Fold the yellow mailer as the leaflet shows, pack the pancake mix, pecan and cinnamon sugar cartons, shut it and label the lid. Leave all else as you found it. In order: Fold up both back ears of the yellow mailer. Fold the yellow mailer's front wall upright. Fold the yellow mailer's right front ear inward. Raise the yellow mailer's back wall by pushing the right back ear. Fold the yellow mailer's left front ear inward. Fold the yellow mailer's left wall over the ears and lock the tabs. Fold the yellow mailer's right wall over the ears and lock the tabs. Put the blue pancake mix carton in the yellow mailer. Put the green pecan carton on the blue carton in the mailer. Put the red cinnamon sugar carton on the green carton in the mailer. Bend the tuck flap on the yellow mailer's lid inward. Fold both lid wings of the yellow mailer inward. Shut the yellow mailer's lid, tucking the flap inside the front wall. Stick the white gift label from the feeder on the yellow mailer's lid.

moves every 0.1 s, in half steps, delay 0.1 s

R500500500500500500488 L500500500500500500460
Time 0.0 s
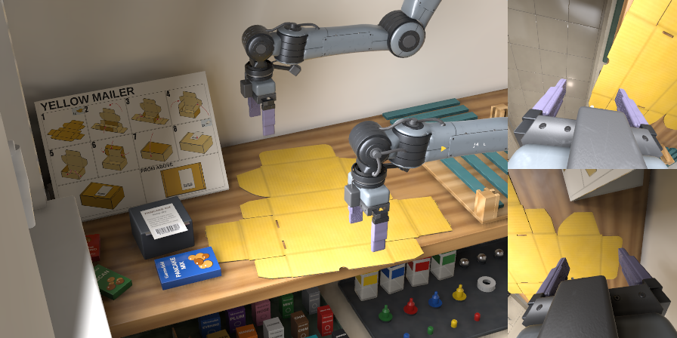C533 R498750678500600500467500595094e586703701 L552759573500600500467500595094e641710590

R525504492500508500500 L500500500500500500460
R566512476500518500477 L500500500500500500460
R595520466500524500500
R599522465500526500471 L502500500500500500460
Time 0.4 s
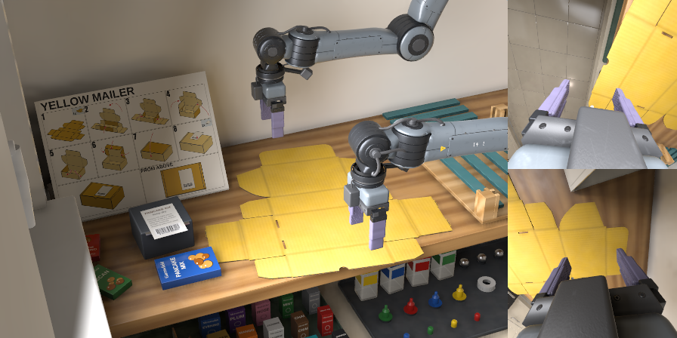C533 R511752673500600500478500598073e596708702 L552759573500600500467500595069e641710590

R595518466500528500500 L500500500500500500460
R595518466500528498488 L500500500500500500460
R597520465500526498500 L500500500500500500460
R597520465500526500489 L500500500500500500460
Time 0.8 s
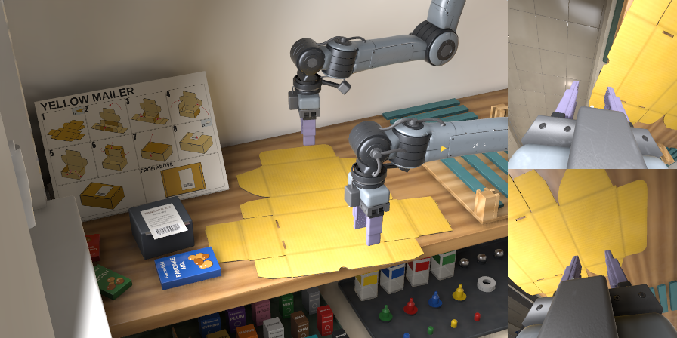C533 R532757666500600500499500600047e611712708 L552759573500600500467500595036e641710590

R597518465500526500500 L500500500500500500464
R597518465500526498488
R595518466500526498500
R596520468500526500488
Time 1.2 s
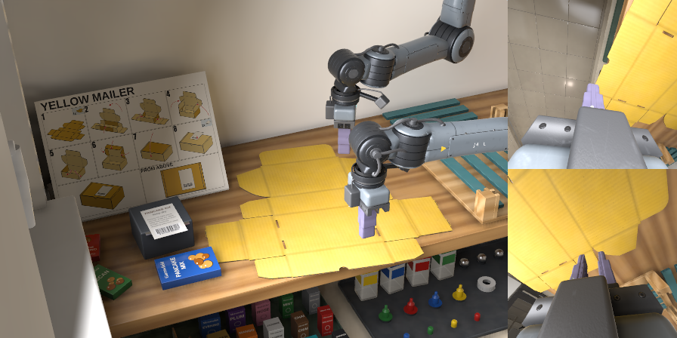C533 R554761658500600500520500598024e622714715 L552759573500600500467500595000e641710590

R598520467500526500500
R597518465498526498489
R595518464498526498500
R597518465500526500500
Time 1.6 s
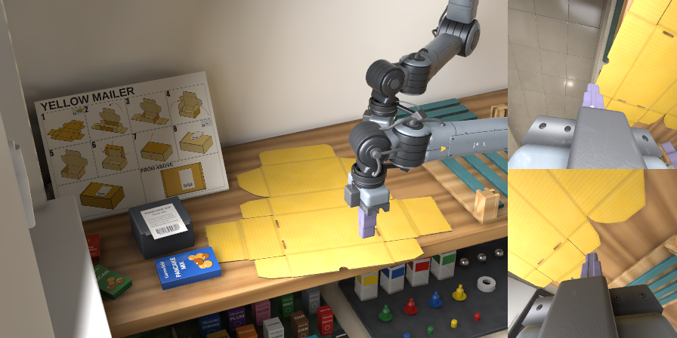C533 R575765650500600500539500592000e627713722 L552759573500600500467500595000e641710590

R570512476500520500500
R529506489
hold
R500500500
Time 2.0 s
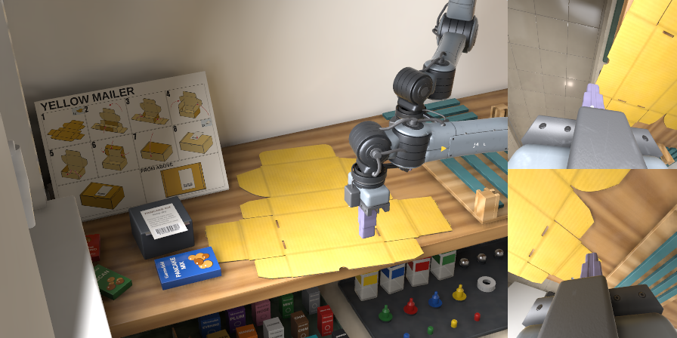C533 R585767647500600500547500588000e626713725 L552759573500600500467500595000e641710590

hold
L498500500
L490498501496502504500
L474494504493506509500
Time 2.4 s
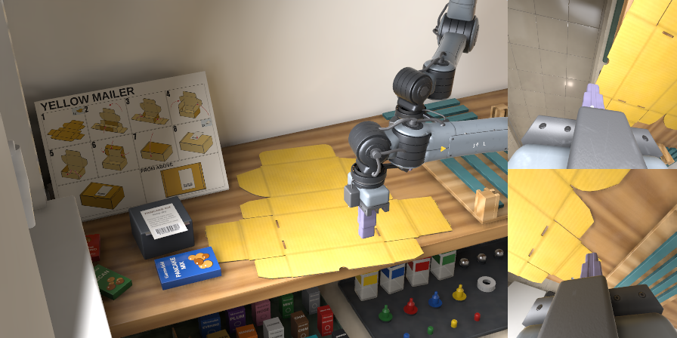C533 R585767647500600500547500588000e627713725 L551759573499600499468501595000e641710589

L459492510489510513500
L443488515486516519500
L434486524482520524500
L427482536482524528500e483490467
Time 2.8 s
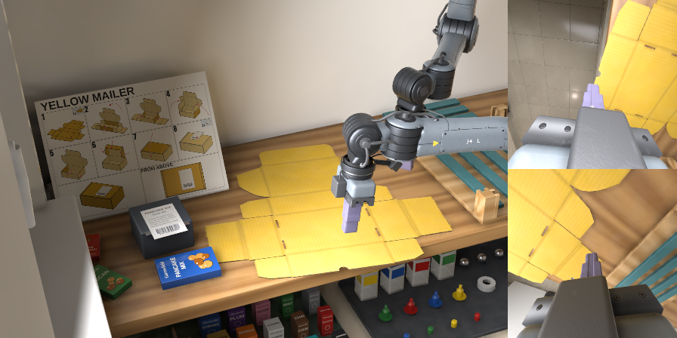C533 R585767647500600500547500588000e627713725 L540757576485598489478507597000e638708585

L420480551485530531500e479486462
L421482567489534533500e474482460
L429482584495538531500e470478458
L442482597498540528500e464472457
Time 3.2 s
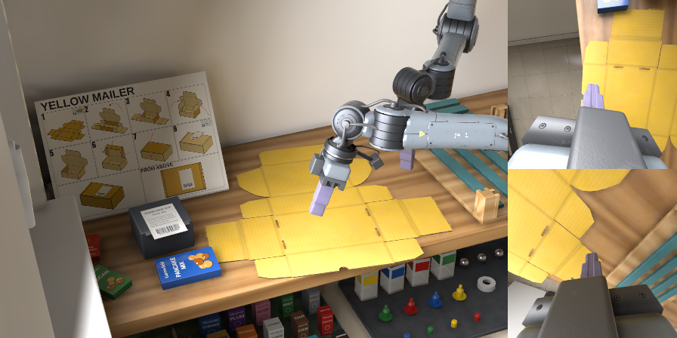C533 R585767647500600500547500588000e627713725 L523753591460591487500514599000e632704576

L457486602502542524500e460466457
L477494602505544516500e456460458
L498502593507544507500e452454458
L520514571508540497500e452448456
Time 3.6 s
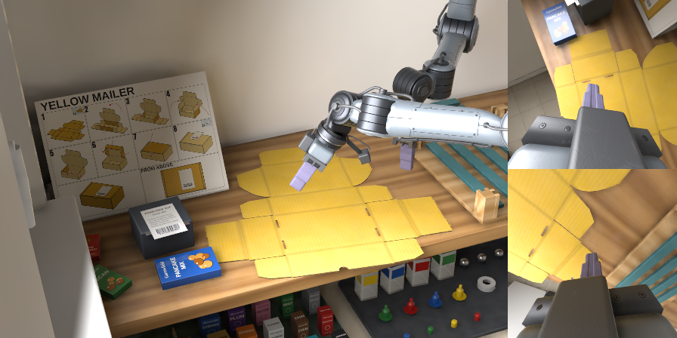C533 R585767647500600500547500588000e627713725 L517751613447585504530514594000e622695567

L540526545505534488500e452444458
L555536513502528478500e457442462
L569542482497522470500e461442463
L574542455495514466500e465442465
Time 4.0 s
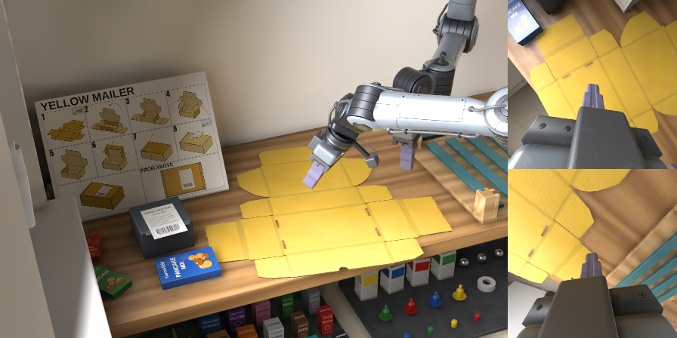C533 R585767647500600500547500588000e627713725 L528759616462591515551507586000e613683558

L575538435493506464500e471444470
L571530422489498465500e476448474
L565520418487494467500e480452478
L557512421487492471500e484460481
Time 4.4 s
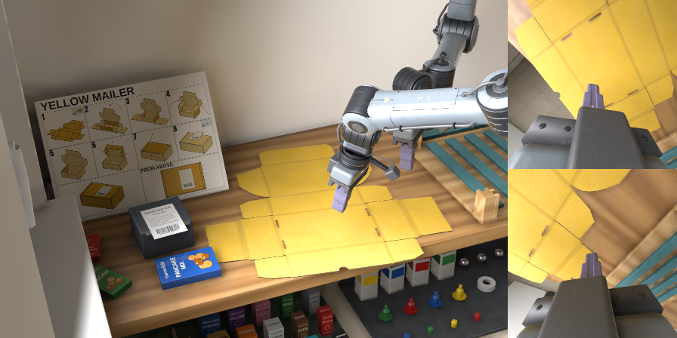C533 R585767647500600500547500588000e627713725 L544766601485599508552501585000e608672551

L546504432488492477500e487466487
L538502447490494481500e491474491
L525498464493494487500e494484495
L510498481e496492498
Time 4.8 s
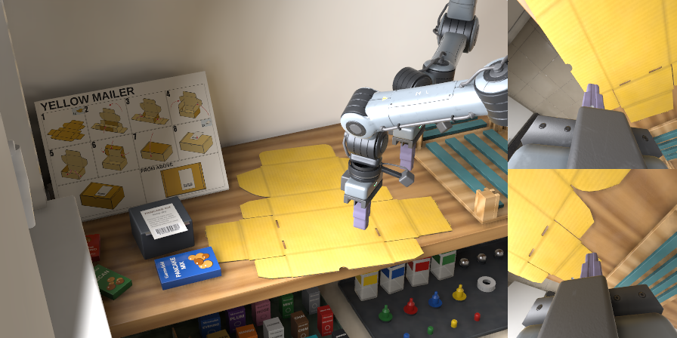C533 R585767647500600500547500588000e627713725 L552767588499600500547500588000e606666549

L504500496
hold
hold
hold
B501501498
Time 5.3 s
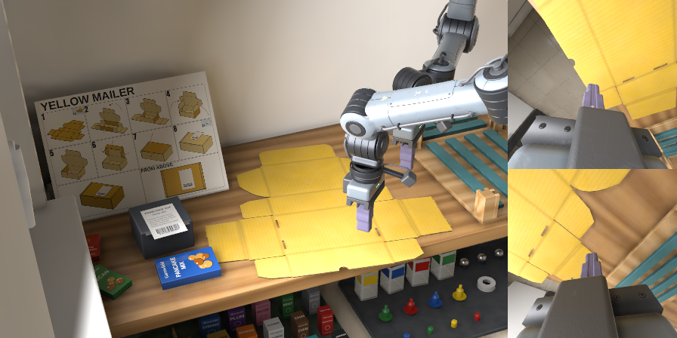C533 R585767647500600500547500588000e627713725 L553767588500600500547500588000e606666549

B502504492
B505509482
B509515471
B512520461
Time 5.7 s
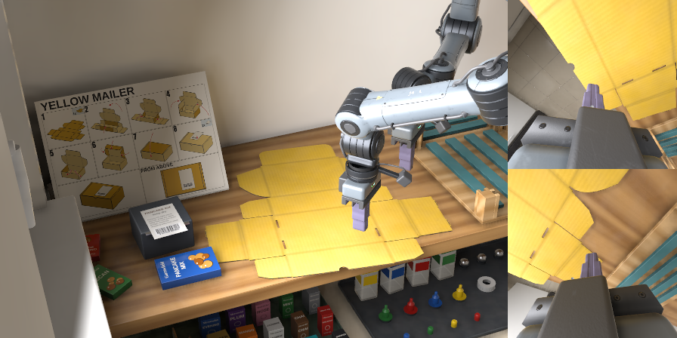C533 R584767647500600500551500586000e629713722 L549767589500600500552500586000e600666547

B514524452
B517528444
B520532437
B522534432
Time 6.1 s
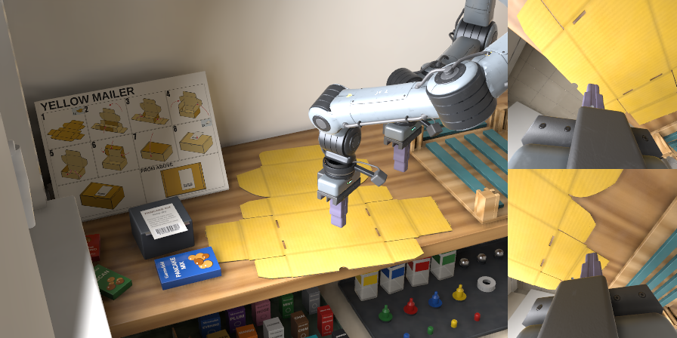C533 R580767646500600500565500576000e637713712 L535767594500600500565500576000e579666545

B523536427
B524537424
B524538422
B525539422
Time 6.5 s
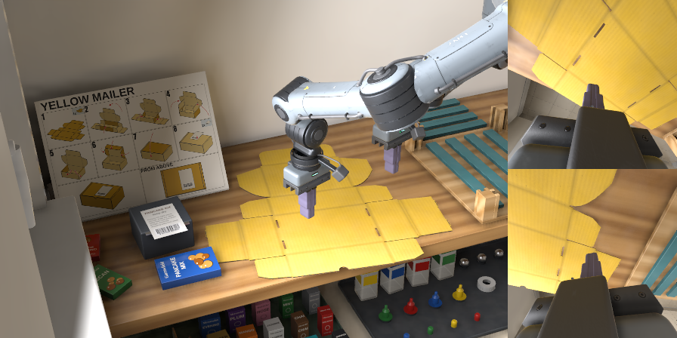C533 R574767645500600500581500559000e645713696 L519767605500600500581500559000e550666547

B525539423
B524537425
B522535428
B520533433
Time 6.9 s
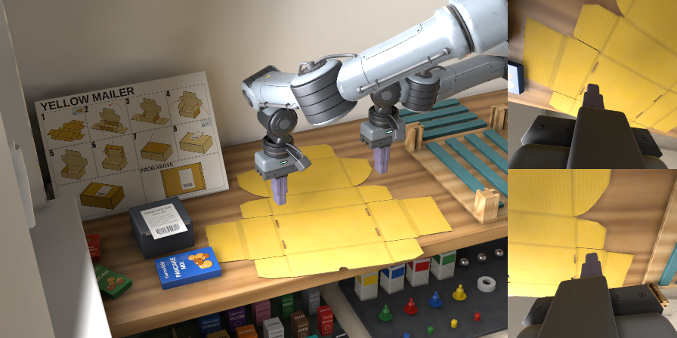C533 R568766646500600500592500539000e649713679 L505767620500600500592500538000e522666556

L500500500 B518530440
B516526448
B514522456
B511518464
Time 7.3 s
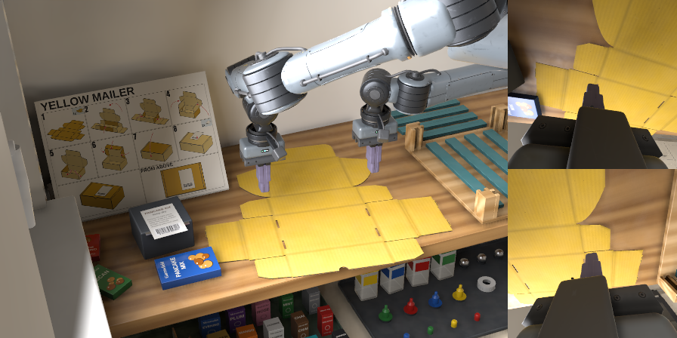C533 R564766647500600500597500523000e650713666 L498767632500600500597500523000e504666566

B508513474
B504508485
hold
hold
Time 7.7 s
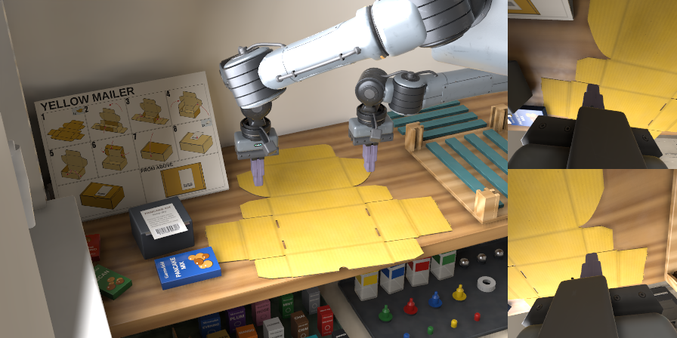C533 R562767647500600500598500518000e649713662 L496766636500600500598500517000e498666570

hold
hold
hold
hold
R502534500500502500500 L502534502
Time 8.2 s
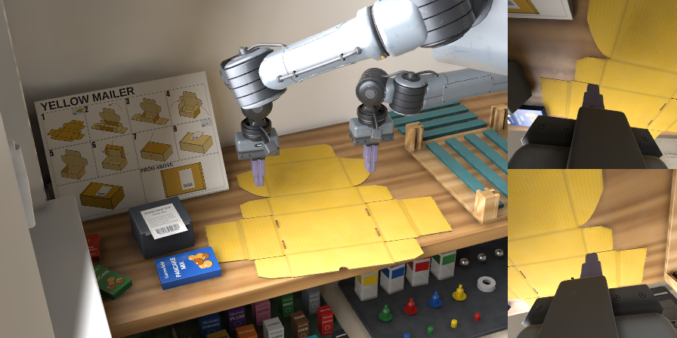C533 R563767647500600500598500518000e649713662 L496767636500600500598500518000e499666569

R504566500 L504566504500502500500
R508578499500502500500 L508580501
R504572502 L502574502
R502550500 L500550502
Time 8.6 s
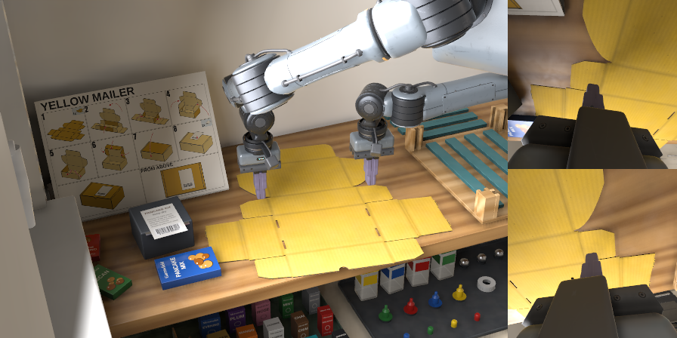C533 R563780648500600500599500516000e650713652 L497780636500600500599500517000e504673574

R500526498 L500524502
R498516502 L500514500
R500512500 L500514500
R502512500
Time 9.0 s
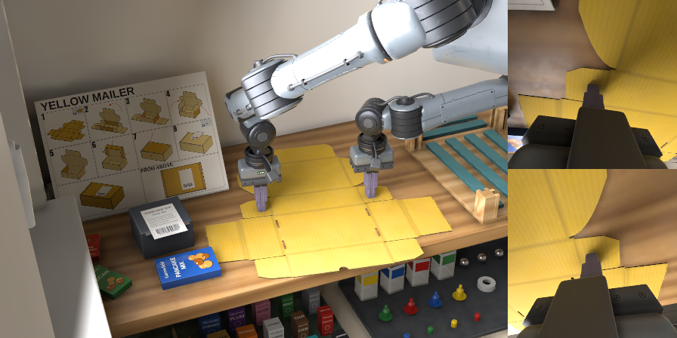C533 R563786648500600500599500516000e650713649 L497786637500600500599500517000e506675576

R504512502 L504510500
R513512513500494500500 L516510501500494500500
R526512526500488500500 L532510499500490500500
R539512539502486498500 L546512500500488498500
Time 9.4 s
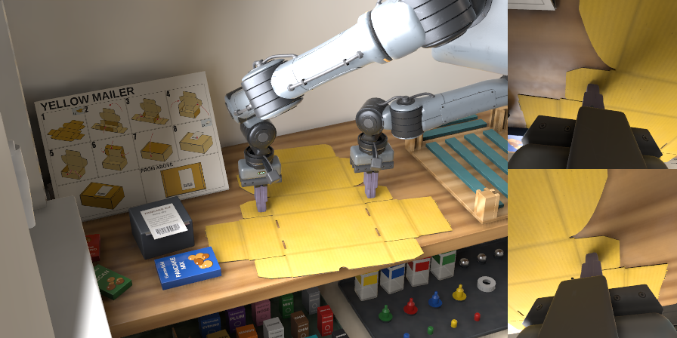C533 R564786648499600499598501519000e653713648 L497786636499600500598501520000e506676575

R543512538502488498500 L550512502500488498500
R530512523 L536512499500492498500
R519512510500498498500
hold
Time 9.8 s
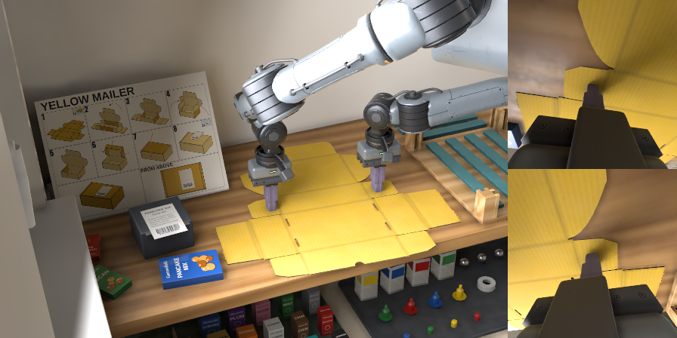C533 R569786654499600500597501526000e657712648 L503786637499600500596501526000e507677574

hold
R518494504 L504494496
R527482506 L489480493
R541482507500502498500 L453480490502502500500e481476494
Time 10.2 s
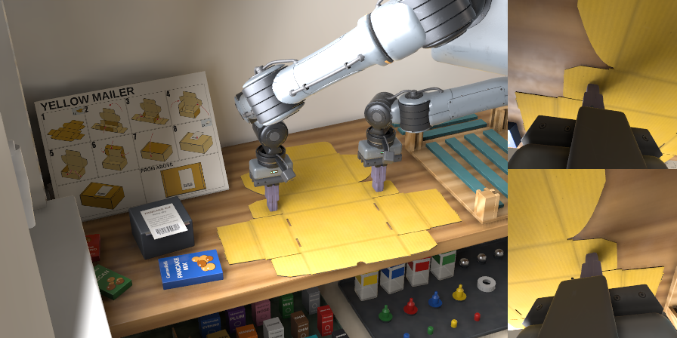C533 R571785655500600500597500526000e659712649 L504785636500600500597500526000e506676573

R555492511500504500500 L425492486
R559506511 L424504484500502500500
R547514508502502500500 L439510487500504498500
R522516504 L461514493
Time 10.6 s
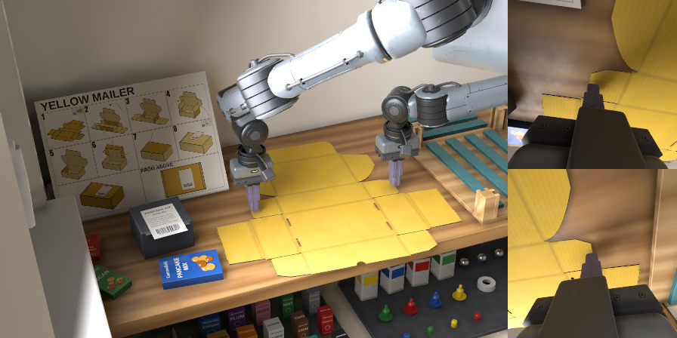C533 R582784657500600500597500524000e669708646 L489784633500600500597500524000e504673574

R506514501 L488516499
R496510496 L506512501
R488504497 L512506501
R484500497 L514502503
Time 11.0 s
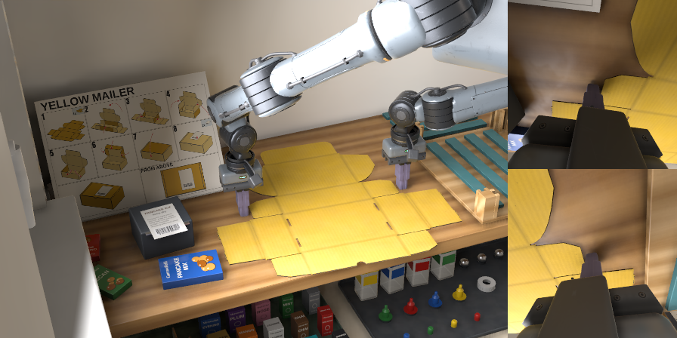C533 R583786657500600500597500524000e668708646 L487786633501600500597499524000e506674576

R488500497 L512500503
R492498497 L508498501
R494494499 L508494501
R494488499 L508488503
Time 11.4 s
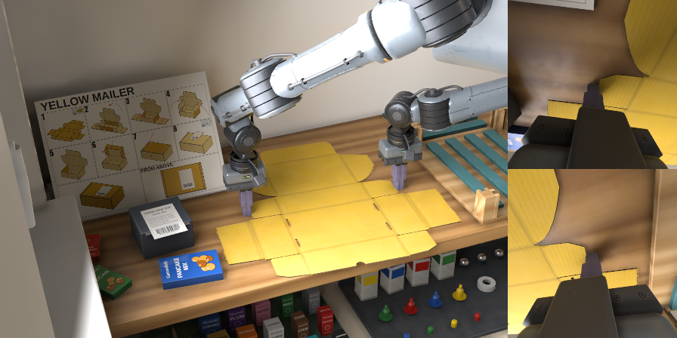C533 R582786656501600500597499524000e667709647 L488786633499600500597501524000e505674575

R492482499 L508484503
R490476497 L510478505
R488468497498500502500 L514472505
R480462496499500506500 L523464506501500494500
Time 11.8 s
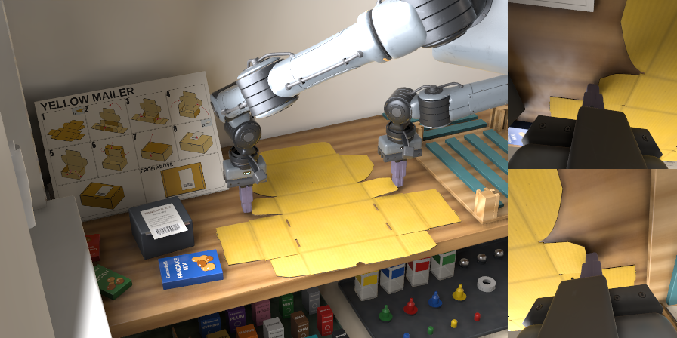C533 R581782656501600500597499524000e667709650 L489782633499600500597501524000e503672572

R471458494497500510500 L531460507501500490500
R459458491495500516500 L543462510503500484500
R449464488496500520500 L551468514506502479500
R443478487496500522500 L560480515506502477500
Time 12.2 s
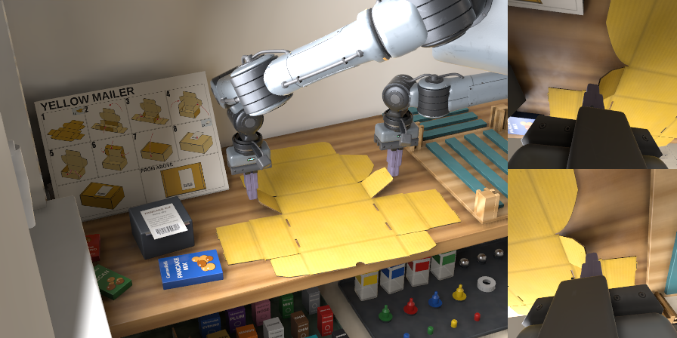C533 R575773655493600498597507524000e667709648 L494773635506600502597493524000e501670569

R447492487496502520500 L557492513504500478500
R451504488496500520500 L551504512504500480500
R453514488496500518500 L547516512505500484500
R459522488497500510500 L543522510503500490500e509514509
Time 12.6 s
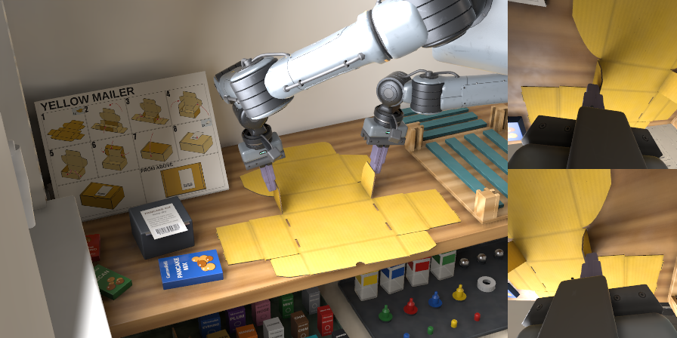C533 R564772652478597495595523523000e661708632 L506772638522598505595478523000e503673570

R463526491 L541526510e511512511
R465528495502500498500 L535528509500500502500
R471530492501500494500 L529530508499500506500
R480528496501500494500 L520528504499500506500
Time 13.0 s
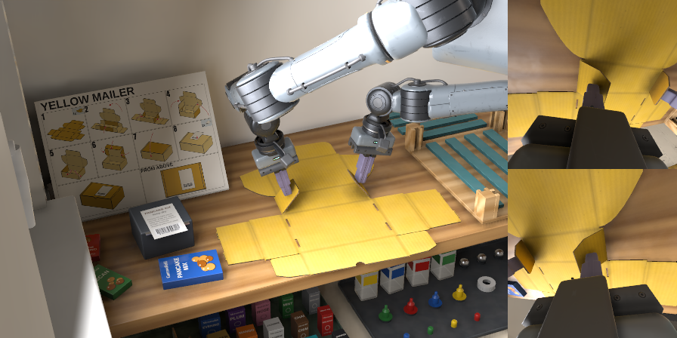C533 R555778650477597494594524523000e653710633 L514778640523597506594476523000e505676572

R488524497502500496500 L514524503498500504500
R492516497 L508518501
R496510498 L504510502
L502504500
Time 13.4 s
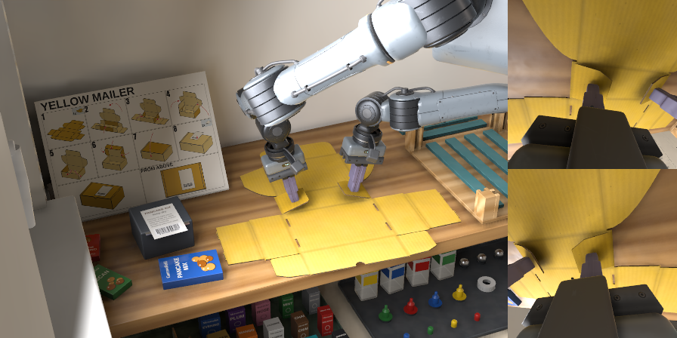C533 R553782649480598495595521523000e650711634 L517782641520598505595479523000e507678574

hold
hold
hold
R492458495500498502500 L510456499500502500500
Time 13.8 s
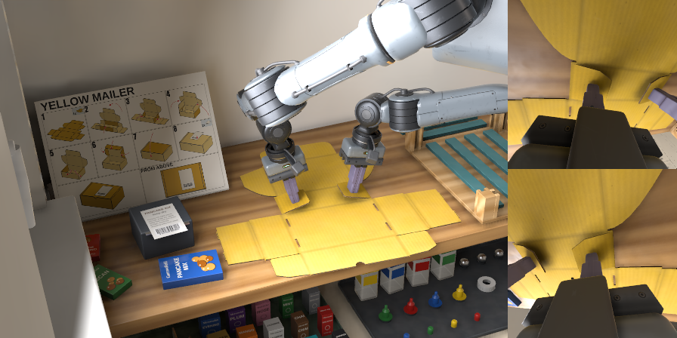C533 R553783649479598495595521523000e650711634 L517783641520598505595479523000e507678574

R483420489500494504510 L518414494502508502511
R479420486503482508509 L518416472505522506500
R484442483507468509520 L521442442505538506528
R496472478513454511500 L523472414505552508500
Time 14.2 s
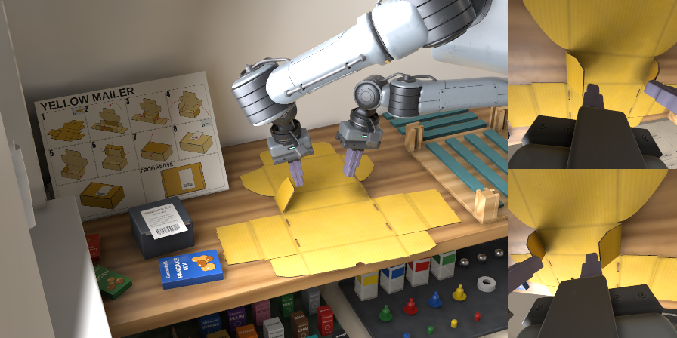C533 R549767646475597495590525537000e652712642 L522767634518598505598482507000e501672563

R498496478515446511533 L519490400505562512540e476476426
R500508476515444511500 L523502396507566511530e481478425
R500508476515442513535 L522508402507566511523
R502506476515442513500 L524514412507564511500
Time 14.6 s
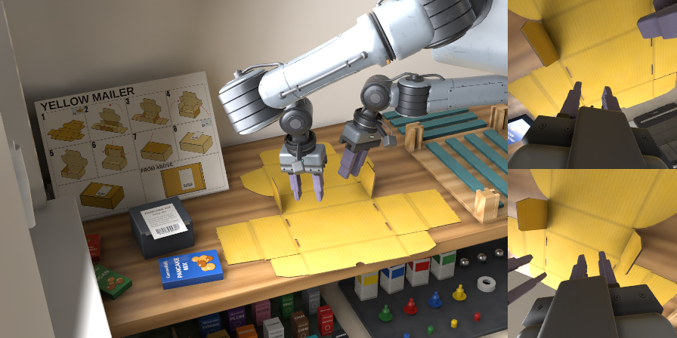C533 R549767641469595494563525573039e656712645 L526766612510599503591492459049e497668547

R500508476517442513519 L529518419507564511504
R496512476517442513500 L530524425507564513500
R490518481517444511515 L532528429507564513505
R481528484519444510500 L534528431507566513500e509494445
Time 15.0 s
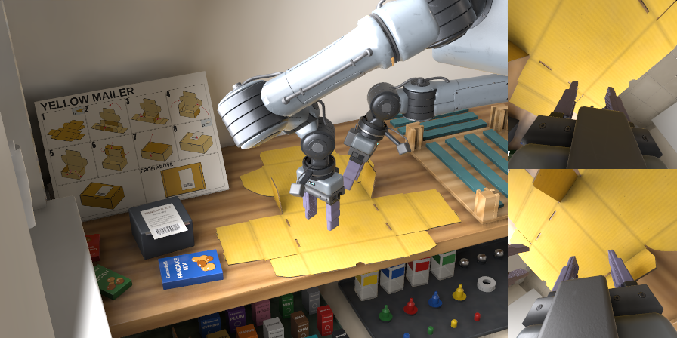C533 R548770636464593492523518596072e658712650 L533771595503600505561502420058e498667533

R471536486521444512516 L531530435507562513500e511494445
R467542489521444512500 L524542448507550509500e514502457
R469542491519450510500 L517552462505536506500
R481536494511470507500 L506534481502518504500
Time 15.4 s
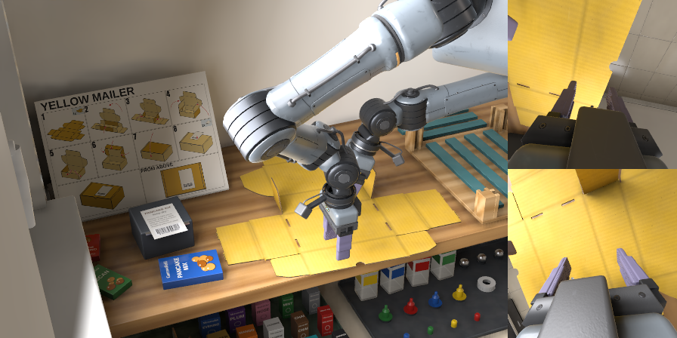C533 R541779633460591490481502598088e650713660 L538780584498600509526510404058e501668525

R494530499504490502500
R502522500500498500500
R498514500 L500500500
R500514502
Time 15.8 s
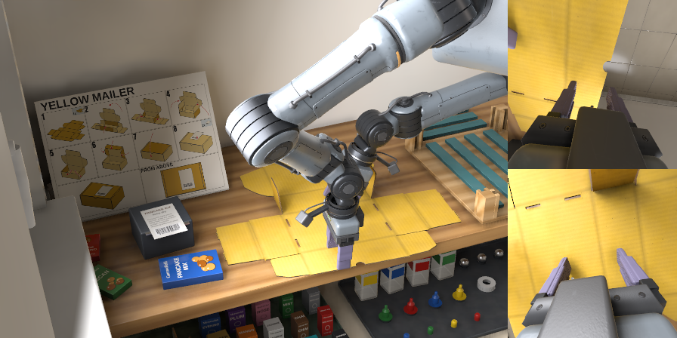C533 R541784633459591490476500597088e648713661 L539781583497599510524510403058e501668524

R500514500
R500516500
hold
L500500498500502500500
hold
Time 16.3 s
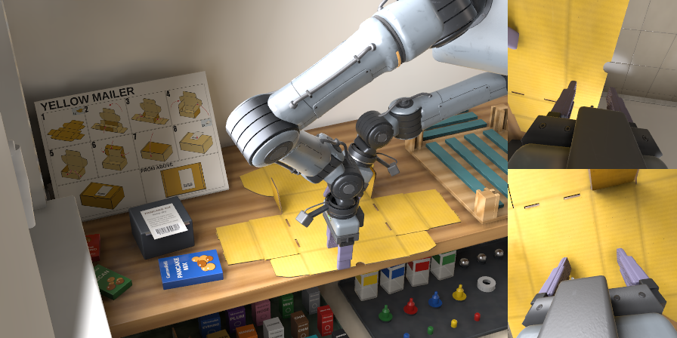C533 R541784633459591490476500597088e648713661 L539781583498599510523510403058e501668524

hold
L501512506500498500500
L503522510
L503520510
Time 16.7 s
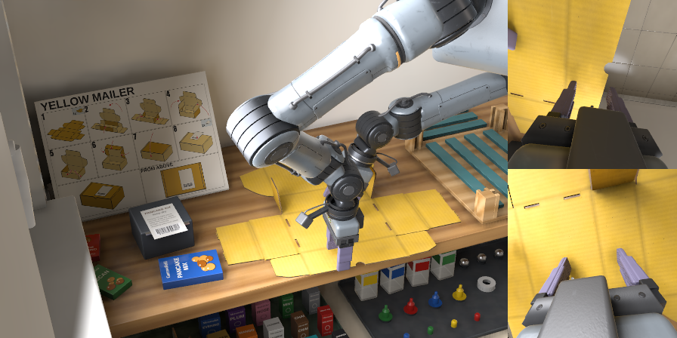C533 R541784633459591490476500597088e648713661 L539784584497599510524510403058e502670526

L499514508
L497508510
L495502510
L495494510503500494500
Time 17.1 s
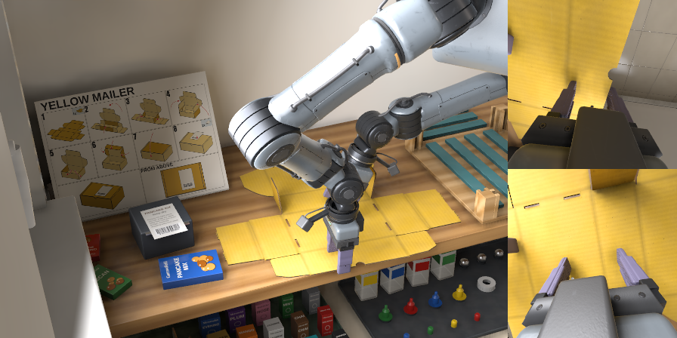C533 R541784633459591490476500597088e648713661 L539786585498600509524510403059e502671528

L495490510505500490500
L495486508511500483500
L497478508516500479500
L495468510522500480500
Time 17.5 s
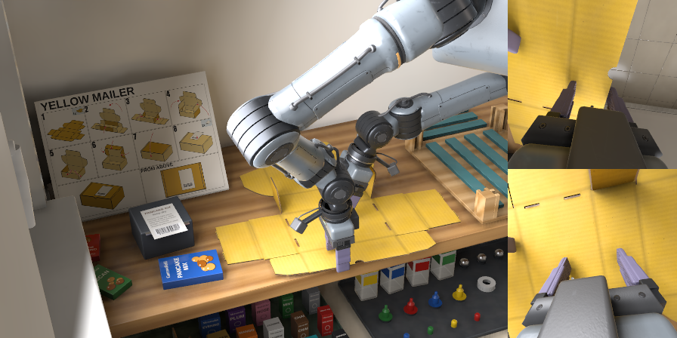C533 R540784633459591490477500597088e648713661 L539784586510598516525513404059e502668523

L495460514527500484500
L492450523527498492500
L491446531524498500500
L488450541512498503500e494480497
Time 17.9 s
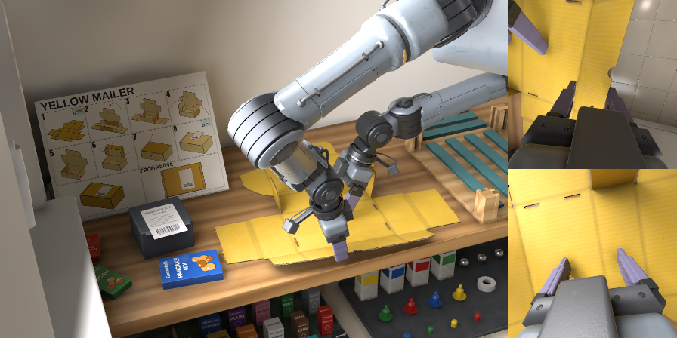C533 R540784633459590490477500597088e648713661 L538775589517593532526527407060e503661512

L486460549498498504500
L487476557482500502500
L489490555470502501500
L488498547466502499500
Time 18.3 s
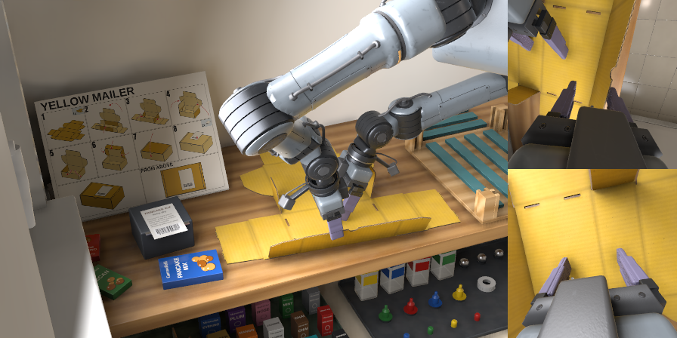C533 R540784633459590490477500597088e648713661 L536769599516597520525516405059e497661527

L491506533466502499479
L495512510478500500500
L501516490492500501460
L506514475498500500460
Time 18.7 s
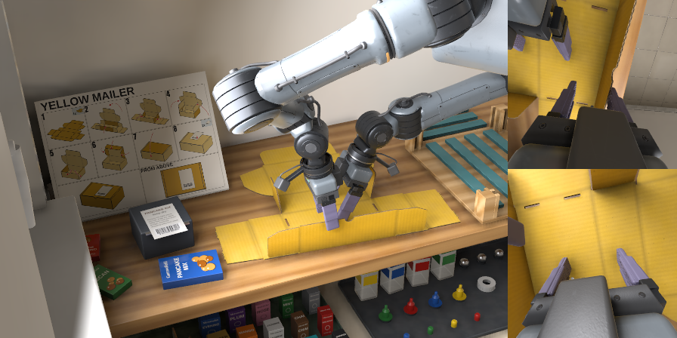C533 R540784633459591490477500597088e648713661 L535771601517598504524500403059e495664541

L506506479500500500460
L505502484502500500460
L503502488502500500473
hold
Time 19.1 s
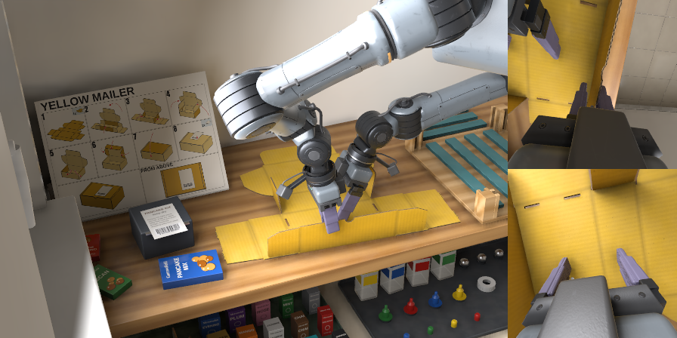C533 R540784633459590490477500597088e648713661 L536772597517598504524500403019e496664538

L500500498
L500500500500500500481
hold
L498502500
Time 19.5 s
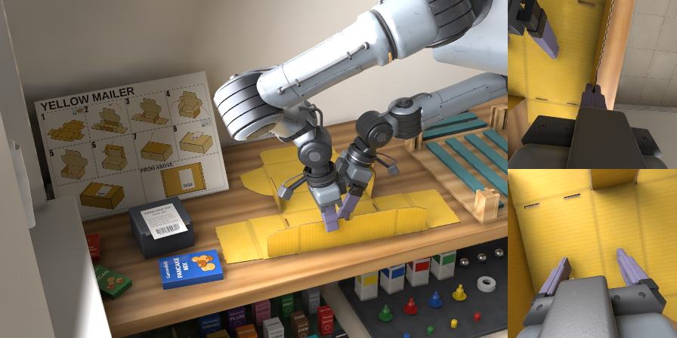C533 R540784633459590490477500597088e648713661 L536772597517598504524500403003e496664538

hold
hold
R523482490506496497483
R543450482510492495465e525492534
R550428476512490497500e524490544 L502502498498498500500
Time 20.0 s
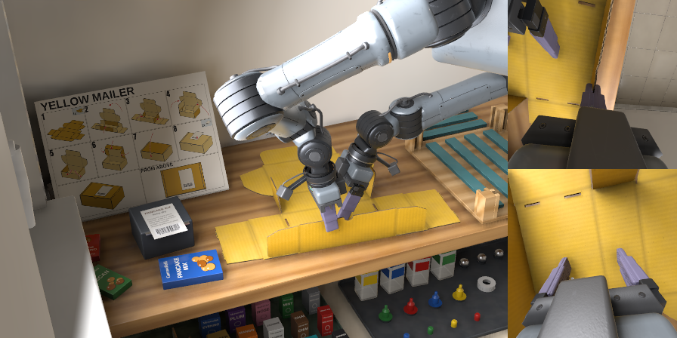C533 R544781632460591492475498597088e651712665 L536772597517598505524501403003e496664537

R550428476514490497460e509488555
R559442461514490495460e484486572 L506502499
R566456452513490493460e449482587 L510502499498498500500
R572470448513492493464e415478586 L510502499
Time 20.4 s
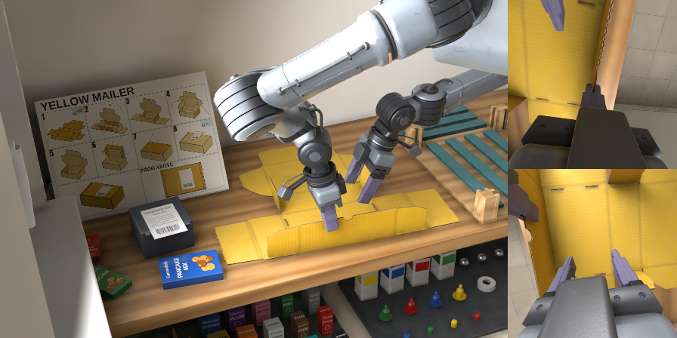C533 R556767625463593498467489594054e648709680 L537772597517598505525500403003e496664537

R572478448515492493465e390474570
R574482445515492491500e379474543
R576482445515492491462
R579490443515492491500
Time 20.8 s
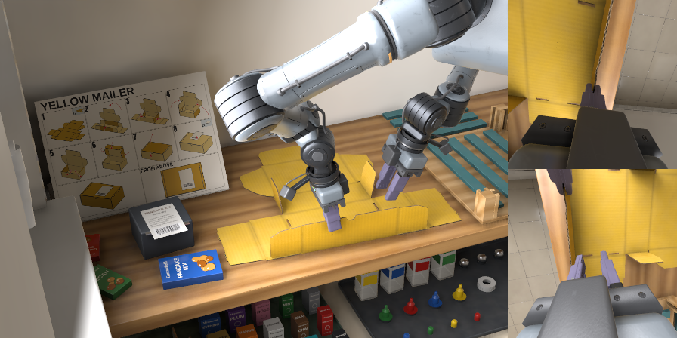C533 R572762613468594507461480590017e622704691 L538772597517598505525500403003e496664538

R578504445515492493500
R561536461510494495500
R540568480504498496500
R523580492
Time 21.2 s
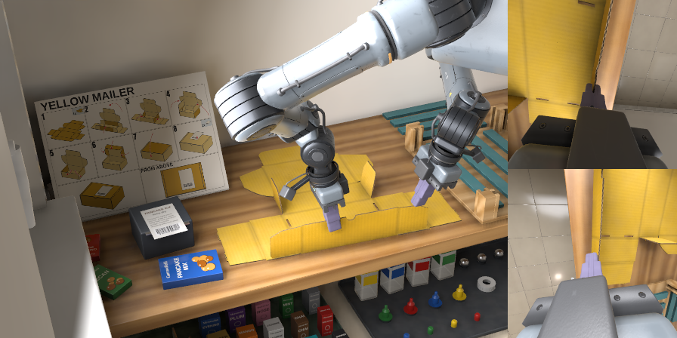C533 R586767604471595514456474586000e614705683 L537772597517598505525500403003e496664538

R510576497
R504548518500500502500
R499518540498498504500
R490502551497498506500
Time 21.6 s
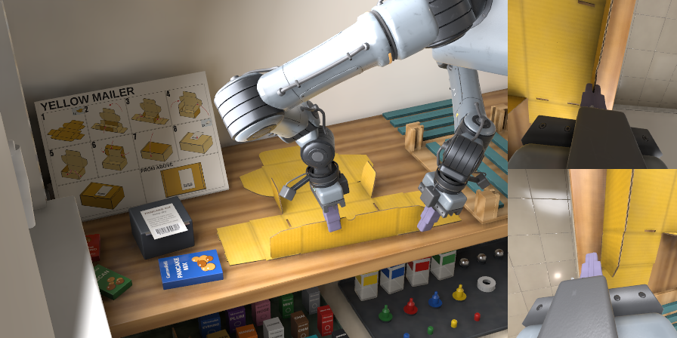C533 R588780606471595514456473586000e617705685 L538772597517598505525500403003e496664538

R486500549495498506500
R478500544491500507500
R467500541489500507500
R453500532485506507500
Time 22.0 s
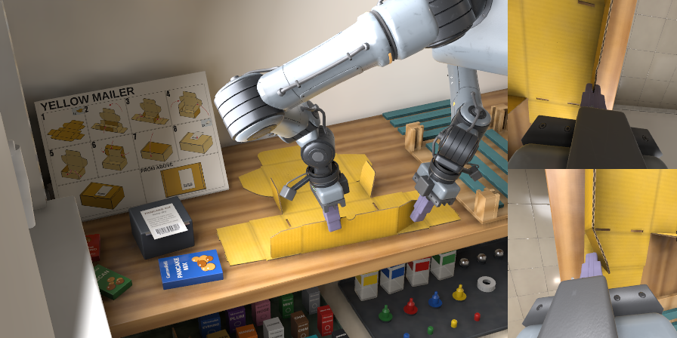C533 R584780616466594508456476587000e622701696 L538772597517598505526501403003e496664537

R440500521481514508500
R438500505480518504500
R441500493482520500500
R450500480482520496500
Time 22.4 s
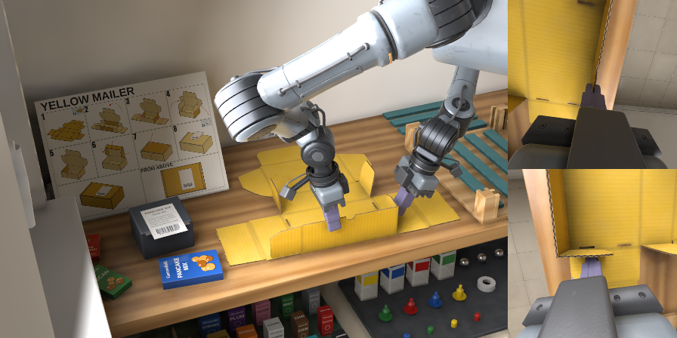C533 R572780619463593499466487593000e635704694 L537772597517598505526500403003e496664537

R460500473484518495500
R469500471488512495500
R475500470492504497500
R486500477
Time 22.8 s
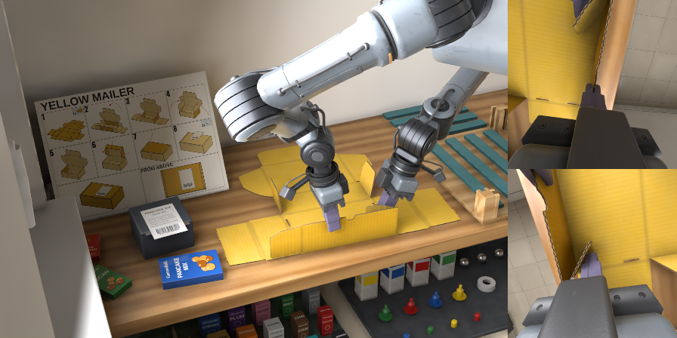C533 R564780614467594493476499597000e640709683 L537772597517598505525500403003e496664537

R493498491498500500519
R488496523500500498500
R477492554501500494538
R476492572503500492500
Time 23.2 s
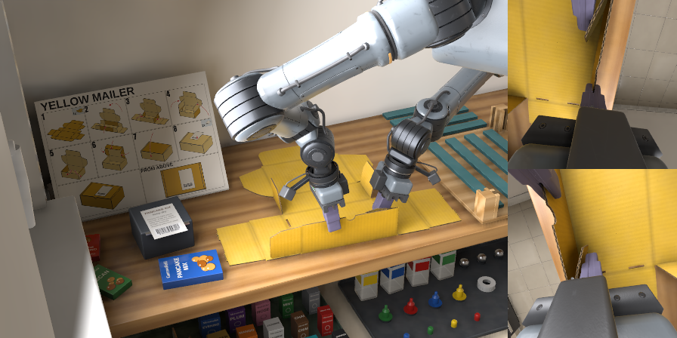C533 R560779615468594492476500597000e642709681 L537772597517598505525500403003e496664538

R482494574501500492540e525502490
R486496571501500494540e521502488
R488496569503500494540e519504482
R492498567503500492535e512504479 L502502500500500500500
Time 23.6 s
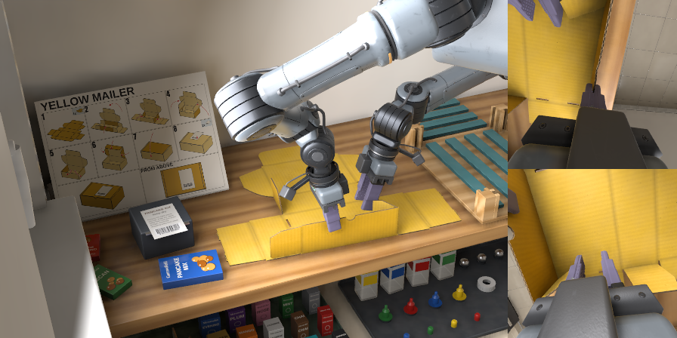C533 R556778631473596493476500597048e647710678 L537772597517598504525500403003e496664538

R490498567501500492539e504506478
R490498567501500494500
R494498567501500494500
R496498545501500494500
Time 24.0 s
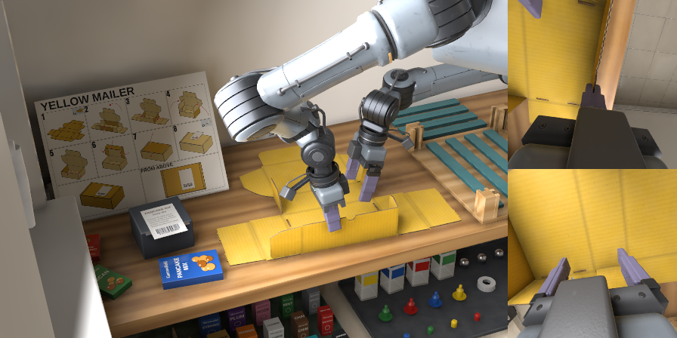C533 R554777646478597494476500597094e648711674 L538772597517598505525501403003e496664537

R499500516
hold
hold
R516500505500500504500
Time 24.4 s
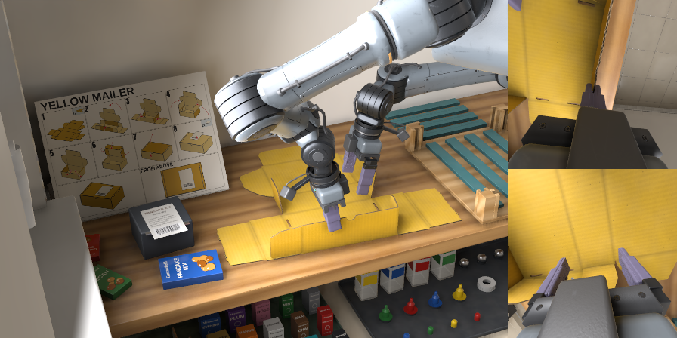C533 R554777650480598495476500597094e647712672 L538772597517598505525501403003e496664537

R535500509499498508500
R545502510497498508500
R541500509497498508500
R526498498
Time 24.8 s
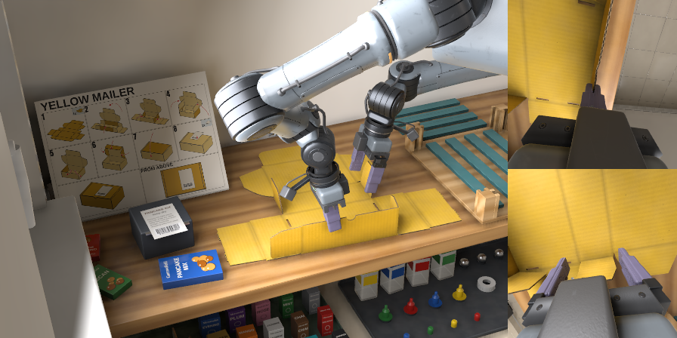C533 R561777652475597493475500597094e658707680 L538772597517598505525501403003e496664537

R511496487500500502500
R504488480
R506478479502500498500
R508472473502500496500
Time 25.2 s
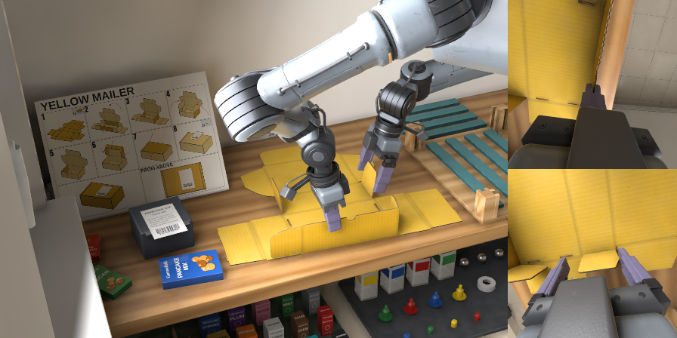C533 R564775650474596493475500597094e660707680 L538772597517598504524500403003e496664538

R507470463499500494500
R512470453495498492500
R513472445491498491500
R517476442487498491500
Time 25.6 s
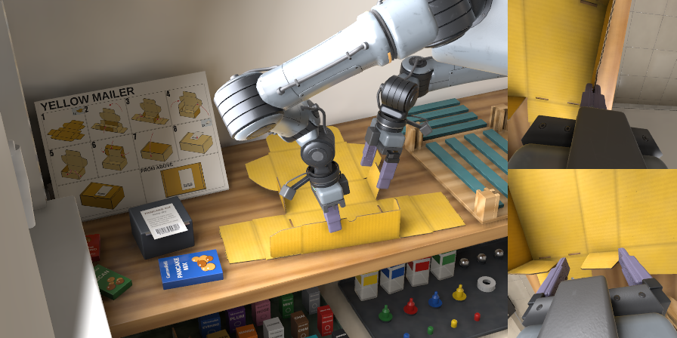C533 R566768642478597493474501597094e659711665 L538772596517598503522499403003e496664538

R517482442485498491500
R517492444487498489500
R517500442487498489500
R517510444
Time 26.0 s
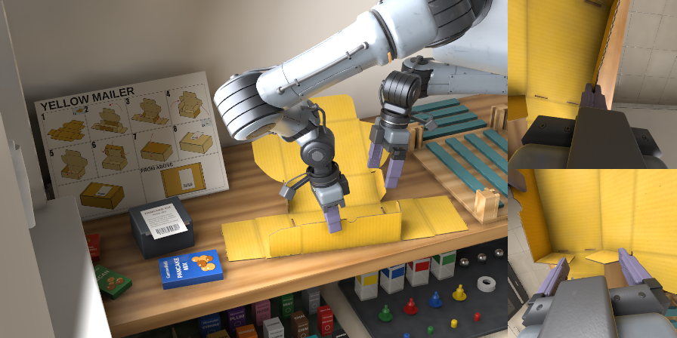C533 R568763632484598486474509596094e658711640 L538772596517598502522498403004e496664538

R514518453494500495492
R508524471500500496500
R505530486504500500476
R504532502506500501500
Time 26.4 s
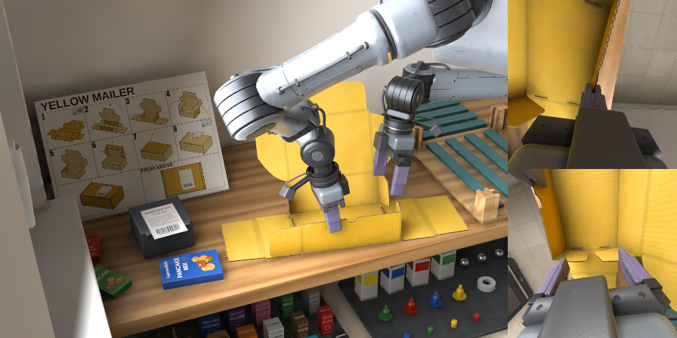C533 R570764623485598488474508596082e658712654 L538772596517598503522499403004e496664538

R505530510508502501481
R503526512506502501500
R501518510504500502500
R501514506502500500500
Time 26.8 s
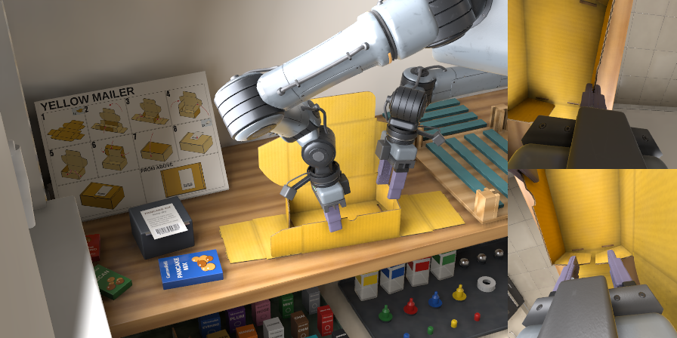C533 R570767625483598495474500597056e654711669 L538772597517598504524500403003e496664538

hold
hold
L500500500500500500500
hold
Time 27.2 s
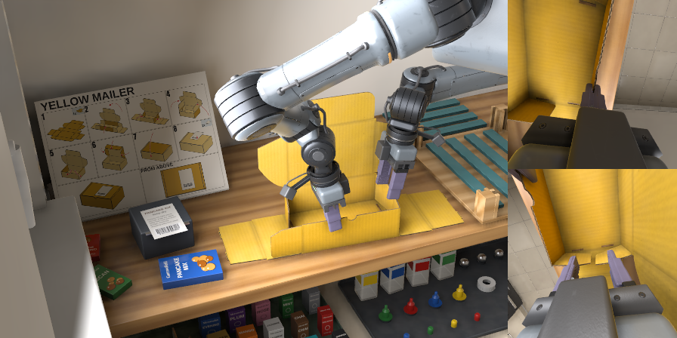C533 R570767625483598495474500597055e654711669 L538772597517598504523500403003e496664538

hold
hold
L500500500500498500513
hold
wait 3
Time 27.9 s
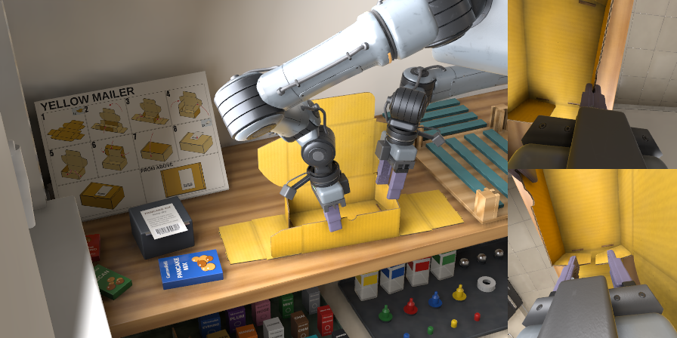C533 R570767625483598495474500597055e654711669 L538772597517598504524500403016e496664538

L500500500500500500500
L500498500
L494470495504500500500
L485438487508504501492
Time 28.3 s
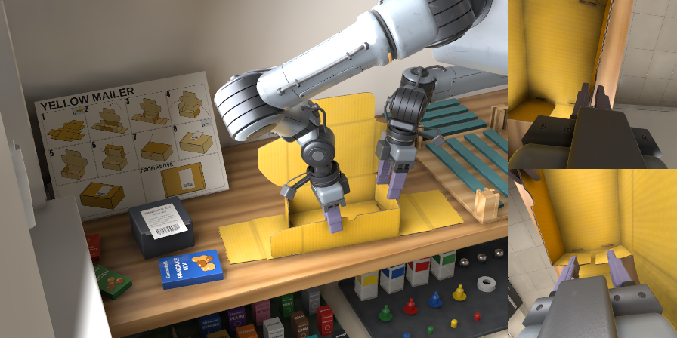C533 R570768625483598495474500597055e654711669 L538770597517598505524501403016e496663536

L461446469516516503500
L442478453528528502484
L429504446530530501500
L424518454526526502500
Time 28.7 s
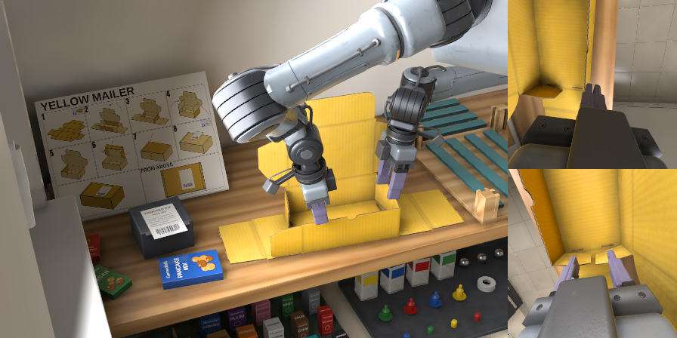C533 R570767625483598495475500597055e654711669 L526763588518597519507518402000e499653515

L423536473518516500500
L426554482e499506506
L449566494
L472568500
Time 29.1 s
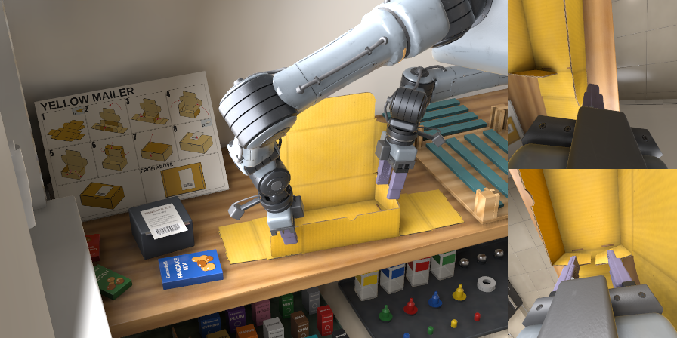C533 R570767625483598495475500597055e654711669 L511774584519595526500526403000e500654514

L485548515500500500500
L481518536502500498500
L482500548499500494500
L488498549497502492500
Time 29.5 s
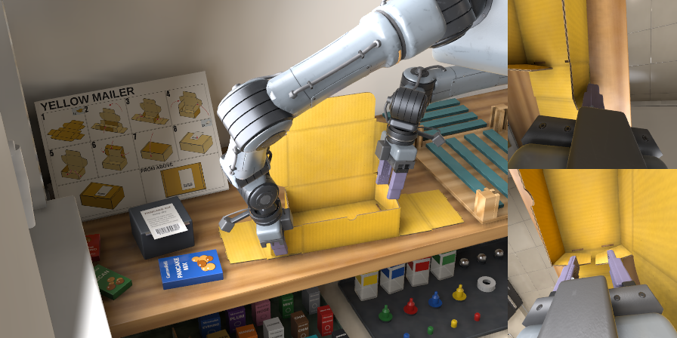C533 R570767625483598495475500597055e654711669 L507780590522594526500526403000e498659522

L501498552495502490500
L513500553493500487500
L529500552491494485500
R502512504 L544500548487486485500
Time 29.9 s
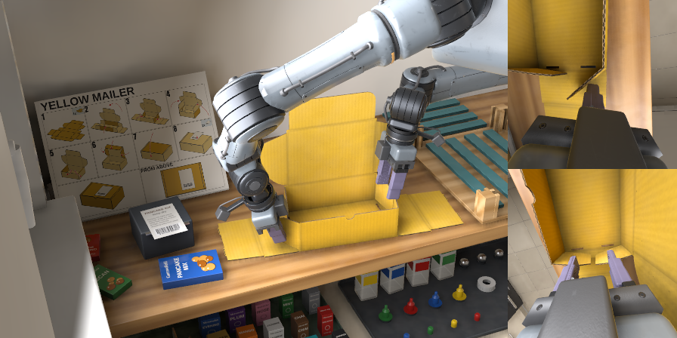C533 R570768625483598496475500597055e654711669 L509780601530593521503521402000e496662534

L555500533483482487500
L556500519481480494500e501510530
L554502501482482498500
L550500494484482497500
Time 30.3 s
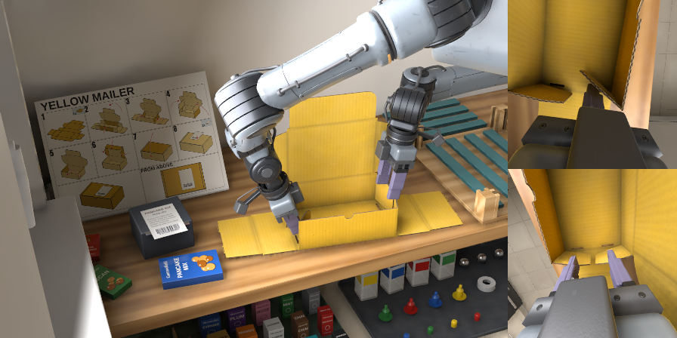C533 R570768625483598496475500597055e654711669 L521780606533593513518507402000e496665541

L545500486486488497500
L537502483490496499500
L525502486496500500500
L511500491
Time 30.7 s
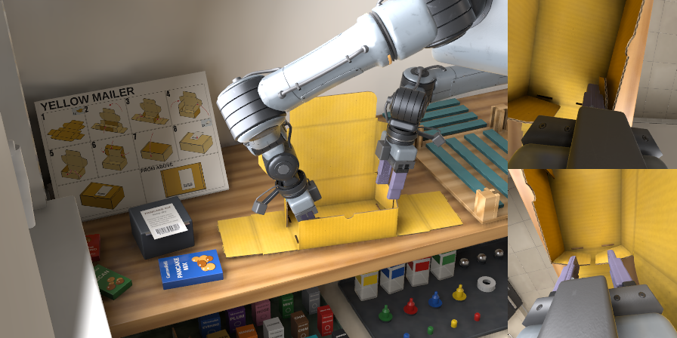C533 R570768625483598496475500597056e654711669 L529780603533594508523500403000e497667541

L504500496
hold
hold
L500466526496496504500
L496432549493488511500
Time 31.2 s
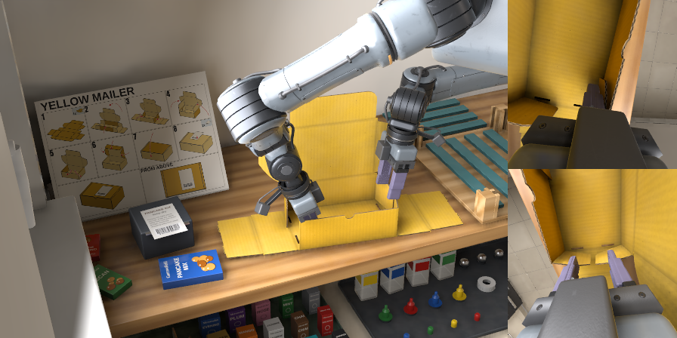C533 R570768625483598496474500597056e654711669 L529779603533594508524499403000e497666542

L478414542491472515500
L461420513487458513500e484458495
L440448497487446513500e489468485
L423478493487440513500e494482482
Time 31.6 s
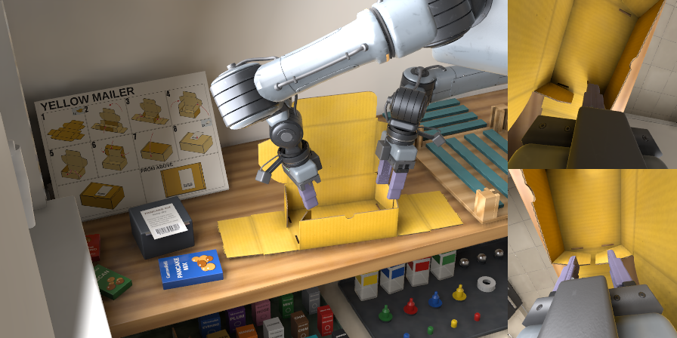C533 R570768625483598496474500597055e654711669 L523762610521597507547496412000e493659541

L414496483487436511500e499490484
L410500486489436511500e499492488
L410506484489436513500
L410510484489436513500
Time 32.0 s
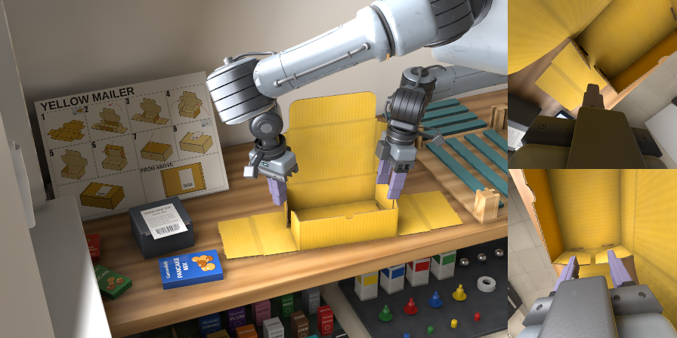C533 R570768625483598496474500597055e654711669 L504761607509599505583495445000e493657538

L410520484491436511500
L412532486493436509500
L414548485494438505500
L421562487498442502500
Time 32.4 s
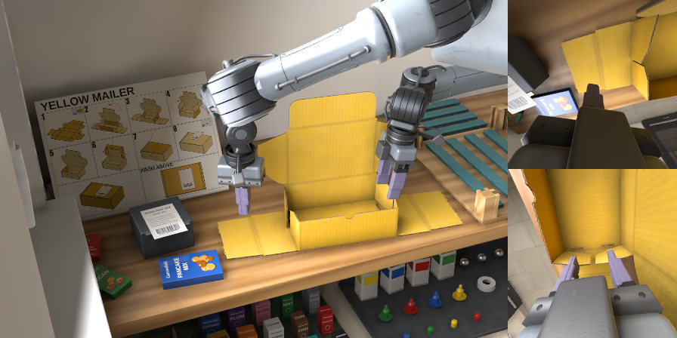C533 R570768625483598496474500597055e654711669 L484767603501600500600499492000e494661541

L437568489500454502500
L455564494500468502500
L478540498
L494514499500496500500
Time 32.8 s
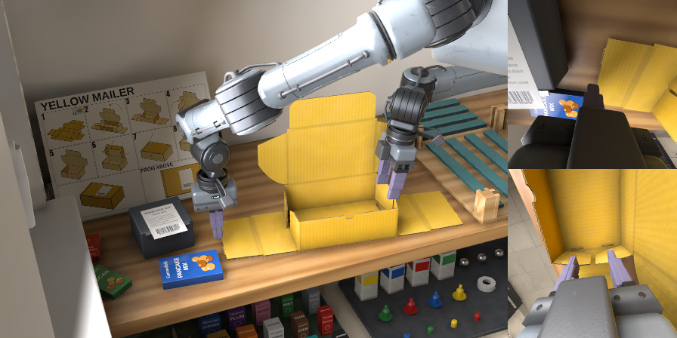C533 R570768625483598496474500597055e654711669 L471780601500600500597500523000e497668548

hold
hold
L501518516500506500500
L503534530500508500500
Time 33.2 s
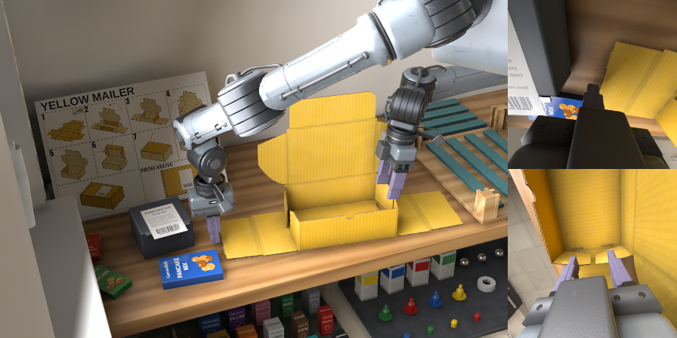C533 R570768625483598496474500597055e654711669 L471781601500600500597500523000e497669550

L508528525
L511514507e503502510
L512504501
L514500505
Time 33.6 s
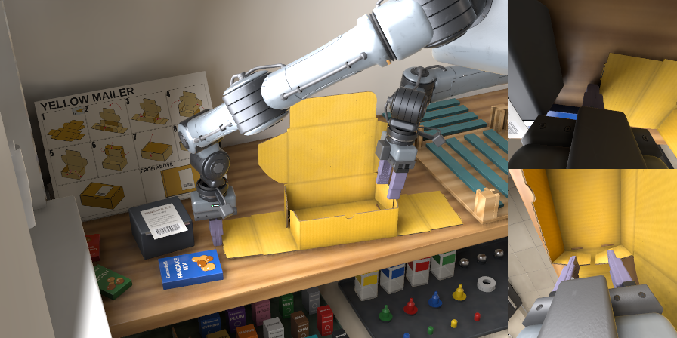C533 R570768625483598496474500597055e654711669 L472786605500600500598500520000e498670554

L514498503
L514496503
L512492505502502498500
L512486505
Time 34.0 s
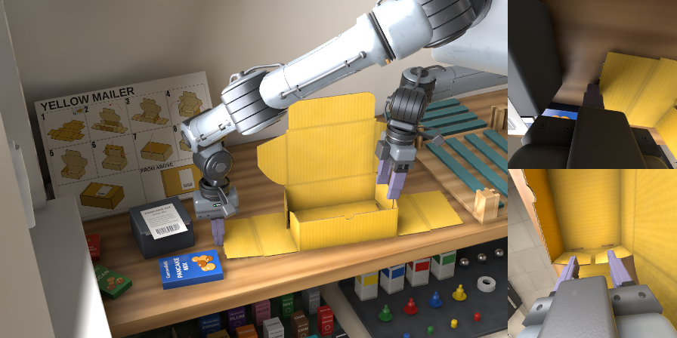C533 R570768625483598496474500597055e654711669 L472785605499600499598501520000e498670553

L516478505
L518472504
L525466506501500492500
L533462507503500486520
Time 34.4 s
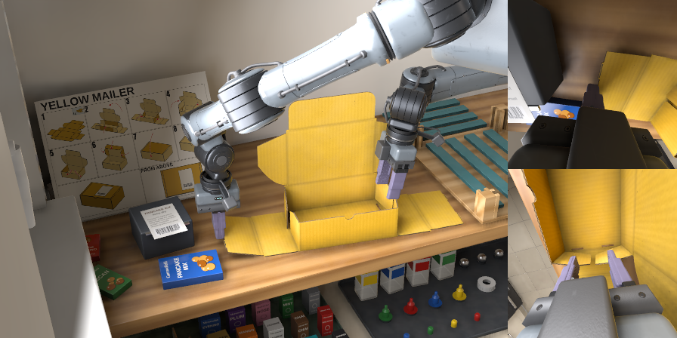C533 R570768625483598496475500597055e654711669 L474779606499600500598501520000e496667549

L537468509504500480500
L541480509506500475540
L545496510506500475540
L549508512504500480540
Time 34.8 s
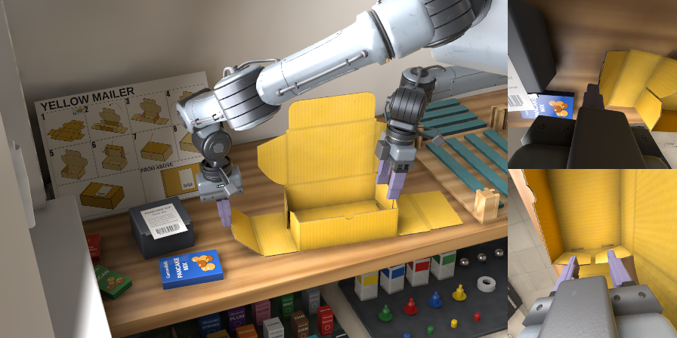C533 R570767625483598496475500597055e654711669 L479772607513599503597487519004e496665548

L547518508503500486540
L537518507501500492540
L535524505502500496540
L531530505500500500539
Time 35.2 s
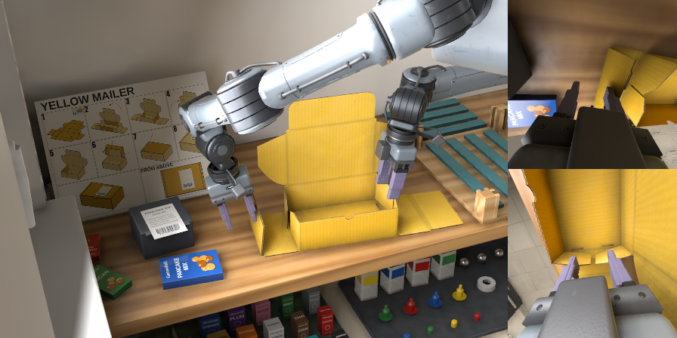C533 R570767625483598496475500597055e654711669 L488776609521598504596478519062e497668549

L524528504499500506500
L520526504497500512500
L516524503495500516500
L518520502497500516500e502506502
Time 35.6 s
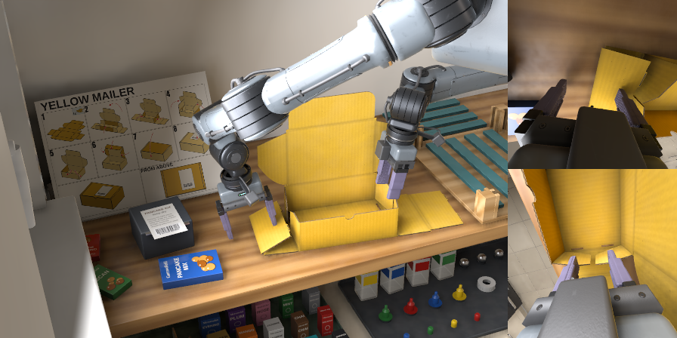C533 R570767625483598496474500597055e654711669 L493782609515599503597484519093e499672549

L531510505
L541502507500500498500
L543504506500500498500
L535508507498500504500
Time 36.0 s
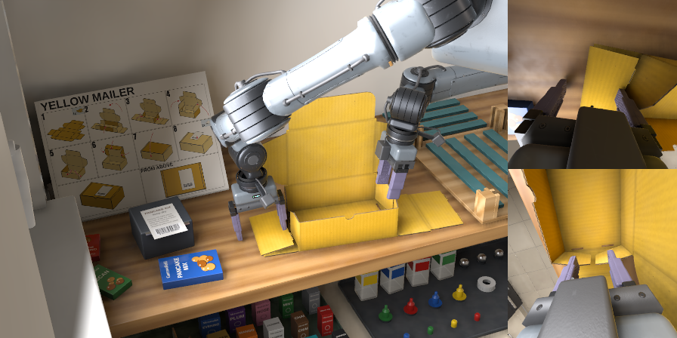C533 R570768625483598496474500597055e654711669 L499783611511599502597489520093e500673549

L522508504
L508504501500500502500
L502500500
hold
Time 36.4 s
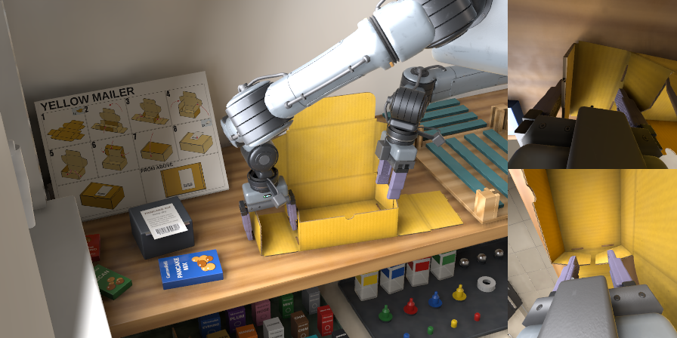C533 R570768625483598496474500597055e654711669 L503785611509600502598491520093e500674549

hold
L502502500
L504506500500500504500
L510508499499500506500
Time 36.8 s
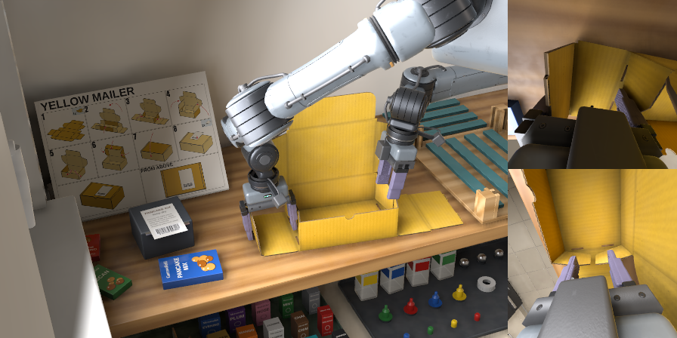C533 R570768625483598496474500597055e654711669 L503785611508600502598491520093e500674549

L516506501
L516504505
L510498503
L510492503502500496500
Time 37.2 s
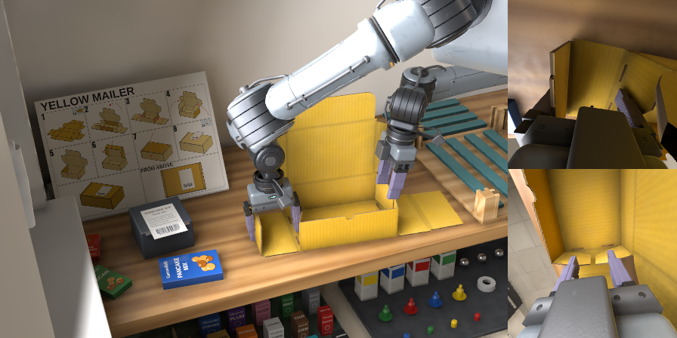C533 R570768625483598496474500597055e654711669 L505785611505600501598495520094e501675549

L510482503503500488500
L510474503504500478500
L510466503505500469500
L512458503507502465500
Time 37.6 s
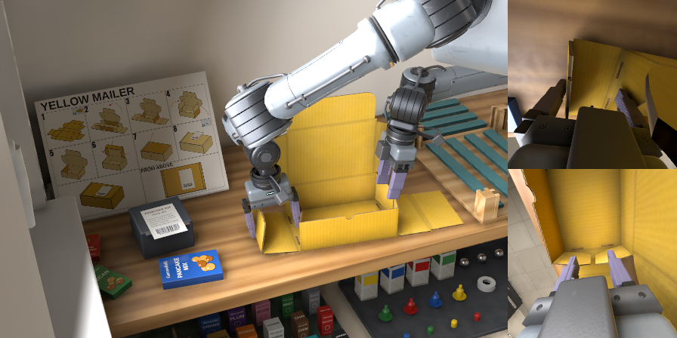C533 R570768625483598496475500597055e654711669 L505781611516599503597484520094e499672547

L516448505509502463500
L523442506509500463500
L533442509507500467500
L543448510506500473500
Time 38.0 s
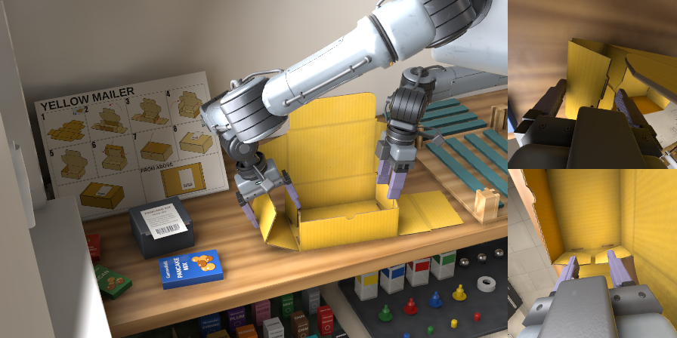C533 R570768625483598496475500597055e654711668 L508769612540591508589459518094e498669545

L555456511504500480500e495492492
L559468513505500486500
L543486510503502490500
L518500504
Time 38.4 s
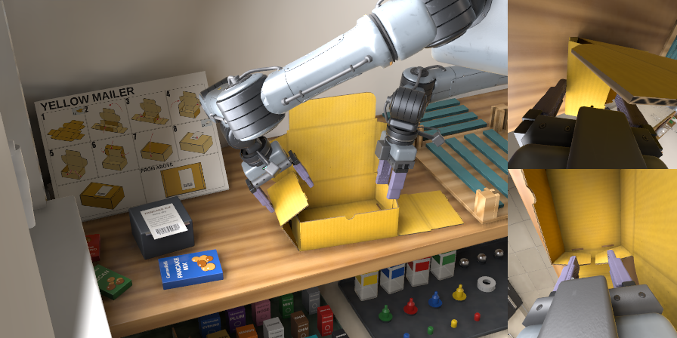C533 R570767625483598496475500597055e654711669 L517760614550586510584449517094e497667543

L488510499502500498500
L461520493502500500500
L443530489500500502500
L439538489500500504500
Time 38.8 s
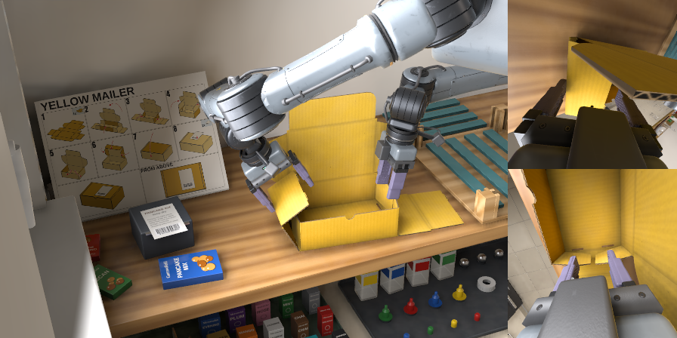C533 R570768625483598495475500597055e654711669 L512763613550586510584449517094e497667546

L447552491499500506500
L463562493499500506500
L488558495
L504544498
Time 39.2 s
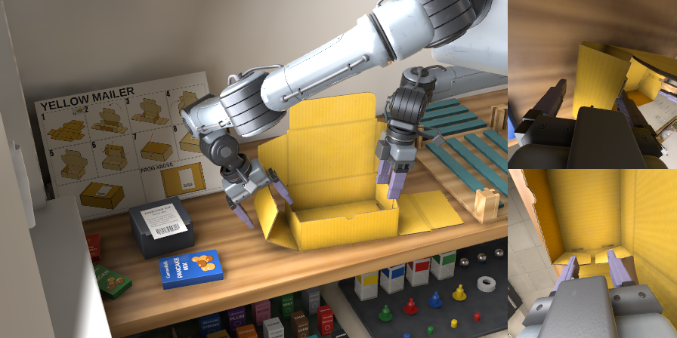C533 R570768625483598495474500597055e654711669 L502774611547588510586452518094e499671553

L514522503500500502500
L524508502
L526488502498500500500
L522466500500500498500
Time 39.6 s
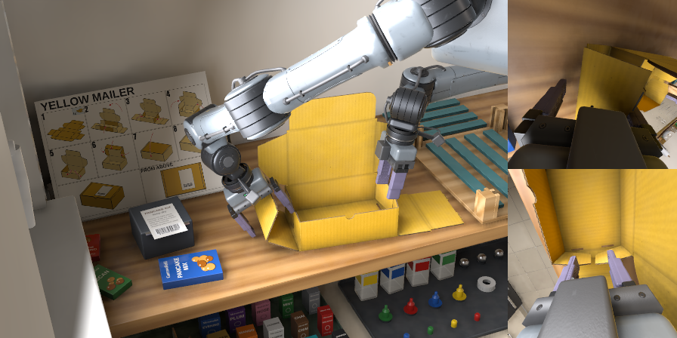C533 R570768625483598496474500597055e654711669 L505777612548587510586451517093e499672552

L522448504502500496500
L531444507502500496500
L543452510500500496500e492484479
L549462510499500494500
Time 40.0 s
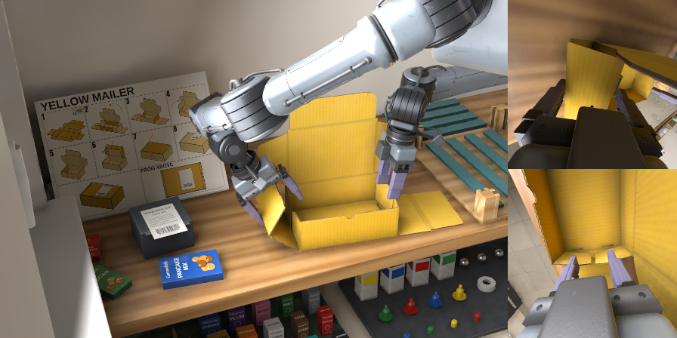C533 R570768625483598496474500597056e654711669 L511766613550586511584449517094e498669546

L549474510501500494500
L545484508502500496500
L537492507
L526498504
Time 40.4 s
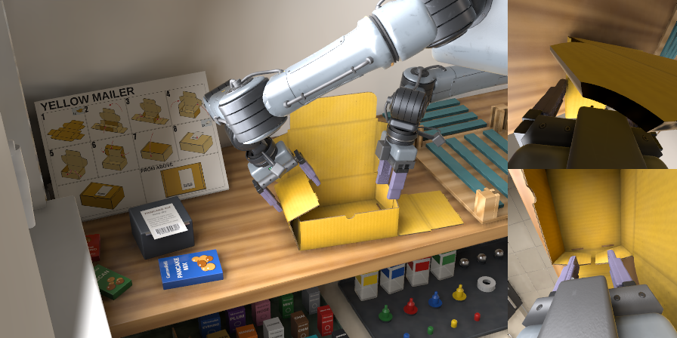C533 R570768625483598496475500597056e654711669 L521761615552585511583447517094e498669543

L514502503
L506502501
hold
hold
L500504500500500496489
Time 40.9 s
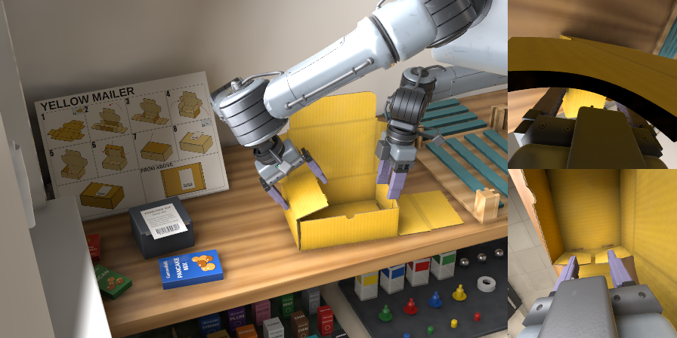C533 R570767625483598496475499597056e654711669 L523761615552585511583447517094e498669543

L496508500500500496478
L494508499
L492508499502500500469
L490506499
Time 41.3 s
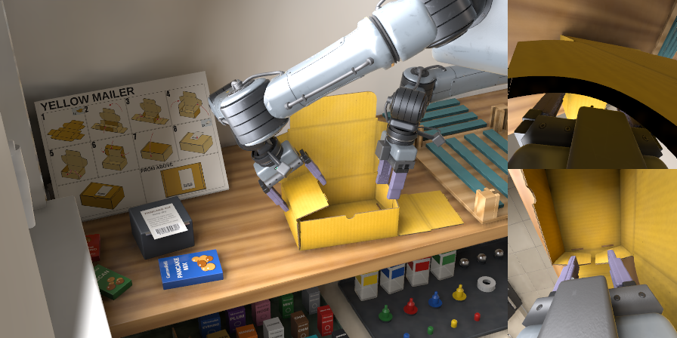C533 R570767625483598496475500597056e654711669 L522762615553584511582445517094e498670544

L492506497498500502467
L496508498495500514500
L500512500494500529475
L504514500493500535500
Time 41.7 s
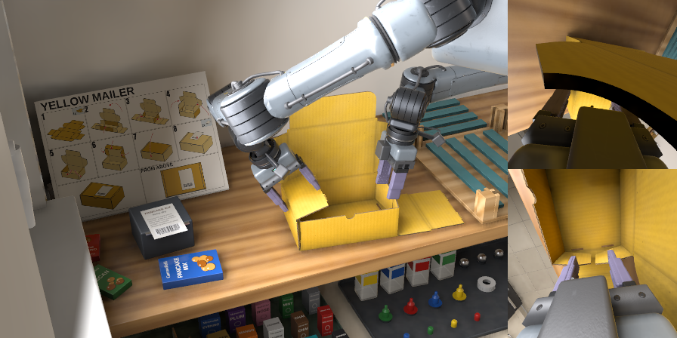C533 R570767625483598496475500597056e654711669 L520764615546588509586453518063e498670543

L508518501493500535497
L504522502493500535500
L502524502495500535495
L500526504501500536500
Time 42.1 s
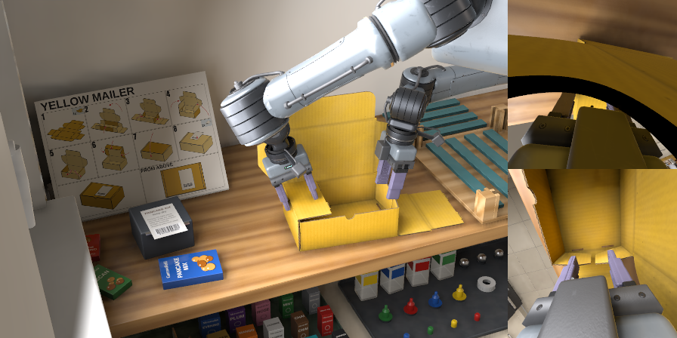C533 R570767625483598496474500597056e654711669 L520768615521598504596478520052e499671545

L501528506509500533492
L497526510518498527500e508508473
L497528514528498518489
L493528515533500509500
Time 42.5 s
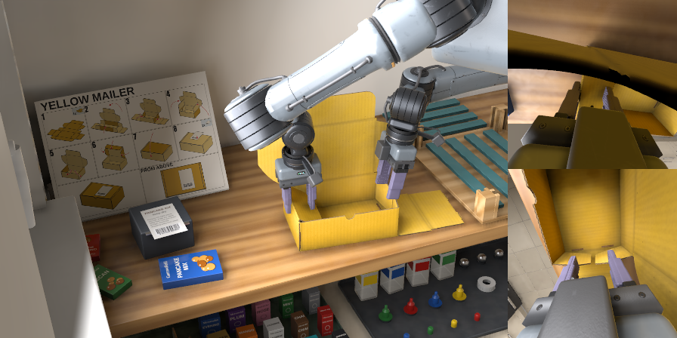C533 R570767625483598496474499597055e653711670 L518772617498599514598500520039e500673540

L497530514535500505490
L491524515535500505489
L491524515533500505490
L487524513531500507490
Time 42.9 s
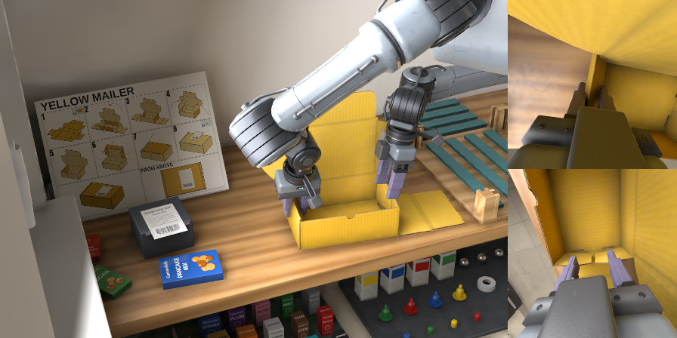C533 R570767625483598496475500597056e654711669 L516776619493593537598499520024e504674528

L485524511527498508490
L489518507516498505481
hold
hold
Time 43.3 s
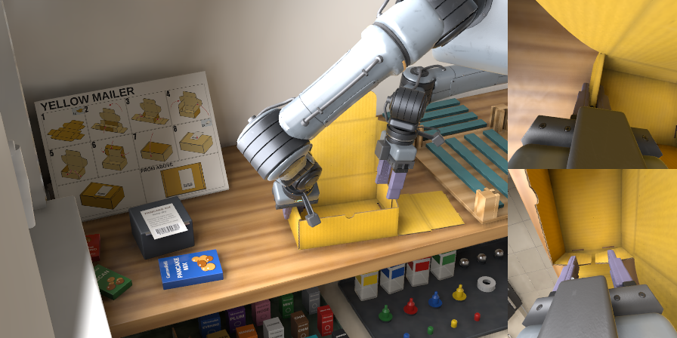C533 R570767625483598496474500597056e653711670 L515778621491586550598499519014e506675524

hold
hold
L494516503500498502507
L494520503
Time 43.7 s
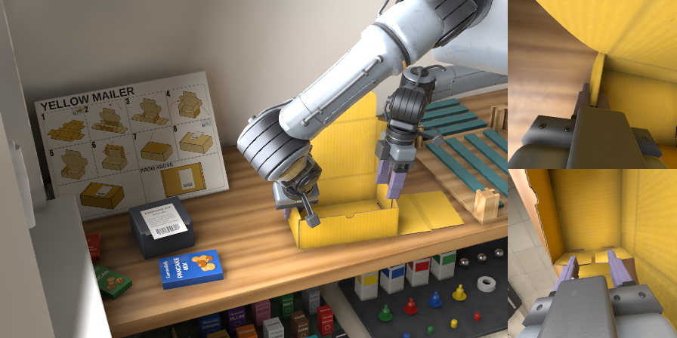C533 R570767625483598496474500597056e653711670 L514778621491586550598499519013e506675524

L494524503
L494528503
L496528500500498502507
L496524500501498506500
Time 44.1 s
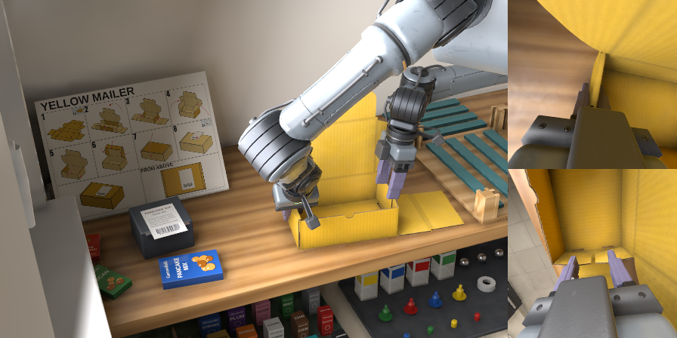C533 R570767625483598496474500597056e654711670 L514780621490586550598500519015e506676525

L496526498499498506500
L496528500501498506500
L496530500503498508500
L496530500503498508500
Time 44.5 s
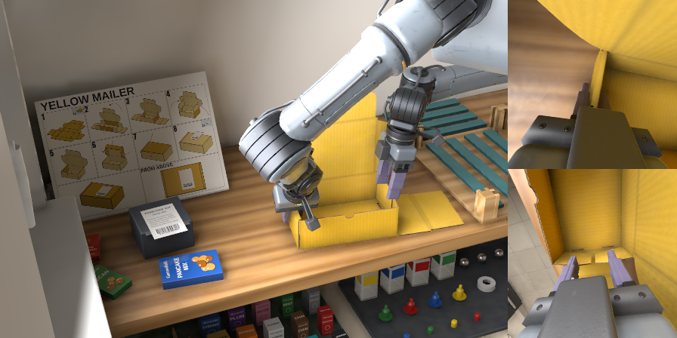C533 R570767625483598496475499597056e653711670 L514781621488587549598503519015e507677526

L496530500503498508500
L496530500503498510500
L498530502503498508507
L498530502
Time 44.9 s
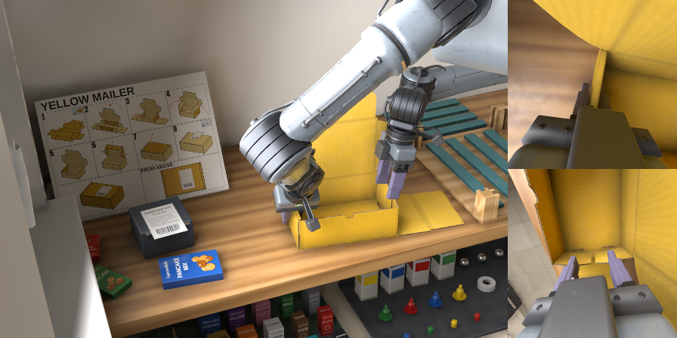C533 R570767625483598496475499597056e654711670 L514782621486587548598506518015e507677526

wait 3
L498530502
hold
hold
L498532502505496508500
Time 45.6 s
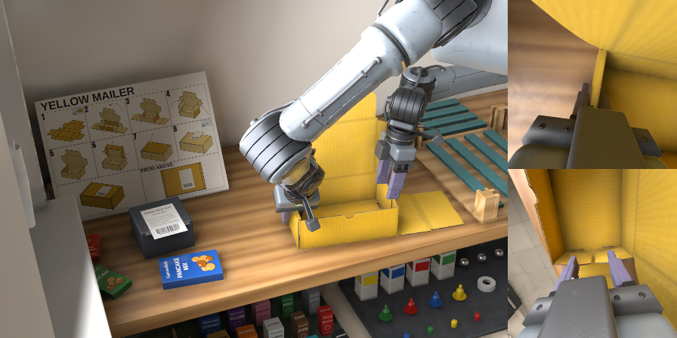C533 R570767625483598496475499597056e654711670 L514782621486587548598506518015e507677526

L498534502505496510500
L498534502503496512507e507518513
hold
L498532502505496510507
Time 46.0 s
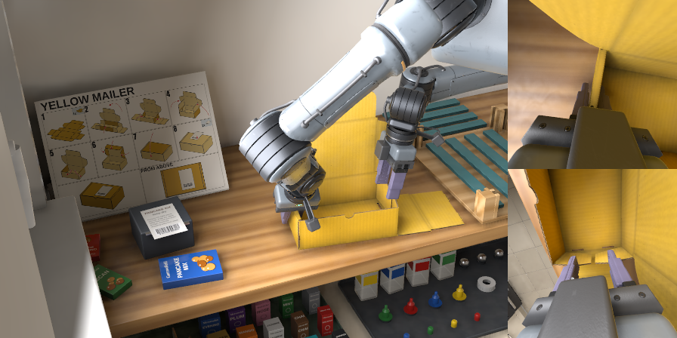C533 R570767625483598496475499597056e654711669 L513782621484587547598508518016e506677527

hold
hold
L498530502506498505507
L498530502
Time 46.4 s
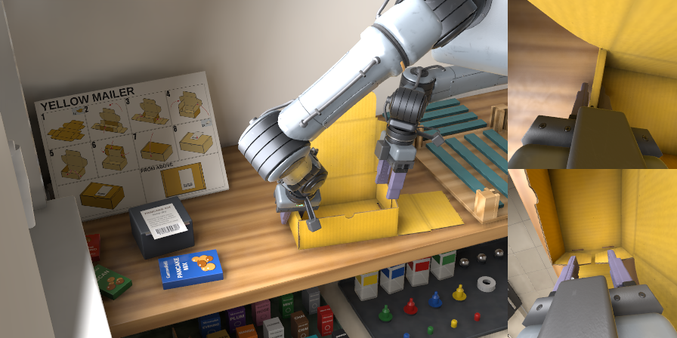C533 R570767625483598496475499597056e654711669 L513782621483587546598509519017e506677527

hold
hold
R534486497499512494503 L502522504509498493490
R564464494499528490489 L504514504511498483500
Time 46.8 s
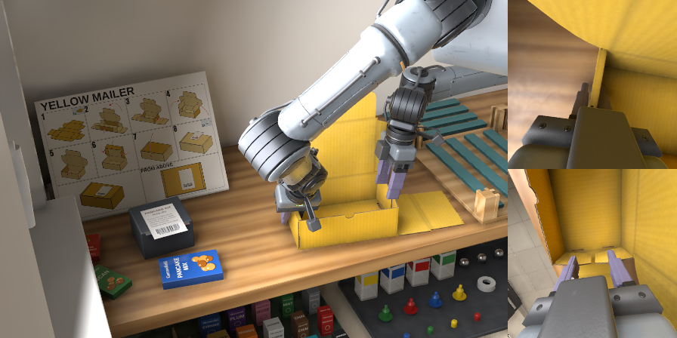C533 R570767625483599497476499597056e657711666 L513782621484587546598508519017e506677527

R566468498497544488500 L504508504511498487500
R551488510499556488475 L498504502508500495484
R545498510499560490500 L484504499
R545502508499560490470 L470504497
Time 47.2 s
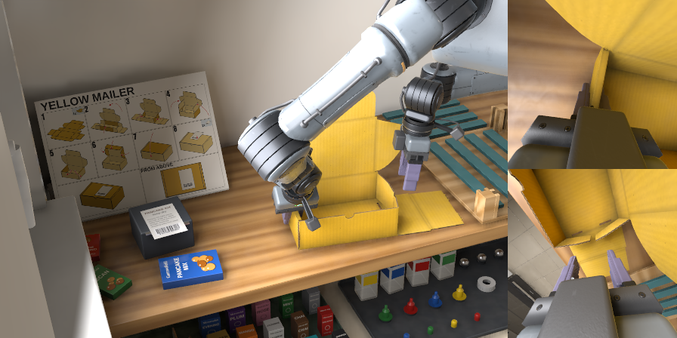C533 R583762626491600500511502599041e669709661 L514782621490587548598500520014e506676526

R543504508497562490500 L463504495
R543506506497562490490 L463506493
R543514510497562492500 L478506496504502502500
R541522512500562496500 L490506499
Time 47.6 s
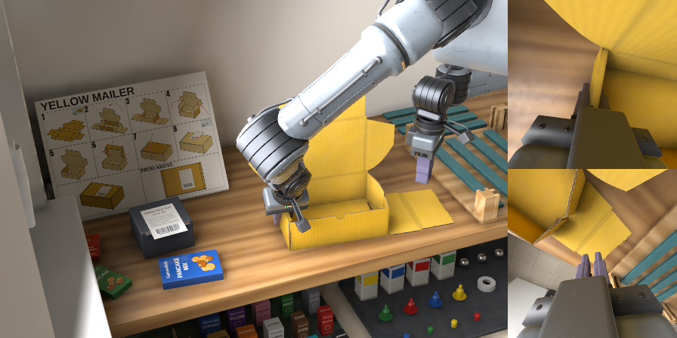C533 R593763627498600500556501583008e676705663 L507782620490587548598500521013e505675525

R541530514500560498500
R541538514500560498492
R541542514498562500500
R540546517500560500500
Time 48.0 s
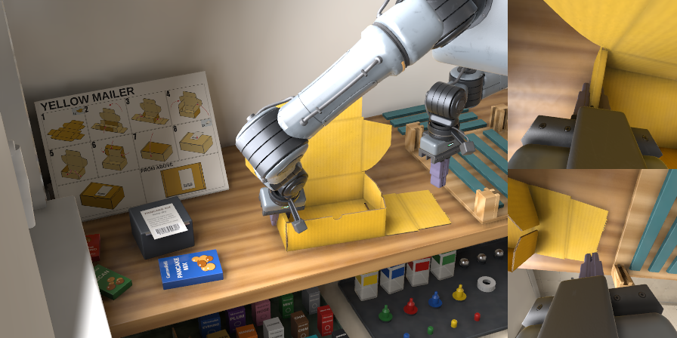C533 R602770630500600500587500549000e679700676 L507782620490587549598500521013e505675525

R531552513500546500500
R519554506500528500500
R508536503500514500500
Re493498511
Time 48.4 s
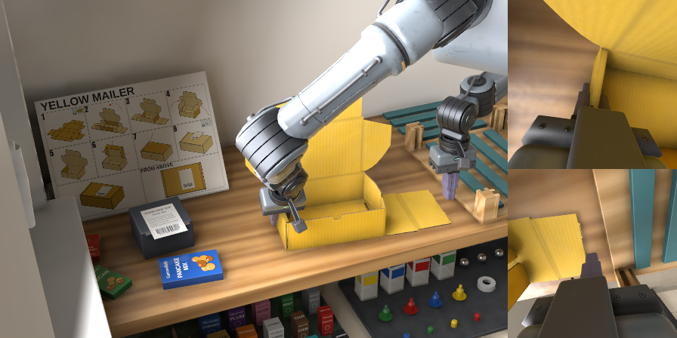C533 R608780633501600501598499520000e678699683 L507782620490587548598500521013e505675526

hold
hold
R496518504
R491534511500498500500
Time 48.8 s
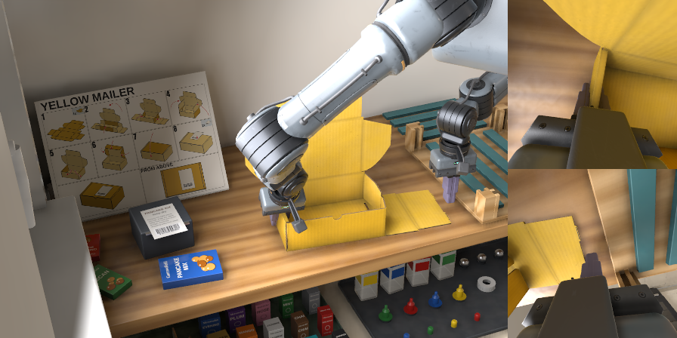C533 R608781633500600500598500520000e677699683 L507782620490587548598500521013e505675526

R489528509
R490514503
R488504497
R488500497
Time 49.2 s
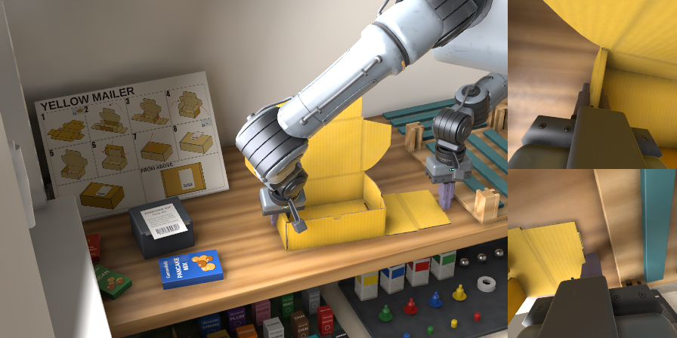C533 R606786634500600500598500520000e675700682 L507782620490587548598500521013e505675526

R492498499
R496494500
R496488500
R494484499
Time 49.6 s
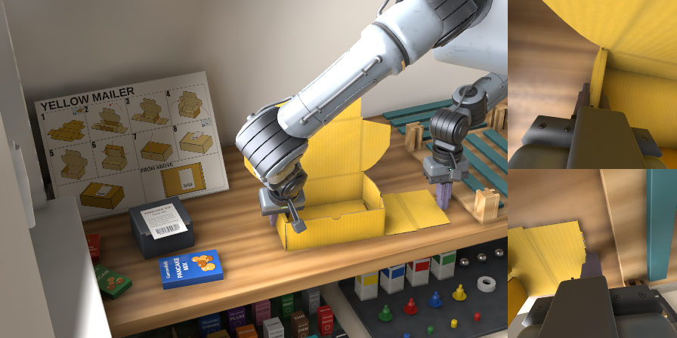C533 R605785634501600500598499520000e676701680 L506782620490587548598500521013e505675526

R492476499
R488468497498500502500
R480462496497500508500
R471460492497500514520
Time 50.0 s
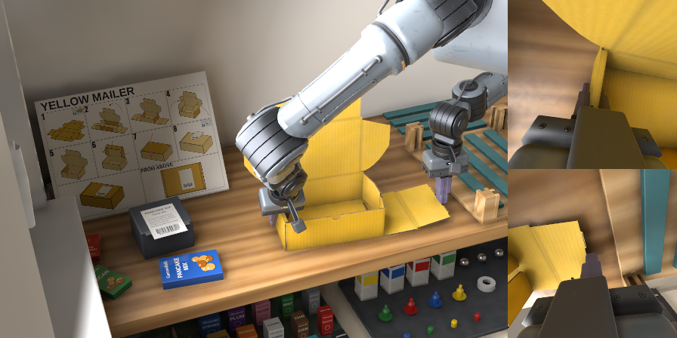C533 R604780634500600500598500520000e678700679 L506782620489587548598500521013e505674526

R465466493498500518500
R463476493496500522540
R459490491494500523540
R457504492494500521540e447494557
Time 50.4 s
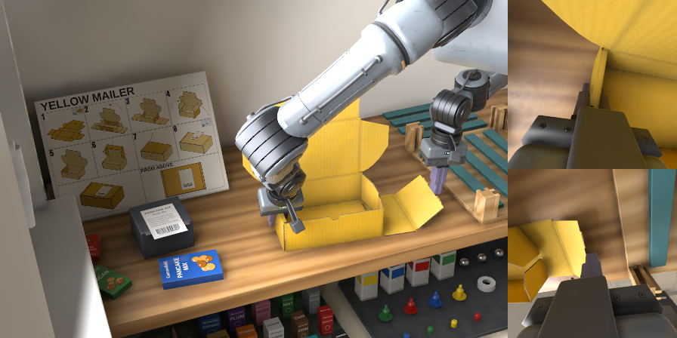C533 R598773633487599498597513520007e672698691 L505782619490587548598500521013e505674526

R459514491495500514540e455504532
R468518497499500508540e472510504
R471522492498500504536
R475528494500500500535
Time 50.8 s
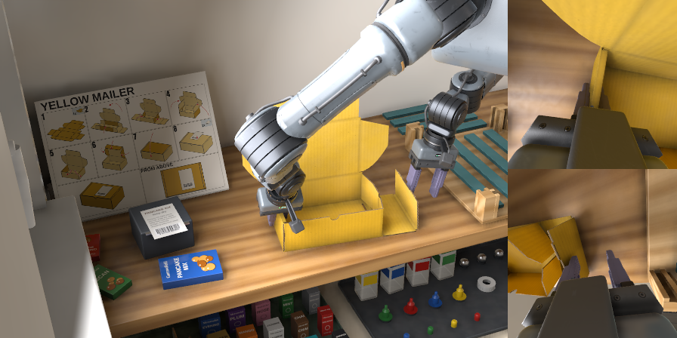C533 R589776631478597496595522519066e664700694 L505782620490587548598500520013e505675526

R479528494501500492500
R484526495503500486500
R488524497505500484500
R488518497503500484500
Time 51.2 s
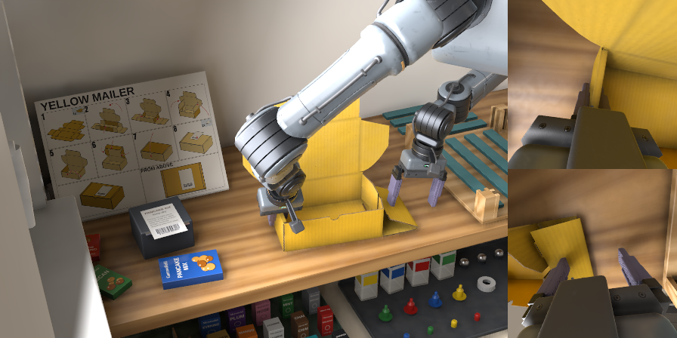C533 R585782630485599497597516520094e663705682 L505782620490587549598500520013e505675526

R475508494501500492500
R463502491500500502500
R459502493500500500500
R469508495501500494500
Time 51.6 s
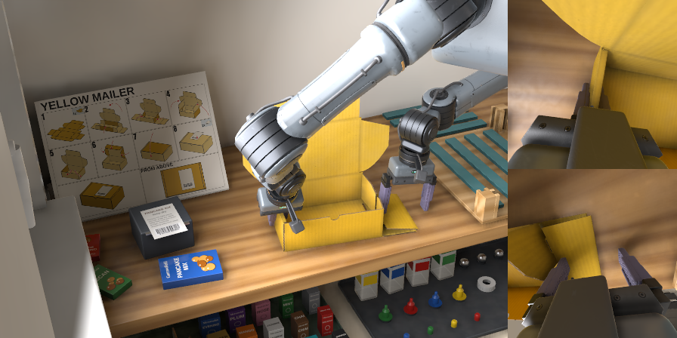C533 R578784629489599498597512520094e659709674 L506782620490587548598500520013e505675526

R483506493
hold
hold
hold
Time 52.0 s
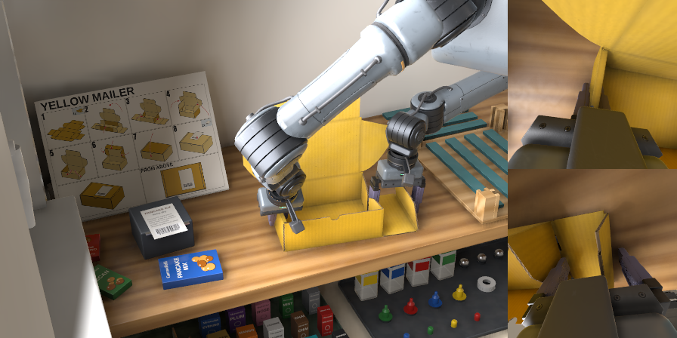C533 R575784628491600498598509520094e656710671 L506782620490587549598500520013e505675526

hold
R504502502
hold
hold
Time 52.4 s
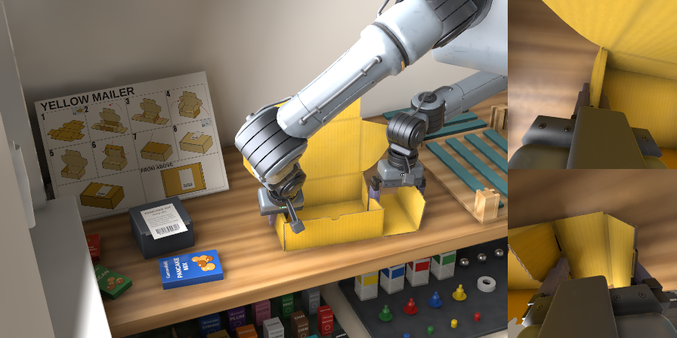C533 R575785628491600498598509520094e657710671 L506782620490587549598500520013e505675526

hold
R496504496500500496500
R488508495501502494500
R485506493
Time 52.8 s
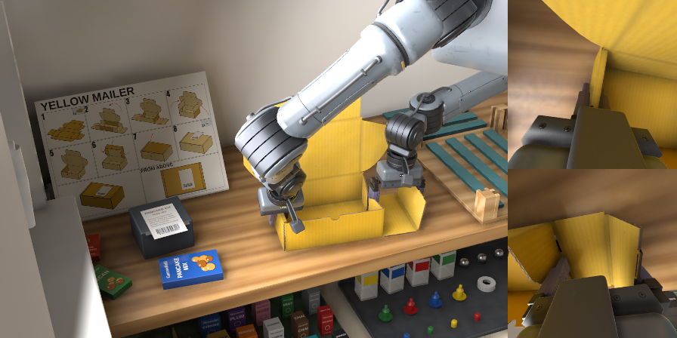C533 R574785628494600499598506520094e655711668 L506782620490587549598500520013e505674526

R484502495
R488498497
R492492499499500506500
R496482500497500514500e505492540
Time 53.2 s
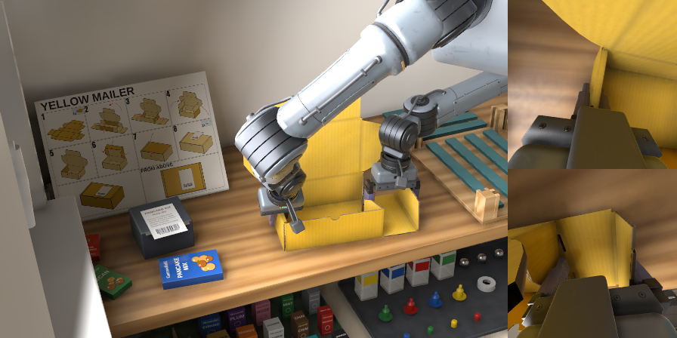C533 R572785627494600499598506519094e654712667 L506782620490587549598500520013e505675526

R496472500496500522500e506484566
R494462499494500529500e502472592
R492454497493500535500
R488446497491500537500
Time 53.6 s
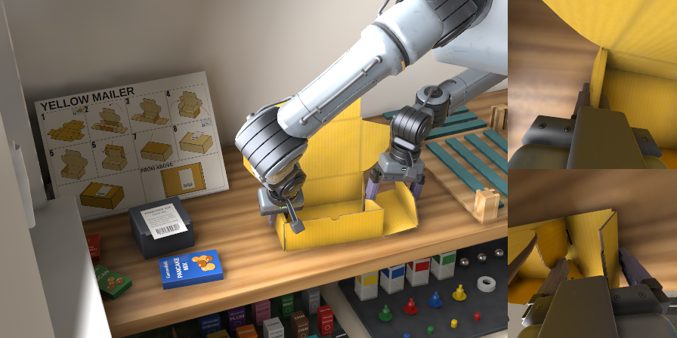C533 R572778627474596496595526519094e654706686 L506782620490587549598500520013e505674525

R482440496491500537500
R473440494493500531500
R463446493494500525500e471486533
R451454490496500518500e467498513
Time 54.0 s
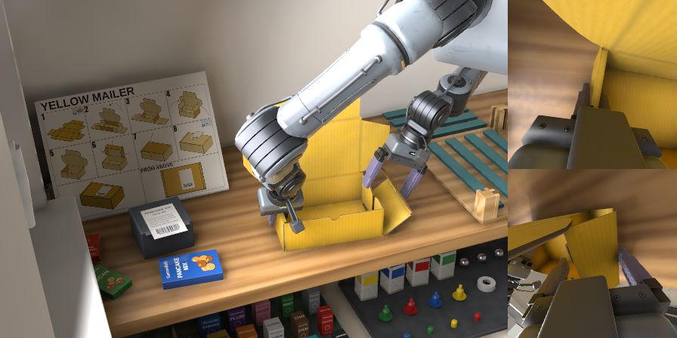C533 R566765626453588491586548517094e648700700 L506782620490587549598500520013e505674526

R447466491497500512500
R465480493
R492494499
R522506504
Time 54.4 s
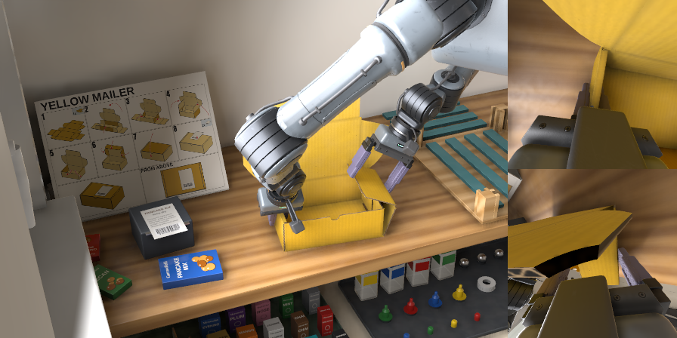C533 R559761624449585490584552516094e644701699 L506782620490587549598500520013e505675525

R549516510502500498500
R563526515502500496500
R565536512500500496500
R555554511501500494500e521492506
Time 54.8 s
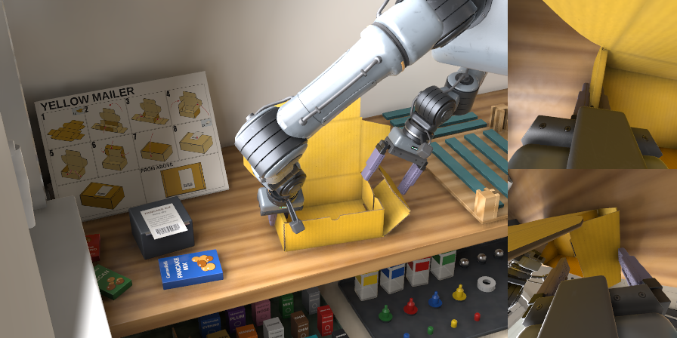C533 R571766627451586490585550517094e650698702 L506782620490587549598500520013e505675526

R539564507501500492500e508500495
R514556503e499506490
R498542500
R486522497
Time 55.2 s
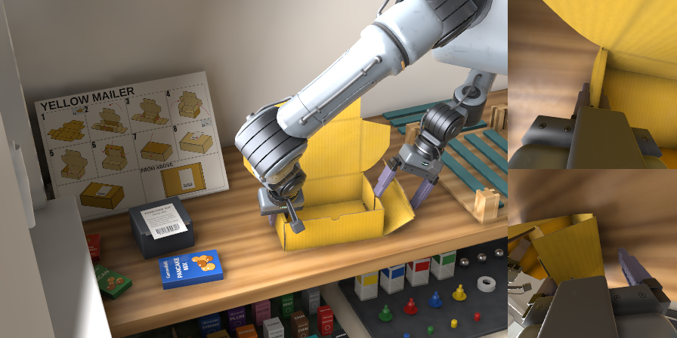C533 R574777627452587490586549517094e651699701 L506782620490587548598500520013e505675526

R486512497
R488490497502500498500
R490468499502500500500
R480448496500500502500
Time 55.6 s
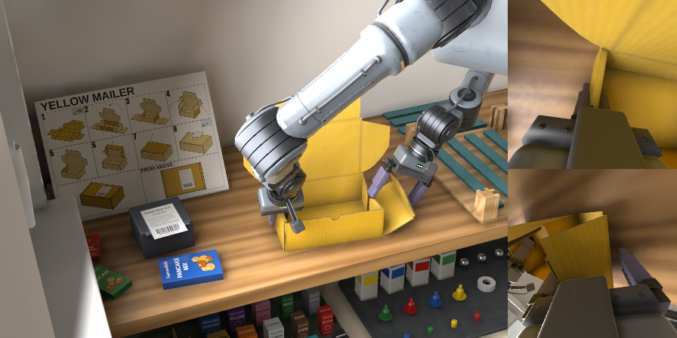C533 R571774627451587490585550517094e649699700 L506782620490587548598500520013e505675526

R469444495500500504500e482498506
R459452491498500504500e474502500
R451462490498500504500
R451474490498500504500
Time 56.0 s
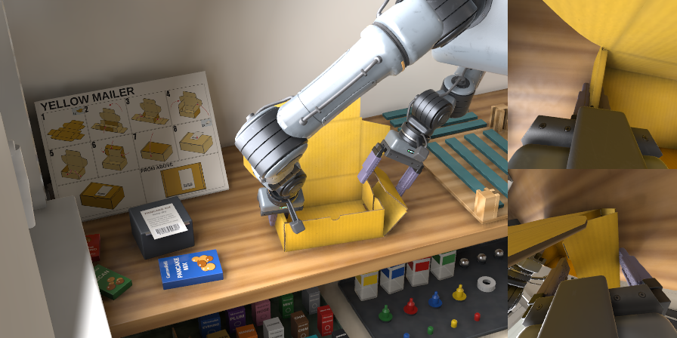C533 R562763625448585490583553516094e645700700 L506782620490587548598500520013e505675526

R457482490498500504500
R469492495
R480498496
R490500499
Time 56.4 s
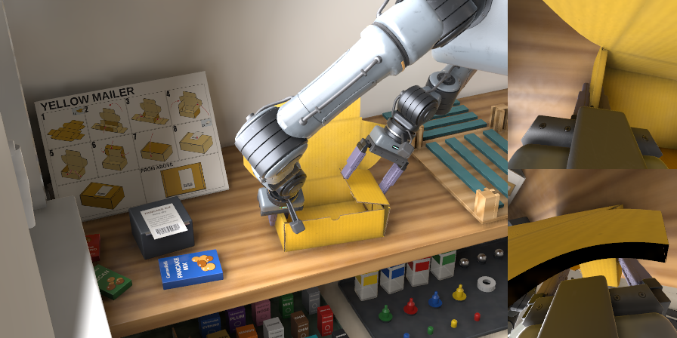C533 R555761624447584489583554516094e642702697 L506782620490587548598500520013e505675526

hold
hold
R502500500
R502500500500500502489
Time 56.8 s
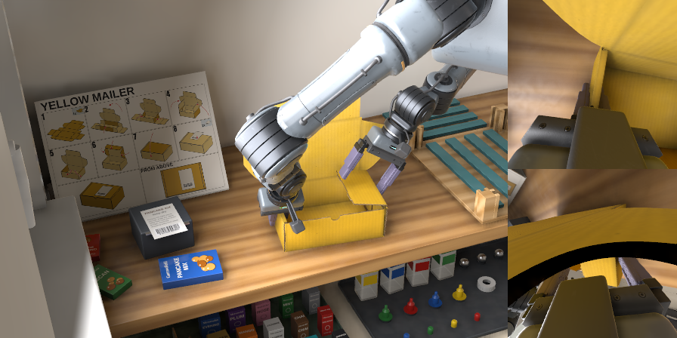C533 R554761623447584489582554516094e642702697 L506782620490587549598500520013e505675526

R506502501
R510506501500500500478
R512508501
R510508503500500500469
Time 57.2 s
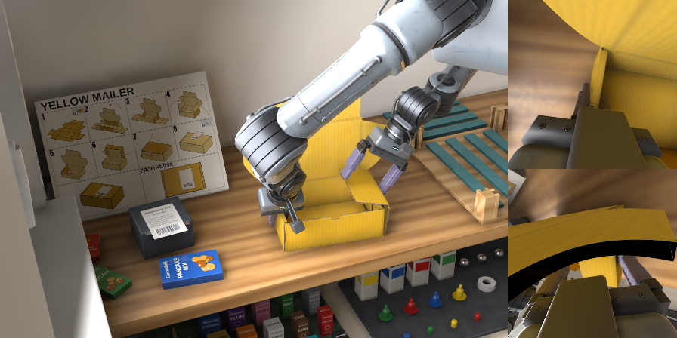C533 R556762624447584489582554516080e643701698 L506782620490587549598500520013e505675526

R510506503
R508506501502500498495
R504510498503500484500
R498512498506500471500
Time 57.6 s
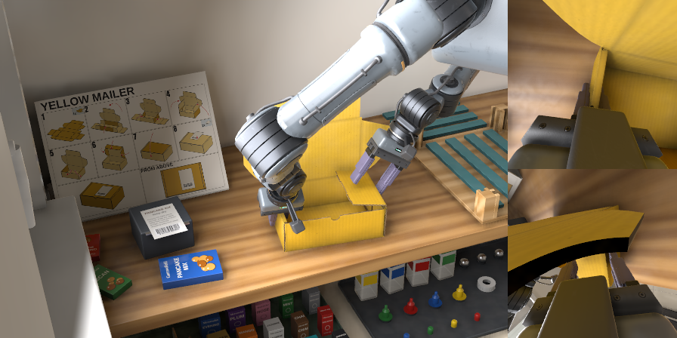C533 R557764624451587490585550517061e644702696 L506782620490587548598500520013e505675526

R496514500507500465500
R498516502507500463495
R504522504507500463500
R504526504509500465496
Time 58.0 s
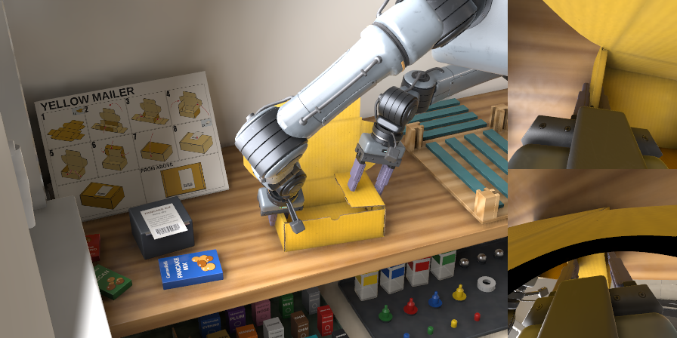C533 R557767624475597495595525519056e649712670 L506782620490587548598500520013e505675526

R505528506515502467500
R505526508521502470492
R503524512529502481500
R503524516534502493488
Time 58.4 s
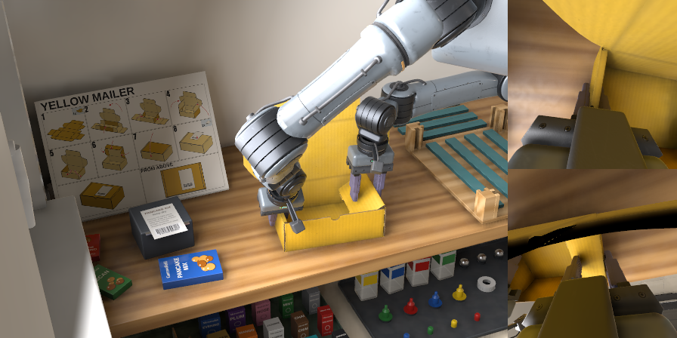C533 R557772625496599510598502520045e639714661 L506782620490587548598500520013e505675526

R508524521534502501500
R504526520533500507490
R508524523533500507490
R508526523531502505490
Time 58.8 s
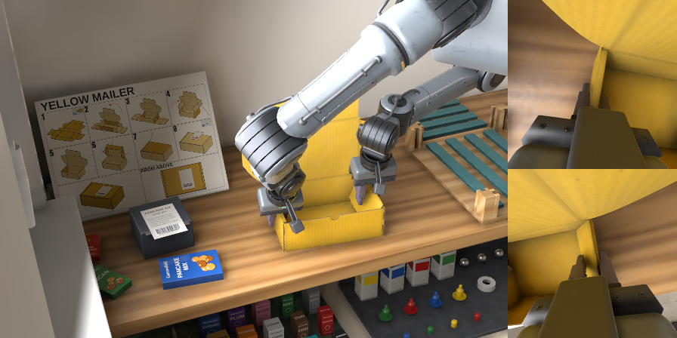C533 R559776628492594534598501520027e627711672 L505782619490587548598500520013e505675526

R512526525528502504490
R512524525526502504490
R510518521518500502481
R507514515
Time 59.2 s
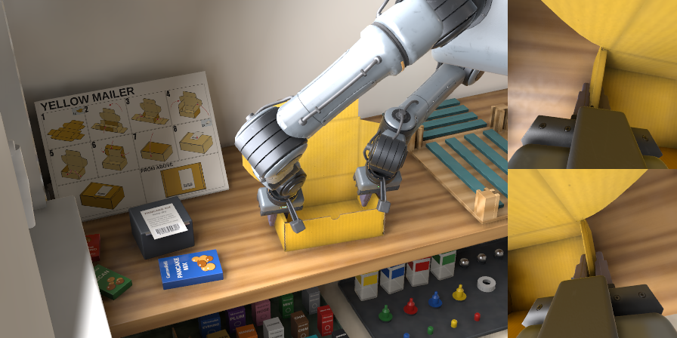C533 R560778631489586549598501520014e619709674 L506782620489587548598501521013e505675526

hold
hold
hold
R507518511502502498507
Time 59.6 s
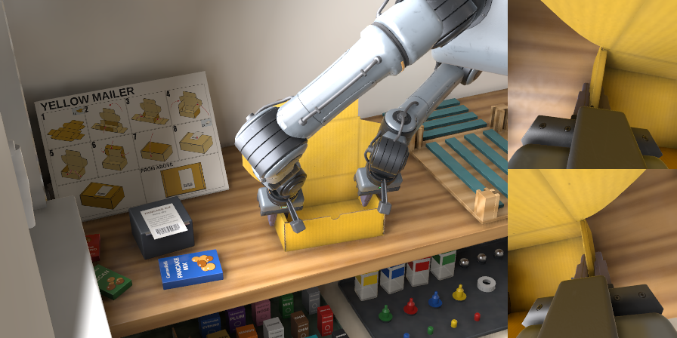C533 R560778631489586549598501521013e619709674 L506782620489587548598501521013e505675526

R507522511
R507526511
R507532511
R507534511502502496507
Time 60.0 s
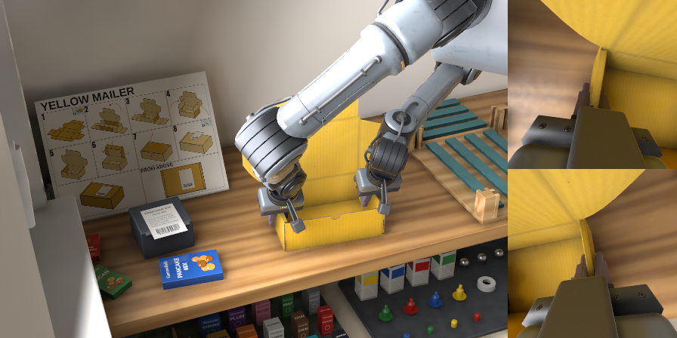C533 R560780632490586550598500520014e618709673 L506782620489587548598500521013e505675526

R507526509502502496500
R507526509503502494507
R507528509505502494500
R507528511507502493500
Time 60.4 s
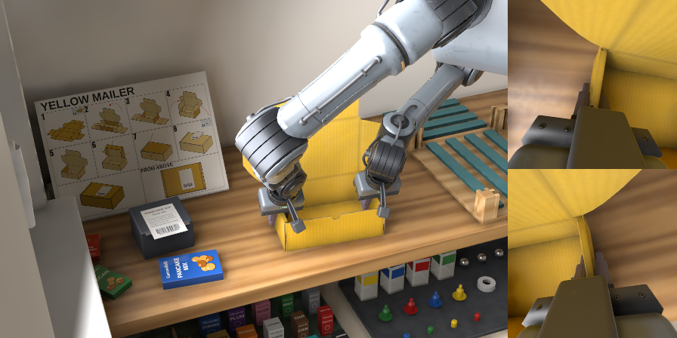C533 R561782631492587548598498520015e619709672 L506782620489587548598501521013e505675526

R507528511509500493500
R505526512509500493507
R507528511509500491500
hold
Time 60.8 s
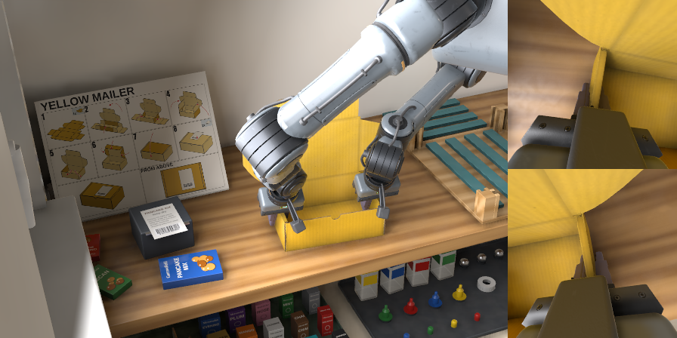C533 R561782631494588548598495521016e620710671 L506782620489587548598501521013e505675526

R505526512512502495500
hold
hold
R505524512512502495510 L503510508504504502510
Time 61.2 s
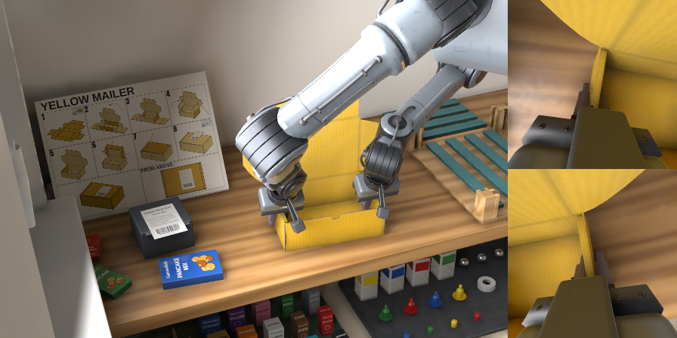C533 R561782631495588548598495521015e620710671 L506782620489587548598501521013e505675526

L501514512504504502513
L499516514504504504500
R505522512 L499520512505502506500
L499522512503502508500
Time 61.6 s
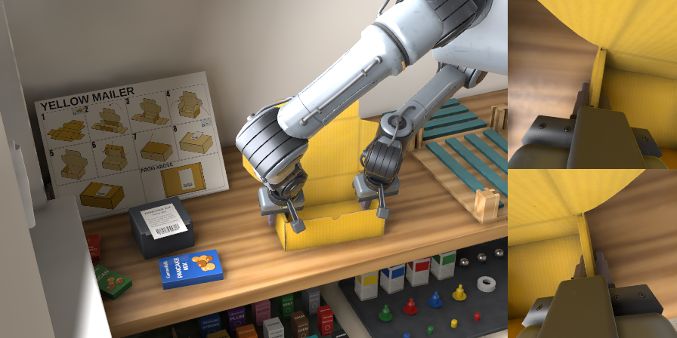C533 R561783631495588547598494521025e620710671 L506782620488587548598503520026e505675526

L499524512503502508500
L499524514505502508500
hold
L501524514506502503500
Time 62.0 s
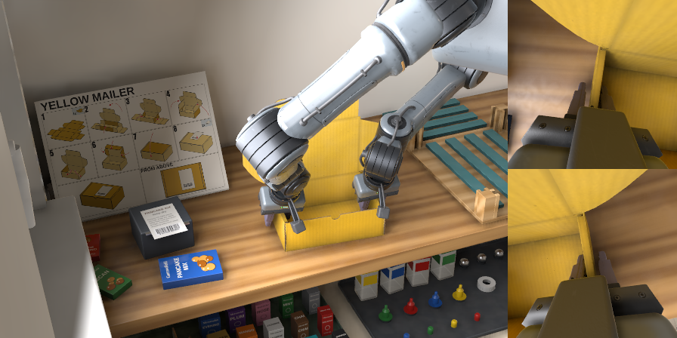C533 R561783631495588547598494521025e620710671 L505782620484587547598507520026e505675526

hold
hold
R501494516510502505505 L503492516510498495505
R499464516507502509507 L505458514507496487506e489478489
R500440504490502505500 L504434504487498485500e474458504
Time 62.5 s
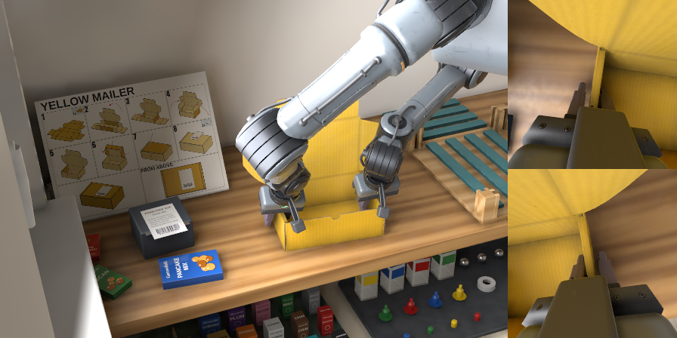C533 R561781633493587548598496521025e621710674 L506780621486587547598504521026e504674526

R499430484472500500500 L503426484465500485500e465452533
R504434478459500493500 L506430475451500486500e458452568
R506440475451500490500 L505434469445502487509e460458596
R520446480452498498500 L487446461451518492500
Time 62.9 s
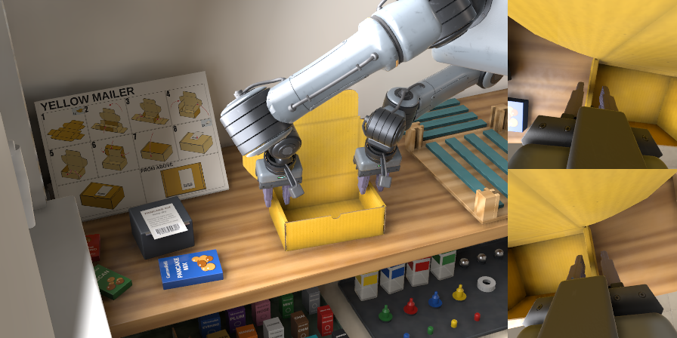C533 R561766629495597525598500521032e639713665 L507764617496597522598499520039e496664538

R541454488455498510495 L464464451464540497509
R554470499468498519500 L458484451478548500500
R555488509486500525500 L460496459490546501500
R551496514494500529495 L461502467498544500510
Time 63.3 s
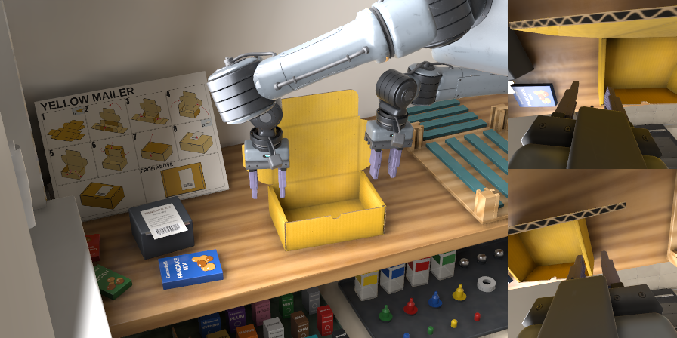C533 R570757627486599497597514521027e664710662 L500758608500600500600500493050e493657541

R541496510494500525500 L466502477500536500500
R533498505495500516500 L476502482500524500500
R522500500495498512500 L483502487500518500500
R520500502497498512500 L485502489500516500500
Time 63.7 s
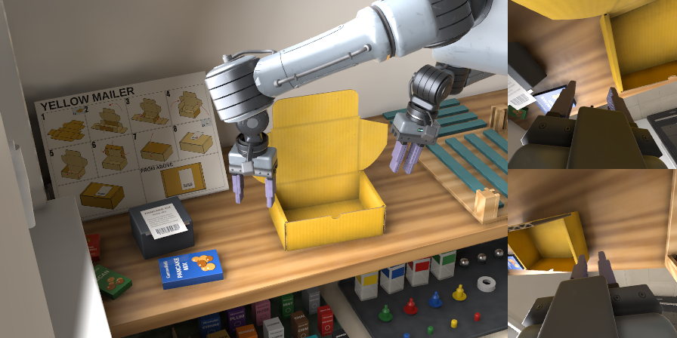C533 R579756629470595494593530520024e664701691 L494758603500600500595500469060e493655537

R522500500497500510500 L487502487500516500500
R523502508497500510500 L485500489500516500500
R526502502495500510500 L485502487500516500500
R525502508497500510500 L485502487500516500510
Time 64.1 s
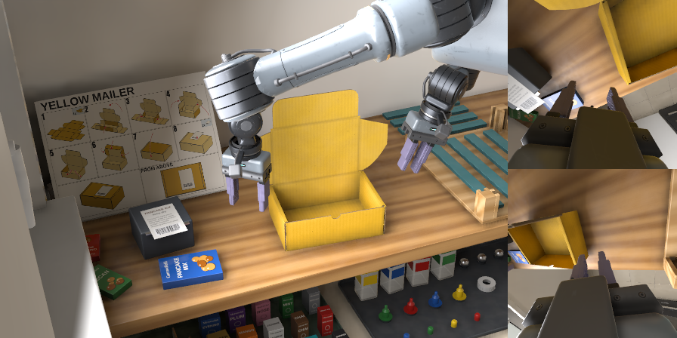C533 R583756630462592492590539520024e648689713 L491758600500600500590500457060e493654535

R519502506499500506500 L472502476498530500500
R508502503 L455504462500550500520e498478480
R502502500 L444504455500562500500e498472476
L442502451500566502510
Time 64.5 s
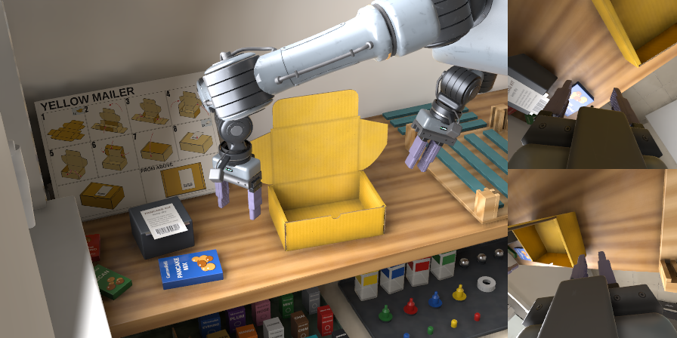C533 R586756631459591491588542519024e645687715 L483759594500600500574500433080e492650532

L444508453500566500500
L444518453500564500504
L453544464500552500500
L470576475500536500500
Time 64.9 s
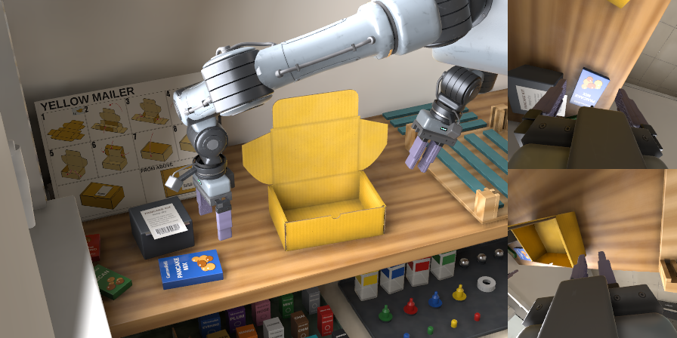C533 R586756631459591491589542519024e645687715 L470762584500600500534500406094e492649530

L487566489500520502500
L496528496
L498504498
L500500500500500500500
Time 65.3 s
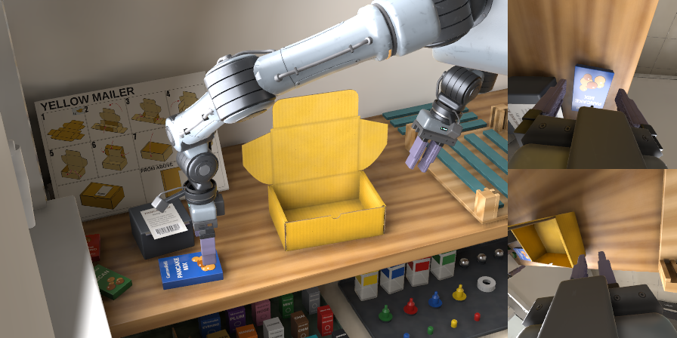C533 R586756631459591491589542519024e645687715 L467772581500600500522500402094e493653532

hold
hold
hold
hold
R498500500
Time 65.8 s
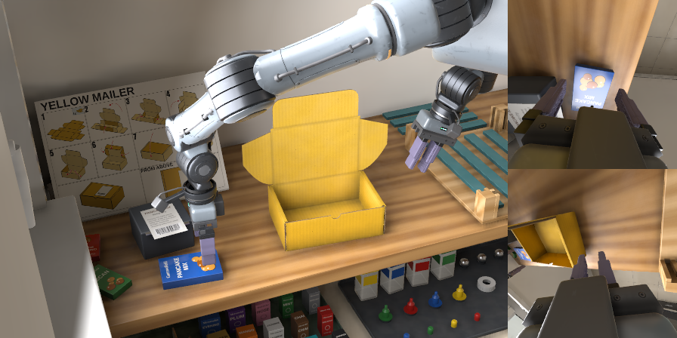C533 R586756631459591491589542519024e645687715 L467772582500600500522500402094e493653532

hold
hold
L500534498
L498564498
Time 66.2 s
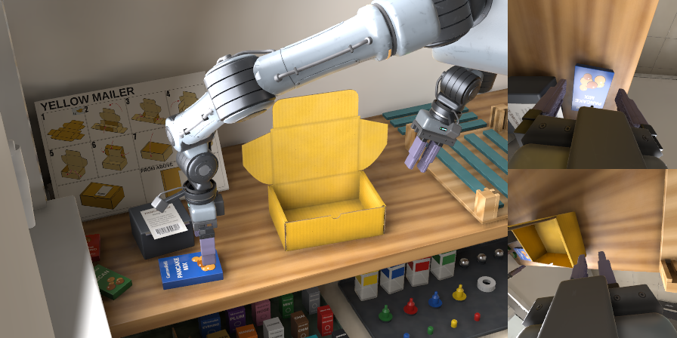C533 R586756631459591491589542519024e645687715 L467775581500600500522500402094e493655534

L500566500
L498550500
L498528500
hold
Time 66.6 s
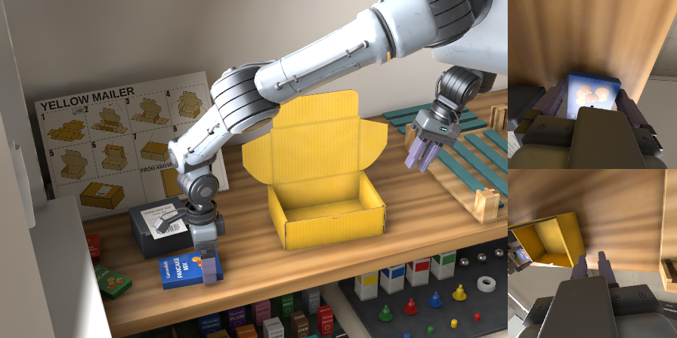C533 R586756631459591491589542519024e645687715 L467786581500600500522500402094e495662539

hold
L500498500500500500484
L500500500
hold
hold
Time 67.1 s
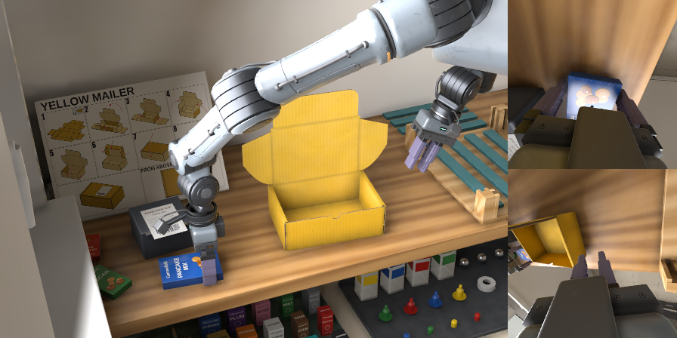C533 R586756631459591491589542519024e645687715 L467786581500600500522500402094e495662539

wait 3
L500500500500500500492
hold
hold
L500454500e490464479
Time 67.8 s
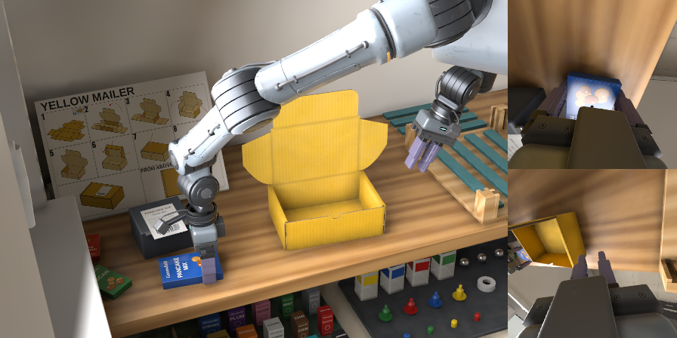C533 R586756631459591491589542519024e645687715 L467786581500600500522500402085e495662539

L500408500e484438459
L498388500e486432455
L512398505
L542426522
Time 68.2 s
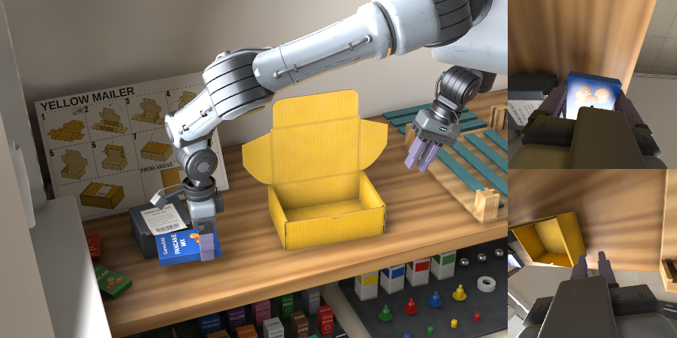C533 R586756631459591491589542519024e645687715 L468765582500600500522500402084e492648530

R500500500 L570454538
L589480549
L593496552
L595502552
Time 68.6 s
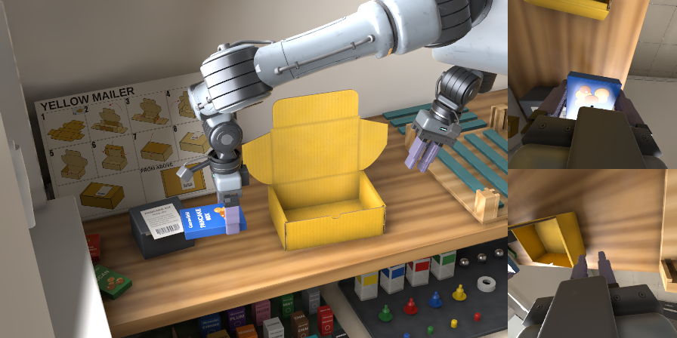C533 R586756631459591491589542519024e645687715 L486759592500600500522500402084e492648531

L595502550e495516541
L595502550e496516547
L593502550e499522554
L595502550e501524560
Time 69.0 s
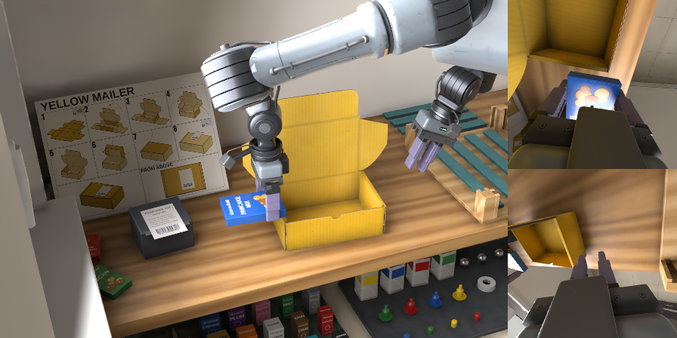C533 R586756631459591491589542519024e645687715 L507759603500600500522500402085e491652541

L595502550
L593502550
L595504550
L595502550
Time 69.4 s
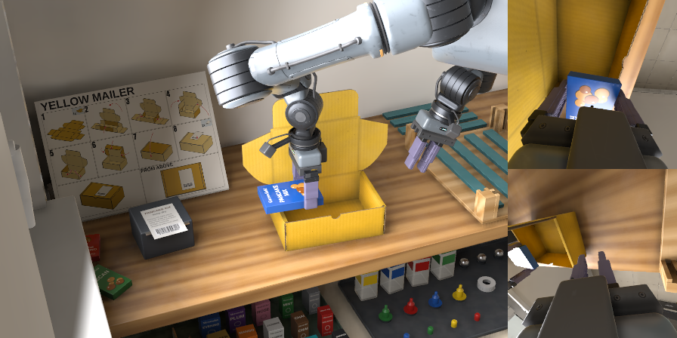C533 R586756631459591491589542519024e645687715 L528760614500600500522500402085e493659557

L586500547
L553500530
L519500508
hold
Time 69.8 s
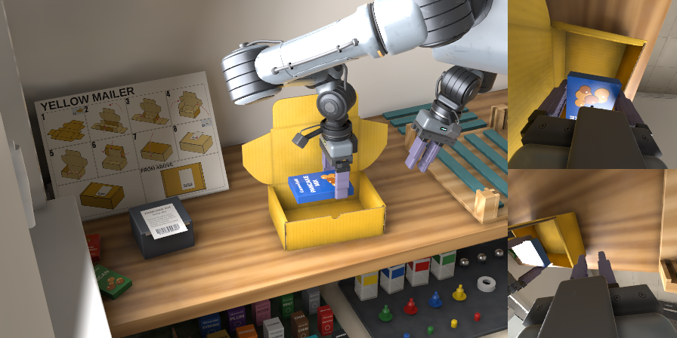C533 R586756631459591491589542519024e645687715 L540760620500600500522500402084e497664568

hold
L498542502e508516503
L498586502e518536504
L500598502e524546504
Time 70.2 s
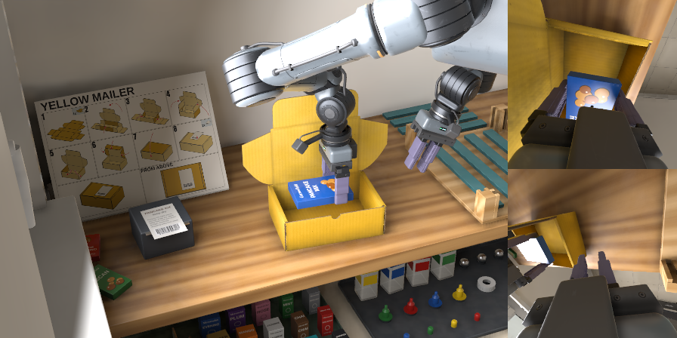C533 R586756631459591491589542519024e645687715 L540770620500600499522499402084e499667568

L498588502e524542504
L498564500e518530502
L500538500502498500510e512518501
L500518500
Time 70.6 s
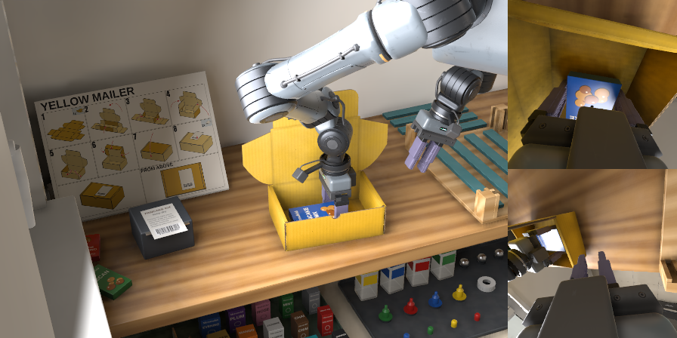C533 R586756631459591491589542519024e645687715 L540784621501600500522500402084e503674569

hold
hold
hold
hold
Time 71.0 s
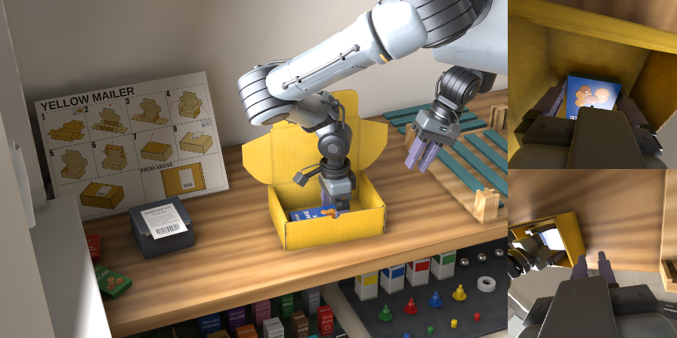C533 R586756631459591491589542519024e645687715 L540785621500600500522500403094e504675569

hold
hold
L500456500
L500412500
L496396498
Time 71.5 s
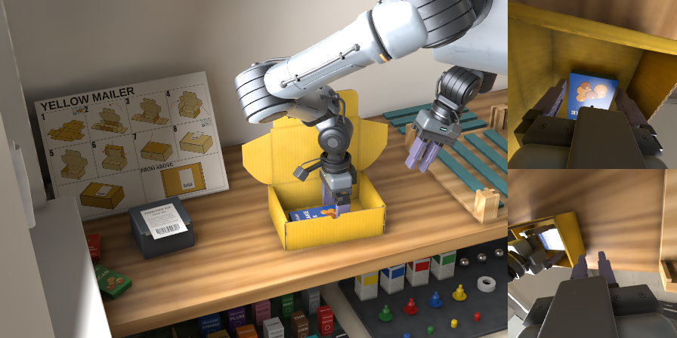C533 R586756631459591491589542519024e645687715 L540775621500600501522501403094e501671568

L492402495500496500500
L464426483506480499500e470456450
L435456467514462497500e470460404
L416482455518452496500
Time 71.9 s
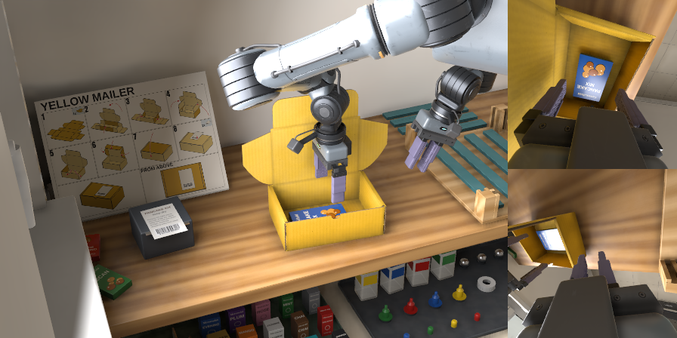C533 R586756631459591491589542519024e645687715 L532759617501600506537505407094e494661556

L412496453520448496497
L410502454522448496500
L408502454522448496496
L406500454522448496500
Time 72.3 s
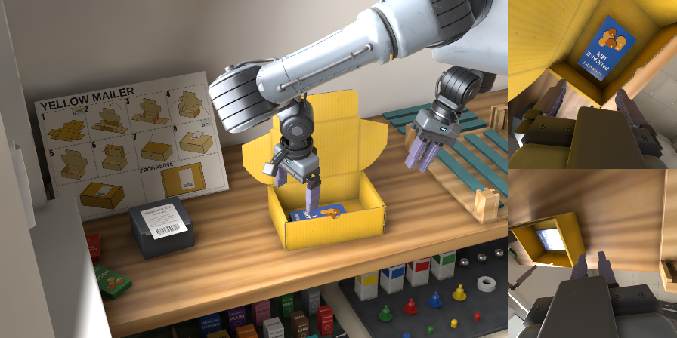C533 R586756631459591491589542519024e645687715 L512759607498598521570517431094e496657527

L408500454522448496500
L407502452522448496500e527476421
L406500452522446496500
L406500454520446496500
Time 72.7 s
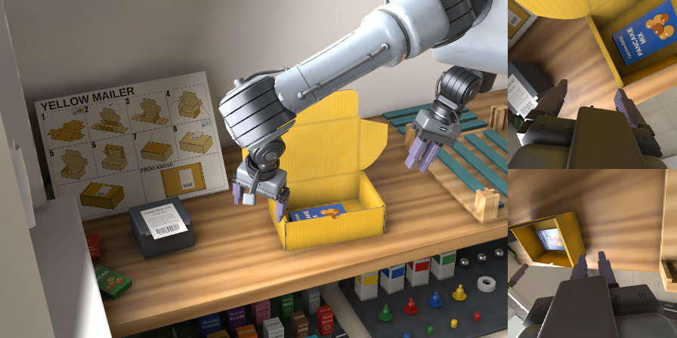C533 R586756631459591491589542519024e645687715 L491759597490593535592522468090e502652509

L406502452520448496497
L406500452522448496500
L406498452522448496500
L405500450520448498500
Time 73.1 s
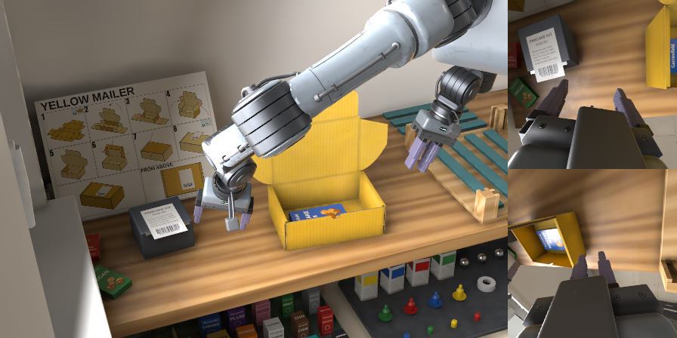C533 R586756631459591491589542519024e645687715 L471759586477588542597520510087e506651501

R500500500 L405500450520448498500
L407500450522448496500
L405500448522446496497e500500500
L405500448520446496500e498504504
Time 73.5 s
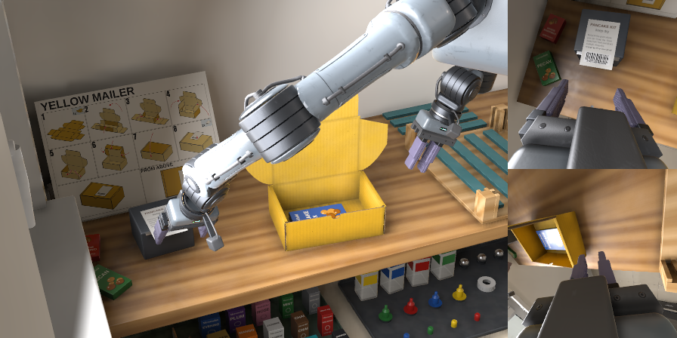C533 R586756631459591491589542519024e645687715 L450759574462582543585513551087e508651499

L404502452520448498500e497514510
L408518456518452496500
L413534469516460497496
L427558490510474499500
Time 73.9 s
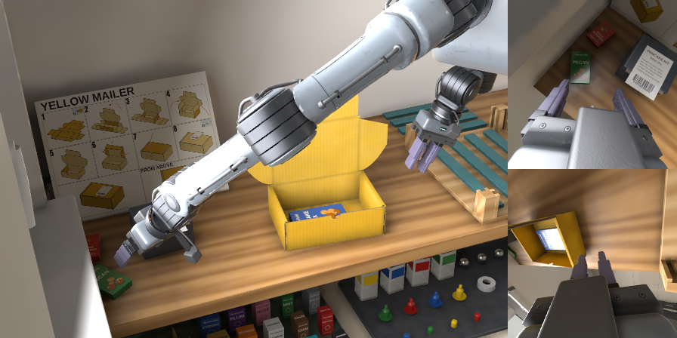C533 R586756631459591491589542519024e645687715 L429763565450577538562502579083e506657504

L447572509504486500500
L475550514
L495518506
hold
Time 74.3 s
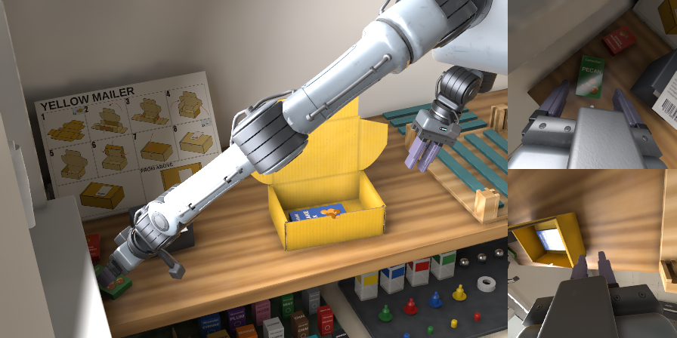C533 R586756631459591491589542519024e645687715 L422773567447577537557500582083e505666514

hold
hold
hold
L479524512
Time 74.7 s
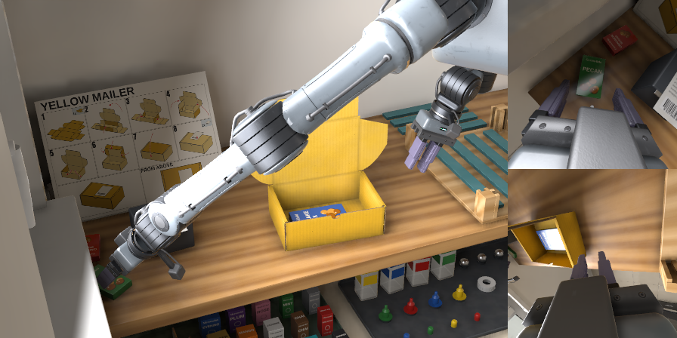C533 R586756631459591491589542519024e645687715 L422773567447577536557500582083e505666514

L462548521
L464552527
L473540518
L487520509
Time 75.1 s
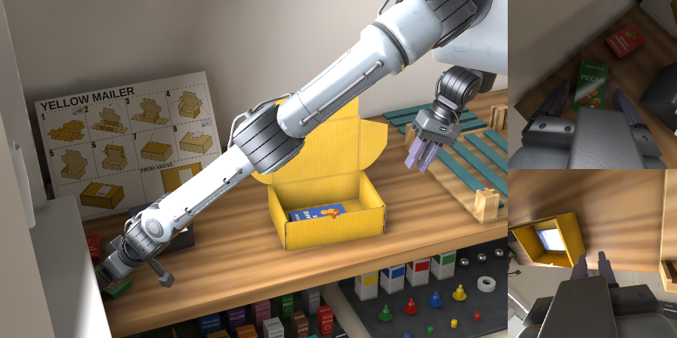C533 R586756631459591491589542519024e645687715 L414783571448577537557500582083e504676532

hold
L500502498
L500502500500500500467
hold
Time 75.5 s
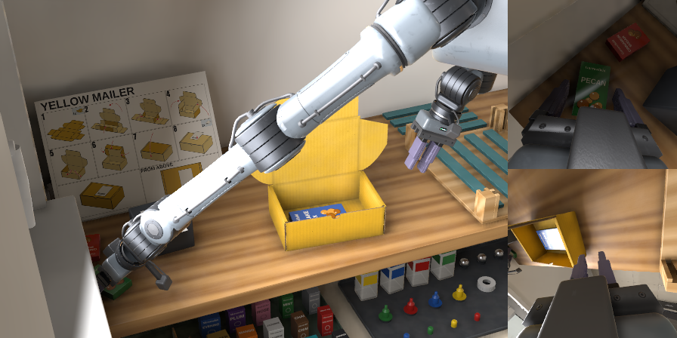C533 R586756631459591491589542519024e645687715 L414784571448577537557500582083e505678534

hold
hold
hold
hold
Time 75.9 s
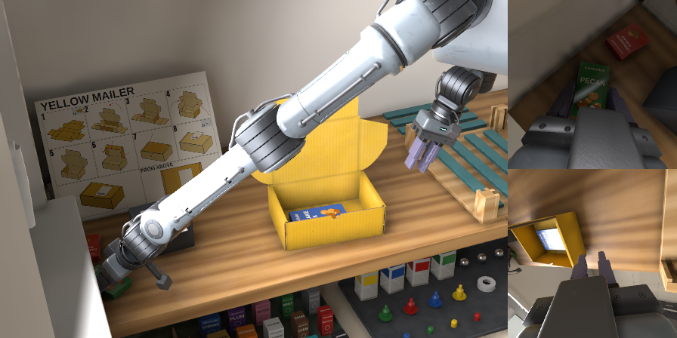C533 R586756631459591491589542519024e645687715 L414784571447577537557500582057e505678534

hold
hold
L500500500500500500492
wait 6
L515476489
L530450477
L535436467e499432398
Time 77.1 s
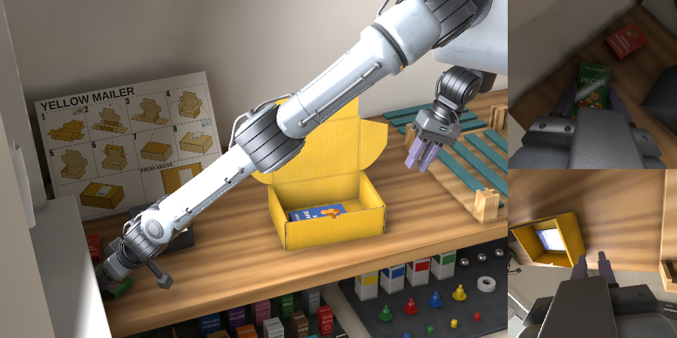C533 R586756631459591491589542519024e645687715 L416780570447577536557500582056e504672523

L542424474502502500500e506426403
L550416480502504500500e514424404
L568426492500508500500
L586448517500512500500
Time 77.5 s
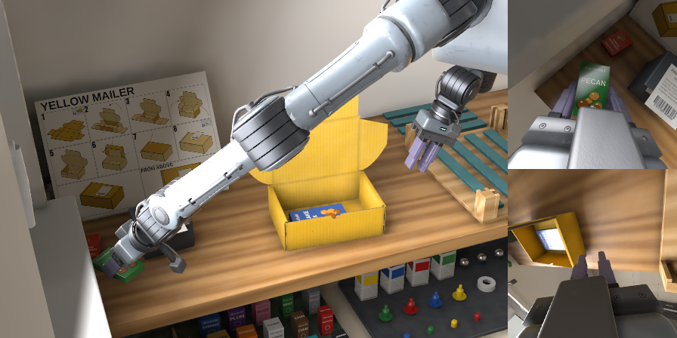C533 R586757631459591490589542519024e645687715 L426764564448577537558500581056e507656503

L596474540500516500500
L599494552500520500500
L599502554502520500500
L599502554502520500500
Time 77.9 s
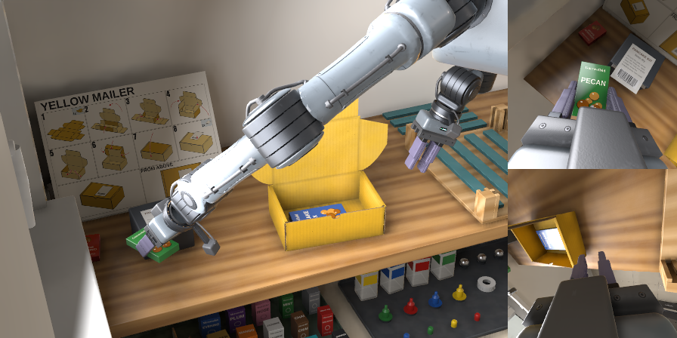C533 R586756631459591491589542519024e645687715 L447759573453577543568501573056e511653497

L599502556500520500500
L599502554500520500500e500502502
L599502554500520500500
L597502554500520500500
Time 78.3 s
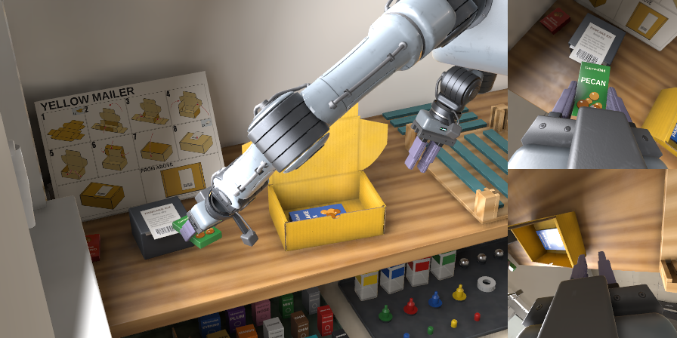C533 R586756631459591491589542519024e645687715 L469759585460577550578501562056e511653496

L599504554500520498500
L601502553500520498500
L601502553502520500500
L599502552502520500500e496526520
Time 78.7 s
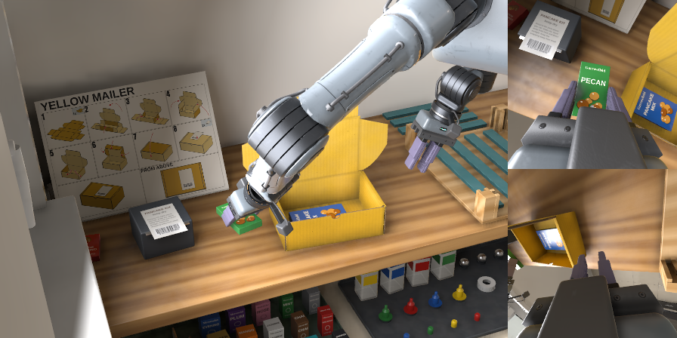C533 R586756631459591491589542519024e645687715 L491759597468577556587500550056e511658499

L599502552500520500500e492528527
L597500554500520500500
L601502553500520500500
L601502551500520500500
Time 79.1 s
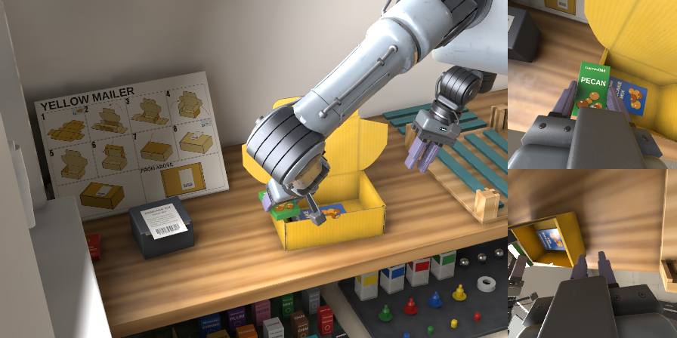C533 R586756631459591491589542519024e645687715 L513760609477577560593500536056e510666505

L601502551500520500500
L593502548500518500500e500542544
L557500531500510500500
L517500511
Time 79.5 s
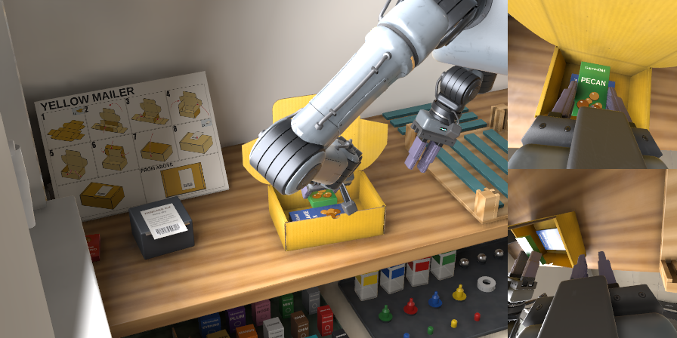C533 R586757631459591491589542519024e645687715 L534760619485577563597500523056e511674513

L500500498
hold
L500504500
L498534500
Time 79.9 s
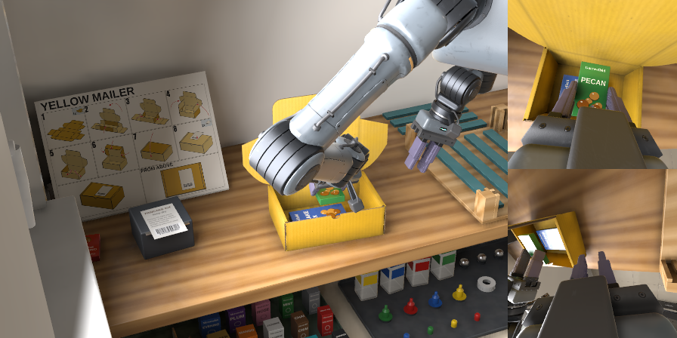C533 R586756631459591491589542519024e645687715 L535760620486577562597500522056e511675513

L500564500
L502566500
L500556500
L500542498
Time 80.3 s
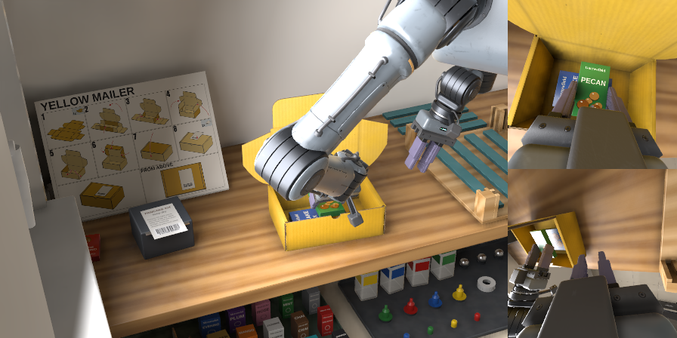C533 R586756631459591491589542519024e645687715 L535773620485577562597500522056e514681517

L500526500500500500513
L500512500
hold
L500500498
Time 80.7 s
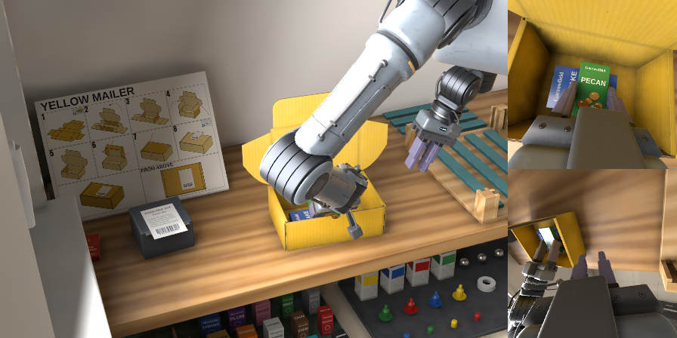C533 R586756631459591491589542519024e645687715 L535778620486577563597500522068e515683518

hold
hold
hold
L500456500e485476489
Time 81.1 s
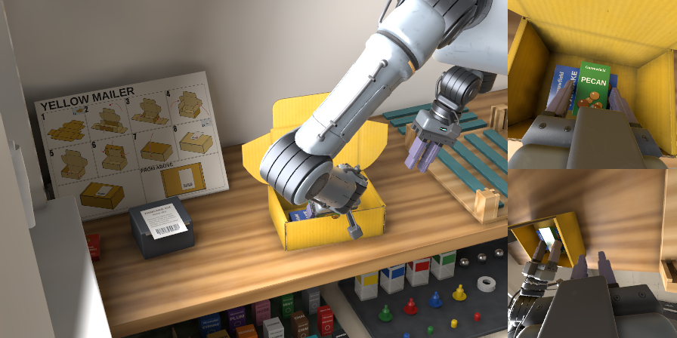C533 R586756631459591491589542519024e645687715 L535778619486577563597500522069e515683518

L496414498e478456474
L479410484500492498500e482448459
L463428467498482496503
L441458449497472494500
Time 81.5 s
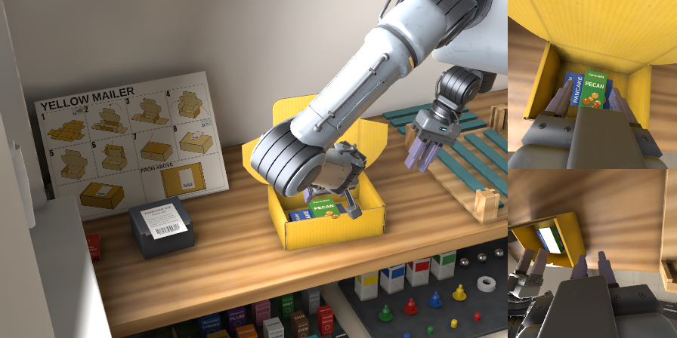C533 R586756631459591491589542519024e645687715 L531760616483577561596499529069e511672510

L424488436497464492505
L418502429495462490500
L418502429495462490507
L418500429495460490500e501456468
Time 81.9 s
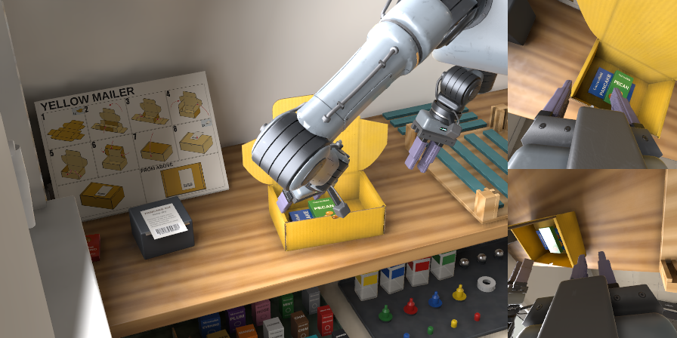C533 R586756631459591491589542519024e645687715 L513758601472581552584494554076e513663500

L419502427495460492500e502458472
L419502427495462492500
L421502427495462490505
L419500427495460490500
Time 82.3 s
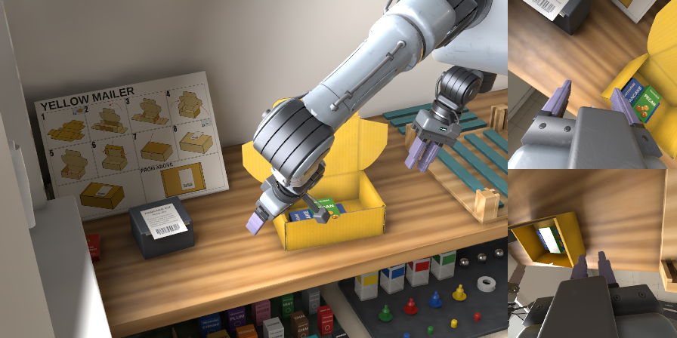C533 R586756631459591491589542519024e645687715 L495759585464584539563491577081e514654494

L422500429495460492500
L421502427495462492500
L421500427495462490504
L421500427495460490500
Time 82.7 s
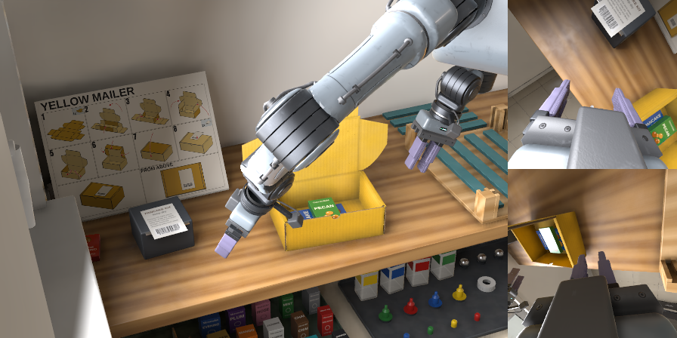C533 R586756631459591491589542519024e645687715 L478759568460588525537491592085e514649491

L422500429495460492500
L424500428495462490500
L423500426495462490504e487492511
L423500426495462492500
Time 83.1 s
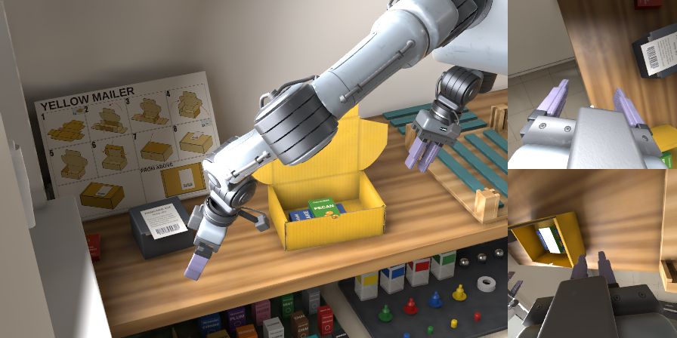C533 R586756631459591491589542519024e645687715 L461759552461592510507492599089e513647492

L424500428493460493500
L427502426493460491500
L426500428495462490505
L426500428495462490500
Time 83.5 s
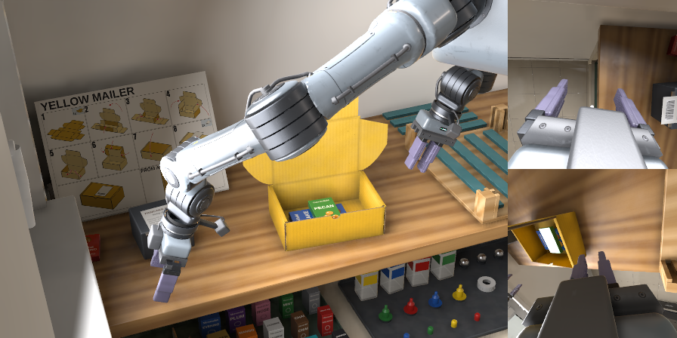C533 R586756631459591491589542519024e645687715 L444759536466594495477497597094e510649496

L430500434495464492500
L456498460498478496500
L487500485498492498500
hold
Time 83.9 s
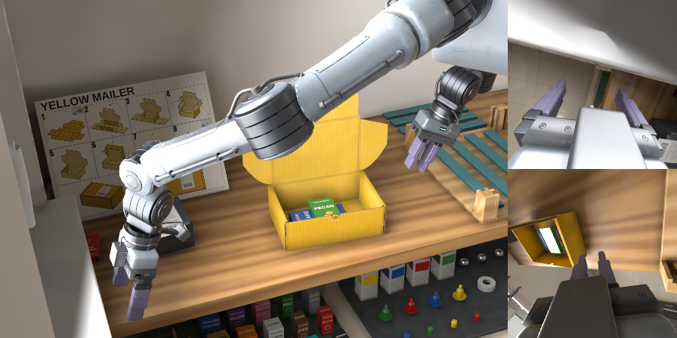C533 R586756631459591491589542519024e645687715 L434759526472595488460500592094e506651502

hold
B501499499
B508495490
B520488475
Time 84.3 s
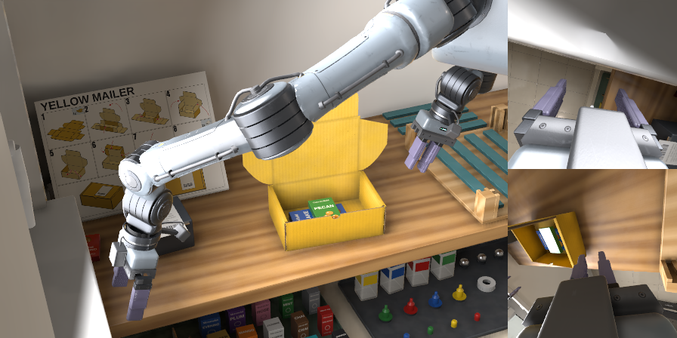C533 R586757632459591491589542518024e646687716 L433759529472595488461500592094e505652504

B532479459
B540473449
B543471445
L502500500 B541473448
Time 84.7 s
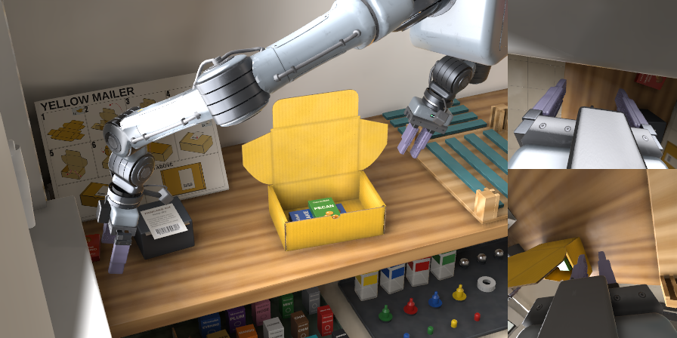C533 R584756655458591497590542505024e655687728 L418759575470595492475500597094e485652539

B533478457
B521486472
hold
hold
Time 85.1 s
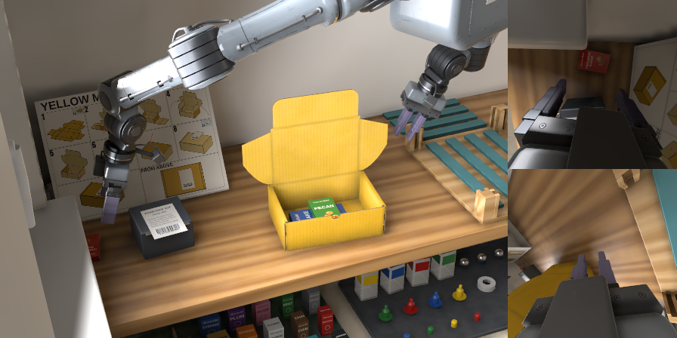C533 R585756669458591501591542497024e663687735 L412759605470595495484500599094e475652563

hold
hold
hold
hold
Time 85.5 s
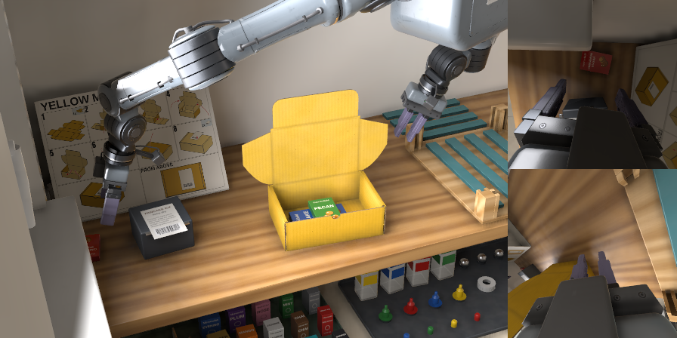C533 R585756668458591501591542497024e662687735 L412759603470595495484500599094e476651561

hold
L498504500
L492524503
L488548505
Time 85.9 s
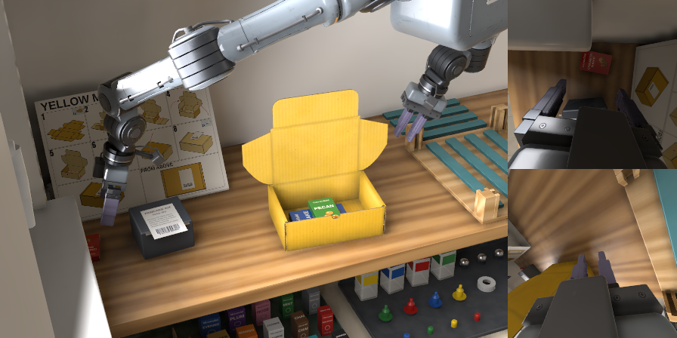C533 R584756667458591501591542497024e662687735 L411761603470595495484500599094e476653563

L486560505
L486554499
L492532499
hold
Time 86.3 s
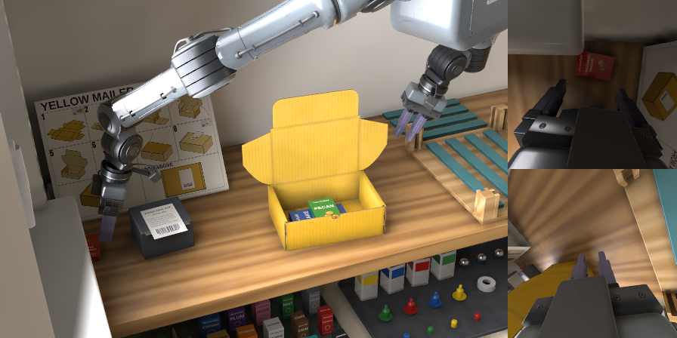C533 R585756668458591501591542497024e662687735 L409772603470595495484500599094e476660570

L498500500
hold
hold
L484530499500502500500
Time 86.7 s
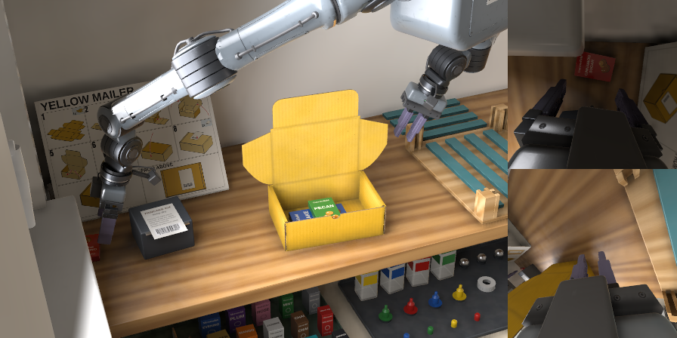C533 R585756668458591501591542497024e662687735 L409772603470595495484500599094e476660570

L468558497
L470560497
L476544496
L486524495
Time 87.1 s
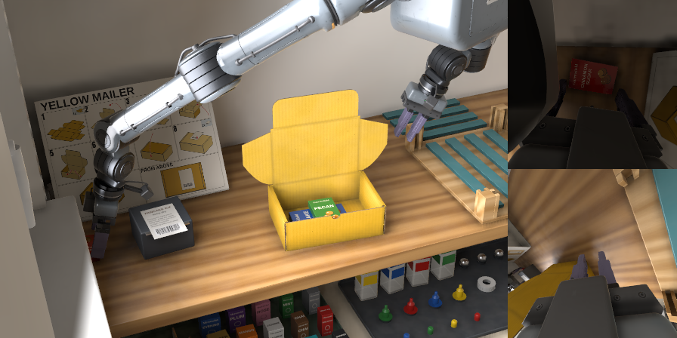C533 R585756668458591501591542497024e662687735 L402784602470595495484500599094e478670586

hold
L498500498
L500500500500500500483
hold
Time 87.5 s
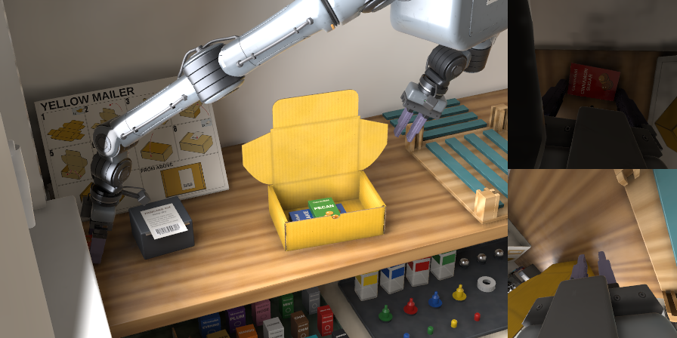C533 R585756668458591501591542497024e662687735 L402785602470595495484500599094e478672588

L500500500
hold
hold
hold
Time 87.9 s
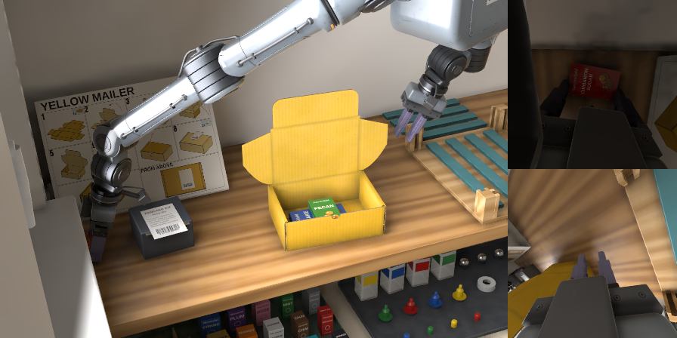C533 R585756668458591501591542497024e662687735 L402785602470595495484500599084e478672588

hold
L500500500500500500490
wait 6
L514476501
L526448502
L528430500
L531420505502502500500
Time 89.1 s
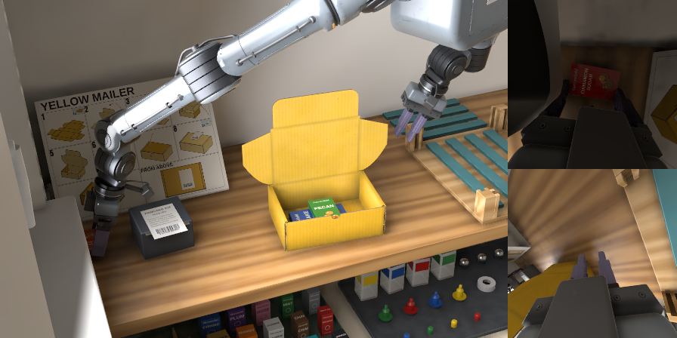C533 R585756667458591501591542497024e662687735 L405777602469595495484501599084e476663573

L537412507502504500500
L556424501500512500500
L576446501500522498500
L595472502500528498500
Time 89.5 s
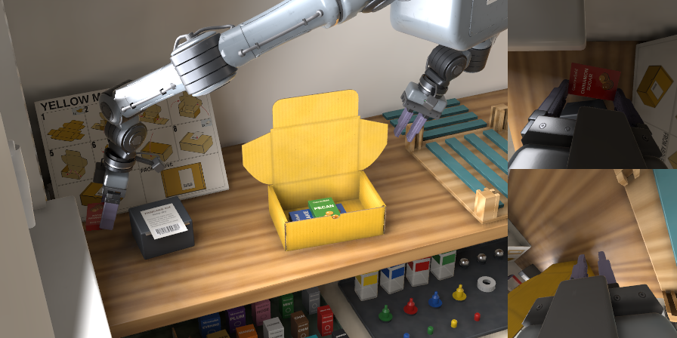C533 R584756668458591501591542497024e662687735 L416761603469595497491500600084e478651556

L600490501500534500500
L606500501500536500500
L606502501500536498500
L604500501500536498500
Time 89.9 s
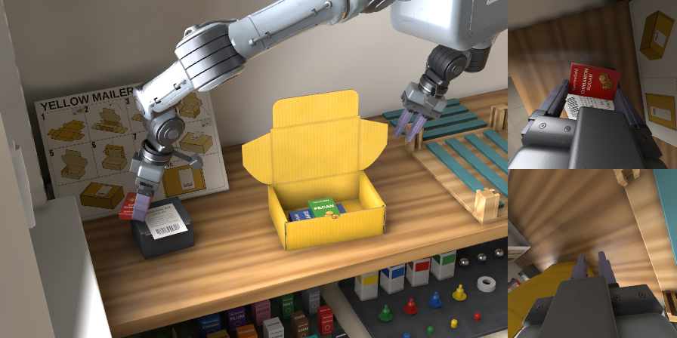C533 R585756668458591501591542497024e662687735 L438758604469595505517500599084e482643545

L602500501500536500500
L604500501500536500500
L604502501500536500500
L603502503502536500500
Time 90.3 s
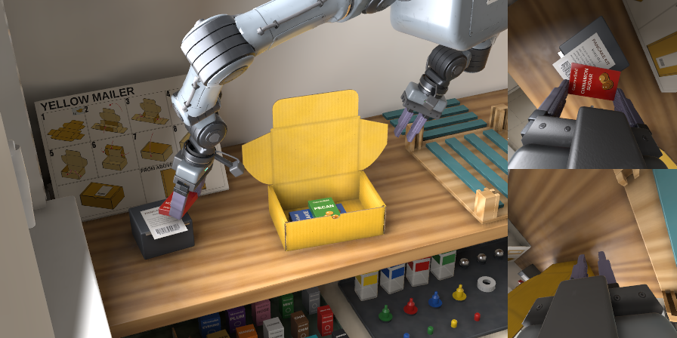C533 R585756668458591501591542497024e662687735 L462758604472595513543501590084e486638539

L605502505502536500500
L605502509500536500500
L604502515500536500500
L604502519500536498500
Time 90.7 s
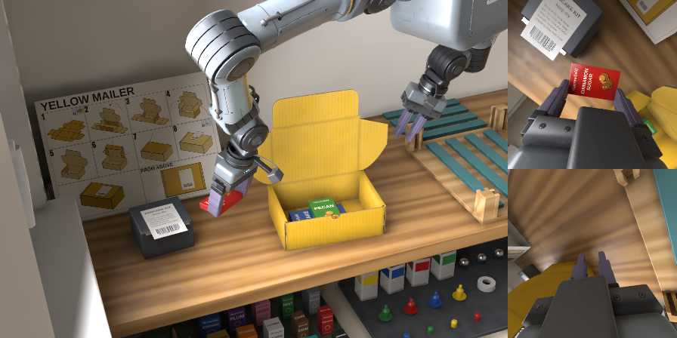C533 R585756668458591501591542497024e662687735 L485759606477595520566500575084e487638537

L604504521500536498500
L603504525500536500500
L603504525500536500500
L603504527502538500500
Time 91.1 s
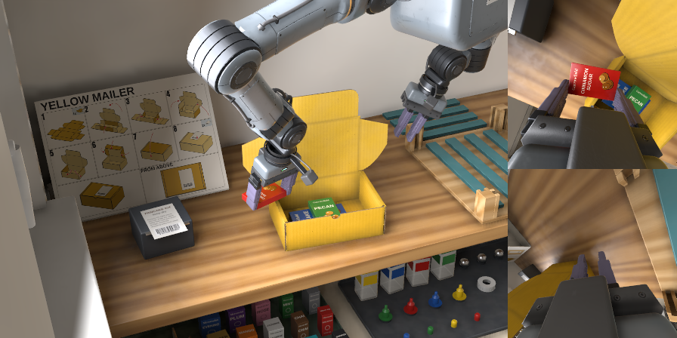C533 R585756668458591501591542497024e662687735 L508759611483595526584500554084e487645539

L603504527502538500500e500552520
L603504525500536500500
L594504524500534500500
L559502513500522500500
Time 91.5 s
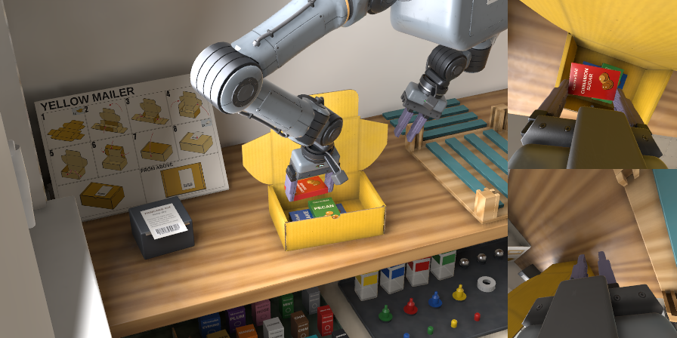C533 R585756668458591501591542497024e662687735 L530760616492595530596500528084e488658544

L518500504
hold
L500500500
hold
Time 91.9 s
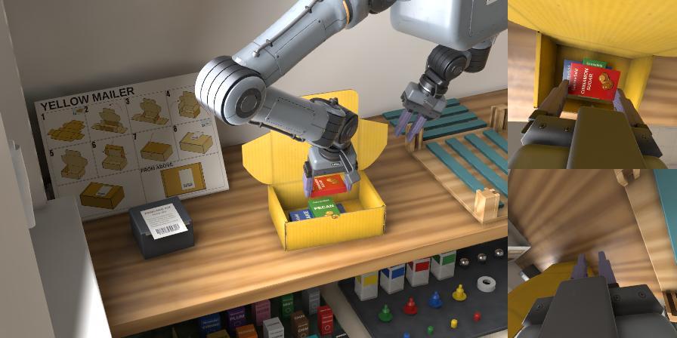C533 R585756668458591501591542497024e662687735 L535760617493595530598500522084e488659544

hold
L500544500
L500582500
L502572502
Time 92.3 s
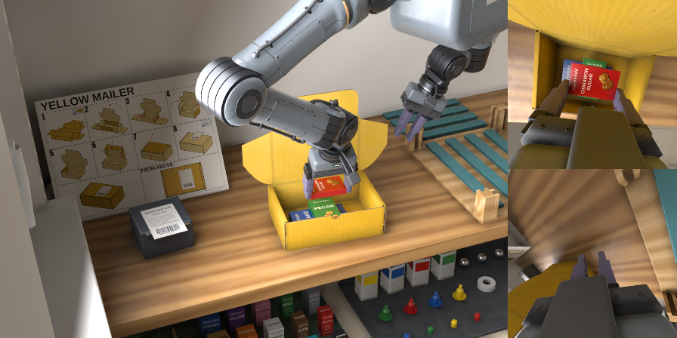C533 R584757668458591501591542497024e662687735 L535767617493595530598500522084e490665546

L500542500500500500510
L498520498
hold
hold
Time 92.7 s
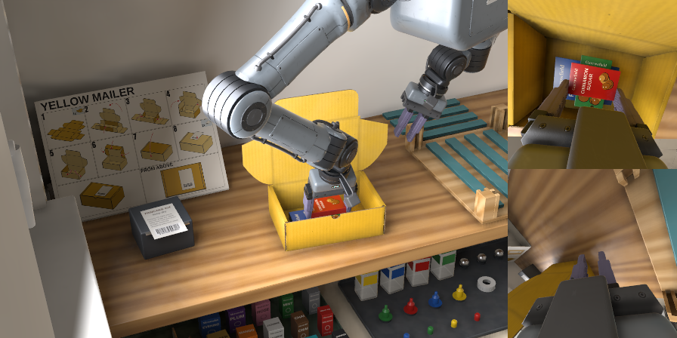C533 R585756668458591501591542497024e662687735 L535775618493595531598500522088e491668548

hold
hold
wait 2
R495468488499504492496 L500456500
R488438479499508484492 L500414500500500500482
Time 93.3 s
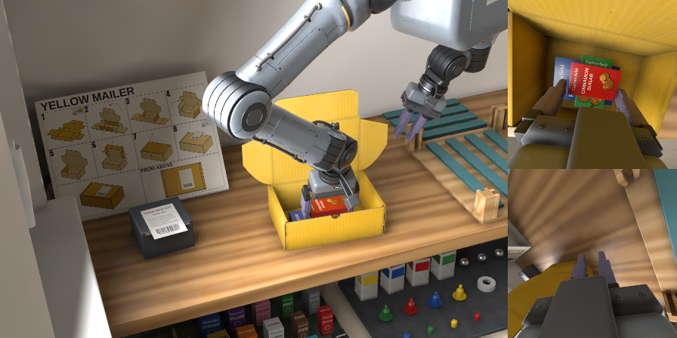C533 R585756668459591501591541497024e662688734 L535774617494595530598500522094e490666547

R484426473500510482500 L492416503498502500500
R490432477500508482500e483546447 L493440511496502500463
R489456493501506490500e489530465 L490460519498502500500
Re497512486 L493474515496504500460
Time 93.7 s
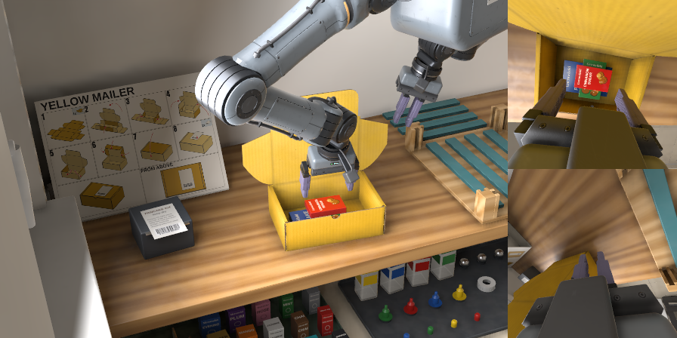C533 R581741663470595503595530491016e662697722 L534758619494595529598500521084e488658544

R500500500500500500500 L493482517496504500461
L489486517498504500460
L491488513496504498470e486496519
L491488513496502498466e486500523
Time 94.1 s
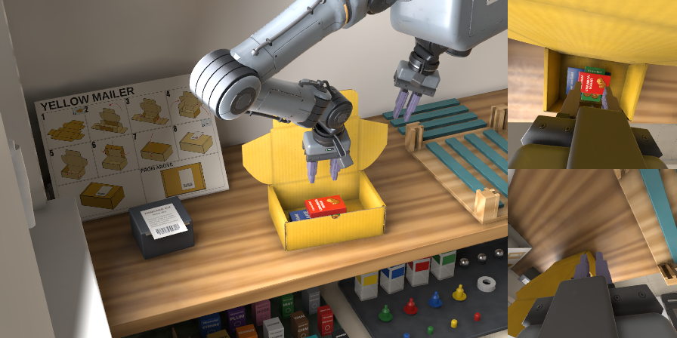C533 R582740662471596503595529490016e662698722 L532754622495596527598501518027e485657547

L489488517496502500500e486506523
L493490513496504500500
L495492508
hold
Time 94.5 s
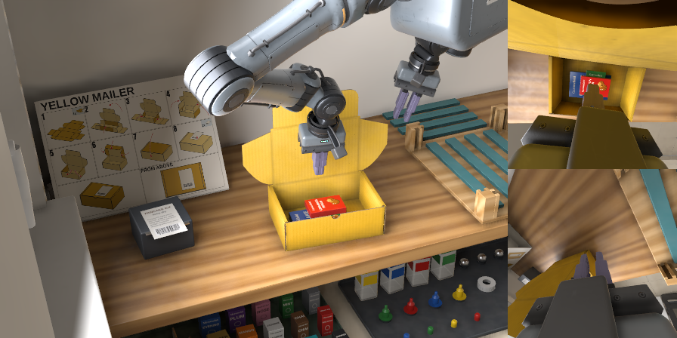C533 R582740662471596503595529490016e662698722 L530752625495597525599501515000e483658551

hold
hold
B499500501
B495499510
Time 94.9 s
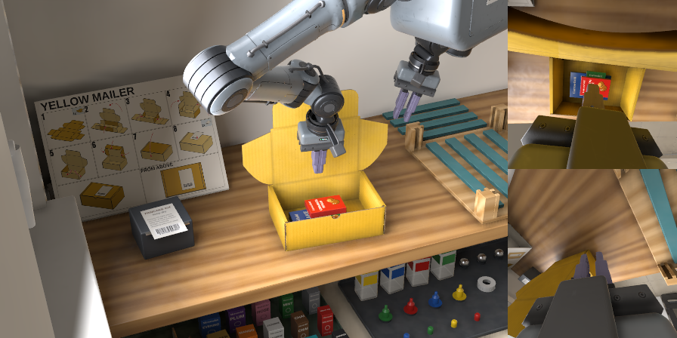C533 R582740662471596503595529490016e662698722 L530751625495597525599501516000e483658551

B488496525
B480493542
B474490555
B471488563
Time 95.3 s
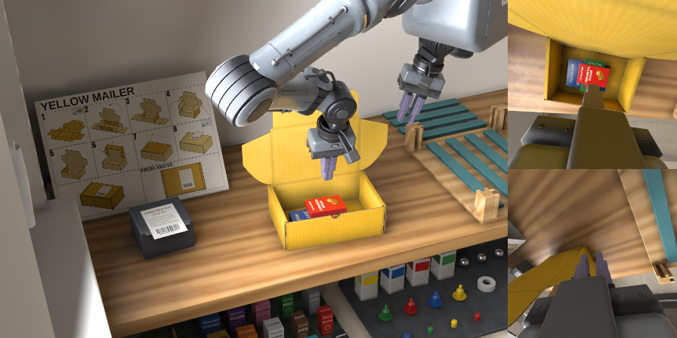C533 R585740656471596499596529501016e658698725 L538751613492597524596501527000e500658534

L500500500 B470488564
B473490559
B478492549
B484494534
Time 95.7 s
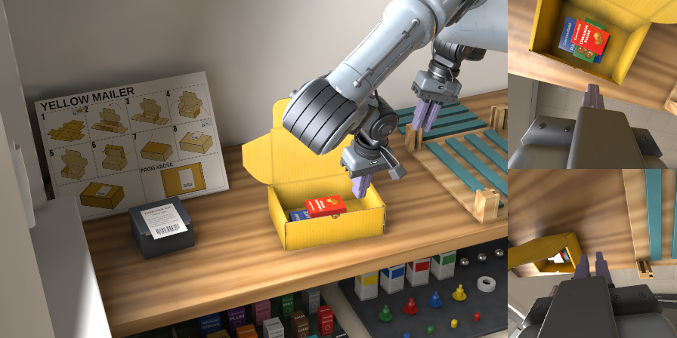C533 R592740647471596494594529519016e651698728 L554751596488597522590501544000e530658512

B492497517
hold
hold
hold
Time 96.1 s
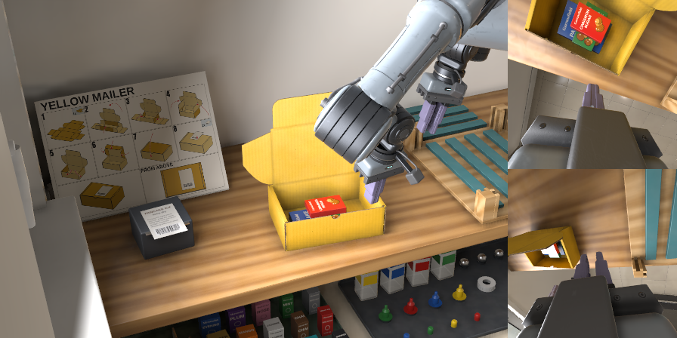C533 R593740646471596493593529521016e650698728 L556751594487597522589501546000e536658509

hold
hold
R483500510 L485484515496504498500e468508529
R466502519 L468470527494508497500e447508559
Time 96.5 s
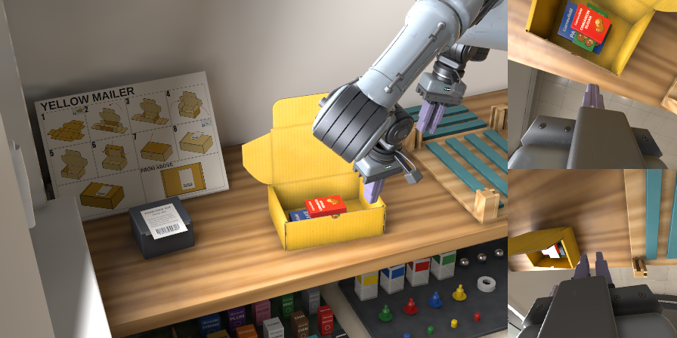C533 R592740646472596493593529521016e652698727 L556750595489597521589501545000e533658511

R460504526 L453462532490510497500
R460504524 L449458533488512495500
R460504526 L441450541486514495500e433486588
R473504516 L436446544484516495500e426458595
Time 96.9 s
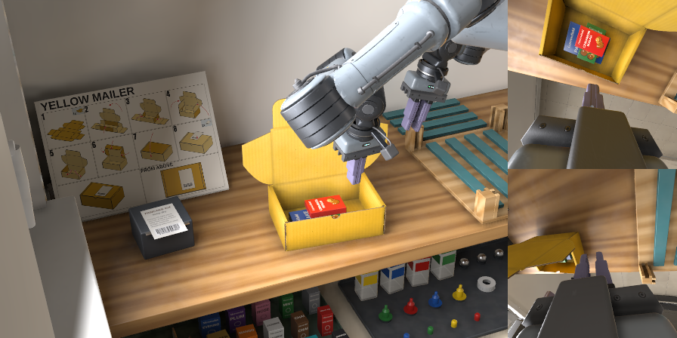C533 R583741651472596493593529521016e661703717 L545741603493599514593501537000e520658527

R489502507502502502500 L436444546483516493500e432434590
L442442547485514493500e443422585
L446440549488512495500e455416580
L454438552490510497500e465410579
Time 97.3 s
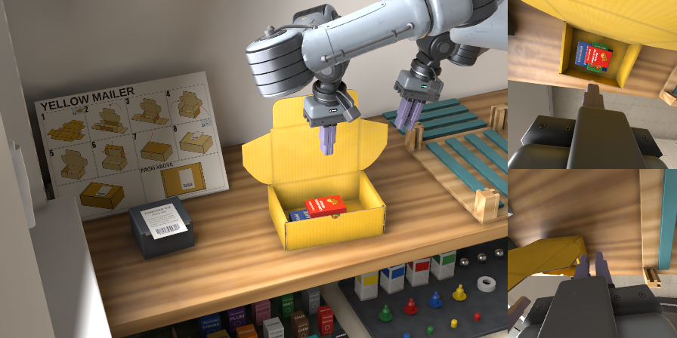C533 R582742652471596494593529521016e660703717 L531728614498600504597500526000e507642545

L461436556492508497500e473400577
L469434561e486400575
L477432562498502498500e496400567
L483430564e508398568
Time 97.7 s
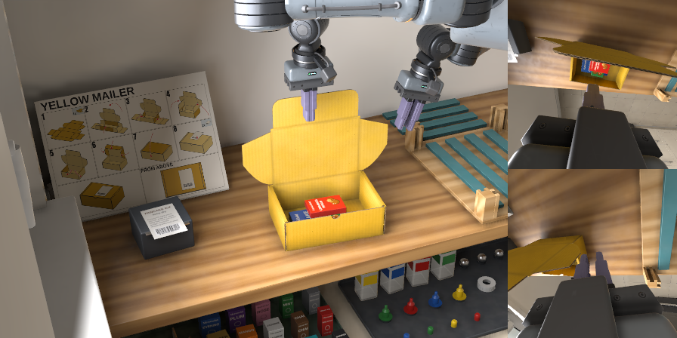C533 R582741652471596494593530521016e660703717 L524714627500600500597500522000e504620561

L487436557e513416555
L493460535e509456529
L497486512
hold
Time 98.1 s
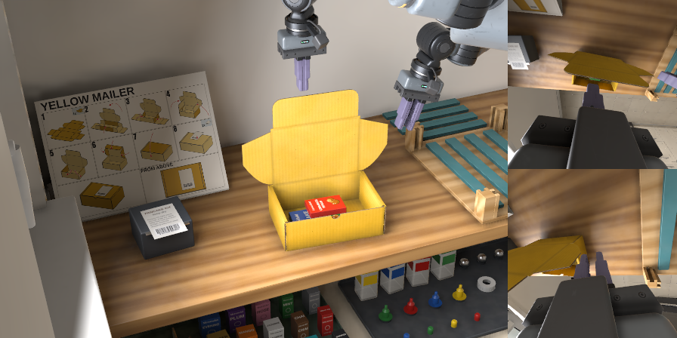C533 R582741652471596494593530521016e660703717 L522704635500600500597500522000e505608569

hold
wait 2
L500502502
hold
hold
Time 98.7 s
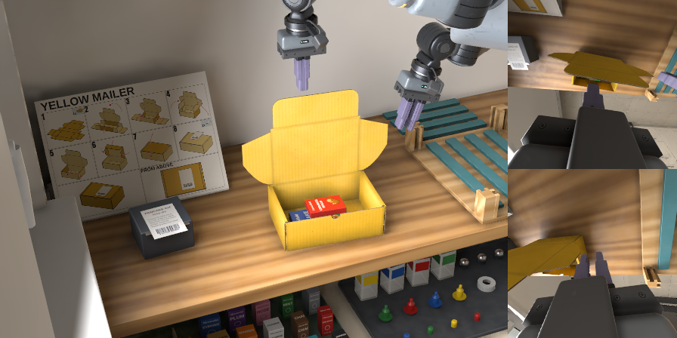C533 R582741652471596494593530521016e660703717 L522705635500600500597500522000e505608569

hold
L495514514
L492526525
L496528518
L499524506
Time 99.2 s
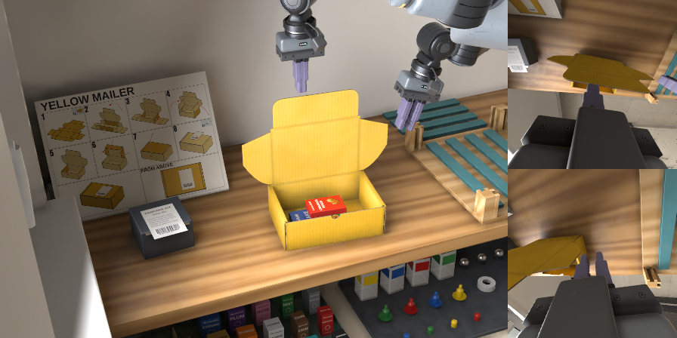C533 R582741652471596494593529521016e660703717 L521708638500600500597500522000e505611573

L500518500
L500510498
L501506492
L503506486
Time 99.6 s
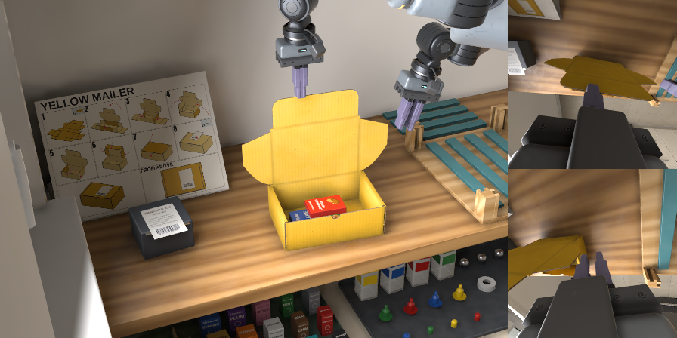C533 R582741652471596494593530521016e660703717 L521711638500600500598500522000e504613573

L506510473
L509514463
L510524453
L512536449
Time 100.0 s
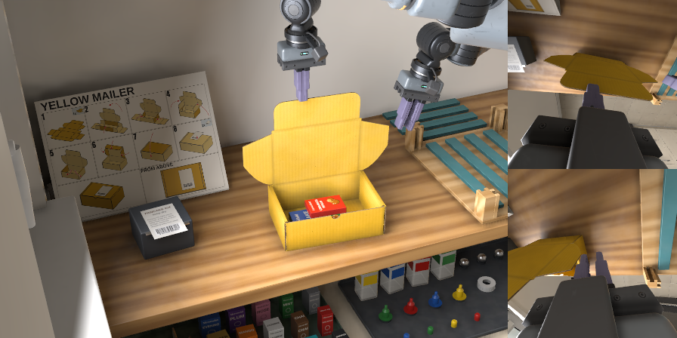C533 R582741652471596494593530521016e660703717 L523711633500600501598500522000e504613567

R502500500 L512554449498500500500
L510572453e496536476
L507578467e495538486
L503574484
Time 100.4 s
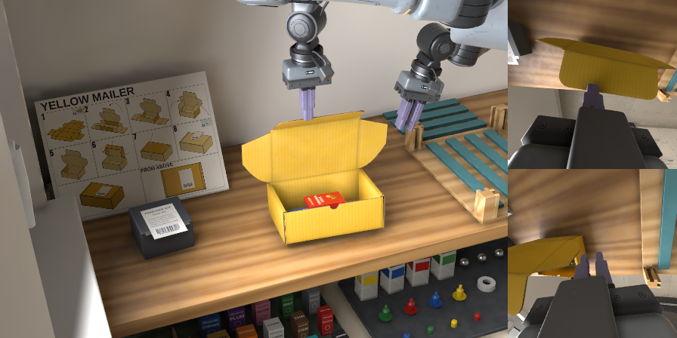C533 R582742652471596494593529521016e660703717 L525721623500600500598500522000e504619561

L499576506
L496570518
L504532482
L510494433502500500510
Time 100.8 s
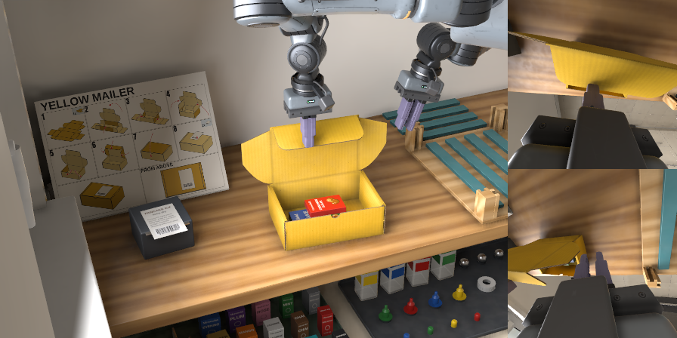C533 R582741653471596494593529521016e660703717 L525736623500600499598500522000e503628563

L493484420502500496506e514480404
L464488437501500492508e518492412
L432496462503500488500
L414504477503500484510
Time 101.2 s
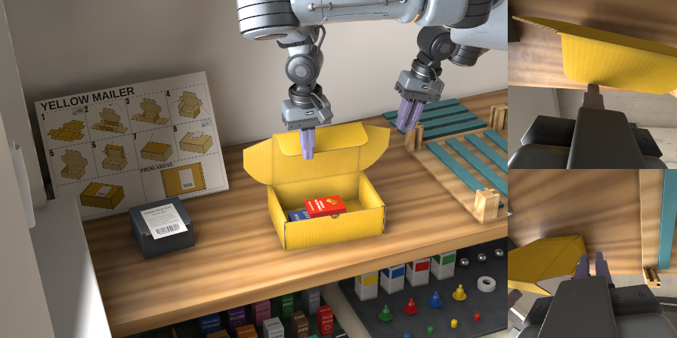C533 R582741652471596494593530521016e660703717 L521733609505600501597495522003e507626544

L404506486504500482500
L405504490504500482512
L405506492504500482500
L408508502505500484500
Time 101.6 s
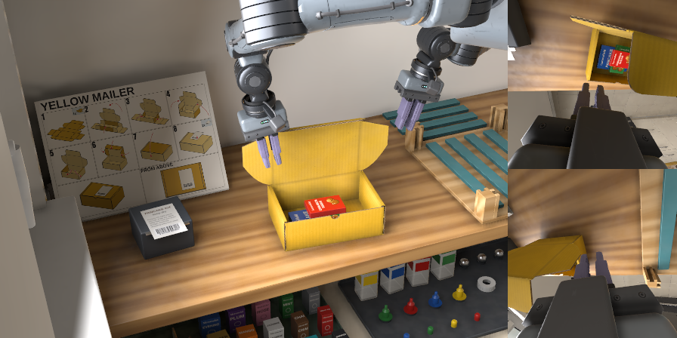C533 R582741652471596494593530521016e660703717 L500735605519598504596481522014e507627544

L414512522503500488500e482508568
L422514545501500490500e482512596
L438518570e487522606
L457522582500498498503e493528605
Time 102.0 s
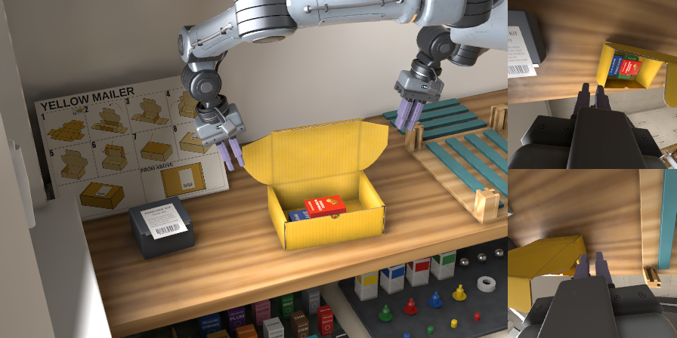C533 R582741652471596494593530521016e659703717 L481737612529596506593471521014e503631563

Re505500494 L479520584e500524590
L496516573500500502500
L502508544
hold
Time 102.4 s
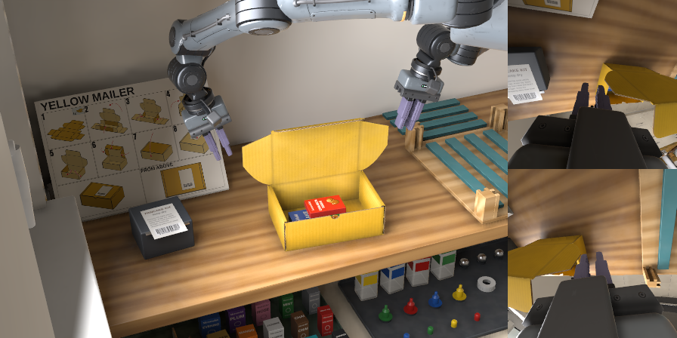C533 R582741652471596494593529521016e660703717 L478741629529595506593470521017e504635579

hold
hold
hold
hold
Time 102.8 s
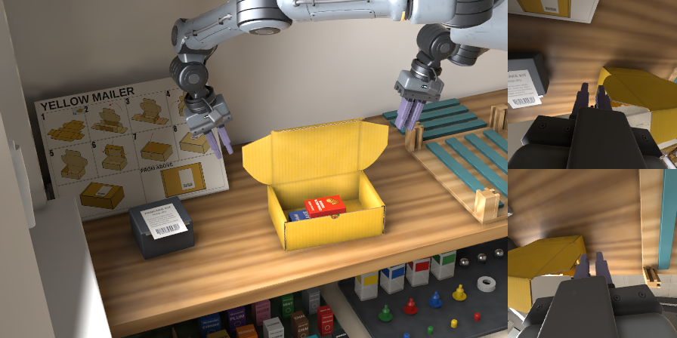C533 R582741652471596494593530521016e660703717 L478741629528596506593471521017e504635579

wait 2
R491500493 L510502495
R483498485 L521500492
R479498486 L526500494
R477500492 L524498504
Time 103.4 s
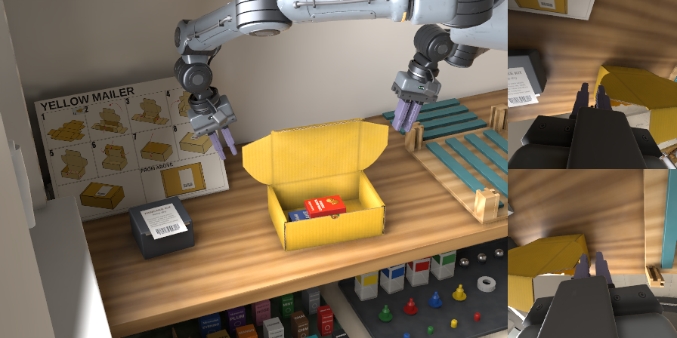C533 R579741650471595494593530521016e657705715 L481741628528596506593471521017e503635575

R482502498 L519500506
R488500495 L512500501
R495500492 L510502495
R499500486 L511502487
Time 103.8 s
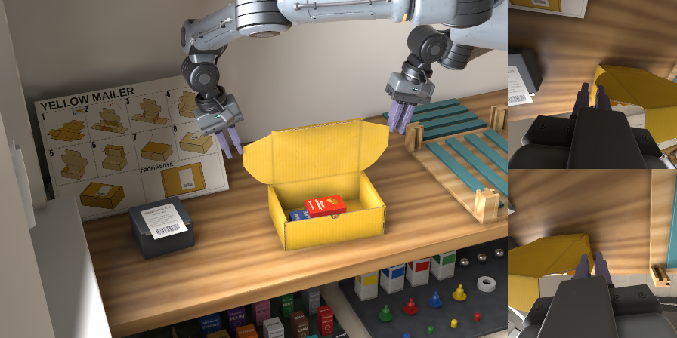C533 R576741649472596494593529521015e655707712 L484741628528596506593471521016e503634573

R500502478 L512502481
R497502470 L516502475
R495502462498500500500 L521502468
R490502457496500500500 L529504463498500498500
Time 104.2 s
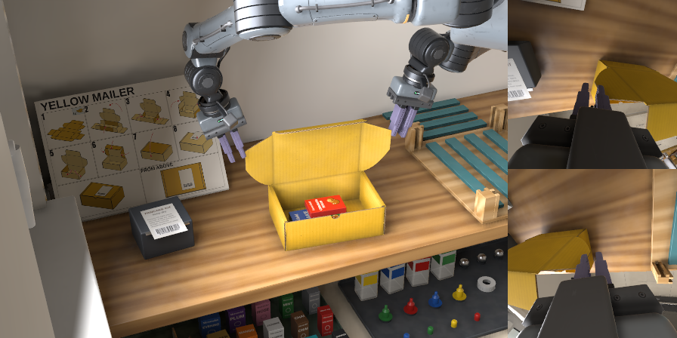C533 R577742643472596494593529521014e649707712 L486742623527596506594472521015e503634567

R482500451492500499500 L541502464492500495500
R472500450488500499500 L550502470488500495500
R462502455486500499500 L554502479486500495500e500494500
R457502464486500497500 L555504487488500495500e501492506
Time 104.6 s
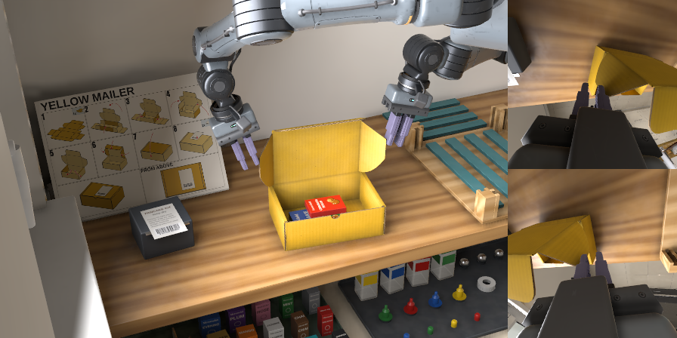C533 R571742633473595486594529519015e649712698 L496742616530595498593472524016e503633563

R456500478488500497500 L552502498490500495500e497502510
R459502486488500499500 L547504504488500497500e498508520
R470520499482500500500 L527524512482500496500e501518556
R488542505480500496500 L509544509479500494500
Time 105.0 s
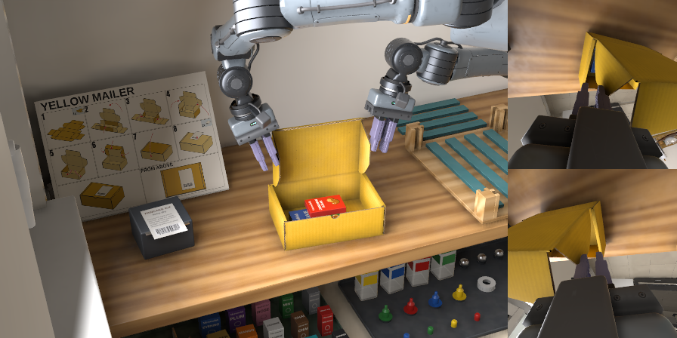C533 R562744629475594475594529516015e656713674 L504744617532594488592472527017e503634569

R507552491488500497500 L507548489486500495500
R509544469496500500500 L509542467
R510534453 L510536451
R511532447 L511532447
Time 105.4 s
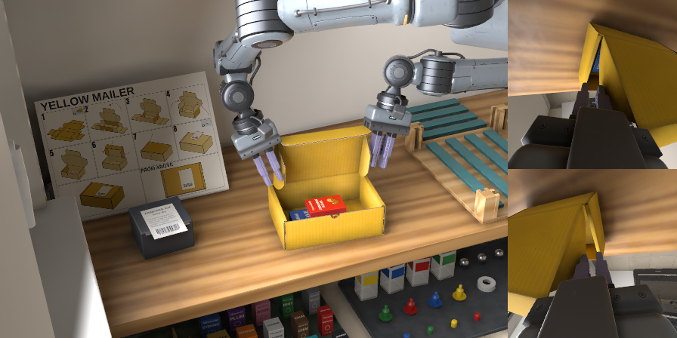C533 R564752623477592470595529514015e663710660 L506753611534592483591471529017e503640571

R514538449 L513538445
R516542452 L514540449e507532461
R518540458 L506540455
R517534466 L497530462
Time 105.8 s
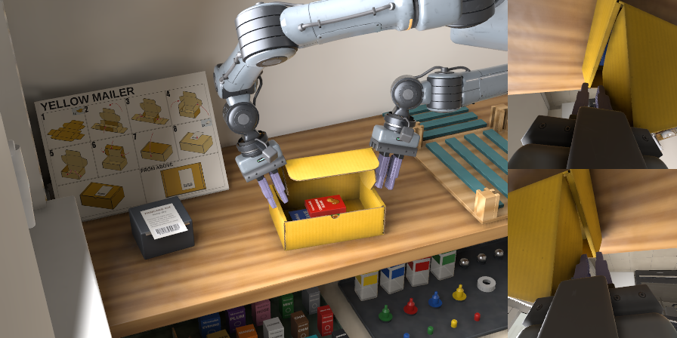C533 R567761613477593470595528514015e664709657 L508761600534592483591471529017e505645563

R510520481 L478484480500502500500
L463438493502508502506
L472422500506526503500
L494428503510544503512
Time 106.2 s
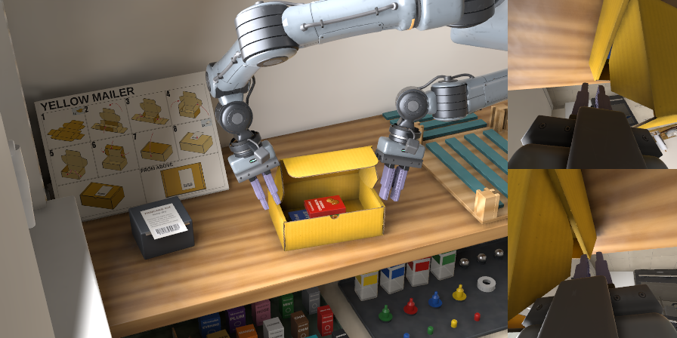C533 R568763611477592470595528514016e666708655 L503751598531593482594472519019e504639559

L510438505514554503500e496448482
L515444507516558503508e500446482
L521454508514558503500
L527464512514558503513
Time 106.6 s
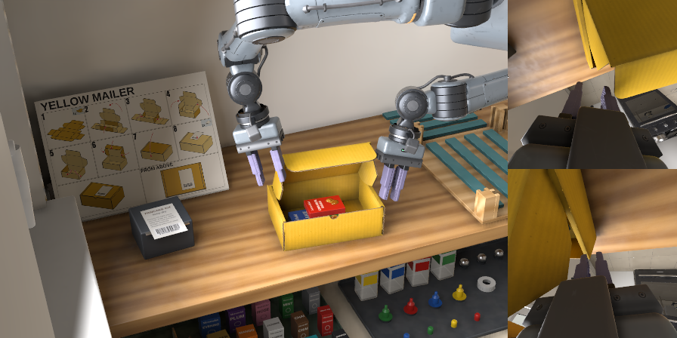C533 R569763611477592469595528514016e666708655 L506739599521596481594475475037e504628555

L538476517512558501500
L548490518510558499514
L554500521508558497500
L568506524508558495516
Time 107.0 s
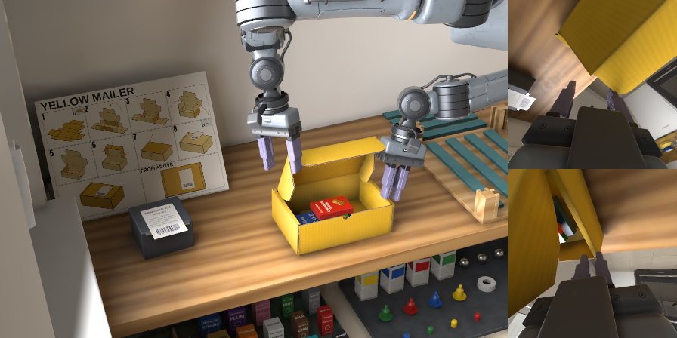C533 R570764612474592469594531513016e669707654 L513735602510598481573480434060e504624556

R490500497501500494500 L575506528509558493500e497500534
L585508531509554491517e495506533
Re435526520 L585508535509552491500e497518532
L587508535511546489500e497516530
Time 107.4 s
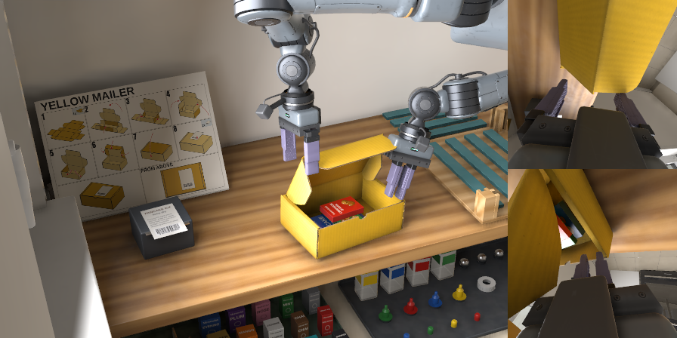C533 R572763613468589467592537511017e676703650 L522736605500598481531482407092e503624562

R473500484 L573510530509520489500e498514524
R502500496500500498500 L492500501500490500500e502502498
R523506464e505502506 L472496496498478504500
Re472520528
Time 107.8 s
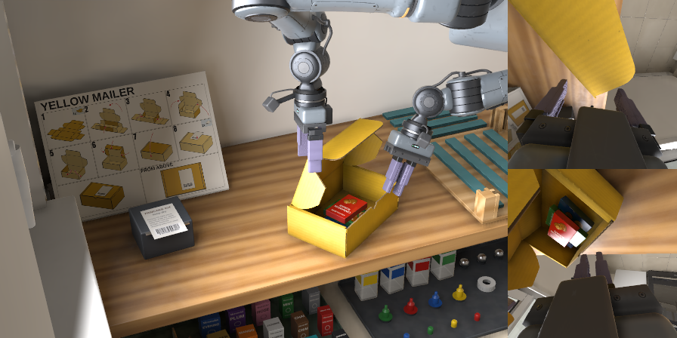C533 R574763613464587465591541508016e681700647 L524736605499598480520481404091e503624564

L494500505
hold
hold
R500498518520486500506 L500462500
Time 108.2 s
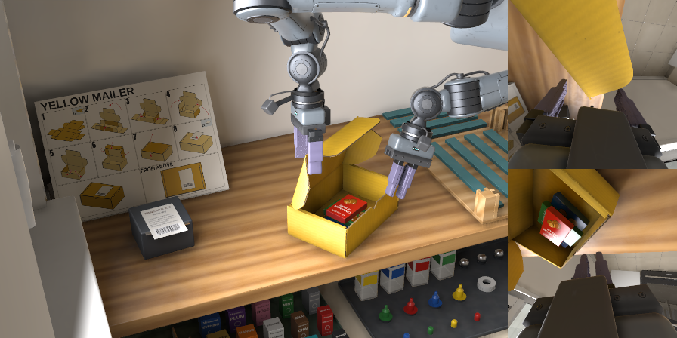C533 R572764613468589467592537511016e677703650 L524736605499598481524482405091e503624564

R503498536540470501511e419562633 L498426500500498500493
R504500544542470500500e394552626 L492430501500492500500
R507500532534476499500e386532600 L488454497500484498500
R506500526530478499500e370516596 L486470495500478496500
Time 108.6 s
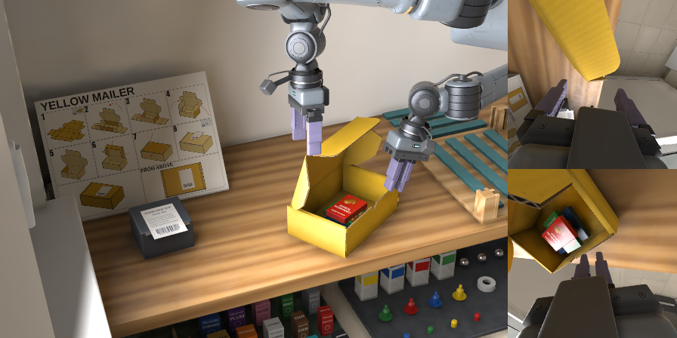C533 R573763621472595487587531539026e657713675 L522723605501598481530482406091e505616559

R502498526530478499506e348498594 L482474498500476498500
R502498526528480500500e337478586 L480484498500474498490
R502498526526480500500e350462571 L480496496500470498500
R502498526528480498500e374456555 L480502496500470498500
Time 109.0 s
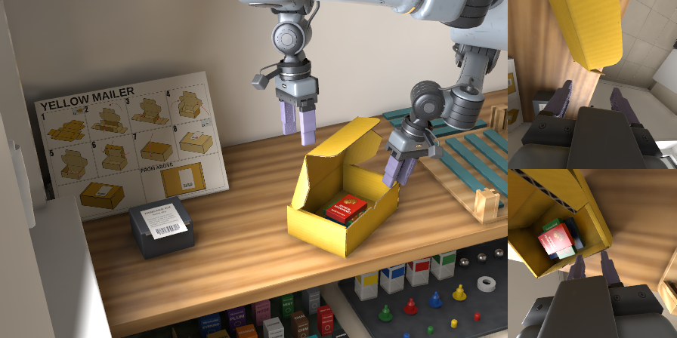C533 R574763627471596504579521558032e624710694 L518719604506598482548481414074e505614554

R502496526530480497505e401454539 L476502496500468496489
R501496534538472499500e414452528 L468500497500456496500
R499502540544466500500e427456518 L459500495500444496490
R493522535530476499500 L455502496499440494500
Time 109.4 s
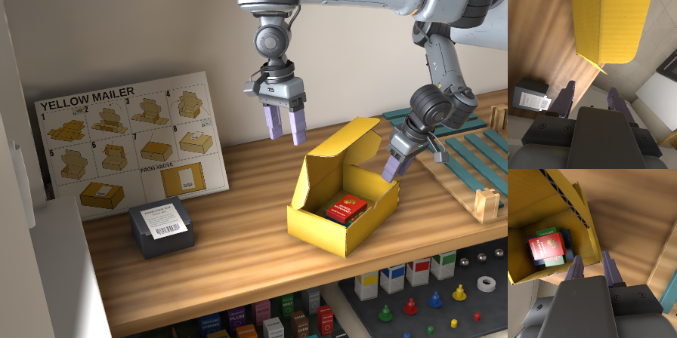C533 R573763636468591525565502576037e603699702 L511719603514598485573479435053e506616550

R488542519512490499500 L455502496499440494490
R489546511 L457502494500440496500
R487538507500500500463 L455502494500440496489
R492522505 L453508496500440496500
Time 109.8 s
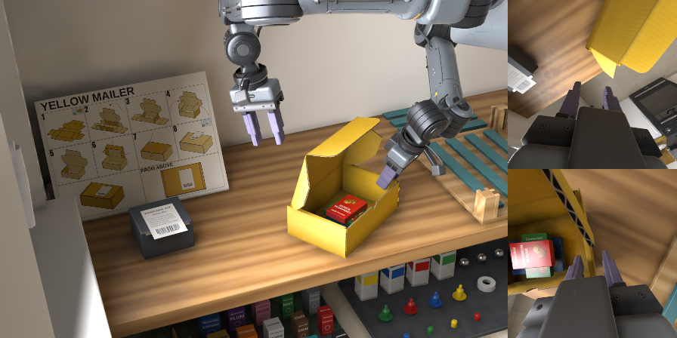C533 R571772639468590529562497578037e611703701 L501720602523597494594476475031e507620544

L454522498500440496492
L456548498502442496500
L458572498502448496493e498540502
L464588497500454496500e493546513
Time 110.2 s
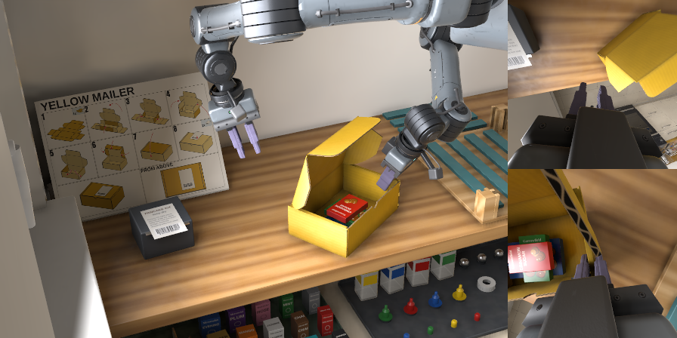C533 R570773639468590529562497578013e611704701 L491730602527596505595472517016e507627543

L468586499500460498500e497550512
L482554500500476500500e499534506
L494518501e500508502
hold
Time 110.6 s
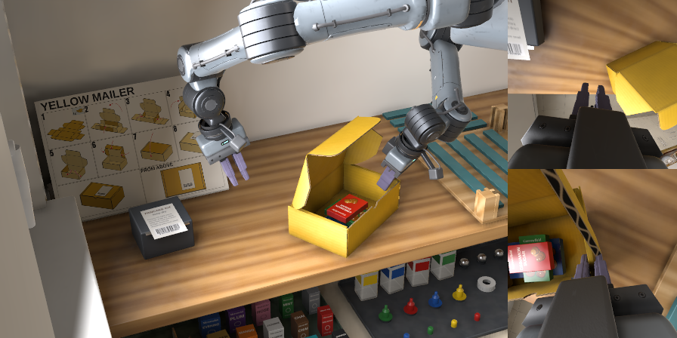C533 R570773639468590529562497578013e612704701 L487741602527596510589471535016e506634545

hold
R502500496500504500500
R501500492500510500500
R501500488500514500500
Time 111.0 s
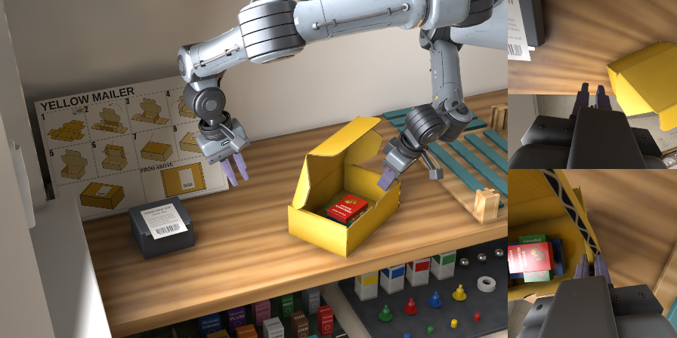C533 R571773639468590530565497576013e611704699 L487742602527596510589471535016e506634545

R501500486500518500500
R503500486500520500500
R503500484500522500500
R500500482500522500500
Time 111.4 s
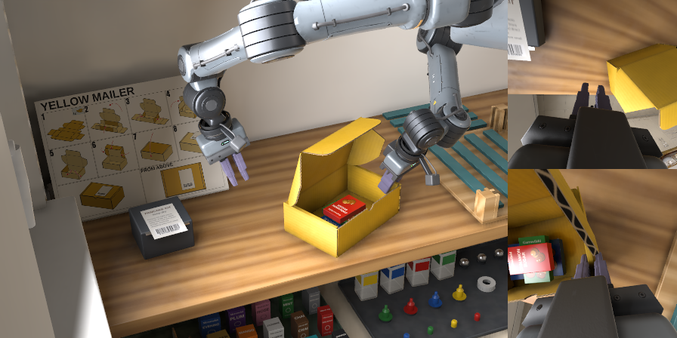C533 R571773635473590534575497566013e608704693 L487741602527596510589471534016e506634545

R500500480500522500500
R500500480500524500500
R498500480500524500500
R496500482500522500500
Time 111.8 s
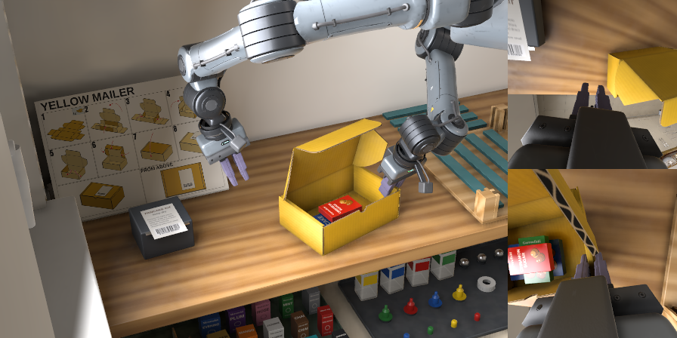C533 R571773631480590538586497552013e607704686 L487741602527596510589471534016e506634545

R496500482500520500500
R496500482500518500500
R495500484500518500500
R495500486500516500500
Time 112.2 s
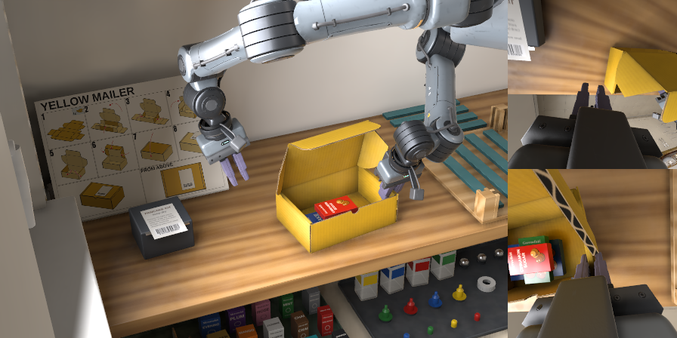C533 R570773627485590541592497539013e606704679 L487742601527596510589471534016e506634545

R497500490500512500500
R499500494e504504496
R498500498500504498500
R498500502500502498500
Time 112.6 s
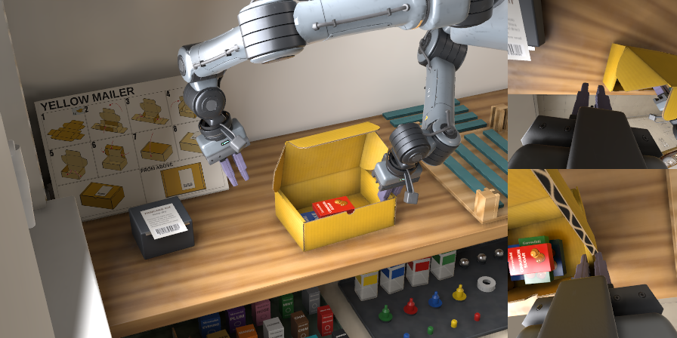C533 R570773626488590542594498534013e607705677 L487742602527596510589471534016e506634545

hold
R500500502500500500523
hold
hold
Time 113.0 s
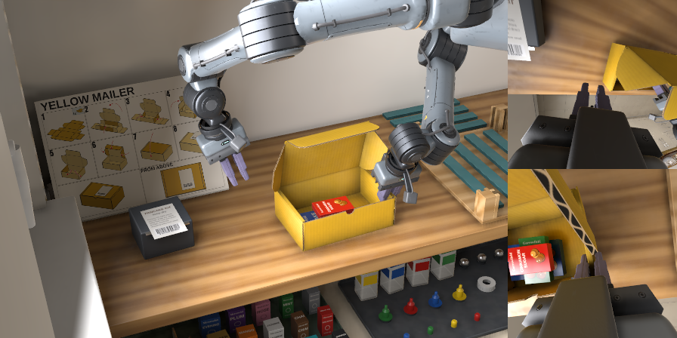C533 R569773626487590541594498534017e607705678 L487741601527596510589471534016e506634545

hold
hold
hold
R500496498
R503484492
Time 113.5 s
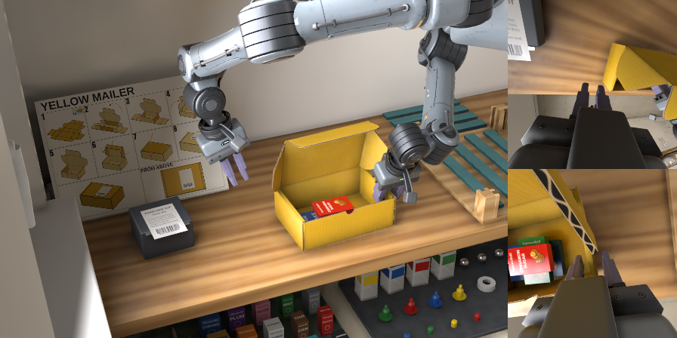C533 R570773626488590542594497533036e607705677 L487741601527596510589471534016e506634545

R505468486e489494509 L502500500
R513448483496500500500e488492523 L508504505500498500500
R521436488488498501489e496496545 L515508511
R537442511470494507500e522504590 L519510510500498500500
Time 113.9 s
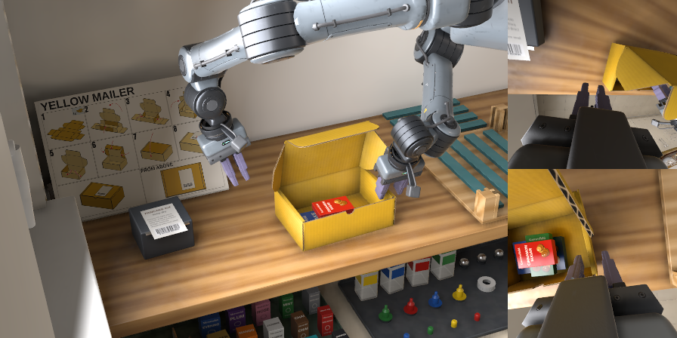C533 R572764623487591539594499534036e604703683 L488742602527596510589471535016e507634545

R553452538453490510481e558506632 L521510510500496500500
R561454553443488511500e599506642 L521510512
R553452552443490511481e651512617 L519508510500498500500
R514458551463494509500e644514564 L519510510500498500500
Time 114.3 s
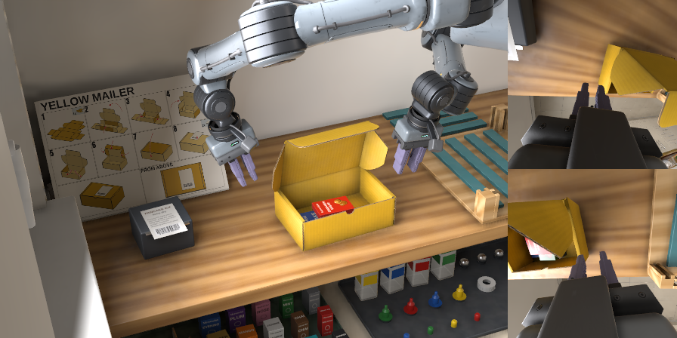C533 R583752630479598503591518538016e625705710 L492744605526596511588471537016e507636545

R478470548484498505500e594510516 L519510508
R471484531e540504499 L508504505500498500500
R487496511500500502500e510500499
hold
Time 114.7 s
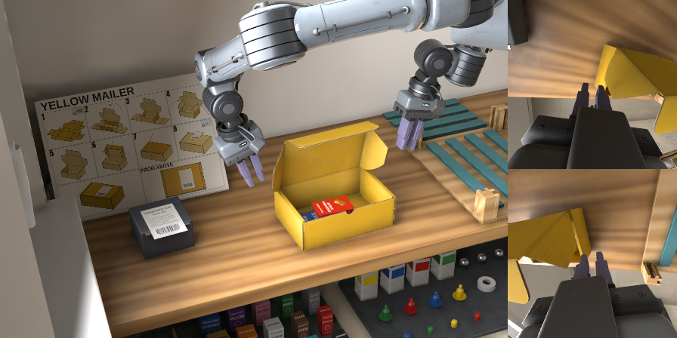C533 R580746638476597491589526537016e638707712 L495745606526596511588471538016e507636545

hold
hold
Re512502499
Re528504496
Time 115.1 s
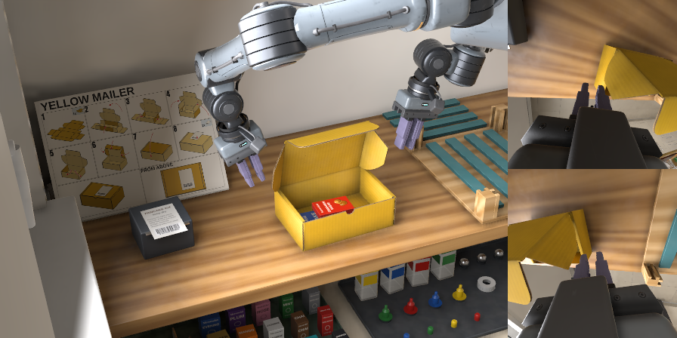C533 R580746638475596491589526537016e639707712 L495746606526596511588471538016e507636545

Re534504495
Re534504493
R494500501e529506487 L506500503
R482500498e518508478 L519500508
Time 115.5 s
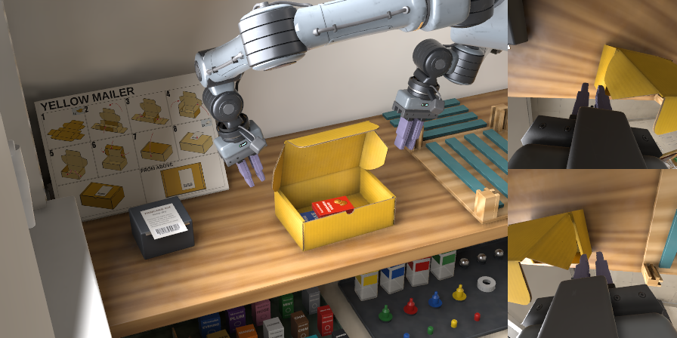C533 R580746639475597491589526537016e646708710 L496746606526596511588471538016e507637545

R475498494e504510476 L523500512
R479498494e494508480 L519500510
R483500493 L519500506
R485502489 L526502500
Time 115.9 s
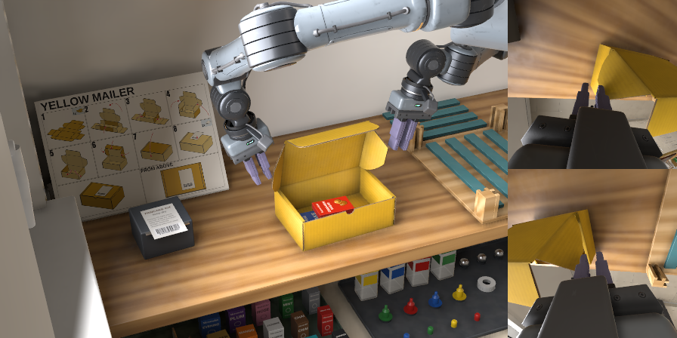C533 R576746637475597491589526537016e646710705 L500746609526596511588471538016e507637544

R483500487496500498500 L534504497498500498500
R481500488490500497500 L538504499490500495500
R485500487486500495500 L536504501485500493500
R487500491488500495500 L530502503487500493500
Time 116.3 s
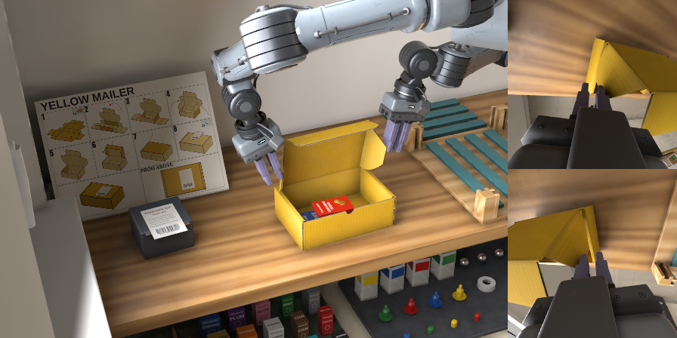C533 R572747635477596486590526535016e651713693 L507746608528596506587472540016e506638546

R487500493490500495500 L525502506490500495500
R483500493490500497500 L523502508490500497500
R485504493490500497500 L521506506490500495500
R495512492488500495500 L514514499487500493500
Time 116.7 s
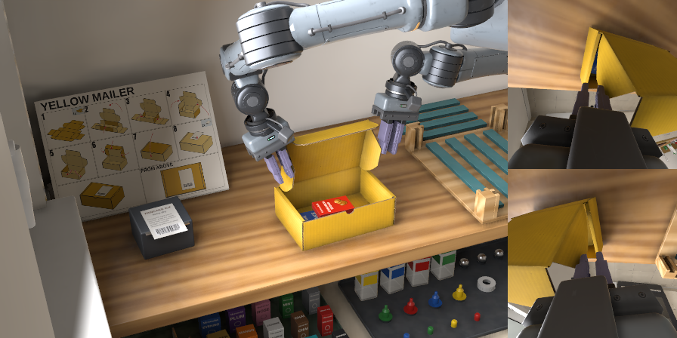C533 R569747633481595477591526533016e656713678 L513747609532595498586472542016e505639552

R501520492488500495500 L507520493485500493500
R505524490490500495500 L505522492488500495500
R505526490492500497500 L505524492492500497500
R505526488 L505526488e501508508
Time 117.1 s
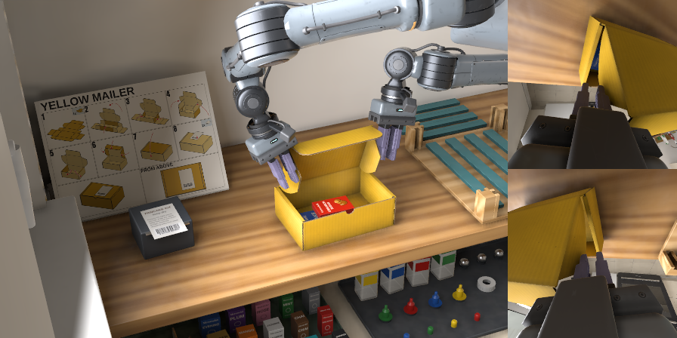C533 R569751631485594469592525531016e663711661 L514751608536593489585472545016e504642559

R507524485 L507526485
R507520483 L507522483
R508518481 L508518481
R508516479 L510516479
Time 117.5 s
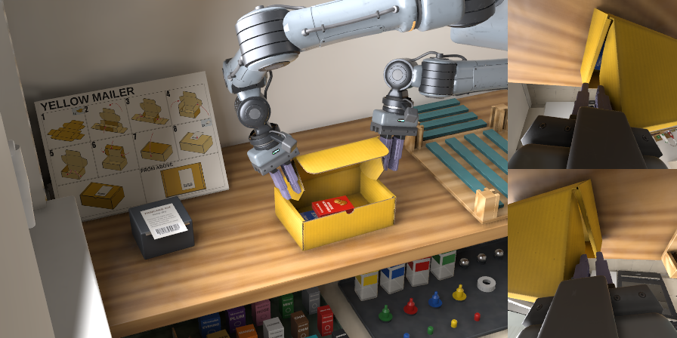C533 R571756628485593468592525531016e665709656 L516756605536593489585472545016e505644558

R508516479 L510516479
R508516481 L508518479
R511518483 L506518481
R511518485 L504518482
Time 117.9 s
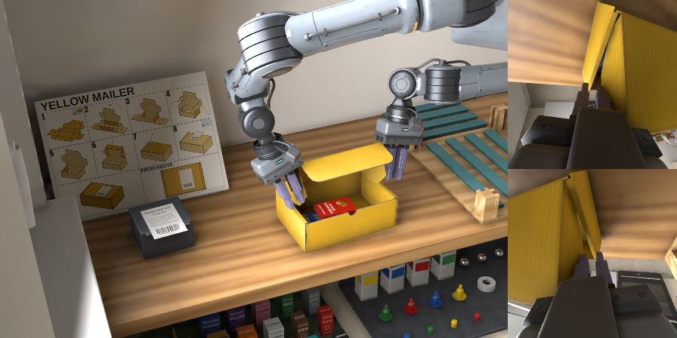C533 R572760623485593468592525531016e667707652 L517760600536593489585472545016e506646555

R511518487 L503518484
R511518489 L501516486
R511516491 L499514488
hold
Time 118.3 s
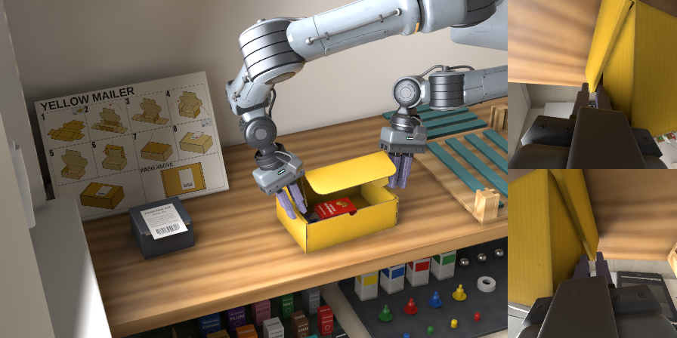C533 R575763621485593468592525531016e670705649 L518763597536593489585472545016e506647553

hold
hold
hold
R502502502503496492500
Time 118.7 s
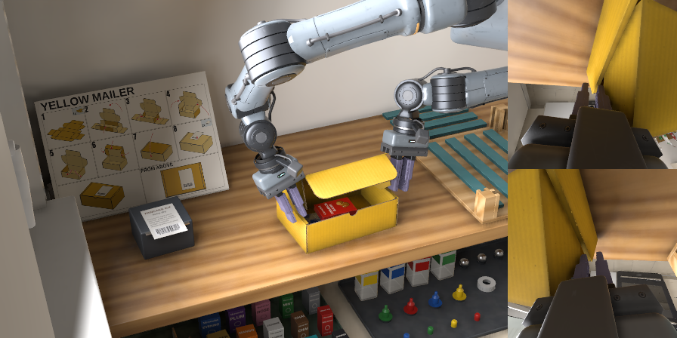C533 R575764620485593468592525531016e670705648 L518764596536593489585472545016e506647553

R504504504507492483500
R505506508510492479500
R506508505508492479500
R504510504505494486500
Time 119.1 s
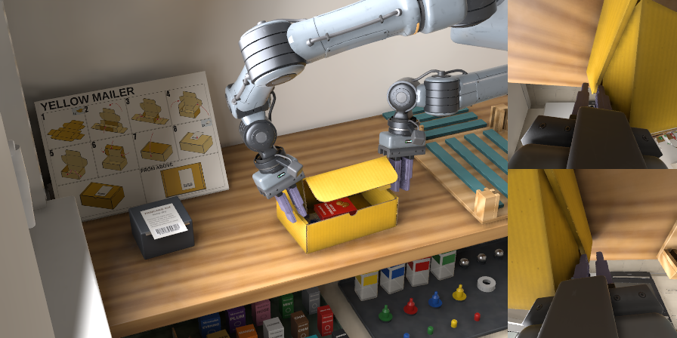C533 R577765622499596473592512537016e659711662 L518764596536593489585472545016e506647553

R502510502 L496494498
R502510500 L481462494500502500500
R502510500 L467430491502506502506
R502514500 L473414492506522503500e498440472
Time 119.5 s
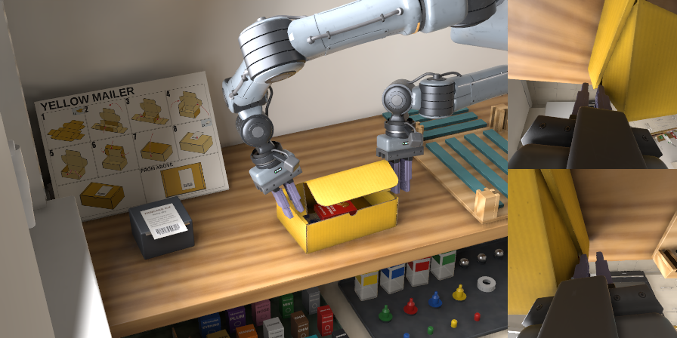C533 R577766622501596473592510538016e658711662 L514756595535593489586473543016e506642550

R502516500 L494414495510542505512e500438474
L506418497515554507500e502440474
L514426499515556507509
L520436504512556505500
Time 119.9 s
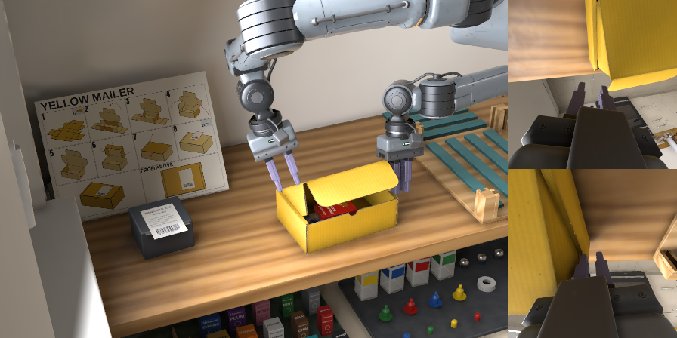C533 R576766622500596473592511538016e659711661 L514738595526596487597475506037e507630544

L527446510512558505513
L535464515512558505500
L546478522512558505514
L552488526512560505500
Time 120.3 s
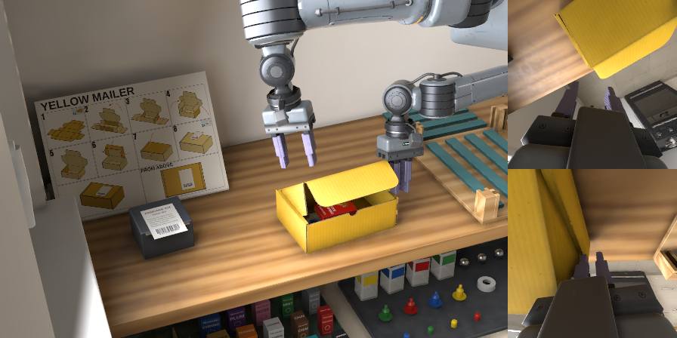C533 R576766622500596473592511538016e659711661 L522729598516598487590480461064e507625544

L555492527510558503514e491490533
L557494527510558503500e489488537
Re495500494 L555494529512558505513
L557494529510558505500
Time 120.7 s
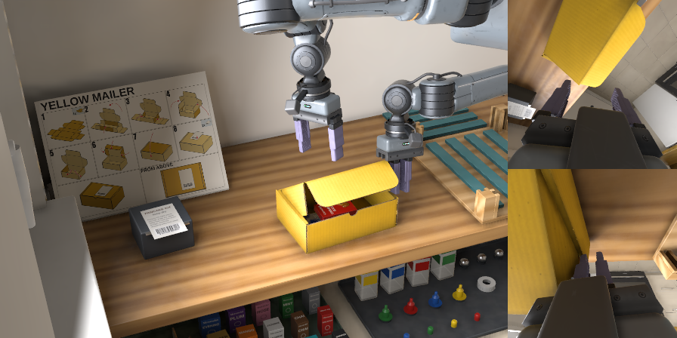C533 R576766622500596473592510538016e659711661 L534728604507599491564488424091e505623551

L553494528510554503500
L533494515506534501500
hold
L500500500
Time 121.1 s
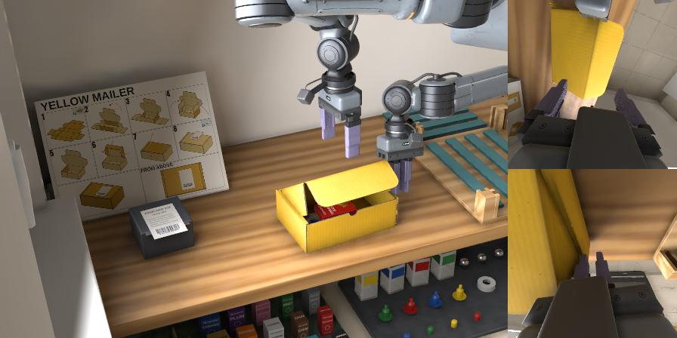C533 R576766622500596473592510538016e658711661 L541727608503600494542493409091e504624558

hold
L500506500
L500534500506500501500
L502566498510500505497e499544488
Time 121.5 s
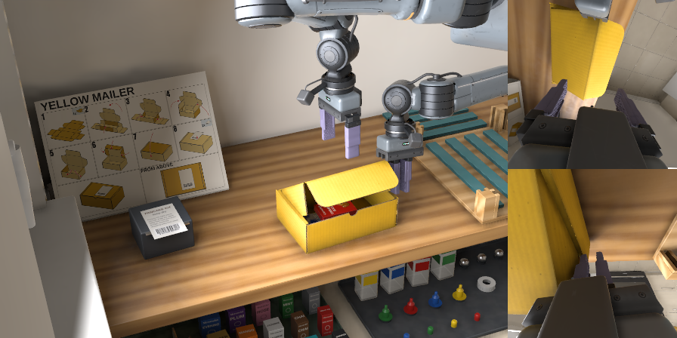C533 R576766622500596473592510538016e659711661 L541730608503600496542495409091e504626557

L504578496510500505500e502560480
L502576496510500505500e509572467
L502562496e510560477
L500548498504500502500
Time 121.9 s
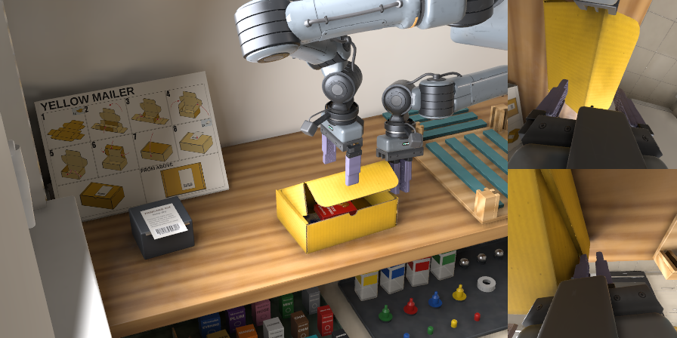C533 R576766622500596473592510538016e658711661 L542746607500600502542502409088e505640553

L498536504508500503500
L500528504512500505492
L499518506517500507500e517526446
L499510506521500508490e528528429
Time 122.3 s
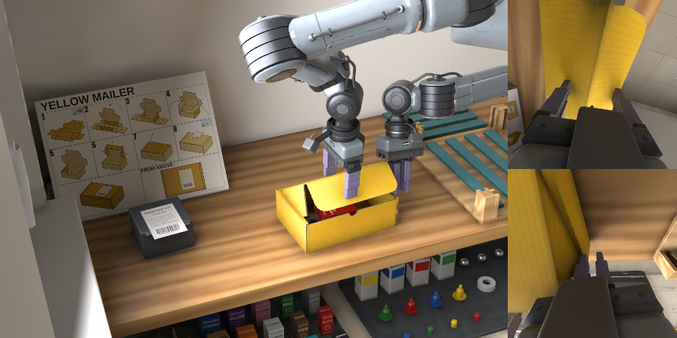C533 R576766622500596473592510538016e658711661 L541752608496599511541511410080e508645546

L497508508523500510500
L497506508521500510488
L495504512521498510500
L497506512523498508490e537518437
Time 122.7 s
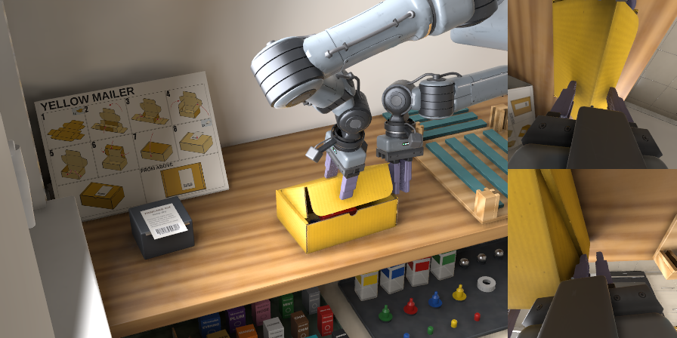C533 R576766622500596473592510538016e658711661 L540753610489596526540528413059e514649533

L497508514529500512483e550524427
L497510510531500513500e554526429
L496506504521500508500e536516457
L496500504508500503500
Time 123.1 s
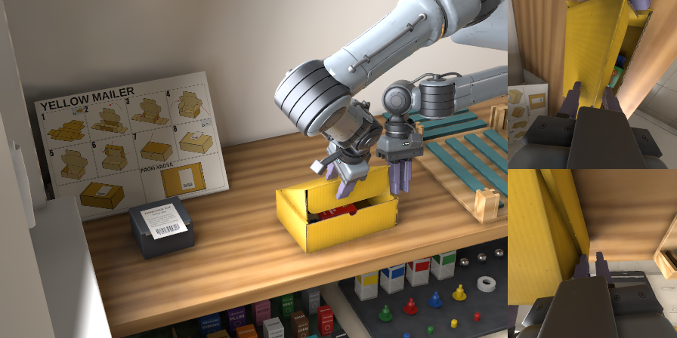C533 R577766622500596473592510538017e658711661 L540755612482589543537547420043e523653520

hold
hold
L502516496506498501500
L505530488508498503506e519522488
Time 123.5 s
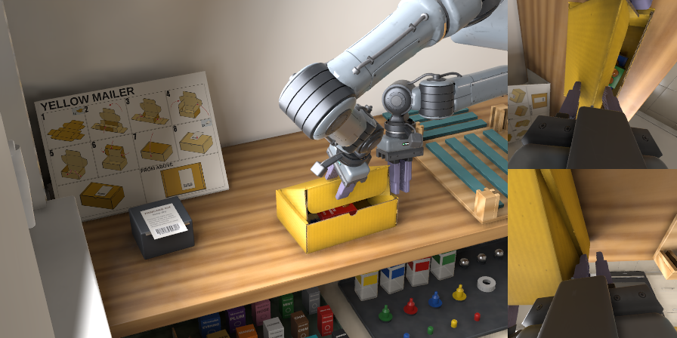C533 R576766622500596473592510538016e658711661 L540756612481587545537549421043e524654519

R504514502 L507528485494500499500e506516499
L507516489479500490506
L503508494475500488500
L504508496475500488500
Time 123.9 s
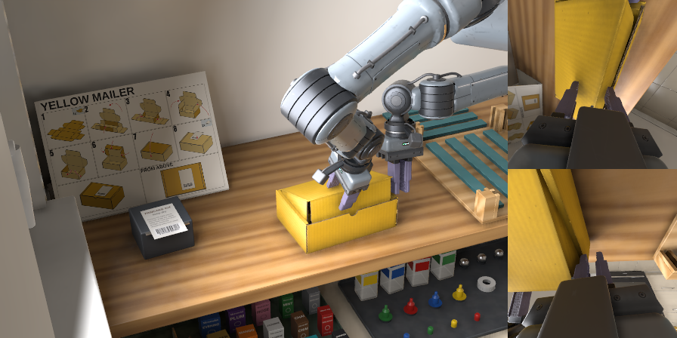C533 R576766622500596473592510538016e658711661 L541759609485592536539539416051e522655522

L503512494473498486500
R504512502 L505516492469500485512
R504506502 L511510485458500480500e446500615
R504498502 L512502477448500476504
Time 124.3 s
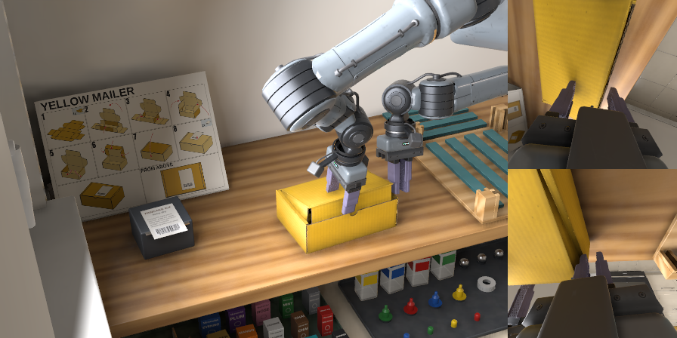C533 R577766622501596473592510538017e658712662 L542762607496599513542514410062e513656538

R513472507500502502500 L506506477456500484500
R523442512497502508500 L505520486
R535432511505496514500 L503526492
R545440506517488515500 L501524494
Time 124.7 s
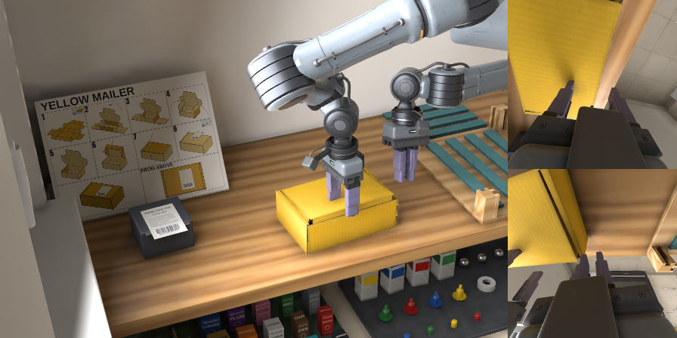C533 R581755623495597474591515539016e659713676 L543765604503600495542494409066e510658551

R551460506529480512500e406494663 L500518498
R554476501537476509500e381480627 L500512500
R543490504529482506500e410480570
R520498504512492503500e464490523
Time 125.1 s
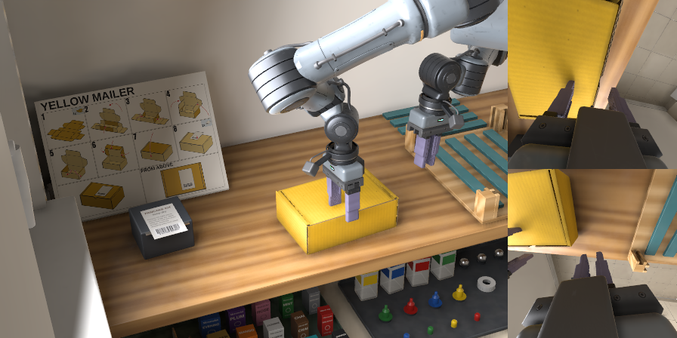C533 R591749625489599496583511554016e637710703 L543766604503600495542494409065e510659551

hold
R502500500500498498500
hold
hold
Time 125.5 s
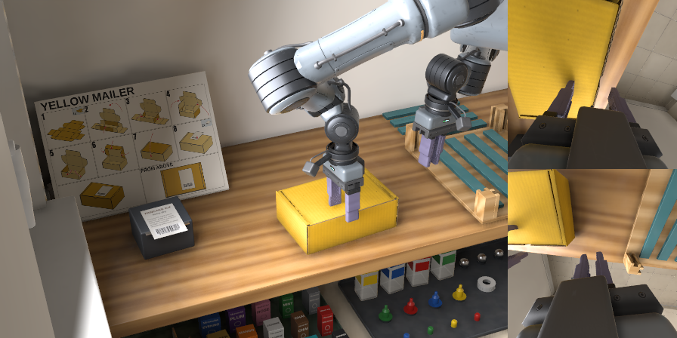C533 R592749625489599497582511556016e637710704 L543766604503600495542495409066e510659551

L496482498498494496500
L490440499501486492497
L478432498507474483500
L463464495510458473493
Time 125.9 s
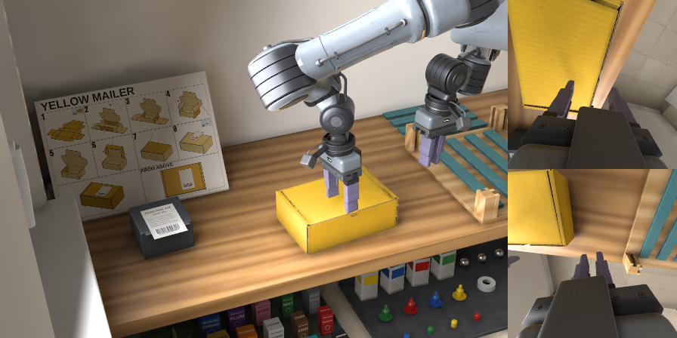C533 R592749625489599497582511556016e637710703 L541757603509600498551494414066e510653544

L455492496513448467500
L454500498515444467497
L454500498515444467500
L452500498515444467497e520490458
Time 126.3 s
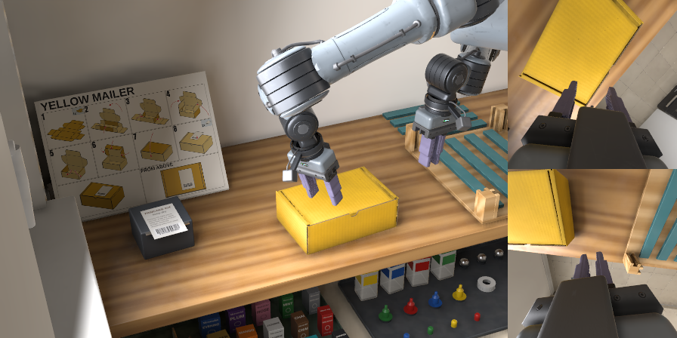C533 R592749625489599497582511556016e637710703 L531756603531594517579484441056e516650529

R500500500 L450500498515444467500
L448500499515446467500
L450500498515446467500
L448498501513444467495
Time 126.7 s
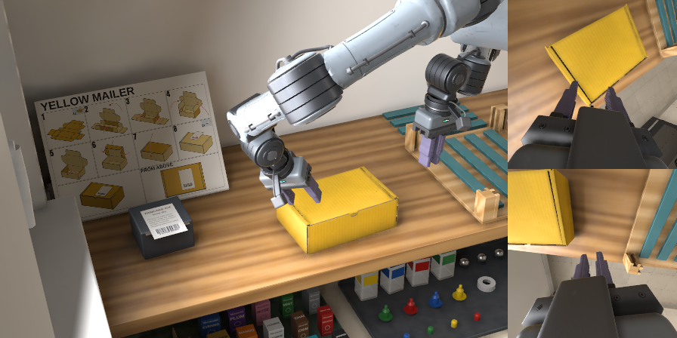C533 R592749625489599497582511556016e637710703 L519756603541581542591467475053e520651523

L446498501513444467500
L444498499515446469497
L444500497515444469500
L442500497515444469497
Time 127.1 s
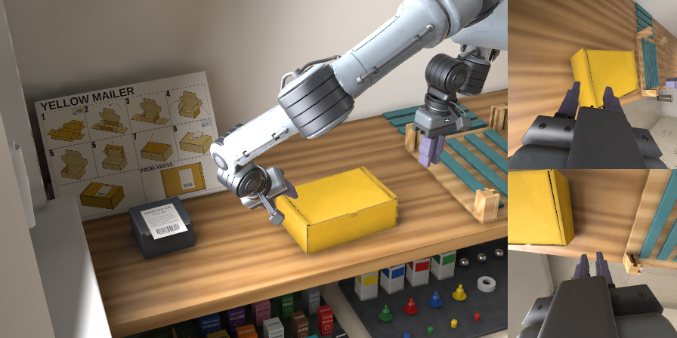C533 R592749625489599497582511556016e637710703 L507755602536565567583445508045e524655519

L442498497515444469500
L442498497515444467497
L440500497515444467500
L438500497515444469497
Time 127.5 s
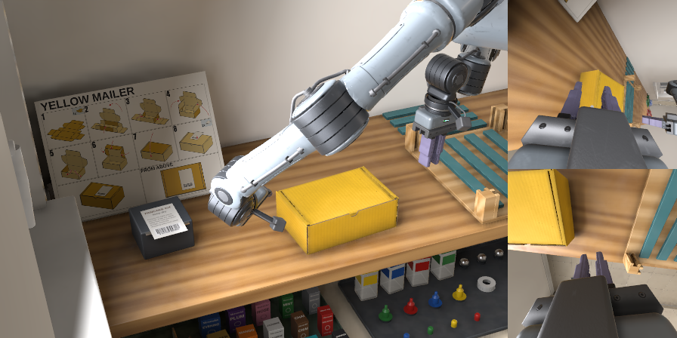C533 R592749625489599497582510556016e637710703 L494755602518549585558424531039e530661516

L437500495515444469500
L437500493513444467497
L437502493513444467500e528530494
L437502493515444469497e524530498
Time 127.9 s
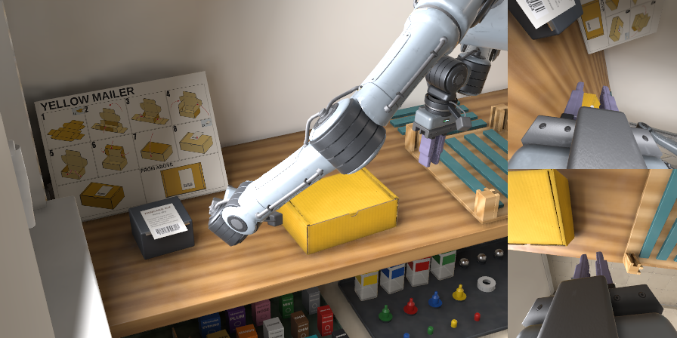C533 R592749625489599497582510556016e637710703 L480755600491539592521411539033e536668514

L437502491515442469500
L437502491513442467500
L453502494510458477500
L478502498505480492500
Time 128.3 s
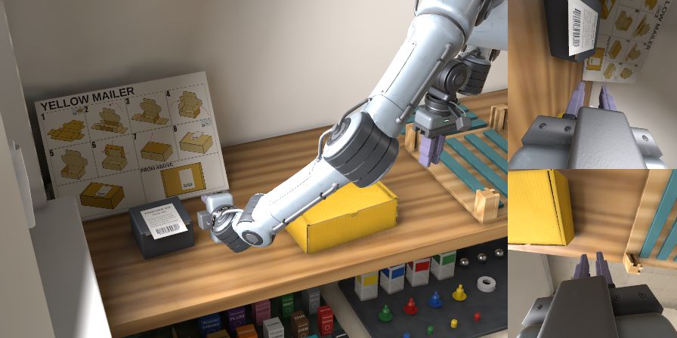C533 R592749625489599497582510556016e637710703 L467755598465535587487406532030e541673514

L496502500502494498500
hold
hold
hold
B500502500
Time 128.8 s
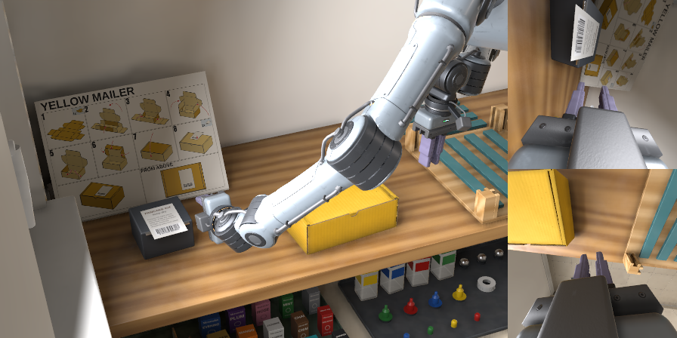C533 R592749625489599497582511556016e637710703 L467755598463534586485406531030e541674514

B500511500
B500526500
B500539501
B499546501
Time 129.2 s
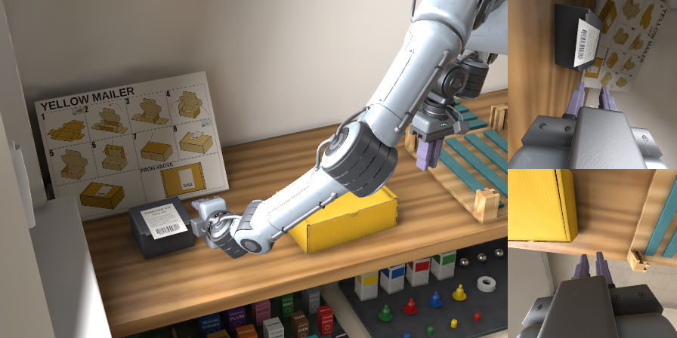C533 R588749616489599497582511556016e632710695 L462756589462534586485406531030e537674505

B499545501
B500536500
B500520500
hold
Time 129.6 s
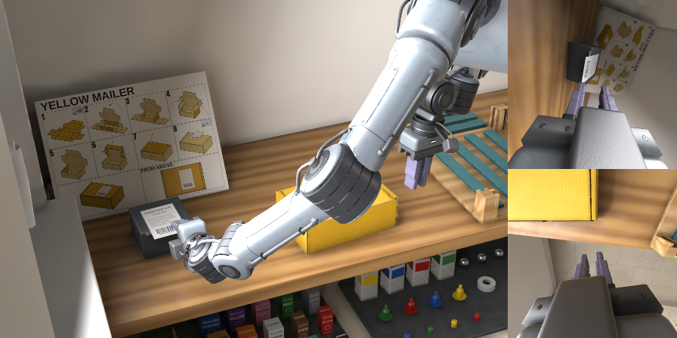C533 R580749601489599497582511556016e625710681 L454755574462534586485406531030e530674491

hold
hold
hold
hold
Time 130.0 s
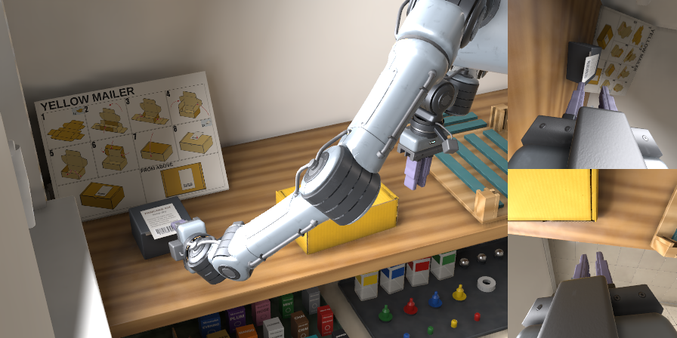C533 R581749602489599497582511556016e625710681 L455755575462534586485406531030e530674491

hold
L488526529500502502500
L477548554498504502500
L484534548
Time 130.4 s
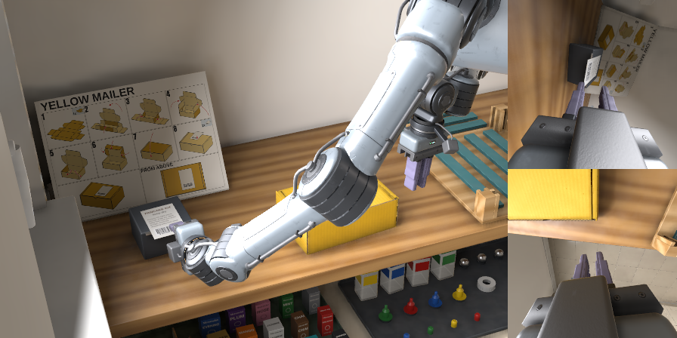C533 R581749602489599497582510556016e625710681 L453761581464534587486406531030e528680498

L493510515
hold
hold
L490508525
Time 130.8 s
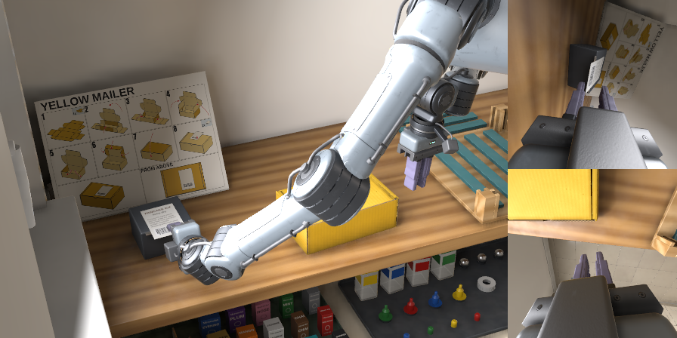C533 R581749602489599497582511556016e625710681 L452762583464534587486406532030e527681500

L482516546
L480516552
L485514537
L491508517
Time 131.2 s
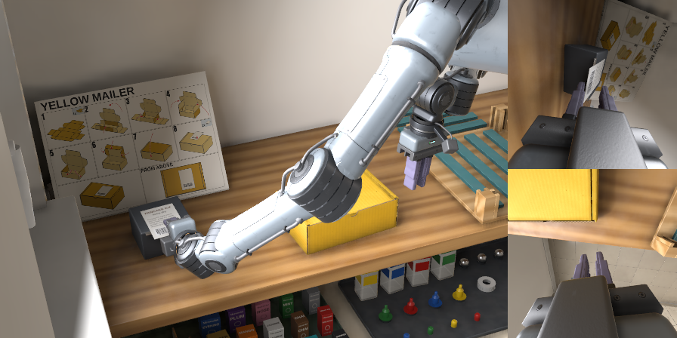C533 R581749602489599497582510556016e625710681 L448765592464534587486406531030e525685509

hold
L500500500
L500500500500500500470
hold
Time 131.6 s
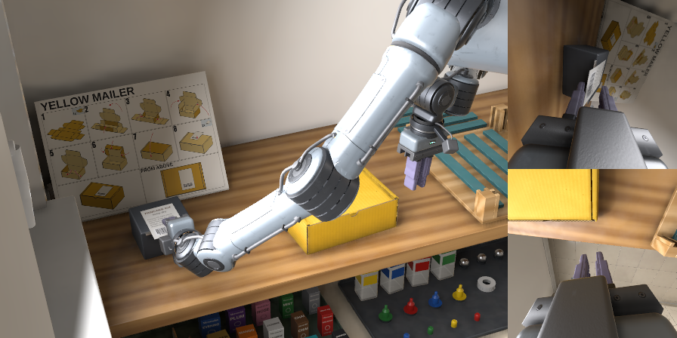C533 R581749602489599497582511556016e625710681 L448766593464534587486406532030e525686510

hold
hold
hold
hold
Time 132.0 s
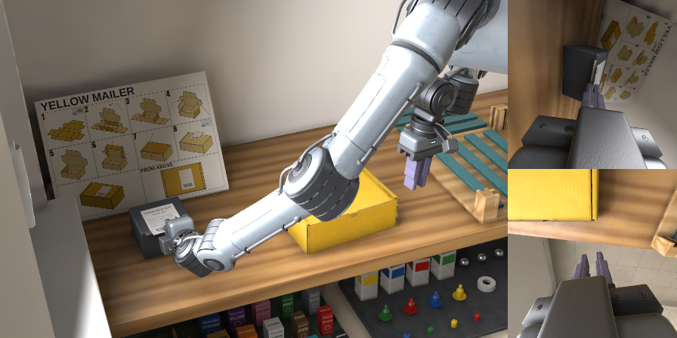C533 R581749602489599497582511556016e625710681 L448765593464534587487406531000e525686510

hold
hold
L502480500
L502454498
L500436498
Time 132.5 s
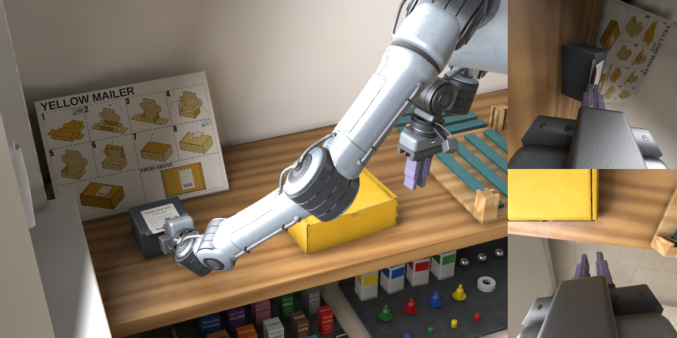C533 R581749602489599497582510556016e625710681 L448762593464534587487406531000e525683506

L504432500e496456454
L529434508e504456449
L557444513e516462448
L586470521e524476456
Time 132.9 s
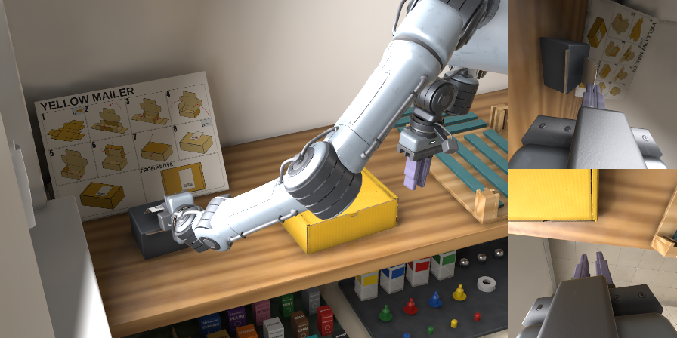C533 R580749602489599497582511556016e625710681 L452748594463535586486406532000e526674495

L599488526e525488466
L605498527502498502500e526496474
L605500527
L605502525500500500500
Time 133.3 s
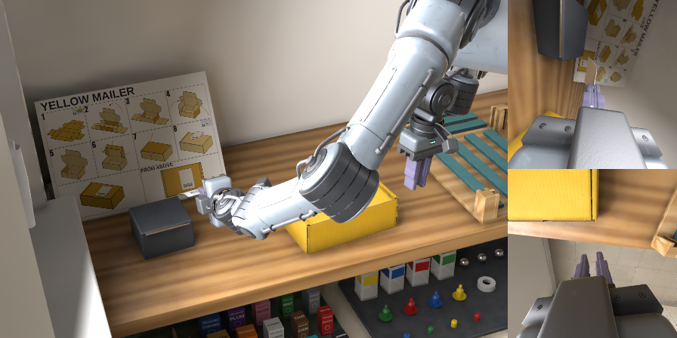C533 R581749602489599497582511556016e625710681 L474745599462534586486406531000e532672489

L605500525
L605500525
L605502527
L603500527
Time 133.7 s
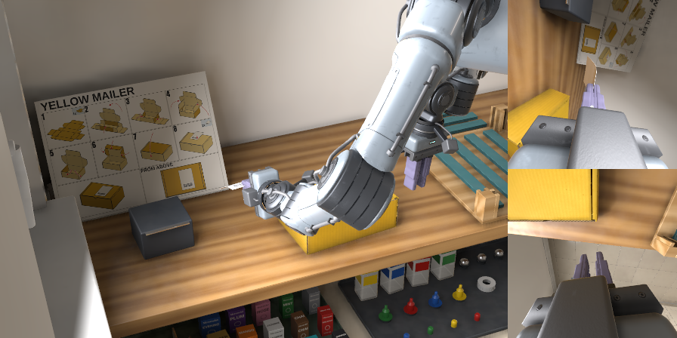C533 R581749602489599497582510556016e625710681 L497745604463535586486406532000e537675486

L605500527500498500500
L605500527
L607502525e537534509
L605500525e539536513
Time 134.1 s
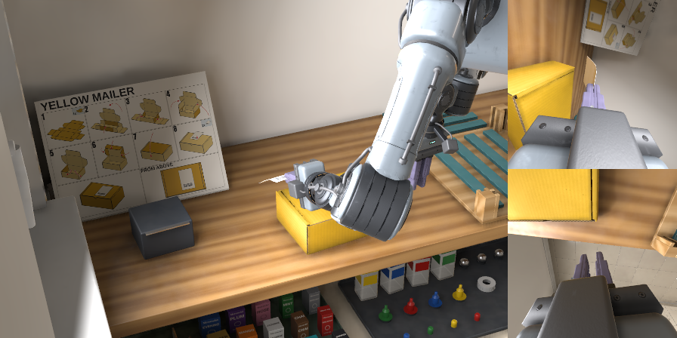C533 R581749602490599497582510556016e625710681 L520745610462535586486406532000e546682487

L605500525e547538514
L605500527e554540517
L596500524500498500500e554538519
L568500518
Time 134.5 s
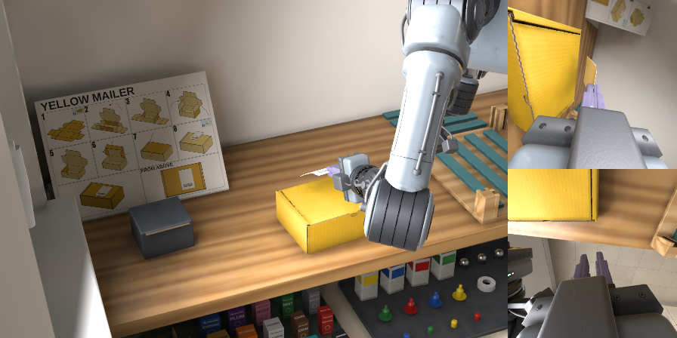C533 R583750602490599497582511557016e626709683 L541745615462534586486406531000e554688490

L543500510
hold
hold
R491502507
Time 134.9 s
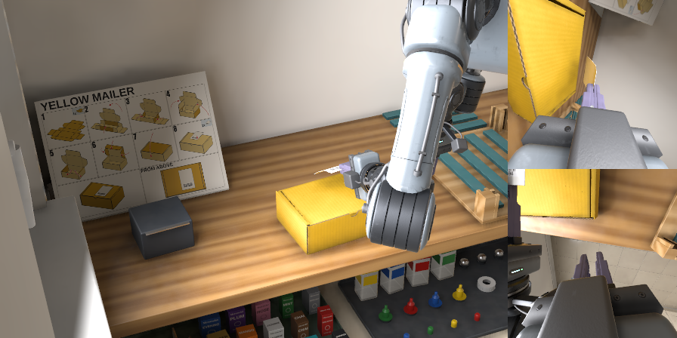C533 R583749602485599495579515559016e624708685 L545745617467535588484407532000e553688490

R501502514
R512502519
R522500524503506488518
R536492543503506490500
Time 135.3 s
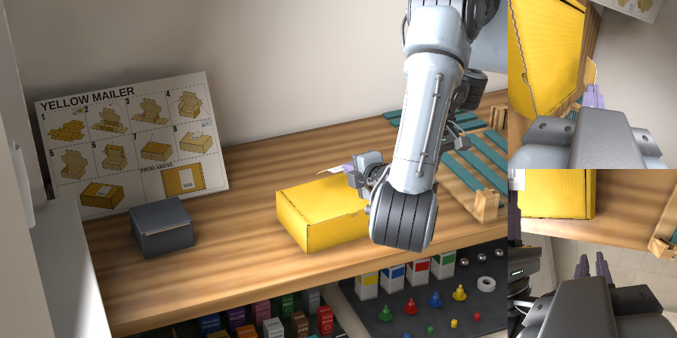C533 R586749605485599495580515558016e626707689 L547745617466535587485406531000e556689491

R550482562503506492534
R556478571 L498500502500494504500
R552478568
R534486541 L498500498
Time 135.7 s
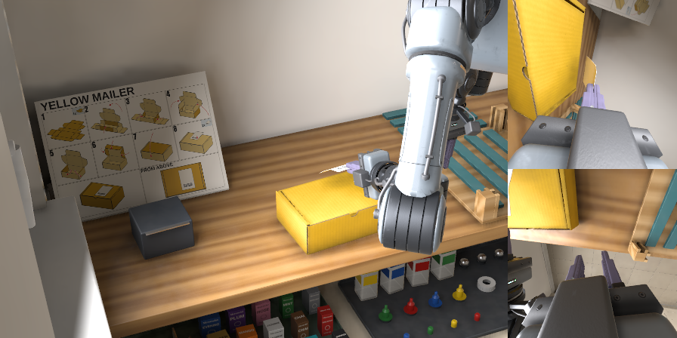C533 R596745618488599497582511556049e632699705 L549745617462534586486406531000e558691491

R511496513500500498500
hold
hold
hold
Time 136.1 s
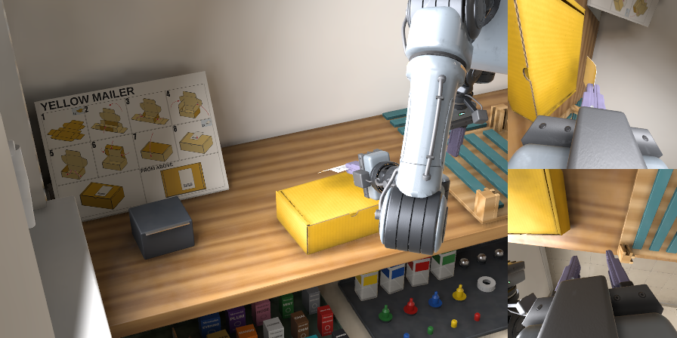C533 R599744621489599497582511556050e634697706 L548745617461534586486406531000e558691491

hold
L503522494
L507542489500502500500
L507546489
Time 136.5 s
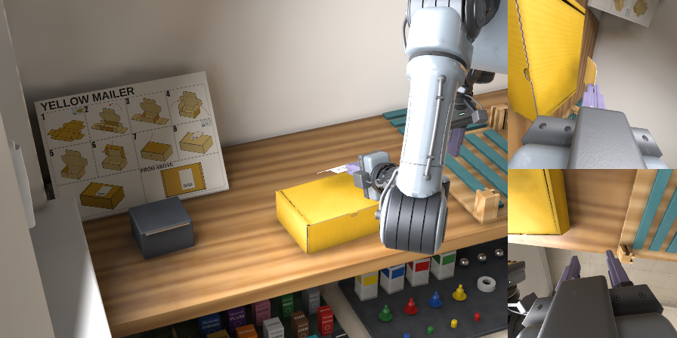C533 R599744621489599497582510556050e634697706 L549748616461534586486406531000e559692492

L503542490
L503540492
L503540492
L503536492
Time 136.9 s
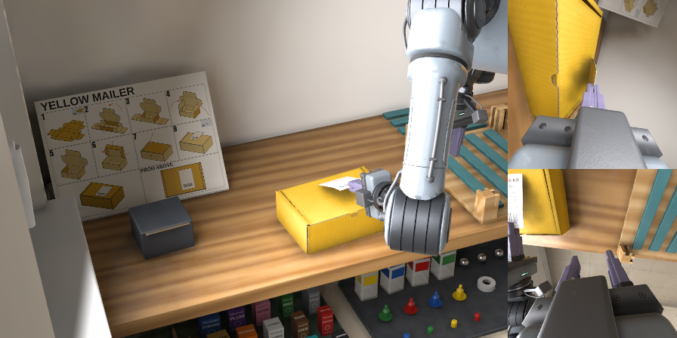C533 R599744621489599497582510556050e634697706 L550758614462534586486406531000e561694494

L503532492500500500512
L503520494
hold
hold
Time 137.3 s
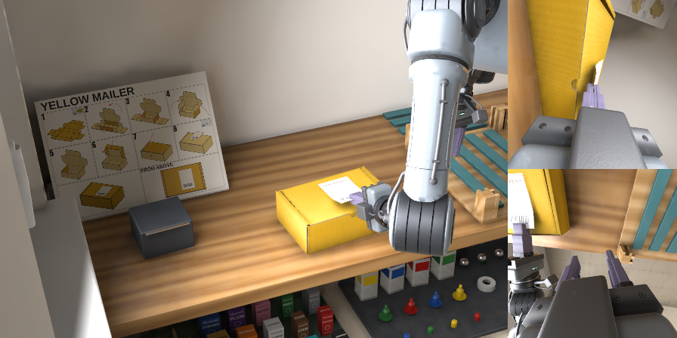C533 R599744621489599497582510556050e634697706 L550763613462534586486406531011e562695495

hold
hold
hold
L508498481
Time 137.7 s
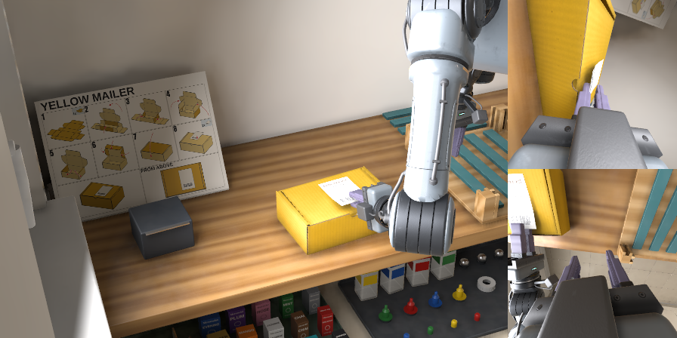C533 R599744621489599497582510556050e634697706 L550763613462534586486406531012e562695494

L517494462
L520492454
L517490462498500498500e494478476
L505486486483500493500
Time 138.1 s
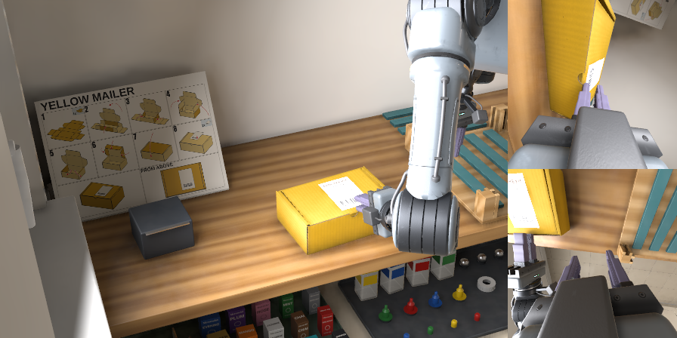C533 R599744621489599497582510556050e634698706 L554762605462534586486406531012e562690489

L493480509469500487500
L490476521462500483500
L490478521460500481503
L490484523460500481500
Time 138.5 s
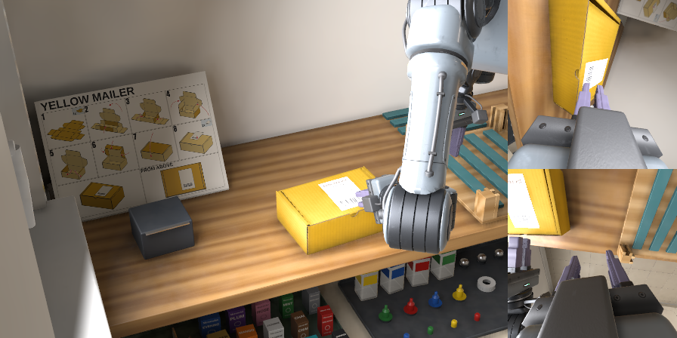C533 R599744621489599497582510556050e634698706 L553757607467557575477418552012e557688488

L490492525460500481497
L488500527460500483500
L488506527462500483493
L490506525466500483500
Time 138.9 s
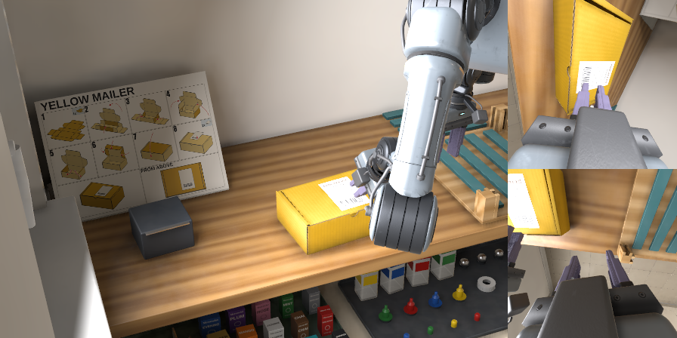C533 R599744621489599497582510556050e634698706 L551756612476580555467440573015e553694497

L490504521471500486500e529544552
L492504519471500488500e592562564
L493506517471500488500e640572592
L491506515473500486500e655562617
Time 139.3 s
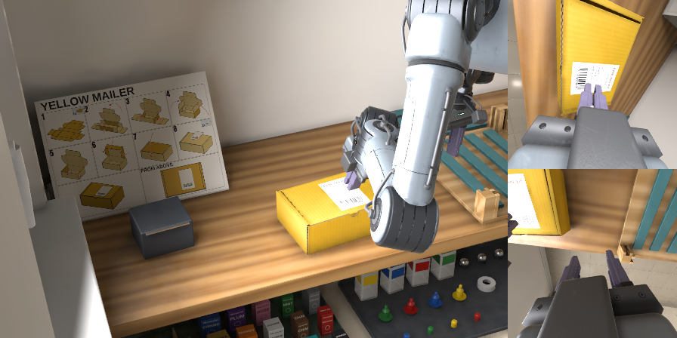C533 R599744621489599497582510556050e634698706 L548757617484592535462462584006e569706512

L491506515471500486493e636542635
L492506519465500485500e593524645
L494510523464500483500e543514629
L496522520475500488500e499506578
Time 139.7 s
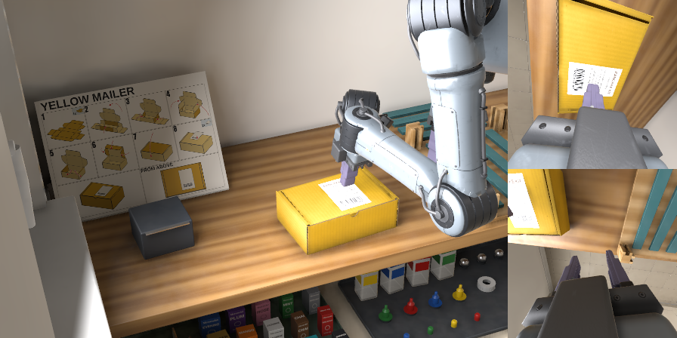C533 R599744621490599497582510556050e634697706 L546758621494599512459486590000e590713541

L499532510485500493500e481504534
L500520502e485502511
L500506502498500500500e494502503
Le498502500
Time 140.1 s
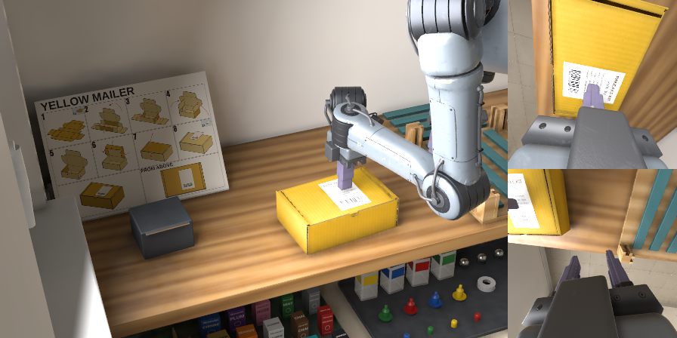C533 R599744621489599497582510556050e634697706 L545763623499600503459497591000e588713546

hold
L500502500
L502510500
L502516498
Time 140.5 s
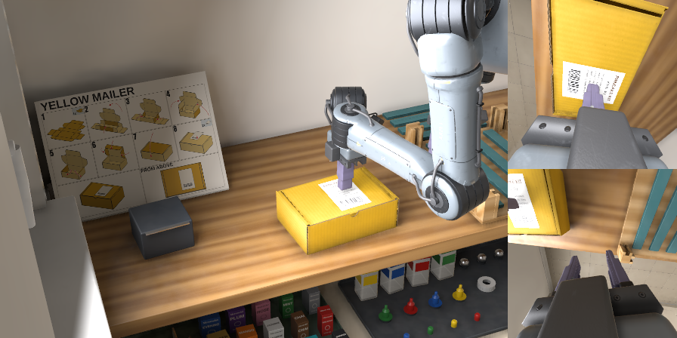C533 R599744621489599497582510556050e634698706 L546763623499600502459497591000e587713545

L500514498
L500512500
L500510500
L500508500
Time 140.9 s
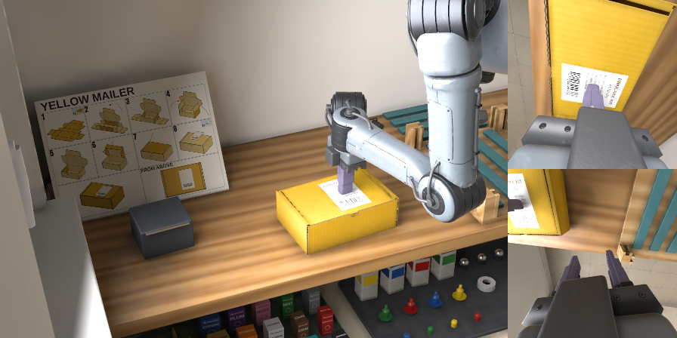C533 R599744621489599497582510556050e634698706 L546766623499600502459497591000e585714544

L500508500
hold
L500500500
L500494500500500500540
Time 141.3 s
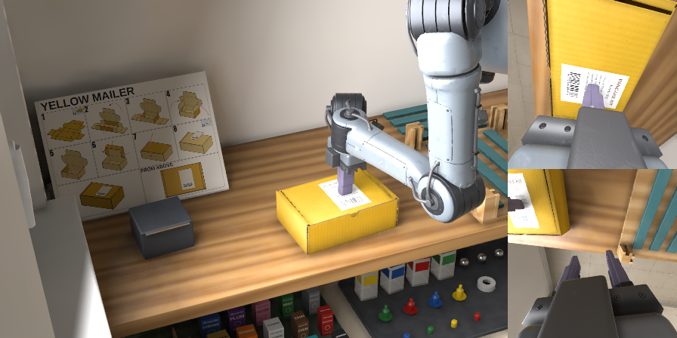C533 R599744621489599497582510556050e634698706 L546766623499600502459497591000e586714544

L500492500500500500540
L500492500500500500540
L500496500500500500540
L500498500500500500540
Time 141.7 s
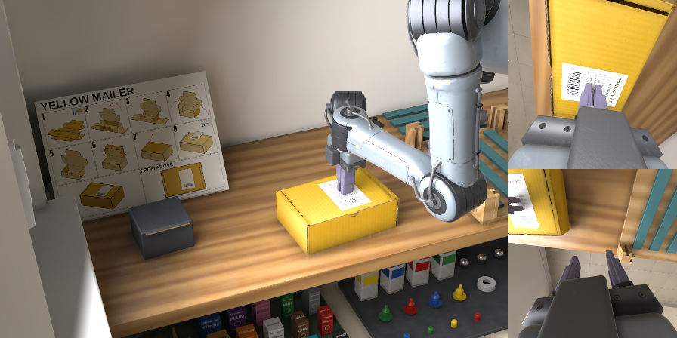C533 R599744621489599497582510556050e634698706 L546765623499600503459497591020e586714544

L500500500500502500540
L500500500500502500540
L500500500500500500527
hold
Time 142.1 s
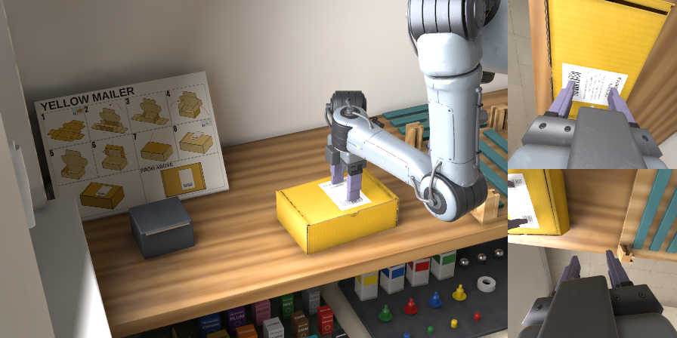C533 R599744621489599497582510556050e634698706 L546765623499600503459497591076e587714544

hold
hold
L500506500
L500510500
L500508500
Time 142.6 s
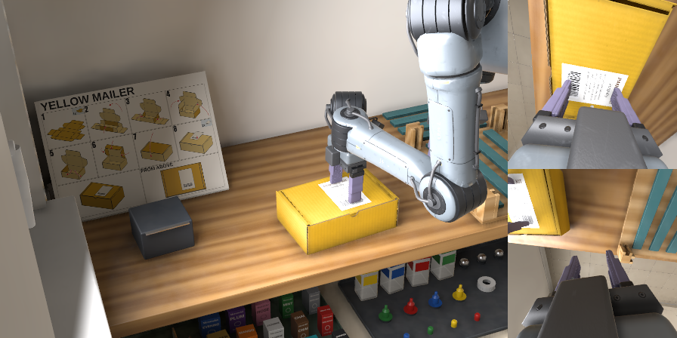C533 R599744621489599497582510556050e634698706 L546766623499600502459497591076e586714544

L500508500
L500508500
L500512500
L500514500
hold
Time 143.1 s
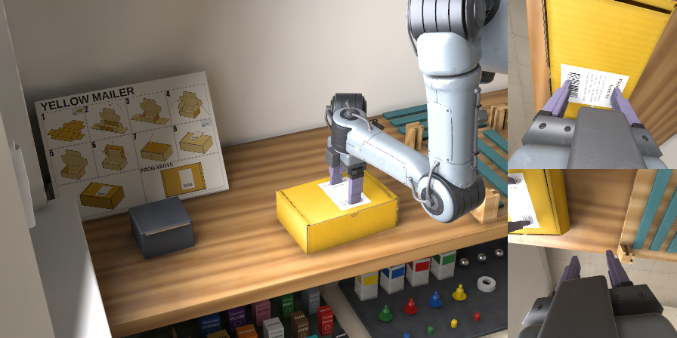C533 R599744621489599497582510556050e634697706 L546766623499600503459497591076e585714544

hold
L495472494
L487432485500500500503
L465428463500500500500
L444452439498500500504
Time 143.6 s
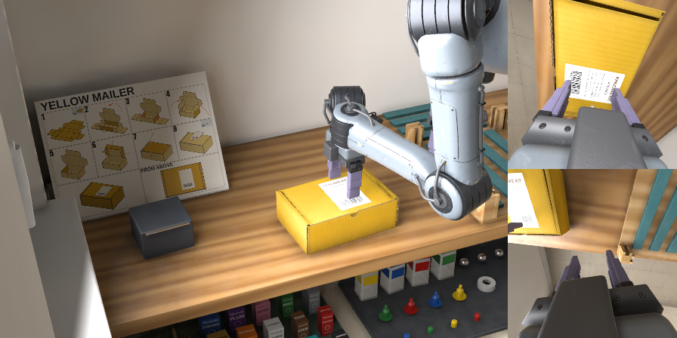C533 R599744622490599497582510556050e634698706 L543757621499600503459496591076e593713548

L433464427
L431468426
L431470426e508496521
L429468426500500500504e491500509
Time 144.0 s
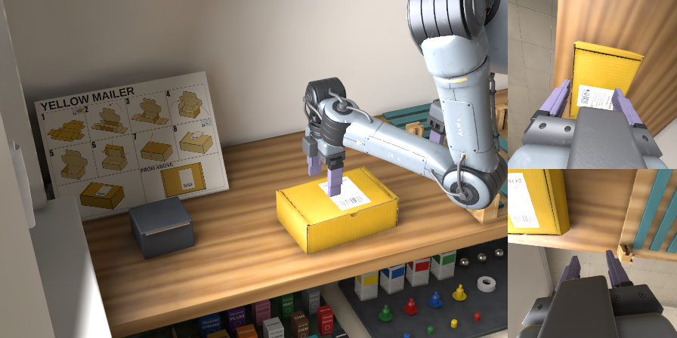C533 R599744621489599497582510556050e634698706 L529749605499600503459497591080e598711553

L429468424e478504504
R500500500 L434470431e472506506
L460482457
hold
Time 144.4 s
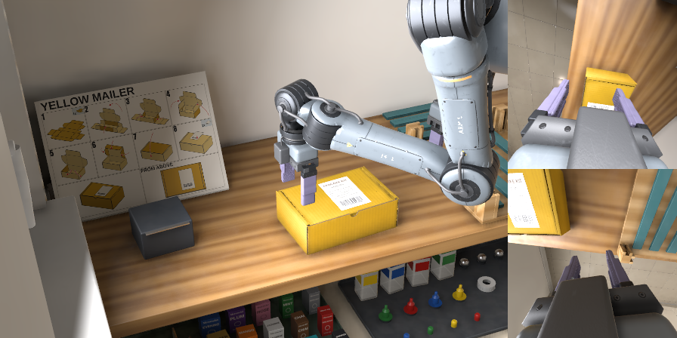C533 R599744621489599497582510556050e634697706 L515743590499600503460497591084e594712555

L500500498
hold
hold
hold
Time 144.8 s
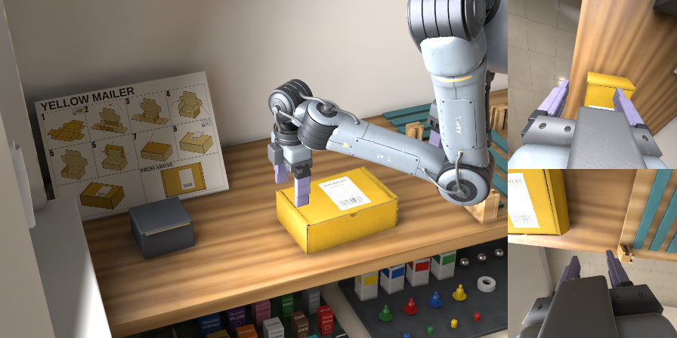C533 R599744621489599497582510556050e634697706 L514743589499600503460497591084e594712555

hold
hold
hold
hold
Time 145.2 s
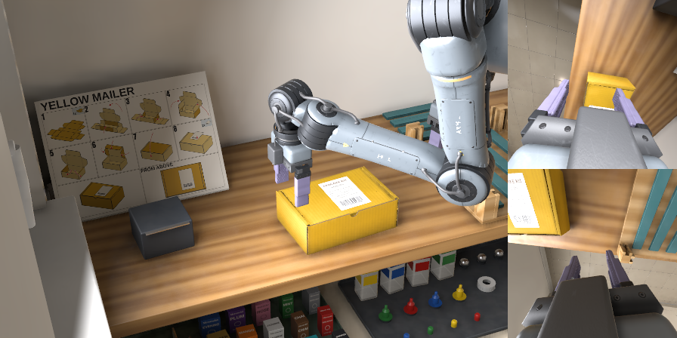C533 R599744621489599497582510556050e634697706 L514743590499600503460497591084e594712554

hold
hold
hold
hold
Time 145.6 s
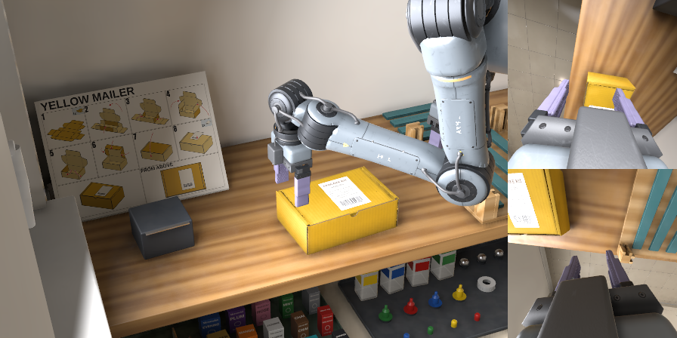C533 R599744621489599497582510556050e634697706 L514743590499600503460497591084e594712554

done
